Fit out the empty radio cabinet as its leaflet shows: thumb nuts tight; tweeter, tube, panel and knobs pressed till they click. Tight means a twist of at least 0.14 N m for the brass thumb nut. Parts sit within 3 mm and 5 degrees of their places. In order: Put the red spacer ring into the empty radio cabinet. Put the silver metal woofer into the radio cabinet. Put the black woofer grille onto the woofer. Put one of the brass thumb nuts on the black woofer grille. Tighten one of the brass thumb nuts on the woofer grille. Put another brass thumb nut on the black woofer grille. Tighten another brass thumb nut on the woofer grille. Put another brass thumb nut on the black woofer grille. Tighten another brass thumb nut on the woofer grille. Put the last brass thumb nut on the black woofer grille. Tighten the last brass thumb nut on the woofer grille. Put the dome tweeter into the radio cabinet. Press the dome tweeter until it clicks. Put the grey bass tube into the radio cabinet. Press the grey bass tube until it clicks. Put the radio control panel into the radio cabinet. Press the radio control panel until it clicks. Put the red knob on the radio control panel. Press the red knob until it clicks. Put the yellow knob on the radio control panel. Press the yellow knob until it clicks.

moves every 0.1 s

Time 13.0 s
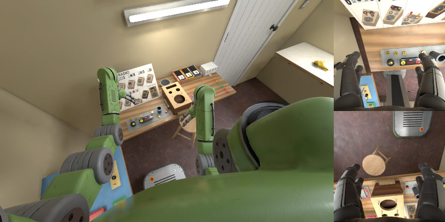C558 R543661332500600500405500468126t518426647i518574647m482574647r482426647e543625260 L425661363500600500595500532126t518574647i518426647m482426647r482574647e438618290

R500499499 L500499499
B502499496
B507498485
B515496471
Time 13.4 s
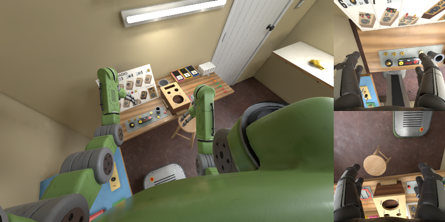C558 R543661333500600500405500468126t518426647i518574647m482574647r482426647e543625261 L425661364500600500595500532126t518574647i518426647m482426647r482574647e438618290

B522494457
B527492445
B531491436
B535489429
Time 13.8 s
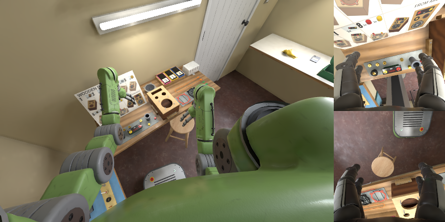C558 R543661333500600500405500468126t518426647i518574647m482574647r482426647e543624259 L425661363500600500595500532126t518574647i518426647m482426647r482574647e437618286

B536488426
B536488427
L502498497 B534489430
B531491437
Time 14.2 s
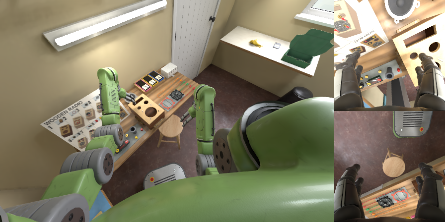C559 R543661332500600500405500468126t518426647i518574647m482574647r482426647e542624258 L425661363500600500595500532126t518574647i518426647m482426647r482574647e437618286

B526492447
B520494458
B514496471
B507499487
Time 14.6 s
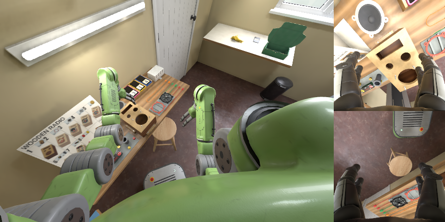C559 R543661331500600500405500468126t518426647i518574647m482574647r482426647e543624258 L425661362500600499595500532126t518574647i518426647m482426647r482574647e438618287

B506500497
B513502501
B525504501
B536506500
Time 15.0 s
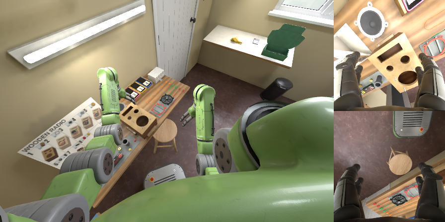C558 R542660334500600501405500468126t518426647i518574647m482574647r482426647e543625262 L424660365500600501595500532126t518574647i518426647m482426647r482574647e438618292

B543506500
B547506500
B546506500
B542506500
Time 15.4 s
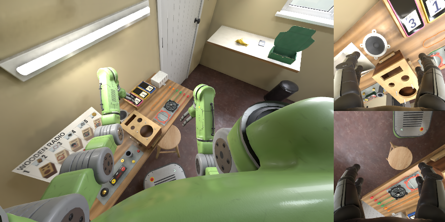C559 R543661332500600499405500467126t518426647i518574647m482574647r482426647e545624256 L425662362500600499595500532126t518574647i518426647m482426647r482574647e440618286

B535505500
B525504500
B514502500
hold
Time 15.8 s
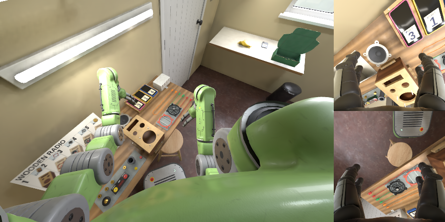C559 R544661331500600500405500468126t518426647i518574647m482574647r482426647e544624257 L425661362500600500595500532126t518574647i518426647m482426647r482574647e439618288

hold
hold
hold
hold
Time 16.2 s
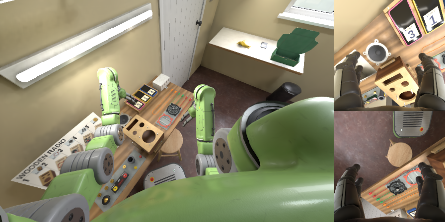C558 R543661333500600500405500468126t518426647i518574647m482574647r482426647e543624260 L425661363500600500595500532126t518574647i518426647m482426647r482574647e438618290

hold
R499500500
hold
hold
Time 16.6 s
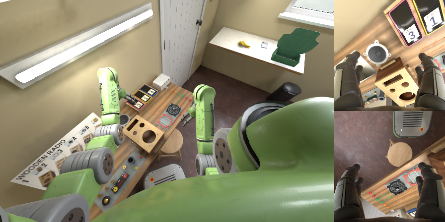C559 R543661332500600500405500468126t518426647i518574647m482574647r482426647e543624259 L425661363500600500595500532126t518574647i518426647m482426647r482574647e438618289

R492504501500497500500t500503500i500498500m500498500r500502500 L496503492500491500500t500497500i500503500m500503500r500497500
R481510506500493500500t500505500i500495500m500495500r500505500e500503507 L490509486500480500500t500492500i500509500m500509500r500491500
R470517512500488500500 L483517479500468500500t500492501i500505501m500505501r500495501
R461522516501485500500t500504500i500496500m500496500r500504500 L479522474501459500500t500489503i500517504m500517504r500483504
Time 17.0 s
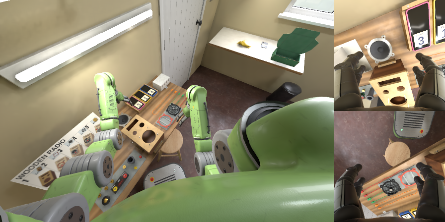C558 R534667336501600499410500456122t518431647i518569647m482569647r482431647e543626263 L420666357500600500578500563117t518566647i518433647m482433647r482567647e437622286

R455525517501483500500t500503500i500496500m500496500r500504500e494509518 L480529474500459500500t500501500i500501500m500501500r500499500e497514485
R453526517501482501500t500503500i500496500m500496500r500504500 L483533477500465500500t500500499i500501499m500501499r500499499e496516479
R454527517501481501500t500503500 L490530485501479500500i500497497m500497497r500503497
R455527517501482501500t500502501i500495501m500495501r500505501 L497523493t500497499i500500498m500500498r500500498
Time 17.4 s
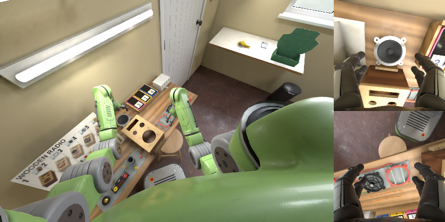C558 R514678344501600499425500434113t518435647i518564647m482564647r482436647e540630272 L414679349500600501545499589112t518565647i518437647m482437647r482563647e436629276

R456525517501482501500t500514503i500478503m500478503r500522503 L500511499t500487502i500518502m500518502r500482502
R459523516501484501500t500501500i500498500m500498500r500502500 Lt500471500i500541499m500541499r500459499
R468518512502487502500t500510501i500486501m500486501r500514501 Lt500501499i500498499m500498499r500502499
R479511507502491502500t500493497i500512497m500512497r500488497 Lt500511498i500485498m500485498r500515498
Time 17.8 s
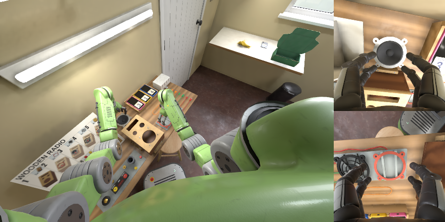C559 R499688350501600500441500419093t518443649i518552649m482552649r482448649e533632280 L414681349500600501545499589079t518551648i518455648m482455648r482545648e436630275

R490505503t500495498
Ri500512498m500512498
Rr500495499 L501499499
R500499499500500500500t500499500
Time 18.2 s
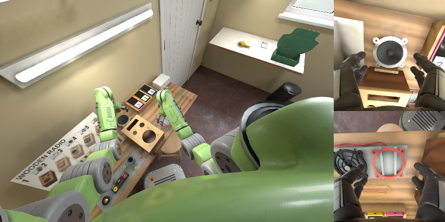C558 R497688351500600501443500418111t518436646i518564647m482564647r482436646e532632282 L414681349500600501545499589108t518562647i518438647m482438647r482562647e436630276

hold
hold
hold
R501499499
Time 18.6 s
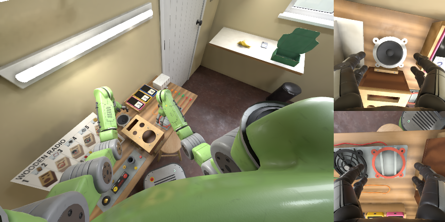C558 R497688351500600500443500418112t518436646i518564647m482564647r482436646e532632282 L414681349500600501545499589108t518562647i518438647m482438647r482562647e436630275

L500498498
R502499499
hold
R501499499 L501499498
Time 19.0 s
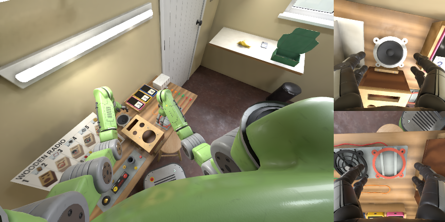C558 R497688351500600500443500418112t518436646i518564647m482564647r482436646e532632282 L414681349500600501545499589108t518562647i518438647m482438647r482562647e436630275

hold
hold
R500509499500499500500 L500499499
R499520500
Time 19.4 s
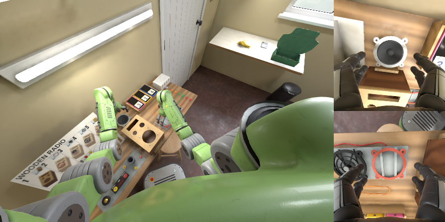C558 R497691351500600500443500418112t518436646i518564647m482564647r482436646e532632282 L414681349500600501545499589108t518562647i518438647m482438647r482562647e436630275

R499526500500499500500
R500526500
R501521499
R501514499
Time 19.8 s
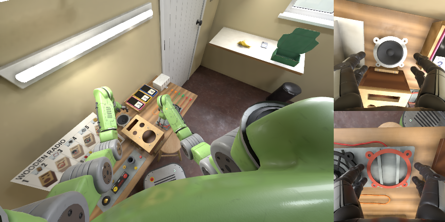C559 R497701351500600500444500417112t518436646i518564647m482564647r482436646e532635282 L414681349500600501545499589108t518562647i518438647m482438647r482562647e436630275

R501507499
hold
R500500499
Rt500504500i500498500m500498500r500503500
Rt500506500i500492500m500492500r500505500
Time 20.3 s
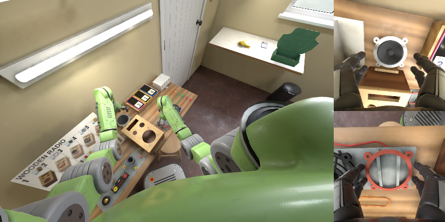C558 R497703351500600500444500417109t518438646i518563647m482563647r482437646e532635282 L414681349500600501545499589108t518562647i518438647m482438647r482562647e436630275

Ri500490500m500490500r500505500
Rt500503500i500496500m500496500r500505500
Rt500497500r500505500
Rt500500501i500496501m500496501r500505501
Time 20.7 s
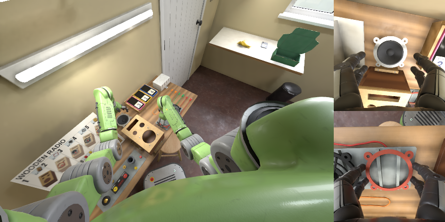C558 R497702351500600500444500417103t518439646i518558647m482558647r482442646e532635282 L414681349500600501545499589108t518562647i518438647m482438647r482562647e436630275

Rt500505501i500488501m500488501r500511501
Rt500511502i500482501m500482501r500517502
Ri500482500m500482500r500518501
Rr500519501
Rt500509501
Ri500484501m500484501r500518502
Rm500485501
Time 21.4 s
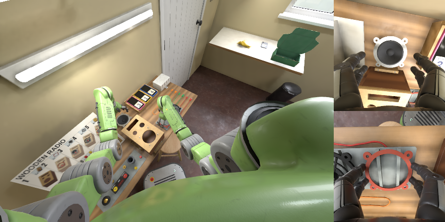C558 R497702351500600500444500417098t519441647i518555647m482555647r482441647e532635282 L414681349500600501545499589108t518562647i518438647m482438647r482562647e436630275

hold
hold
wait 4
R500490499
R500479499
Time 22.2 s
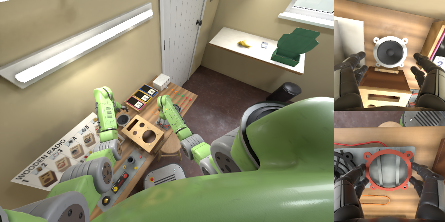C558 R497700351500600500444500417098t519441647i518555647m482555647r482442647e532635282 L414681349500600501545499589108t518562647i518438647m482438647r482562647e436630275

R500465499
R500456498
R496450494
R492451486
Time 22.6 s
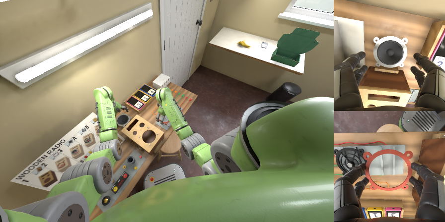C558 R496681349500600501444501417098t519441647i518555647m482555647r482442647e532631281 L414681349500600501545499589108t518562647i518438647m482438647r482562647e436630275

R484459475499500500500
R478470465
R474482459
R472490455
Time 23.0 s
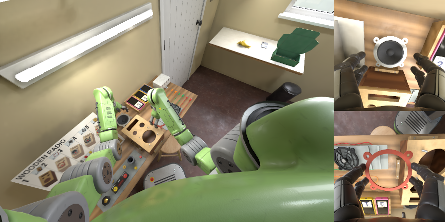C558 R486670335500600501444501417098t519441647i518555647m482555647r482442647e532628276 L414681349500600501545499589108t518562647i518438647m482438647r482562647e436630275

R471495453
R471496454499501500500
R472496456
R475497460
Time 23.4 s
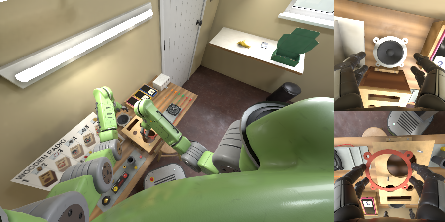C558 R474668316500600501443501418098t519441647i518555647m482555647r482442647e532629270 L414681349500600501545499589108t518562647i518438647m482438647r482562647e436630275

R483502471
R491507484
R496506493
hold
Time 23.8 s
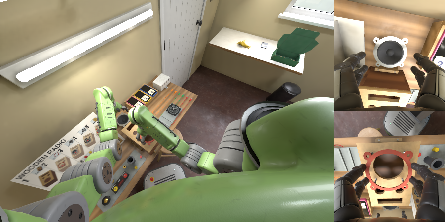C558 R470670310500600500443500418098t519441647i518555647m482555647r482442647e531630268 L414681349500600501545499589108t518562647i518438647m482438647r482562647e436630275

hold
hold
R501501499
R500502498
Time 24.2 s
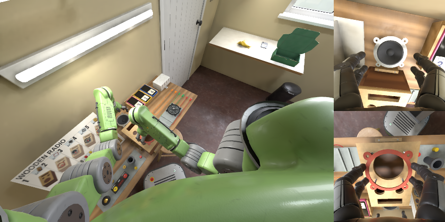C558 R470671310500600500443500418098t519441647i518555647m482555647r482442647e531630268 L414681349500600501545499589108t518562647i518438647m482438647r482562647e436630275

R500503498
R500504499
R500504499
R501504499
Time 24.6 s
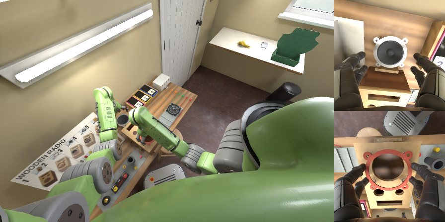C558 R470672310500600500443500418098t519441647i518555647m482555647r482442647e531631268 L414681349500600501545499589108t518562647i518438647m482438647r482562647e436630275

R501504498
R500505499
R500505499
R501506499
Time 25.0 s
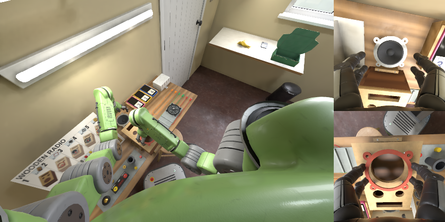C558 R470674310500600500443500418098t519441647i518555647m482555647r482442647e531632268 L414681349500600501545499589108t518562647i518438647m482438647r482562647e436630276

R501507499
R501506500t500511499i500485499m500485499r500517499
R501505499t500509499i500489499m500490499r500514499
Rt500507500i500494500m500495500r500510500
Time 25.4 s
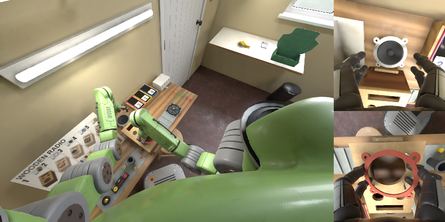C558 R470676310500600500443500418086t519444646i518546646m482545646r482449647e532633268 L414681349500600501545499589108t518562647i518438647m482438647r482562647e436630275

Rt500505501i500499501m500500501r500505500
Rt500503501i500501501m500502501r500502500
Ri500501500m500502500r500501500
Rt499502500m500502500r500501500
Ri500501500r501500500
Rt500501500
R500500498t501500500i500499500m500499500
R500499498t501498500i500501500m500501500r500499500
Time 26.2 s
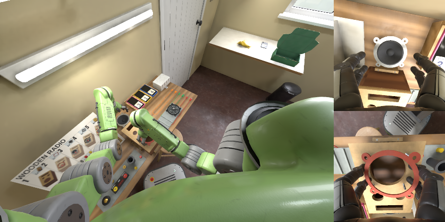C558 R470677310500600500443500418092t519443646i518551647m482550647r482447647e532633268 L414681349500600501545499589108t518562647i518438647m482438647r482562647e436630275

R500499498t500498500m500502500r500498500
R500499498m500501500r500499500
R500499497t500498500i500502500m500502500r500498500
Rt500496500i500507500m500507500r500495500
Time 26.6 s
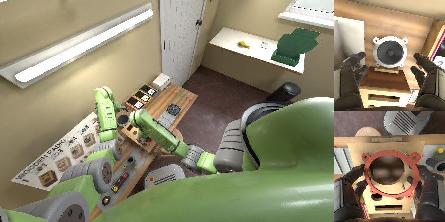C558 R470676309500600500443500418095t519440646i518552647m482551647r482445647e532633267 L414681349500600501545499589108t518562647i518438647m482438647r482562647e436630275

R499499498i500509500m500510500r500492500
Rt499500500i500506500m500506500r500495500
R500500498t500499500i500505500m500506500r500495500
R500500498t500499500i500504500
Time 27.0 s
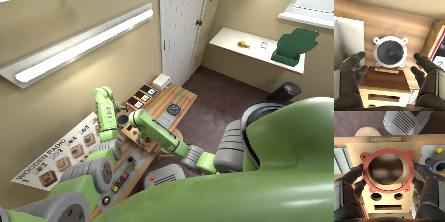C558 R469676309500600500443500418106t518438646i518560647m482559647r482439647e532633268 L414681349500600501545499589108t518562647i518438647m482438647r482562647e436630275

R500499498t500498500i500504500m500505500
Rt500498500i500503500r500498500
R502499500
R502498500
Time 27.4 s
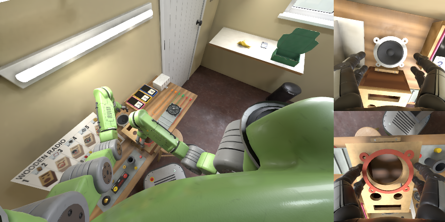C558 R469676309500600500443500418113t519435646i518564647m482564647r482436647e532633268 L414681349500600501545499589108t518562647i518438647m482438647r482562647e436630275

R502496500
R502494500
R502494501
R502495500
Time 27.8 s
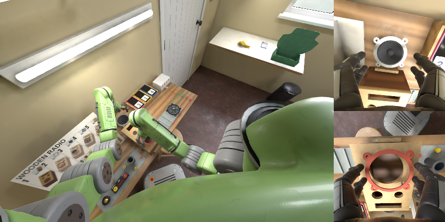C558 R470674309500600500443500418113t519435646i518564647m482564647r482435647e532632268 L414681349500600501545499589108t518562647i518438647m482438647r482562647e436630275

hold
hold
hold
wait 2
R500499499500499500500t500504500i500499500m500499500r500501500
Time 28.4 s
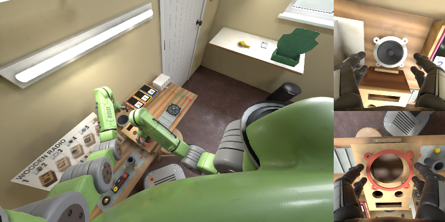C558 R470674309500600500443500418113t519435646i518564647m482564647r482435647e532632268 L414681349500600501545499589108t518562647i518438647m482438647r482562647e436630275

R499499498500497500500t500508501i500493501m500493501r500507501
Rt500504500i500498500m500499500r500501500
Rt500503500i500496500m500496500r500506500
Ri500497499m500497499r500503499
hold
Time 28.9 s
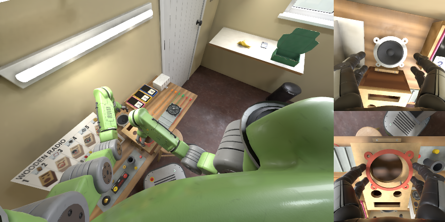C558 R470674309500600500445500416102t519441647i518559647m482558647r482441647e532632268 L414681349500600501545499589108t518562647i518438647m482438647r482562647e436630275

Rt500498500i500501500m500496500r500504500
Rt500501501i500496501
Rt500506501i500489501m500490501r500511501
Rt500511501i500482501m500484501r500517501
Rt500511501i500483501m500484501r500518501
hold
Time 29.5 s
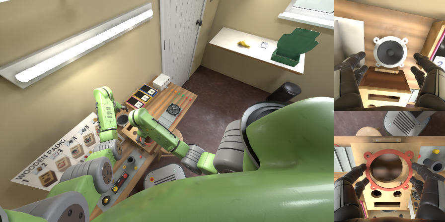C558 R470674309500600500445500416099t519442647i518557647m482556647r482443647e532632268 L414681349500600501545499589108t518562647i518438647m482438647r482562647e436630275

R501498499
R501496500
R502496501500501500500
R502498502500502500500
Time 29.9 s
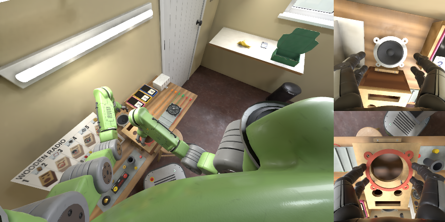C558 R470672309500600500444500417099t519442647i518557647m482556647r482443647e531631268 L414681349500600501545499589108t518562647i518438647m482438647r482562647e436630275

R502499503
R502499503500502500500
hold
hold
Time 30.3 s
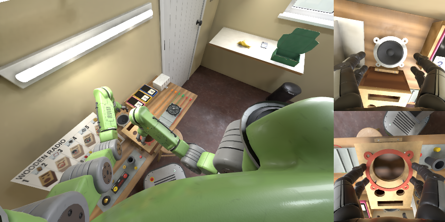C558 R470672311500600500442500418099t519442647i518557647m482556647r482443647e531631268 L414681349500600501545499589108t518562647i518438647m482438647r482562647e436630275

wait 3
R501500499
R501501499501499500500
R501502499
R501503499
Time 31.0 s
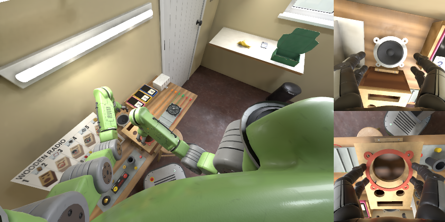C558 R471673310500600501443501418099t519442647i518557647m482556647r482443647e532632268 L414681349500600501545499589108t518562647i518438647m482438647r482562647e436630275

R501504500
R501505500
R500505499
R500504499
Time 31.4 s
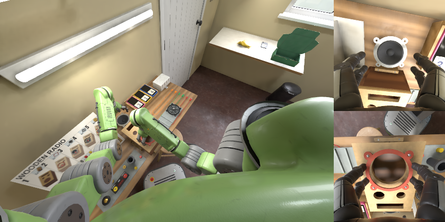C558 R470675311500600501443501418099t519442647i518557647m482556647r482443647e532633268 L414681349500600501545499589108t518562647i518438647m482438647r482562647e436630275

R501503499
hold
R501500499
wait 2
Rt500507500i500488501m500488501r500513501 L501509500
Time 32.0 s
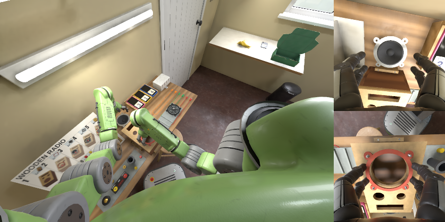C558 R471676311500600501443501418099t519442647i518557647m482556647r482443647e532633268 L414681349500600501545499589108t518562647i518438647m482438647r482562647e436630275

Rt500502501i500496501m500496501r500504501 L502519501499500500500
Rt500499500i500501500m500501500r500499500 L502525501
R501498499t500499500i500501500m500501500r500499500 L501525500
R501491499t500498500i500502500m500502500r500498500 L501522499
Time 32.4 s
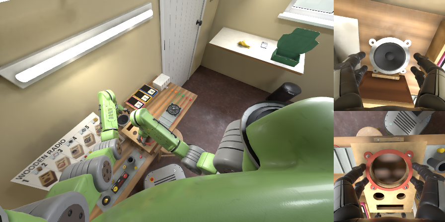C558 R471676311500600501443501418102t519441647i518558647m482558647r482441646e532633268 L414691350500600499545501589108t518562647i518438647m482438647r482562647e436630276

R502482501t500498500i500502500m500502500r500498500 L501514499t500495500i500503500m500503500r500497500
R509479512t500495500i500505500m500506500r500495500 L501506499501500501500t500492500i500505500m500505500r500495500
R517481523m500505500 Lt500494500
R523492533t500498500 Lt500502500i500505500m500505500r500495500
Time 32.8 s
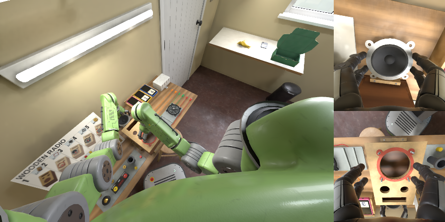C558 R474668316500600501443500418111t519436647i518562647m482563647r482437647e532629269 L414695350500600500545500589099t518557646i518442647m482442647r482558647e436630276

R527504540 Li500505500m500505500r500495500
R529509542500500500500 Lt500499501i500504501m500504501r500496501
R529509542 Li500504501m500504501r500496501
R529510542
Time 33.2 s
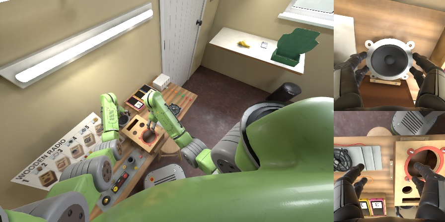C558 R486671333499600499443499418112t519436647i518563647m482564647r482436647e532629275 L414695350500600500545500589099t518558647i518443647m482443647r482557647e436630275

R529510542
R529510542
R529509542
R528509542
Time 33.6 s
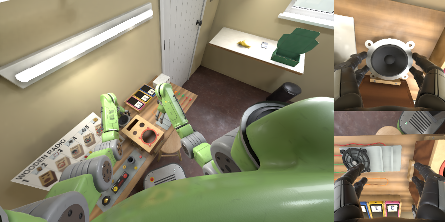C558 R498675352500600499443499418112t519436647i518563647m482564647r482436647e532629284 L414695350500600500545500589098t518558647i518443647m482443647r482557647e436630275

R528509542
R529510542
R528511541
R523517535
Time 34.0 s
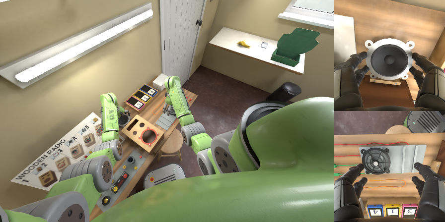C558 R510680370500600499443499418112t519436647i518563647m482564647r482436647e532627296 L414695349500600500545500589098t518558647i518443647m482443647r482557647e436630275

R518523526
R510523514
R503518504t500500499
R499510499
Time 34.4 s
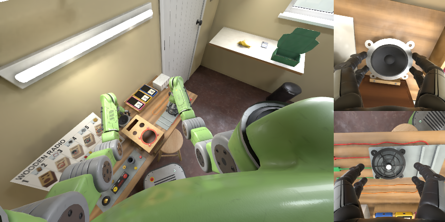C559 R515689377500600499443499418112t519436647i518563647m482564647r482436647e533627302 L414695349500600500545500589098t518558647i518443647m482443647r482557647e436630275

R499503498
hold
hold
Lt500498500i500506501m500506501r500493501
Lt500492501i500513501m500513501r500486501
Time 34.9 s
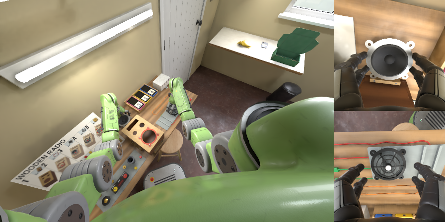C559 R515690377500600500443500418112t519436646i518563647m482564647r482436647e533627301 L414695349500600500545500589096t519557647i518444647m482445647r482556647e436630275

Lt500487500i500522500m500521500r500478500
Lt500486500i500523500m500522500r500477500
L501498499r500477500
L501489499
L500478499
L500464500
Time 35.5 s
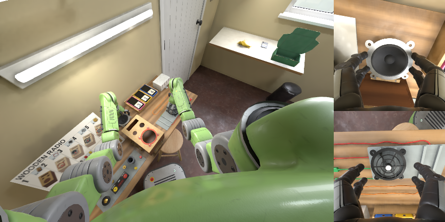C559 R515690377500600500443500418112t519436646i518563647m482564647r482436647e533627301 L415691349500600500545500589095t519556647i518445647m482445647r482556647e436630274

L501454498500499500500
L505449496500496500500
L510452493499493500500
L513466492499492500500
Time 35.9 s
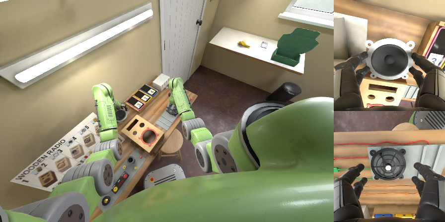C559 R515690377500600500443500418112t519436646i518563647m482564647r482436647e533627301 L416672348499600500540500591095t519556647i518445647m482445647r482556647e437630275

L513480492499491499500
L512488491499491499500
L512489492500491500500
R500499499 L512489492500492500500
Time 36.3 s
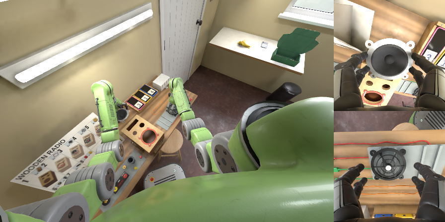C559 R515690377500600500443500418112t519436646i518563647m482564647r482436647e533627301 L422666344500600500528500596095t519556647i518445647m482445647r482556647e439630274

L517490487500488500500
L528491478499479500500
L538493472500473500500
L541493471500471500500
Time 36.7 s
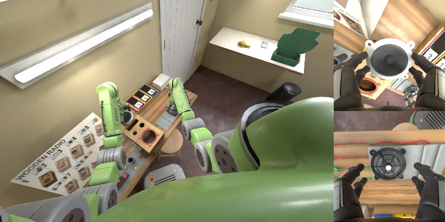C559 R515690377500600500443500418112t519436646i518563647m482564647r482436647e533627301 L433663336499600500501500600095t519556647i518445647m482445647r482556647e444628265

L541495471500470500500
L541495472500470499500
L540496472500470499500
L540496472499471499500
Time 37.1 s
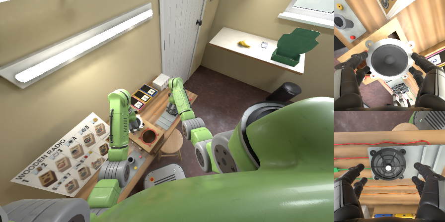C558 R515690377500600500443500418112t519436646i518563647m482564647r482436647e533627302 L450661325499600500457499590095t519556647i518445647m482445647r482556647e450627252

L541496472499471499500
L541496472500470500500
L536502475500474500500
L526513481500481499500e502506485
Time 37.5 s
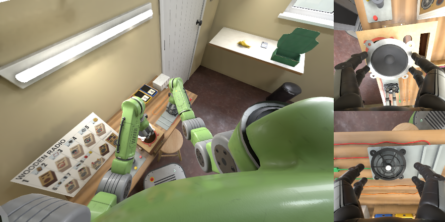C558 R515690377500600500443500418112t519436646i518563647m482564647r482436647e533627302 L466661313499600500424499565095t519556647i518445647m482445647r482556647e453626243

Re500499501 L515522489500489499500e500510490
L507522495500495499500e499509493
Re500499501 L501516498e499506497
L500507499
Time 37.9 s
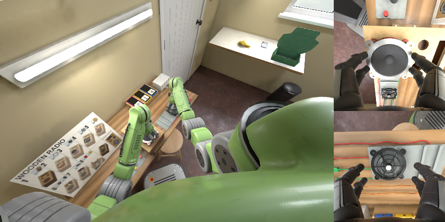C558 R515690377500600500443500418112t519436646i518563647m482564647r482436647e533627302 L471669310499600500418500557095t519556647i518445647m482445647r482556647e453629239

hold
hold
hold
hold
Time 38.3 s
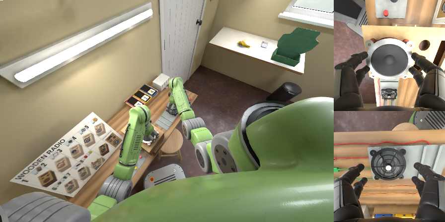C558 R515690377500600500443500418112t519436646i518563647m482564647r482436647e533627302 L471670310500600500418500557095t519556647i518445647m482445647r482556647e452629239

hold
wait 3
L500500499
L500502499
L500503499500501500500
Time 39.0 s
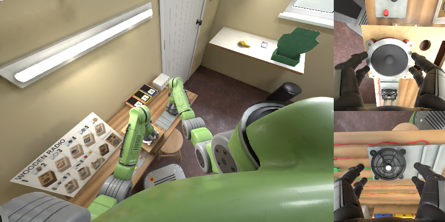C558 R515690377500600500443500418112t519436646i518563647m482564647r482436647e533627302 L471671311500600500418500557095t519556647i518445647m482445647r482556647e452630239

L500503499
L501503499
L501503499
L500503498
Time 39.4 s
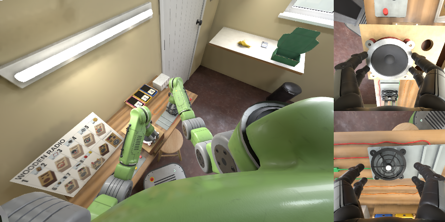C558 R515690377500600500443500418112t519436646i518563647m482564647r482436647e533627302 L471673311500600500418500558095t519556647i518445647m482445647r482556647e452631239

L499503498
L500503499
L500503499
L500503499
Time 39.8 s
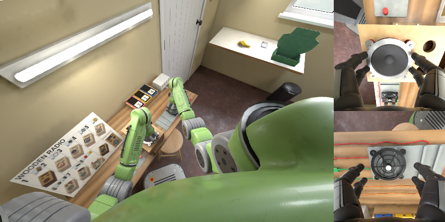C558 R515690377500600500443500418112t519436646i518563647m482564647r482436647e533627302 L471675310500600499418500558095t519556647i518445647m482445647r482556647e452632238

L500503499
hold
hold
hold
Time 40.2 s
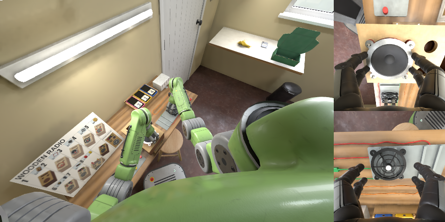C558 R515690377500600500443500418112t519436646i518563647m482564647r482436647e533627302 L471676311500600500418500558095t519556647i518445647m482445647r482556647e452632238

R500507500 Lt499490501i501517501m501517501r501482501
R500516501 L500500499t500496501i500507501m500506501r500493501
R500522500 Lt500501500i500499500m500499500r500501500
R500522500 L499498499t500501500i500499500m500499500r500501500
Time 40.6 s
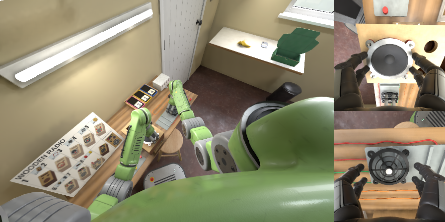C558 R515697378500600500443500418112t519436646i518563647m482564647r482436647e533627303 L471676311500600500418500558098t519558647i518443647m482444647r482557647e452632238

R500518499 L499489499t500501500i500498500m500498500r500501500
R500511500t500503500i500498500m500498500r500503500 L497479499500497500500t500502500i500498500m500498500r500502500
R500505498t500506500i500492500m500492500r500505500 L483473499500488500500t500507500i500493500m500493500r500507500
Ri500496500m500491500r500505500e500502500 L467474500500478500500r500506500e495479499
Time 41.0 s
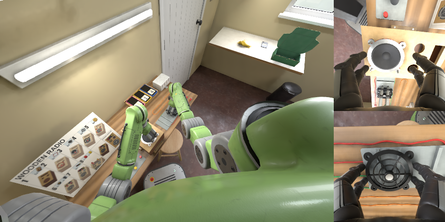C558 R515702378500600500443500418103t519440646i518559647m482559647r482439647e532628303 L466667311500600500412500548107t519562647i518439647m482440647r482561647e452629239

R499499499i500496500m500496500r500505500e499497501 L454481501500470500500
Rt500497500i500496500m500501500r500505500 L446488502499464500500
Rt500499501i500497501m500497501r500503501 L443492502499462501500
Rt500504501i500491501m500489501r500509501 L443493502500462501500m500499499
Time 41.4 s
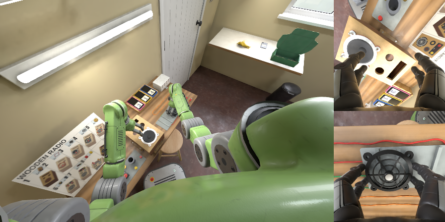C558 R515703378500600500443500418102t519439647i518557647m482558647r482441646e533629304 L443663312501600500400501497112t519565647i518437647m482437647r482563647e449626239

Rt500510502i500485501m500483501r500516502 L444493502500462501500
Rt500511501i500483500m500482500r500518501 L444492502500462501500
Rr500519501 L446493502500463501500
Ri500485501 L450494501500466501500
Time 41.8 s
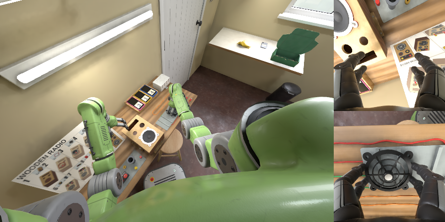C558 R515703378500600500443500418098t519441647i518555647m482555647r482442647e533629303 L420661313501600500416501445112t519565647i518437647m482436646r482563647e444625244

Rm500484501 L461494501500474501500
L473495500500482501500
L487498500500491501500
L497499499500497501500
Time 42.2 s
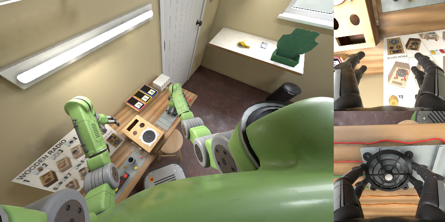C558 R515703378500600500443500418098t519442647i518556647m482556647r482442647e533629303 L410659314501600500431501428112t519565647i518437647m482436646r482563647e440624248

hold
hold
hold
hold
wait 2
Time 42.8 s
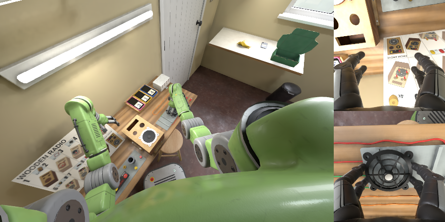C558 R515703378500600500443500418098t519442647i518556647m482556647r482442647e533629303 L410659314500600500431500428112t519565647i518437647m482436646r482563647e440624248

R500489499
R500477498
R497465494
R493457488
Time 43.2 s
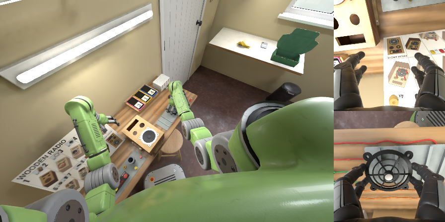C558 R514695377500600501443500418098t519442647i518556647m482556647r482442647e533629301 L410659314500600500431500428112t519565647i518437647m482436646r482563647e440624248

R486457478
R480464468
R475475460
R472483456
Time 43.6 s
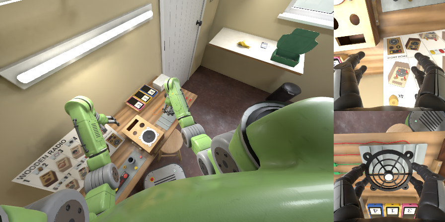C558 R507680365500600501443501418098t519442647i518556647m482556647r482442647e532629292 L410659314500600500431500428112t519565647i518437647m482436646r482563647e440624248

R470488454
R470490453
R470490453
R470490454
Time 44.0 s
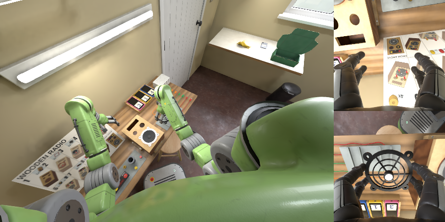C558 R494675346500600501443501418098t519442647i518556647m482556647r482442647e532631280 L410659314500600500431500428112t519565647i518437647m482436646r482563647e440624249

R470490454
R470490453
R470490453
R471490454499501500500
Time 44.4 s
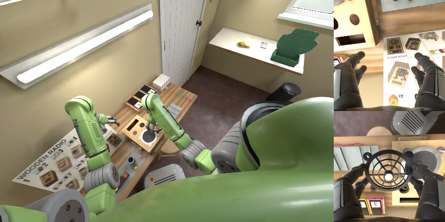C558 R481671327500600501443501418098t519442647i518556647m482556647r482442647e532631272 L410659314500600500431500428112t519565647i518437647m482436646r482563647e440624249

R472493456e499493489 Le500501501
R475497460
R485506474
R494514489
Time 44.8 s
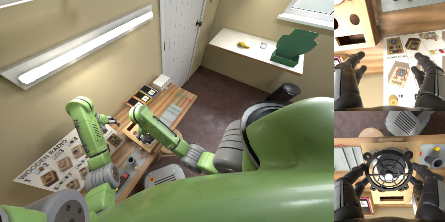C558 R471671312501600501442501418098t519442647i518556647m482556647r482442647e531631269 L410660314500600500431500428112t519565647i518437647m482436646r482563647e440625249

R499511497
hold
hold
hold
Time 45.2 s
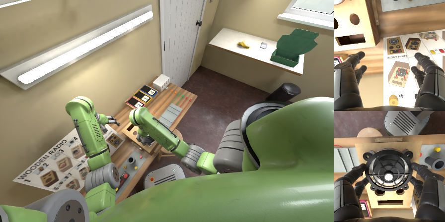C558 R471674311500600500442500418098t519442647i518556647m482556647r482442647e531632268 L410660314500600500431500428112t519565647i518437647m482436646r482563647e440625249

hold
hold
hold
R501501499
R501503499
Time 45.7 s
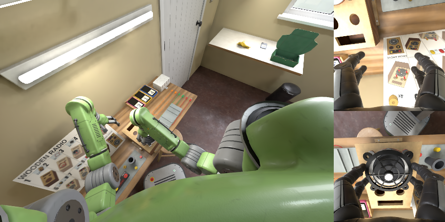C558 R471674311500600500442500418098t519442647i518556647m482556647r482442647e532632268 L410660314500600500431500428112t519565647i518437647m482436646r482563647e440625249

R501504499
R501504499
R501504499
R500504499
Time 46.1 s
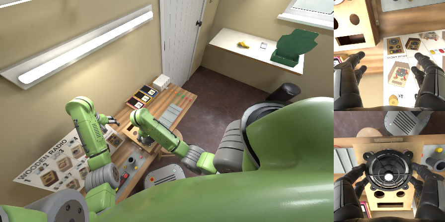C558 R471676311500600500442500418098t519442647i518556647m482556647r482442647e532633268 L410660314500600500431500428112t519565647i518437647m482436646r482563647e440625249

R501504499
R501504499
R501503499
hold
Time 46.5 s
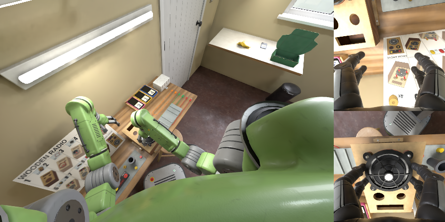C558 R471678311500600500442500418098t519442647i518556647m482556647r482442647e532634268 L410660314500600500431500428112t519565647i518437647m482436646r482563647e440625249

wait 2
Rt500504501i500492501m500491501r500509501
Rt500499500i500500501m500500501r500500501
Ri500501500m500501500r500499500
Rt500499500i500501500m500501500r500499500
Rt500498500i500502500m500502500r500498500
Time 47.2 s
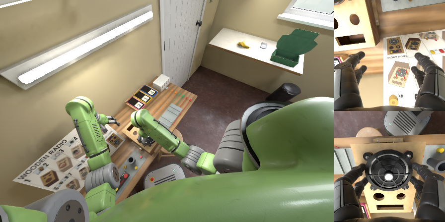C558 R471678311500600500442500418102t519440647i518558647m482558647r482440647e532634268 L410660314500600500431500428112t519565647i518437647m482436646r482563647e440625249

Rt500497500i500503500m500502500r500497500
Rt500496500i500505500m500506500r500495500
Ri500505500r500497500
Rr500499500
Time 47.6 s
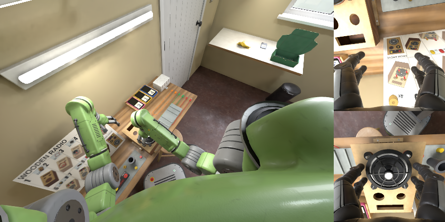C558 R471678311500600500442500418111t519436647i518562647m482562647r482436647e532634268 L410660314500600500431500428112t519565647i518437647m482436646r482563647e440625249

Rt499500500
hold
hold
R501495499
R501487499i500500499
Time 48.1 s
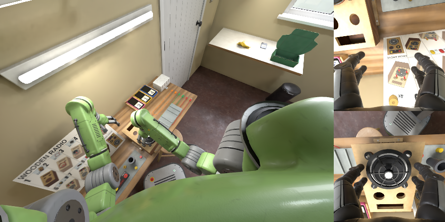C558 R471676310500600500442500418112t518435647i518564647m482563647r482436647e532634268 L410660314500600500431500428112t519565647i518437647m482436646r482563647e440625249

R500478500t500506500i500496499m500496499r500505500
R500471500t500512500i500491500m500491500r500511500
R501471499t500511500i500488500m500490500r500512500
R501476499t500508500i500488500m500489500r500512500
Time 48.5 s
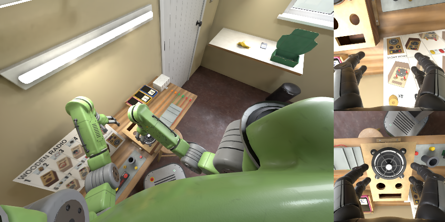C558 R471665311500600501442500418091t518447647i518554647m482555647r482447647e531629269 L410660314500600500431500428112t519565647i518437647m482436646r482563647e440625249

R501484499t500504500i500489500m500489500r500512500
Rt500504500i500488500m500489500r500512500
Rt500505500i500488500m500489500r500512500
Rt500507500i500488500m500489500r500512500
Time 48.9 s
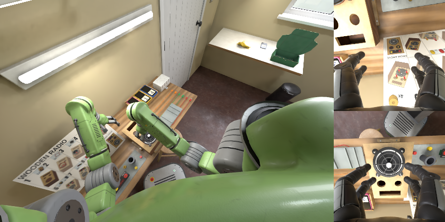C558 R471663311500600500442500418072t518452647i518540647m482542647r482460647e530626269 L410660314500600500431500428112t519565647i518437647m482436646r482563647e440625249

Rt500508500i500488500m500488500r500512500
Rt500509500i500488500m500488500r500512500
Rt500509500i500488500m500488500r500512500
Rt500512500i500489500m500488500r500505500
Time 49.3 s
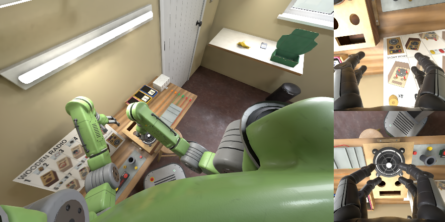C558 R471663311500600500442500418047t518463647i518526647m482528647r482474647e530626269 L410660314500600500431500428112t519565647i518437647m482436646r482563647e440625249

Rt500512500i500494500m500494500r500505500
Rt500513500i500496500m500495500r500504500
Rt500502499i500495499m500495499r500505499 B499500501
Rt500505498i500491497m500489497r500511497 B494503509
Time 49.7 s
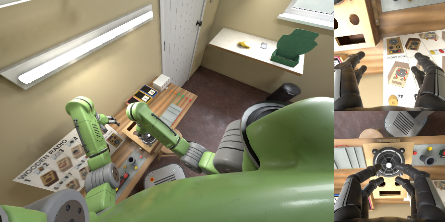C558 R471663310500600500442500418030t518474647i518520646m482521647r482479646e530626269 L410660314500600500431500428112t519565647i518437647m482436646r482563647e440625249

Rt500501500i500499500m500499500r500501500 B485507523
R500498497t500506499i500497499m500496499r500504499 B474511539
Rt500500501i500505501m500505501r500496501 B464514552
Rt500502501i500504501r500497501 B457517562
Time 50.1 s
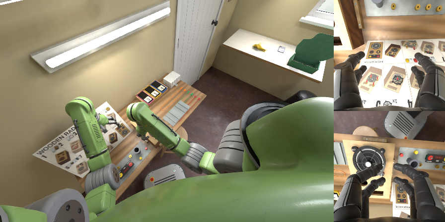C559 R471663309500600500442500418025t518478646i518518646m482518646r482482646e532626268 L410660313500600500431500428112t519565647i518437647m482436646r482563647e441625250

Rt500501501 L499498495 B452518569
B451519572
B451518571
B455517566
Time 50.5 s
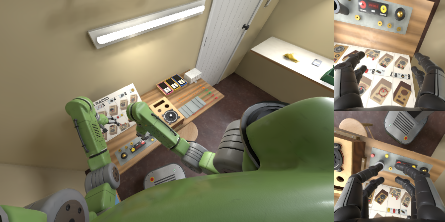C558 R471662311500600501442501418026t518479647i518521647m482521646r482480647e533626272 L411660315501600500431501428112t519565647i518437647m482436646r482563647e442625254

B460515558
B469512547
B478509533
B489505518
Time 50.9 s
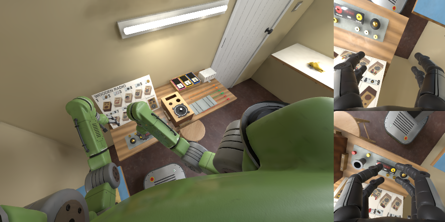C558 R471662312500600501442501418026t518479647i518521647m482521646r482480647e531626272 L410660315500600501431501428112t519565647i518437647m482436646r482563647e441625253

hold
hold
hold
hold
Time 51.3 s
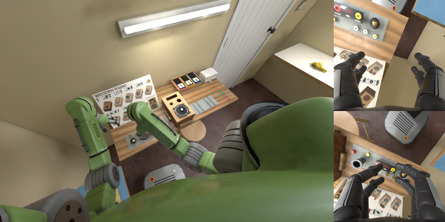C559 R471663310500600500442500418026t518479647i518521647m482521646r482480647e530626268 L410660314500600500431500428112t519565647i518437647m482436646r482563647e440625248

hold
hold
hold
hold
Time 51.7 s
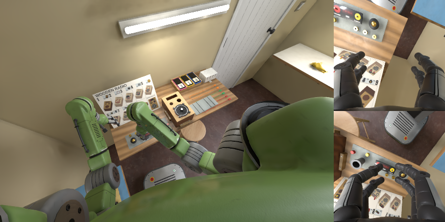C558 R471662311500600501442501418026t518479647i518521647m482521646r482480647e530626270 L410660315500600500431500428112t519565647i518437647m482436646r482563647e440625250

hold
R493506503500498500500 L493500497
R483512503500495501500e489504506 L484499492e497496497
R472519505501492502500e482506509 L473499486e494492495
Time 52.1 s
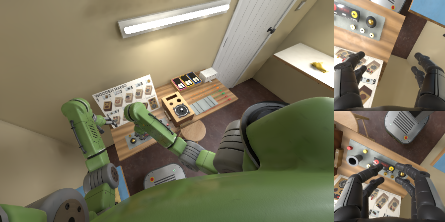C558 R466666312500600500446500416026t518479647i518521647m482521646r482480647e528627270 L405660312500600500431500428112t519565647i518437647m482436646r482563647e439625248

R463524507501490502500 L464500482e492487495
R457528509501489502500 L458500480e489485496
R456529510501489503500 L456499480
R456530510501488504500 L459499481
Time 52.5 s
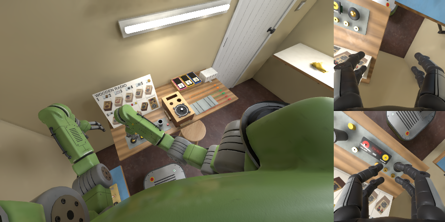C558 R448678316498600501461500408026t518479647i518521647m482521646r482480647e516629277 L387660304501600500431501428112t519565647i518437647m482436646r482563647e435619247

R456530511501488504500 L463499483
R458529510501488504500 L473500486
R462526508502489504500 L483499490
R471519506502492503500 L492498495
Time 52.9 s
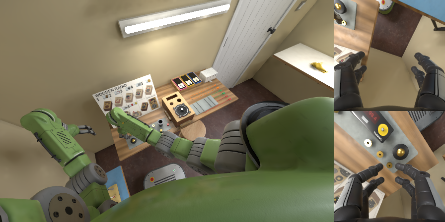C558 R431691320495600501476500403026t518479647i518521647m482521646r482480647e503627282 L377660299501600500431501428112t519565647i518437647m482436646r482563647e431618247

R481512504501495503500
R491506502
hold
hold
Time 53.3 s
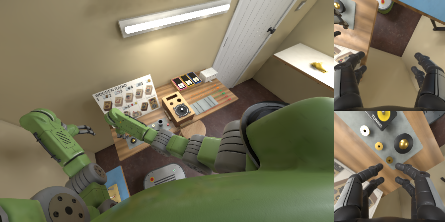C558 R427693321493600501479500402026t518479647i518521647m482521646r482480647e499625284 L377660299500600500431500428112t519565647i518437647m482436646r482563647e430618248

hold
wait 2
R501499499
hold
L502499500
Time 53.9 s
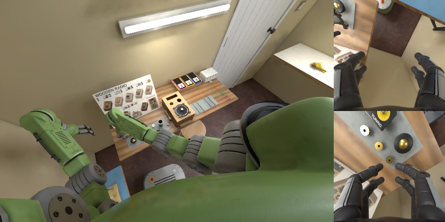C558 R427693321493600501479500402026t518479647i518521647m482521646r482480647e499625284 L376660299500600500431500428112t519565647i518437647m482436646r482563647e430618248

hold
hold
hold
R501506499500499500500
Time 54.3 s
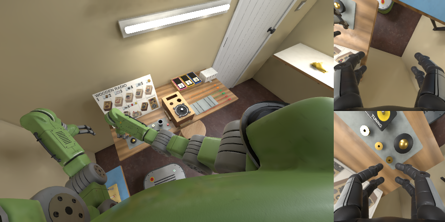C558 R426693321493600501479500402026t518479647i518521647m482521646r482480647e499625284 L377660299500600500431500428112t519565647i518437647m482436646r482563647e430618248

R501513499
R501518499
R501519499500500500500
R501515499
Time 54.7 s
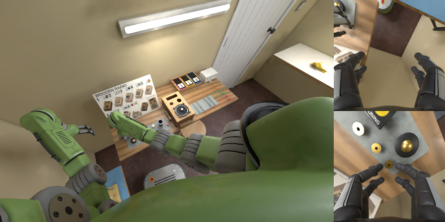C558 R426701321494600501480500402026t518479647i518521647m482521646r482480647e498625285 L377660299500600500431500428112t519565647i518437647m482436646r482563647e430618248

R501509500
R502505499 L502499499
R501501499
hold
Rt500504500i500497500m500498500r500503500
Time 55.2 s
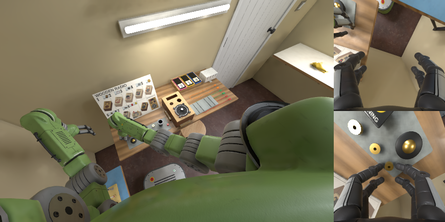C558 R426703321494600501480500402026t518479647i518521647m482521646r482480647e497625285 L377660299500600500431500428112t519565647i518437647m482436646r482563647e430618248

Rt500506500i500495500m500496500r500505500
Rt500506500i500495500m500496500r500505500
Rt500506500i500495500m500496500r500505500
Rt500501499i500499500m500496500r500505500
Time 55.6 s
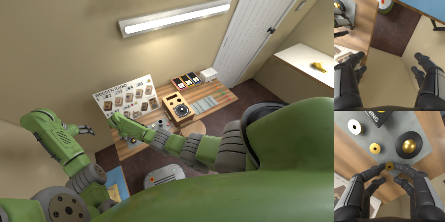C558 R426703321493600501480500402017t518485647i518517647m482517646r482484647e498625285 L377660299500600500431500428112t519565647i518437647m482436646r482563647e430618248

Rt500500499m500496500
Rt500503499i500497499m500499500r500501500
Rt500507498i500491497m500495498r500505498
Rt500510497i500487496m500492497r500509496
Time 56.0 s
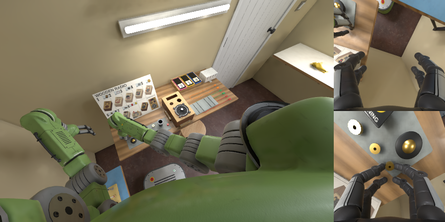C558 R426703321493600501480500402016t518485647i518517647m482514646r482488646e497625285 L377660299500600500431500428112t519565647i518437647m482436646r482563647e430618248

hold
Ri500488496
Rr500502499
hold
hold
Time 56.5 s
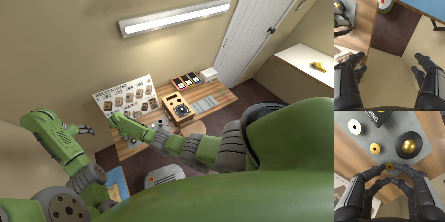C558 R426703321493600501480500402014t518486647i518516647m482508644r482494644e498625285 L377660299500600500431500428112t519565647i518437647m482436646r482563647e430618248

hold
R502499500
hold
hold
hold
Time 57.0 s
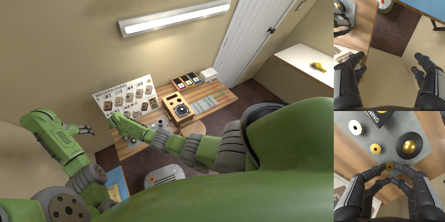C558 R427703321493600501480500402014t518486647i518516647m482508644r482494644e498625285 L377660299500600500431500428112t519565647i518437647m482436646r482563647e430618248

R503489499500499500500
R507479500500497500500
R521477504500487500500
R538480508500476500500
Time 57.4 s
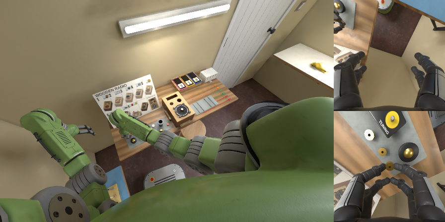C558 R433696323493600500493500400014t518486647i518516647m482508644r482494644e502627284 L377660299500600500431500428112t519565647i518437647m482436646r482563647e430618248

R549483510500470500500
R553484511500467500500
R553484512500466499500
R553484512500466499500
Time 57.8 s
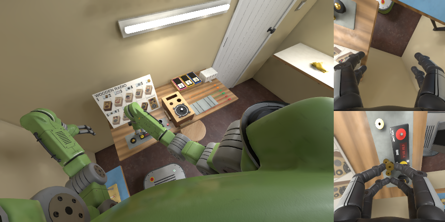C558 R453688327493600498540501408014t518486647i518516647m482508644r482494644e516631281 L376660299500600500431500428112t519565647i518437647m482436646r482563647e430618248

R552485511500466499500
R553485511500466499500
R553484511500466498500
R553484512500466498500
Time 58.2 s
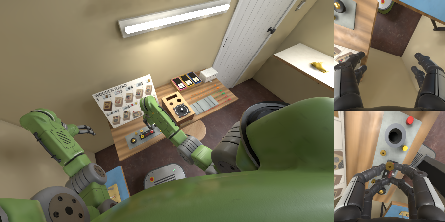C558 R475682332495600495579501439014t518486647i518516647m482508644r482494644e528630278 L376660299500600500431500428112t519565647i518437647m482436646r482563647e430618248

R553485512499466499500
R554485511499466499500
R553485511500466499500
R553485511500466499500
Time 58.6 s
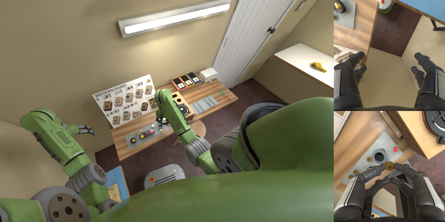C558 R497675337498600493599501484014t518486647i518516647m482508644r482494644e535626275 L376660299500600500431500428112t519565647i518437647m482436646r482563647e430618248

R553484511500466499500
R553484511500467499500
R551485511500468499500
R546488509500471498500
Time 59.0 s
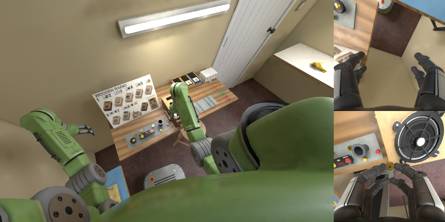C558 R519669342501600493595501531014t518486647i518516647m482508644r482494644e539619273 L376660299500600500431500428112t519565647i518437647m482436646r482563647e430618248

R533496506500479498500
R520503503500487499500
R509503501
R503501500
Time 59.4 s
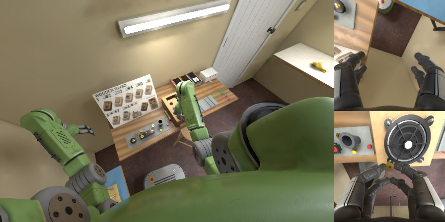C558 R526669343503600493589500546014t518486647i518516647m482508644r482494644e540616273 L376660299500600500431500428112t519565647i518437647m482436646r482563647e429618248

hold
hold
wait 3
R501501499
R501502499
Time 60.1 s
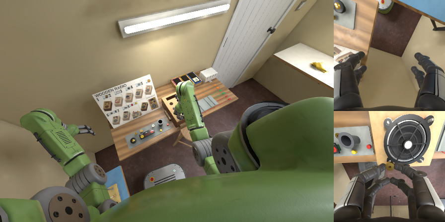C558 R526670343503600493589500546014t518486647i518516647m482508644r482494644e541617273 L376660299500600500431500428112t519565647i518437647m482436646r482563647e430618248

R501503499
R501503499
R501503499
R501503499
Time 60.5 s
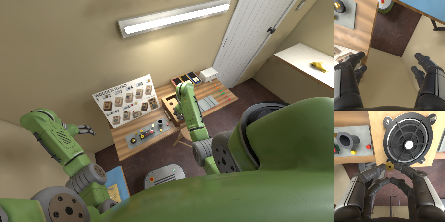C558 R526671343503600493589500545014t518486647i518516647m482508644r482494644e541617273 L376660299500600500431500428112t519565647i518437647m482436646r482563647e430618248

R501504499
R501504499
R501504499
R501503499
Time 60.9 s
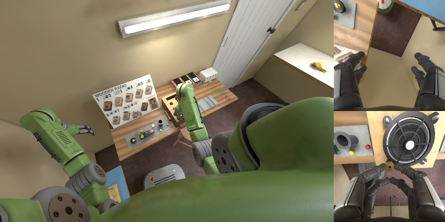C558 R526673343503600493589500545014t518486647i518516647m482508644r482494644e541618272 L376660299500600500431500428112t519565647i518437647m482436646r482563647e430618248

R501503499i500487495
R501503499
R501502499
hold
hold
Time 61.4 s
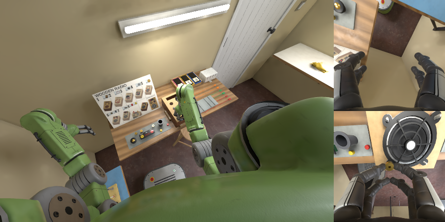C558 R526674343503600494589500546014t518486647i518516647m482508644r482494644e541619272 L376660300500600500431500428112t519565647i518437647m482436646r482563647e430618248

R499500498500516500500
R497500498501533500500
R495500499501546500500
R493499500500553500500
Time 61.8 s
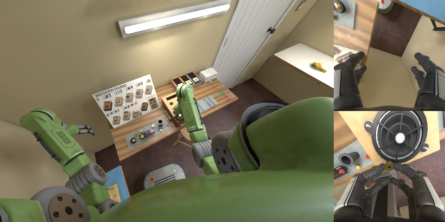C558 R524674343500600494600500496014t518486647i518515646m482508644r482494644e541621272 L376660300500600500431500428112t519565647i518437647m482436646r482563647e430618248

R493499501500556500500
R494499503500556500500
R495499504500557501500
R495499506500557501500
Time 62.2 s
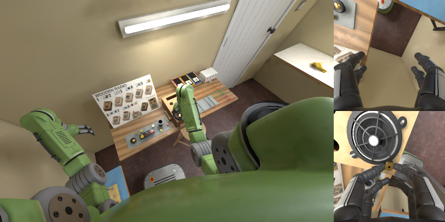C558 R521674345495600496564500423014t518485647i518515646m482508644r482494644e541626273 L376660299500600500431500428112t519565647i518436647m482436646r482563647e430618248

R497499507500557500500i500490496
R499499507500557500500
R500499508501556500500
R502499508500556500500
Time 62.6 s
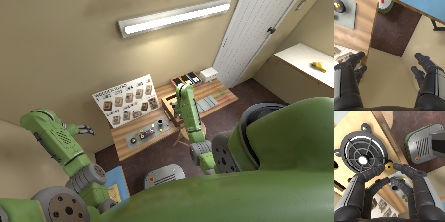C558 R520674348493600501486500401014t518486647i518516646m482508644r482494644e540631274 L376660299500600500431500428112t519565647i518436647m482436646r482563647e430618248

R504499507500557500500
R506499506500557500500
R507499505500556500500
R508499504500557500500
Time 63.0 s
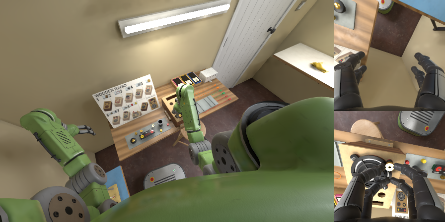C558 R522674351496600506417500444014t518486647i518516647m482508644r482494644e540635276 L376660299500600500431500428112t519565647i518436647m482436646r482563647e430618247

R508499503500557500500
R509499501500556500500
R509499499500556500500
R509499497500557500500i499488496
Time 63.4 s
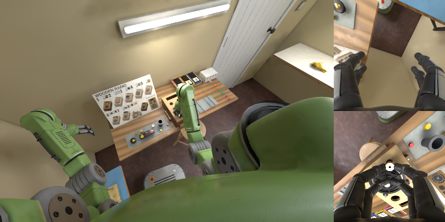C558 R526674352502600507403500525014t518486647i518516647m482508644r482494644e540637276 L376660299500600500431500428112t519565647i518437647m482436646r482563647e430618248

R508499496500557500500
R507499494500556500500
R506499493500556500500e500499501
R505499492500556500500
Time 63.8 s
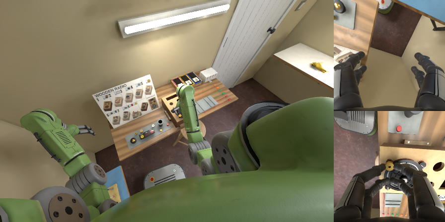C558 R529675349506600503454500589014t518486647i518516647m482508644r482494644e540639277 L376661299500600500431500428112t519565647i518437647m482436646r482563647e430619248

R503499491500556500500
R502499491500555500500
R501499492500550500500
R500499494500541500500t500506498i499491497m500499499
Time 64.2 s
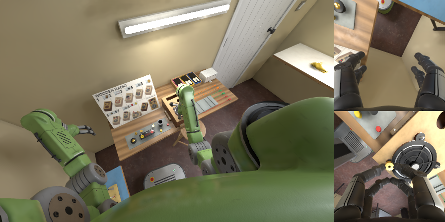C558 R529675346507600498528500596014t518486647i518516647m482508644r482494644e540638276 L376661299500600500431500428112t519565647i518437647m482436646r482563647e430619247

R500499496500525500500t500502499i500497499m500499500r500501500
R501499498500507500500t500500499i500501500m500501500r500499500
R502499502500485501500t500499500i500502500m500501500r500498500
R502500504500467501500t500499500i500502500m500502500r500498500
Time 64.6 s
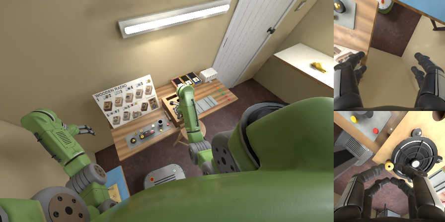C558 R529674346507600498527500596018t518484647i518517647m482509644r482493644e540637276 L376661299500600500431500428112t519565647i518437647m482436646r482563647e430619248

R501499506500453500500t500498500i500503500m500503500r500497500
R500498507500445500500t500496499i500505500m500506501r500492501
R499498507500442500500m500507502r500491502
R497499507501442500500i500501500m500507502r500491502
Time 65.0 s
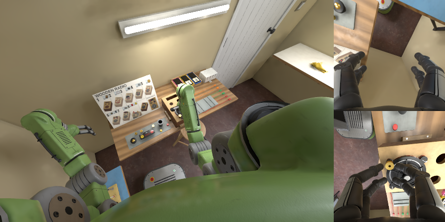C558 R529674350506600503449500586026t518480647i518522647m482515645r482486645e540636276 L376661299500600500431500428112t519565647i518437647m482436646r482563647e430619248

R495500506501441500500i500499500r500494502
R494500505500441500500m500504501r500496501
R493499503500441500500t500501500
R492499501500442500500
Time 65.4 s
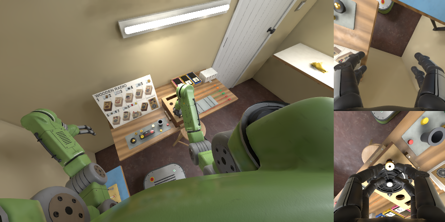C558 R526674352502600507401500516025t518480646i518520647m482519647r482481646e540634276 L376661299500600500431500428112t519565647i518436647m482436646r482563647e430619248

R492499499500442500500
R492500498500442500500r500499500
R493500496500441500500
R494499494500441500500
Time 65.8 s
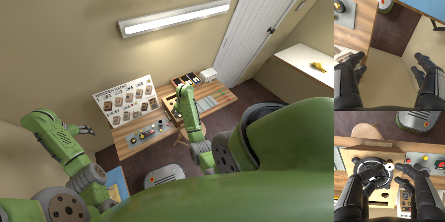C558 R522674351496600505424500435024t518480646i518520647m482520647r482480646e540632275 L376661299500600500431500428112t519565647i518437647m482436646r482563647e430619248

R495499492500441500500
R496500491500442500500
R498500491500442500500
R500499491500442500500
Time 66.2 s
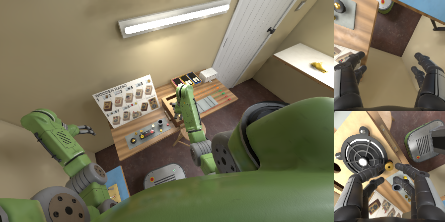C558 R520674348494600500500500400024t518480646i518520647m482520647r482480646e540628274 L376661299500600500431500428112t519565647i518437647m482436646r482563647e430619248

R502499491500441500500
R504500491500441500500
R506500492500441500500
R507499493500442500500
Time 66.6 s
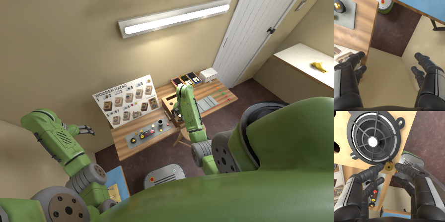C558 R522674344496600495577500436024t518480646i518520647m482520647r482480646e541624273 L376661299500600500431500428112t519565647i518437647m482436646r482563647e430619248

R508499495500442500500
R508500497500441500500
R509500498500441500500
R509500500500442500500t500502500i500497500m500497500r500502500
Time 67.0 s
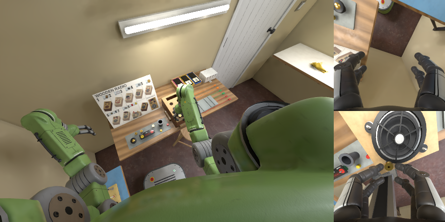C558 R525674343501600494599500517024t518480646i518520647m482520647r482480646e541619272 L376661299500600500431500428112t519565647i518436647m482436646r482563647e430619248

R508501501500449500500t500505500i500494500m500495500r500504500
R506500502500458500500m500495500r500504500
R504500501500475499500t500505500i500494500m500495500r500504500
Rt500499500i500499500m500496500r500504500
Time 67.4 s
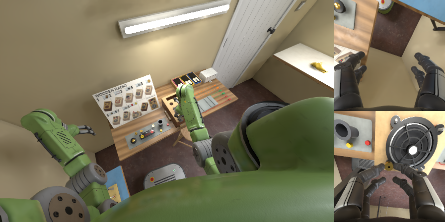C558 R528675344505600495578499563016t518483647i518516647m482514647r482484646e541616272 L376661300500600500431500428112t519565647i518437647m482436646r482563647e430619248

R501499499500499500500t500502499i500497499m500499499r500501500
Rt500505498i500492497m500495498r500504498
Rt500509497i500488495m500491496r500508497
R500500499500503500500r500508497
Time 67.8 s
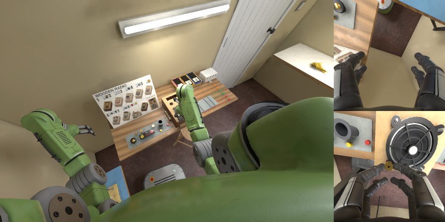C558 R527675344505600495578500562015t518484647i518515647m482508644r482490644e541616272 L376661299500600500431500428112t519565647i518436647m482436646r482563647e430619248

R498500498500517500500
R496499497500533500500t500508497
R494499497501547500500
R493499498501555500500
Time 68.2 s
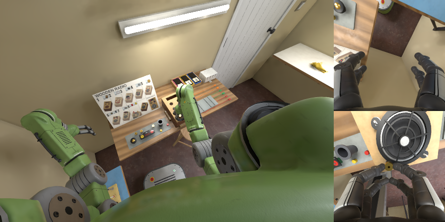C558 R525675343502600493599499513014t518484647i518515647m482506643r482492644e541618272 L376661299500600500431500428112t519565647i518436647m482436646r482563647e430619248

R493499500500558501500
R493499502500558501500
R493499503500559500500
R494499504500559500500
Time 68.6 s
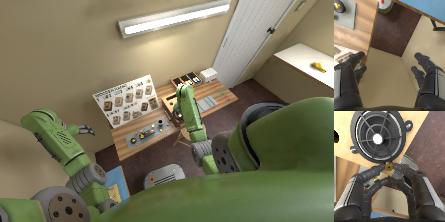C558 R522675344496600495574500433014t518484647i518515647m482506643r482492644e541623273 L376661299500600500431500428112t519565647i518437647m482436646r482563647e430619248

R496499506500558500500
R497499507500558500500
R499499508501559500500
R501499508501559500500
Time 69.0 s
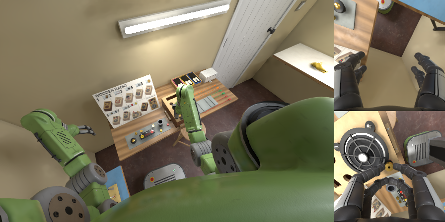C558 R520675348493600501497500400014t518485646i518515647m482506643r482492644e540629274 L376661299500600500431500428112t519565647i518437647m482436646r482563647e430619248

R503499507500558500500
R505500507500558500500
R506500506500559500500
R507499505500559500500
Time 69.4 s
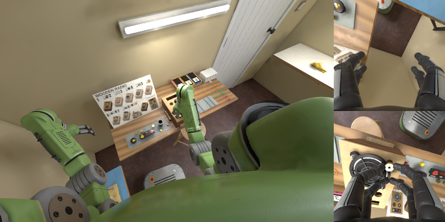C558 R522675351496600506422500438014t518485646i518515647m482506643r482492644e540633275 L376661299500600500431500428112t519565647i518437647m482436646r482563647e430619248

R508499503500558500500
R509499501500558500500
R510499500500559500500
R510499498500559500500
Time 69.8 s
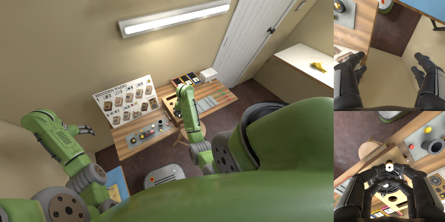C558 R526675352502600507402500519014t518486646i518516647m482506643r482492644e540635275 L376661299500600500431500428112t519565647i518437647m482436646r482563647e430619247

R509499496500558500500
R508500495500558500500
R507499493500558500500
R506499492500559500500e500500501
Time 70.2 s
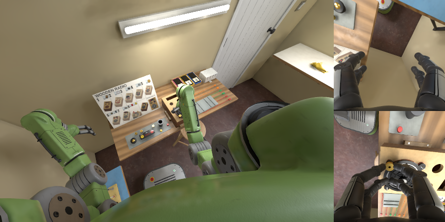C558 R529675349506600504451500587014t518486646i518516647m482506643r482492644e540637276 L376661299500600500431500428112t519565647i518437647m482436646r482563647e430619247

R504500492500558500500
R502499491500557500500
R501499492500551500500
R500500493500542500500t500504499i500491497m500499500r500501500
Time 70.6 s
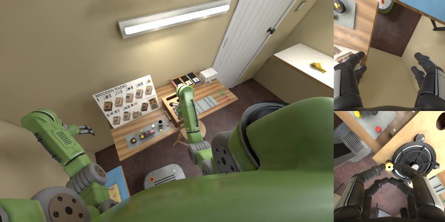C558 R529675346507600498528500596014t518485646i518515647m482506643r482492644e540638276 L376661299500600500431500428112t519565647i518437647m482436646r482563647e430619247

R500499495500525500500t500502499i500497499
R501499498500508500500t500500499i500501500m500501500r500499500
R502500501500486501500t500499500i500502500m500501500r500499500
R502500503500468501500t500499500i500502500m500502500r500498500
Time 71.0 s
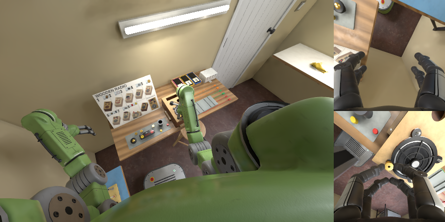C558 R529675346507600498528500596018t518483646i518517647m482507644r482491644e540638276 L376661299500600500431500428112t519565647i518437647m482436646r482563647e430619248

R501499505500455500500t500498500i500503500m500503500r500497500
R500498507500447500500t500497500i500504500m500504500r500496500
R499498507500444500500t500498500
R497499506500443500500i500501500m500506501r500495501
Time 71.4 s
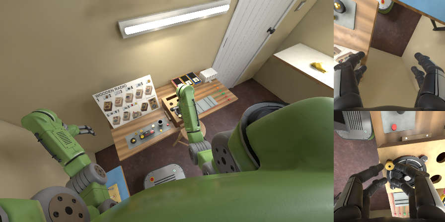C558 R529675349506600503452500588024t518481647i518521647m482511644r482487644e540637276 L376661299500600500431500428112t519565647i518437647m482436646r482563647e430619248

R496500506500443500500t500499500m500507502r500495502
R495499505501444500500m500507502r500494502
R494499503501444500500m500506502
R493499501500443500500r500497501
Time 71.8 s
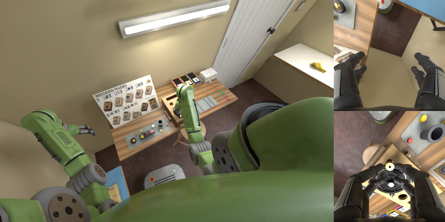C558 R526675352502600507403500523024t518480647i518521647m482518646r482482646e540635275 L376661299500600500431500428112t519565647i518436647m482436646r482563647e430619248

R492499500500444500500
R493500499500445500500
R494500497500451500500
R495499497500459500500
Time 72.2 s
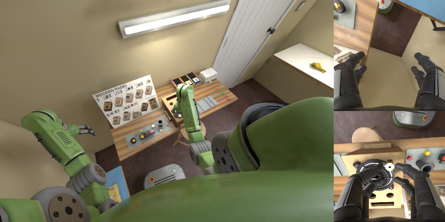C558 R523675351497600506414500449024t518480647i518520647m482519646r482481647e540633275 L376661299500600500431500428112t519565647i518437647m482436646r482563647e430619248

R497499497500476500500
hold
R501500499
hold
hold
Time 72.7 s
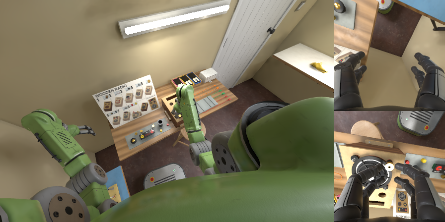C558 R522675351496600505422500438024t518480647i518520647m482519646r482481647e540632275 L376661299500600500431500428112t519565647i518437647m482436646r482563647e430619248

hold
R499500497500483500500
R497501495500465500500
R497500494500453500500
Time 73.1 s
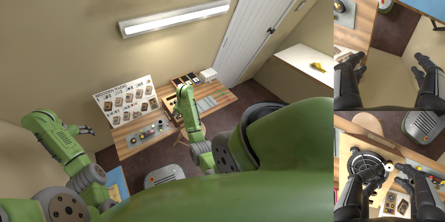C558 R521675350495600503447500415024t518480647i518520647m482519646r482481647e540632274 L376661299500600500431500428112t519565647i518437647m482436646r482563647e430619248

R497498493500447500500
R499498491500444500500
R501499491500443500500
R502500491500442500500
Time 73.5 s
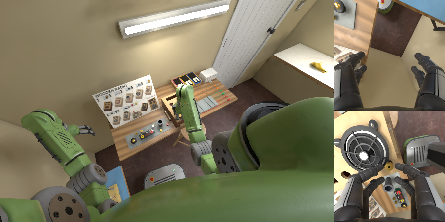C558 R521675347494600498527500404024t518480647i518520647m482519646r482481647e540628274 L376661299500600500431500428112t519565647i518436647m482436646r482563647e430619248

R504500492500442500500
R505499492500443500500
R507499493500443500500
R508500495500443500500
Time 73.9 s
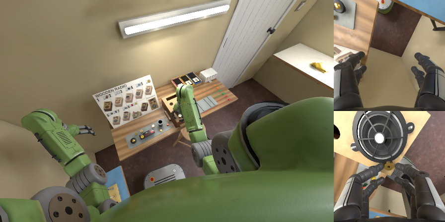C558 R523675344498600494590500456024t518480647i518520647m482519646r482481647e541623273 L376661299500600500431500428112t519565647i518436647m482436646r482563647e430619248

R508500497500443500500
R508500499500443500500
R509501500500444500500t500503500i500496500m500498500r500503500
R508500501500450500500t500505500i500494500m500496500r500505500
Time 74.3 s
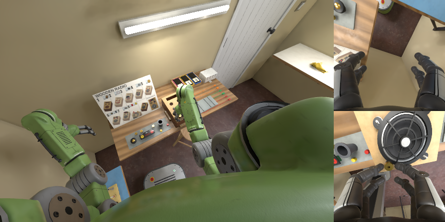C558 R526675343503600494593500537021t518481647i518519647m482519646r482482647e541618272 L376661299500600500431500428112t519565647i518437647m482436646r482563647e430619248

R506500501500459500500m500496500r500505500
R503499501500476500500t500505500i500494500m500496500r500505500
R502500499500491500500t500499500i500499500m500496500
R501500499t500504498i500493497m500496498r500504498
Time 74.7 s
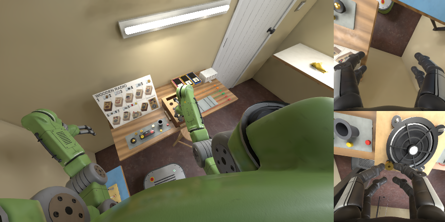C558 R528675344505600495578500563017t518483647i518516648m482514646r482487647e541617272 L376661299500600500431500428112t519565647i518437647m482436646r482563647e430619248

Rt500507497i500488495m500492497r500508496
Rt500506498i500491497m500496498r500505498
Rt500504499i500494498m500501500r500501500
Rm500503501r500498501
R499499499
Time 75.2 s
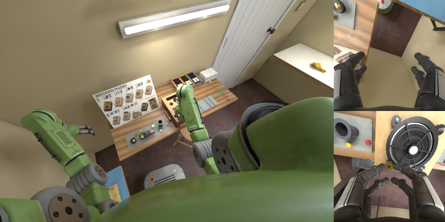C558 R527675344505600495578500563016t518484647i518516647m482511645r482491645e541617272 L376661299500600500431500428112t519565647i518437647m482436646r482563647e430619248

hold
hold
Ri500492498m500499500
Rt500504498i500491497m500498499r500501499
R499499499500509500500t500506498i500489496m500496499r500503499
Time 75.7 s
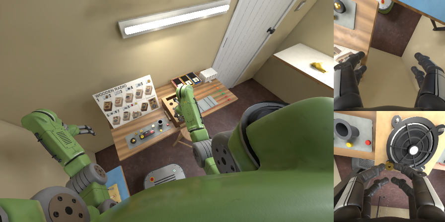C558 R527675344505600495579500562016t518484646i518516647m482511645r482491644e541617272 L376661300500600500431500428112t519565647i518437647m482436646r482563647e429619248

R497500498500525500500i500488495m500496498r500504498
R495500498500541500500t500506498
R493499497500551500500m500498499
R492499499500556500500
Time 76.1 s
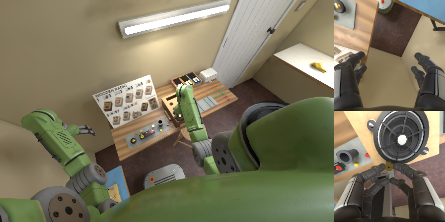C558 R525675343501600493600499503014t518485646i518515647m482508643r482493643e541619272 L376661299500600500431500428112t519565647i518437647m482436646r482563647e430619248

R492499500500558500500
R492499502501559500500
R493499504501559500500
R494499505500558501500
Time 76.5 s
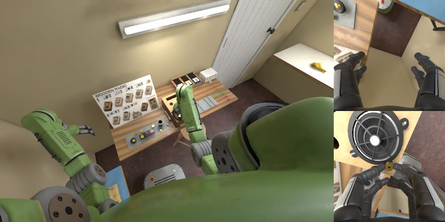C558 R521675345495600496567500426014t518485646i518515646m482508643r482493643e540625273 L376661299500600500431500428112t519565647i518437647m482436646r482563647e430619248

R496499506500558501500
R497499507500559500500
R499499508500559500500
R501499508500559500500e500507502
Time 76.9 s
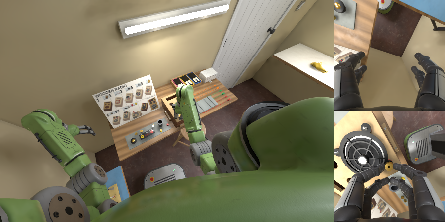C558 R520675348493600501487500401014t518485646i518515646m482508643r482493643e540630274 L376661299500600500431500428112t519565647i518437647m482436646r482563647e430619248

R503499507500559500500
R504499506500558500500
R506499506500558500500
R507499504500558500500
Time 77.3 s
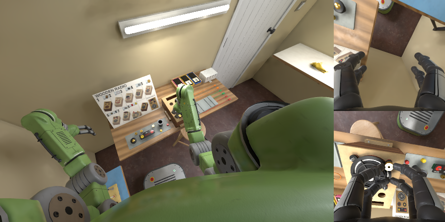C558 R522675351496600506416500446014t518485647i518515646m482508643r482493643e540633275 L376661299500600500431500428112t519565647i518437647m482436646r482563647e430619248

R508499502500559499500
R509499501500559500500
R509499499500558500500
R509499497500558500500
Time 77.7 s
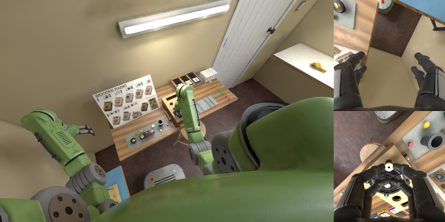C558 R526675352502600507404500529014t518484647i518515646m482508643r482493643e540635275 L376661299500600500431500428112t519565647i518437647m482436646r482563647e430619247

R508499496500559500500
R507499494500559500500
R506499492500558500500
R504500491500558500500e500500501
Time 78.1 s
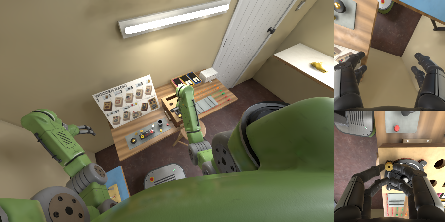C558 R528675349507600503461500592014t518485647i518515646m482508643r482493643e540637276 L376661299500600500431500428112t519565647i518437647m482436646r482563647e430619247

R503499491500558500500
R501499491500555500500
R500499492500548500500
R499499494500534500500t500503499i500495499
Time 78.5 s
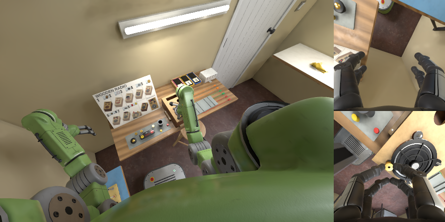C558 R529675346507600498535500594014t518485647i518515646m482508643r482493643e540638276 L376661299500600500431500428112t519565647i518437647m482436646r482563647e430619247

R500499497500517500500t500499500i500499500m500499500r500501500
R501499499500496500500i500501500m500501500r500499500
R501499502500475501500t500498500i500502500m500502500r500498500
R501499505500459500500t500498500i500502500m500503500r500497500
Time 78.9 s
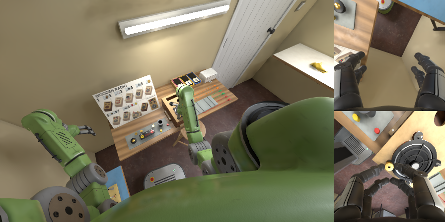C558 R529675347507600499519500598019t518483647i518517647m482509643r482492643e540638276 L376661299500600500431500428112t519565647i518437647m482436646r482563647e430619248

R501499507500448500500t500497500i500502499m500504500r500496500
R500499507500443500500i500502499
R498499507500442500500m500505501r500494501
R496499506500441500500m500506502r500493502
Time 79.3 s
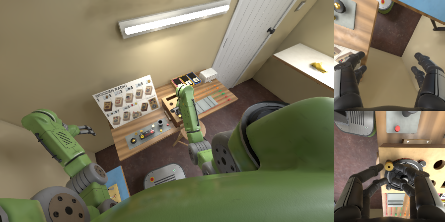C558 R528675350506600504440500580023t518480647i518519646m482514644r482487644e540637276 L376661299500600500431500428112t519565647i518437647m482436646r482563647e430619248

R495499505500441500500m500506503r500493503
R494499503500442500500m500505502r500495502
R493500502500442500500r500497501
R492500500500441500500r500498501
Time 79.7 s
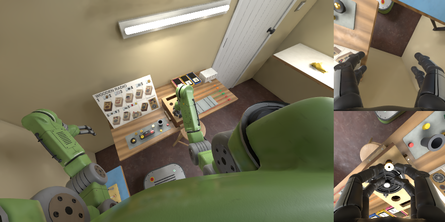C558 R525675352501600507400501506023t518480647i518519646m482519646r482481646e540635276 L376661299500600500431500428112t519565647i518437647m482436646r482563647e430619248

R492499499500441500500
R493499497500442500500
R494499495500442501500
R495500493500441501500
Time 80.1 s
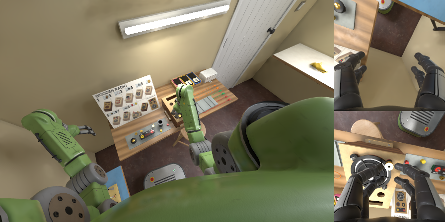C558 R521675351495600504431500427023t518480647i518519646m482519646r482480647e540633275 L376661299500600500431500428112t519565647i518437647m482436646r482563647e430619248

R496500492500441500500
R497499491500442500500
R499499491500442500500
R501500491500441500500
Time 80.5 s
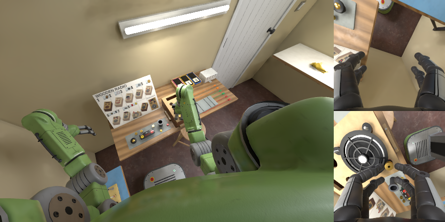C558 R520675347494600499511500401023t518480647i518519646m482519646r482480647e540629274 L376661299500600500431500428112t519565647i518437647m482436646r482563647e430619248

R503500491500441500500
R505499492500441500500
R506499493500442500500
R507499494500442500500
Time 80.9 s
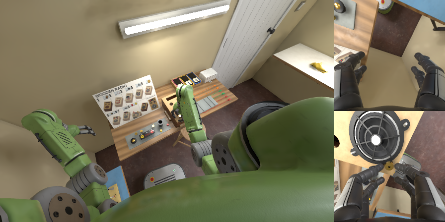C558 R522675344497600494583499444023t518480647i518519646m482519646r482480647e540624273 L376661299500600500431500428112t519565647i518437647m482436646r482563647e430619248

R508500496500441500500
R509500498500441500500
R509500499500441500500
R508501500500446500500t500505500i500496501m500496501r500506500
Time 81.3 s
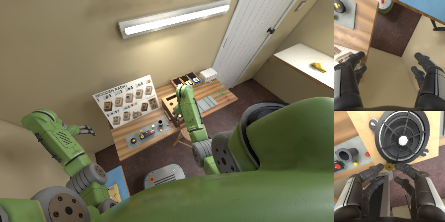C558 R526675343502600494596499527023t518480647i518519646m482519646r482480647e541619272 L376661299500600500431500428112t519565647i518437647m482436646r482563647e430619248

R507500501500453500500
R505500501500466500500t500505500i500496500m500495500r500506500
R502499501500484500500m500497499r500502499e500492501 Le500501500
Rt500504498i500494498m500494498r500505498
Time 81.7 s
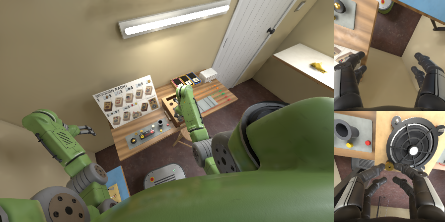C558 R527676344505600495578500563017t518484647i518517647m482515647r482487646e541617272 L376662300500600500431500428112t519565647i518437647m482436646r482563647e430620248

Rt500508497i500489496m500490496r500509496
hold
R500499498500509500500i500488496r500507498
R498499497500525500500t500505498i500491497m500500501r500501500
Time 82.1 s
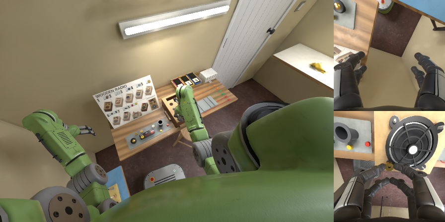C558 R527676344504600494584499554015t518485647i518516647m482507644r482494644e541617272 L376662299500600500431500428112t519565647i518437647m482436646r482563647e430620248

R496500497500541500500i500493498m500502501r500499501
R494499497501551500500i500492497m500501500
R492499499501556500500t500506498m500498499r500501500
R492500501500558501500t500507498i500491497m500497499r500502499
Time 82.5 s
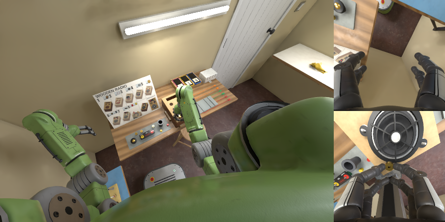C558 R524676343500600494598499482015t518485647i518516647m482508644r482493644e541620272 L376662300500600500431500428112t519565647i518437647m482436646r482563647e430620248

R493499502500559501500t500508497i500490496m500496498r500503498
R494499503500559500500i500489496m500497499
R495500505500559500500
R496499506500559500500
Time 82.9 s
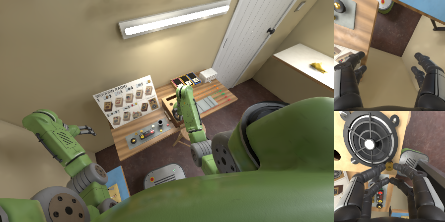C558 R521676345494600496549500413014t518485647i518515646m482507644r482493644e541625273 L376662299500600500431500428112t519565647i518437647m482436646r482563647e430620248

R498499507501559500500
R499500507501558500500
R501499507500558500500
R503499507500559501500
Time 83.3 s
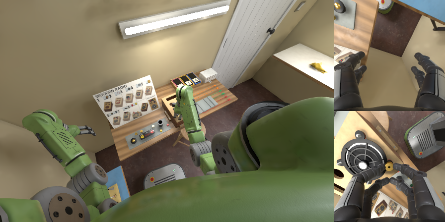C558 R520676349494600502466500406014t518485647i518515646m482507644r482493644e540630274 L376662299500600500431500428112t519565647i518436647m482436646r482563647e430620248

R505499507500559500500
R506499505500559500500
R507499504500558500500
R508499502500559500500
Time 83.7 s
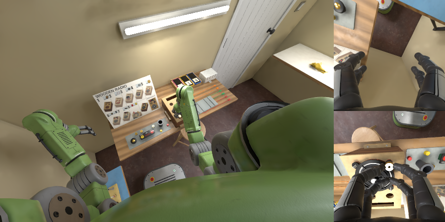C558 R523676352498600506406500465014t518485647i518515646m482507644r482493644e540634275 L376662299500600500431500428112t519565647i518437647m482436646r482563647e430620248

R509499501500559500500
R509499499500559500500
R508499497500558500500
R508499495500558500500
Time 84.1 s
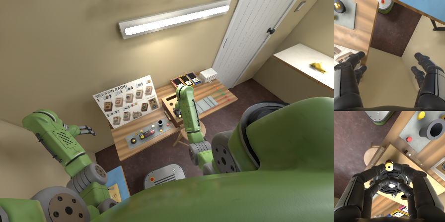C558 R527676351504600506413500549014t518485647i518515646m482507644r482493644e540636275 L376662299500600500431500428112t519565647i518437647m482436646r482563647e430620247

R507499494500559500500
R506499493500559500500
R504499492500558500500
R502499491500558500500
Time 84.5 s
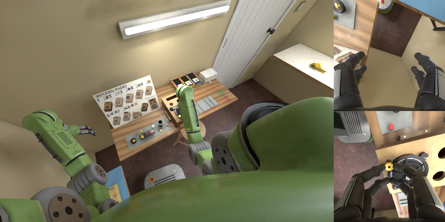C558 R529676348507600501481500598014t518485647i518515646m482507644r482493644e540638276 L376662299500600500431500428112t519565647i518437647m482436646r482563647e430620248

R501499491500554500500
R500499493500548500500
R499499495500534500500t500504499i500495499m500499500r500501500
R500499497500517500500t500501500i500501500m500499500r500501500
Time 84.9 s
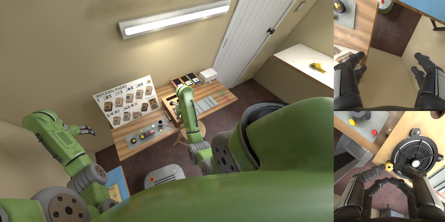C558 R528676346507600497541500591015t518485647i518516647m482507644r482493644e540639276 L376662299500600500431500428112t519565647i518437647m482436646r482563647e430620248

R501499500500496500500t500499500m500501500r500499500
R502500502500476500500t500499500i500502500m500502500r500498500
R502500505500459500500t500498500i500502500m500503500r500497500
R501499507500448500500t500498500i500503500m500503500r500497500
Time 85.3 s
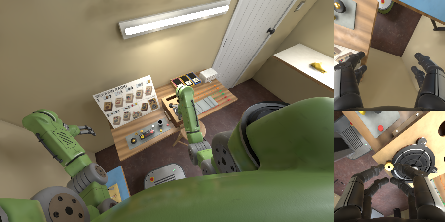C558 R529676348508600500500500600020t518482647i518518647m482509644r482491644e540638276 L376662299500600500431500428112t519565647i518437647m482436646r482563647e430620248

R499498507500443500500t500496499i500504499m500504500r500496500
R498498507500442500500t500498499i500502499m500506500r500495500
R496499506500442500500i500501500m500507502r500493502
R495500505500441500500t501500500m500506502r500493502
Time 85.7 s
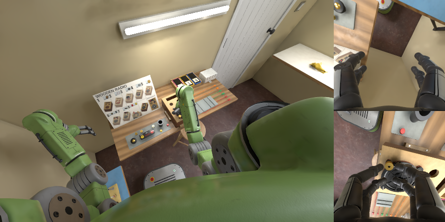C558 R527676351505600505424500565025t518480646i518521646m482516645r482485645e540637276 L376662299500600500431500428112t519565647i518437647m482436646r482563647e430620248

R493499503500441500500m500505502
R493500501500442500500r500497501
R493500500500442500500r500498501
R493499499500442500500
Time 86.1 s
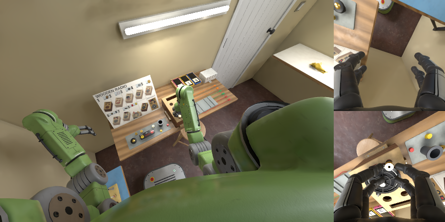C558 R524676352500600507401501484025t519480646i518521647m482519646r482481646e540636275 L376662299500600500431500428112t519565647i518437647m482436646r482563647e430620248

R493499497500441500500m500501500
R493499495500441500500
R494500493500442500500
R496499492500442501500
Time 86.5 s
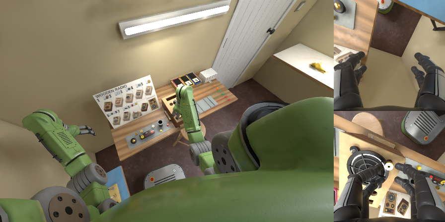C558 R521676350495600504448500414025t519480646i518520647m482520646r482481647e540633275 L376662299500600500431500428112t519565647i518436647m482436646r482563647e430620248

R498499492500441500500
R499499491500441500500
R501500491500441500500
R503500491500441500500
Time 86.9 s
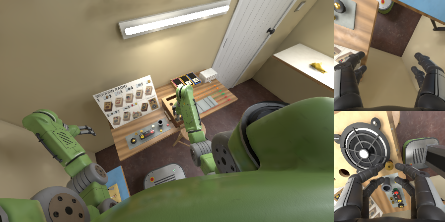C558 R520676346494600498532500405025t519480646i518520647m482520646r482481647e540629274 L376662299500600500431500428112t519565647i518437647m482436646r482563647e430620248

R505500492500442500500
R506499493500442500500
R507499494500441500500
R508499495500441500500
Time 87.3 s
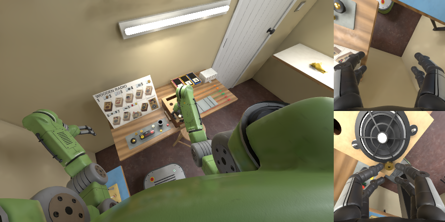C558 R523676344498600494593500464025t519480646i518520647m482520646r482481647e541624273 L376662299500600500431500428112t519565647i518437647m482436646r482563647e430620248

R508500497500441500500
R509501499500441500500
R508501501500446500500t500505500i500495500m500495500r500505500
R507500502500453500500
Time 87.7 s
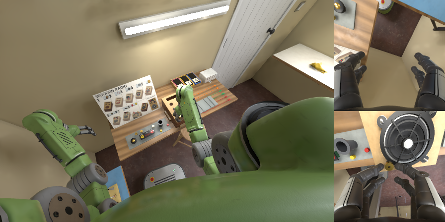C558 R526676344503600494590500544020t519482647i518519647m482518646r482482647e541620272 L376662299500600500431500428112t519565647i518437647m482436646r482563647e430620248

R505499502500466500500t500505500i500495500r500505500
R503500500500484500500t500505500i500495500m500495500r500504500
Rt500503499i500495498m500497499r500504498
Rt500506497i500490496m500492497r500508496
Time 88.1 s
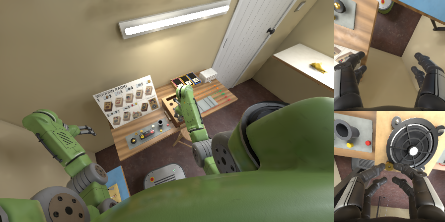C558 R527676344505600495578500563016t519485647i518517647m482513646r482488646e541618272 L376662299500600500431500428112t519565647i518437647m482436646r482563647e430620248

Ri500489495r500508496
Rt500508497i500488496m500493497r500507498
R500499499500503500500i500489496
R499499497500517500500t499507498i500491497m500499500r500501500
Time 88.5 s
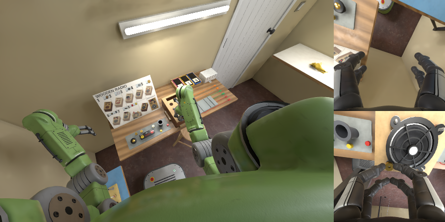C558 R527676344504600494581500559015t519485646i518516646m482508644r482494644e541618272 L376662299500600500431500428112t519565647i518437647m482436646r482563647e430620248

R497499496500533500500t499504499i500494498m500502501r500498501
R495499497500546500500r500497501e500503501 Le500501501
R493500498500554500500t500505498i500494498r500499500
R492500500500558500500t501506498i500493498m500499500r500501500
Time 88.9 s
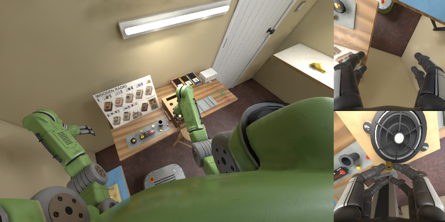C558 R524676343500600493600500492015t518485647i518515646m482509644r482492644e541620272 L376662299500600500431500428112t519565647i518437647m482436646r482563647e430620248

R492499501501559500500i500492497m500498499r500502499
R494499503501559500500t501507498i500490497m500497499r500503499
R495500505500559500500t500508497m500496498
R496500506500558501500m500497499r500503499
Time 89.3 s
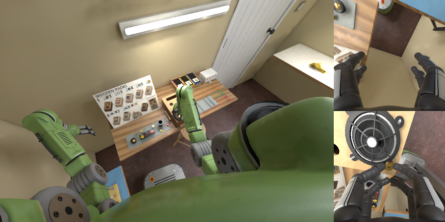C558 R521676345495600496559500419014t518485647i518515647m482507644r482494644e541626273 L376662300500600500431500428112t519565647i518437647m482436646r482563647e430620248

R497499507500558500500
R499500507500559500500i500490496
R501500507500559500500
R503499507501559500500
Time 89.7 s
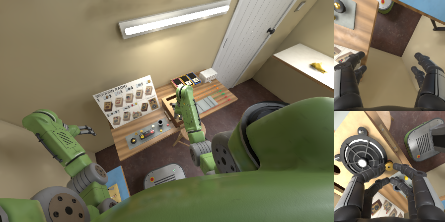C558 R520676349494600502476500403014t518485647i518515646m482507644r482494644e540630274 L376662299500600500431500428112t519565647i518437647m482436646r482563647e430620248

R504499507501559500500
R506499506500559500500
R507499504500558501500
R508500503500558500500
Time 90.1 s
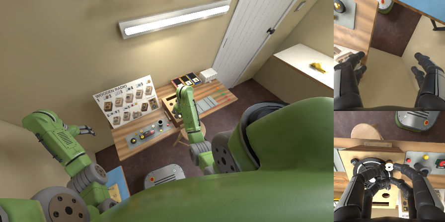C558 R523676351497600506411500455014t518485647i518515646m482507644r482494644e540634275 L376662299500600500431500428112t519565647i518437647m482436646r482563647e430620247

R509500501500559500500
R509499499500559500500
R509499498500559500500
R508499496500558500500
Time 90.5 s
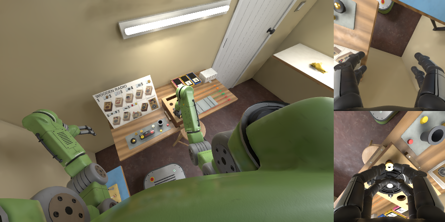C558 R526676351503600506408500540014t518486646i518516646m482507644r482494644e540636275 L376662299500600500431500428112t519565647i518437647m482436646r482563647e430620247

R508499495500558500500
R506499493500558500500
R505499492500559500500
R503500491500559500500
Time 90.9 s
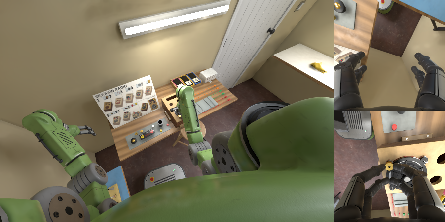C558 R529676349507600502471500596014t518486646i518516646m482507644r482494644e540638276 L376662299500600500431500428112t519565647i518437647m482436646r482563647e430620248

R502500491500557500500
R500499492500551500500i499489496
R500499493500542500500t501505498i499492497m500498499r500502499
R500499496500525500500t500502499i500497499m500499500r500501500
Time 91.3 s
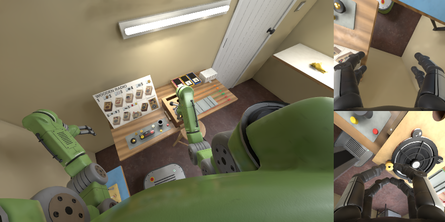C558 R529676346507600497539500592014t518485647i518516646m482507644r482494644e540639276 L376662299500600500431500428112t519565647i518437647m482436646r482563647e430620248

R500499498500508500500t500499500i500501500m500501500r500499500
R501499501500490499500t500499500i500502500m500502500r500498500
R501499503500475498500t500498500i500502500m500502500r500498500
R501499504499463498500t500498500i500502500m500503500r500497500
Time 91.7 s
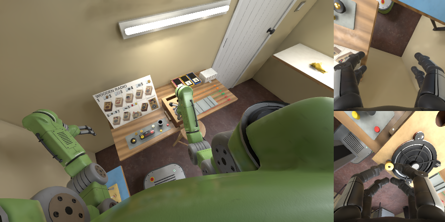C558 R529676347509600499518500598019t518483647i518518647m482509644r482492644e540638276 L376662299500600500431500428112t519565647i518437647m482436646r482563647e430620248

R501498505500457498500t500496500i500503500m500504500r500496500
R500498506500455498500t500498500i500502500m500507501r500492501
R498499505501455498500m500507502r500492502
R498501504501460498500m500506502r500493502
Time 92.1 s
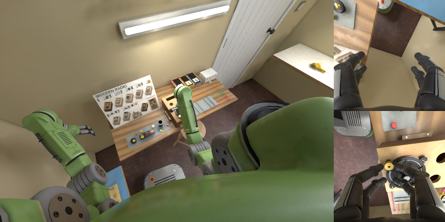C558 R528676349511599506454500589024t518480647i518520647m482516645r482484645e540638275 L376662299500600500431500428112t519565647i518437647m482436646r482563647e430620248

R499503503501468498500m500504502r500495502
R499502501501482499500m500503501
R500500499501493499500
Rr500499500
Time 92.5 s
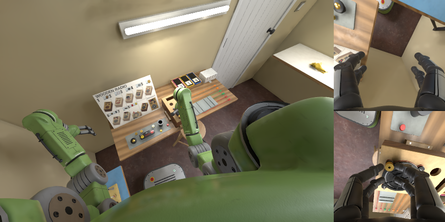C558 R528676350511599509434500576024t518480647i518520647m482519647r482481647e540638274 L376662299500600500431500428112t519565647i518437647m482436646r482563647e430620248

Rr500499500
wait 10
R500500500
Rt500503500i500497500m500497500r500503500
Rt500505500i500495500m500495500r500505500
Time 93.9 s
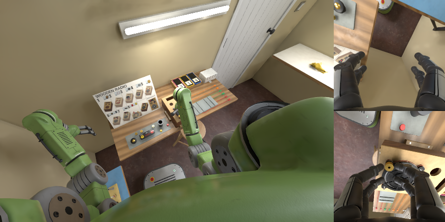C558 R528676350511599509435500576023t518481647i518520647m482519647r482481647e540638274 L376662299500600500431500428112t519565647i518437647m482436646r482563647e430620248

Rt500505500i500495500
Rt500505500i500495500m500495500r500505500
Rt501500500i500499500m500495500r500505500
Rm500495500r500505500
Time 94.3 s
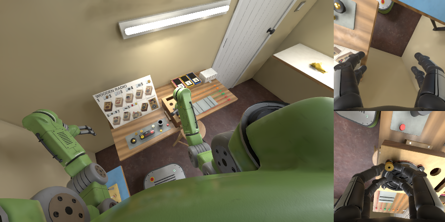C558 R528676350511599509435500576016t518484648i518516647m482513647r482486647e540638274 L376662299500600500431500428112t519565647i518437647m482436646r482563647e430620248

Rm500495500r500505500
Rm500495500r500505500
Rm500495500r500505500
Rm500495500r500505500
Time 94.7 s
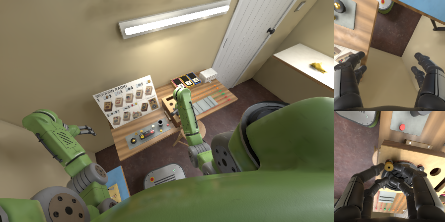C558 R528676350511599509435500576017t519483647i518516647m482507647r482492647e540638274 L376662299500600500431500428112t519565647i518436647m482436646r482563647e430620248

Rt500514495i500482493m500484492r500516492
Rt500526487i500466481m500469479r500531479
R501499499500501501500t500533480i500455469m500459466r500540467
R501499499500505501500m500461467
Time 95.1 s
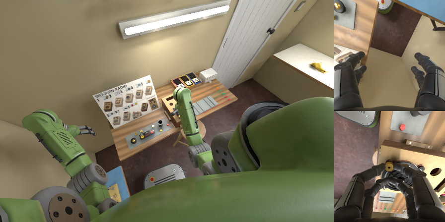C558 R528676350511599509435500576012t519486646i518514646m482504646r482495645e540638274 L376662299500600500431500428112t519565647i518437647m482436646r482563647e430620248

R501499499500509500500t499532481m500460468r500539468
R501499498500512500500i500456469r500539469
R501499498500514500500
R501499498500515500500
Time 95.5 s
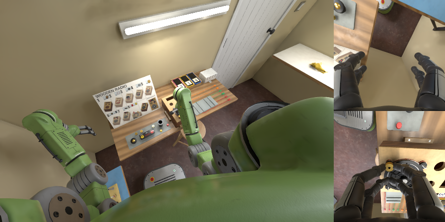C558 R528677350512599507449500586012t518487646i518514646m482504645r482495645e540638274 L376662299500600500431500428112t519565647i518437647m482436646r482563647e430620248

R501499498500515500500
R502499498500513500500
R501499498500511500500
R501499499500507500500
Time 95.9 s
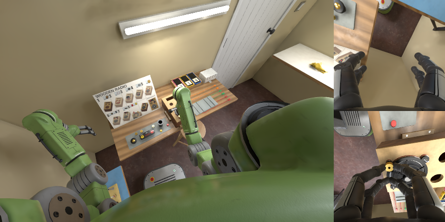C558 R528677349514599505466500594011t517487646i518514646m482504645r482495645e539638275 L376662299500600500431500428112t519565647i518436647m482436646r482563647e430620248

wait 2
Rt501517492i500475488m500477487r500523487
Rt500499500i500499500m500499500r500501500
Ri500501500m500501500r500499500
Rt500499500i500501500r500499500
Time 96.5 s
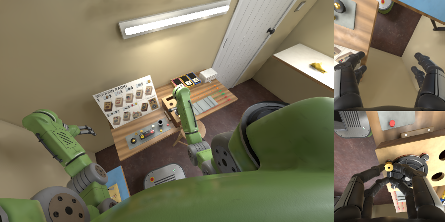C558 R529676349514599504468500595015t517484647i518515647m482506646r482493646e539638275 L376662299500600500431500428112t519565647i518437647m482436646r482563647e430620248

Rt500499499i500502499m500501499r500499499
Rt500499499i500502499m500502499r500498499
Rt501495500i500506500m500510500r500490500
Ri500505501m500511501r500489501
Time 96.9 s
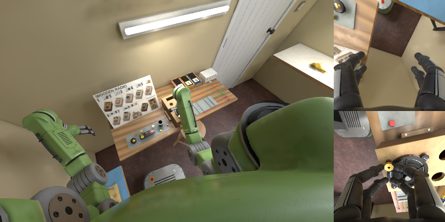C558 R529676349514599504468500595023t518480646i518519646m482511646r482488646e539638275 L376662299500600500431500428112t519565647i518436647m482436646r482563647e430620248

Ri500502501m500510501
Rt500501500i500499500
Rt500502500r500498500
hold
hold
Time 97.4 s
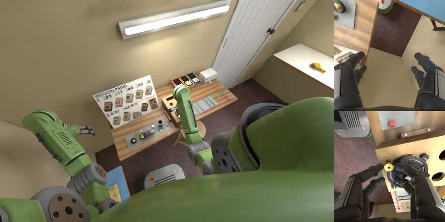C558 R529676349514599504468500595023t518481647i518520646m482519646r482481646e539638275 L376662299500600500431500428112t519565647i518437647m482436646r482563647e430620248

R501499499
Rt500503500i500498500m500497500r500502500
Rt500505500i500495500m500495500r500504500
Rr500504500
Rt500505500i500495500m500495500r500505500
Rt500499500i500499500m500495500r500505500
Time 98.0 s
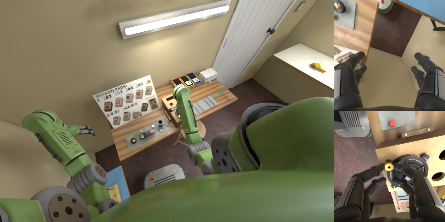C558 R529676349514599504468500595016t518484647i518516647m482514647r482485646e539638275 L376662299500600500431500428112t519565647i518437647m482436646r482563647e430620248

Rt500499500i500501500m500495500r500505500
Rm500495500r500505500
Rm500495500r500505500
Ri500499500m500495500r500505500
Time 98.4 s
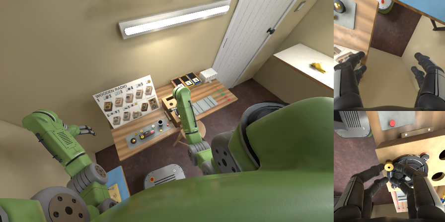C558 R529676349514599504468500595018t518483647i518517647m482509647r482491647e539638275 L376662299500600500431500428112t519565647i518436647m482436646r482563647e430620248

Rm500495500r500505500
Rt500508497i500490496m500491496r500508496
Rt500521491i500472487m500474485r500525485
Rt500531483i500459474m500462470r500538471
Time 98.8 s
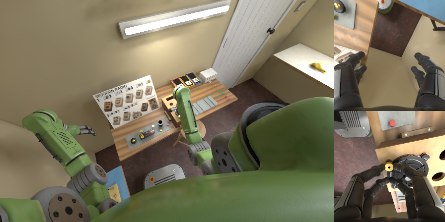C558 R529676349514599504468500595012t518486646i518514646m482504646r482495645e539638275 L376662299500600500431500428112t519565647i518437647m482436646r482563647e430620248

Rt500532481i500456470m500459467r500540468
R501499499501501500500
R501499498501504500500
R501499498500508500500
R501499498500512501500
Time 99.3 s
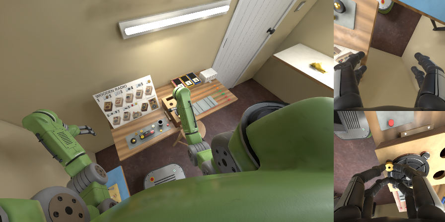C558 R529677349514599504474500597012t518487646i518514646m482504645r482495645e539638275 L376662299500600500431500428112t519565647i518437647m482436646r482563647e430620248

R501499498500514501500
R501499498500513500500
R501499498500511500500e499496503
R501499499500507500500
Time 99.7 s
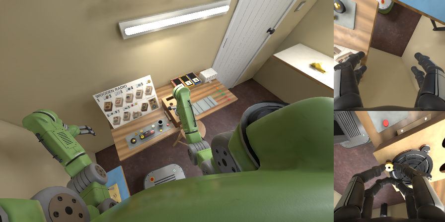C558 R529677348514599501492500600012t517487646i518514646m482504645r482495645e539638276 L376662299500600500431500428112t519565647i518437647m482436646r482563647e430620248

R501499499
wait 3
Rt501524487i500466480m500468478r500532479
Rt500509496i500487495m500488494r500512494
Rt500499500i500500501m500501500r500499500
Rt500499500i500501500
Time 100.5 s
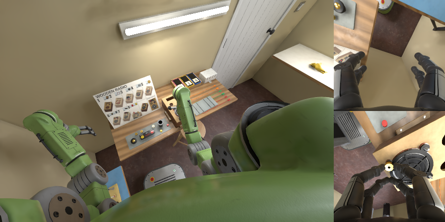C558 R529677348514599501494500600015t517484646i518515647m482506646r482493646e539638276 L376663299500600500431500428112t519565647i518437647m482436646r482563647e430620248

Rt500499500i500501500m500501500r500499500
Rt500499499i500502499m500501499r500499499
Rt500495500i500505500m500506500r500494500
Rt501494500i500506500m500512500r500490500
Rt501496500i500504500m500511501r500490501
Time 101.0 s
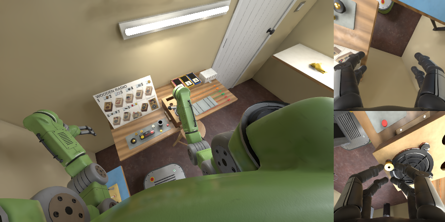C558 R529677348514599501494500600024t518480646i518520646m482511646r482488646e539638276 L376663299500600500431500428112t519565647i518437647m482436646r482563647e430620248

Rt501500500i500500501
Rt500502500i500499500
Rm500502500
hold
Rr500499500
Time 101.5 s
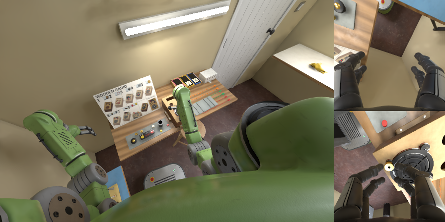C558 R529677348514599501494500600024t518480646i518520646m482519646r482481646e539638276 L376663299500600500431500428112t519565647i518437647m482436646r482563647e430620248

hold
R500498499
R499489499500499500500
R496481498500497500500
R482483494500486501500
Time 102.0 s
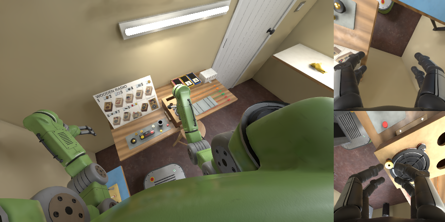C558 R528673348514599501492500600024t518480646i518520646m482519646r482481646e539636276 L376663299500600500431500428112t519565647i518437647m482436646r482563647e430620247

R466492490500474501500t500499500i500501500m500502500r500498500
R455503488500466501500
R451511488499462501500
R449515488499461501500
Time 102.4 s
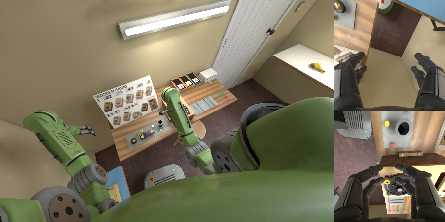C558 R510673344512599507449500586025t518479646i518521646m482521646r482479646e536637275 L376663300500600500431500428112t519565647i518437647m482436646r482563647e430620248

R449516488499461501500
R449516487499461502500
R450515487499461502500
R450515487499461502500
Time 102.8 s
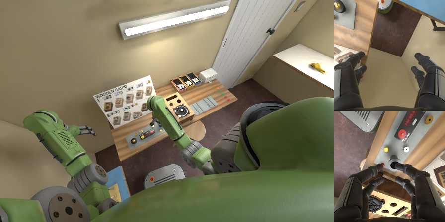C558 R488680339506599510410501544026t518479646i518521646m482521646r482479646e532638275 L376663299500600500431500428112t519565647i518437647m482436646r482563647e430620248

R449516487499461502500
R449516488498461501500
R449515488498461501500
R449515488499461501500
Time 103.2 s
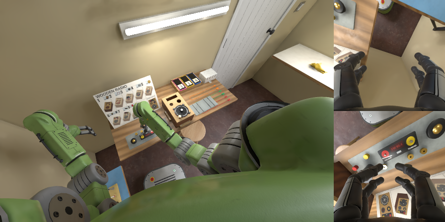C558 R466687333501600509401502487026t518479646i518521646m482521646r482479646e523637278 L376663299500600500431500428112t519565647i518437647m482436646r482563647e430620248

R450516488499461501500
R452515489499462501500
R456513490499466502500
R466509492499474502500
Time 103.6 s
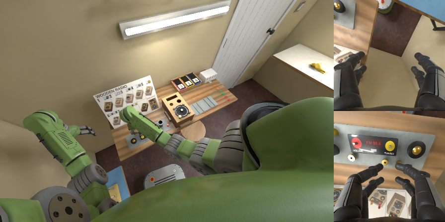C558 R445694329497600506422501437026t518479646i518521646m482521646r482479646e511634282 L377663299500600500431500428112t519565647i518436647m482436646r482563647e430620248

R478506494499482501500
R489502497500490501500
hold
hold
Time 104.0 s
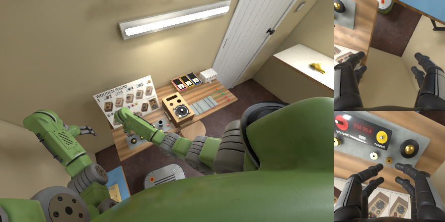C558 R439696327495600505434501425026t518479646i518521646m482521646r482479646e507632283 L377663299500600500431500428112t519565647i518437647m482436646r482563647e430620247

hold
Re498490502
hold
hold
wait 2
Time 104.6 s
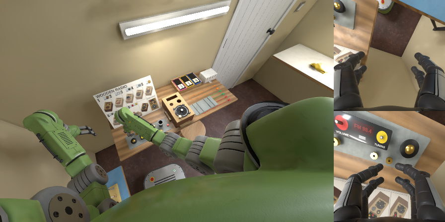C558 R439696327495600505434500425026t518479646i518521646m482521646r482479646e507632283 L377663299500600500431500428112t519565647i518437647m482436646r482563647e430620248

R502500500
hold
hold
R502499499
hold
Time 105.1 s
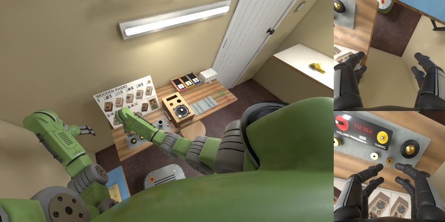C558 R439696327495600505434500425026t518479646i518521646m482521646r482479646e508632283 L377663299500600500431500428112t519565647i518437647m482436646r482563647e430620248

R501500499e499507501
R500506500
R500512500
R499515500
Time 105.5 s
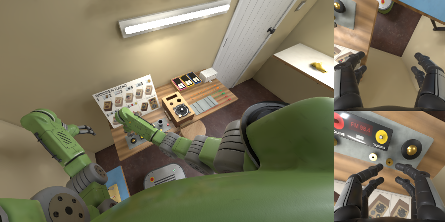C558 R439698328495600505434500425026t518479646i518521646m482521646r482479646e507632283 L377661299500600500431500428112t519565647i518437647m482436646r482563647e430619248

R500517500
R501514499
R502509499
R501504499
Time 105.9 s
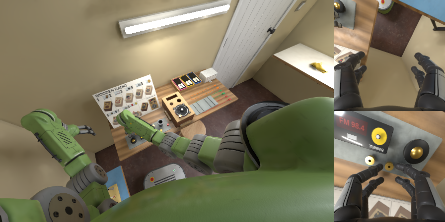C558 R439703327495600505434500425026t518479646i518521646m482521646r482479646e507632283 L377661299500600500431500428112t519565647i518437647m482436646r482563647e430619248

R501501500
hold
R501499499499501500500t500502500i500498500m500498500r500502500
R501499499t500504500i500496500m500495500r500504500
R501499500500500500500i500496500
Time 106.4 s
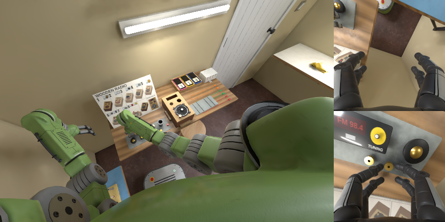C558 R438704327495600504433500426022t518481646i518519646m482520646r482480646e506632284 L377661299500600500431500428112t519565647i518437647m482436646r482563647e430619248

Rt500504500i500496500m500495500r500504500
Rt500504500i500495500m500495500r500504500
Rt500499500i500501500m500495500r500504500
Ri500501500r500504500
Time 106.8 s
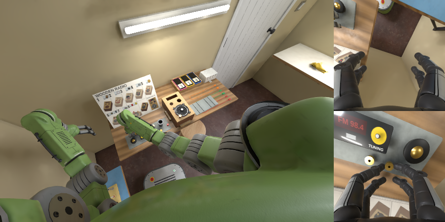C558 R438704328495600504433500425018t518483647i518517647m482514647r482485646e506632284 L377661299500600500431500428112t519565647i518437647m482436646r482563647e430619248

Rt500504499i500495498m500497499r500503499
Rt500508498i500489496m500493497r500507497
Rt500508497i500488496m500493496
Rt500508497i500488496m500494497r500506497
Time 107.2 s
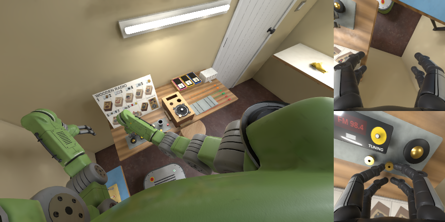C558 R438704328495600504433500425016t518484646i518516646m482508644r482491644e506632284 L377661299500600500431500428112t519565647i518437647m482436646r482563647e430619248

Rr500503499
hold
hold
R502489500
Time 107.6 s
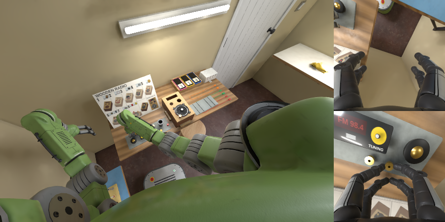C558 R438704328495600504433500425015t518485646i518516646m482506643r482492644e506632284 L377661299500600500431500428112t519565647i518437647m482436646r482563647e430619248

R504478501500498500500
R512468504500491500500
R524465509500482500500
R536470515500473500500
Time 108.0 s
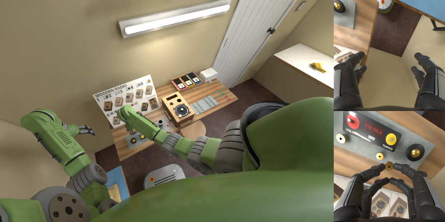C558 R443692330494600504444500417015t518485646i518516646m482506643r482492644e511633283 L377661299500600500431500428112t519565647i518437647m482436646r482563647e430619248

R545478520500466500500
R549483522500462499500
R549485522500461499500
R550486522500460499500
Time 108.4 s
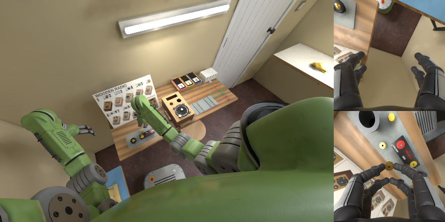C558 R462684338492600501493500400015t518485646i518516646m482506643r482492644e520634283 L376661299500600500431500428112t519565647i518437647m482436646r482563647e430619248

R550485522500460499500
R550485522500461499500
R550485522500461499500
R550485522500461499500
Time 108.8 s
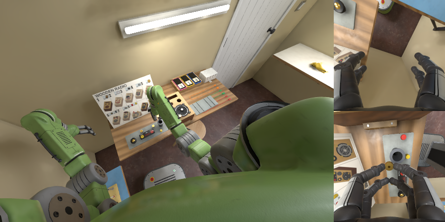C558 R483677348493600497549500413015t518485646i518516646m482506643r482492644e527631286 L376661299500600500431500428112t519565647i518437647m482436646r482563647e430619248

R550485522500461499500
R549486522500461499500
R549486522500460499500
R549485522500461499500
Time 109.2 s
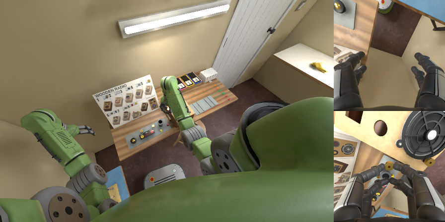C558 R504671357496600494589500454015t518485646i518516646m482506643r482492644e532624290 L376661299500600500431500428112t519565647i518437647m482436646r482563647e430619248

R550484522500461499500
R550484521500461499500
R548486521501461500500
R544495519501465500500
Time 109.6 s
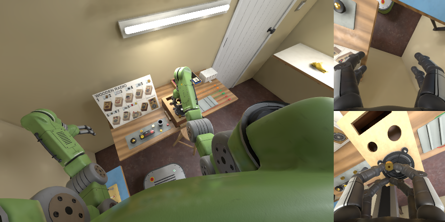C558 R525665367500600493600501510015t518485646i518516646m482506643r482492644e537615296 L376661299500600500431500428112t519565647i518437647m482436646r482563647e430619248

R537505515500470499500
R522514509500482499500
R507516503
R501511499
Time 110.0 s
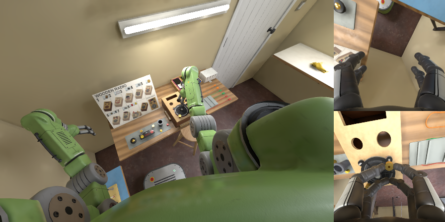C558 R535670371503600493593500537015t518485646i518516646m482506643r482492644e540615299 L376661299500600500431500428112t519565647i518437647m482436646r482563647e429619247

R499503498501500500500
hold
hold
hold
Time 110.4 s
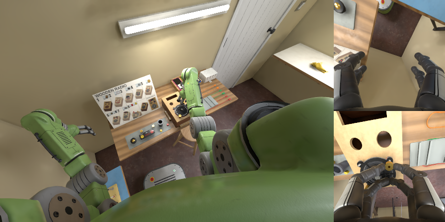C558 R535671371503600493593500537015t518485646i518516646m482506643r482492644e540616299 L376661299500600500431500428112t519565647i518437647m482436646r482563647e430619248

hold
hold
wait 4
R500500499
R500502500
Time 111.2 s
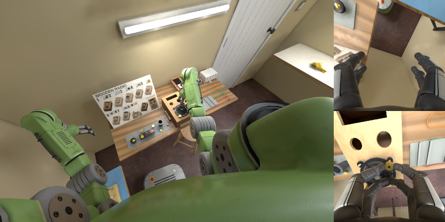C558 R535671371503600493593500537015t518485646i518516646m482506643r482492644e540616299 L376661299500600500431500428112t519565647i518437647m482436646r482563647e430619248

R500504500
R501504499
R501504499
R501503499
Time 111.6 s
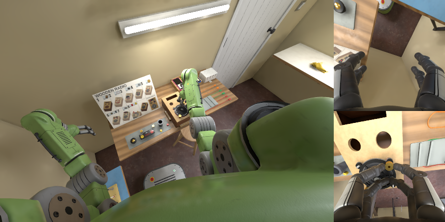C558 R535673371503600493593500537015t518485646i518516646m482506643r482492644e540616299 L376661299500600500431500428112t519565647i518437647m482436646r482563647e430619247

R500503499
R500503499
R500503499
R501503499
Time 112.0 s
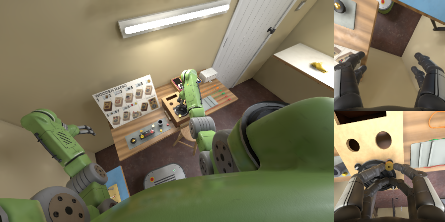C558 R535674372503600493593500537015t518485646i518516646m482506643r482492644e540617299 L376661299500600500431500428112t519565647i518437647m482436646r482563647e429619247

R501502498
hold
hold
R500501499
hold
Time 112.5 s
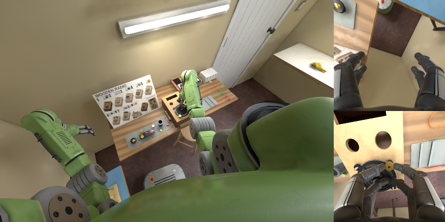C558 R535675372503600494593500537015t518485646i518516646m482506643r482492644e540617299 L376661299500600500431500428112t519565647i518437647m482436646r482563647e429619248

R499501498500509500500
R497500498500524500500
R495500498500539500500
R493500499500550500500
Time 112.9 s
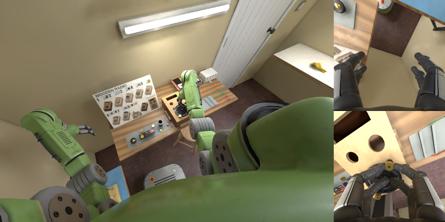C558 R533675371500600493600500496014t518485646i518515646m482506643r482492644e540619299 L376661299500600500431500428112t519565647i518437647m482436646r482563647e430619248

R493499501500555500500
R493499503500556500500
R494499504500556500500
R495499505500557500500
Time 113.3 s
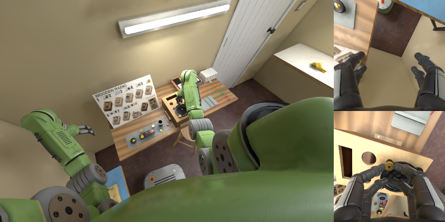C558 R530675373495600495565500424014t518485646i518515646m482506643r482492644e540623299 L376661299500600500431500428112t519565647i518437647m482436646r482563647e430619247

R496499506500557500500
R498499507501556500500i500491497
R500499507501556500500
R501499507500557500500
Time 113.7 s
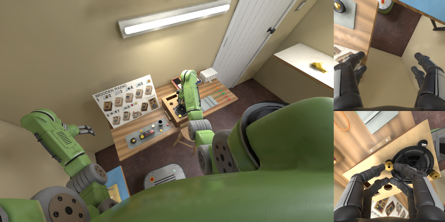C558 R529675376494600501487500401014t518485646i518515646m482506643r482492644e540626300 L376661299500600500431500428112t519565647i518437647m482436646r482563647e430619247

R503499507500557500500
R505499506500557500500
R506499505501557500500
R507499504501557500500
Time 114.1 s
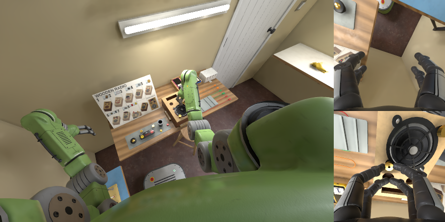C558 R530675379497600506417501444014t518485646i518515646m482506643r482492644e540629300 L376661299500600500431500428112t519565647i518436647m482436646r482563647e430619247

R508499502500556500500
R509499501500556500500
R509499499500557500500
R508499497501557500500
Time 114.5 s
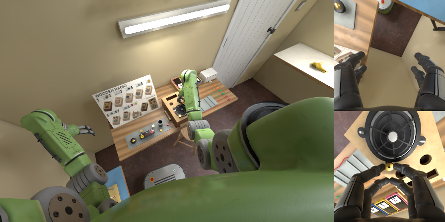C558 R534675380502600507403501524014t518485646i518515647m482506643r482492644e540630301 L376661299500600500431500428112t519565647i518437647m482436646r482563647e430619247

R508499496501556500500
R507499494500556500500
R506499493500557500500
R505499492500557500500
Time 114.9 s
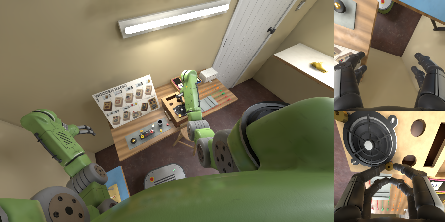C558 R537675378507600503453500588014t518485646i518515647m482506643r482492644e540631301 L376661299500600500431500428112t519565647i518436647m482436646r482563647e430619247

R503499491500556500500
R502499491500556500500
R500499491500553500500i499489497
R499499492500546500500
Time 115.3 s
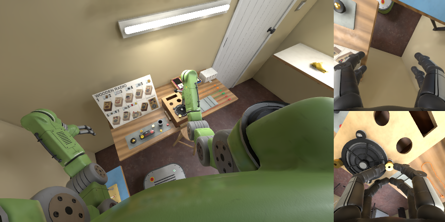C558 R537675374507600498530500595014t518485646i518516647m482506643r482492644e540632301 L376661299500600500431500428112t519565647i518436647m482436646r482563647e430619247

R499499494500533500500t500503499i500495498m500499500r500501500
R500499496500517500500t499500500i500500499m500499500r500501500
R501499499500496500500t500499500i500501500m500501500r500499500
R502499502500475500500t500498500i500502500m500502500r500498500
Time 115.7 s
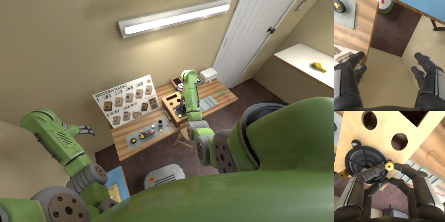C558 R537674374507600497542500591017t517484647i518517647m482507644r482492644e540632301 L376661299500600500431500428112t519565647i518437647m482436646r482563647e430619247

R502499505500459500500t500498500i500502500m500503500r500497500
R501499507500448500500t500497500i500503500m500503500r500497500
R500498508500443500500t500498500m500503500r500497500
R498498507500442500500m500506501r500495501
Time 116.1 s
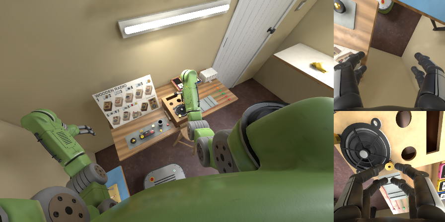C558 R537674377507600502468500595023t518481647i518520647m482510644r482488644e540631301 L376661299500600500431500428112t519565647i518437647m482436646r482563647e429619247

R496499507500442500500t501499500m500507502r500494502
R495500505500441500500m500507502r500494502
R494499504500441500500m500506502r500495502
R493499503500442500500
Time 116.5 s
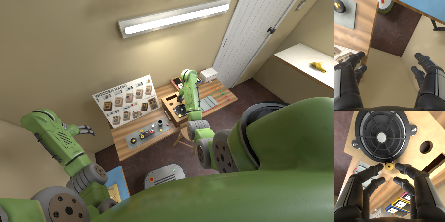C558 R535674380503600507407501536024t518480647i518520647m482518646r482482646e540631301 L376661299500600500431500428112t519565647i518437647m482436646r482563647e430619247

R492499501500442500500
R492499499500441500500r500499500
R492499497500441500500r500499500
R493499495500442500500
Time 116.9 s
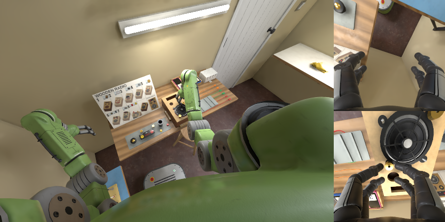C558 R531674380497600506412501452024t519480647i518520647m482519646r482481647e540629301 L376661299500600500431500428112t519565647i518437647m482436646r482563647e430619247

R494500493500442500500
R495499493500441500500
R496500492499441500500
R498499491499441500500
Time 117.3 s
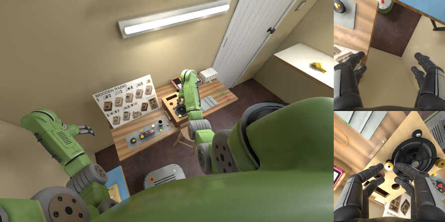C558 R529674377494600501480500402024t519480647i518520647m482519646r482480647e540627300 L376661299500600500431500428112t519565647i518436647m482436646r482563647e430619248

R500499490500441500500
R502499491500442500500
R504500491500442500500
R505499492500441500500
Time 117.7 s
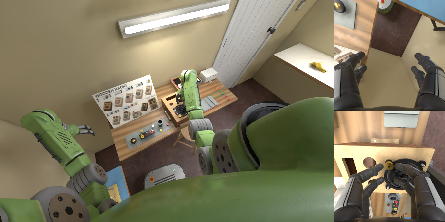C558 R529674373495600496562500421024t519480647i518520647m482519646r482480647e540624300 L376661299500600500431500428112t519565647i518437647m482436646r482563647e430619247

R507499493500441500500
R508499495500441500500
R509501497499441500500
R509501499499441500500
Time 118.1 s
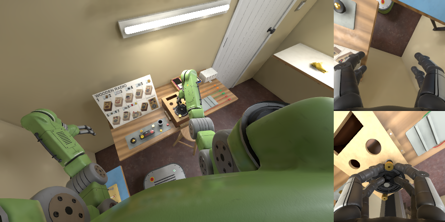C558 R533674372500600493600500497024t519480647i518520647m482519646r482480647e540620299 L376661299500600500431500428112t519565647i518436647m482436646r482563647e430619248

R508500500500446500500t500505500i500494499m500496500r500505500
R507500500500453500500
R505499501500466500500t500505500i500494500m500496500r500505500e500491500 Le499501501
R502499500500484500500t499500500i500498500m500496500r500505500
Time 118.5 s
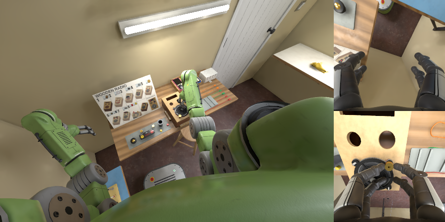C558 R535675372504600494584500554017t519484647i518517647m482515646r482485647e540617299 L376661299500600500431500428112t519565647i518437647m482436646r482563647e429620248

Rt500502499i500497499m500499500r500502499
Rt500506498i500492497m500494498r500506498
Rt500508497i500489495m500492496r500508496
R499499499500509500500m500493497
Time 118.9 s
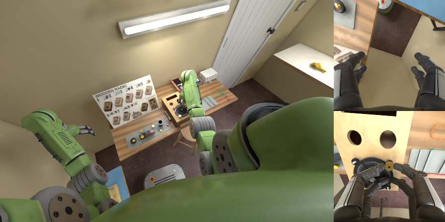C558 R535675372504600494584500554016t518484647i518516646m482509644r482492644e540616299 L376661299500600500431500428112t519565647i518437647m482436646r482563647e429620248

R497499498500525500500t500508497i500488496m500495498r500505498
R495499497501540500500i500489496
R493499497501551500500
R492499499500557500500
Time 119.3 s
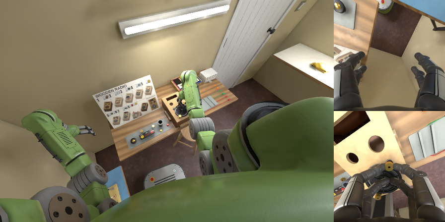C558 R533675371500600493600499494014t518485646i518515646m482507643r482494643e540619299 L376661299500600500431500428112t519565647i518437647m482436646r482563647e429620247

R492499501500559500500
R493499503501558500500
R494499504501558500500
R495499505500559501500
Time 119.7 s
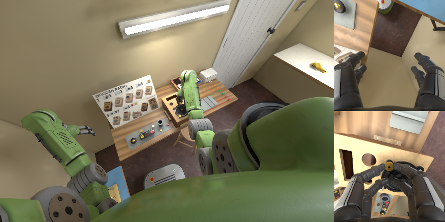C558 R529675373495600496560500420014t518485646i518515646m482507643r482494643e540623299 L376661299500600500431500428112t519565647i518437647m482436646r482563647e429620247

R497499506500559501500
R499499507500559500500
R500499507500559500500
R502499507501559500500
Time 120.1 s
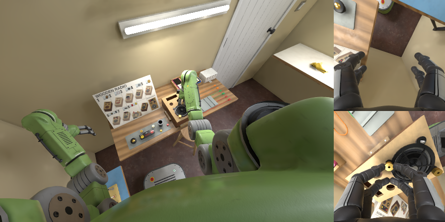C558 R529675377493600501477500403014t518485646i518515646m482507643r482494643e540626300 L376661299500600500431500428112t519565647i518437647m482436646r482563647e430620247

R504499507501558500500
R505499506500558500500
R507499505500559500500
R508499503500559500500
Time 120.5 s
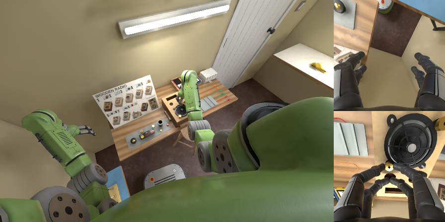C558 R531675380497600506411500454014t518485646i518515646m482507643r482494643e540629300 L376661299500600500431500428112t519565647i518437647m482436646r482563647e430620247

R508499501500559500500
R509499500500559500500
R509499498500558500500
R508499496500558500500
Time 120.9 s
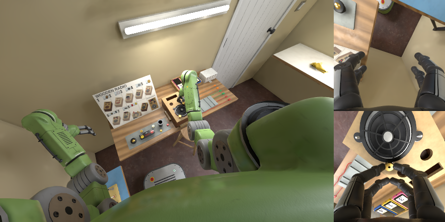C558 R535675380503600506408500538014t518485646i518515646m482507643r482494643e540630301 L376661299500600500431500428112t519565647i518437647m482436646r482563647e430620247

R507499494500559500500
R506499493500559500500
R505499492500558500500
R504499491500558500500
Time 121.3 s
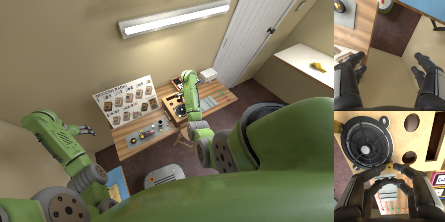C558 R537675377507600502470500595014t518485646i518515646m482507643r482494643e540631301 L376661299500600500431500428112t519565647i518437647m482436646r482563647e429620247

R502499491500558500500
R500499491500554500500
R499499492500548500500i499489497
R499499494500535500500t500503499i499495499m500499500r500501500
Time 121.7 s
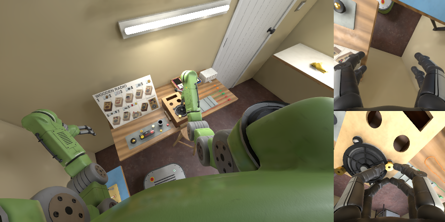C558 R537675374507600497543500590014t518485646i518515647m482507643r482494643e540632301 L376661299500600500431500428112t519565647i518437647m482436646r482563647e430620247

R500498497500517500500t500499500i500499500m500499500r500501500
R501499499500496500500i500501500m500501500r500499500
R502499502500476500500t500499500i500502500m500502500r500498500
R502499504500459500500t500498500i500502500m500503500r500497500
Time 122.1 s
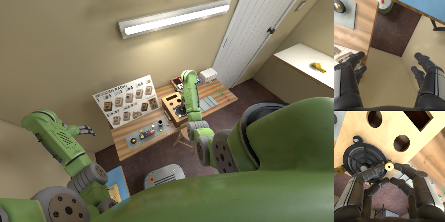C558 R537675374507600498529500596019t518483647i518517647m482509644r482492644e540632301 L376661299500600500431500428112t519565647i518437647m482436646r482563647e429620247

R501498507500448500500t500497500i500503499m500503500r500497500
R499498507500443500500i500503499m500503500r500497500
R498499507500442500500m500504501r500495501
R497500506500441500500i500501500m500506502r500493502
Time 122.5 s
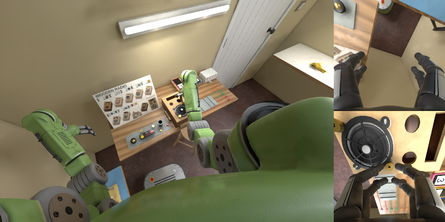C558 R537675378506600504448500585024t518481647i518520646m482513644r482488644e540631301 L376661299500600500431500428112t519565647i518436647m482436646r482563647e429620247

R495499506500441500500m500506502r500493502
R494499504500441500500m500506502r500494502
R493499502500442500500r500496501
R493499500500442500500
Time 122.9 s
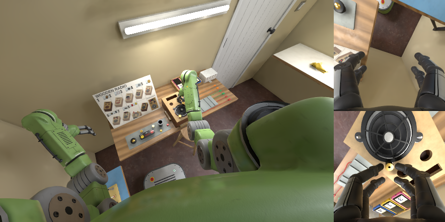C558 R534675380502600507401501515024t518480647i518520646m482519646r482481646e540630301 L376661299500600500431500428112t519565647i518437647m482436646r482563647e429620247

R492499499500441500500
R492499498500442500500r500499500
R493500496500442500500m500501500
R494500494500441500500
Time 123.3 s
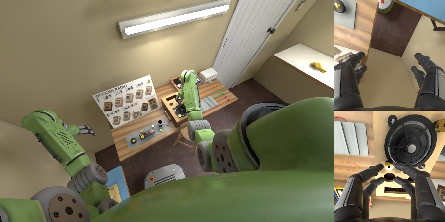C558 R530675379496600505425501434024t518480647i518520646m482520646r482480646e540629301 L376661299500600500431500428112t519565647i518437647m482436646r482563647e429620247

R495499493500441500500
R497499491500442500500
R498499491500442500500
R500499491500441500500
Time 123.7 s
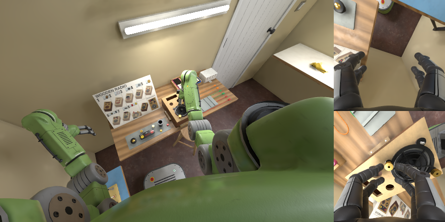C558 R529675376494600500501500400024t518480647i518520646m482520646r482480646e540627300 L376661299500600500431500428112t519565647i518437647m482436646r482563647e429620248

R502499491500441500500
R504500491499442500500
R505499492499441500500
R506499493500441500500
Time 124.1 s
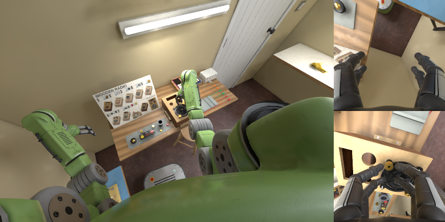C558 R530675372496600494577500437024t518480647i518520646m482520646r482480646e540623300 L376661299500600500431500428112t519565647i518437647m482436646r482563647e429620247

R508499495500441500500
R509500497500441500500
R509500498500442500500
R508501499500445500500t500505500i500496500m500495500r500504500
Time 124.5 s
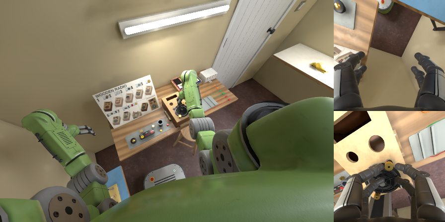C558 R534675371502600493598500518024t518481647i518520646m482520646r482480646e540619299 L376661299500600500431500428112t519565647i518437647m482436646r482563647e429620248

R507500501500452500500
R505500501500466500500t500505500i500496500r500504500
R503499500500484500500t500501500i500496500m500495500r500504500
Rt500502499i500500501m500499500r500502500
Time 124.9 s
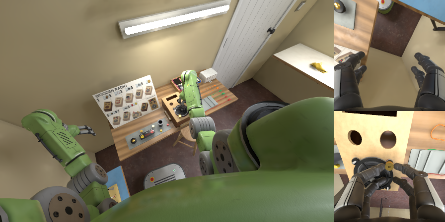C558 R536675372504600494583500555018t518484647i518517647m482514646r482485646e540617299 L376661299500600500431500428112t519565647i518437647m482436646r482563647e430620248

Rt500505498i500495498m500496498r500504498
R500500499t500509497i500490496m500492497r500508497
Rm500492497
Rr500506498
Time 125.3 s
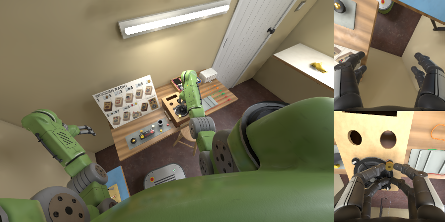C558 R535675372504600494584500555016t518485647i518516646m482507644r482492644e540617299 L376661299500600500431500428112t519565647i518437647m482436646r482563647e429620248

Ri500490496
R500499499500509500500
R498499498500525500500
R495499498500541500500
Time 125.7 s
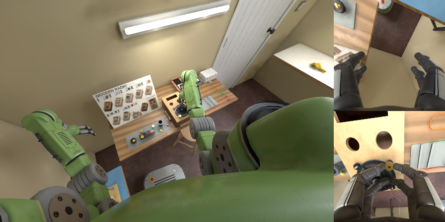C558 R534675372503600493594500533015t518485647i518516646m482507644r482493644e540618299 L376661299500600500431500428112t519565647i518437647m482436646r482563647e430620248

R493499498500551500500
R492499500501557500500
R492499501501559500500
R493499502500558500500
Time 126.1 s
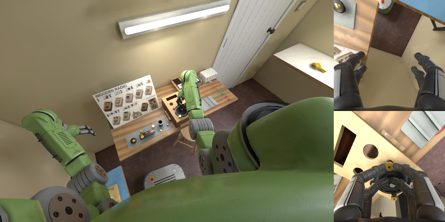C558 R531675372497600494588500452014t518485647i518516646m482507644r482493644e540621299 L376661299500600500431500428112t519565647i518436647m482436646r482563647e429620248

R494499504500558500500
R495499505500559500500
R497499506500559500500
R499499507501559500500
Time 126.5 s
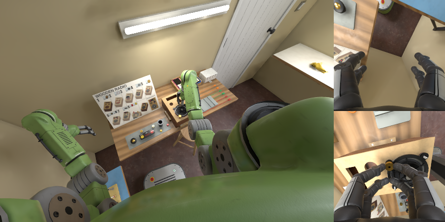C558 R529675375494600498520500402014t518485647i518516646m482507644r482493644e540625300 L376661299500600500431500428112t519565647i518437647m482436646r482563647e430620247

R500499507501559500500
R502499507500558500500
R504499507500558500500
R505499506500559500500
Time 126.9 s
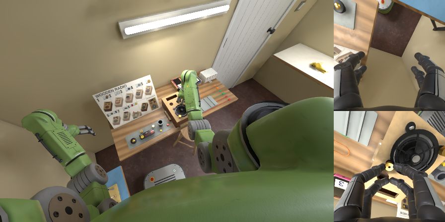C558 R530675379495600504439500421014t518486647i518516646m482507644r482493644e540628301 L376661299500600500431500428112t519565647i518437647m482436646r482563647e430620247

R506499504501559500500
R508499503501559500500
R508499501500558500500
R508499500500558500500
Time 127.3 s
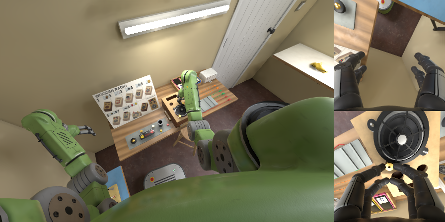C558 R533675380500600507400501496014t518485647i518516646m482507644r482493644e540630301 L376661299500600500431500428112t519565647i518437647m482436646r482563647e429620247

R509499498500559500500
R508499496500559500500
R507499495500559500500
R506499493500558500500
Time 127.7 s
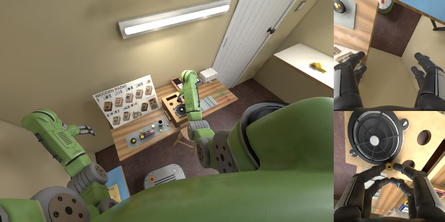C558 R536675379506600504432501574014t518485647i518516646m482507644r482493644e540631301 L376661299500600500431500428112t519565647i518437647m482436646r482563647e429620247

R505499492501558500500
R503499491501559500500
R501499491500559500500
R500499492500555500500
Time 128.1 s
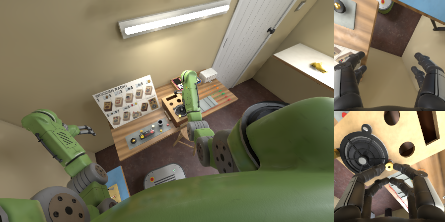C558 R537675375508600499512500599014t518485647i518516646m482507644r482493644e540632301 L376661299500600500431500428112t519565647i518437647m482436646r482563647e429620248

R499499493500547500500i499492498
R499499495500534500500t500504499i500496499m500499500r500501500
R500499497500517500500t500501500i500499500m500499500r500501500
R501499500500497500500t500499500i500501500m500501500r500499500
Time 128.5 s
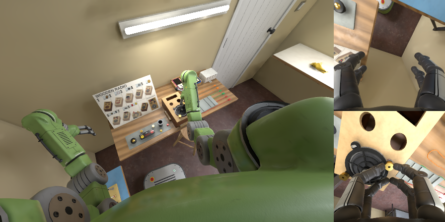C558 R537675374507600496550500587016t518484647i518516646m482507644r482493644e540632301 L376661299500600500431500428112t519565647i518437647m482436646r482563647e430620248

R502499502500476501500t500499500i500502500m500502500r500498500
R502499504500459501500t500498500i500503500m500503500r500497500
R502499506500448500500t500498499i500503499m500504500r500496500
R500498507500443500500t500496499i500503499m500504500r500496500
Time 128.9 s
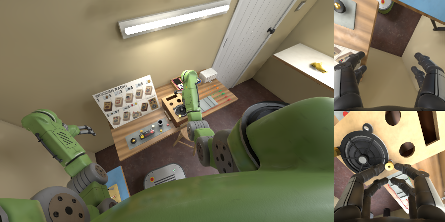C558 R537675376507600501489500599021t518482647i518519646m482510644r482489644e540632301 L376661299500600500431500428112t519565647i518437647m482436646r482563647e429620247

R498498507500441500500t500497499i500502500m500506501r500494501
R497499507500441500500i500501501m500507502r500494502
R495500505500442500500i500499501m500506502r500494502
R494500504500442500500t500501500i500499501m500505502
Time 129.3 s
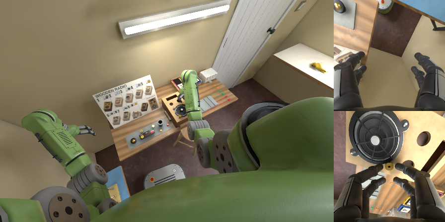C558 R535675379504600505417501556025t518479646i518520646m482517646r482483646e540631301 L376661299500600500431500428112t519565647i518437647m482436646r482563647e429620247

R493499503501441500500r500497501
R493499501501441500500r500498501
R492499499500441500500m500501500
R492499497500442500500
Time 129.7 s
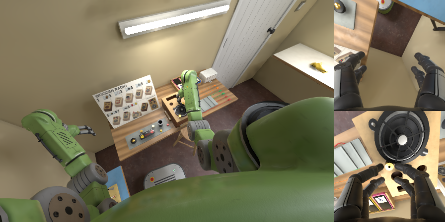C558 R532675380499600507404501472024t518480646i518520647m482519647r482481647e540630301 L376661299500600500431500428112t519565647i518437647m482436646r482563647e429620248

R493499496500442500500
R494500494500441500500
R495499492500441500500
R497499491500441500500
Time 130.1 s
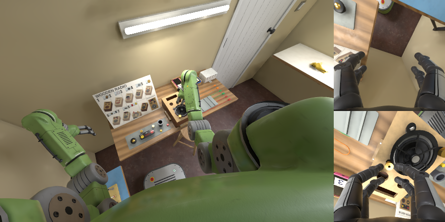C558 R529675377494600503459500409024t518480646i518520647m482520646r482480647e540628300 L376661299500600500431500428112t519565647i518437647m482436646r482563647e429620247

R498500491500442500500
R500499491500442500500
R502499491499441500500
R504499492500441500500
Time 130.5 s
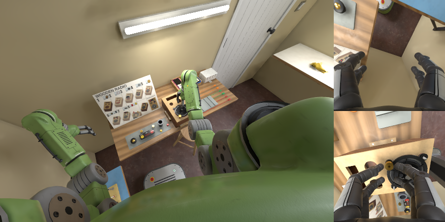C558 R529675374494600497543500410024t518480646i518520647m482520646r482480647e540625300 L376661299500600500431500428112t519565647i518437647m482436646r482563647e429620248

R505500492500441500500
R506499493500441500500
R507499495500441500500
R509500497500441500500
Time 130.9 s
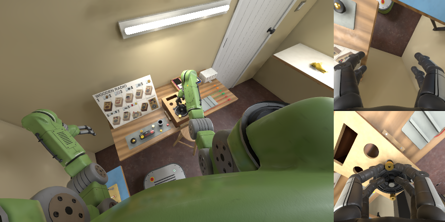C558 R532675372499600493597500475024t518480646i518520647m482520646r482480647e540622299 L376661299500600500431500428112t519565647i518437647m482436646r482563647e429620248

R509501498500441500500
R508500500500446500500t500504500i500494500m500495500r500505500
R507500500500452500500
R505499501500466500500t500504500i500494500r500505500
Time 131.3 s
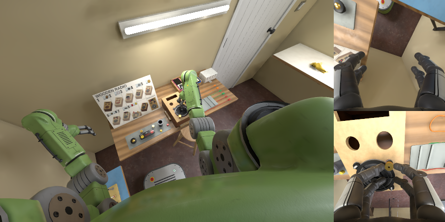C558 R535675372503600494587500548018t518483647i518517647m482516646r482484647e540618299 L376661299500600500431500428112t519565647i518437647m482436646r482563647e429620248

R502499500500484500500i500499499m500495500r500505500
Rt500503498i500494497m500496498r500504498
Rt500507497i500488495m500492496r500508496
hold
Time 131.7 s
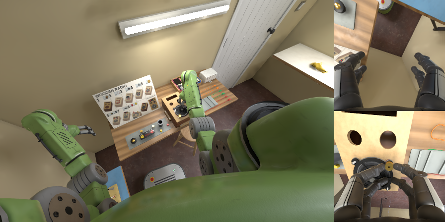C558 R535675372504600494583500555016t518484646i518516647m482510644r482491644e540618299 L376661299500600500431500428112t519565647i518437647m482436646r482563647e429620247

R499499498500510500500i500488496m500495498r500505498
R497499497500526500500
R495499497500540500500e500501501 Le499501501
R493499498501551500500e500503501
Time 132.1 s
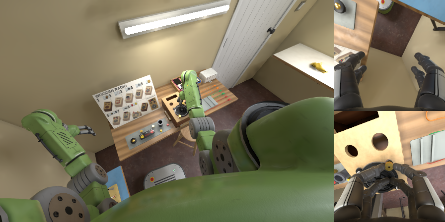C558 R534675371501600493599500515015t518484646i518515646m482507643r482493643e540618299 L376661299500600500431500428112t519565647i518437647m482436646r482563647e429620247

R492499499501557500500
R492499501500558500500
R493499503500558500500
R493499504500558500500
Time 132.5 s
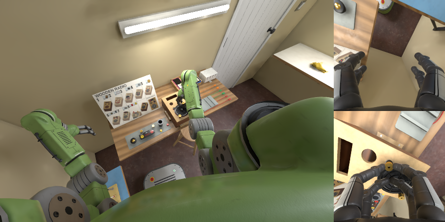C558 R530675373496600495576499435014t518484646i518515646m482507643r482493643e540621299 L376661299500600500431500428112t519565647i518437647m482436646r482563647e429620248

R495499505501559500500
R496499506501559500500
R498499507500558500500
R500499508500558500500
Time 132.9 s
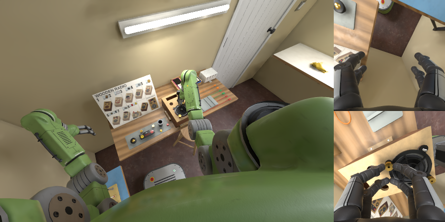C558 R529675376494600500499500400014t518484646i518515646m482507643r482493643e540625300 L376661299500600500431500428112t519565647i518437647m482436646r482563647e429620248

R502499508501559500500
R504499507501559500500
R505499506501559500500
R507499505500559500500
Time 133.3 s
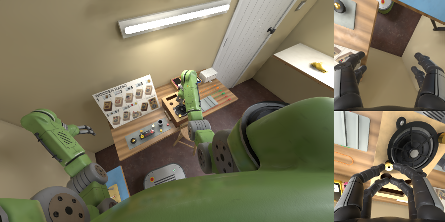C558 R530675379496600505423501437014t518484646i518515646m482507643r482493643e540628300 L376661299500600500431500428112t519565647i518437647m482436646r482563647e429620248

R508499504500558500500
R509499502500558500500
R509499500501559500500
R509499498501559500500
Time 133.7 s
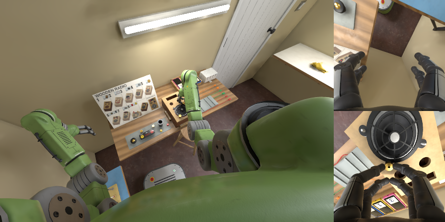C558 R534675380502600507402500518014t518484646i518515646m482507643r482493643e540630301 L376661299500600500431500428112t519565647i518436647m482436646r482563647e430620248

R509499496500558500500
R508499495500558500500
R507499493500558500500
R505499492500559500500
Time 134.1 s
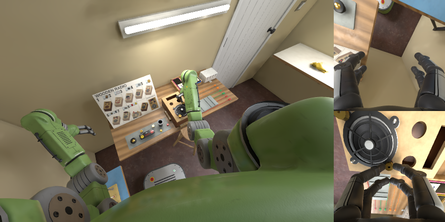C558 R537675378506600504450500586014t518485646i518515647m482507643r482493643e540631301 L376661299500600500431500428112t519565647i518436647m482436646r482563647e429620247

R504499491500559500500
R502499490500558500500
R500499491500555500500
R499499492500548500500
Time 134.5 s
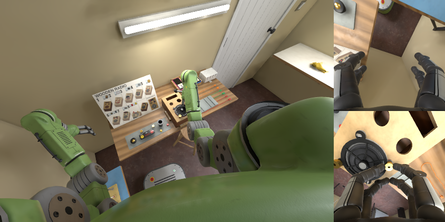C558 R537675374507600498530500595014t518485646i518515647m482507643r482493643e540632301 L376661299500600500431500428112t519565647i518437647m482436646r482563647e429620247

R499499494500534500500t500503499i500495498m500499500r500501500
R500499496500517500500t500501500i500500501m500499500r500501500
R501499499500496500500t500499500i500501500m500501500r500499500
R502499502500475500500t500498500i500502500m500502500r500498500
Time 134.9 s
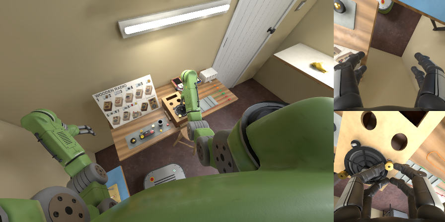C558 R537675374507600497542500591017t518483646i518516647m482508643r482492644e540632301 L376661299500600500431500428112t519565647i518437647m482436646r482563647e429620248

R502499505500459500500t500497500i500502499m500503500r500497500
R501498506500449500500i500502500m500503500r500497500
R500498507500443500500i500502500
R498499507500441500500i500502500m500504501r500496501
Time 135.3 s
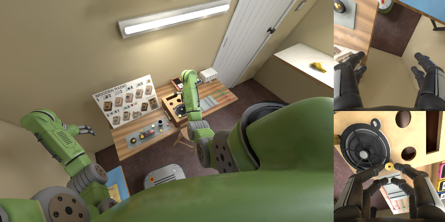C558 R537674377507600502468500595022t518481646i518519647m482511643r482490644e540631301 L376661299500600500431500428112t519565647i518436647m482436646r482563647e429620248

R497499506500441500500m500506502r500493502
R495499505500442500500m500507502r500493502
R494499505500442500500m500506502r500494502
R493500503500442500500t501499500r500496501
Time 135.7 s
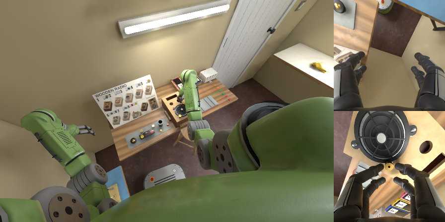C558 R535674380503600507407501537023t518481646i518520647m482518646r482482646e540630301 L376661299500600500431500428112t519565647i518436647m482436646r482563647e429620248

R493499501500441500500m500503501
R492499499500441500500
R493499497500441500500
R493500495500442500500
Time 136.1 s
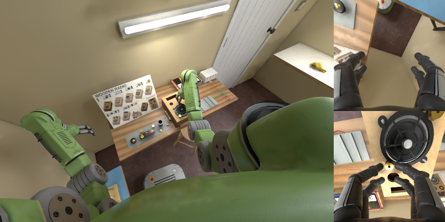C558 R531674380497600506412501452024t519480646i518520647m482520646r482481646e540629301 L376661299500600500431500428112t519565647i518437647m482436646r482563647e429620248

R494499494500442500500
R495499493500441500500
R496499492500441500500
R498499491500442500500
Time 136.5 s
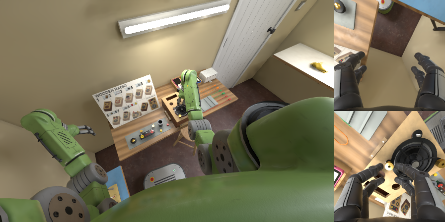C558 R529674377494600502480500402024t519480646i518520647m482520646r482481646e540627300 L376661299500600500431500428112t519565647i518437647m482436646r482563647e429620248

R500500490500441500500
R502499491500441500500
R504499491499441500500
R505499492500442500500
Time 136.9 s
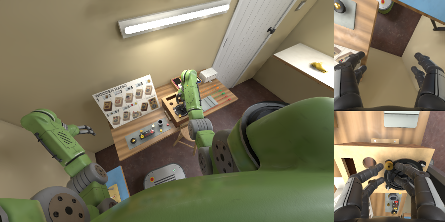C558 R530674373495600496562500421024t519480646i518520647m482520646r482481646e540624300 L376661299500600500431500428112t519565647i518437647m482436646r482563647e429620248

R506500494500441500500
R508499495500441500500
R509500496500441500500
R509500498500441500500
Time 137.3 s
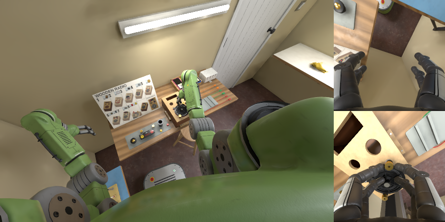C558 R533675371500600493600500497024t519480646i518520647m482520646r482481646e540620299 L376661299500600500431500428112t519565647i518437647m482436646r482563647e429620248

R508501500500445500500t500504500i500495500m500496500r500504500
R507500501500452500500e499489501 Le499501501
R505500501500466500500t500504500i500495500m500496500
R502499500500485500500t500504500i500495499m500496500r500504500
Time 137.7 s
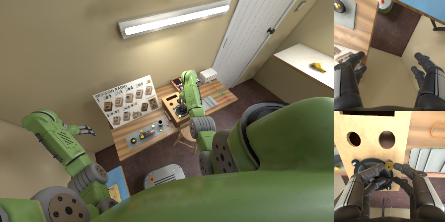C558 R535676372504600494584500554018t519483647i518517647m482516646r482484646e540617299 L376662299500600500431500428112t519565647i518437647m482436646r482563647e429621248

Rt499500500i500498499m500498500r500501500
R500499499500500500500t500503499i500493498m500496499r500504499
Rt500507497i500488495m500492496r500508496
Rr500508497
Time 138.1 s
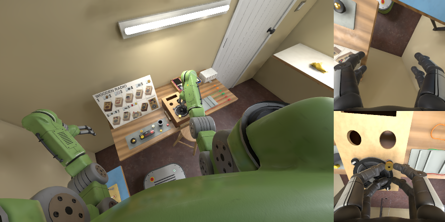C558 R535676372504600494584500555016t519484646i518516647m482510644r482490644e540616299 L376661299500600500431500428112t519565647i518437647m482436646r482563647e429621248

Rt500508498i500488496m500494498r500506498
R499499498500509500500
R497499497500525500500t500507497
R495499497501540500500
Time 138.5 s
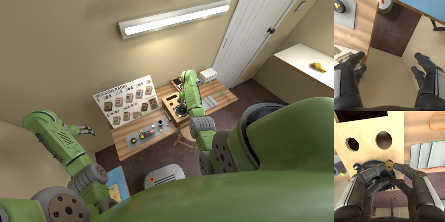C558 R534676372503600493594500533015t519485646i518515647m482507644r482493644e540617299 L376661299500600500431500428112t519565647i518437647m482436646r482563647e429621248

R493499498501551500500
R492499499500557500500 Le500497500
R492499501500558500500
R493499503500558500500
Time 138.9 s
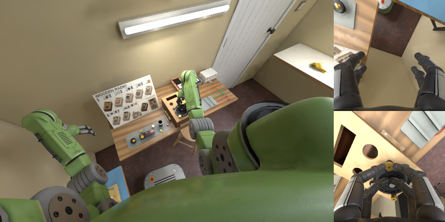C558 R531675372497600494588499452014t519485646i518515647m482507644r482493644e540621299 L376661299500600500431500428112t519565647i518437647m482436646r482563647e429620248

R494499504500559500500
R495499505501559500500
R496499506501559500500
R498499507500559500500
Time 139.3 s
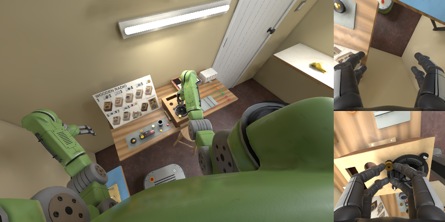C558 R529675375494600499520500402014t519484646i518515647m482507644r482493644e540625299 L376661299500600500431500428112t519565647i518437647m482436646r482563647e429620247

R500499508500558500500
R502499508501558500500
R504499507501559500500
R505499506500559500500
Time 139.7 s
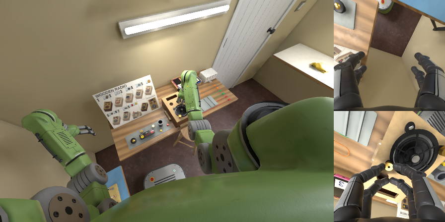C558 R530676379495600504438500421014t519485646i518515647m482507644r482493644e540628300 L376661299500600500431500428112t519565647i518437647m482436646r482563647e430620248

R507499505500559500500
R508499503501558500500
R509499502501558500500
R509499500500559500500
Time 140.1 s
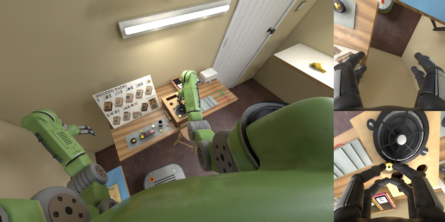C558 R533675380500600507400500496012t519486645i518514646m482507644r482493644e540630300 L376661299500600500431500428112t519565647i518437647m482436646r482563647e430620248

R509499498500559500500
R509499496500559500500
R508499495500558500500
R507499493500558500500
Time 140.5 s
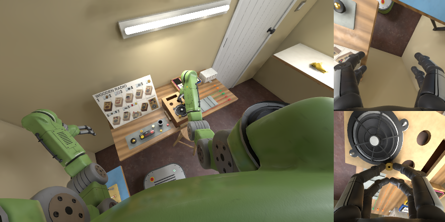C558 R536675379505600505432500573014t519485646i518515647m482507644r482493644e540631301 L376661299500600500431500428112t519565647i518436647m482436646r482563647e430620247

R505499492500558500500
R504499491500559500500
R502499491500559500500
R501499491500555500500
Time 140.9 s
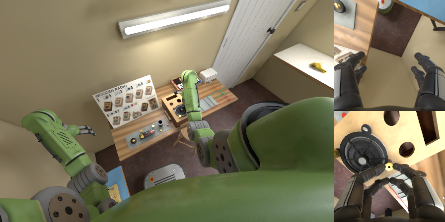C558 R537675375507600499512500599014t519485646i518515647m482507644r482493644e540632301 L376661299500600500431500428112t519565647i518437647m482436646r482563647e430620247

R499499492500548500500
R499499494500534500500t500503499i500494498
R500499496500517500500t500501500i500499500m500499500r500501500
R501499499500498500500t500499500i500501500m500501500r500499500
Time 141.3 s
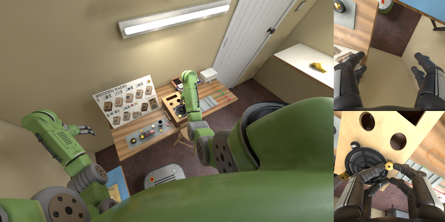C558 R537675373507600497550500587016t518484646i518516647m482507644r482493644e540632301 L376661299500600500431500428112t519565647i518437647m482436646r482563647e430620247

R501499502499480499500t500499500i500502500m500502500r500498500
R501499504499466498500t500498500i500502500m500503500r500497500
R501498505500457497500t500497500i500502500m500504500r500496500
R500498505500452497500i500503500
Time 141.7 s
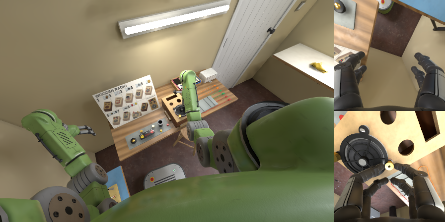C558 R537675376511599500500500600021t518481646i518518647m482510644r482490644e539632301 L376661299500600500431500428112t519565647i518437647m482436646r482563647e429620247

R499498506500451498500t500499500m500507502r500493502
R499500505500454498500i500502499m500507502r500493502
R498502504501460498500m500507502r500493502
R498502502501472498500t500499500
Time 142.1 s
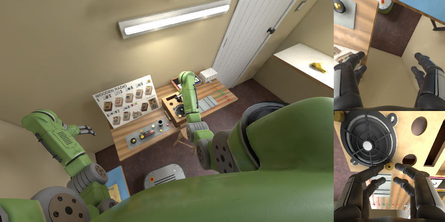C558 R537676378511599508441501580024t518481646i518520647m482518646r482482646e539632299 L376661299500600500431500428112t519565647i518437647m482436646r482563647e429620248

R499501500501487499500m500503501r500497501
hold
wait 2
Rt500502500i500498500m500497500r500502500
Rt500504500i500495500m500495500r500505500
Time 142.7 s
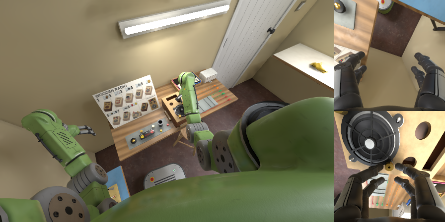C558 R536676379511599509436500577024t518480646i518520646m482519647r482481646e539632298 L376661299500600500431500428112t519565647i518436647m482436646r482563647e429620248

Rt500504500
Rt500504500i500495500m500495500r500505500
Rt500504500i500498500m500495500r500505500
Rt500499500i500501500m500495500r500505500
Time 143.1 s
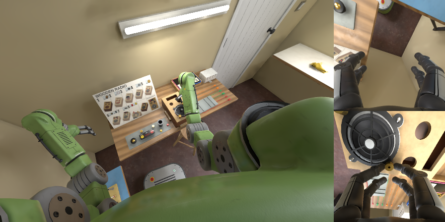C558 R536676379511599509436500577017t518484647i518517647m482513647r482486646e539632299 L376661299500600500431500428112t519565647i518437647m482436646r482563647e429620248

Rt500499500m500495500r500505500
Rm500495500r500505500
Ri500499500m500495500r500505500
Rm500495500r500505500
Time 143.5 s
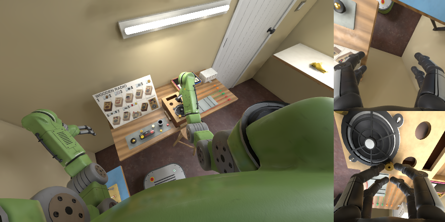C558 R536676379511599509436500577019t518483647i518518647m482508647r482492647e539632299 L376661299500600500431500428112t519565647i518437647m482436646r482563647e429620248

Rt500507498i500489497m500491496r500509496
Rt500520491i500472486m500474484r500526484
Rt500530483i500459473m500461470r500538470
Rt500532481i500457470m500460467r500540467
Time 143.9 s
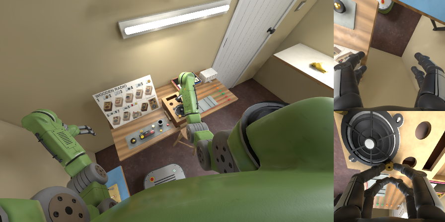C558 R536676379511599509436500577013t518486646i518515646m482505646r482495645e539632298 L376661299500600500431500428112t519565647i518437647m482436646r482563647e429620247

Rr500539469
R500499499500504500500t500530482
R501499498500509500500
R501498498500512501500
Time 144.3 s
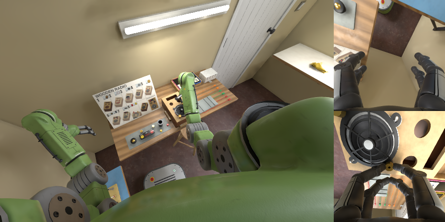C558 R536676378512599508441501581012t519487645i518514646m482504645r482495645e538632299 L376661299500600500431500428112t519565647i518437647m482436646r482563647e429620248

R501499498500514501500
R501499497500515500500
R501498497500515500500
R501498498500514500500
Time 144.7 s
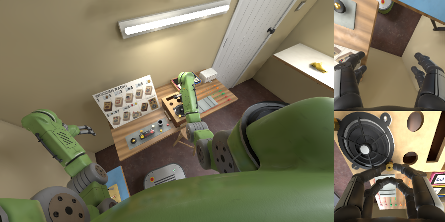C558 R537676377513599505459500591012t518487645i518514645m482504645r482495645e538632299 L376661299500600500431500428112t519565647i518437647m482436646r482563647e429620247

R501498498500511500500
R501498498500507500500
hold
hold
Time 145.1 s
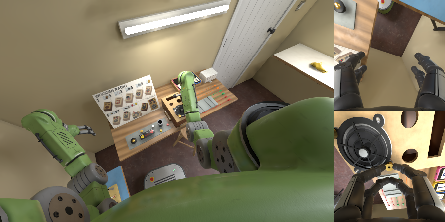C558 R537676377514599504469501595012t518487645i518514645m482504645r482495645e538632300 L376661299500600500431500428112t519565647i518437647m482436646r482563647e430620247

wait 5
Rt501516493i500476489m500477487r500522487
Rt500501500i500499500m500499500r500501500
Rt500499500i500501500m500501500r500499500
Rt500499500i500501500m500501500r500499500
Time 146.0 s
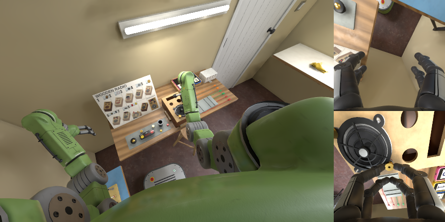C558 R537676377514599504469500595016t518484646i518516646m482507646r482493646e538632300 L376661299500600500431500428112t519565647i518437647m482436646r482563647e430620247

Rt500499499i500501499m500501499r500499499
R500499499t500498499i500502499m500502499r500498499
Rt500495500i500505500m500509500r500491500
Rt501494501m500511501r500489501
Rt501497501i500502501m500510501
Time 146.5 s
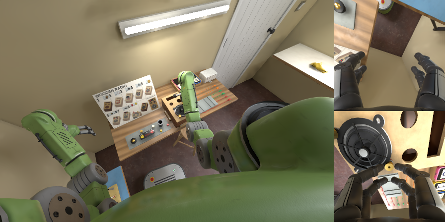C558 R537675377514599504469501595025t518480646i518520646m482513646r482486646e538632300 L376661299500600500431500428112t519565647i518437647m482436646r482563647e429620247

Rt501500501i500499501
Rt500502500
Rr500499500
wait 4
R501500499
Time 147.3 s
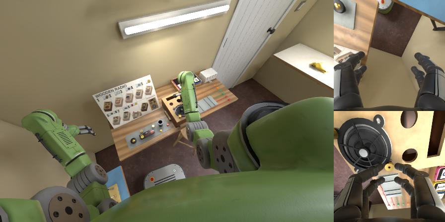C558 R537676377514599504469501595023t518480646i518519647m482519646r482481646e538632300 L376661299500600500431500428112t519565647i518437647m482436646r482563647e429620247

hold
hold
hold
R500489499
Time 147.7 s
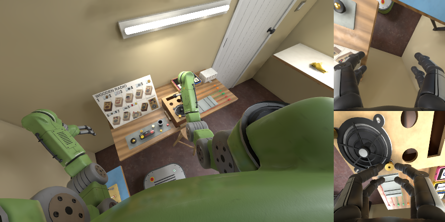C558 R537675377514599504469501595023t518480646i518519647m482519646r482481646e538632300 L376661299500600500431500428112t519565647i518437647m482436646r482563647e429620247

R497479498501498500500
R486474492500490500500
R473477484499481500500t500499500i500502499m500502500r500498500
R461490479499474501500
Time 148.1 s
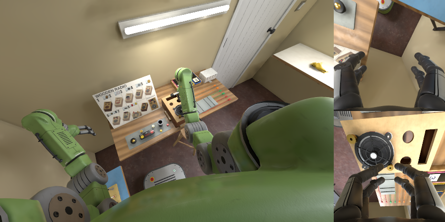C558 R529666373512599507452500588024t518480646i518520646m482520646r482480646e536630298 L376661299500600500431500428112t519565647i518437647m482436646r482563647e429620247

R454506476499469501500i500501500
R452513475499467501500
R452514475499467501500
R452514475498468501500
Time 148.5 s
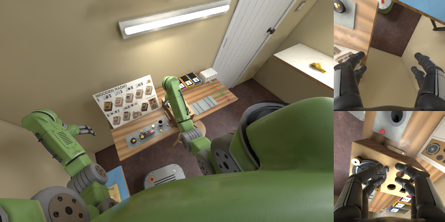C558 R508671363507599510416501555025t518479646i518521647m482521646r482479646e532633290 L376661299500600500431500428112t519565647i518436647m482436646r482563647e430620248

R453514475498468501500
R454515475499467501500
R453514475499467501500
R453514475498468501500
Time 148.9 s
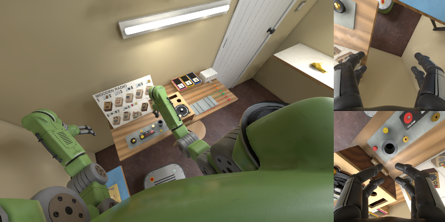C558 R488677353503599510400502509025t518479646i518521647m482521646r482479646e528636285 L376661299500600500431500428112t519565647i518436647m482436646r482563647e430620248

R453513475498468501500
R454514475499468501500
R453513476499468501500
R453513476499467501500
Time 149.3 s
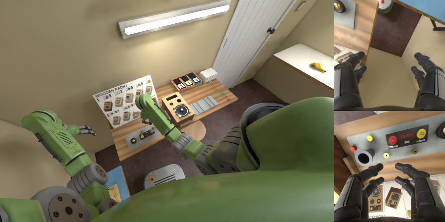C558 R467684343498600508407502462025t518479646i518521647m482521646r482479646e522636283 L376661299500600500431500428112t519565647i518437647m482436646r482563647e430620248

R454513476499468501500
R457515477498470500500
R461516480499473500500
R476518488500483501500
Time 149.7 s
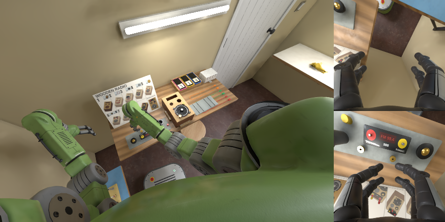C558 R449691333497600505431501427025t518479646i518521647m482521646r482479646e514633284 L377661299500600500431500428112t519565647i518436647m482436646r482563647e430620248

R492518495500493502500
R500511499
R502502501500500501500
R502499500
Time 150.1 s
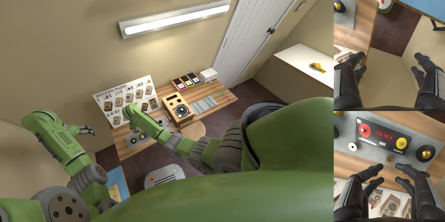C558 R448695333495600505433500425025t518479646i518521647m482521646r482479646e513634283 L377661299500600500431500428112t519565647i518437647m482436646r482563647e430620248

hold
hold
hold
hold
hold
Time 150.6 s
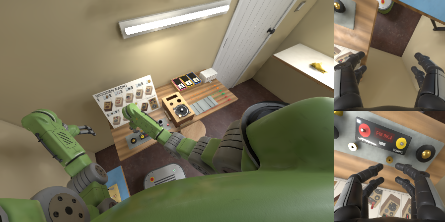C558 R448695333495600505433500426025t518479646i518521647m482521646r482479646e513634283 L377661299500600500431500428112t519565647i518437647m482436646r482563647e430620248

hold
hold
R502499500
hold
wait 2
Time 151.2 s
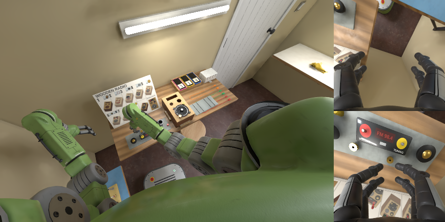C558 R448695333495600505433500426025t518479646i518521647m482521646r482479646e513634283 L377661299500600500431500428112t519565647i518437647m482436646r482563647e430620248

R501506499e499508501
R500513498
R500517498
R500516500500500501500
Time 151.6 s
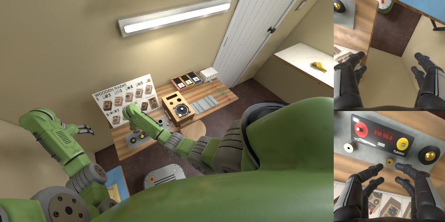C558 R448697333495600505433500425025t518479646i518521647m482521646r482479646e513634283 L377659299500600500431500428112t519565647i518436647m482436646r482563647e430619248

R502516499
R502510500
hold
R501501499
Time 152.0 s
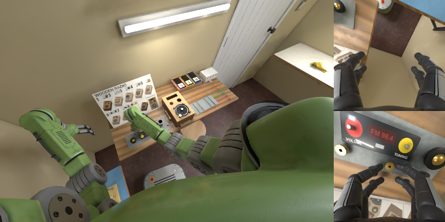C558 R448702333495600504433500426025t518479646i518521647m482521646r482479646e513635283 L377659299500600500431500428112t519565647i518437647m482436646r482563647e430619248

hold
Rt500502500i500497500m500498500r500502500
Rt500504500i500495500m500495500r500504500
Rt500504500i500495500
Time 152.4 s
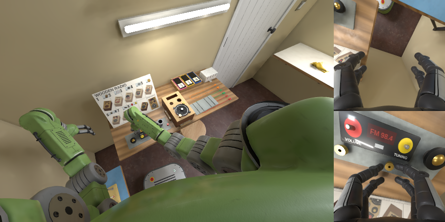C558 R448702333495600505433500426022t518481646i518519647m482519646r482481646e513635283 L377659299500600500431500428112t519565647i518437647m482436646r482563647e430619248

Rt500504500i500495500m500495500r500504500
Rt500504500i500495500m500495500r500504500
Rt500499500i500499500r500504500
Rt500501500i500497499m500499500r500501500
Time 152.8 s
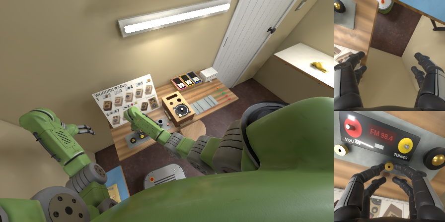C558 R448702333495600505433500426016t518484647i518516647m482514647r482485646e513635283 L377659299500600500431500428112t519565647i518437647m482436646r482563647e430619248

Rt500504498i500492497m500496498r500504498
Rt500509497i500488495m500492496r500508496
Ri500489496
Rr500505498
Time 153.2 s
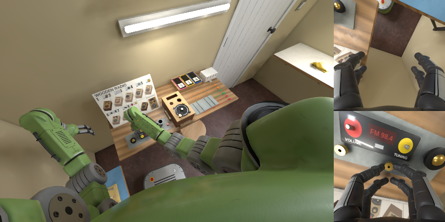C558 R448703333495600505433500426014t518484646i518514647m482507643r482492643e513635283 L377659299500600500431500428112t519565647i518436647m482436646r482563647e430619248

Rr500502500
hold
hold
R501490500
R503479500500499500500
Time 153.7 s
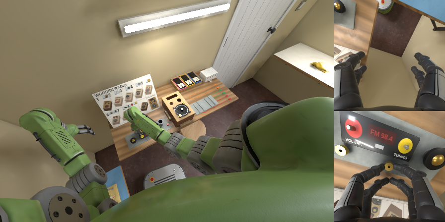C558 R448701333495600505433500426014t518485646i518515647m482507643r482493644e513635283 L377659299500600500431500428112t519565647i518437647m482436646r482563647e430619248

R509467501500494500500
R517461503500488500500
R529463506500480500500
R540470508500471499500
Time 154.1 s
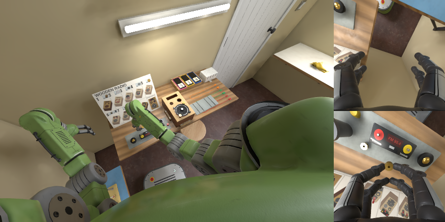C558 R455686334493600504447500415014t518485646i518515647m482507643r482493644e518635282 L377659299500600500431500428112t519565647i518437647m482436646r482563647e430619248

R547479509500466499500
R550484510499463499500
R552487511499462499500
R552487511500462499500
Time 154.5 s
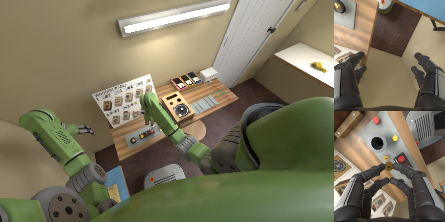C558 R475679339492600500497500400014t518485646i518515647m482507643r482493644e527635280 L376659299500600500431500428112t519565647i518437647m482436646r482563647e429619248

R552487510500462499500
R551487510500462499500
R551487510500462499500
R552487510500461499500
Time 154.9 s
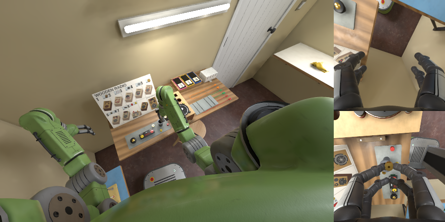C558 R496673343493600497550500413014t518485646i518515647m482507643r482493644e534631279 L376659299500600500431500428112t519565647i518437647m482436646r482563647e429619248

R552487510500461499500
R552487510500462499500
R552487510500462499500
R551487510500462499500
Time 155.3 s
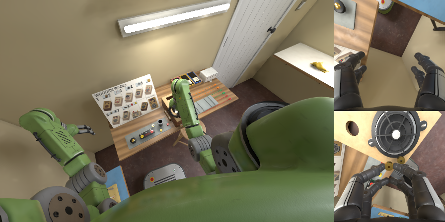C558 R518667347496600494589501454014t518485646i518515647m482507643r482493644e539623279 L376659299500600500431500428112t519565647i518437647m482436646r482563647e429619248

R551486510500462499500
R550488510500462499500
R545498508501466499500
R537508506501473499500
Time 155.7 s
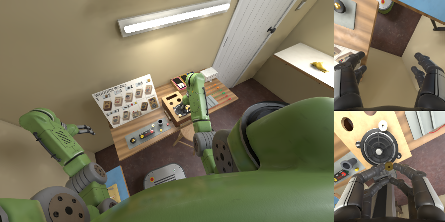C558 R538664352500600493600501506014t518485646i518515647m482507643r482493644e542615280 L376659299500600500431500428112t519565647i518436647m482436646r482563647e429619248

R522515503500484499500
R508516501
R501511500
hold
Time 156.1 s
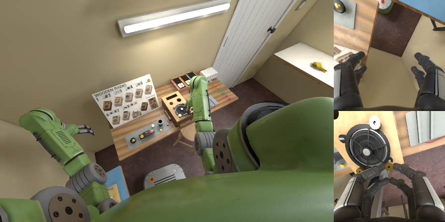C558 R544670353501600493598500520014t518485646i518515647m482507643r482493644e543617281 L376659299500600500431500428112t519565647i518437647m482436646r482563647e429619248

hold
hold
hold
hold
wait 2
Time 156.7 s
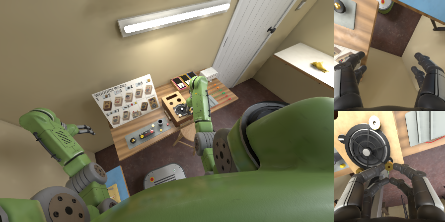C558 R544670353502600493598500520014t518485646i518515647m482507643r482493644e543617281 L376659299500600500431500428112t519565647i518437647m482436646r482563647e429619248

hold
R499500498
hold
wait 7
R501499500
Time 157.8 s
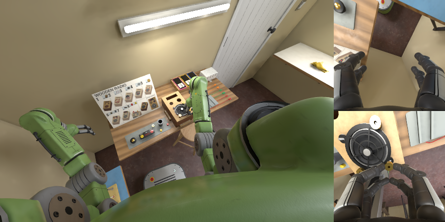C558 R543670353502600493598500520014t518485646i518515647m482507643r482493644e543617280 L376659299500600500431500428112t519565647i518437647m482436646r482563647e429619248

R502500501
R503502501
R502503500
R501503499
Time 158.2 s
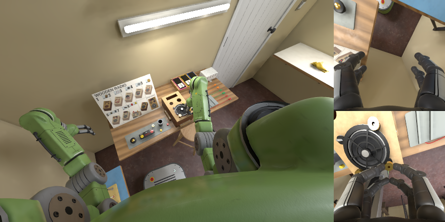C558 R544671353502600493598500520014t518485646i518515647m482507643r482493644e543618281 L376659299500600500431500428112t519565647i518437647m482436646r482563647e429619248

R500503499
R500504498
R500504499
R501503499
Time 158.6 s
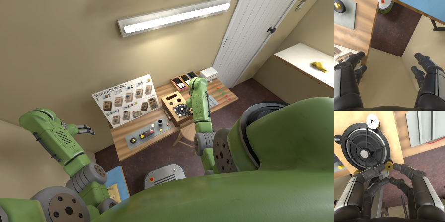C558 R544673353502600493598500520014t518485646i518515647m482507643r482493644e543619281 L376659299500600500431500428112t519565647i518437647m482436646r482563647e429619248

R501502499
R501502499
hold
hold
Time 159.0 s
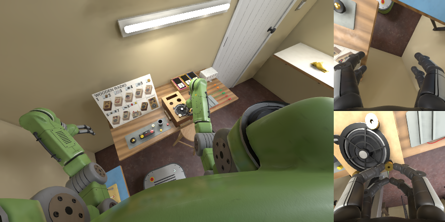C558 R544673353502600493598500520014t518485646i518514647m482507643r482493644e543619281 L376659299500600500431500428112t519565647i518437647m482436646r482563647e429619248

R498500499500516500500
R495499500500533500500
R493499501501546500500
R492499502501552500500
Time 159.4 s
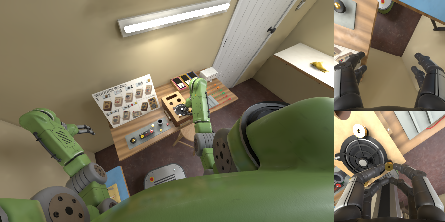C558 R542673353499600493598500478014t518485646i518515647m482507643r482493644e543621281 L376659300500600500431500428112t519565647i518437647m482436646r482563647e429619248

R493499503500555501500
R494498505500556501500
R495498507500556500500
R496498507500556500500
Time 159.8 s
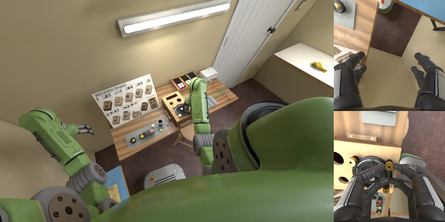C558 R539673355494600496550500414014t518485646i518515647m482507643r482493644e543626282 L376659299500600500431500428112t519565647i518437647m482436646r482563647e429619248

R498498508500556500500
R500499508500556500500
R502499508501556500500
R503498507501556500500
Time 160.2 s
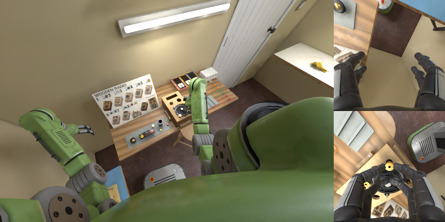C558 R539673359493600502470500405014t518486646i518516647m482507643r482493644e543631283 L376659299500600500431500428112t519565647i518437647m482436646r482563647e429619248

R505499506500556500500
R506499506500556500500
R507498504500556500500
R508499503500556500500
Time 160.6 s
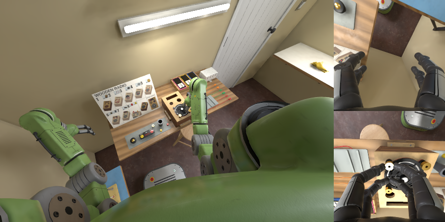C558 R541673362497600507410500457014t518485646i518515647m482507643r482493644e543634284 L376659299500600500431500428112t519565647i518437647m482436646r482563647e429619248

R509499501500556500500
R509498499500556500500
R508499497500556500500
R508499496500556500500
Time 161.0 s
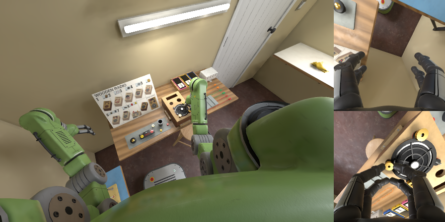C558 R545673362503600507408500538014t518485647i518515647m482507643r482493644e543636285 L376659299500600500431500428112t519565647i518437647m482436646r482563647e429619248

R507499494500556500500
R506499493500556500500
R504499492500556501500
R503499491500556501500
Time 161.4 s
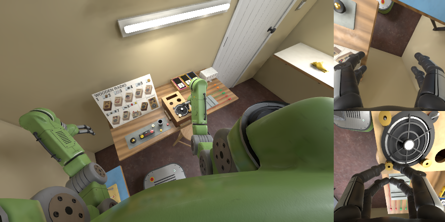C558 R547673359507600503466500594014t518485647i518515647m482507643r482493644e543637285 L376659299500600500431500428112t519565647i518437647m482436646r482563647e429619248

R501499491500556500500
R499499491499555500500
R498498492500549501500
R498499494500540500500t500506498i500492498m500499500
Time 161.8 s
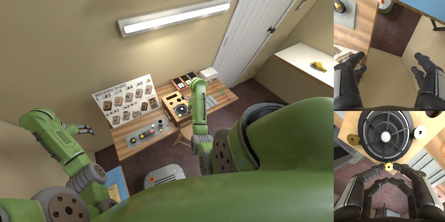C558 R547673356506600497543500590014t518485647i518515647m482507643r482493644e543637284 L376659299500600500431500428112t519565647i518437647m482436646r482563647e429619248

R499499496500525500500t500502499i500497499r500501500
R500499498500507500500t500499500i500501500m500501500r500499500
R501499501500485500500t500499500i500501500r500498500
R502499504500467500500t500498500i500502500m500502500r500497500
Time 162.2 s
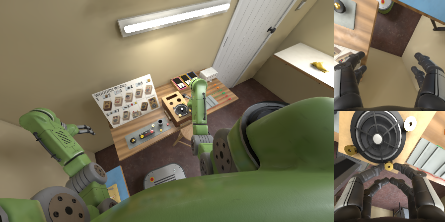C558 R547673355506600496554500584017t518483647i518516647m482507643r482492644e543636284 L376659299500600500431500428112t519565647i518436647m482436646r482563647e429619248

R503498506500453500500t500498500i500502500m500503500r500497500
R502498507500445500500t500496499i500504499m500504500r500496500
R500499507500442500500
R498500507500442500500t500499500m500505501r500496501
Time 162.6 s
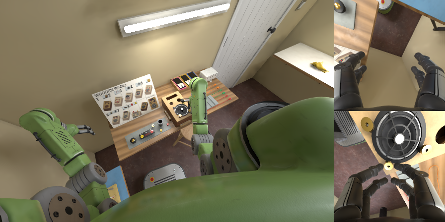C558 R547673359507600501480500598024t518479646i518519647m482511643r482488644e543635284 L376659299500600500431500428112t519565647i518436647m482436646r482563647e429619248

R497499507500442500500m500506502r500495502
R495499506500442500500m500507502r500494502
R494499504500441500500m500505502r500495502
R493500503500441500500m500504502
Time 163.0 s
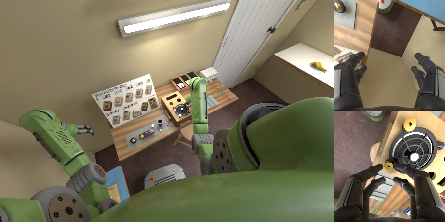C558 R545673362504600506413500548025t518480647i518520647m482518645r482482646e543633284 L376659299500600500431500428112t519565647i518437647m482436646r482563647e429619248

R492499501501441500500m500502501r500498501
R492499499500442501500
R492499497500442500500
R492500496500441500500
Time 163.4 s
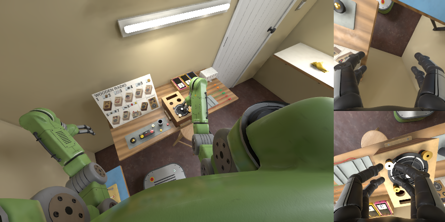C558 R541673362498600506406500465025t518480647i518520647m482519646r482481647e543631284 L376659299500600500431500428112t519565647i518437647m482436646r482563647e429619248

R493500494500441500500
R495499493500442500500
R497499492501442501500
R498499491500441501500
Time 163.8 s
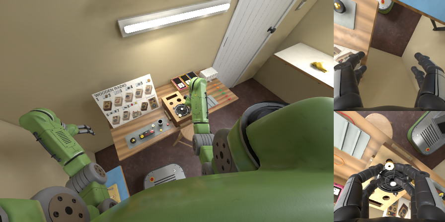C558 R539673359493600502467500406025t518480647i518520647m482519646r482481647e543627282 L376659299500600500431500428112t519565647i518437647m482436646r482563647e429619248

R500499490500441500500
R502500491501442500500
R504500491501442500500
R505499492500441500500
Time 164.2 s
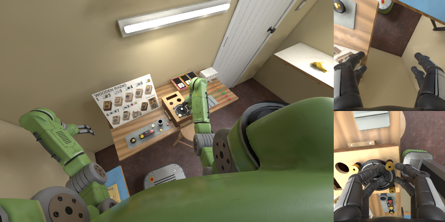C558 R539673356494600497551500414025t518480647i518520647m482519646r482481647e543623281 L376659299500600500431500428112t519565647i518437647m482436646r482563647e429619248

R506499493500441500500
R507500495500441500500
R509500497500442500500
R509501498500443500500t500503500i500497500m500498500r500503500
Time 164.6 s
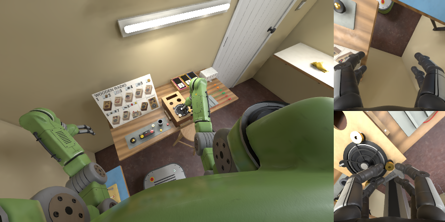C558 R542673354498600493599500483025t518480647i518520647m482519646r482481647e543618281 L376659299500600500431500428112t519565647i518437647m482436646r482563647e429619248

R508500499501448500500t500505500i500495500m500496500r500505500
R506500500501458500500t500505500m500496500r500505500
R504499500500475500500t500505500i500495500m500496500r500505500e500489500 Le500501501
Rt500501500i500499500m500496500
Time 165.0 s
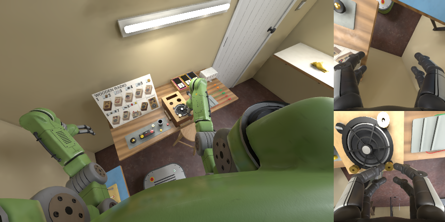C558 R545673354503600494591500542017t518484647i518517647m482516646r482485647e543614281 L376660299500600500431500428112t519565647i518437647m482436646r482563647e429620248

Rt500504498i500495498m500496499r500504498
Rt500507497i500489496m500492497r500508497
R500500499500503500500i500489496r500508497
R498500498500517500500t500508497i500489496m500494497
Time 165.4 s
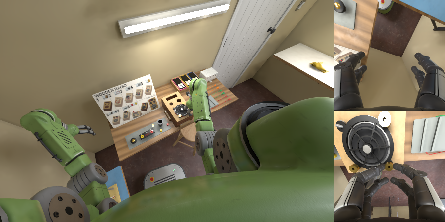C558 R545674354503600493591500542015t518485647i518516646m482509644r482492644e543614281 L376660299500600500431500428112t519565647i518437647m482436646r482563647e429620248

R496499497500533500500
R494499498500547500500m500498499r500502499
R493499500500555500500
R492499501500558500500
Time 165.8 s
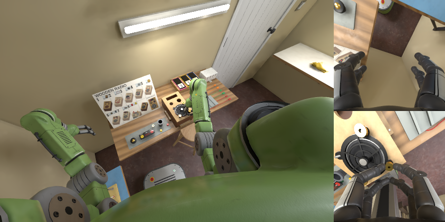C558 R542674353498600493598500480014t518485646i518515646m482507643r482494644e543617281 L376660299500600500431500428112t519565647i518437647m482436646r482563647e429620248

R493499503500558500500
R494499504500559500500
R495499506500559500500
R497499507500558500500
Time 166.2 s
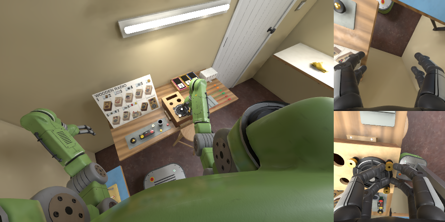C558 R539674356494600496548500412014t518485646i518515646m482507643r482494644e543623281 L376660299500600500431500428112t519565647i518436647m482436646r482563647e429620248

R498499507500558500500
R500499507500559500500
R502499507500559500500
R504499507500559500500
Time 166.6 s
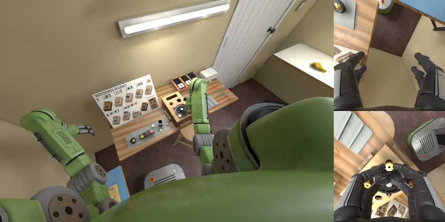C558 R539674359493600502464500407014t518485646i518515646m482507643r482494644e543628282 L376660299500600500431500428112t519565647i518437647m482436646r482563647e429620248

R505499506500558500500
R506499505500558500500
R508499503500558500500
R508499501500559500500
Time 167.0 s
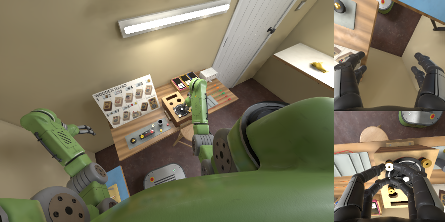C558 R542674362497600506406500466014t518485646i518515646m482507643r482494644e543631283 L376660299500600500431500428112t519565647i518437647m482436646r482563647e429620248

R508499500500559500500
R508499498500559500500
R508499496500559500500
R507499495500558500500
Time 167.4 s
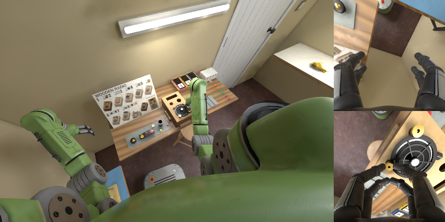C558 R545674361503600506414500551014t518485646i518515646m482507643r482494644e543634283 L376660299500600500431500428112t519565647i518437647m482436646r482563647e429620248

R506499494499558500500
R505499492499558500500
R503499491500559500500
R501499491500559500500
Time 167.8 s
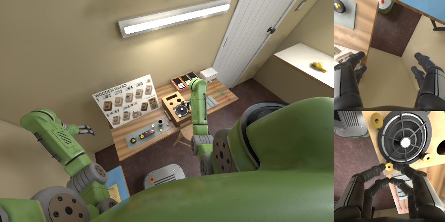C558 R547674358507600501483500599014t518485646i518515646m482507643r482494644e543635284 L376660299500600500431500428112t519565647i518437647m482436646r482563647e429620248

R500499491500557500500
R499499492500551500500
R498499494500542500500t500506498i500492497
R499499496500525500500t500502499i500497499m500499500r500501500
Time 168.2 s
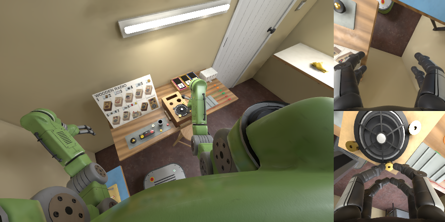C558 R547674355506600496555500584014t518485647i518515646m482507643r482494644e543637284 L376660299500600500431500428112t519565647i518437647m482436646r482563647e429620248

R500499498500507500500t500499500i500501500m500501500r500499500
R502499501500486500500t500499500i500501500m500502500r500498500
R503500503500467501500t500498500i500502500m500502500r500498500
R503499505500453500500t500498500i500503500m500503500r500497500
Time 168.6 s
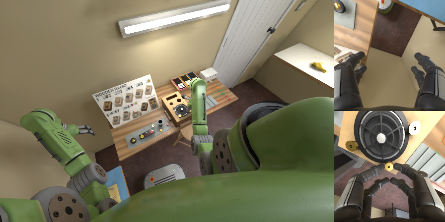C558 R547674356506600497541500591018t518483647i518517647m482509644r482492644e543636284 L376660299500600500431500428112t519565647i518436647m482436646r482563647e429620248

R502498507500445500500t500497499i500504499m500504500r500496500
R500498508500442500500i500503500
R498499507500441500500t500499500i500501500m500506502r500493502
R496499506501441500500m500506502r500492502
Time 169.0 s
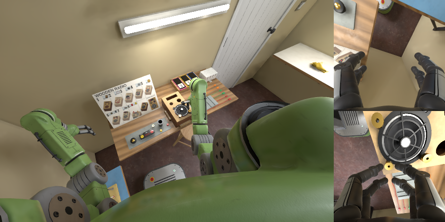C558 R547674359506600503460500591025t518480646i518520646m482513644r482488644e543635284 L376660299500600500431500428112t519565647i518437647m482436646r482563647e429620248

R495500505500442500500m500506502r500493502
R495500504500442500500
R493499503501442500500r500497501
R492499501501441500500m500502501
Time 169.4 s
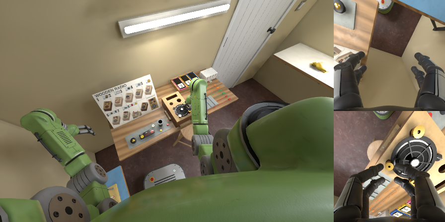C558 R544674362502600507404500529024t518480647i518520646m482519646r482481646e543634284 L376660299500600500431500428112t519565647i518437647m482436646r482563647e429620248

R492499500500441500500
R493499498500441500500
R493500496500442500500
R494500494500442500500
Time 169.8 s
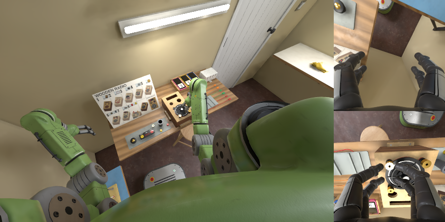C558 R541674361496600506417500445024t518480647i518520646m482520647r482480647e543631283 L376660299500600500431500428112t519565647i518437647m482436646r482563647e429620248

R495499492500442500500
R496499491500441500500
R497499491500441500500
R500500491500442500500
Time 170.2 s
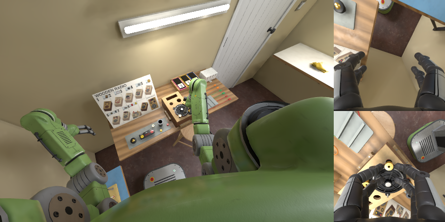C558 R539674358494600501488500401024t518480647i518520646m482520647r482480647e543628282 L376660299500600500431500428112t519565647i518436647m482436646r482563647e429620248

R502500491500442501500
R504499492500441501500
R505499492501441500500
R506499493501441500500
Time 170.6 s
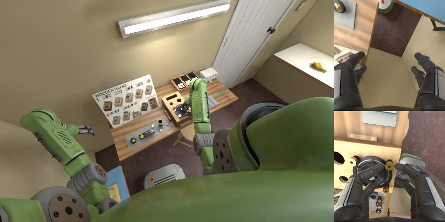C558 R540674355495600495568500427024t518480647i518520646m482520647r482480647e543623281 L376660299500600500431500428112t519565647i518437647m482436646r482563647e429620248

R507500495500442500500
R508500497500442500500
R509501498500442500500t500503500i500498500m500497500r500503500
R508501499500448500500t500505500i500496500m500495500r500505500
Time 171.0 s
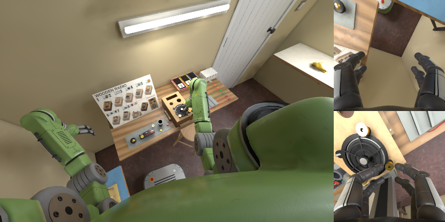C558 R543674353500600493600500504023t518481647i518520646m482520647r482480647e543618281 L376660299500600500431500428112t519565647i518437647m482436646r482563647e429620248

R507500500500458500500t500505500i500496500m500495500r500505500
R504499500501475500500t500505500i500496500m500495500r500505500
Rt500501500i500499500m500498500r500502500
Rt500505498i500495498m500495498r500505498
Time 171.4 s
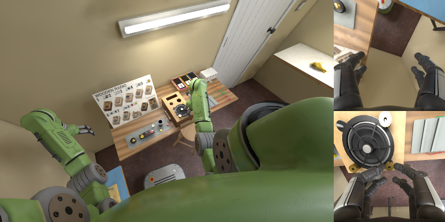C558 R545674354503600494590500543017t518484647i518517647m482514647r482486647e543617280 L376660299500600500431500428112t519565647i518437647m482436646r482563647e429620248

Rt500508496i500490496m500491496r500509496
R500500499500503500500
R499499498500517500500t500508497i500489497m500494498r500506498
R497499498500533500500
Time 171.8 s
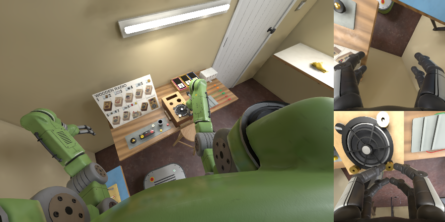C558 R544674353502600494594500534015t518485646i518516646m482507644r482493644e543617280 L376660299500600500431500428112t519565647i518437647m482436646r482563647e429620248

R494499498500547500500
R493499499500555500500i500491497
R493499501500558500500
R493499503500558500500
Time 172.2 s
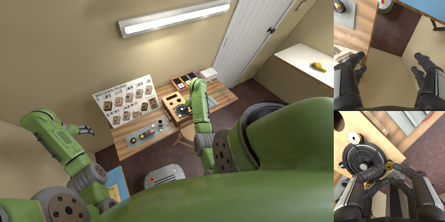C558 R541674353497600494591500459014t518485647i518515646m482507644r482493644e543621281 L376660299500600500431500428112t519565647i518437647m482436646r482563647e429620248

R494500505500558500500
R495499506500559501500
R497499507500559501500
R499500507500559500500
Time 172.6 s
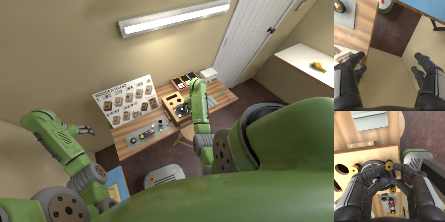C558 R539674356493600498528500404014t518485647i518515646m482507644r482493644e543626282 L376660299500600500431500428112t519565647i518437647m482436646r482563647e429620248

R501499507500558500500
R502499507500559500500
R504499506500559500500
R506499506500559500500
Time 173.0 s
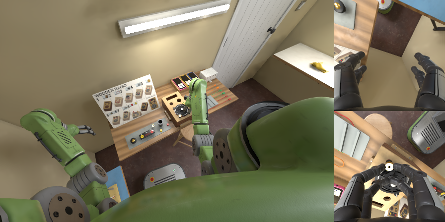C558 R539674360494600504445500416014t518485647i518515646m482507644r482493644e543631282 L376660299500600500431500428112t519565647i518436647m482436646r482563647e429620248

R507499505500559500500
R508499503500558500500
R508500501500558500500
R509500500500559500500
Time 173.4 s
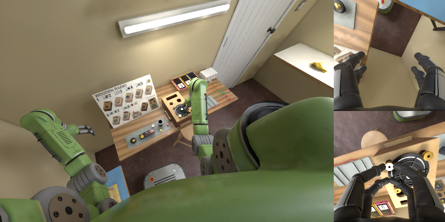C558 R543674362499600507401500488014t518485647i518516647m482507644r482493644e543634283 L376660299500600500431500428112t519565647i518437647m482436646r482563647e429620248

R509499498500559500500
R508499496500558500500
R507499494500558500500
R506499493500558500500
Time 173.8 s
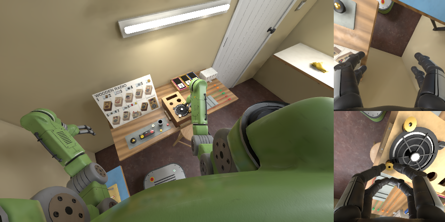C558 R546674361505600505427500568014t518486647i518516647m482507644r482493644e543636284 L376660299500600500431500428112t519565647i518437647m482436646r482563647e429620248

R505500492500558500500
R503499492500559500500
R501499491500559500500
R500499491500557500500
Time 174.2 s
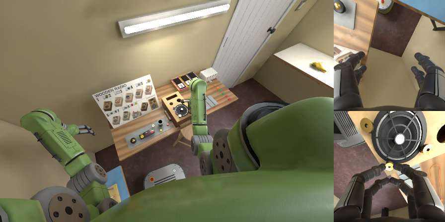C558 R547674357507600500505500600014t518486647i518516647m482507644r482493644e543637284 L376660299500600500431500428112t519565647i518436647m482436646r482563647e429620248

R499499492500551501500
R498499494500542501500t500505498i500492497m500498499r500502499
R499499496500525500500t500502499i500497499m500499500r500501500
R500499498500508500500t500500499i500501500m500501500r500499500
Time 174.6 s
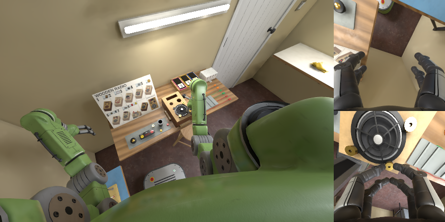C558 R547674355506600496560500580015t518485647i518516647m482507644r482493644e543637284 L376660299500600500431500428112t519565647i518437647m482436646r482563647e429620248

R502499501500486500500t500499500i500502500m500502500r500498500
R503499504500467500500t500498500i500502500m500502500r500498500
R503499506500453500500t500498500i500503500m500503500r500497500
R502499506500445500500t500496500i500504500m500504500r500496500
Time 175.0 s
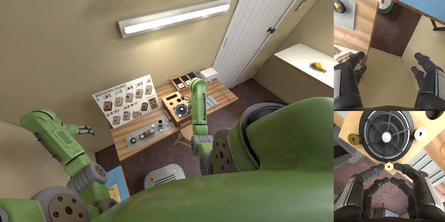C558 R547674357507600499524500597020t518482647i518518647m482509644r482491644e543636284 L376660299500600500431500428112t519565647i518437647m482436646r482563647e429620248

R500499507500442500500i500502500
R499499507500441500500t500499500m500506501r500494501
R497499507500441500500m500507502r500493502
R495499505500442500500r500493502
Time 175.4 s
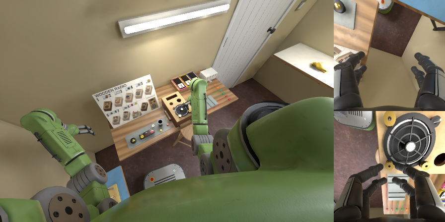C558 R547674360506600504441500581025t518480647i518520647m482515645r482485645e543635284 L376660299500600500431500428112t519565647i518437647m482436646r482563647e429620248

R494499504501442500500m500504502
R493499503501441500500m500503501
R492500501500441500500
R492499499500442500500
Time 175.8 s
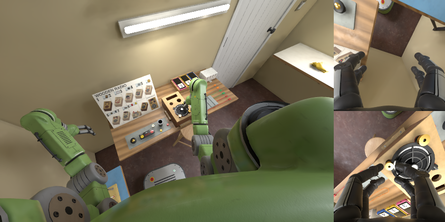C558 R543674362501600507400500507024t518480647i518520647m482519646r482481646e543633284 L376660299500600500431500428112t519565647i518436647m482436646r482563647e429620248

R492499497500442500500
R493500496500441500500r500499501
R494499495500441500500
R495499493500442501500
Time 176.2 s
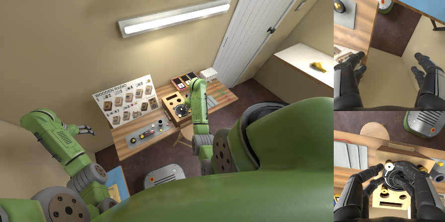C558 R540674361495600504430500428024t518480647i518520647m482520647r482480647e543631283 L376660299500600500431500428112t519565647i518437647m482436646r482563647e429620248

R497499492501442501500
R498500491501442500500
R500500490500441500500
R501499491500441500500
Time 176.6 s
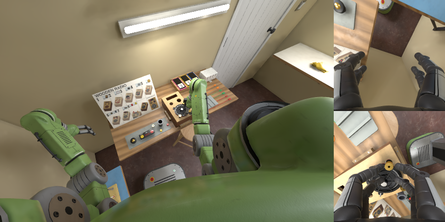C558 R539674357493600499510500400024t518480647i518520647m482520647r482480647e543627282 L376660299500600500431500428112t519565647i518437647m482436646r482563647e429620248

R503499492500442500500
R505500492500441500500
R507500493501441500500
R508499495501441500500
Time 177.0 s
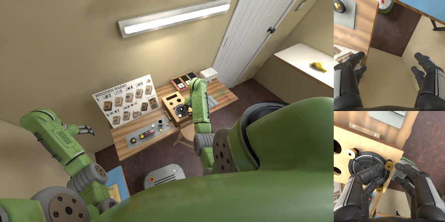C558 R541674354496600494582500443024t518480647i518520647m482520647r482480647e543622281 L376660299500600500431500428112t519565647i518437647m482436646r482563647e429620248

R508500496500442500500
R508501498500443500500t501503500i500497500m500497500r500504500
R508501499500449500500t501505500i500495500m500495500r500506500
R506500500500458500500t500505500i500495500
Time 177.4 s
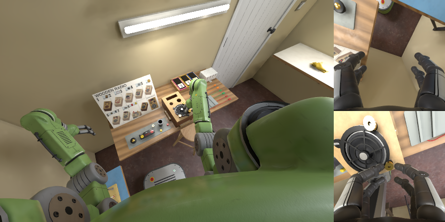C558 R544674353501600493598500522020t519483647i518518647m482518647r482483647e543618280 L376660299500600500431500428112t519565647i518436647m482436646r482563647e429620248

R504499500500475500500t500505500i500495500m500495500r500505500
Rt500502499i500497499m500498499r500503499
Rt500505498i500491497m500494498r500507497
Rt500507496i500489495m500492496r500509495
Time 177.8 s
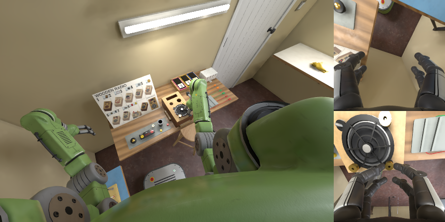C558 R545674353503600493590500543017t519484647i518516647m482513646r482488646e543617280 L376660299500600500431500428112t519565647i518437647m482436646r482563647e429620248

R500499499500503500500m500493497r500507497
R498499499500517500500t500509497i500489496m500495498r500505498
R496499498501533500500
R494499498501546500500
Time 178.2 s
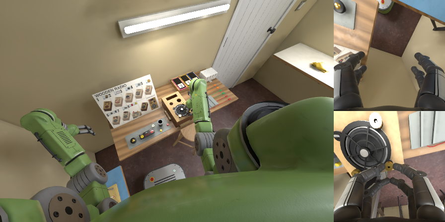C558 R544674353501600493598500519014t519485647i518515646m482508643r482494643e543618280 L376660299500600500431500428112t519565647i518436647m482436646r482563647e429620248

R493499500500554500500
R493499502500558500500
R493499503500559500500
R494499504500559500500
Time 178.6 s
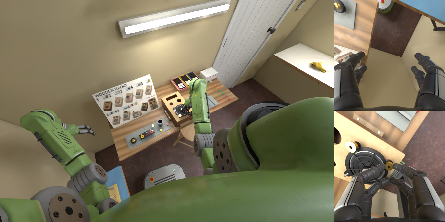C558 R540674354496600495580500441014t519485647i518515646m482508643r482494643e543622281 L376660299500600500431500428112t519565647i518437647m482436646r482563647e429620248

R496499506500559501500
R498499507500558500500
R499499507500558500500
R500499507500559500500
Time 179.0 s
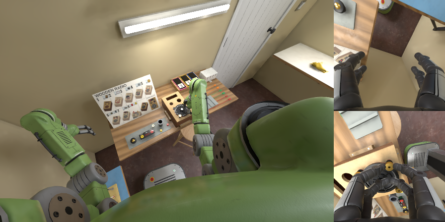C558 R539674357493600499507500400014t518485647i518515647m482508644r482494643e543627282 L376660299500600500431500428112t519565647i518437647m482436646r482563647e429620248

R502499507500559500500
R504499507500559500500
R506499506500559500500
R507499504500558500500
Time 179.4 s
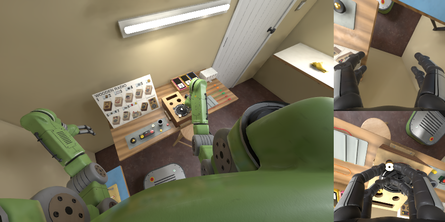C558 R540674361495600505428500430014t519486647i518516647m482508644r482494643e543632283 L376660299500600500431500428112t519565647i518437647m482436646r482563647e429620248

R508499503500558500500
R508499501500558500500
R509499500500559500500
R509499498500559500500
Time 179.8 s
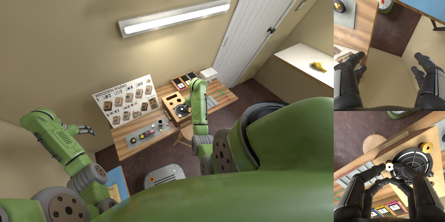C558 R544674362501600507400500510014t519486647i518516647m482508644r482494643e543634284 L376660299500600500431500428112t519565647i518436647m482436646r482563647e429620248

R508499496500559500500
R507499495500558500500
R506499493500558500500
R505499492500558500500
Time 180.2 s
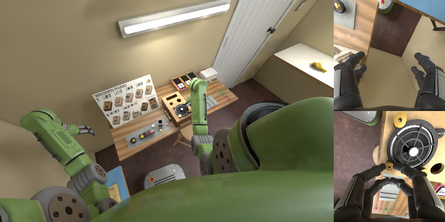C558 R547674360506600504443500582014t519486647i518516647m482508644r482494643e543636284 L376660299500600500431500428112t519565647i518437647m482436646r482563647e429620248

R504499492500559500500
R502499491500559500500
R500499491500557500500
R499499493500551501500
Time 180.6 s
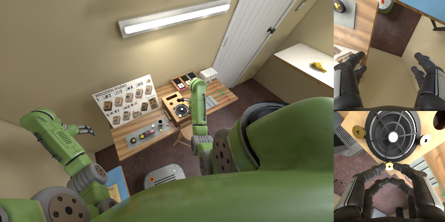C558 R547674356507600499525500597014t519486647i518516647m482508644r482494643e543637284 L376660299500600500431500428112t519565647i518437647m482436646r482563647e429620248

R498499494500542501500t500505498i500491497r500502500
R499499496500525500500t500502499i500497499m500499500r500501500
R500499498500507500500t500501500i500501500m500501500r500499500
R502499501500486500500t500499500i500502500m500501500
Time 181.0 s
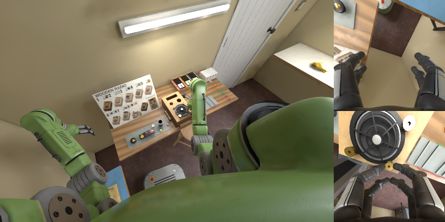C558 R547674355506600496561500579016t519484647i518516647m482508644r482494644e543637284 L376660299500600500431500428112t519565647i518437647m482436646r482563647e429620248

R503499503500467500500t500499500i500503500m500502500r500498500
R503499505500453500500t500498499i500503500m500503500r500497500
R502499507500445500500t500497499i500504500m500505500r500495500
R500499508500442500500t500497499m500504500r500496500
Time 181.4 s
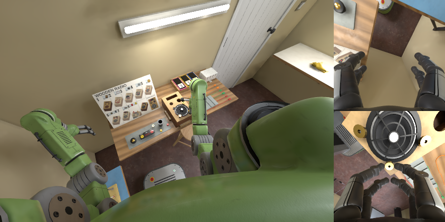C558 R547674357507600500502500600022t519482647i518519647m482511644r482491644e543636284 L376660299500600500431500428112t519565647i518437647m482436646r482563647e429620248

R499499507500442500500t500498500i500501500m500505501r500493501
R497499506500441500500m500505502r500493502
R495499505500441500500m500505502r500493502
R494499504501442500500m500504502r500495502
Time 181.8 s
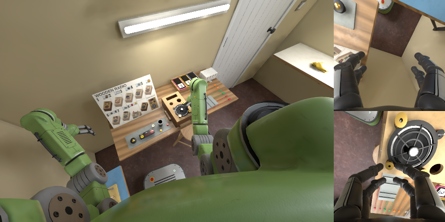C558 R546674361505600505425500566025t519480646i518521647m482517645r482483645e543635284 L376660299500600500431500428112t519565647i518437647m482436646r482563647e429620248

R493499503501442500500m500503501
R493500501500442500500
R492500500500441500500
R492499498500441500500
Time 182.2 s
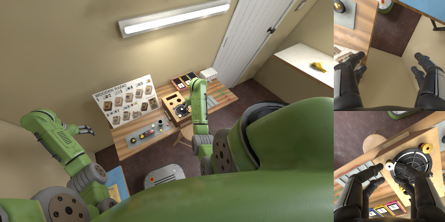C558 R543674362499600507401500486025t519480647i518520647m482519646r482481646e543633284 L376660299500600500431500428112t519565647i518437647m482436646r482563647e429620248

R493499496500441500500
R494499494500442500500
R495500492500442500500
R496499492501441500500
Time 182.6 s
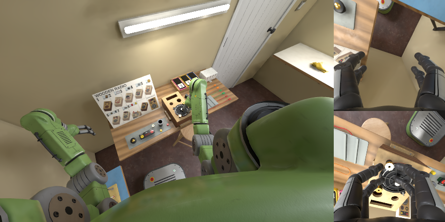C558 R540674360495600503447500415025t519480647i518520647m482520646r482481646e543630283 L376660299500600500431500428112t519565647i518437647m482436646r482563647e429620248

R498499491500441501500
R500499491500441500500
R502500491500442500500
R503500491500441500500
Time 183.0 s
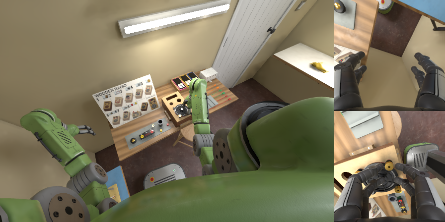C558 R539674356494600498531500405025t519480647i518520647m482520646r482481646e543626282 L376660299500600500431500428112t519565647i518437647m482436646r482563647e429620248

R505500492500441500500
R506499494500441500500
R507499495500441500500
R508500496500442500500
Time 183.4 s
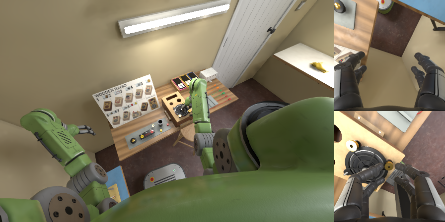C558 R541674354498600493593500463025t519480647i518520647m482520646r482481646e543621281 L376660299500600500431500428112t519565647i518437647m482436646r482563647e429620248

R509501498500443500500t500503500i500497500m500498500r500502500
R508501499500449500500t500505500i500494500m500496500r500504500
R506500500500458500500m500496500
R504499500500475500500t500505500i500494500m500496500r500504500
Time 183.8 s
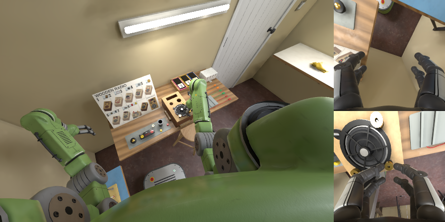C558 R545674353503600493593500536017t519483647i518517647m482517646r482484646e543617280 L376660299500600500431500428112t519565647i518436647m482436646r482563647e429620248

Rt500499499i500499499m500496500r500504500
Rt500503499i500494498m500497499r500503499
Rt500507497i500490496m500493497r500507497
R500499499501503500500t500509498i500489496m500493497r500507497
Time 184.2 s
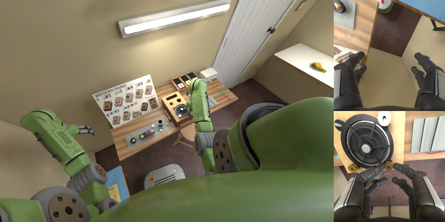C558 R545674353503600493590500543016t519483647i518515647m482512645r482488645e543617280 L376660299500600500431500428112t519565647i518437647m482436646r482563647e429620248

R498499498501517500500t500509497i500489496
R496499498500533500500
R494499499500546501500
R492499500500555501500
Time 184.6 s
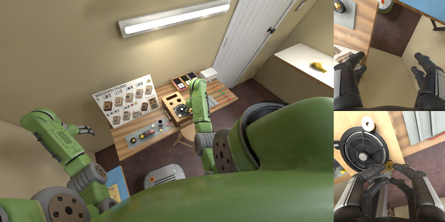C558 R543674353500600493600500501014t519484647i518515647m482508644r482493643e543619281 L376660299500600500431500428112t519565647i518437647m482436646r482563647e429620248

R492499501500558500500
R493499503500558500500
R494499505500558500500
R496499506500559500500
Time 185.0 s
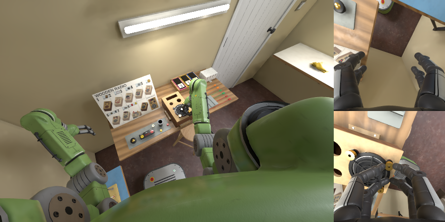C558 R540674355495600495566500425014t519485646i518515647m482508644r482493643e543624281 L376660299500600500431500428112t519565647i518437647m482436646r482563647e429620248

R497499507500559500500
R499499507500559500500
R501499507500558500500
R502499507500558500500
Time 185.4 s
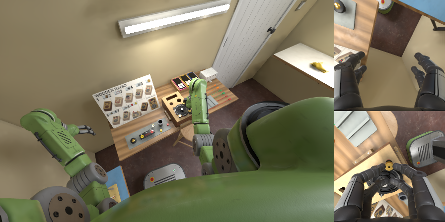C558 R539674358493600501485500401014t519485646i518515647m482508644r482493643e543629282 L376660299500600500431500428112t519565647i518437647m482436646r482563647e429620248

R504499507500559500500
R506499506500559500500
R507499505500559500500
R508499503500558500500
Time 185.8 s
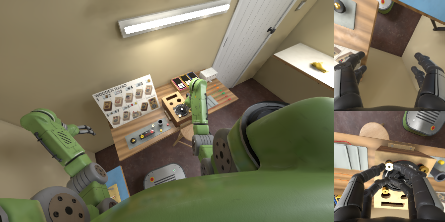C558 R541674361496600506415500448014t519485646i518515647m482508644r482493643e543632283 L376660299500600500431500428112t519565647i518437647m482436646r482563647e429620248

R509499501500558500500
R509499500500559500500
R509499498500559500500
R509499496500558500500
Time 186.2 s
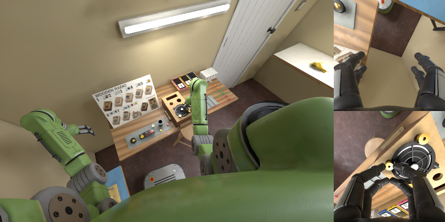C558 R544674362502600507405500531014t519485646i518515647m482508644r482493643e543635284 L376660299500600500431500428112t519565647i518437647m482436646r482563647e429620248

R508499494500558500500
R506499493500558500500
R505499492499559500500
R504499491499559500500
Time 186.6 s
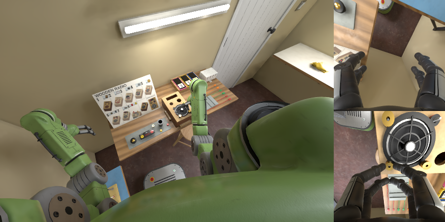C558 R547674359506600503462500593014t519485646i518515647m482508644r482493643e543637284 L376660299500600500431500428112t519565647i518437647m482436646r482563647e429620248

R502500491500558500500
R500499491500557500500
R498499492500551500500
R498500494500542500500t500505498i500491497
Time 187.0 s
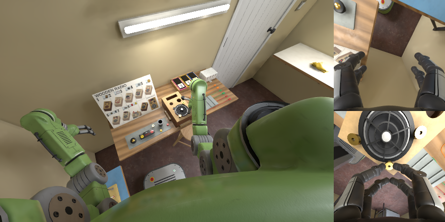C558 R547674355507600497542500591014t518485646i518515647m482508644r482493643e543638284 L376660299500600500431500428112t519565647i518436647m482436646r482563647e429620248

R499499496500526501500t500502499i500497499
R499499498500508501500t501500500i500501500m500501500r500499500
R500499502499487499500t501499500i500502500m500502500r500498500
R501499504499469498500t500499500i500502500m500503500r500497500
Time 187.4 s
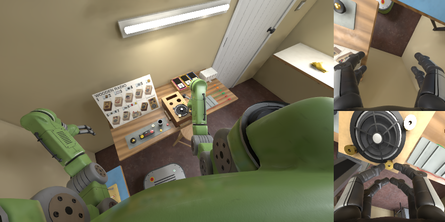C558 R547674355506600496555500583018t519483647i518517647m482508644r482492643e543636285 L376660300500600500431500428112t519565647i518437647m482436646r482563647e429620248

R501499505499456498500t500498499i500502499m500503500r500497500
R501498506500448498500t500497499i500503499m500504500r500496500
R500498506500446498500t500498500i500503500m500505501r500495501
R499499506501447498500m500506502r500493502
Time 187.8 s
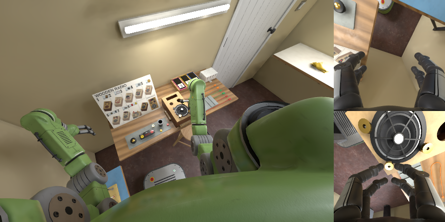C558 R547674358511599501487500599023t519480646i518519646m482512644r482488644e543636284 L376660299500600500431500428112t519565647i518437647m482436646r482563647e429620248

R499501505501452498500m500506502r500494502
R498503503501461498500m500505502r500495502
R499501502501478499500
R500500500501492499500m500502501r500498501
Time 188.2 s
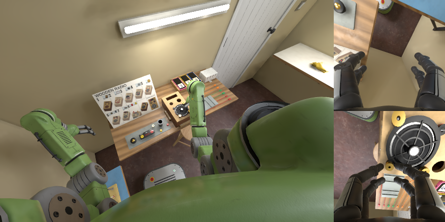C558 R546674360510599508436500577024t518480646i518520647m482518646r482482646e543636282 L376660299500600500431500428112t519565647i518437647m482436646r482563647e429620248

hold
Rm500501500
Rm500501500r500499500
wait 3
Rt500503500i500497500m500498500r500502500
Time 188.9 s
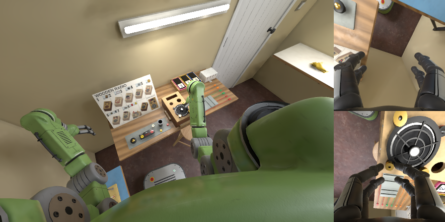C558 R546674360511599509435500576024t518481647i518520647m482520646r482480646e542636281 L376660299500600500431500428112t519565647i518436647m482436646r482563647e429620248

Rt500505500i500495500m500495500r500505500
Rt500505500i500495500
Rt500505500i500495500m500495500r500505500
Rt500500499i500499500m500495500r500505500
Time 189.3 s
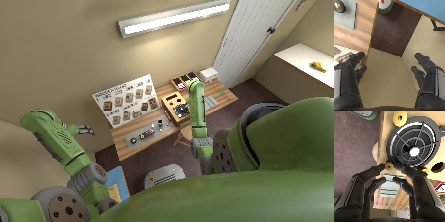C558 R546674360511599509435500576016t518485647i518517647m482515646r482485646e542636281 L376660299500600500431500428112t519565647i518437647m482436646r482563647e429620248

R500500499t500500499m500495500r500505500
Ri500500499m500495500r500505500
Rm500495500r500505500
Rt500499500m500495500r500505500
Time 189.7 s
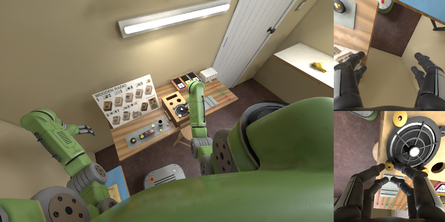C558 R546675360511599509435500576018t518484646i518517647m482509647r482491647e542636281 L376660299500600500431500428112t519565647i518437647m482436646r482563647e429620248

Rm500495500r500505500
Rt500505498i500491497m500493496r500507496
Rt500518493i500474488m500476486r500524486
Rt500528485i500460476m500463473r500537473
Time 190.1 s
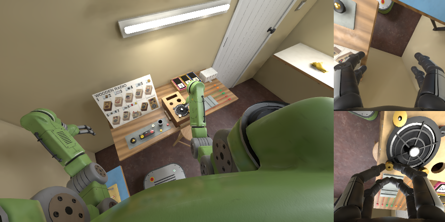C558 R546675360511599509435500576013t519486646i518515646m482505645r482495645e542636281 L376660299500600500431500428112t519565647i518437647m482436646r482563647e429620248

Rt500530482i500457471m500461469r500539469
R500499499500501500500t500530482m500461469r500539469
R501499499500504500500
R501498499500507501500
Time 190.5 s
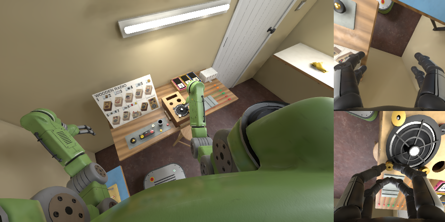C558 R546675360511599508439500579012t519487645i518515646m482505645r482495645e542637281 L376660299500600500431500428112t519565647i518436647m482436646r482563647e429620248

R501498498500511501500
R501499498500513500500
R501498498500514500500
R501498498500513500500
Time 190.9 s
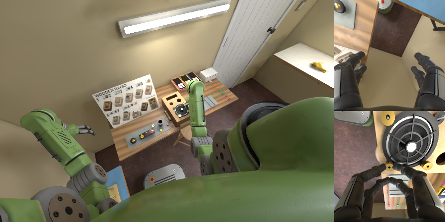C558 R547675359512599506455500589012t518487645i518514646m482505645r482495645e542636282 L376660299500600500431500428112t519565647i518437647m482436646r482563647e429620248

R501499498500512500500
R501499498500510500500
R501498499500506500500
hold
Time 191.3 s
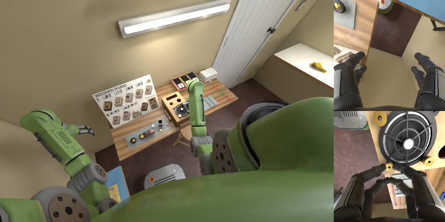C558 R547675359513599505465500594012t518487645i518514646m482505645r482495645e542636283 L376660299500600500431500428112t519565647i518437647m482436646r482563647e429620248

hold
Rt501523488i500466481m500469479r500531479
Rt500508496i500487495m500488494r500512494
Rt500499500i500501500m500501500r500499500
R500499499t500499500
Rt500499500i500502500m500501500r500499500
Rt500499500i500502500m500501500r500499500
Rt500497500i500504500m500503500r500497500
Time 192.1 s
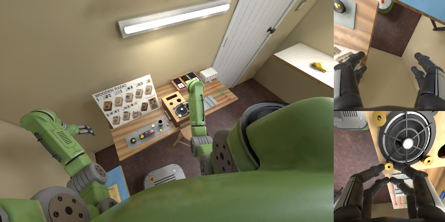C558 R547674359513599505465500594018t518483646i518517646m482507646r482493646e542636283 L376660299500600500431500428112t519565647i518436647m482436646r482563647e429620248

hold
Ri500501500m500505500r500495500
Rm500509500r500491500
Rt501501501m500509501r500491501
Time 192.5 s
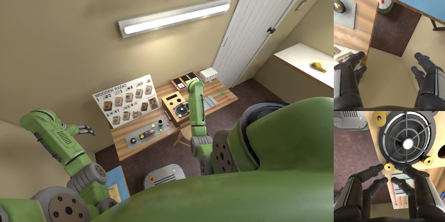C558 R547674359513599505465500594023t518481646i518519646m482512646r482488646e542636283 L376660299500600500431500428112t519565647i518437647m482436646r482563647e429620248

Rt501500501
hold
Ri500501500
Rm500501500r500499500
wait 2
Rt500503500i500498501m500497500r500503500
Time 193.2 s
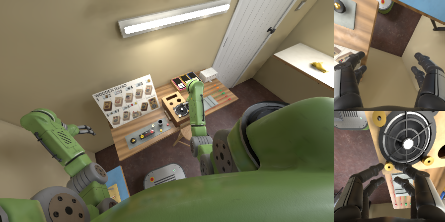C558 R547674359513599505465500594023t519481647i518520646m482519647r482481646e542636283 L376660299500600500431500428112t519565647i518437647m482436646r482563647e429620248

Rt500506500i500496501m500495500r500505500
Ri500496500
Ri500494500m500495500r500505500
Rt500500499i500494499m500495500r500505500
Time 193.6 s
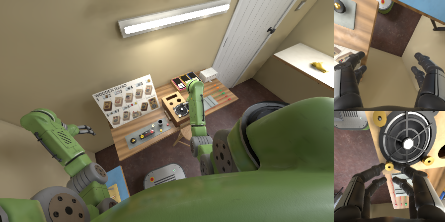C558 R547674359513599505465500594016t519485647i518516647m482514647r482486647e542636283 L376660299500600500431500428112t519565647i518436647m482436646r482563647e429620248

Ri500499499m500495500r500505500
Rm500495500r500505500
Rm500495500r500505500
Rm500495500r500505500
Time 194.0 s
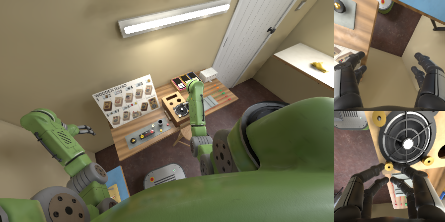C558 R547675359513599505465500594017t519483647i518516646m482508647r482492647e542636283 L376660299500600500431500428112t519565647i518437647m482436646r482563647e429620248

R501499499m500499500r500501500
Rt500513495i500482493m500483491r500516491
Rt500525487i500466481m500468478r500532478
R501499499500501500500t500531481i500457470m500460467r500540467
R501499499500504500500i500458471m500461469r500539469
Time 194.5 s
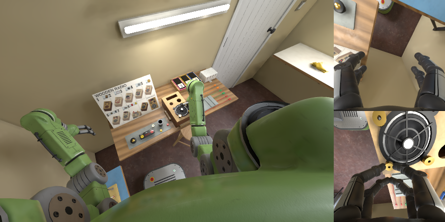C558 R547675359513599504466500594012t519486645i518514646m482505645r482495645e542636283 L376660299500600500431500428112t519565647i518437647m482436646r482563647e429620248

R501499498501507500500
R501498498501510500500
R501499498500512500500t500529483
R501499498500512500500
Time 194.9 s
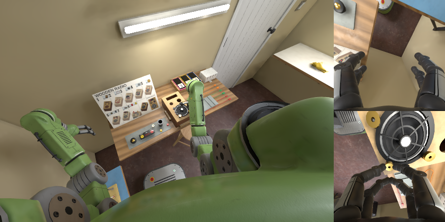C558 R547675358514599503478500598012t518487645i518514645m482505645r482495644e542637283 L376660299500600500431500428112t519565647i518437647m482436646r482563647e429620248

R501498498500510500500
hold
R501499499500502501500
hold
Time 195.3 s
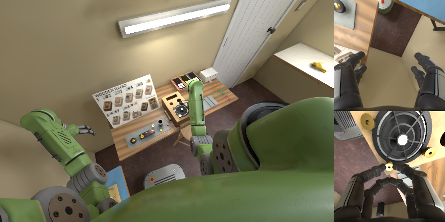C558 R547675358514599502487500599012t518487645i518514645m482505645r482495644e542636283 L376660299500600500431500428112t519565647i518437647m482436646r482563647e429620248

hold
Rt500523488i500466480m500469479r500531479
Rt500508497i500487496m500488495r500512495
Rt500499500i500500501m500501500r500500501
Rt500499500i500501500r500499500
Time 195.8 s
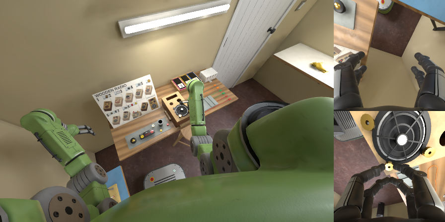C558 R547674358513599502487500599015t518484646i518516647m482507646r482494646e542636283 L376660299500600500431500428112t519565647i518437647m482436646r482563647e429620248

Rt500499499i500502499m500501499r500499499
Rt500499499i500502499m500501499r500498499
Rt500497499i500503499m500503499r500497499
R500499499m500502500
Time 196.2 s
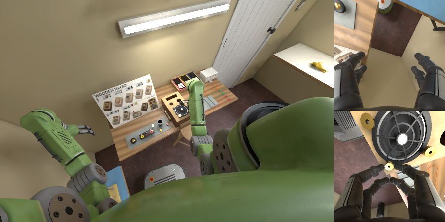C558 R547675358513599502488500599020t518482645i518518646m482509645r482491645e542636283 L376660299500600500431500428112t519565647i518436647m482436646r482563647e429620248

Rt500498500i500502500m500504500r500496500
Rt501500501i500500501m500509501r500491501
Rm500509502r500491502
hold
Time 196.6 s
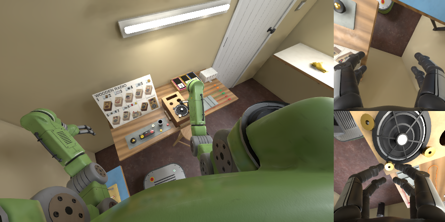C558 R547674358513599502488500599022t519481646i518519646m482517646r482483646e542636284 L376660299500600500431500428112t519565647i518437647m482436646r482563647e429620248

Rt500500501m500504501
hold
Rr500499500
R500498500t500499500
R500490500
R498481499500498500500
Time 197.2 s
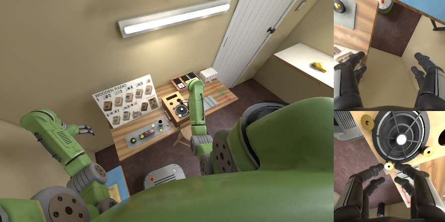C558 R547673358513599502487500599023t518481647i518519646m482519647r482481646e542636284 L376660299500600500431500428112t519565647i518437647m482436646r482563647e429620248

R486475496500488500500
R473475493500476501500i500501500m500501500r500499500
R461488490499466502500
R453502490498460502500
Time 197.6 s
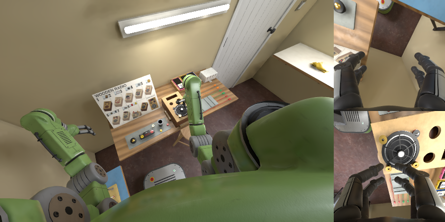C558 R537664356511599506457500590023t519480646i518520646m482520647r482480646e540632282 L376660299500600500431500428112t519565647i518437647m482436646r482563647e429620248

R449510490498457502500
R449512490498456502500
R450512490498456502500
R451512490498456502500
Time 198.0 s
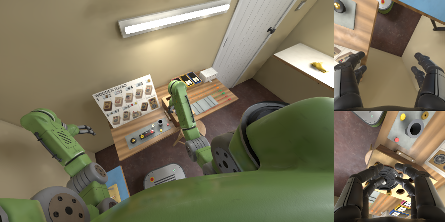C558 R515669352505600508411501546024t519480646i518520646m482520647r482480646e536634279 L376660299500600500431500428112t519565647i518436647m482436646r482563647e429620248

R450512490498456502500
R450512490498456501500
R449511490498456501500
R449512490498456501500
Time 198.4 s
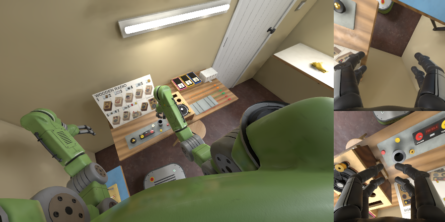C558 R493675348500600505402501482024t519480646i518520646m482520647r482480646e531633281 L376660299500600500431500428112t519565647i518436647m482436646r482563647e429620248

R450513491498457500500
R453517491498459500500
R464525493498468500500
R477533495499480501500
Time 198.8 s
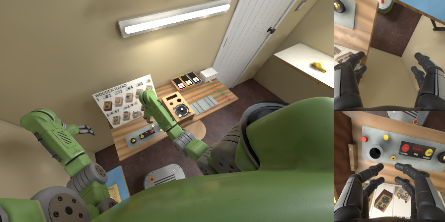C558 R473683344500600501428501431024t519480646i518520646m482520647r482480646e523632285 L377660299500600500431500428112t519565647i518437647m482436646r482563647e430620248

R490530498500490501500
R498522499
R502511500
Re503487498
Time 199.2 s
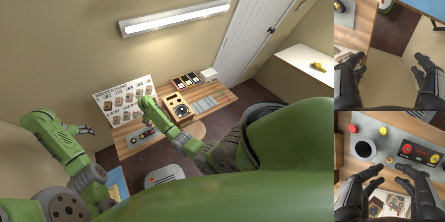C558 R470693344499600501434500425024t519480646i518520646m482520647r482480646e521634285 L377660299500600500431500428112t519565647i518437647m482436646r482563647e430620248

hold
hold
Re501486499
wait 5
R502499500
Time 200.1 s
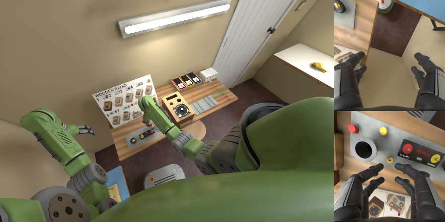C558 R470693344499600501434500425024t519480646i518520646m482520647r482480646e522634285 L376660299500600500431500428112t519565647i518436647m482436646r482563647e429620248

hold
Re501485499
R501500499
R501501499e500506500
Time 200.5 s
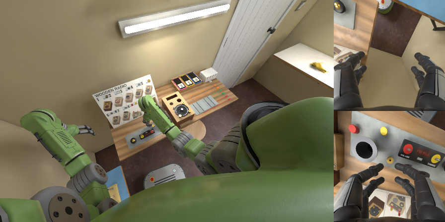C558 R471693344499600501434500425024t519480646i518520646m482520647r482480646e522634285 L376660299500600500431500428112t519565647i518437647m482436646r482563647e429620248

R500508498
R500515497
R500518498
R501518499
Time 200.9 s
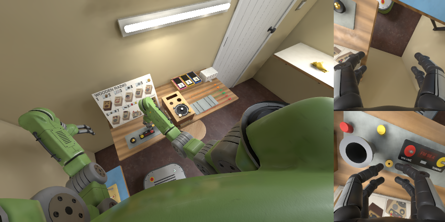C558 R470698344499600501434500425024t519480646i518520646m482520647r482480646e522635285 L376659299500600500431500428112t519565647i518436647m482436646r482563647e429619248

R501514500501499501500
R501510499
R501505499
hold
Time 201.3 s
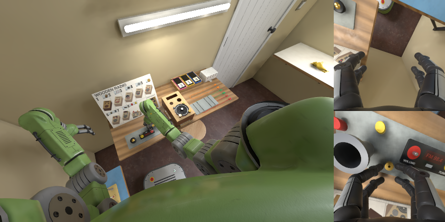C558 R470702344498600502435500424024t519480646i518520646m482520647r482480646e522636285 L376659299500600500431500428112t519565647i518437647m482436646r482563647e429619248

hold
Rt500502500i500498500m500497500r500502500
Rt500505500i500495500m500495500r500505500
Rm500495500
Rt500505500i500495500m500495500r500505500
Rt500501500i500499500m500499500r500501500
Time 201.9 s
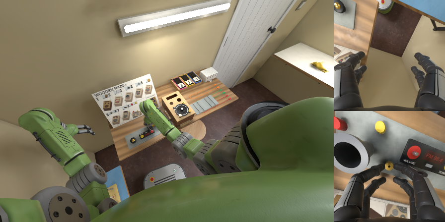C558 R470702344498600502435500424016t519484647i518517647m482515647r482485646e522636284 L376659299500600500431500428112t519565647i518436647m482436646r482563647e429619248

Rt500504498i500494498m500495498r500505498
Rt500507497i500490496m500491496r500508496
hold
Rt500507498i500489496m500494498r500506498
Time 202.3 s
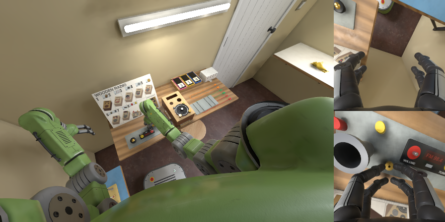C558 R470702344498600502435500424014t519485646i518516646m482508644r482492643e522636284 L376659299500600500431500428112t519565647i518437647m482436646r482563647e429619248

hold
hold
hold
R501494500
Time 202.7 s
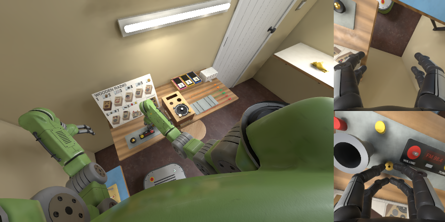C558 R470702344498600502435500424014t519485647i518515646m482507644r482493643e522636284 L376659299500600500431500428112t519565647i518437647m482436646r482563647e429619248

R501488500
R500480501
R500474502
R500473502
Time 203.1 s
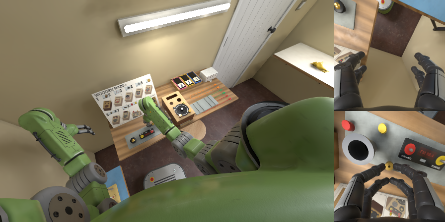C558 R470694344498600502435500424014t519485647i518515646m482507644r482493643e522635285 L376659299500600500431500428112t519565647i518436647m482436646r482563647e429619248

R503475501499496500500
R511475503499482499500
R520474506500468499500
R525479509500459500500
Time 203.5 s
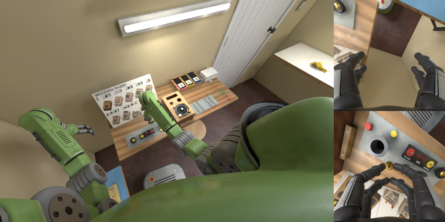C558 R474683346498600501455500411014t519485647i518515646m482507644r482493643e523632285 L377659299500600500431500428112t519565647i518437647m482436646r482563647e430619248

R528486510500455500500
R529489510500453499500
R529490509500452499500
R528490509500452500500
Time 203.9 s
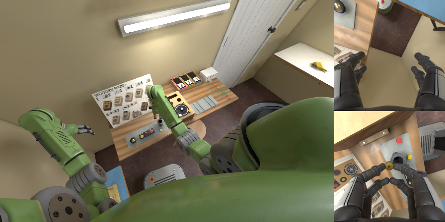C558 R485678350498600500521500402014t519485647i518515646m482507644r482493643e527629286 L376659299500600500431500428112t519565647i518437647m482436646r482563647e429619248

R528490509500452500500
R528489510501452499500
R528489510501452499500
R528489509500452500500
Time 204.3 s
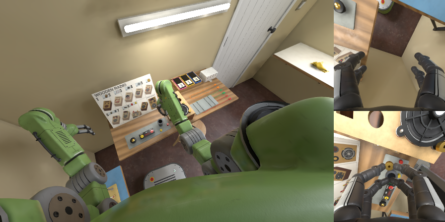C558 R497674355499600499580500440014t519485647i518515646m482507644r482493643e531625287 L376659299500600500431500428112t519565647i518437647m482436646r482563647e429619248

R528490509500452500500
R528490509501452500500
R528489509501453499500
R527490509500455499500
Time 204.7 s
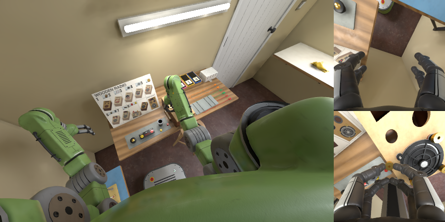C558 R509669359499600499600501506014t519485647i518515646m482507644r482493643e534620287 L376659299500600500431500428112t519565647i518437647m482436646r482563647e429619248

R524492508500459499500
R517498505500471500500
R510504502500483500500
R504504501
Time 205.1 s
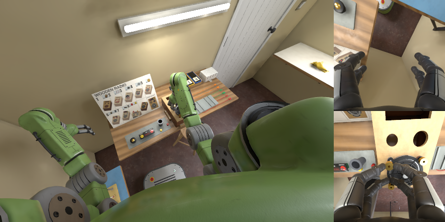C558 R516669361500600498587501548014t519485647i518515646m482507644r482493643e536617288 L376659299500600500431500428112t519565647i518437647m482436646r482563647e429619248

R501501500501498500500
hold
hold
hold
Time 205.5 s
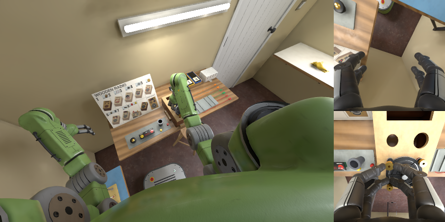C558 R517669362500600499587500550014t519485647i518515646m482507644r482493643e536617288 L376659299500600500431500428112t519565647i518437647m482436646r482563647e429619248

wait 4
R501500499
R502502500
R502503500
R501504500
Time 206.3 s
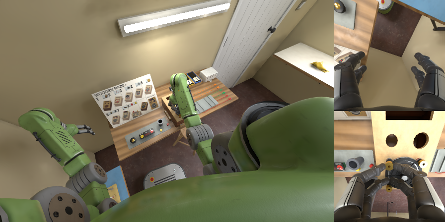C558 R517670362501600499587500550014t519485647i518515646m482507644r482493643e536617288 L376659299500600500431500428112t519565647i518436647m482436646r482563647e429619248

R501504499
R501503499
R501503499
R500504499
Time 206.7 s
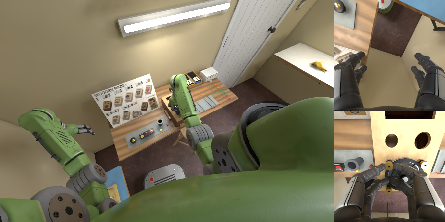C558 R517672362500600499587500550014t519485647i518515646m482507644r482493643e536618288 L376659299500600500431500428112t519565647i518437647m482436646r482563647e429619248

R500503499
R501503499t500507497i500491497
hold
hold
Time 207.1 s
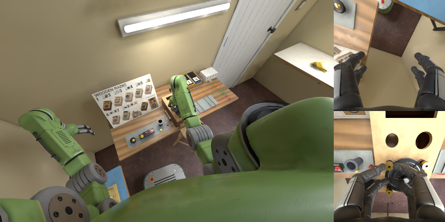C558 R517673362500600499587500550014t519485646i518515646m482507644r482493643e536619288 L376659299500600500431500428112t519565647i518437647m482436646r482563647e429619248

R498501498500516499500
R496500498499533499500
R494500498499546500500
R492500499500553500500
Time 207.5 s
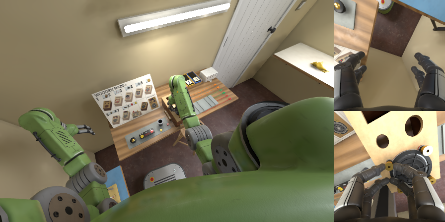C558 R515673361500600498600500501014t518485646i518515646m482507644r482493643e536620289 L376659299500600500431500428112t519565647i518436647m482436646r482563647e429619248

R492500501500556500500
R493500502500556500500
R494500504500556500500
R494500505500556500500
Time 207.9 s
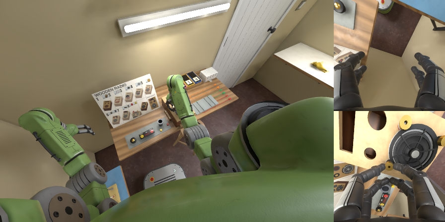C558 R511673363499600499568499427014t518485646i518515646m482507644r482493643e534624291 L376659299500600500431500428112t519565647i518437647m482436646r482563647e429619248

R496500507500556500500
R498500507500556500500
R500500508501556500500
R501500508501556500500
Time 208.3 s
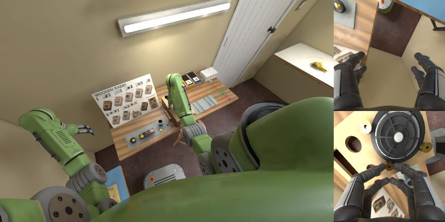C558 R510673366499600500492500400014t518485646i518515646m482507644r482493643e533626294 L376659299500600500431500428112t519565647i518437647m482436646r482563647e429619248

R503499508500556501500
R505499507500556501500
R506500506501556501500
R508499505502557501500
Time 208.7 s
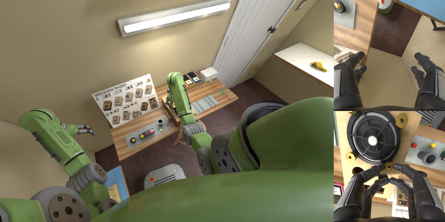C558 R512673370499600502421500439014t518485646i518515646m482507644r482493643e533629296 L376659299500600500431500428112t519565647i518436647m482436646r482563647e429619248

R509499503502556500500
R509500501501556500500
R509500499501556500500
R509499498502556500500
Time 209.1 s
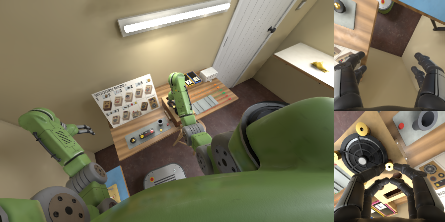C558 R516673370502600504401501517014t518485646i518516646m482507644r482493643e534631296 L376659299500600500431500428112t519565647i518436647m482436646r482563647e429619248

R509499496502556500500
R508499494501556500500
R506499493501556499500
R505500493501556499500
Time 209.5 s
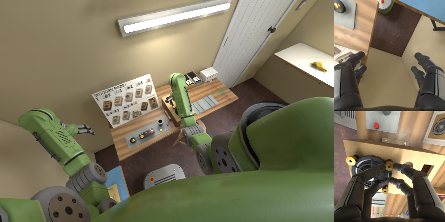C558 R519673368506600504447500584014t518486646i518516646m482507644r482493643e534633295 L376659299500600500431500428112t519565647i518437647m482436646r482563647e429619248

R504500492500555499500
R502499491500554500500
R501499492500549500500
R500500493500541500500t500505499i500492498r500501500
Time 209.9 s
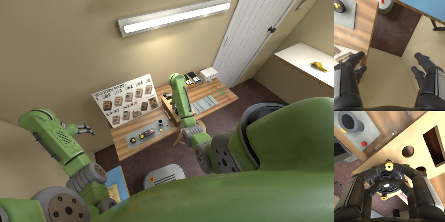C558 R519673365507600498519500598014t518485646i518516646m482507644r482493643e534634295 L376659299500600500431500428112t519565647i518437647m482436646r482563647e429619248

R500499496500525500500t500502499i500497499m500499500
R500499498500507500500t500499500i500501500m500501500r500499500
R501500501500485500500i500502500m500502500r500499500
R502500504500467500500t500498500i500502500m500502500r500498500
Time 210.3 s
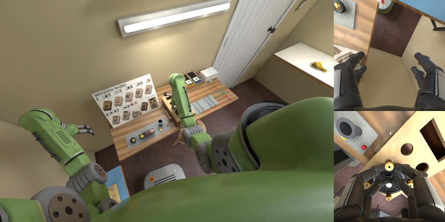C558 R519673365507600499518500598018t518484647i518517647m482508644r482492644e534634295 L376659299500600500431500428112t519565647i518436647m482436646r482563647e429619248

R501499506500453500500t500498500i500502500m500503500r500497500
R499498508500445500500t500497500i500503500m500504500r500496500
R497498507500442500500m500503500
R496498506500442500500i500501500m500506501r500494501
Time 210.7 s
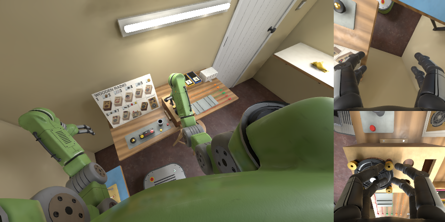C558 R518672369506600504441500581023t518481647i518520647m482512644r482488644e534633295 L376659299500600500431500428112t519565647i518437647m482436646r482563647e429619248

R495499505500442500500m500507502r500494502
R493500504500441500500r500494502
R492500502500441500500m500505502r500495502
R492499500500442500500
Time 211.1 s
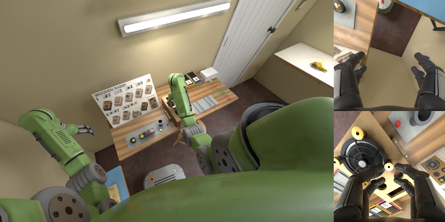C558 R515672370501600507400501507023t518481647i518520647m482519646r482482646e534632295 L376659299500600500431500428112t519565647i518437647m482436646r482563647e429619248

R493499498500442501500
R493499497500441501500
R494499495500441500500
R494499493500442500500
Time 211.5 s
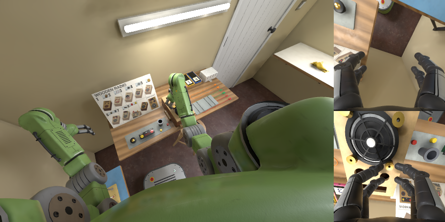C558 R511672369496600505430500428023t518481647i518520647m482519646r482481646e534630294 L376659299500600500431500428112t519565647i518437647m482436646r482563647e429619248

R495500492500442500500
R497500491500441500500
R500499491500441500500
R501499491500442500500
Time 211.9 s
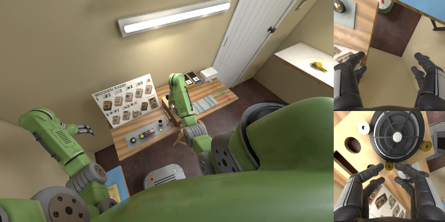C558 R510672366494600499510500400023t518481647i518520647m482519646r482481646e534628293 L376659299500600500431500428112t519565647i518436647m482436646r482563647e429619248

R503500491500442500500
R504499492499441500500
R506499493499441500500
R507499494500441500500
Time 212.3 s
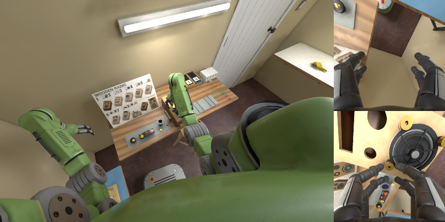C558 R512672362497600494582499443023t518481647i518520647m482520646r482481646e534623293 L376659299500600500431500428112t519565647i518437647m482436646r482563647e429619248

R509500495500442501500
R509500497500441500500
R509500499500441500500
R509500501500443500500t500503500i500497500m500497500r500502500
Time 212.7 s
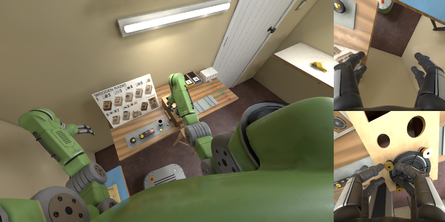C558 R516673362502600493597499526023t518481647i518520647m482519646r482481646e535619292 L376659299500600500431500428112t519565647i518437647m482436646r482563647e429619248

R508500502500449500500t500505500i500495500m500495500r500505500
R505500502500458500500t500505500i500495500
R503499501500475500500t500502500i500495500m500495500r500505500
Rt500502499i500497499m500498499r500501499
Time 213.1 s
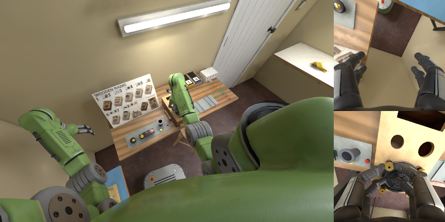C558 R518673363505600495572500570017t518484647i518517647m482514647r482486646e535616292 L376659299500600500431500428112t519565647i518437647m482436646r482563647e429619248

Rt500505498i500492497m500494498r500505498e499492502
Rt500508497i500489495m500492496r500508496
R501500499500500500500m500493497r500507497
Rt500508497m500495498r500505498
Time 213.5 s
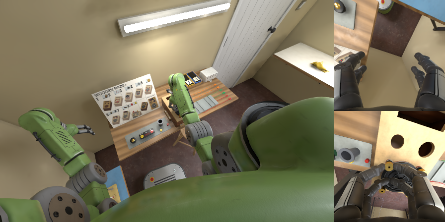C558 R518673363506600495572500570014t519485647i518515646m482507643r482492643e535615292 L376659299500600500431500428112t519565647i518437647m482436646r482563647e429619248

R500499499500503500500
R498499497500517500500r500502500
R496499496500533500500
R495499496500547500500
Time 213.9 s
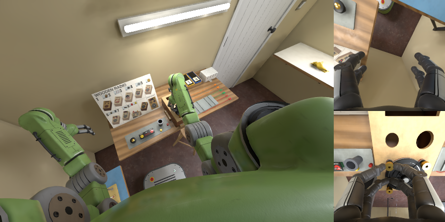C558 R516673362504600493591500542014t518485646i518516646m482507643r482493644e535616292 L376659299500600500431500428112t519565647i518437647m482436646r482563647e429619248

R493499497501554500500
R492499499501558500500
R493499500500558500500
R493499502500558500500
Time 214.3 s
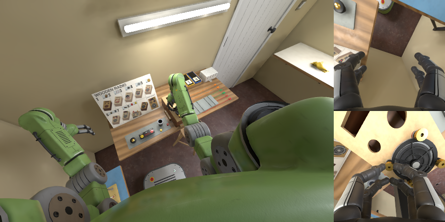C558 R513673362498600493591499460014t518485646i518515646m482507643r482493644e535621292 L376659299500600500431500428112t519565647i518437647m482436646r482563647e429619248

R494499504501559500500
R495499505501559500500
R496499506500559500500
R498499507500558500500
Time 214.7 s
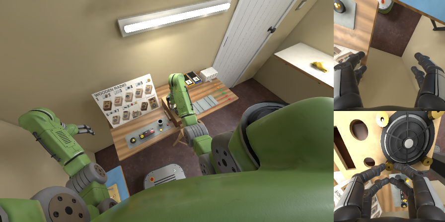C558 R510673365494600497528499404014t518485646i518515646m482507643r482493644e534625293 L376659299500600500431500428112t519565647i518437647m482436646r482563647e429619248

R500499507501558500500
R501499507501559500500
R503499507500559500500
R505499506500558500500
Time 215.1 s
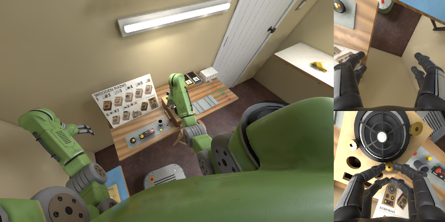C558 R511673368495600503445500417014t518485646i518515646m482507643r482493644e534629294 L376659299500600500431500428112t519565647i518437647m482436646r482563647e429619248

R506499505500558500500
R507499504500559500500
R508499502500559500500
R509499500500559499500
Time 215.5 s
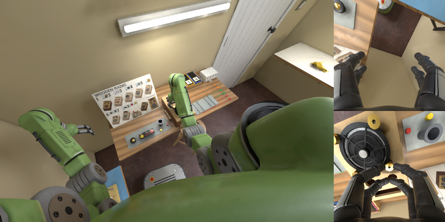C558 R514673370499600506401500488014t518485646i518515646m482507643r482493644e534631294 L376659299500600500431500428112t519565647i518437647m482436646r482563647e429619248

R509499499500558499500
R508499497501558500500
R508499495501559500500
R507499494500559500500
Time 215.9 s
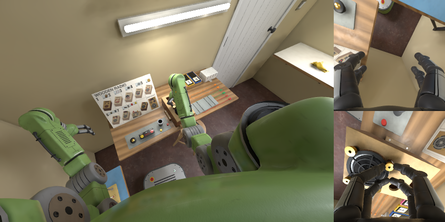C558 R518673369505600505427500568014t518486646i518516646m482507643r482493644e534633294 L376659299500600500431500428112t519565647i518437647m482436646r482563647e429619248

R505499493500559500500
R504499492500558500500
R503499491500557500500
R501499492500551500500
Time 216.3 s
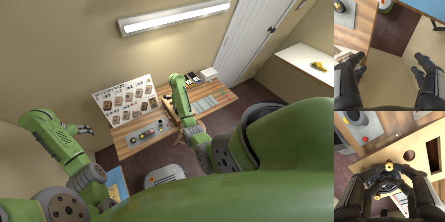C558 R519673366507600500503500600014t518485646i518515646m482507643r482493644e534634295 L376659299500600500431500428112t519565647i518436647m482436646r482563647e429619248

R500499493500542500500t500505499i500492498m500499500
R500499496500526500500t500502499i500497499r500501500
R500499498500508500500t500499500i500501500m500501500r500499500
R501499501500485500500i500502500m500501500r500498500
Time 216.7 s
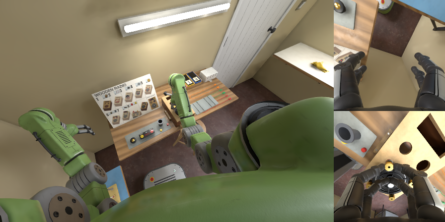C558 R519673365507600498530500595017t518484647i518517647m482507644r482492644e534634295 L376659299500600500431500428112t519565647i518437647m482436646r482563647e429619248

R502499504500466500500t500499500i500502500m500502500r500497500
R501499506500453500500t500498500i500502500m500503500r500497500
R499498507500446500500t500497499i500503499m500504500r500497500
R498498506500442500500t500497499i500502500
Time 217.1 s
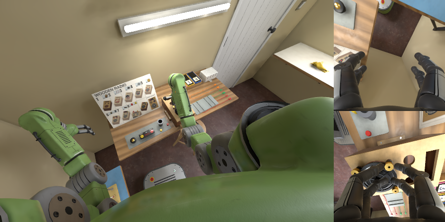C558 R519672368507600503460500592022t518481646i518519646m482511644r482489644e534634295 L376659299500600500431500428112t519565647i518437647m482436646r482563647e429619248

R497499506500441500500t500498500i500501500m500505501r500495501
R495500505499441500500m500506502r500493502
R493499504500442500500m500507502r500493502
R493499502500441501500m500505502r500495502
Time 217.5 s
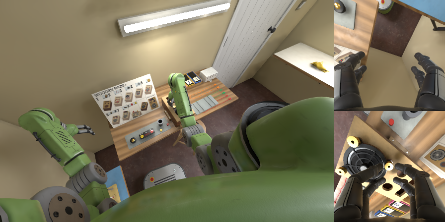C558 R516672370503600507404501529024t518480647i518520646m482517645r482483646e534632295 L376659299500600500431500428112t519565647i518437647m482436646r482563647e429619248

R493500500500441501500
R493499498500442500500m500502501r500498501
R493499497500442500500
R493499495500441500500
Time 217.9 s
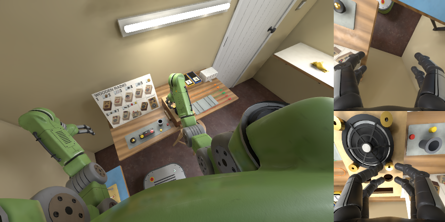C558 R512673370497600505416500445024t518480647i518520646m482519647r482480647e534631294 L376659299500600500431500428112t519565647i518437647m482436646r482563647e429619248

R494499494500441500500
R496500492500442500500
R497500491500442501500
R499499491499441500500
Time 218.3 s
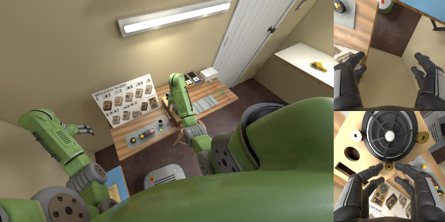C558 R510673366494600501487500401024t518480647i518520646m482519647r482480647e534629293 L376659299500600500431500428112t519565647i518437647m482436646r482563647e429619248

R501499491500441500500
R503500491500441500500
R505499492500441500500
R506499493500441500500
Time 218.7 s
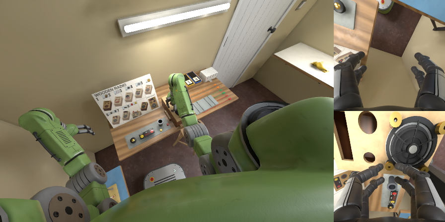C558 R511672363496600495568500427024t518480647i518520646m482519647r482480647e534625293 L376659299500600500431500428112t519565647i518436647m482436646r482563647e429619248

R507499494499442500500
R508499495499442500500
R509500497500441500500
R509500499500441501500
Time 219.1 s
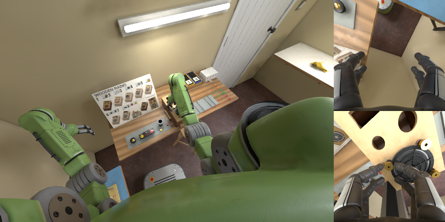C558 R515673362501600493600499505024t518480647i518520646m482520647r482480647e535620292 L376659299500600500431500428112t519565647i518437647m482436646r482563647e429619248

R508501500500443500500t500503500i500498500m500497500r500503500
R507500502500449500500t500505500i500496500m500495500r500505500
R506500502500458500500t500505500i500496500m500495500r500505500
R504499502500475500500t500505500i500496500m500495500r500505500
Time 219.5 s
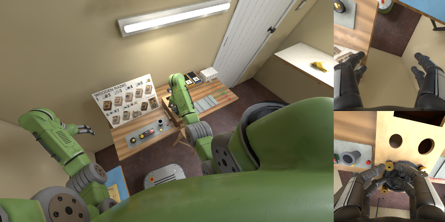C558 R518673363505600495574500567018t518484647i518517647m482515647r482485647e535617292 L376659299500600500431500428112t519565647i518436647m482436646r482563647e429619248

R502499500500491500500t500501500i500499500m500499500r500502500
Rt500505498i500494498m500495498r500506498
Rt500507497i500490496m500491496r500509496
R500500499500503500500
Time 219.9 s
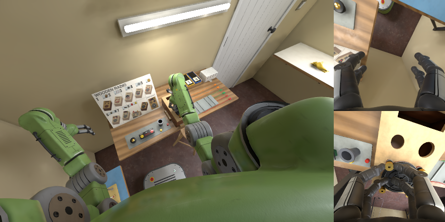C558 R518673363505600495572500569016t518484647i518516646m482509644r482492644e535616292 L376659299500600500431500428112t519565647i518437647m482436646r482563647e429619248

R499500497500517500500t500508497i500489496m500493498r500506498e500494501 Le499501501
R497499496500533500500m500497499
R495499496500547500500
R493499497501555500500
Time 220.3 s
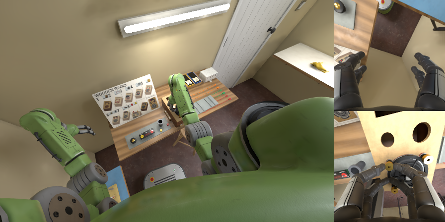C558 R516674362502600493597499523014t518485647i518515646m482507644r482493644e535617292 L376660299500600500431500428112t519565647i518437647m482436646r482563647e429620248

R493499499501558500500
R493499500500558500500
R493499502500558500500
R494499504500559500500
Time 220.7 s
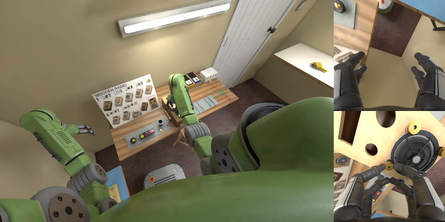C558 R512674362497600494581499441014t518485647i518515646m482507644r482493644e535621292 L376660299500600500431500428112t519565647i518437647m482436646r482563647e429620248

R495499505501559500500
R497499506501559500500
R498499507500559500500
R500499507500559500500
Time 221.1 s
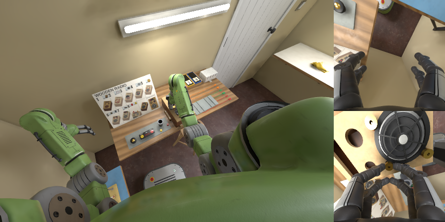C558 R510674366494600499507499400014t518485647i518515646m482507644r482493644e535626293 L376660299500600500431500428112t519565647i518437647m482436646r482563647e429620248

R502499507500559500500
R504500507500558500500
R505499506501558500500
R507499505501559499500
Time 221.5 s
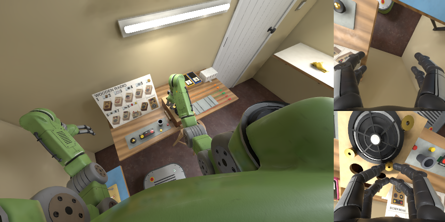C558 R512674369496600505428500430014t518485647i518515646m482507644r482493644e534629293 L376660299500600500431500428112t519565647i518437647m482436646r482563647e429620248

R508499504500559500500
R508499502500559500500
R509499500500558500500
R509499498500558500500
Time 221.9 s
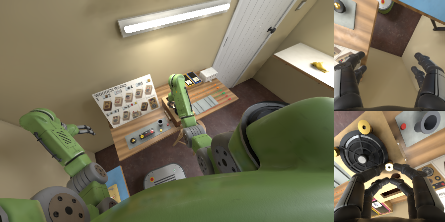C558 R515674370501600507400500509014t518485646i518515646m482507644r482493644e534631294 L376660299500600500431500428112t519565647i518437647m482436646r482563647e429620248

R509499497500559500500
R508499495500559500500
R507499493500558500500
R506499492500558500500
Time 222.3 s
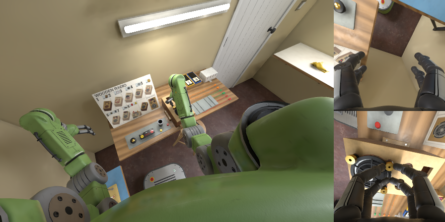C558 R518674368506600504443500582014t518486646i518516646m482507644r482493644e534633294 L376660299500600500431500428112t519565647i518437647m482436646r482563647e429620248

R504499492500559500500
R503499491500557499500
R501499492500551499500
R500499493500542500500t500505498i500492498m500498499r500502499
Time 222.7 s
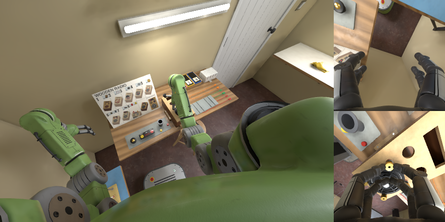C558 R519674365508600498519500598014t518486646i518516646m482507644r482493644e534634295 L376660299500600500431500428112t519565647i518437647m482436646r482563647e429620248

R500499496500526500500t500502500i500497500m500499500r500501500
R501499498500508500500t500499500i500501500m500501500r500499500
R502499501500485500500t500499500r500498500
R502500504500466501500t500498499i500502499m500502500r500498500
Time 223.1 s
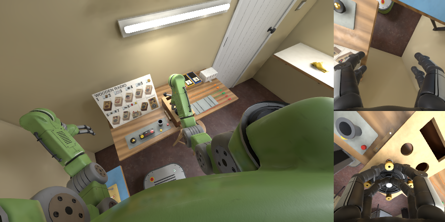C558 R519674365508600499518500598018t518484647i518517647m482508644r482492644e534634295 L376660299500600500431500428112t519565647i518437647m482436646r482563647e429620248

R501499506500453501500t500498500i500502500m500503500r500497500
R499498507500445500500t500496500i500504500m500504500r500496500
R498498507500442500500t500497500m500504500r500496500
R496499506500442500500t500498500i500501500m500507501r500493501
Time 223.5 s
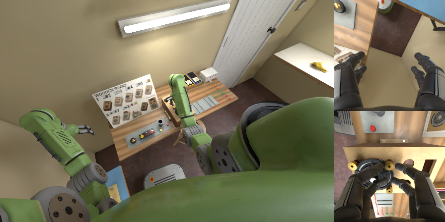C558 R518673368506600504441501581025t518480647i518521646m482512644r482488644e534633295 L376660299500600500431500428112t519565647i518437647m482436646r482563647e429620248

R495499505500442500500m500507502r500493502
R493499503500441500500m500506502r500494502
R493499502500441500500m500504501r500496501
R493500500500442500500m500503501
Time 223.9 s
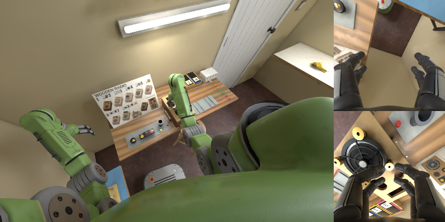C558 R515673370501600507400501507025t518480647i518520646m482518646r482481646e534632294 L376660299500600500431500428112t519565647i518437647m482436646r482563647e429620248

R492500498500442501500
R492500496500441501500
R494499495500441500500
R495499494500442500500
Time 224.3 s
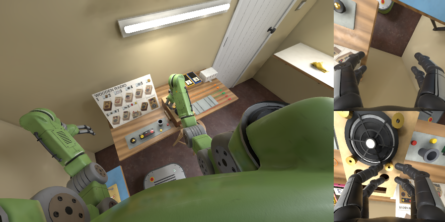C558 R512673369496600505430500428025t518480647i518520646m482520647r482481646e534630294 L376660299500600500431500428112t519565647i518436647m482436646r482563647e429620248

R496499493500442500500
R497499491500441500500
R499499491500441500500
R501499491499442500500r500499501
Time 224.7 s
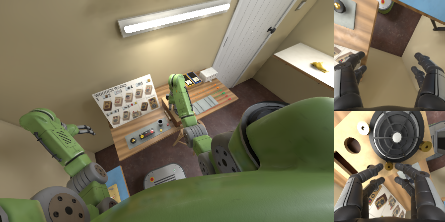C558 R510673365494600499509500400025t518480647i518520646m482520647r482481646e534628293 L376660299500600500431500428112t519565647i518436647m482436646r482563647e429620248

R503499491499442500500
R504500492500441500500
R506500493500441501500
R507499494500441501500
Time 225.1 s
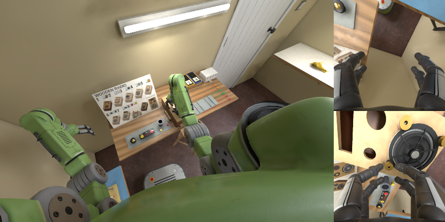C558 R512673362496600494582500443025t518480647i518520646m482520647r482480647e535623292 L376660299500600500431500428112t519565647i518437647m482436646r482563647e429620248

R508499495500441500500
R509500497500441500500
R509501499499441500500
R509500501500443500500t500503500i500498500m500497500r500504500
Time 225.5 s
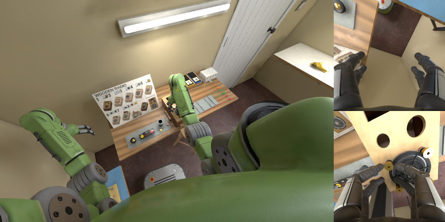C558 R516674362502600493597500526024t518480647i518520646m482520647r482480647e535619292 L376660299500600500431500428112t519565647i518437647m482436646r482563647e429620248

R507500502500449500500t500505500i500495500m500495500r500506500
R506500502500458500500t500505500r500506500
R503499501500475500500t500505500i500495500m500495500r500506499
Rt500501500i500499500m500498500r500502500
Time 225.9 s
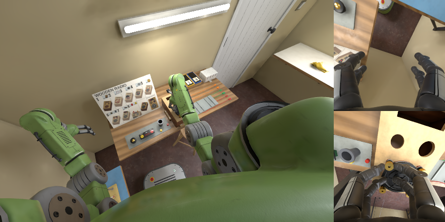C558 R518674363505600495572500569017t518484647i518517647m482514647r482486647e535616292 L376660299500600500431500428112t519565647i518437647m482436646r482563647e429620248

R501500499500499500500t500504498i500494498m500495498r500505498
Rt500507496i500489495m500491496r500509496
R501499499500503500500
R499499498500517500500t500508497i500489496r500507497
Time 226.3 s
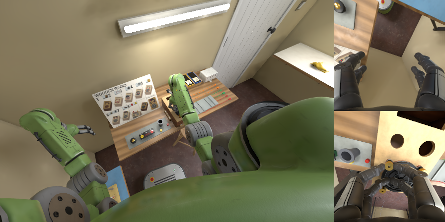C558 R518674362505600494575500566015t518484646i518516646m482507644r482493644e535616292 L376660299500600500431500428112t519565647i518437647m482436646r482563647e429620248

R496499497501533500500t500508498r500503499
R494499496501547500500
R493499497500555500500e500504502 Le499501501
R493499499500558500500
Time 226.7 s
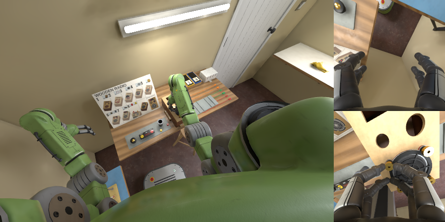C558 R515674362501600493600499501014t518485647i518515646m482507644r482494644e535618292 L376660299500600500431500428112t519565647i518437647m482436646r482563647e429620248

R493499500500558500500
R493499502501559500500
R494499504501559500500
R495499505500558500500
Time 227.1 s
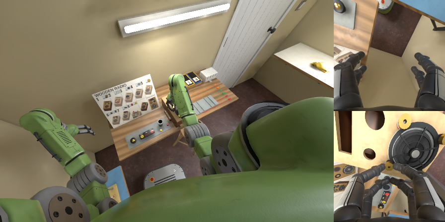C558 R511674363495600495566499425014t518485647i518515646m482507644r482494644e535623292 L376660299500600500431500428112t519565647i518437647m482436646r482563647e429620248

R497499506500558500500
R498499507500559500500
R500499507501559500500
R502499507501559500500
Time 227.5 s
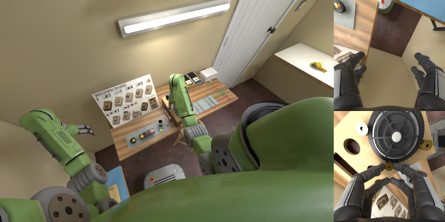C558 R510674366494600501485500401014t518485647i518515646m482507644r482494644e535627293 L376660299500600500431500428112t519565647i518437647m482436646r482563647e429620248

R503499507500559500500
R505499506500558500500
R507499505500558500500
R508499504500559500500
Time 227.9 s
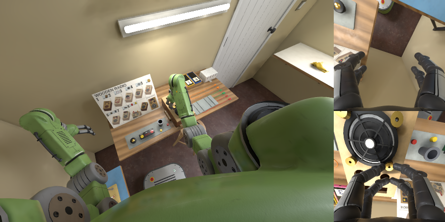C558 R512674370496600506415500447014t518485647i518515646m482507644r482494644e534630294 L376660299500600500431500428112t519565647i518437647m482436646r482563647e429620248

R508499502500559499500
R509499500500558499500
R509499498500558500500
R509499497501559500500
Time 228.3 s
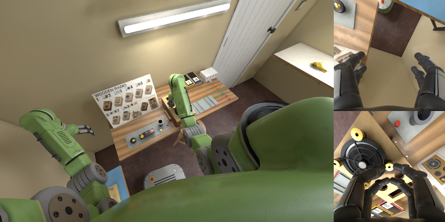C558 R516674370503600506405501531014t518485647i518515646m482507644r482494644e534632294 L376660299500600500431500428112t519565647i518437647m482436646r482563647e429620248

R508499495500559500500
R507499493500558500500
R506499493500558500500
R504499492500559500500
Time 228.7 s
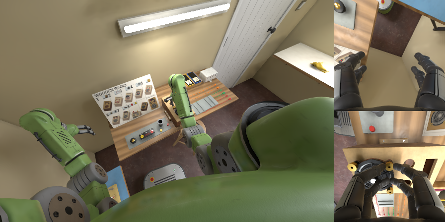C558 R519674367507600502462500593014t518485647i518515646m482507644r482494644e534633294 L376660299500600500431500428112t519565647i518436647m482436646r482563647e429620248

R503499491500557500500
R501499492500551500500
R500499493500542500500t500505498i500492498
R500499495500526500500t500502499i500497499m500499500r500501500
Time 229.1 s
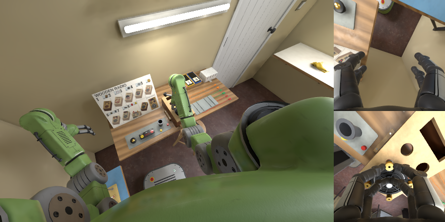C558 R519674364507600498530500595015t518485647i518516647m482507644r482494644e534634295 L376660299500600500431500428112t519565647i518436647m482436646r482563647e429620248

R501499498500507500500t500499500i500501500m500501500r500499500
R502499501500485500500t500499500i500501500m500502500
R502499504500467500500t500498500i500502500m500502500r500498500
R501499506500453500500t500498500i500502500m500503500r500497500
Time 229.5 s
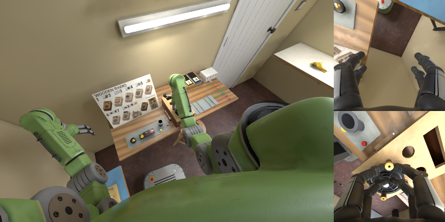C558 R519674366507600500502500600019t518483647i518518647m482509644r482492644e534634295 L376659299500600500431500428112t519565647i518437647m482436646r482563647e429621248

R499498507500445500500t500496499i500504499m500504500r500495500
R497498507500442500500m500504500r500495500
R496499506500441500500t500498500i500501500m500506502r500493502
R495500505500442500500m500506502r500493502
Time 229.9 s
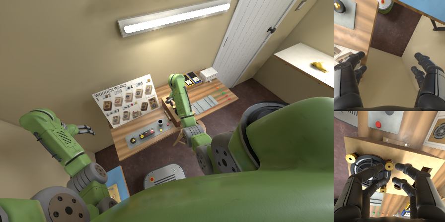C558 R518673369505600505425501566025t518480646i518521646m482515645r482486645e534633295 L376660299500600500431500428112t519565647i518437647m482436646r482563647e429620248

R494499503500442500500m500506502r500494502
R493499502500441501500r500496501
R493499500500441501500r500497501
R493499498500442500500
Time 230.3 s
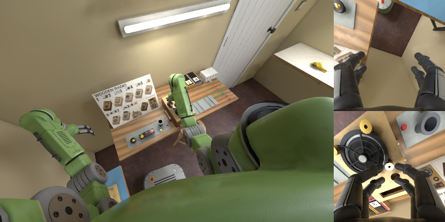C558 R514673370499600507401500486025t518480647i518520646m482519646r482481646e534632294 L376660299500600500431500428112t519565647i518437647m482436646r482563647e429620248

R493500497500442500500m500501501
R493500496500441500500
R494500493500441500500
R496499492500442500500
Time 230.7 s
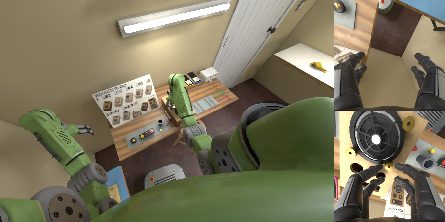C558 R511673368495600504447500415025t518480647i518520646m482520647r482480647e534630294 L376660299500600500431500428112t519565647i518437647m482436646r482563647e429620248

R497499491500442500500
R499499491500441500500
R501499491499441500500
R503499492499442500500
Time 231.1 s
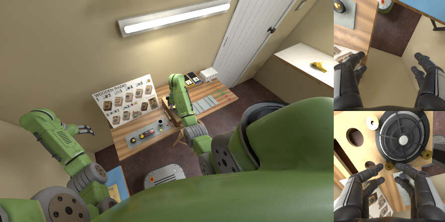C558 R511673365494600497531499405025t518480647i518520646m482520647r482480647e534626293 L376660299500600500431500428112t519565647i518437647m482436646r482563647e429621248

R504500492500441501500
R506499493500441501500
R507499493500441500500
R508499495500442500500
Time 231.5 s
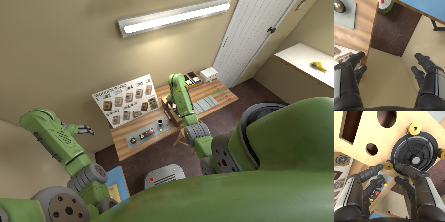C558 R513673362498600493593499462025t518480647i518520646m482520647r482480647e535622292 L376659299500600500431500428112t519565647i518437647m482436646r482563647e429620248

R509500497500442500500
R509500499500441500500
R509500501500442500500t500503500i500498500m500497500r500503500
R507501502499449500500t500505500i500495500m500494500r500505500
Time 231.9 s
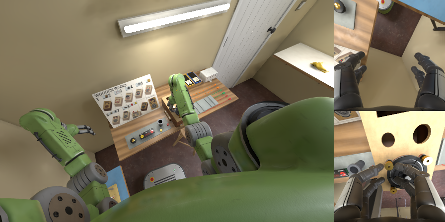C558 R517674362504600494590500544022t518481647i518519646m482519647r482481647e535618292 L376660299500600500431500428112t519565647i518437647m482436646r482563647e429621248

R506500502500458500500t500505500
R503499501500475500500t500505500i500495500m500494500r500505500
R502499500500491500500t500502500i500499500m500498500r500501500
Rt500505498i500493498m500494498r500505498
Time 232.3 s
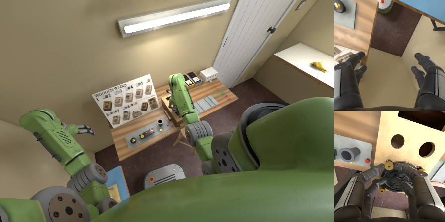C558 R518673363505600495572500570018t518484648i518517647m482513647r482486647e535616292 L376660299500600500431500428112t519565647i518437647m482436646r482563647e429621248

Rt500507496i500489495m500491495r500509496
R500500499500503500500m500492496
R499499498500517500500t500509497i500488496m500494498r500507498
R496499496501534500500r500503499
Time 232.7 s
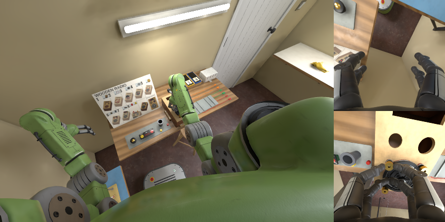C558 R517674362505600494582500557015t518484647i518515646m482506644r482493644e535616292 L376659299500600500431500428112t519565647i518437647m482436646r482563647e429620248

R494499496501547500500e500502501 Le499501501
R493499497500555500500i500490496
R493499499500558500500
R493499501501558500500
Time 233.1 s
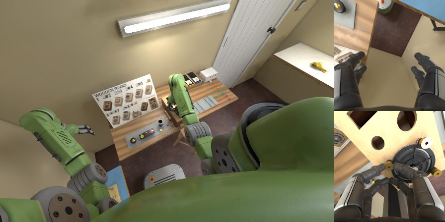C558 R514674362499600493598499480014t518485647i518515646m482506644r482493644e535619292 L376660299500600500431500428112t519565647i518436647m482436646r482563647e429621248

R493499502501559500500
R494499504500559500500
R495499505500558500500
R497499506501559500500
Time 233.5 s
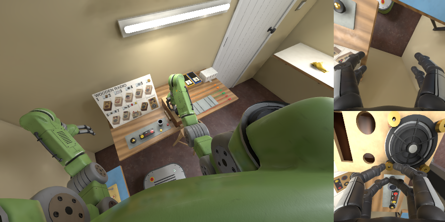C558 R511674364495600496548499412014t518485647i518515646m482506644r482493644e534624293 L376660299500600500431500428112t519565647i518437647m482436646r482563647e429621248

R498499507501559500500
R500499507500558500500
R502499507500558500500
R503499507500559500500
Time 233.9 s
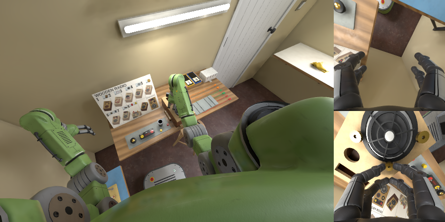C558 R511674367494600502464500407014t518485647i518515646m482506644r482493644e534628293 L376660299500600500431500428112t519565647i518437647m482436646r482563647e429621248

R505499506501559500500
R507499505501559500500
R508499504500559500500
R508499502500559500500
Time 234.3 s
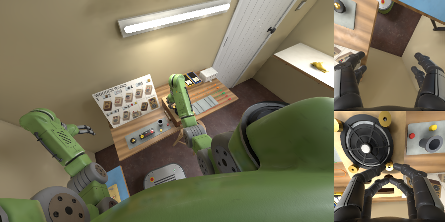C558 R513674370498600506405500467014t518486647i518516646m482506644r482493644e534630294 L376660299500600500431500428112t519565647i518437647m482436646r482563647e429621248

R509499500500558500500
R509499499500558500500
R508499497500558500500
R508499495500559500500
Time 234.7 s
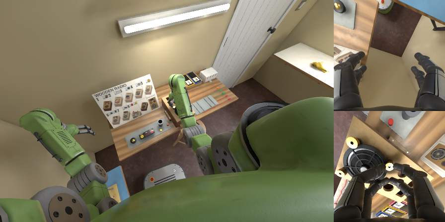C558 R517674370504600506414500551014t518486647i518516646m482506644r482493644e534632294 L376660299500600500431500428112t519565647i518437647m482436646r482563647e429621248

R507499494500559500500
R506499493500558500500
R504499492500558500500
R502499491500557500500
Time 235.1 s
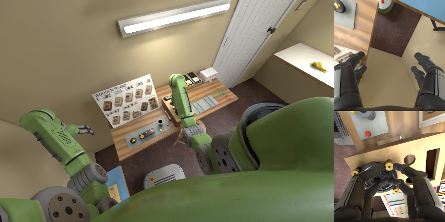C558 R519674367507600501483500598014t518486647i518516646m482506644r482493644e534633294 L376660299500600500431500428112t519565647i518437647m482436646r482563647e429621248

R501499492500551500500
R500499493500542500500t501505498i500492497m500498499r500502499
R500499495500526500500t500502499i500497499m500499500r500501500
R500499498500508500500t501500500i500501500m500501500r500499500
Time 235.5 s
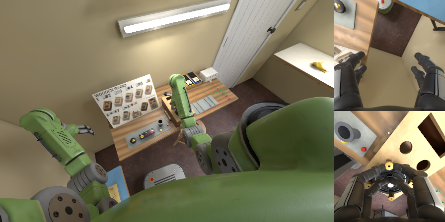C558 R519674364507600498533500594016t517484647i518516646m482506644r482492644e534634294 L376660299500600500431500428112t519565647i518437647m482436646r482563647e429621248

R500499502499486499500t500499500i500501500m500502500r500499500
R500499504499467497500t500499500i500502500m500502500r500498500
R499498506500452497500t500498500i500502500m500503500r500497500
R499498506500445497500t500496500i500504500m500507501r500493501
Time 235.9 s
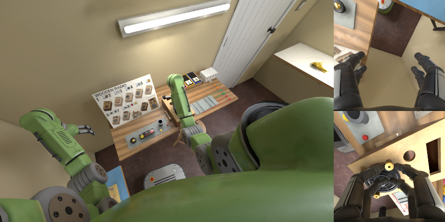C558 R519673367511599502481500598020t518482647i518518646m482509644r482490644e533633295 L376660299500600500431500428112t519565647i518436647m482436646r482563647e429621248

R499500505501449497500i500502500m500509501r500492501
R498502504502458498500t501498499m500509502r500493502
R499502502501475499500r500495501
R500500500m500504501r500497501
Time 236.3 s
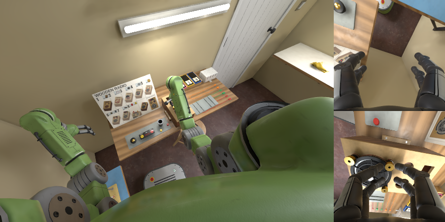C558 R518674369511599508435501576025t519480646i518520646m482518646r482482646e533634293 L376660299500600500431500428112t519565647i518437647m482436646r482563647e429621248

Rr500498501
hold
hold
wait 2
R501499500t500502500i500497500m500498500r500503500
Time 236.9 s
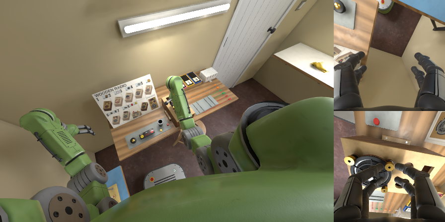C558 R518674369511599508436501577024t519480646i518520646m482519646r482480647e533634293 L376660299500600500431500428112t519565647i518437647m482436646r482563647e429621248

Rt500504500i500495500m500496500r500505500
Rm500496500r500505500
Rt500504500i500495500m500496500r500506500
Rt500504500i500499500m500496500r500506500
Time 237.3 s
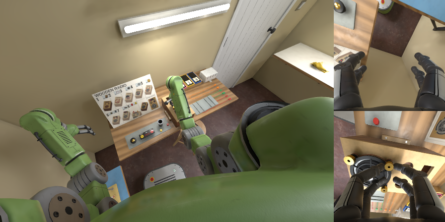C558 R518674369511599508436501577017t519484647i518516647m482515646r482486647e533634293 L376660299500600500431500428112t519565647i518437647m482436646r482563647e429621248

Rt500499500m500496500r500506500
Rm500496500r500506500
Rm500496501r500506500
Rm500496500r500505499
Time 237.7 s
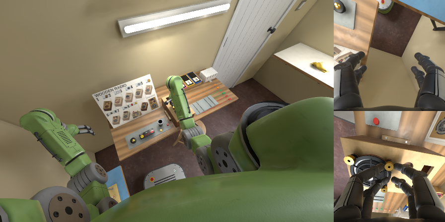C558 R518674369511599508436501577018t519482646i518517647m482511647r482493647e533634293 L376660299500600500431500428112t519565647i518437647m482436646r482563647e429621248

Ri500500499m500495500r500504500
Rm500494500
Rt500506498i500489497m500490496r500510496
Rt500519492i500472487m500474484r500527483
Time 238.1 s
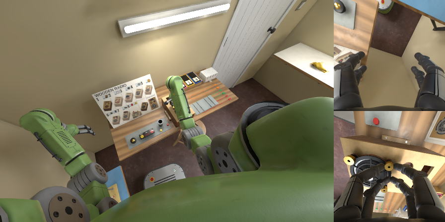C558 R518674369511599508436501577015t519484646i518515646m482507647r482495647e533634293 L376660299500600500431500428112t519565647i518437647m482436646r482563647e429621248

Rt500529484i500458474m500461470r500540468
Rt500530482i500457470m500459467r500542465
R501499498500505500500t500530482i500457470
R501499498500510500500
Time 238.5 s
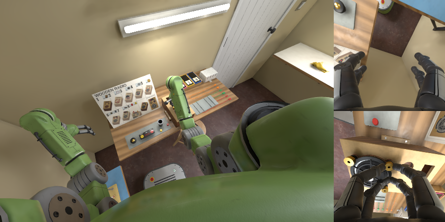C558 R518674369512599508439501580012t518486645i518514646m482506646r482497646e533634293 L376660299500600500431500428112t519565647i518436647m482436646r482563647e429621248

R501499497500514500500
R502499497500516500500
R502499497500516500500
R501499497500513500500
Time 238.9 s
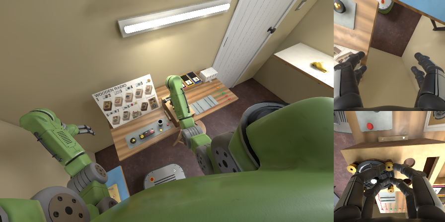C558 R519674368513599505458501591012t518486645i518514646m482506646r482497646e533634293 L376660299500600500431500428112t519565647i518437647m482436646r482563647e429621248

R501499498500508500500
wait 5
R500499499
hold
hold
Rt501516493i500476488m500477487r500524486
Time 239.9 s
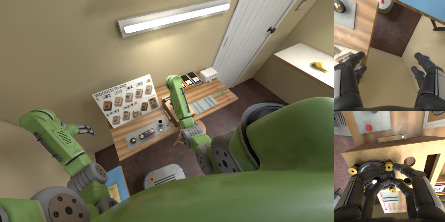C558 R518674368513599505462501592012t518486645i518514646m482506646r482497646e533634294 L376660299500600500431500428112t519565647i518436647m482436646r482563647e429621248

Rt500499500i500499500m500499500r500501500
Ri500501500m500501500r500499500
Rt500499500i500501500m500501500r500499500
Rt500499499i500501499m500501499r500499499
Rt500498499i500502499m500502499r500498499
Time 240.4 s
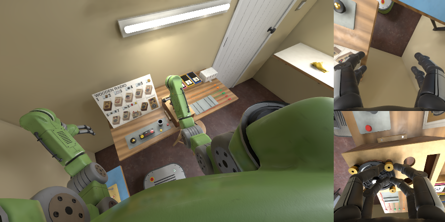C558 R518674368513599505462501593018t518483646i518516646m482509646r482494647e533633294 L376660299500600500431500428112t519565647i518437647m482436646r482563647e429621248

Rt500495500i500505500m500508500r500492500
R501499499t501494501m500510500r500487500
Rt501497502i500502501m500509501
Rt501500501
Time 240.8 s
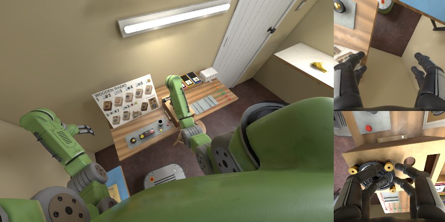C558 R518674368513599505462501593027t518477646i518520646m482517646r482484646e533633294 L376660299500600500431500428112t519565647i518437647m482436646r482563647e429621248

Rt500503500
Rt500503500i500499500
hold
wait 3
Rt500503500i500497500m500497500r500502500
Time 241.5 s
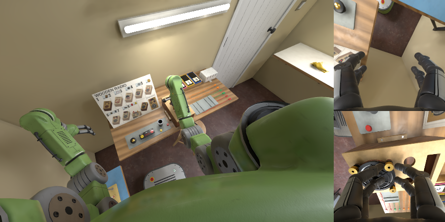C558 R518674368513599505462501593023t519481647i518519646m482519647r482481646e533633294 L376660299500600500431500428112t519565647i518436647m482436646r482563647e429621248

Rt500505500i500495500m500495500r500504500
Rt500505500m500495500
R501499499t500501500i500495500m500495500r500504500
Ri500500499m500495500r500504501
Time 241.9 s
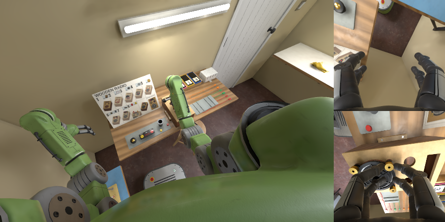C558 R519674368513599505462501593017t519483647i518516647m482514647r482485646e533633294 L376660299500600500431500428112t519565647i518437647m482436646r482563647e429621248

Rm500495500r500504501
Ri500500499m500495500r500505500
Rm500494500r500506500
Ri500501501m500494500r500506500
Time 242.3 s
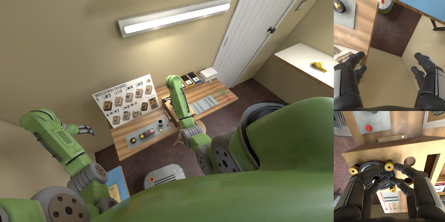C558 R519674368513599505462501593018t519483647i518517646m482508647r482491647e533633294 L376660299500600500431500428112t519565647i518437647m482436646r482563647e429621248

Rr500506500
Rt500507497i500492497m500492496r500509496
Rt500520491i500473487m500475484r500525484
Rt500530483i500460475m500462470r500538471
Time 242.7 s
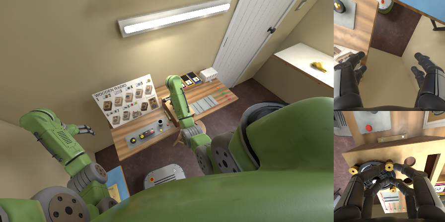C558 R519674367513599505462501593014t518485646i518515646m482504646r482494646e533633294 L376660299500600500431500428112t519565647i518436647m482436646r482563647e429621248

Rt500532481i500458472m500460467r500540467
Rr500540468
R501499499501504500500
R501499499501508500500
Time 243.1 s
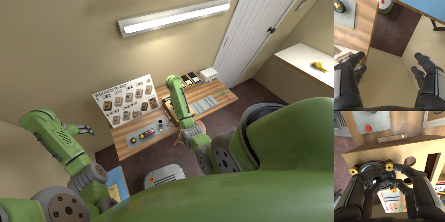C558 R519674367514599505465500594012t518486646i518515645m482504645r482495645e533634294 L376660299500600500431500428112t519565647i518437647m482436646r482563647e429621248

R501498498500511500500
R501499498500512500500
R501499498500512500500
R502498499500510500500
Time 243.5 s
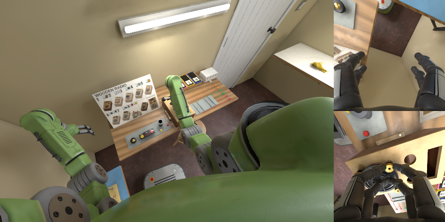C558 R518674367514599502481501598010t519488645i518514645m482504645r482495645e533633294 L377660299500600500431500428112t519565647i518437647m482436646r482563647e429621248

R503499500500506500500
hold
hold
R502500499
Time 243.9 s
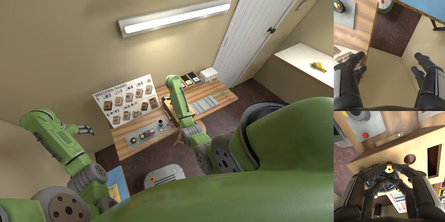C558 R518674367514599502484501599009t519488645i518513645m482504645r482495645e533633295 L377660299500600500431500428112t519565647i518436647m482436646r482563647e429621248

R502500499500500500500
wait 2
Rt500524487i500465479m500465474r500535475
Rt500511495i500484493m500483491r500516491
Rt500499500i500500501m500501500r500499500
Rt500499500i500501500m500502500r500498500
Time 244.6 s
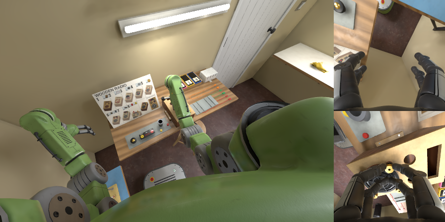C558 R518674366514599502484501599012t519486645i518514646m482505646r482493646e533633295 L377660299500600500431500428112t519565647i518437647m482436646r482563647e429621248

Rt500499500i500501500m500503500r500498500
Rt500499499i500501499m500503499r500498499
Rt500496500i500504500m500505500r500495500
R502500499t499492500i500508500m500513500r500488500
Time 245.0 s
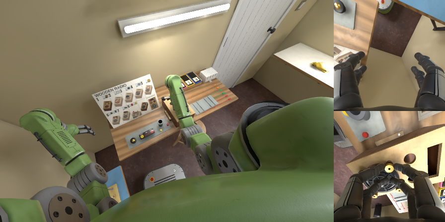C558 R518674367514599502484501599018t519483645i518518646m482510645r482489646e532633295 L376660299500600500431500428112t519565647i518437647m482436646r482563647e429621248

Rt499491501i500509501m500513501r500488501
Rt499495501i500505501
Rt500500501i500500501
Rt500503500i500497500r500499500
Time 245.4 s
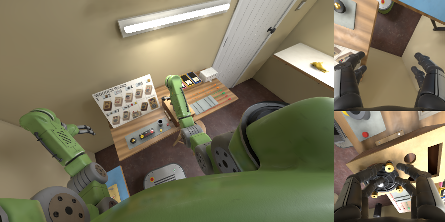C558 R518674366514599502484501599030t518477646i518523647m482521646r482479646e532633295 L376660299500600500431500428112t519565647i518437647m482436646r482563647e429621248

Rt500502500i500497500
hold
hold
R502498500500496500500
R502496501501492500500
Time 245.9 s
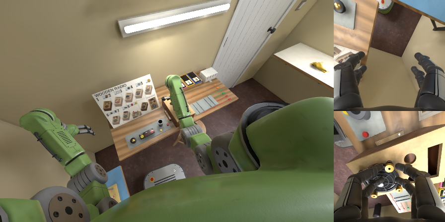C558 R519674367514599502482501598026t518479646i518521647m482521646r482479646e532633295 L376660299500600500431500428112t519565647i518437647m482436646r482563647e429621248

R502497501501491500500
R501498500500492500500
R501499500500495500500
R501499500500498500500
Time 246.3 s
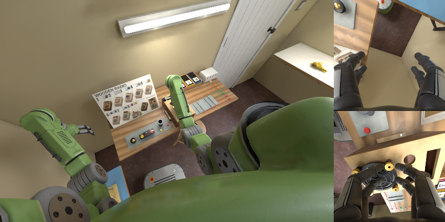C558 R519673367514599504471500596026t518479646i518521647m482521646r482479646e533633294 L376660299500600500431500428112t519565647i518437647m482436646r482563647e429621248

hold
hold
hold
R501501499
R501502499t500502500i500497500m500498500r500502500
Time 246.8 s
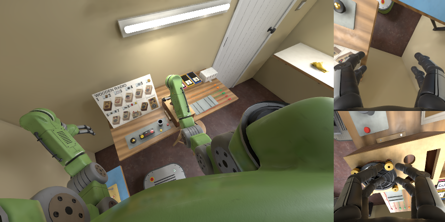C558 R519674367514599504471500596026t518479646i518521647m482521646r482479646e533633294 L376660299500600500431500428112t519565647i518437647m482436646r482563647e429621248

Rt500504500i500495500m500496500r500504500
hold
R501499499t500504500i500495500m500496500r500504500
Rt500504500i500495500m500496500r500504500
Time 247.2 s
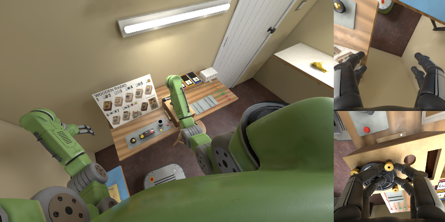C558 R519674367514599504471500596018t518483646i518517647m482517646r482483646e533633294 L376660299500600500431500428112t519565647i518436647m482436646r482563647e429621248

Ri500499500m500496501r500504501
Rt500499500i500500499m500496500r500504500
Ri500500499m500496500r500505500
Rm500495500r500505500
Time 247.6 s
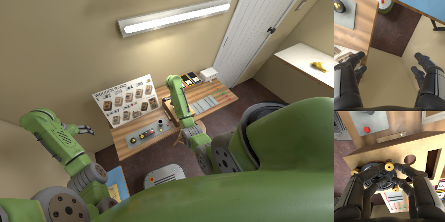C558 R519674367514599504471500596019t518483647i518517647m482513647r482487647e533634294 L376660299500600500431500428112t519565647i518437647m482436646r482563647e429621248

Rm500495500r500505500
Rm500495500r500505500
Rm500495500r500505500
Rt500501500m500499500r500501500
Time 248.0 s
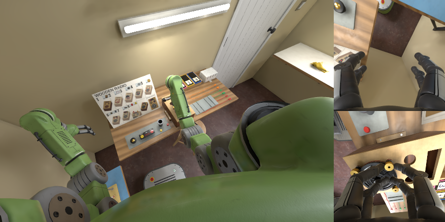C558 R519674367514599504471500596019t518482647i518517647m482508647r482493647e533633294 L376660299500600500431500428112t519565647i518437647m482436646r482563647e429621248

Rt500513495i500482493m500483491r500517491
Rt500524488i500466481m500468478r500532478
Rt500531482i500456471m500460468r500540467
hold
R501499499500505500500r500539469
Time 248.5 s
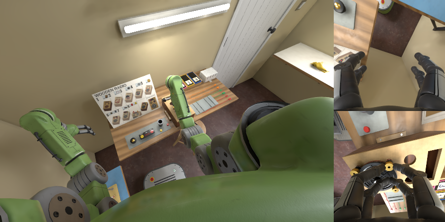C558 R519674367514599504471500596013t518486645i518514646m482505645r482496645e533634294 L376660299500600500431500428112t519565647i518437647m482436646r482563647e429621248

R501499498500510500500
R500498497500514500500
R500499497500515500500
R498499496500514501500
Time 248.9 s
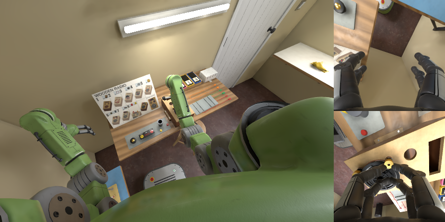C558 R520674367515599501488500599008t517488645i518512645m482505645r482496645e532633295 L376659299500600500431500428112t519565647i518437647m482436646r482563647e428621248

R498499496500512501500
R497499497500508500500i500462474
hold
hold
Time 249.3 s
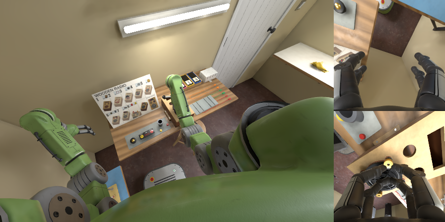C558 R520674366515599500500500600008t517488645i518511645m482505645r482496645e532633295 L376659299500600500431500428112t519565647i518437647m482436646r482563647e428621248

R499499499500500500500
R499499499
hold
Rt501515491i500468476m500461469r500539469
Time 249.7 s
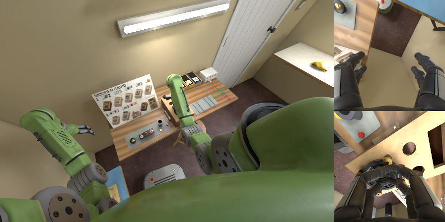C558 R521674366516599500500500600000t517500639i518505643m482504644r482497644e532633295 L376659299500600500431500428112t519565647i518437647m482436646r482563647e428621248

Rm500460470
Rt501514493i500468477m500462472r500538471
Rt501503498i500481488m500476484r500524484
Rt501487505i500503500m500501498r500498498
Rt501477507i500516503m500517501r500482501
Rt501477507i500518504m500518502r500481502
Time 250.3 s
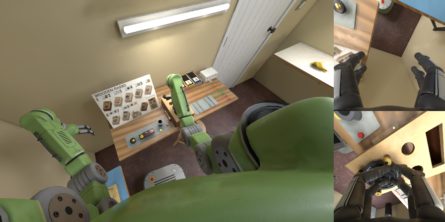C558 R520673367515599501501499600005t517493641i518513645m482512645r482488645e532633295 L376659299500600500431500428112t519565647i518437647m482436646r482563647e428621248

Rt501478507r500485503
Rt501482506i500506501m500506501r500493501
Rt501497501
Rt501502500
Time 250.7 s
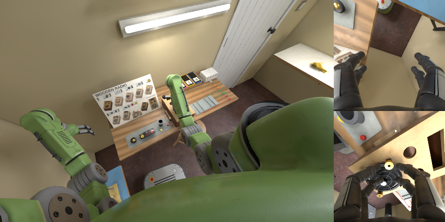C558 R520674367515599500500500600032t518474647i518523647m482522647r482478646e533633296 L377660300500600500431500428112t519565647i518437647m482436646r482563647e429621248

Rt500504499i500499499r500501500
Rm500499500r500501500
Rt500502500
hold
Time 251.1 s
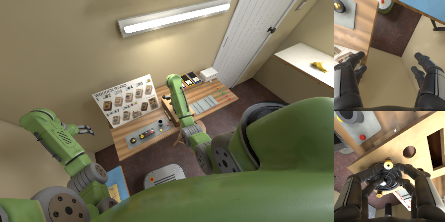C558 R520674366515599500500500600028t518478646i518522647m482522647r482478646e532633295 L376660299500600500431500428112t519565647i518437647m482436646r482563647e429621248

Rt500502500i500499500m500499500r500501500
Rt500501500
R502500500
R503500500500499501500
hold
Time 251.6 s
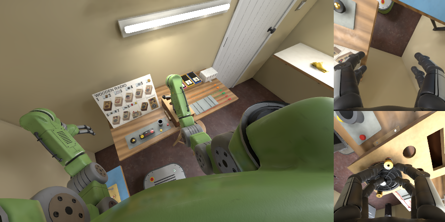C558 R520674366515599500500500600026t518479646i518521646m482521647r482479646e533633295 L376660299500600500431500428112t519565647i518437647m482436646r482563647e429621248

R503500499500500500500
hold
hold
hold
hold
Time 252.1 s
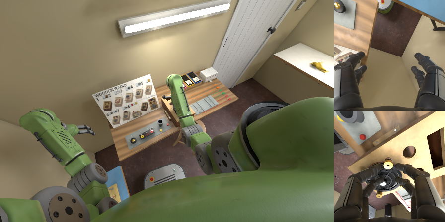C558 R520674366515599500500500600026t518479646i518521646m482521647r482479646e533633295 L377660299500600500431500428112t519565647i518437647m482436646r482563647e429621248

R500498500500492500500
R498497501500485500500
R499497501500482500500
R500498501500484500500
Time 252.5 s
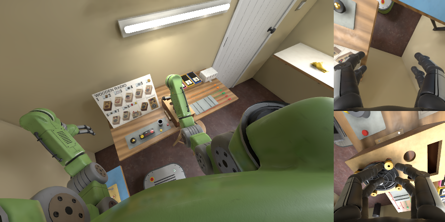C558 R519673367514599502480501598026t518479646i518521646m482521647r482479646e533633295 L376660299500600500431500428112t519565647i518437647m482436646r482563647e429621248

R501499500500490500500
hold
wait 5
R500499499
hold
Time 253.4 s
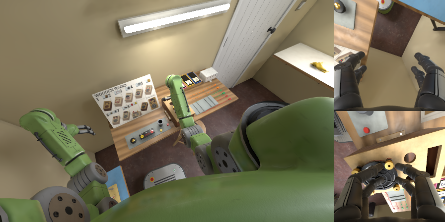C558 R519673367514599503474501597026t518479646i518521646m482521647r482479646e533633294 L376660299500600500431500428112t519565647i518437647m482436646r482563647e429621248

hold
hold
R499501499
R498502499t500502500i500497500m500497500r500502500
Rt500505500i500495500m500495500r500504500
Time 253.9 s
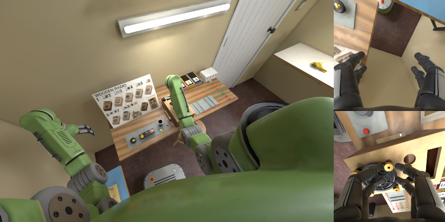C558 R518674367514599503474501597024t518480646i518519647m482520647r482480646e532633294 L376660299500600500431500428112t519565647i518437647m482436646r482563647e429621248

Rm500495500r500504500
Rt500505500i500495500m500495500r500504500
Rt500499500i500495500m500495500r500504500
Rt500499500i500499500m500495500r500504500
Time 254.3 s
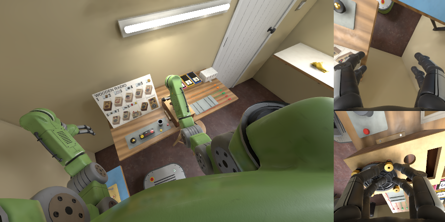C558 R519674367514599503474501597018t518482647i518516647m482514647r482485646e532633295 L376660299500600500431500428112t519565647i518437647m482436646r482563647e429621248

Rm500495500r500504500
Ri500500499m500495500r500505500
Rm500495500
Rm500495500r500505500
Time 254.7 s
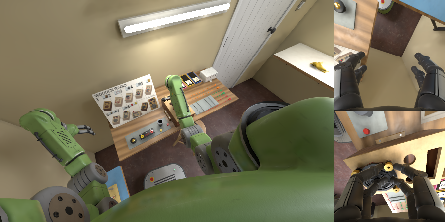C558 R519674367514599503474501597019t518482647i518516647m482508647r482490646e532633294 L376660299500600500431500428112t519565647i518437647m482436646r482563647e429621248

Rm500495500r500505500
Rr500505500
Rt500502499m500498499r500501499
Rt500514495i500481493m500482490r500517491
Rt500525488i500466481m500466477r500533478
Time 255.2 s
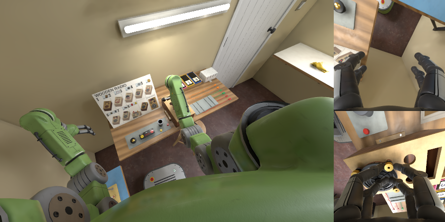C558 R519674367514599503474501597016t518483646i518515646m482505646r482493646e532633294 L376660299500600500431500428112t519565647i518437647m482436646r482563647e429621248

Rt500528485i500462476m500463472r500537473
Rt500528484i500461474m500462470r500538472
R502499499500504500500t500529483i500459472m500460467r500540469
R503499498501509500500t500529483
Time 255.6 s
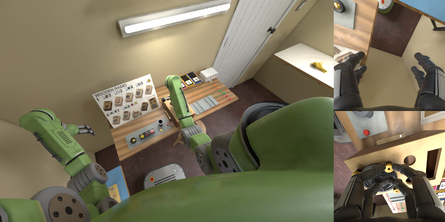C558 R518674367514599503476501597010t519486645i518513645m482503645r482494645e533633294 L377660299500600500431500428112t519565647i518437647m482436646r482563647e429621248

R504498498501514500500
R504498498500516500500t499528484
R504499498500515500500
R504499498500513500500
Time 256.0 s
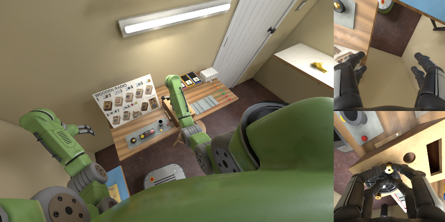C558 R518674366514599500496500600009t518487645i518512645m482503645r482494645e533633295 L377660299500600500431500428112t519565647i518437647m482436646r482563647e430621248

R505498499500508500500
hold
R508500499t500519488i500467477m500459467r500541468
hold
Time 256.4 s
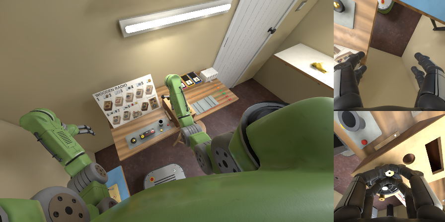C558 R518674366514599499503501600000t519496641i518505642m482503645r482494645e533633295 L377660299501600500431500428112t519565647i518437647m482436646r482563647e431621248

R503499499500500500500t500492505i500505504m500501501r500500501
Rt499494505i500503504r500502501
Rt499496504i500502503r500502501
Rt499495502i500498502
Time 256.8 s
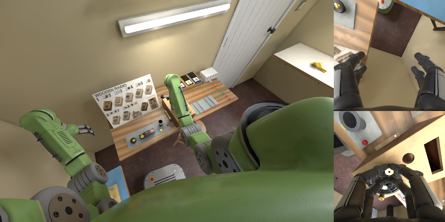C558 R517674366514599499502501600004t519489646i518510647m482506647r482493647e532633296 L377660299500600500431500428112t519565647i518437647m482436646r482563647e430621248

Rt500509496i500485493m500484492r500515492
Rt500521488i500469480m500467479r500531479
Rt500532480i500458466m500456464r500542465
Rt499528482m500458465
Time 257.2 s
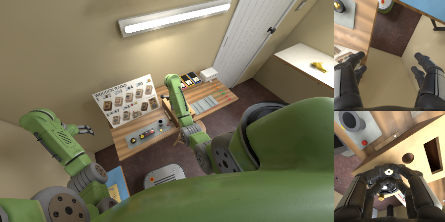C559 R517674366513599499503501600000t520496643i518506645m482505646r482495646e532633295 L377660299500600500431500428112t519565647i518436647m482436646r482563647e430621248

Rt499513492i500474483m500473481r500526482
Rt499497501i500496499m500499497r500501498
Rt499487503i500509502m500511501r500489501
Rt499481503i500514502m500517501r500483501
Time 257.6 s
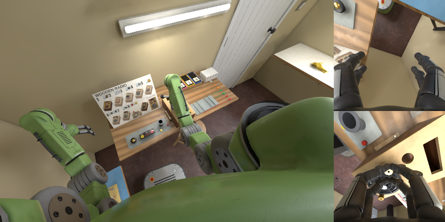C559 R517674366514599499503501600000t520494643i518508646m482507645r482493645e532633296 L377660299500600500431500428112t519565647i518437647m482436646r482563647e430621248

Rt499478503i500516501m500517501r500483501
R503500499t499485501i500513500m500511500
Rt500497500i500505500r500496500
Rt500504500m500501500
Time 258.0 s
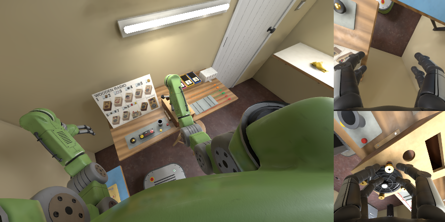C558 R517674366514599499503501600035t518472646i518524647m482523646r482477646e531633296 L376659299500600500431500428112t519565647i518437647m482436646r482563647e429621248

Ri500498500
Rm500499500r500501500
Rt500502500
hold
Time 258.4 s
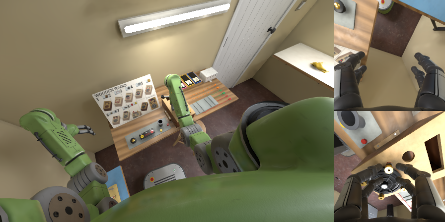C558 R518674366514599499503501600028t519478646i518522647m482522646r482478646e532633296 L377660299500600500431500428112t519565647i518436647m482436646r482563647e429621248

Rm500499500
Ri500499500m500499500r500501500
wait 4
R500499499
R500499499501501500500
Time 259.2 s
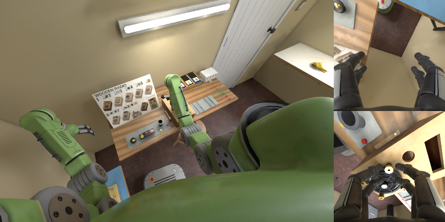C558 R517674366514599499503501600026t519479646i518521647m482521646r482479646e532633296 L376660299500600500431500428112t519565647i518437647m482436646r482563647e429621248

hold
hold
R506499499500497499500
R510499500500494499500
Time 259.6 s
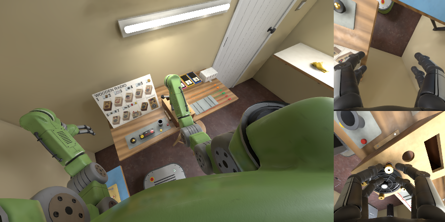C558 R518674366515599500502500600026t519479646i518521647m482521646r482479646e532633295 L376660299500600500431500428112t519565647i518437647m482436646r482563647e429621248

R510498500500493500500
R507498500500492500500
R503498500500486500500
R502499502500480500500t500501500i500499500m500499500r500501500
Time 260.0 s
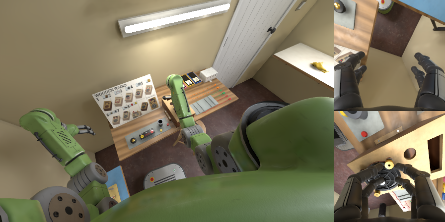C558 R520673366514599502487500599026t519479646i518521647m482521646r482479646e533633294 L377660299500600500431500428112t519565647i518437647m482436646r482563647e429621248

R502500502500479500500t500504499i500493498m500493498r500507498
R503502502500481500500t500511497i500483494m500484495r500516495
R501501501500488500500t500517494i500474489m500475490r500524490
Rt500497501i500504501m500505502r500495502
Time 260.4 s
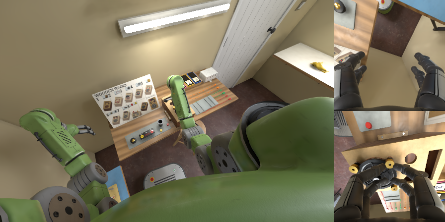C558 R520674368514599505463500593012t519487644i518515645m482507642r482493642e533634293 L376660299500600500431500428112t519565647i518437647m482436646r482563647e429621248

R500500498t500492503i500506502
Rt500491503i500508502
Rt500496502
Rt500499500i500501500
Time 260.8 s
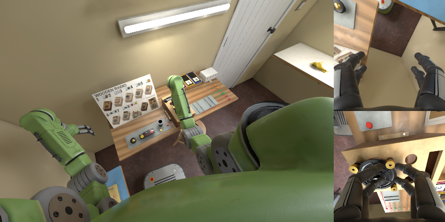C558 R521674367514599505462500593027t519479647i518521647m482519646r482481646e534634293 L376660299500600500431500428112t519565647i518437647m482436646r482563647e429621248

Rt500501499i500499500
hold
Rt500501500
hold
hold
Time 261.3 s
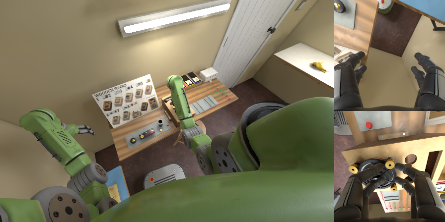C558 R520674367514599505462501593024t519480647i518520647m482520646r482481646e533634293 L376660299500600500431500428112t519565647i518437647m482436646r482563647e429621248

R500499499500496500500
R498499500500492500500
R498499500500491500500
R498499500500491500500
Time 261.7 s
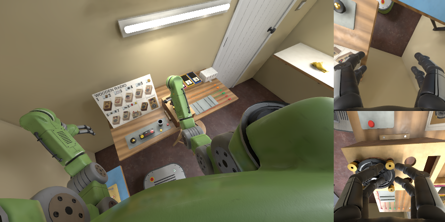C558 R520674368513599506453501588024t519480647i518520647m482520646r482480646e533634293 L376660299500600500431500428112t519565647i518437647m482436646r482563647e429621248

R497499500500490500500
R498499501500491500500
R499499500500495501500
hold
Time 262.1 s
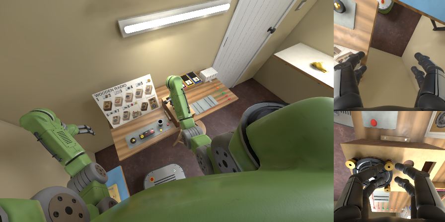C558 R519674368512599508444501583024t519480647i518520647m482520646r482480646e533634293 L376660299500600500431500428112t519565647i518437647m482436646r482563647e429621248

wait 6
R501500499t500503500i500497500m500498500r500502500
Rt500505500i500495500m500495500r500504500
Rt500505500i500495500
Rt500505500i500495500m500495500r500504500
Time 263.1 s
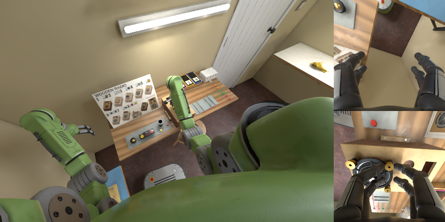C558 R519674368512599507444500583017t519484647i518517647m482516646r482483646e533634293 L376660299500600500431500428112t519565647i518436647m482436646r482563647e429621248

Rt500501500i500499500m500495500r500504500
Rm500495500r500504500
Rt500500499m500495500r500504500
Rm500495500r500505500
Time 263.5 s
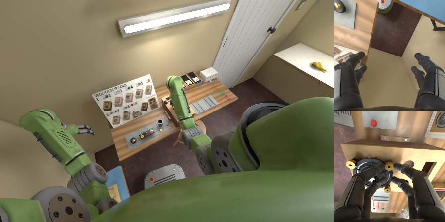C558 R519674368512599508444500583017t519484647i518517647m482511647r482488646e533634293 L376660299500600500431500428112t519565647i518437647m482436646r482563647e429621248

Rm500495500
Rm500495500r500505500
Rm500496500r500505500
Rr500505500
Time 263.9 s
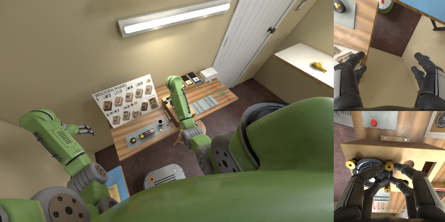C558 R519674368512599508444500583017t519484647i518517647m482506647r482492647e533634293 L376660299500600500431500428112t519565647i518437647m482436646r482563647e429621248

Rt500512495i500481492m500483491r500516491
Rt500524488i500465481m500468478r500531479
Rt500532481i500456469m500458465r500540466
Ri500457470r500539468
Rm500459467r500539469
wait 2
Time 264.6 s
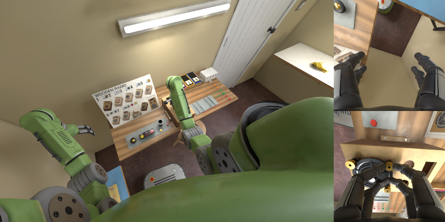C558 R519674368512599508444500583012t519486646i518514646m482504646r482495645e533634293 L376660299500600500431500428112t519565647i518437647m482436646r482563647e429621248

R501498499500502500500
R502498499500505500500
R502498499500507500500
R502498498500508500500
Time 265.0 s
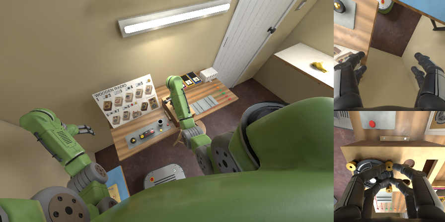C558 R519674368513599507450501587012t518486646i518514646m482504646r482495645e533634293 L376660299500600500431500428112t519565647i518437647m482436646r482563647e429621248

R502498498500508500500
R502499499500507500500
hold
R501498499500502500500
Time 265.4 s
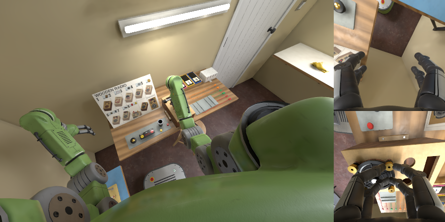C558 R519674368513599506457501590012t518486646i518514646m482504646r482495645e533634293 L377660299500600500431500428112t519565647i518436647m482436646r482563647e429621248

hold
hold
R502498499500503500500
R502498499500506500500
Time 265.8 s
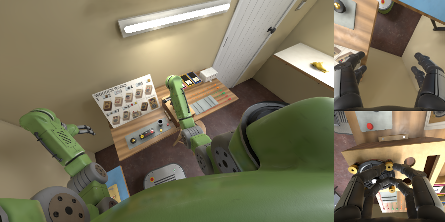C558 R519674367514599505459501591012t518486646i518514646m482504646r482495645e533634293 L376660299500600500431500428112t519565647i518437647m482436646r482563647e429621248

R502499499500508500500
R502498499501507500500
R502498499501505500500
hold
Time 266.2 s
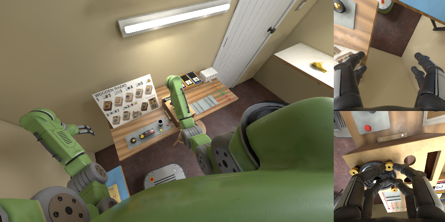C558 R519674367514599505466500594012t518486646i518514646m482504646r482495645e533634293 L377660299500600500431500428112t519565647i518437647m482436646r482563647e429621248

hold
Rt501524487i499466480m500467477r500531479
Rt500509496i500487495m500488494r500512494
Rt500499500i500500501m500500501r500499500
Rt500499500i500501500m500501500
Rt500499500i500501500m500501500r500499500
Rt500499499i500502499m500502499r500499499
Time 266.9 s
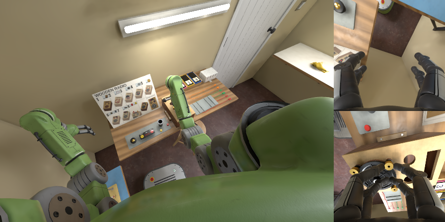C558 R519674367514599505467500594017t518483646i518517647m482507647r482492646e533634294 L376660299500600500431500428112t519565647i518437647m482436646r482563647e429621248

Rt500495500i500505500m500506500r500494500
Rt500494500i500506499m500512500r500489500
Ri500503500r500490501
Rt501500500i500499500m500508500r500493501
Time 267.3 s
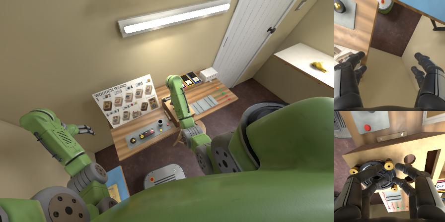C558 R519674367514599505467500594028t518478646i518521646m482516646r482484646e533634294 L376660299500600500431500428112t519565647i518437647m482436646r482563647e429621248

Rt501502501i500499501r500496501
Ri500499500
hold
hold
hold
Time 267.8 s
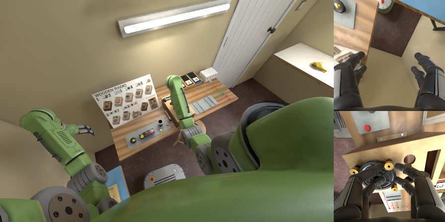C558 R519674367514599505467500594024t519480647i518520646m482519646r482480647e533634294 L376660299500600500431500428112t519565647i518437647m482436646r482563647e429621248

R500500499500496500500
R500500500500491500500
R500499501500488500500
R500499501500487500500
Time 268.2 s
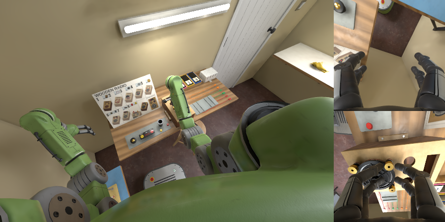C558 R519674368514599506457500590024t519480647i518520646m482519646r482480647e533634293 L376660299500600500431500428112t519565647i518437647m482436646r482563647e429621248

R500499500500487501500
R500499500500489500500
R500499500500494500500
hold
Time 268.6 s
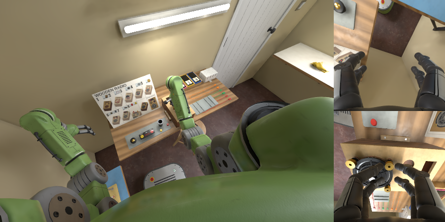C558 R519674368512599508444500583024t519480647i518520646m482519646r482480647e533634293 L376660299500600500431500428112t519565647i518437647m482436646r482563647e429621248

hold
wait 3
Rt500504500i500498500m500498500r500503500
Rt500506500i500496500m500496500r500505500
Rt500506500i500496500m500496500r500505500
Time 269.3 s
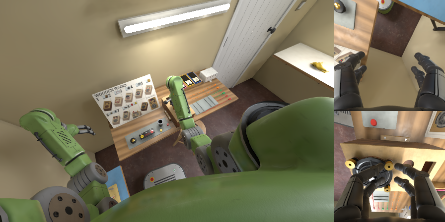C558 R519674368512599508444500583020t519483647i518519646m482518646r482482647e533634293 L376660299500600500431500428112t519565647i518437647m482436646r482563647e429621248

Rt500506500i500496500m500496500r500505500
Rt500501499i500496500m500496500r500505500
Ri500501500m500496500r500505500
Rm500496500r500505500
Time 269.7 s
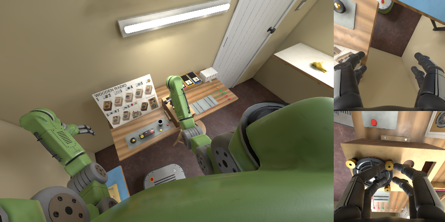C558 R519674368512599508444500583017t519484647i518516647m482513646r482488647e533634293 L376660299500600500431500428112t519565647i518437647m482436646r482563647e429621248

Rm500496501r500505500
Rm500496500r500505500
Rm500495500r500505500
Rm500494500
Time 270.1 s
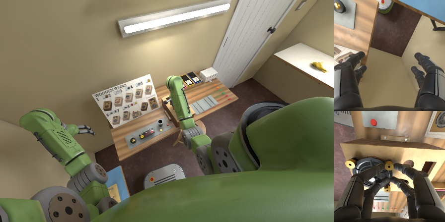C558 R519674368512599508444500583018t519484647i518517647m482509647r482494647e533634293 L376660299500600500431500428112t519565647i518437647m482436646r482563647e429621248

Rt500507498i500490497m500491496r500509496
Rt500520491i500473487m500474484r500526484
Rt500530483i500460475m500462470r500539469
Rt500531481i500458472m500460468r500541466
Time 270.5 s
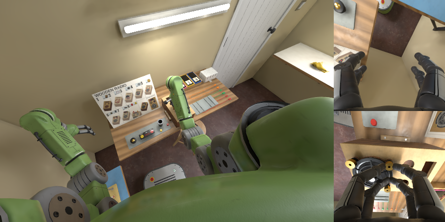C558 R519674368512599508444500583012t519486646i518514645m482505645r482496646e533634293 L376660299500600500431500428112t519565647i518437647m482436646r482563647e429621248

R501499499500503500500t499532481
R501499498500506500500
R501499498500508500500
R501499499500509500500
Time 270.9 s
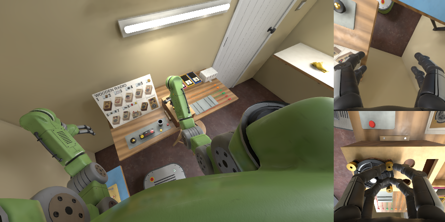C558 R519674368513599507451501587012t518487646i518514645m482505645r482496645e533634293 L376660299500600500431500428112t519565647i518437647m482436646r482563647e429621248

R501499499500509500500
R501499498500509500500
R502499499500509500500
R502499499500508500500
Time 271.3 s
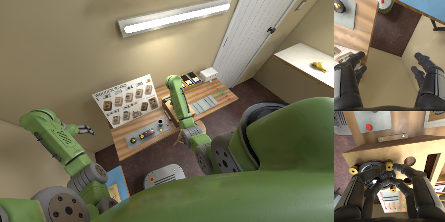C558 R519674367514599505463501593012t517487646i518514645m482505645r482496645e533634294 L376660299500600500431500428112t519565647i518437647m482436646r482563647e429621248

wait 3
Rt501517492i499476489m500478487r500523486
Rt500499500i500499500m500499500r500501500
Ri500501500m500501500r500499500
R501499499t500499500i500501500m500501500r500499500
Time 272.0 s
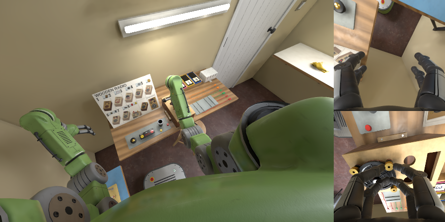C558 R519674367514599505465501594016t517484646i518516646m482507646r482494646e533634294 L376660299500600500431500428112t519565647i518437647m482436646r482563647e429621248

Rt500499499i500501499m500501499r500499499
Rt500498499i500502499m500502499r500498499
Rt501494500i500506500m500510500r500490500
Ri500507501m500511501r500488501
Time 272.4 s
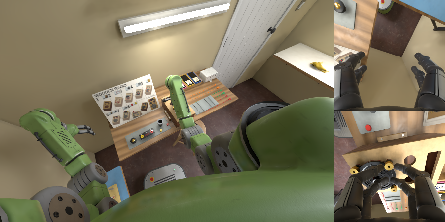C558 R519674367514599504465501594024t517480646i518520646m482512645r482489646e533634294 L376660299500600500431500428112t519565647i518437647m482436646r482563647e429621248

Rt501498501i500504501
Rt501501501i500500501m500505501
Rt501502500i500497500r500497500
hold
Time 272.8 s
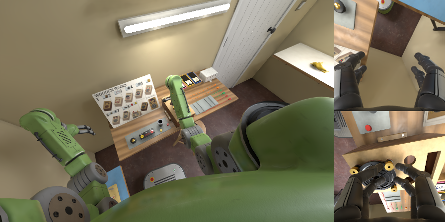C558 R519674367514599504465501594024t518480646i518521646m482519647r482480647e533634294 L376660299500600500431500428112t519565647i518437647m482436646r482563647e429621248

Rm500501500
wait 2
R500489499
R497480496501499501500
R484482486500495501500
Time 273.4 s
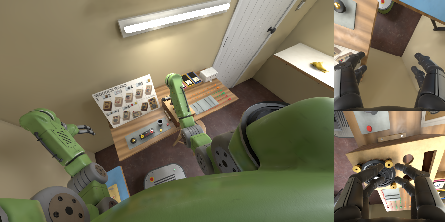C558 R518670367513599505465500594024t518480646i518520646m482520647r482480647e532633294 L376660299500600500431500428112t519565647i518436647m482436646r482563647e429621248

R470491476499490501500t500497500i500503500m500503500r500497500
R461501469499488502500t500492500i500508500m500508500r500493500
R457509466499487502500m500507500r500493500
R457513466498486502500
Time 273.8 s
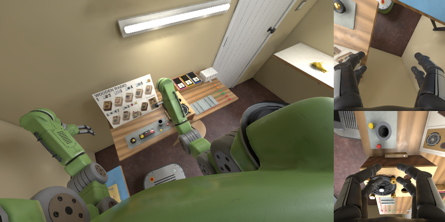C558 R503669355511599506450500586036t518474646i518526646m482525647r482475647e530634287 L376660299500600500431500428112t519565647i518437647m482436646r482563647e429621248

R457514467498486503500
R457514467498486503500
R457514467498486503500
R457514467498486503500
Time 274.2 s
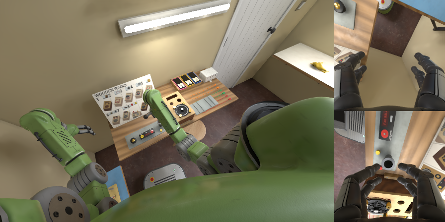C558 R484676341507600506433500574039t518472646i518528646m482527647r482473647e526637281 L376660299500600500431500428112t519565647i518437647m482436646r482563647e429621248

R457514466498486502500
R457513466498486502500
R456513467498486503500
R456513467498486503500
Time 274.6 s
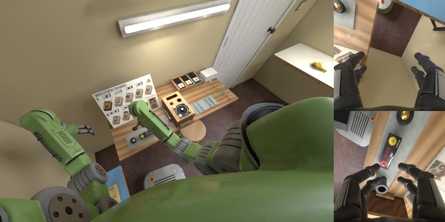C558 R465682327503600504419500558039t518472646i518528646m482527647r482473647e521638278 L376660299500600500431500428112t519565647i518437647m482436646r482563647e429621248

R457513467498487502500
R459513468498487502500
R462512470498488502500
R470509477498490502500
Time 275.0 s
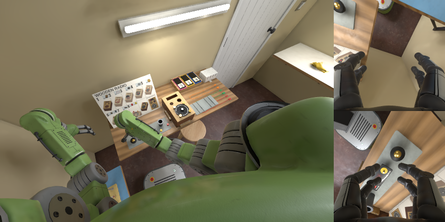C558 R447688314502600502409501542039t518472646i518528646m482527647r482473647e513637276 L377660299500600500431500428112t519565647i518437647m482436646r482563647e429621248

R480505485498493502500
R491502493499497502500
hold
hold
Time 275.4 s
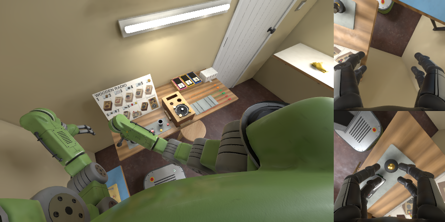C558 R441689309500600500407500536039t518472646i518528646m482527647r482473647e510636276 L377660300500600500431500428112t519565647i518437647m482436646r482563647e430621248

hold
R501499499
hold
hold
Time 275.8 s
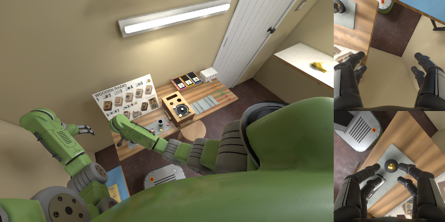C558 R441689309500600500407500536039t518472646i518528646m482527647r482473647e510636276 L377660299500600500431500428112t519565647i518437647m482436646r482563647e429621248

hold
hold
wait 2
R502500500
hold
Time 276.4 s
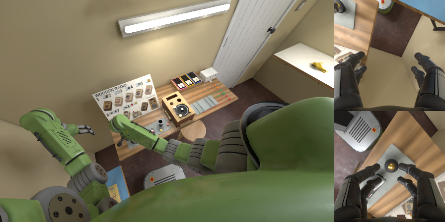C558 R441689310500600500407500536039t518472646i518528646m482527647r482473647e510636276 L377660299500600500431500428112t519565647i518437647m482436646r482563647e429621248

hold
hold
R499506501
R497513502
R497518501
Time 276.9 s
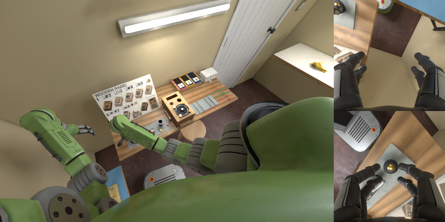C558 R440692310500600500407500536039t518472646i518528646m482527647r482473647e510636276 L377660300500600500431500428112t519565647i518437647m482436646r482563647e429621248

R498519500500499500500
R500515500
R501510500
hold
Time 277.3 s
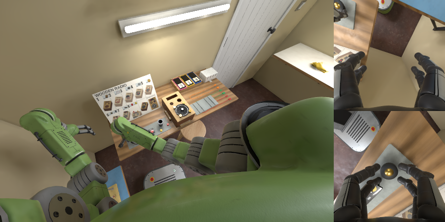C558 R440699310501600500406501535039t518472646i518528646m482527647r482473647e509636277 L377660299500600500431500428112t519565647i518437647m482436646r482563647e429621248

R502501499
hold
Rt500502500i500498500m500497500r500503500
Rt500508500i500492500m500492500r500508500
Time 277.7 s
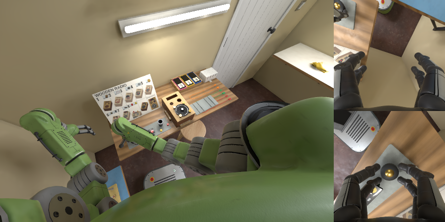C558 R440700310500600500406500535039t518473646i518528646m482527647r482473647e509636277 L377660299500600500431500428112t519565647i518437647m482436646r482563647e429621248

Rt500511500i500489500m500488500r500512500
Rt500511500i500489500m500489500r500511500
R501499500t500500499i500498499m500498499r500502499
Rt500504497i500493496m500493496r500505496
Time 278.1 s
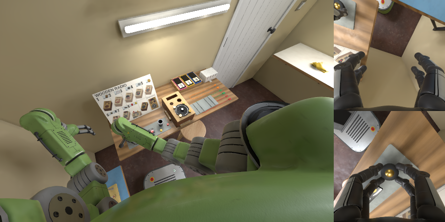C558 R440699310500600500406500535028t519479648i518522648m482521648r482480648e509636277 L377660300500600500431500428112t519565647i518437647m482436646r482563647e429621248

Rt500505497i500491496m500492496r500507496
Rt500505498i500493497m500493497r500506497
Ri500494498m500495498
hold
hold
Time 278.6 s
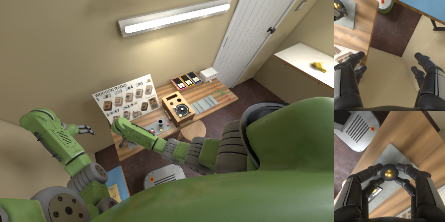C558 R440700310500600500406500535027t519478646i518522646m482520646r482480645e509636277 L377660299500600500431500428112t519565647i518437647m482436646r482563647e429621248

R502490500
R504480502
R512473511500497500500
R523473521500494500500t500506498i500491498m500492498r500507498
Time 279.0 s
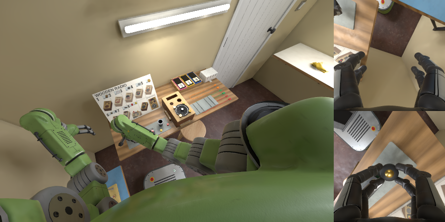C558 R442693313500600501406500534027t519478646i518522646m482520646r482480645e511636277 L377660299500600500431500428112t519565647i518437647m482436646r482563647e430621248

R532477529500492500500t500507498i500490497m500491497r500509498
R537483534500491500500i500489497m500490497
R539486536500491499500r500509497
R539487536500491499500t499507498
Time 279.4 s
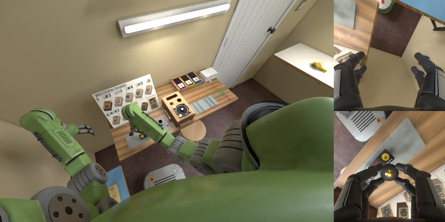C558 R456685326499600500402499522027t519479646i518521646m482519646r482481646e517637280 L377660299500600500431500428112t519565647i518437647m482436646r482563647e429621248

R539486537500490499500
R539486537500490499500
R539487536500491499500
R540487536500491499500
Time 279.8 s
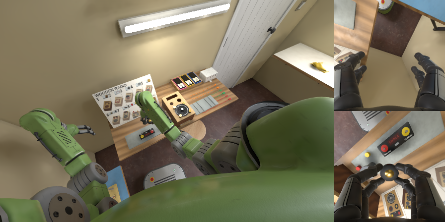C558 R472679342499600500400499508027t518479646i518521646m482519646r482481646e522636285 L376660299500600500431500428112t519565647i518437647m482436646r482563647e429621248

R540486537501490499500
R539486537501490499500
R538486536500491499500
R538486536500491500500
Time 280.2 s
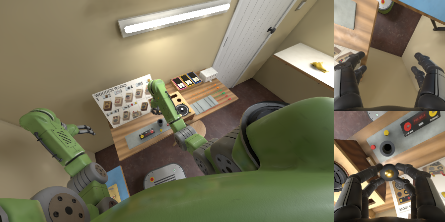C558 R488673358500600500400500494027t518479646i518521646m482519646r482481646e525632293 L376660299500600500431500428112t519565647i518437647m482436646r482563647e429621248

R539485536501490500500
R539486535501490499500
R536489533501491499500
R532493530500493500500
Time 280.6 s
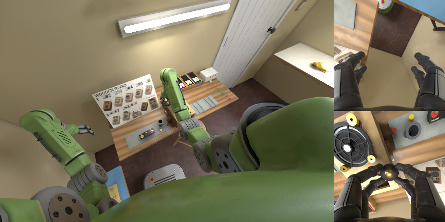C558 R504668373500600500402500480027t518479646i518521646m482519646r482481646e529627303 L376660299500600500431500428112t519565647i518437647m482436646r482563647e429621248

R521503519500496500500
R509512507501498500500
R502510500
Rt500506498i500492497m500493498r500506498
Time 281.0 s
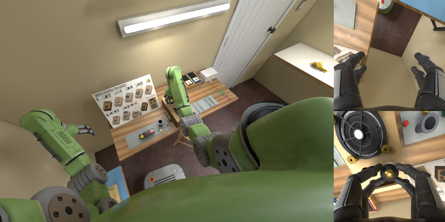C559 R510671378499600500403499475027t518478646i518521646m482519646r482481646e531626305 L376660299500600500431500428112t519565647i518436647m482436646r482563647e429621248

Rt500505498i500494498m500495499r500504499
hold
hold
R501500499r500505499
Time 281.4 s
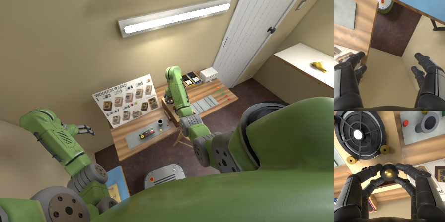C558 R510671378500600500403500476027t519478646i518521646m482520646r482480646e531626306 L376660299500600500431500428112t519565647i518436647m482436646r482563647e429621248

hold
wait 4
R500499499
hold
hold
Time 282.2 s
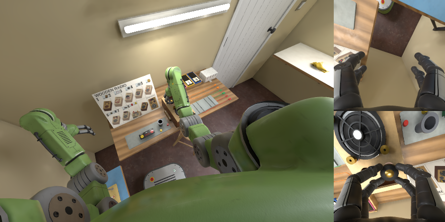C558 R510671378500600500403500476027t519478646i518521646m482520646r482480646e531626305 L376660299500600500431500428112t519565647i518437647m482436646r482563647e429621248

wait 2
R501501499
R501503499500500499500
R501504499
R501503499
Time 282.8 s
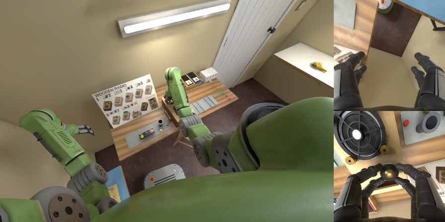C558 R510673378501600500403501476027t519478646i518522646m482520646r482480646e530627305 L376660299500600500431500428112t519565647i518437647m482436646r482563647e429621248

R501503499
R501503499
R501503498
R501503498
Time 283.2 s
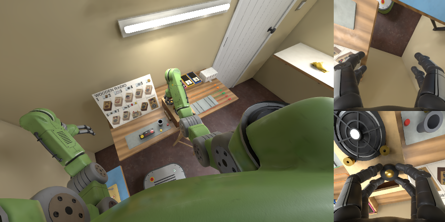C558 R510674378501600500403501476027t519478646i518521646m482520646r482480646e531627305 L376660299500600500431500428112t519565647i518437647m482436646r482563647e429621248

R501503499
R500502499
hold
hold
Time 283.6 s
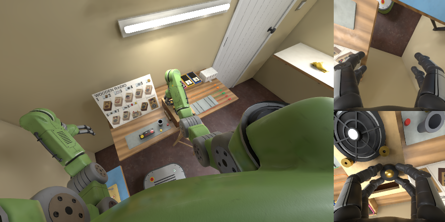C558 R510675378501600500403501476027t519478646i518521646m482520646r482480646e530627305 L376660299500600500431500428112t519565647i518437647m482436646r482563647e429621248

R501499499
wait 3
R501501499t500506498i500492498m500493498r500507498
R501502499t500507498i500491497m500492497
R500503499
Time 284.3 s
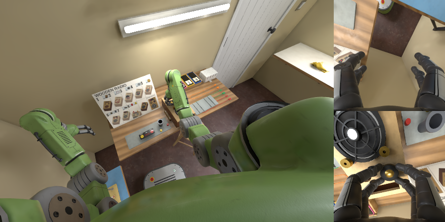C558 R510676378501600500403501476027t519479646i518521646m482520646r482480646e531628305 L376660299500600500431500428112t519565647i518437647m482436646r482563647e429621248

R500503499t500505498i500493498m500494498r500505498
R501502499t500502500i500498500m500498500r500502500
Rt500499500i500501500m500501500r500499500
Rt500499500i500502500m500502500r500499500
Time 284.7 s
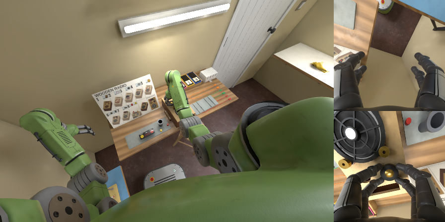C558 R510677378501600500403501476029t519477646i518523646m482521646r482479646e531628304 L376660299500600500431500428112t519565647i518437647m482436646r482563647e429621248

Rt500498500i500502500m500502500r500498500
Rm500502500
Ri500501500
Rm500502500r500499500
R500499499i500501500m500503500r500497500
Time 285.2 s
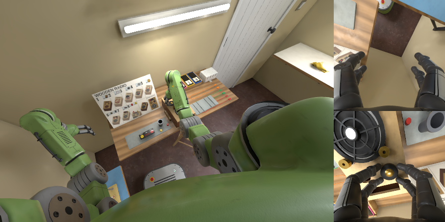C558 R510677378501600500403501476032t519476646i518524646m482523646r482478646e531628304 L376660299500600500431500428112t519565647i518437647m482436646r482563647e429621248

R500497499t500499500r500497500
R500494499t500501501i500499501m500498501r500502501
R500492499t500504501i500496501m500496501r500504501
R501493499r500505500
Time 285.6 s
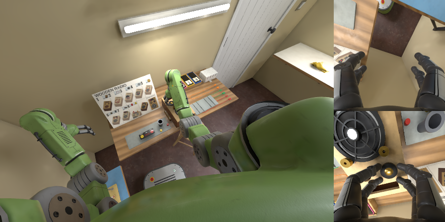C558 R510675378501600500403501476031t519477647i518524647m482523647r482477647e530627305 L376660299500600500431500428112t519565647i518437647m482436646r482563647e429621248

R501496499t500505500i500495500m500494500r500506500
Rt500506500i500494500m500494500r500506500
Rt500506500i500494500m500494500r500506500
Rt500506500i500494500m500494500r500506500
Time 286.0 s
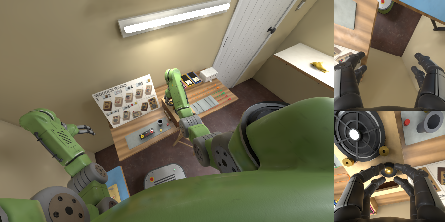C558 R510674378501600500403501476018t519484647i518517647m482517647r482484647e530627305 L376660299500600500431500428112t519565647i518437647m482436646r482563647e429621248

Rt499506500i500494500m500494500r500506500
Rt499502499i500497499m500497499r500502499
Rt500505498i500493497m500493497r500507497
Rt500501500i500497500m500498500r500502500
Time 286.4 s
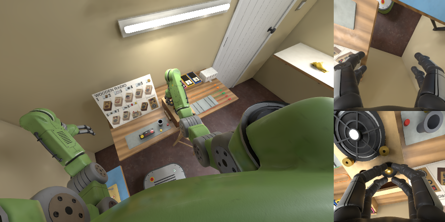C558 R510674378501600500403501476007t518489646i518512646m482511646r482489646e530627305 L376660299500600500431500428112t519565647i518437647m482436646r482563647e429621248

Rt500503499i500495498m500495498r500505498
R501500499t500506498i500491497m500491497r500509497
R501502499t500500501i500501501m500501501r500499501
R501504499
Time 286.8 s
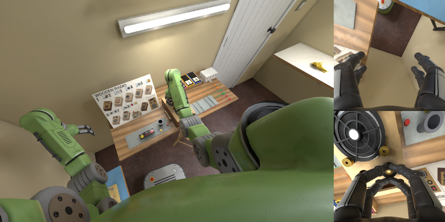C558 R510675378501600500403501476000t518493645i518506645m482507645r482494645e531627305 L376660299500600500431500428112t519565647i518436647m482436646r482563647e429621248

R500504500
R500505499t500498501r500497501
R501507499
R501509499t500497501i500502501m500503501r500497501
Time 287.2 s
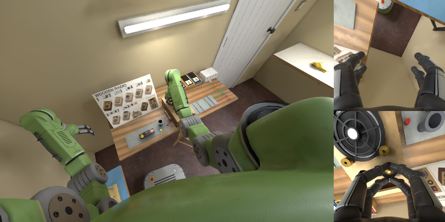C558 R509675379501600501403501476001t519492646i518508646m482508646r482492646e530627306 L376660300500600500431500428112t519565647i518437647m482436646r482563647e429621249

Ri500503501r500496501
Rt500497501
R501508499t500496501m500504501
Ri500504502m500504502
Rr500496502
Rt499496502i500505502m500505502
Ri500504502m500504502r500497502
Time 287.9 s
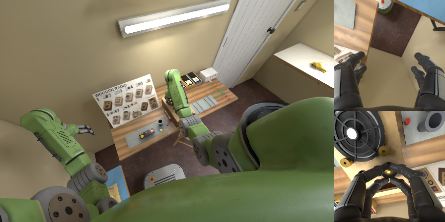C558 R509676379501600501403501476001t519491646i518508645m482508646r482491646e530627306 L376660300500600500431500428112t519565647i518437647m482436646r482563647e429621249

R501505499t500495501i500505501m500505501r500495501
R501502499t500492501i500509501m500509501r500492501
R501499499t500490501i500512501m500511501r500489501
R502495498t500491501i500511501m500511501r500490501
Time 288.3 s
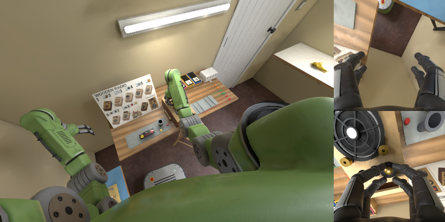C558 R510675378501600500403501476017t518483646i518516646m482516646r482484646e530627305 L376660299500600500431500428112t519565647i518437647m482436646r482563647e429621248

R501487497t500493501i500509501r500491501
R499480495t500498500i500503500m500503500r500497500
R492478485500499500500
R485481474500498500500t500498500i500502500m500503500r500498500
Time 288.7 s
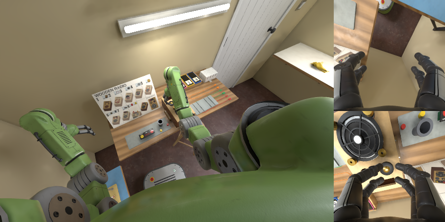C558 R507668374500600501403501475026t519479647i518521646m482521647r482479647e530626304 L376660299500600500431500428112t519565647i518437647m482436646r482563647e429621248

R479495464499497500500t500492500i500508500m500508500r500492500
R475509459499497500500t500491500i500508500m500509500
R474517457499497500500t500494500r500494500
R474518457499497500500m500503500r500497500
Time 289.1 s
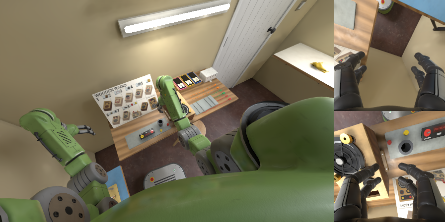C558 R497671357501600500404501471042t519471647i518529647m482529647r482472647e529631292 L376660299500600500431500428112t519565647i518437647m482436646r482563647e429621248

R476517459499497500500
R479516463500497500500
R486516474
R493514486499499501500
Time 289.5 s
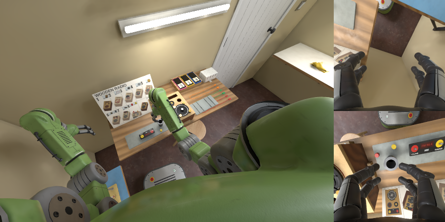C558 R489678344501600501405501468042t518471647i518529647m482529647r482471647e529636282 L376660299500600500431500428112t519565647i518437647m482436646r482563647e429621248

R498508495
hold
hold
hold
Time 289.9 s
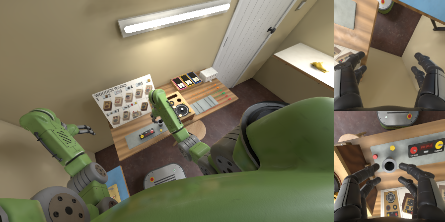C558 R488680344500600500406500467042t519471647i518529647m482529647r482471647e529637281 L376660299500600500431500428112t519565647i518437647m482436646r482563647e429621248

hold
R501507499
R500515500
R500520500
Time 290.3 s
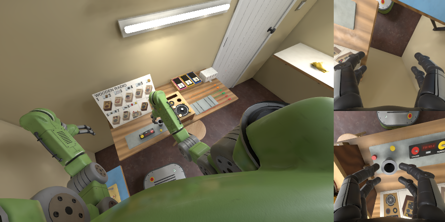C558 R488684344501600500406500467042t518471647i518529647m482529647r482471647e529638281 L376660299500600500431500428112t519565647i518437647m482436646r482563647e429621248

R501520500
R501516499
R501511499501501501500
R501505499
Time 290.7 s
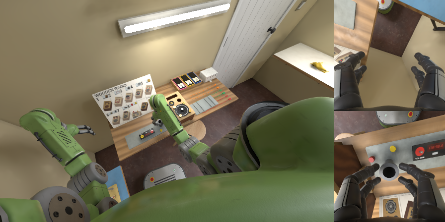C558 R488691344500600500405500468042t518471647i518529647m482529647r482471647e530639280 L376660299500600500431500428112t519565647i518437647m482436646r482563647e429621248

hold
hold
Rt500503500i500497500m500497500r500503500
Rt500509500i500492500m500491500r500509500
Rt500512500i500488500m500488500r500513500
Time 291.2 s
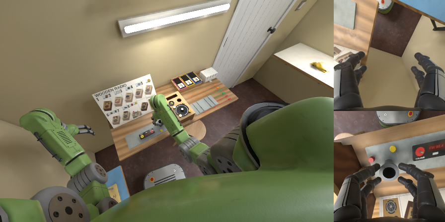C558 R488690344500600500405500468037t518474647i518527647m482527647r482473647e530640280 L376660299500600500431500428112t519565647i518436647m482436646r482563647e429621248

Rt500502499i500498499m500497499r500503499
Rt500503498i500493498m500495498r500505498
Rt500507497i500487496m500490496r500510496
Rt500506498i500490497m500493497r500508497
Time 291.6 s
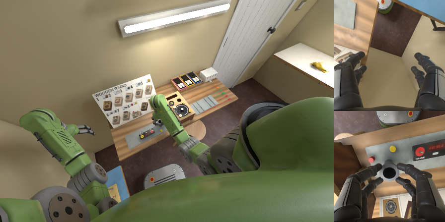C558 R488690344500600500405500468031t519477646i518524646m482522646r482477646e530640280 L376660299500600500431500428112t519565647i518437647m482436646r482563647e429621248

Rm500494498
hold
Rm500495499
hold
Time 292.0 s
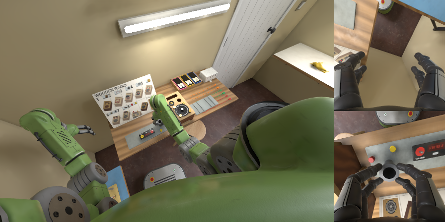C558 R488690344500600500405500468031t519477646i518524646m482522646r482478646e530640280 L376660299500600500431500428112t519565647i518436647m482436646r482563647e429621248

R501498499
R501489499
R501478500
R501464500
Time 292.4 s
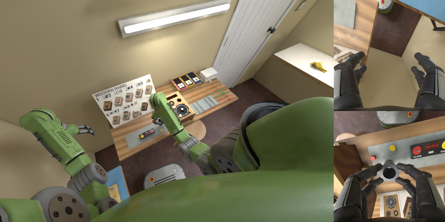C558 R488684344500600501405500468031t519477646i518524646m482522646r482478646e530639280 L376660299500600500431500428112t519565647i518436647m482436646r482563647e429621248

R502453501t500506498i500490497m500493498r500508498
R506448506500499500500t500507498i500488497m500491498r500510498
R512449513499498500500t500508498i500487496m500490497r500511497
R521458523499497499500
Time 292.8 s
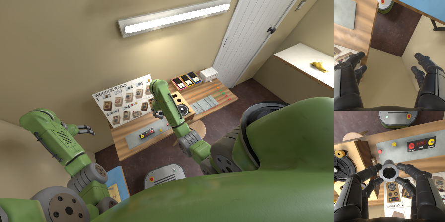C558 R492663348499600501406500466030t519478646i518524646m482521646r482478646e529631285 L376660299500600500431500428112t519565647i518437647m482436646r482563647e429621248

R529468532499496499500
R535478538500495500500t499506498i500489497m500493498r500509497
R537485540500495500500t499505498i500490497m500495499r500507498
R538489541500495499500
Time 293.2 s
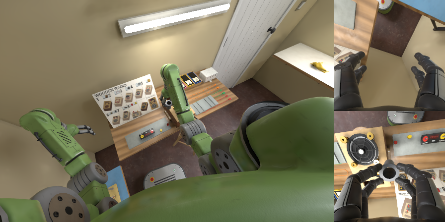C558 R506655364500600499409499460031t518477646i518524646m482522646r482478646e530620295 L376660299500600500431500428112t519565647i518436647m482436646r482563647e429621248

R537489541501495500500t500507498i500489497m500493498r500509498
R537490541501495500500t500508498i500488496m500491497r500510497
R536494540501496500500i500487496r500511497
R530507533501497499500m500491497
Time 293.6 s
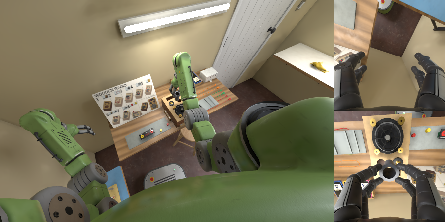C558 R521652382499600499411499453030t519477646i518524646m482521646r482478646e534614309 L376660299500600500431500428112t519565647i518437647m482436646r482563647e429621248

R522521524502497499500
R512526512502498500500
R504522503
R500512498
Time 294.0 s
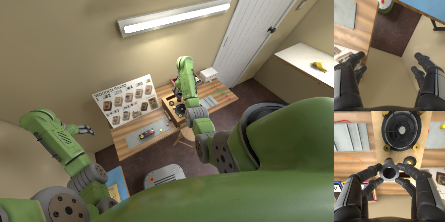C559 R526662386500600500413500452030t519477646i518524646m482521646r482478646e536618312 L376660299500600500431500428112t519565647i518437647m482436646r482563647e429621248

Rt500507498i500489497m500494498r500509497
Rt500505498i500491497m500496499r500507498e499480497
R500500499
Re500479498
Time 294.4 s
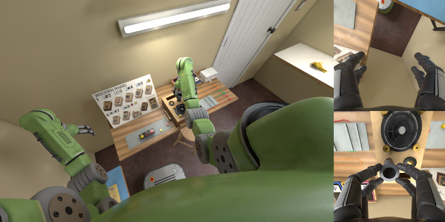C558 R525662386500600500413500452031t519477646i518524646m482522646r482478646e536619312 L376660299500600500431500428112t519565647i518437647m482436646r482563647e429621248

hold
hold
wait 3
R501501500
R501503500
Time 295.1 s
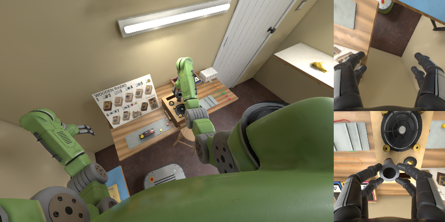C558 R525663387500600501413500451031t519477646i518524646m482522646r482478646e536619312 L376660299500600500431500428112t519565647i518437647m482436646r482563647e429621248

R501503500
R501503499
R500502499
R500503499
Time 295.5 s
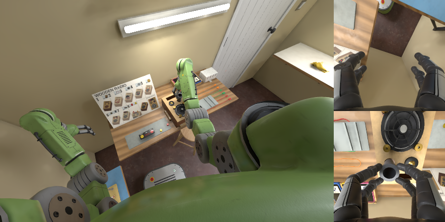C558 R526664387500600500412500452031t519477646i518524646m482522646r482478646e536619312 L376660299500600500431500428112t519565647i518437647m482436646r482563647e429621248

R500503499
R501503499
R501503499
R501502499
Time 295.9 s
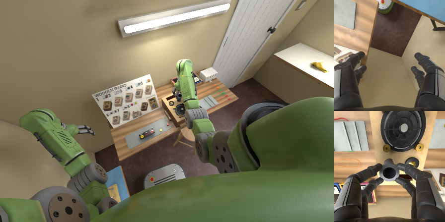C558 R526666387500600500412500452031t519477646i518524646m482522646r482478646e536620312 L376660299500600500431500428112t519565647i518436647m482436646r482563647e429621248

hold
hold
hold
R500506498t499506498i501489497m501493498r501509497
R500514499m501493498r501509497
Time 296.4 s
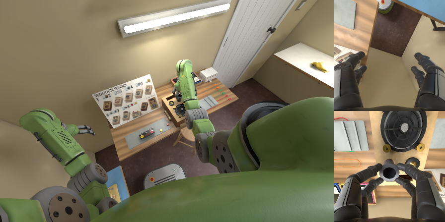C558 R526667387500600501413500452031t519477646i518524646m482522646r482478646e536621312 L376660299500600500431500428112t519565647i518436647m482436646r482563647e429621248

R500517499i501488496m501493498r501509497
R501516499t500507498i501487496m501492498r501510497
R501516499i501488496r501509497
R501515499t500505499i500491498m500494499r500507498
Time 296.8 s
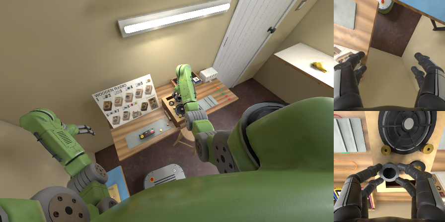C558 R526675387500600500413500452030t518477646i518524646m482521646r482478646e536623311 L376660299500600500431500428112t519565647i518437647m482436646r482563647e429621248

R500508499500500501500t500502500i500497500m500498500r500502500
Rt500499500i500501500m500501500r500499500
R500499499500500500500t500499500i500501500m500501500r500499500
Rt500498500i500502500m500502500r500498500
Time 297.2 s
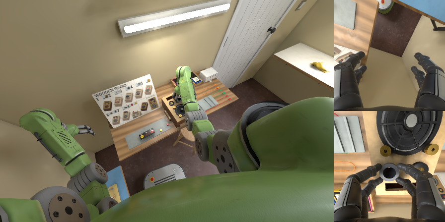C558 R526677387499600500412499452034t519476646i518525646m482523646r482476646e536623311 L376660299500600500431500428112t519565647i518437647m482436646r482563647e429621248

Rt500497500i500502500m500503500r500498500
R501500498i500502500r500498500
Rm500503500r500497500
R501499499t500499500m500503500
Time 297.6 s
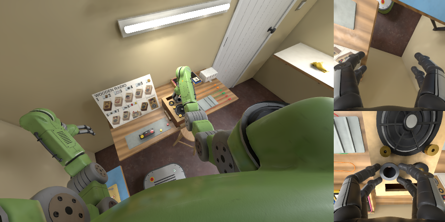C558 R526677387500600500413500452038t519473646i518528646m482526646r482474647e537624311 L376660299500600500431500428112t519565647i518437647m482436646r482563647e429621248

Rt500499500r500498500
Rt500499500
R500497499m500501500r500499500
R500494499t500502500i500498500m500497500r500503500
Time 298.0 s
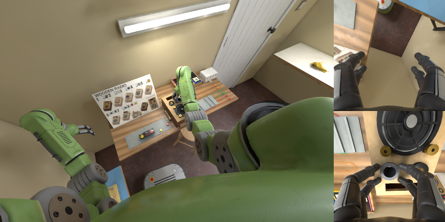C558 R526677387499600500413500452040t519472646i518528646m482528646r482472647e536623311 L376660299500600500431500428112t519565647i518437647m482436646r482563647e429621248

R500493498t500504500i500495500m500495500r500505500
R500493498500500499500t500504500
Rt500504500i500495500m500495500r500505500
Rt500504500i500496500m500495500r500505500
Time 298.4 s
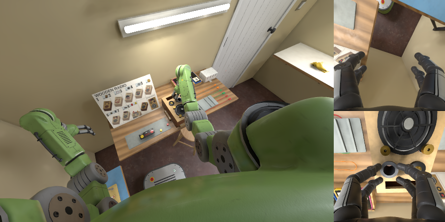C558 R525674387500600500413500452031t519476646i518523646m482523646r482477647e536623311 L376660299500600500431500428112t519565647i518437647m482436646r482563647e429621248

Rt500504500i500496500r500505500
Rt500504500i500496500m500495500r500505500
Rt500504500i500496500m500496500r500505500
Rt500504500i500496500m500496500r500505500
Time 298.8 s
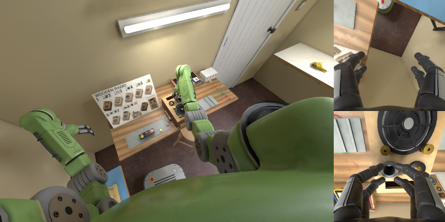C558 R525674387500600500413500452021t519482646i518519646m482518646r482483647e536623311 L376660299500600500431500428112t519565647i518436647m482436646r482563647e429621248

Rt500504500i500496500m500495500r500505500
Rt500504500i500496500r500505500
Rt500504500i500496500m500495500r500504500
Rt500504500i500496500m500496500r500503500
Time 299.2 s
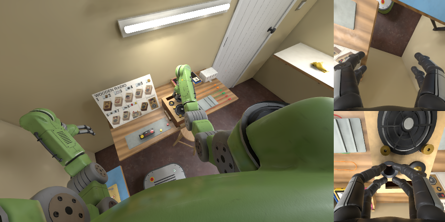C558 R525674387500600500413500452012t519487646i518514646m482513646r482488647e536623311 L376660299500600500431500428112t519565647i518437647m482436646r482563647e429621248

R501500499t500501500i500498499m500498499r500502499
Rt500504498i500493497m500493497r500508497
R500501499t499500500i500499500m500499500r500501500
R500503499t500504499i500495498m500494498r500506498
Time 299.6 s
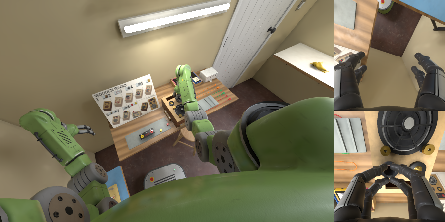C558 R525675387500600500413500452003t518490645i518509645m482508645r482493645e536623311 L376660299500600500431500428112t519565647i518437647m482436646r482563647e429621248

R500504499t500507498i500491497m500490496r500509496
R501504499t500510496i500486494m500486494r500514493
R501504499t500498501i500504502m500502501r500498501
R500505498t500497502i500505503m500504502r500495502
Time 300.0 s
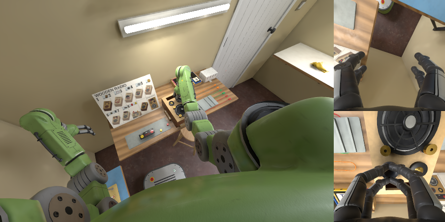C558 R525676387500600500413500451000t518494644i518506644m482506645r482495645e536623311 L376660299500600500431500428112t519565647i518437647m482436646r482563647e429621248

R500507498t500496502
R501509498t500496502
R501510499t500496502
Ri500504502m500504502r500496502
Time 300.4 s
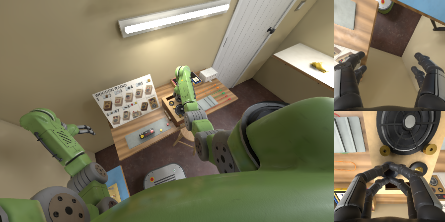C558 R525676388500600501412501452000t519493645i518507645m482507645r482493645e536623312 L376660300500600500431500428112t519565647i518437647m482436646r482563647e429621249

Rt500495503i500504503
Ri500505503m500505503r500495503
R501509498t499494503m500506503r500494503
Ri500506503
R501509498t499490503i500510503m500509503r500491503
R501506498t499483503i500517503m500517503r500484503
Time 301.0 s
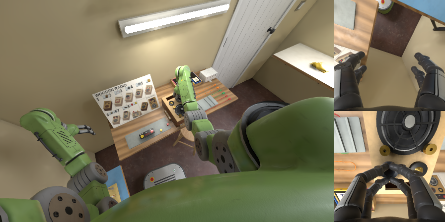C558 R525676388501600500412501452001t518491646i518508646m482508646r482491646e536623312 L376660300500600500431500428112t519565647i518437647m482436646r482563647e429621249

R501502498t499479502i500521502m500521502r500479502
R502499498t500481502i500520502m500520502r500480502
R502495498t500491500i500515501m500512500r500485500
R501486498t501504499i500503500m500498499r500498499
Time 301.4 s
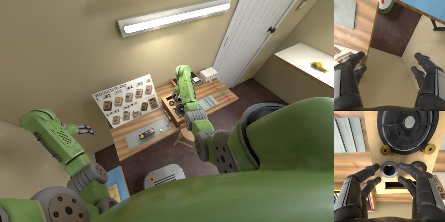C559 R525674386500600500413500452042t518471648i518529648m482528648r482471648e536623310 L376660299500600500431500428112t519565647i518436647m482436646r482563647e429621248

R498480495500498500500t500508499i500494499m500493499r500507499
R487479485500491500500t500508499i500491499m500492499r500509499
R476483474500483500500t500497499i500501499m500503499r500499499
R469492467500477500500t500490500i500508500m500510500r500491500
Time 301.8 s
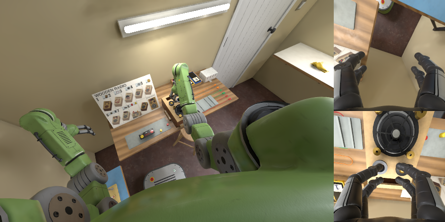C558 R518667379500600501422501437032t518476647i518524647m482524646r482476646e534623307 L376660299500600500431500428112t519565647i518437647m482436646r482563647e429621248

R465499463499474500500i500509500m500510500
R464502461499473500500
R464503461499473500500
R464503461499473500500
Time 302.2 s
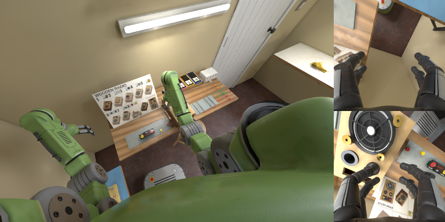C558 R503668363501600500453501412047t518468647i518532647m482532647r482468647e530626295 L376660299500600500431500428112t519565647i518437647m482436646r482563647e429621248

R464503461499473500500
R464503462499473501500
R464503462499473501500
R464502461499473501500
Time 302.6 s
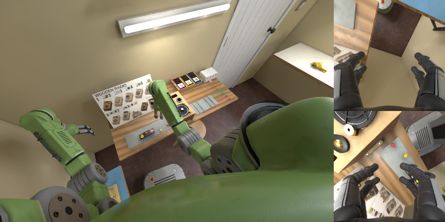C558 R487669347501600500491500400047t518468647i518532647m482532647r482468647e528627286 L376660299500600500431500428112t519565647i518437647m482436646r482563647e429621248

R464502461500474500500
R464503462500474500500
R465505462499474501500
R466510463499474501500
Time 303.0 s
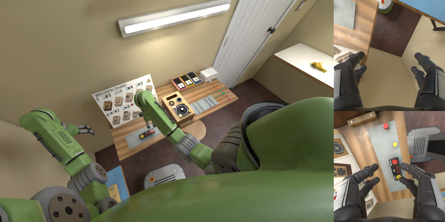C558 R471671331501600500530500405047t518468647i518532647m482532647r482468647e525628279 L376660299500600500431500428112t519565647i518437647m482436646r482563647e429621248

R469518466499477501500
R480529477499485501500
R491537488500492501500
R498533496500497501500
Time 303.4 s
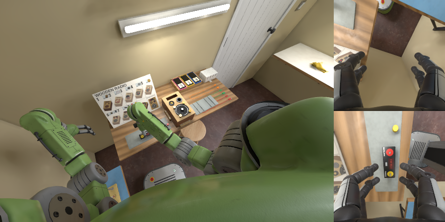C558 R464684323501600500549499413047t518468647i518532647m482532647r482468647e523632276 L377660300500600500431500428112t519565647i518437647m482436646r482563647e429621248

R501522500
R502511501
hold
R501500499
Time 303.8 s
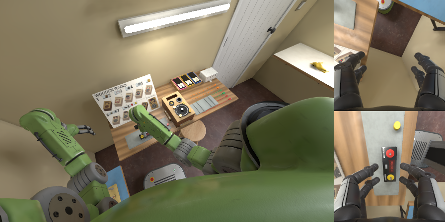C558 R463688323500600500549500413047t518468647i518532647m482532647r482468647e524634276 L376660299500600500431500428112t519565647i518437647m482436646r482563647e429621248

hold
hold
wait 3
R502500500
hold
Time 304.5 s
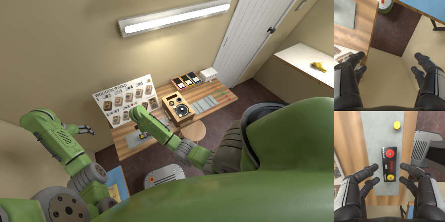C558 R464689323500600500549500413047t518468647i518532647m482532647r482468647e524634275 L376660299500600500431500428112t519565647i518437647m482436646r482563647e429621248

hold
R501499500
hold
R501500500
R501507499
R501514498
R501519498
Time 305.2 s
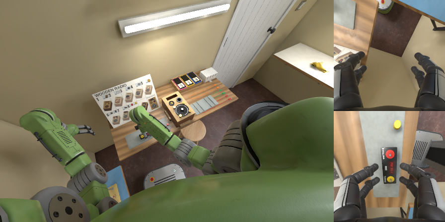C558 R463692323500600500549500413047t518468647i518532647m482532647r482468647e524635275 L376660299500600500431500428112t519565647i518437647m482436646r482563647e429621248

R501520498
R501516499
R501510500
R501505499
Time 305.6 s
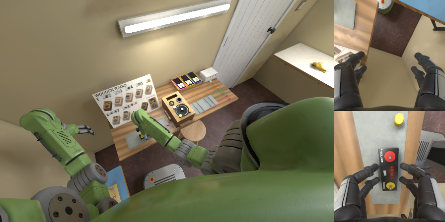C558 R463699323500600500549500413047t518468647i518532647m482532647r482468647e524636275 L376660299500600500431500428112t519565647i518436647m482436646r482563647e429621248

R501501499
hold
Rt500503500i500497500m500497500r500503500
Rt500506500i500491500m500492500r500509500
Ri500494500m500489500r500511500
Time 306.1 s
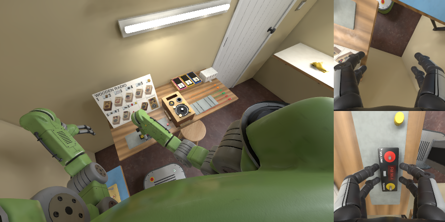C558 R463699323500600500549500413042t518471647i518529647m482529647r482471647e524636275 L376660299500600500431500428112t519565647i518437647m482436646r482563647e429621248

Rt500506500i500494500m500495500r500505500
Rt500504499i500495499m500496499r500505499
Rt500509497i500486496m500488496r500512496
Rt500514495i500479493m500480493r500520493
Rt500515495i500478492m500479493r500521493
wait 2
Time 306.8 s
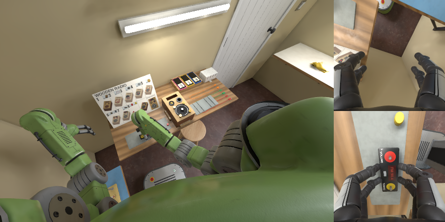C558 R463699323500600500549500413036t518474647i518526647m482526646r482474647e524636275 L376660299500600500431500428112t519565647i518437647m482436646r482563647e429621248

R501489500
R502477502500502500500
R506464508500510500500
R512458516500521500500
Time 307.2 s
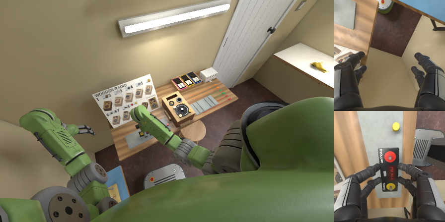C558 R465688325500600500540500408036t518474647i518526647m482526646r482474647e524635276 L376660299500600500431500428112t519565647i518437647m482436646r482563647e429621248

R519463527500534500500
R525473536500545500500
R527481540499550499500
R528486541499551499500
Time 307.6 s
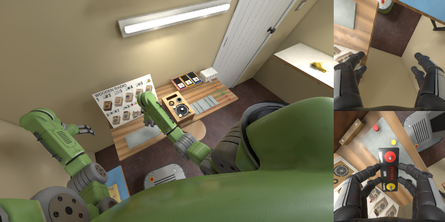C558 R475678340500600499475499403036t518474647i518526647m482526646r482474647e524632282 L376660299500600500431500428112t519565647i518437647m482436646r482563647e429621248

R528487541500552499500
R528488540501551499500
R528487540501551500500
R528487540500551500500
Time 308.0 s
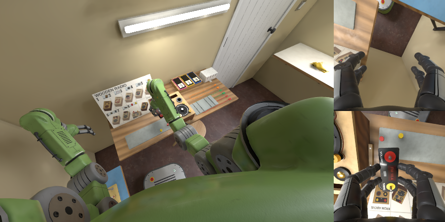C558 R487673358500600500415500448036t518474647i518526647m482526646r482474647e524630292 L376660299500600500431500428112t519565647i518437647m482436646r482563647e429621248

R528487540500551500500
R528487540500551499500
R528487540501551499500
R527487540501551499500
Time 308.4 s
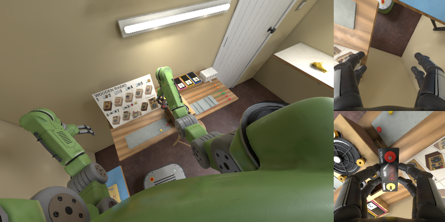C558 R498668375500600499402500521036t518474647i518526647m482526646r482474647e525625304 L376660299500600500431500428112t519565647i518437647m482436646r482563647e429621248

R527487539501551500500
R528489539501550500500
R526497536501546500500
R522505531501540500500
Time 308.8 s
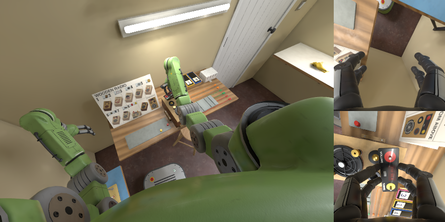C558 R509665392500600499440501580036t518474647i518526647m482526646r482474647e528618317 L376660299500600500431500428112t519565647i518437647m482436646r482563647e429621248

R513513517501524500500
R505517505501509500500
R500512498
hold
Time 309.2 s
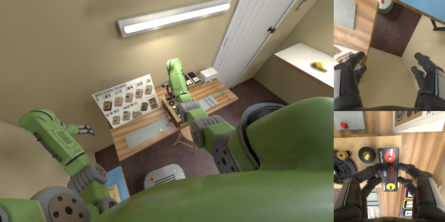C559 R511671395500600499452501588036t518474647i518526647m482526646r482474647e529617320 L376660299500600500431500428112t519565647i518436647m482436646r482563647e429621248

hold
R500499499
hold
hold
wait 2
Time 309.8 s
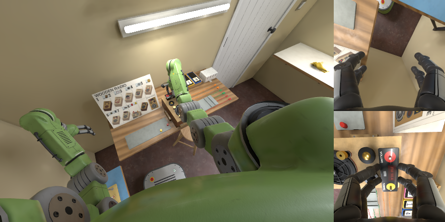C558 R511671395500600500452500588036t518474647i518526647m482526646r482474647e529617320 L376660299500600500431500428112t519565647i518437647m482436646r482563647e429621248

hold
hold
hold
R500498498
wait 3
R501500499
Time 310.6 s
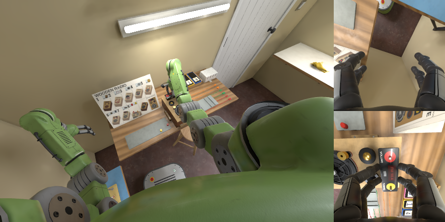C558 R511671394500600500452500588036t518474647i518526647m482526646r482474647e529618320 L376660299500600500431500428112t519565647i518437647m482436646r482563647e429621248

R501502499
R501503498501500500500
R501503498
R501503498
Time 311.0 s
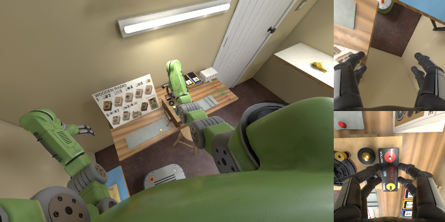C558 R511672394500600500452500588036t518474647i518526647m482526646r482474647e529618319 L376660299500600500431500428112t519565647i518437647m482436646r482563647e429621248

R501503499
R501503499
R500503499
R501503498
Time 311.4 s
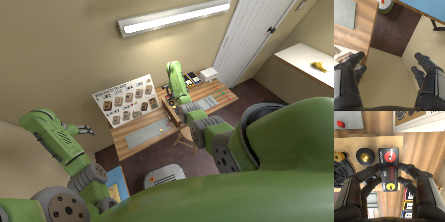C558 R511674394500600500452500588036t518474647i518526647m482526646r482474647e529619319 L376660299500600500431500428112t519565647i518437647m482436646r482563647e429621248

R501502498
R501501499
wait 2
R500499499
hold
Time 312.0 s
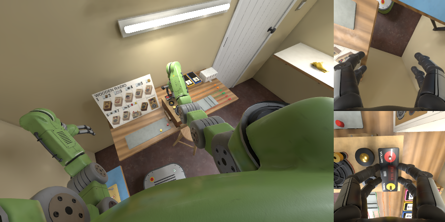C558 R511675394500600500452500588036t518474647i518526647m482526646r482474647e529619319 L376660299500600500431500428112t519565647i518436647m482436646r482563647e429621248

hold
hold
R501501499t500513496i500480494r500520493
R501503499i500481494m500481494r500519493
R501504499t500512496r500519494
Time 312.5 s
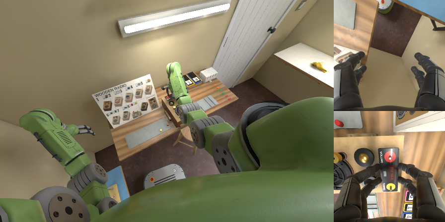C558 R511676394500600500452500588036t518474647i518526647m482526646r482474646e529619319 L376660299500600500431500428112t519565647i518437647m482436646r482563647e429621248

R501504499t500509497i500486496m500486496r500514496
Rt500503499i500495499m500495499r500505499
Rt500499500i500501500m500501500r500499500
Rt500499500i500501500m500501500r500499500
Rt500499500i500502500m500502500r500499500
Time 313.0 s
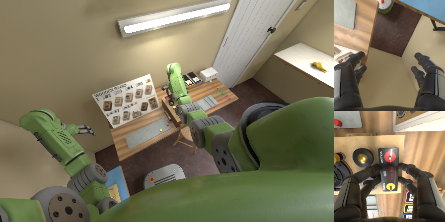C558 R511677394500600500452500588040t518472647i518528647m482528647r482472647e529619319 L376660299500600500431500428112t519565647i518437647m482436646r482563647e429621248

Rt500498500i500502500m500502500r500498500
Rt500497500i500503500m500503500r500497500
Rm500502500
Rt500499500
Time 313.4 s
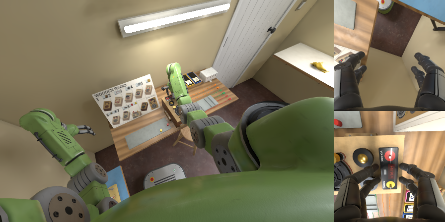C558 R511677394500600500452500588046t518469647i518531647m482531647r482470647e529619319 L376660299500600500431500428112t519565647i518437647m482436646r482563647e429621248

R500497498
R500495498t500503500i500497500m500497500r500503500
R500494499t500505500i500495500m500495500r500505500
R500494499t500505500i500495500m500495500
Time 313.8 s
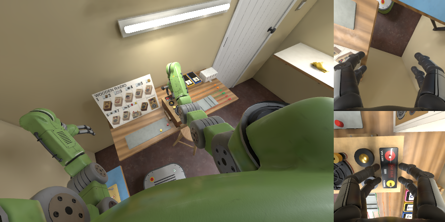C558 R511675394500600500452500588040t518472647i518528647m482528647r482473647e529619319 L376660299500600500431500428112t519565647i518437647m482436646r482563647e429621248

Rt500505500i500495500m500495500r500505500
Rt500505500i500495500m500495500r500505500
Rt500505500i500495500m500495500r500505500
Rt500505500i500495500m500495500r500505500
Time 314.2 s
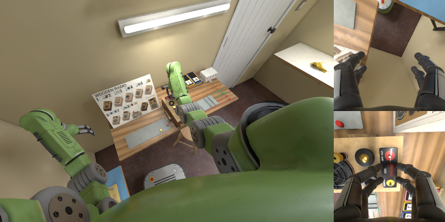C558 R511675394500600500452500588028t518479647i518522647m482522647r482478647e529619319 L376660299500600500431500428112t519565647i518437647m482436646r482563647e429621248

Rt500505500i500495500m500495500r500505500
Rt500505500i500495500m500495500r500505500
Rt500505500i500494500m500495500r500505500
R501500499t500505500i500494500m500495500r500505500
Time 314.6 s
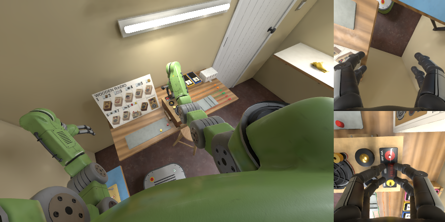C558 R511675394500600500452500588016t518485647i518516647m482517647r482484647e529619319 L376660299500600500431500428112t519565647i518437647m482436646r482563647e429621248

Rt500505500i500494500m500495500r500505500
Rt500504500i500494500m500495500r500505500
Rt500502499i500497499m500497499r500503499
Rt500505498i500491497m500492497r500508497
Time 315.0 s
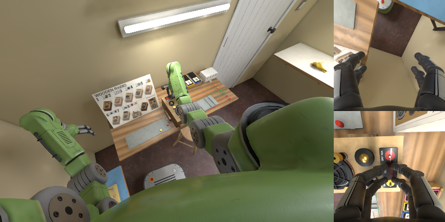C558 R511675394500600500452500588005t518489646i518510646m482511646r482489646e529619319 L376660299500600500431500428112t519565647i518436647m482436646r482563647e429621248

Rt500501500i500498499m500498499r500502499
Rt500504499i500493498m500493498r500506498
R500501499t500507497i500490495m500490496r500510496
R500503499t500499501i500503502m500502502r500498502
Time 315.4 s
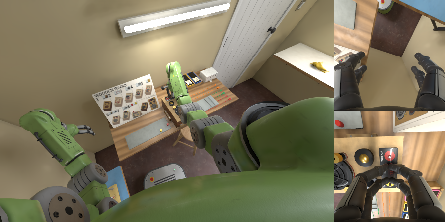C558 R511676394500600500452500588000t518493645i518505644m482506645r482494645e529619319 L376660299500600500431500428112t519565647i518437647m482436646r482563647e429621248

R501504499i500505502
R501504499
R501505498r500498501
R501507498t500499501r500498501
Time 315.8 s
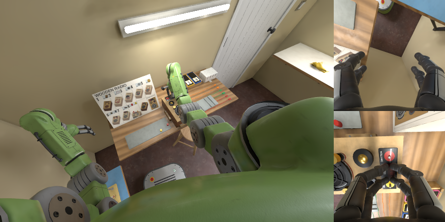C558 R511677395500600501452499588002t518491646i518509646m482509646r482492646e529619320 L376660299500600500431500428112t519565647i518436647m482436646r482563647e429621248

R501509498t500498501r500497501
R501511498i500502501m500502501
R501513498m500503501r500496501
R502514498
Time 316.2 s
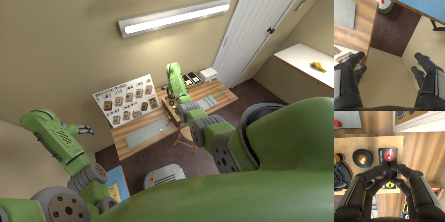C558 R511677396500600501452499588002t518491646i518508646m482508646r482491646e529619321 L376660300500600500431500428112t519565647i518437647m482436646r482563647e429621250

R502514498t501498501i500503501m500504501
hold
Rt501498502r500496502
Ri500504502m500504502
Rt500498501i500502501m500502501r500498501
Rt500503499i500495498m500495498r500504498
R502513498t500504498i500493497m500493497r500507497
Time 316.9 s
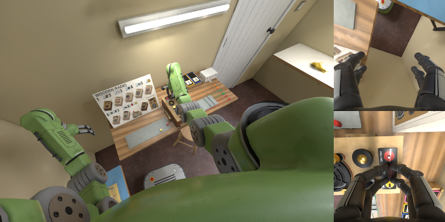C558 R511677396499600501452499587001t518491645i518508645m482508645r482492645e529618322 L376660300500600500431500428112t519565647i518437647m482436646r482563647e429621250

R502509498t500501500i500497499m500497499r500503499
R501504498500500499500t500494501i500508501m500507501r500493501
R501499499t500489502i500514502m500513502r500487502
R501493498t500488502i500514502m500513502r500487502
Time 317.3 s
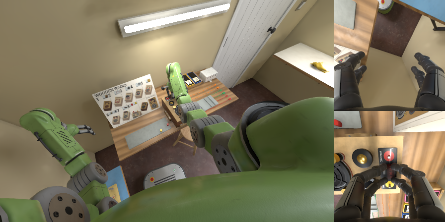C559 R511677395500600500451500587013t518485646i518514646m482514646r482486646e529618319 L376660299500600500431500428112t519565647i518436647m482436646r482563647e429621248

R501484496t500489502i500512502m500512502r500489502
R500475494t500496501i500505501m500505501r500496501
R498469484t500499500i500501500m500501500r500499500
R495469472499500501500t500502500
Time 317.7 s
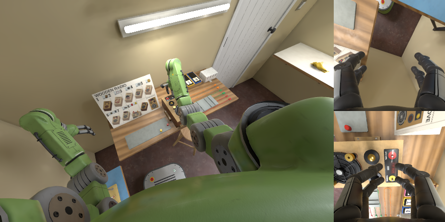C558 R510666390500600501451499587026t518479647i518521647m482521647r482479647e529620317 L376660299500600500431500428112t519565647i518437647m482436646r482563647e429621248

R492484459
R489502451498500501500
R488512446498500502500
R489515446498500502500
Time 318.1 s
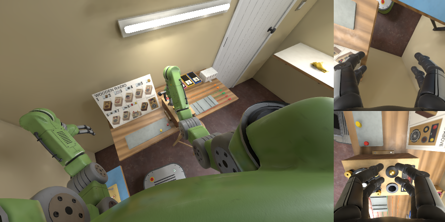C558 R505666370497600501452498587024t518480647i518520647m482520647r482480647e530628303 L376660299500600500431500428112t519565647i518437647m482436646r482563647e429621248

R489516446497500501500
R489518447497500501500
R490522450498500502500
R491528454498500502500
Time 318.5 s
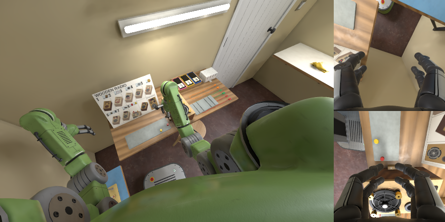C558 R500675349495600499452499587024t518480647i518520647m482520647r482480647e533637285 L376660299500600500431500428112t519565647i518437647m482436646r482563647e429621248

R493537467
R496543482
R499537493
R501525498
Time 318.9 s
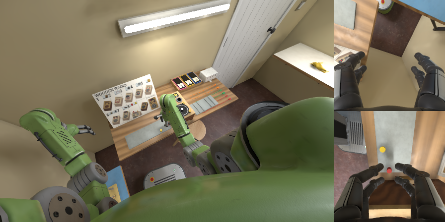C558 R499691342495600497452500587024t518480647i518520647m482520647r482480647e536643276 L376660300500600500431500428112t519565647i518437647m482436646r482563647e429621248

R501512499
R501504499
hold
hold
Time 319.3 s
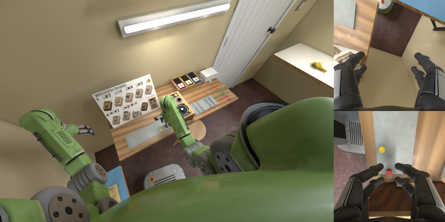C558 R499693342495600497452500588024t518480647i518520647m482520647r482480647e536643275 L376660299500600500431500428112t519565647i518437647m482436646r482563647e429621248

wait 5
R501500500
hold
hold
R501499499
R501500499
R501506499
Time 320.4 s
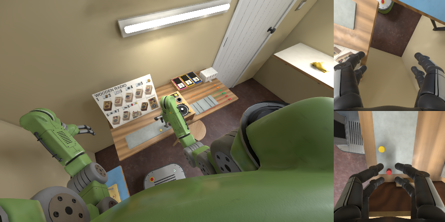C558 R499693342495600497452500588024t518480647i518520647m482520647r482480647e536643275 L376660299500600500431500428112t519565647i518437647m482436646r482563647e429621248

R501513498500500501500
R501517498
R500518499
R500514499
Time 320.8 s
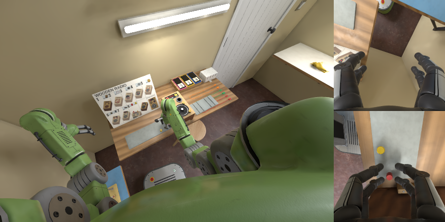C558 R499701341494600497452500588024t518480647i518520647m482520647r482480647e536644274 L376660299500600500431500428112t519565647i518437647m482436646r482563647e429621248

R501509499
R501505499
hold
hold
Rt500504500i500497500m500497500r500503500
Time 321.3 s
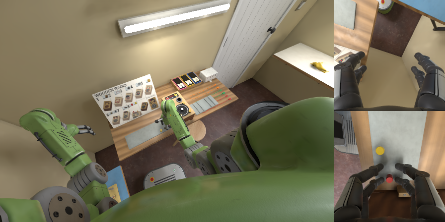C558 R499702341494600497452500587024t518480647i518520647m482520647r482480647e537644274 L376660299500600500431500428112t519565647i518437647m482436646r482563647e429621248

Rt500506500i500495500m500495500r500505500
Rt500506500i500495500m500495500r500505500
Rt500506500i500495500m500495500r500505500
Ri500495500m500495500r500505500
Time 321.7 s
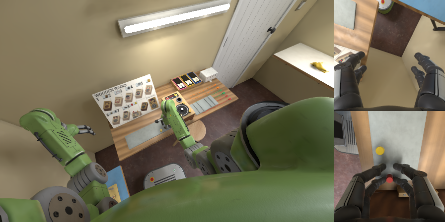C558 R499702341494600497452499587012t518487647i518515647m482516647r482484647e537644274 L376660299500600500431500428112t519565647i518436647m482436646r482563647e429621248

Rt500502499i500497499m500496499r500504499
Rt500504497i500493496m500492496r500508496
Rt500500499i500498500m500496499r500505499
Rt500499501m500495500
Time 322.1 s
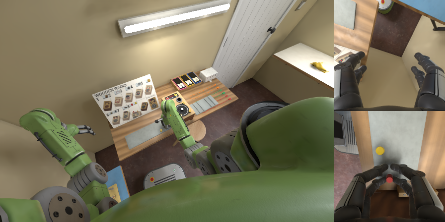C558 R499702341494600497452500587003t518491645i518510645m482515647r482485647e537644274 L376660299500600500431500428112t519565647i518437647m482436646r482563647e429621248

Rr500506500
Rm500493499
R501498499r500507498
R501491499m500492498r500508498
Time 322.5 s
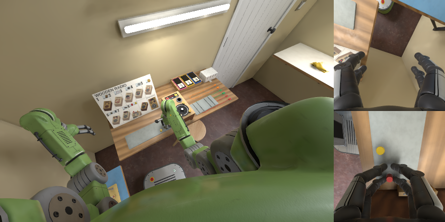C558 R499702341494600497452500588006t518489647i518511647m482515648r482485648e537644274 L376660299500600500431500428112t519565647i518437647m482436646r482563647e429621248

R501481500m500492497r500509497
R501469504499499500500m500491497
R500460508499498500500m500491496r500510497
R500456517500497500500m500490496r500510496
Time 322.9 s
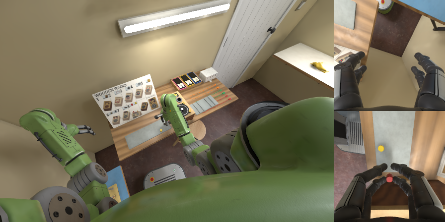C558 R499688344494600497450500587006t518489647i518511647m482514648r482486648e535643277 L376660299500600500431500428112t519565647i518437647m482436646r482563647e429621248

R500458527500496500500r500511496
R501464536500494500500m500489495r500512495
R501471542500493499500r500512495
R501475546500493499500m500488495r500513495
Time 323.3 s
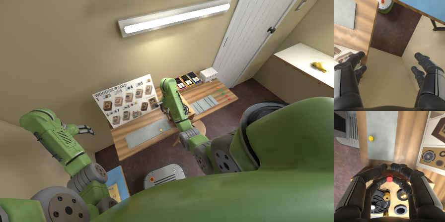C558 R499674360494600496443500582006t518489647i518511647m482514647r482486648e531636292 L376660299500600500431500428112t519565647i518437647m482436646r482563647e429621248

R500477547500492500500m500487495r500513495
R501478547500492500500r500513494
R501480545501492500500m500486494r500514494
R501490540501493500500m500485494
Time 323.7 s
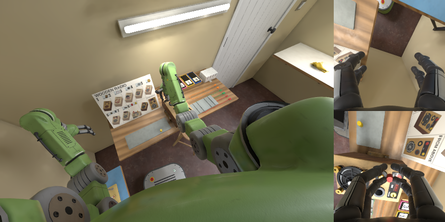C558 R499665380495600495433501574006t518489647i518511647m482514647r482486647e526624310 L376660299500600500431500428112t519565647i518436647m482436646r482563647e429621248

R501502533501495501500r500515494
R500512519501497501500m500484494
R501515506m500484493r500515493
R501511499m500483493r500516493
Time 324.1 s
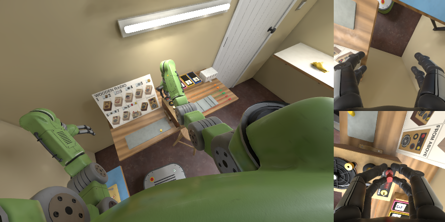C559 R499670387495600494430501572006t518489647i518511647m482514647r482487647e525619317 L377660299500600500431500428112t519565647i518437647m482436646r482563647e429621247

hold
Rm500482493r500517493
Rm500482492
Rm500481492r500518492
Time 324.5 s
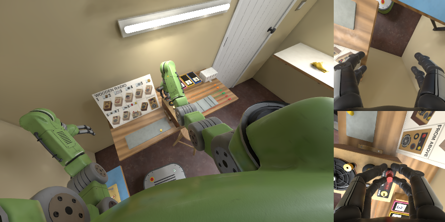C558 R499671387495600495430500572006t518489647i518511647m482514647r482487647e525620317 L376660299500600500431500428112t519565647i518437647m482436646r482563647e429621248

hold
Rm500480492
Rm500480491r500519492
Rm500479491
Rr500520491
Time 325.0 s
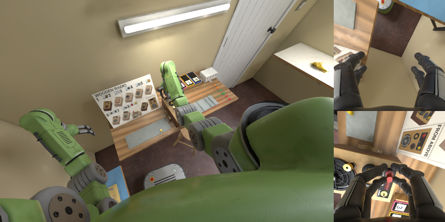C558 R499671387495600495430500572006t518489647i518511647m482514647r482486647e525620317 L376660299500600500431500428112t519565647i518437647m482436646r482563647e429621248

Rm500478491
Rm500478490
Rr500521491
R501500499m500477490r500521490
R502502499m500477489r500522490
R502504499
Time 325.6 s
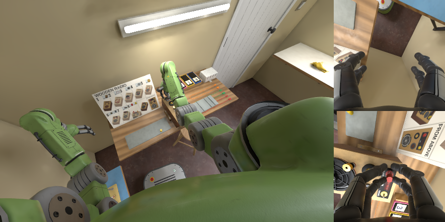C558 R499671387495600495430500572006t518489647i518511647m482513647r482486647e526620317 L376660299500600500431500428112t519565647i518436647m482436646r482563647e429621248

R501504499m500476489r500523490
R501504499r500523489
R501504499m500475488r500524489
R501504499
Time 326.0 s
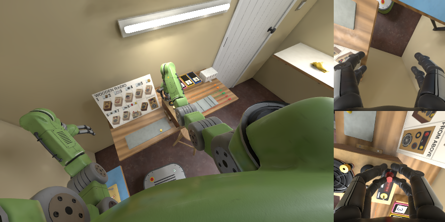C558 R499674387495600495430500572006t518489647i518511647m482513647r482486647e526620317 L376660299500600500431500428112t519565647i518437647m482436646r482563647e429621248

R501504499
Rr500525488
Rm500474487
Rr500526488
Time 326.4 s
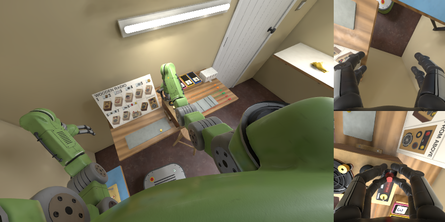C558 R499674387495600495430500572006t518489647i518511647m482513647r482486647e526620317 L376660299500600500431500428112t519565647i518437647m482436646r482563647e429621248

Rr500526487
Rm500473487
Rm500473486r500527487
Rt500497500i500503500m500475487r500524487
Rt500492500i500508500m500481488r500519489
Rm500482488r500518489
Rm500483489r500517489
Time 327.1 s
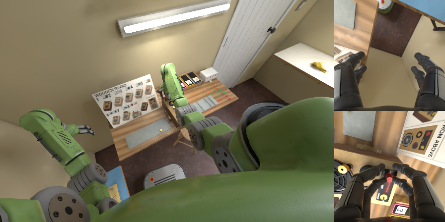C558 R499675387495600495430500572018t518483647i518516647m482513645r482486646e526620317 L376660299500600500431500428112t519565647i518437647m482436646r482563647e429621248

Rm500484490r500516490
Rm500485492r500515491
R501498499m500486493r500514493
R501495499m500487494r500513494
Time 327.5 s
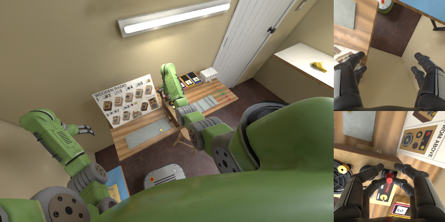C558 R499675387495600495430500572022t518481647i518519647m482513644r482486644e526620317 L376660299500600500431500428112t519565647i518437647m482436646r482563647e429621248

R500491499t500503500i500497500m500496499r500504499
R500489499t500505500i500495500m500503502r500497502
R501490499t500505500i500495500m500505503r500495503
R501494499t500505500i500495500m500505502
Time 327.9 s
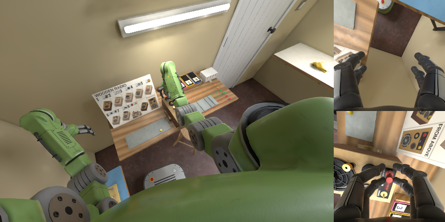C558 R499671387495600495430500572014t518485647i518515647m482516645r482483646e526620317 L376660299500600500431500428112t519565647i518437647m482436646r482563647e429621248

Rt500505500i500495500r500497501
R501499499t500505500i500495500
Rt500505500i500495500
R501500499t500505500i500495500
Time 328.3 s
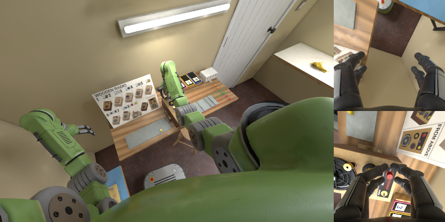C558 R499671387495600495430500572002t518491647i518510647m482519646r482480647e526620317 L376660299500600500431500428112t519565647i518436647m482436646r482563647e429621248

Rt500505500i500495500
R501501499t500503499i500496498m500496499r500505499
R501503499t500507497i500490495m500489497r500512497
R501504499t500502499i500497499m500496500r500505500
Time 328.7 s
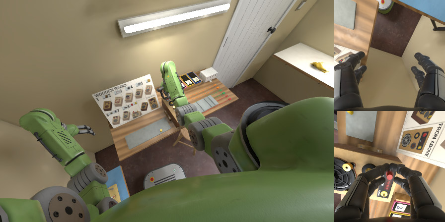C558 R499671387495600495430500572000t518494647i518507646m482516645r482485646e526620317 L376660299500600500431500428112t519565647i518437647m482436646r482563647e429621248

R501504499i500497500m500498501r500503501
R501504499m500499502r500502501
R500504498m500497501r500504501
R500504498t500503499i500496498m500499499r500502499
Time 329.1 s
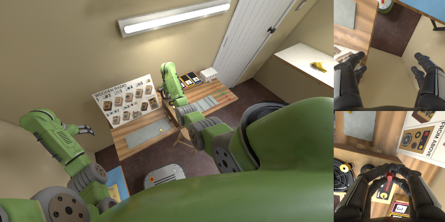C558 R499673387495600495431500572000t518494647i518507648m482513647r482487647e526620317 L376660299500600500431500428112t519565647i518437647m482436646r482563647e429621248

R501505498t500505498i500493497m500496498r500505498
R501506498
Rm500496499
Rt500504498r500504499
hold
Ri500494497
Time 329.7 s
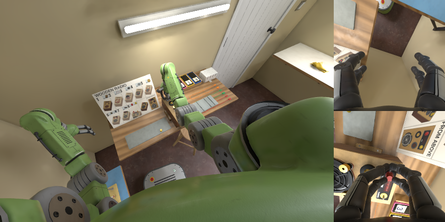C558 R499673388495600496430499572000t518494647i518506647m482513646r482487646e525620317 L376660299500600500431500428112t519565647i518437647m482436646r482563647e429621248

R501504498t500503498
hold
R501506498i500495498
R501507498i500495498
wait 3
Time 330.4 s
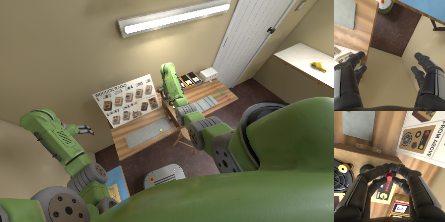C558 R499674388495600496431499572000t518494647i518506647m482513646r482487646e525620318 L376660300500600500431500428112t519565647i518437647m482436646r482563647e429621249

R501508498t500503498i500496498
R501510498
hold
hold
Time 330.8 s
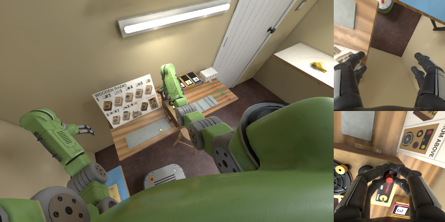C558 R499676388495600495431500572000t518494646i518506646m482514646r482486646e525620317 L376660299500600500431500428112t519565647i518437647m482436646r482563647e429621248

Rt500503499
hold
hold
hold
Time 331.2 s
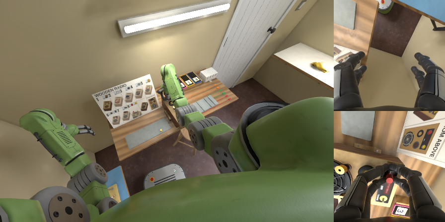C558 R499676388495600495430500572000t518494646i518506646m482514646r482486646e526620317 L376660299500600500431500428112t519565647i518437647m482436646r482563647e429621248

R500502498
R500504498
hold
hold
Rt500502498
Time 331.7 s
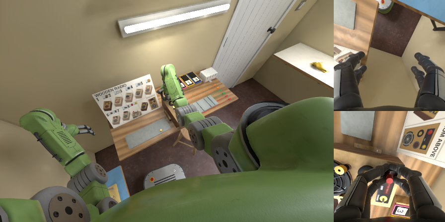C558 R499676388495600496431500572000t518494646i518506646m482514646r482486646e526620317 L376660299500600500431500428112t519565647i518437647m482436646r482563647e429621248

hold
Ri500497498
Rt500503499
hold
R500505498i500497499
R500506498
hold
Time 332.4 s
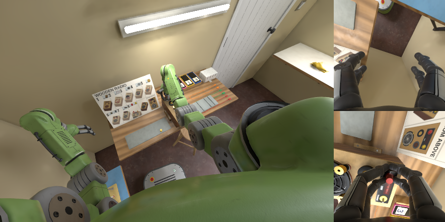C558 R499676388495600496431500572000t518494646i518507646m482514646r482486646e525620318 L376660300500600500431500428112t519565647i518437647m482436646r482563647e429621249

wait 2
R500508498
R500509498
hold
R501509498
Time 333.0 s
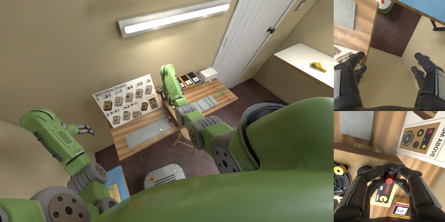C558 R499677389495600496431499572000t518494646i518507646m482513646r482485646e525620318 L376660300500600500431500428112t519565647i518437647m482436646r482563647e429621249

hold
hold
R501511497
R501512497
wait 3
R501509498t500501500i500498499m500497500r500506500
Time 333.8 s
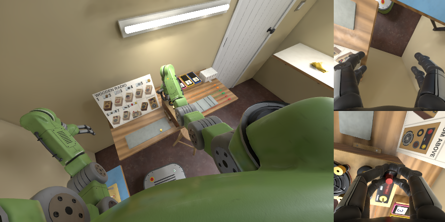C558 R499677389496600497431499572000t518494646i518507646m482513645r482485645e525620318 L376660300500600500431500428112t519565647i518437647m482436646r482563647e429621250

R501506497t500494500i500505500m500501500r500501500
R501502497t500487501i500513501m500505501r500497501
R501500498t500485500i500515501m500506501r500495501
R501499498t500490501m500507502r500494502
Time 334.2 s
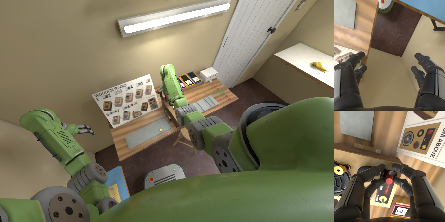C558 R499676388495600496430500572018t518482647i518516647m482515645r482484645e525620317 L376660299500600500431500428112t519565647i518436647m482436646r482563647e429621248

R501498497t500496500i500505500m500507502r500494502
R501495497m500507502r500494502
R501491498t500501500m500504501r500495501
R501489499m500500499r500499500
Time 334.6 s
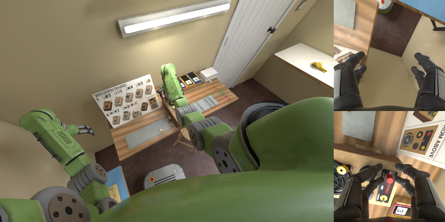C558 R499675387495600495430500572027t518478647i518521647m482522647r482478647e526620317 L376660299500600500431500428112t519565647i518436647m482436646r482563647e429621248

R501489500i500499500m500498499r500501499
R501489500t500501500r500502499
R501489500t500503500i500497500m500497500r500504500
R503493501501500498500t500505500i500495500m500495500r500505500
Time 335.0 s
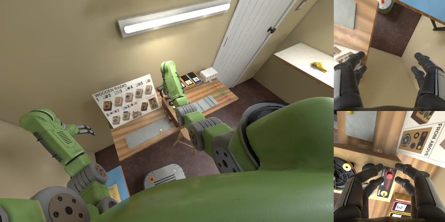C558 R499670387495600495430500572024t518480647i518520647m482520647r482480647e526619317 L376660299500600500431500428112t519565647i518437647m482436646r482563647e429621248

R506496504503500497500t500505500i500495500m500495500r500505500
R507499505504500497500t500505500i500495500m500495500r500506500
R508500506504500496500t500505500i500495500m500495500r500505500
R508500506503500496500t500505500i500495500m500495500r500505500
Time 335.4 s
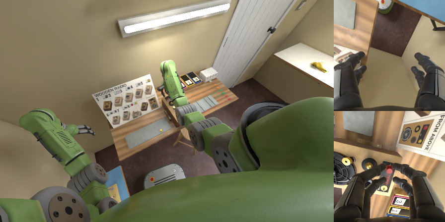C558 R502670390500600500430500572012t518487647i518514647m482515647r482486647e525619317 L376660299500600500431500428112t519565647i518436647m482436646r482563647e429621248

R507499506503500497500t500505500i500494500m500495500r500506500
R507499505504500497500t500505500i500494500m500495500r500506500
R507500505504500496500t500505500i500494500m500495500r500506500
R505500503t500505500i500495500m500495500r500505500
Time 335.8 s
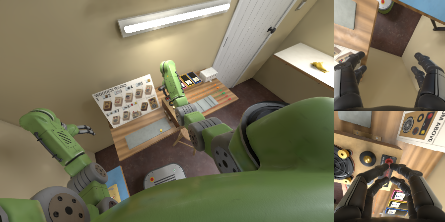C558 R505670393505600505430500572000t518493647i518508647m482509647r482492647e525620317 L376660299500600500431500428112t519565647i518437647m482436646r482563647e429621248

Rt500501499i500497499m500498499r500502499
Rt500505498i500491497m500492497r500508497
Ri500492497m500494497r500507497
Ri500493497m500494498
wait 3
R501501498t500504498i500494497
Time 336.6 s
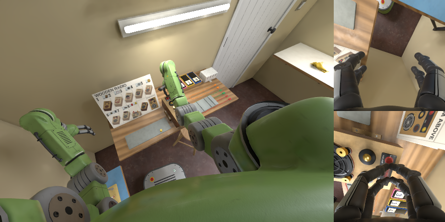C558 R505670393506600505430500572000t518494647i518506647m482507647r482494647e525619317 L376660299500600500431500428112t519565647i518436647m482436646r482563647e429621248

R501503498
R500504499m500495498r500505498
R500504499
R501503499i500495498
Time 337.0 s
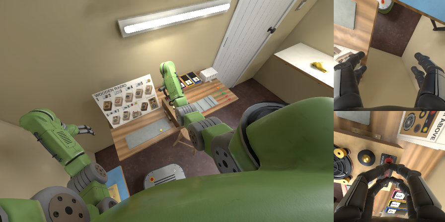C558 R505671393506600505430500572000t518494647i518506647m482507647r482494647e525620317 L376660299500600500431500428112t519565647i518437647m482436646r482563647e429621248

R501504498t500505497i500492496m500492496r500508496
R501506498t500510495i500486493m500486493r500514493
R501508499t500512494i500483491m500483491r500517491
R502509499i500483492
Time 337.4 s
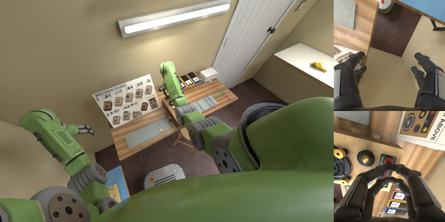C558 R505672394505600505430500572000t518494646i518505646m482506646r482495646e525620318 L376660299500600500431500428112t519565647i518437647m482436646r482563647e429621249

R502510498t500512495i500483492
Rm500484492
hold
hold
R502506498t500510496i500486493m500486493r500514493
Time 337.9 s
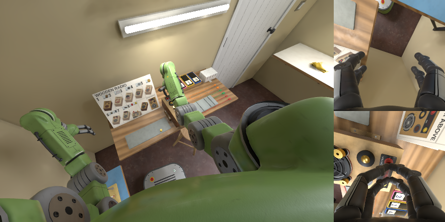C558 R505672394505600505430499572000t518495646i518505646m482506646r482495646e525620319 L376660300500600500431500428112t519565647i518437647m482436646r482563647e429621249

R502502498t500500498i500497497m500497497r500503497
R502499498t500489500i500510500m500509500r500490500
R501494498t500485501i500514501m500514501r500485501
R500486496
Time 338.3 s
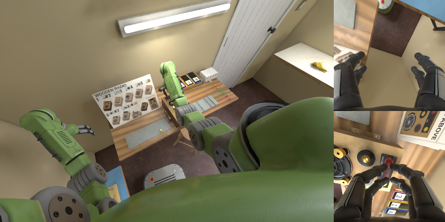C559 R505671393505600505430500572010t518486646i518512646m482512646r482488646e525620316 L376660299500600500431500428112t519565647i518437647m482436646r482563647e429621247

R500481491
R497490475500501500500r500497500
R493502460500502500500
R490509451
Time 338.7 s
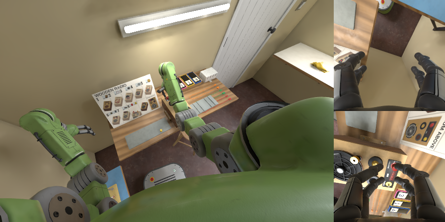C558 R503668384505600506431499573024t518480647i518519647m482520647r482480647e525625310 L376660299500600500431500428112t519565647i518436647m482436646r482563647e429621248

R490511448499502500500
R490513447499503500500
R490513447
R490513447499502500500
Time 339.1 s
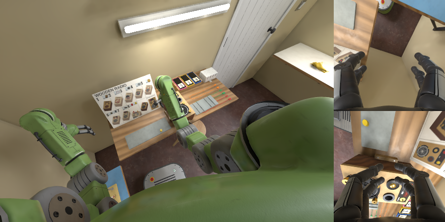C558 R499672362505600506434499575024t518480647i518519647m482520647r482480647e528635292 L376660299500600500431500428112t519565647i518437647m482436646r482563647e429621248

R490513447499502500500
R490515449499502500500
R491519451498502500500
R493527462499502500500
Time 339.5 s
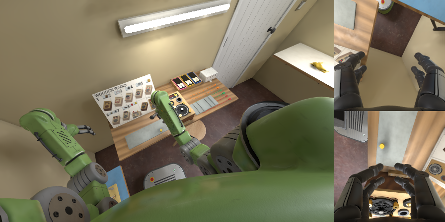C558 R494679341505600506436499577024t518480647i518519647m482520647r482480647e532641277 L376660299500600500431500428112t519565647i518437647m482436646r482563647e429621248

R496534475499501500500
R498532487
R500523495
R501511499
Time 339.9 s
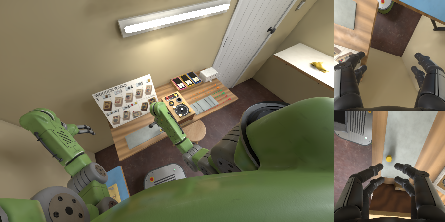C558 R493691334506600505437500577024t518480647i518519647m482520647r482480647e535644271 L376660300500600500431500428112t519565647i518437647m482436646r482563647e429621248

hold
hold
hold
hold
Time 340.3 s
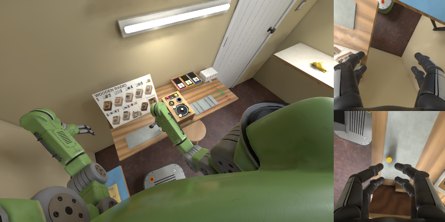C558 R493692334506600505437500577024t518480647i518519647m482520647r482480647e535644271 L376660299500600500431500428112t519565647i518437647m482436646r482563647e429621248

R500500500
hold
hold
R501506499
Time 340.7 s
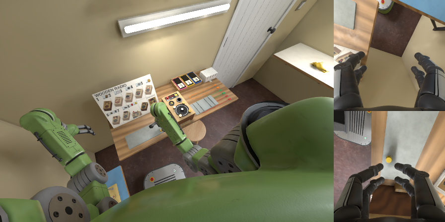C558 R493692334506600505437500577024t518480647i518519647m482520647r482480647e535644271 L376660299500600500431500428112t519565647i518437647m482436646r482563647e429621248

R501514499500501500500
R501518499
R501519499
R501516499
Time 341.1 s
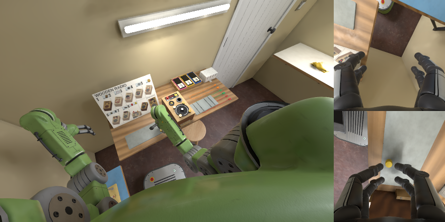C558 R493701334506600504437501578024t518480647i518519647m482520647r482480647e536644270 L376660299500600500431500428112t519565647i518436647m482436646r482563647e429621248

R501510500
R501504500
hold
R501500499
Rt500503500i500497500m500497500r500503500
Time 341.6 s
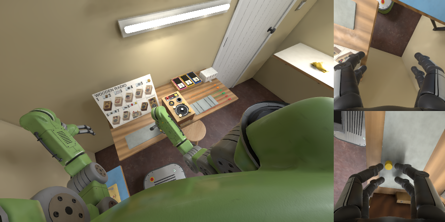C558 R493702334506600504437500578024t518480647i518519647m482520647r482480647e536644270 L376660299500600500431500428112t519565647i518437647m482436646r482563647e429621248

Rt500505500i500495500m500495500r500505500
Rt500505500i500495500m500495500r500505500
Rt500505500i500495500m500494500r500505500
Ri500498500m500497500r500503500
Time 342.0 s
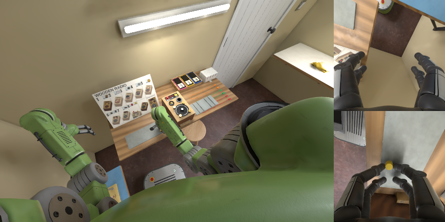C558 R493702334506600504437500578015t518485647i518515647m482514647r482486647e536644270 L376660299500600500431500428112t519565647i518437647m482436646r482563647e429621248

Rt500504498i500494498m500495498r500505498
Rt500507497i500489495m500491496r500509496
Rt500509496i500486494m500489495r500511495
hold
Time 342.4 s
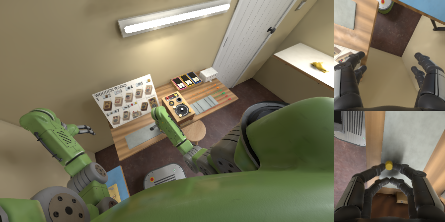C558 R493702334506600505437500578012t518486646i518514646m482506644r482494643e536644270 L376660299500600500431500428112t519565647i518437647m482436646r482563647e429621248

Rt500510497i500486495m500494498r500506498
hold
hold
hold
R501489499
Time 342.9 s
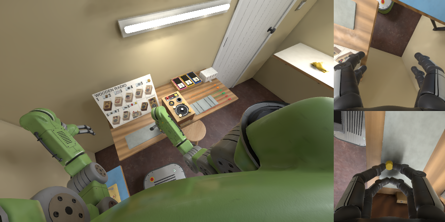C558 R493702334506600505437500578012t518486647i518514647m482506644r482494644e536644270 L376660299500600500431500428112t519565647i518436647m482436646r482563647e429621248

R501477499
R501463500
R501453501
R504449508
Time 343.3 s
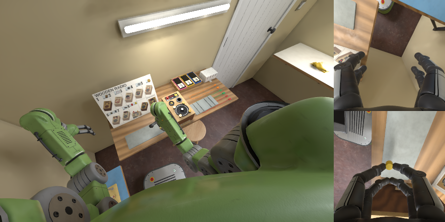C558 R493688334505600505437499578012t518486647i518514647m482506644r482494644e535643271 L376660299500600500431500428112t519565647i518437647m482436646r482563647e429621248

R508451517
R514461530499499499500
R518472542500498499500
R522483549500498500500
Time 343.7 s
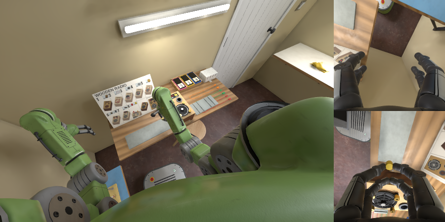C558 R498671347506600505436500577012t518486647i518514647m482506644r482494644e531637282 L376660300500600500431500428112t519565647i518437647m482436646r482563647e429621249

R523491550500498500500
R524494550500498500500
R524494551501498500500
R524494551501498500500
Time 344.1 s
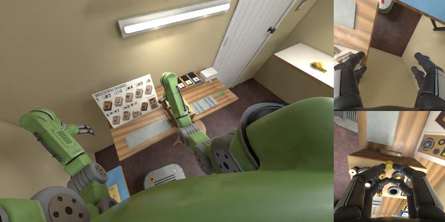C558 R508668368505600504434501575012t518486647i518514647m482506644r482494644e530632297 L376660299500600500431500428112t519565647i518437647m482436646r482563647e429621248

R523494550501498500500
R523494550
R523494550502498500500
R522496548502498500500
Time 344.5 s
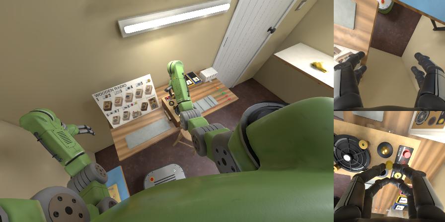C558 R518666390505600504432501573012t518486647i518514647m482506644r482494644e531623315 L376660299500600500431500428112t519565647i518437647m482436646r482563647e429621248

R520499543502498500500
R512507527
R505514511
R501511501
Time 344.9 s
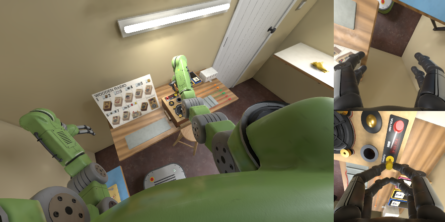C559 R523669402505600504431501572012t518486647i518514647m482506644r482494644e533615324 L376660299500600500431500428112t519565647i518436647m482436646r482563647e429621247

R500503499
hold
hold
hold
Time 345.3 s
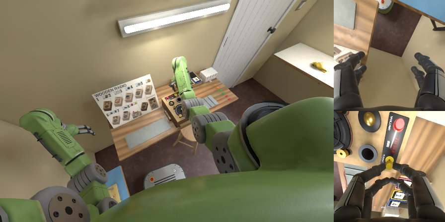C558 R523670403505600505431500572012t518486647i518514647m482506644r482494644e533615324 L376660299500600500431500428112t519565647i518436647m482436646r482563647e429621248

hold
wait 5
R500499498
hold
hold
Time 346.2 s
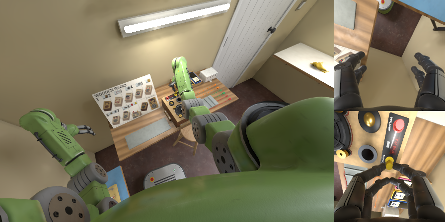C558 R523670403505600505431500572012t518486647i518514647m482506644r482494644e533615323 L376660299500600500431500428112t519565647i518437647m482436646r482563647e429621248

hold
R500500499
R500502498
R500504498
R500504498
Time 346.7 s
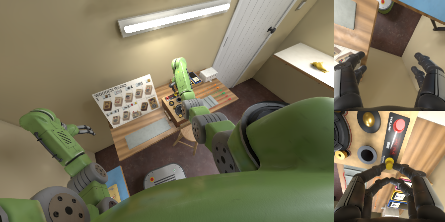C558 R523672403505600505431500572012t518486647i518514647m482506644r482494644e533616323 L376660299500600500431500428112t519565647i518437647m482436646r482563647e429621248

R500504499
R500504499
R501504499
R501504499
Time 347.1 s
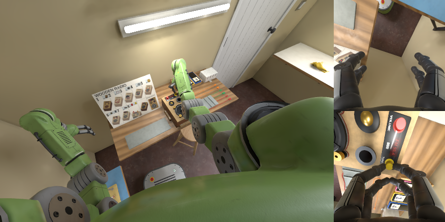C558 R523674403505600505431500572012t518486647i518514647m482506644r482494644e533616323 L376660299500600500431500428112t519565647i518437647m482436646r482563647e429621248

hold
R500501498
hold
hold
Rt500507497i500489496m500496498r500504498
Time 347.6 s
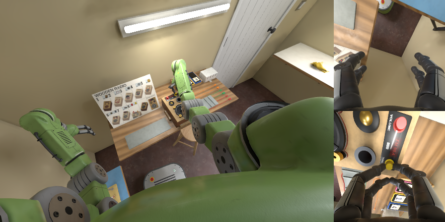C558 R523675403505600505431500572012t518486647i518514647m482506644r482494644e533616323 L376660299500600500431500428112t519565647i518437647m482436646r482563647e429621248

Rt500503499i500496499m500499499r500501499
Rt500499500i500501500m500501500r500499500
Rt500499500i500501500m500501500r500499500
Rt500498500i500502500m500502500r500498500
Rt500497500i500502500m500503500r500497500
R501499499t500495500i500504500m500506501r500494501
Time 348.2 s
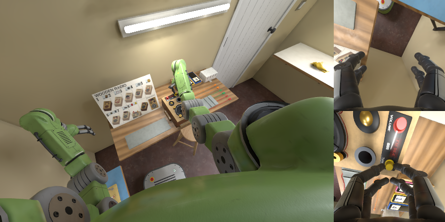C558 R523675402505600505431500572019t518483647i518517647m482509644r482491644e533616323 L376660299500600500431500428112t519565647i518437647m482436646r482563647e429621248

Rt500497500m500508502r500492502
Ri500501500m500507502r500493502
Rm500506502r500494502
R500498499
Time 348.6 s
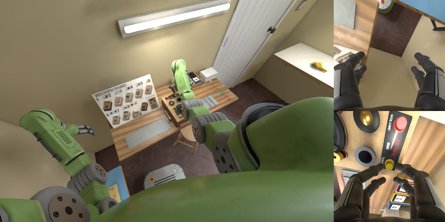C558 R523675403505600505431500572023t518480647i518519647m482517646r482483646e533616323 L376660299500600500431500428112t519565647i518437647m482436646r482563647e429621248

R500495499t500501499
R500491499t500504499i500496499m500497500r500502500
R501490499t500506500i500494500m500495500r500505500
R501490499t500505500m500495500
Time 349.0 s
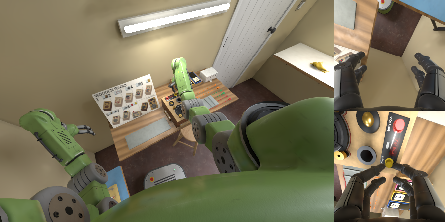C558 R523671403505600506431500572015t518485647i518515647m482515647r482485647e533616323 L376660299500600500431500428112t519565647i518437647m482436646r482563647e429621248

Rt500505500i500495500m500495500r500505500
Rt500505500i500494500m500495500r500505500
Rt500505500i500494500m500495500r500505500
Rt500505500i500494500m500495500r500505500
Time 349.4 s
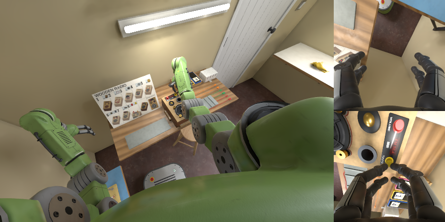C558 R523671403505600505431500572002t518491647i518509647m482510647r482490647e533615323 L376660299500600500431500428112t519565647i518437647m482436646r482563647e429621248

Rt500505500i500494500m500495500r500505500
Rt500503500i500498500m500497500r500503500
R500501498t500504498i500493497m500494497r500506497
R500503498t500505498i500492497m500493497r500507497
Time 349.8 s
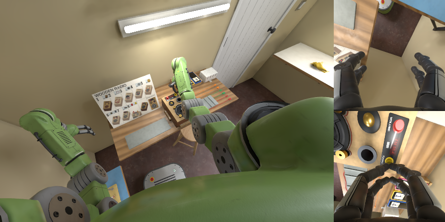C558 R523671403505600505431500572000t518494647i518506647m482506646r482494646e533615323 L376660299500600500431500428112t519565647i518437647m482436646r482563647e429621248

R501504498
R501504499
R501506499t500506497i500491496m500492497r500508497
R501508498t500510496i500485493m500486494r500514494
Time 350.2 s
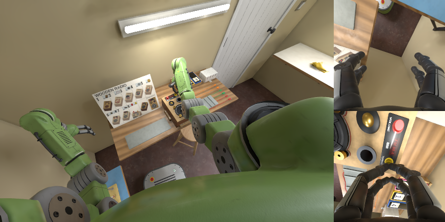C558 R523672403505600506431499572000t518493647i518505647m482506646r482494646e533615324 L376660299500600500431500428112t519565647i518437647m482436646r482563647e429621249

R502510498t500513494i500482491m500483492r500517492
R502511499
Rt500512494
R502510498
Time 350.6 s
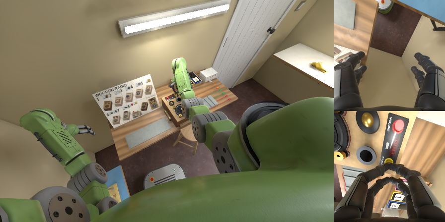C558 R522672404505600506431499572000t518494646i518505646m482505646r482495646e533615325 L376660300500600500431500428112t519565647i518437647m482436646r482563647e429621249

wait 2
R502510498
hold
R502509498i500484492r500516492
R502506498t500506497i500491495m500491495r500509495
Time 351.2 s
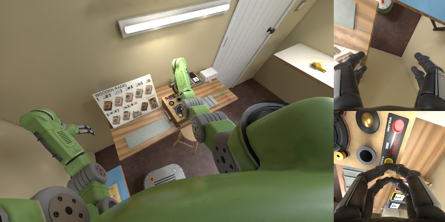C558 R522672404504600505431499572000t518494646i518505646m482505646r482494646e533615325 L376660300500600500431500428112t519565647i518436647m482436646r482563647e429621249

R502503498t500495500i500505499m500504499r500496499
R502499498t500487500i500514500m500514500r500487500
R502494498t500486501i500514501m500514501r500486501
R503486498i500512502m500511501r500489501
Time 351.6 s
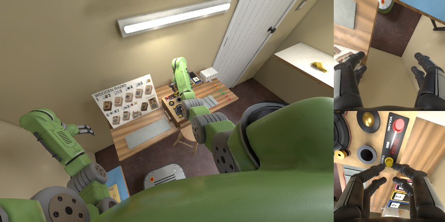C559 R523671402505600505431500572019t518482646i518517646m482517647r482483646e533615323 L376660299500600500431500428112t519565647i518437647m482436646r482563647e429621247

R507480497500500500500
R522480495499500500500
R539486493498500501500
R550490492498500502500
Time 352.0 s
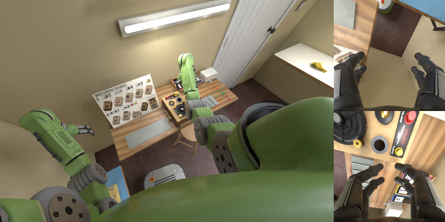C558 R534664401504600504430500572024t518480646i518520647m482520647r482480647e537616323 L377660299500600500431500428112t519565647i518437647m482436646r482563647e429621248

R553491492498500502500
R554492491498500501500
R553492491498500501500
R550491492498500501500
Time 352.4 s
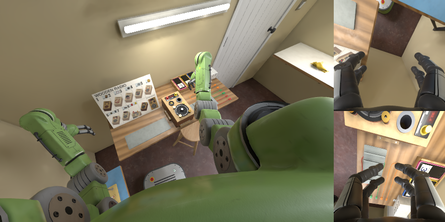C558 R557660397501600502430500572024t518480646i518520647m482520647r482480647e548617321 L376659299500600500431500428112t519565647i518437647m482436646r482563647e429621248

R545492492498500501500
R535494493
R524495495
R512497497500500500500
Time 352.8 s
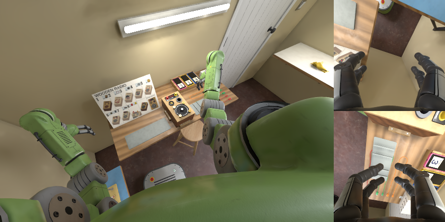C558 R570658395500600500430500572024t518480646i518520647m482520647r482480647e555615322 L376659299500600500431500428112t519565647i518437647m482436646r482563647e429621248

hold
hold
hold
hold
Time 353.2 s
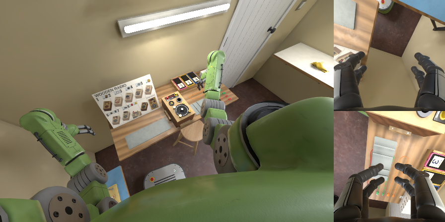C558 R570658395500600500430500572024t518480646i518520647m482520647r482480647e556615321 L376660299500600500431500428112t519565647i518437647m482436646r482563647e429621248

hold
hold
R500499499
hold
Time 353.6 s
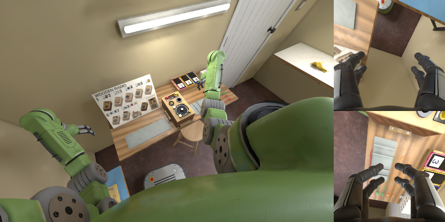C558 R570658395500600500430500572024t518480646i518520647m482520647r482480647e556615322 L376660299500600500431500428112t519565647i518436647m482436646r482563647e429621248

hold
hold
hold
hold
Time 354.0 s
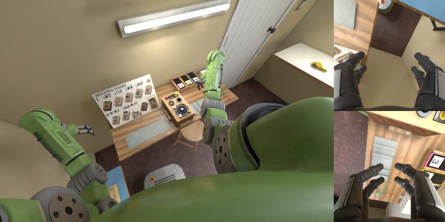C558 R570658395500600500430500572024t518480646i518520647m482520647r482480647e556615322 L376660299500600500431500428112t519565647i518437647m482436646r482563647e429621248

done
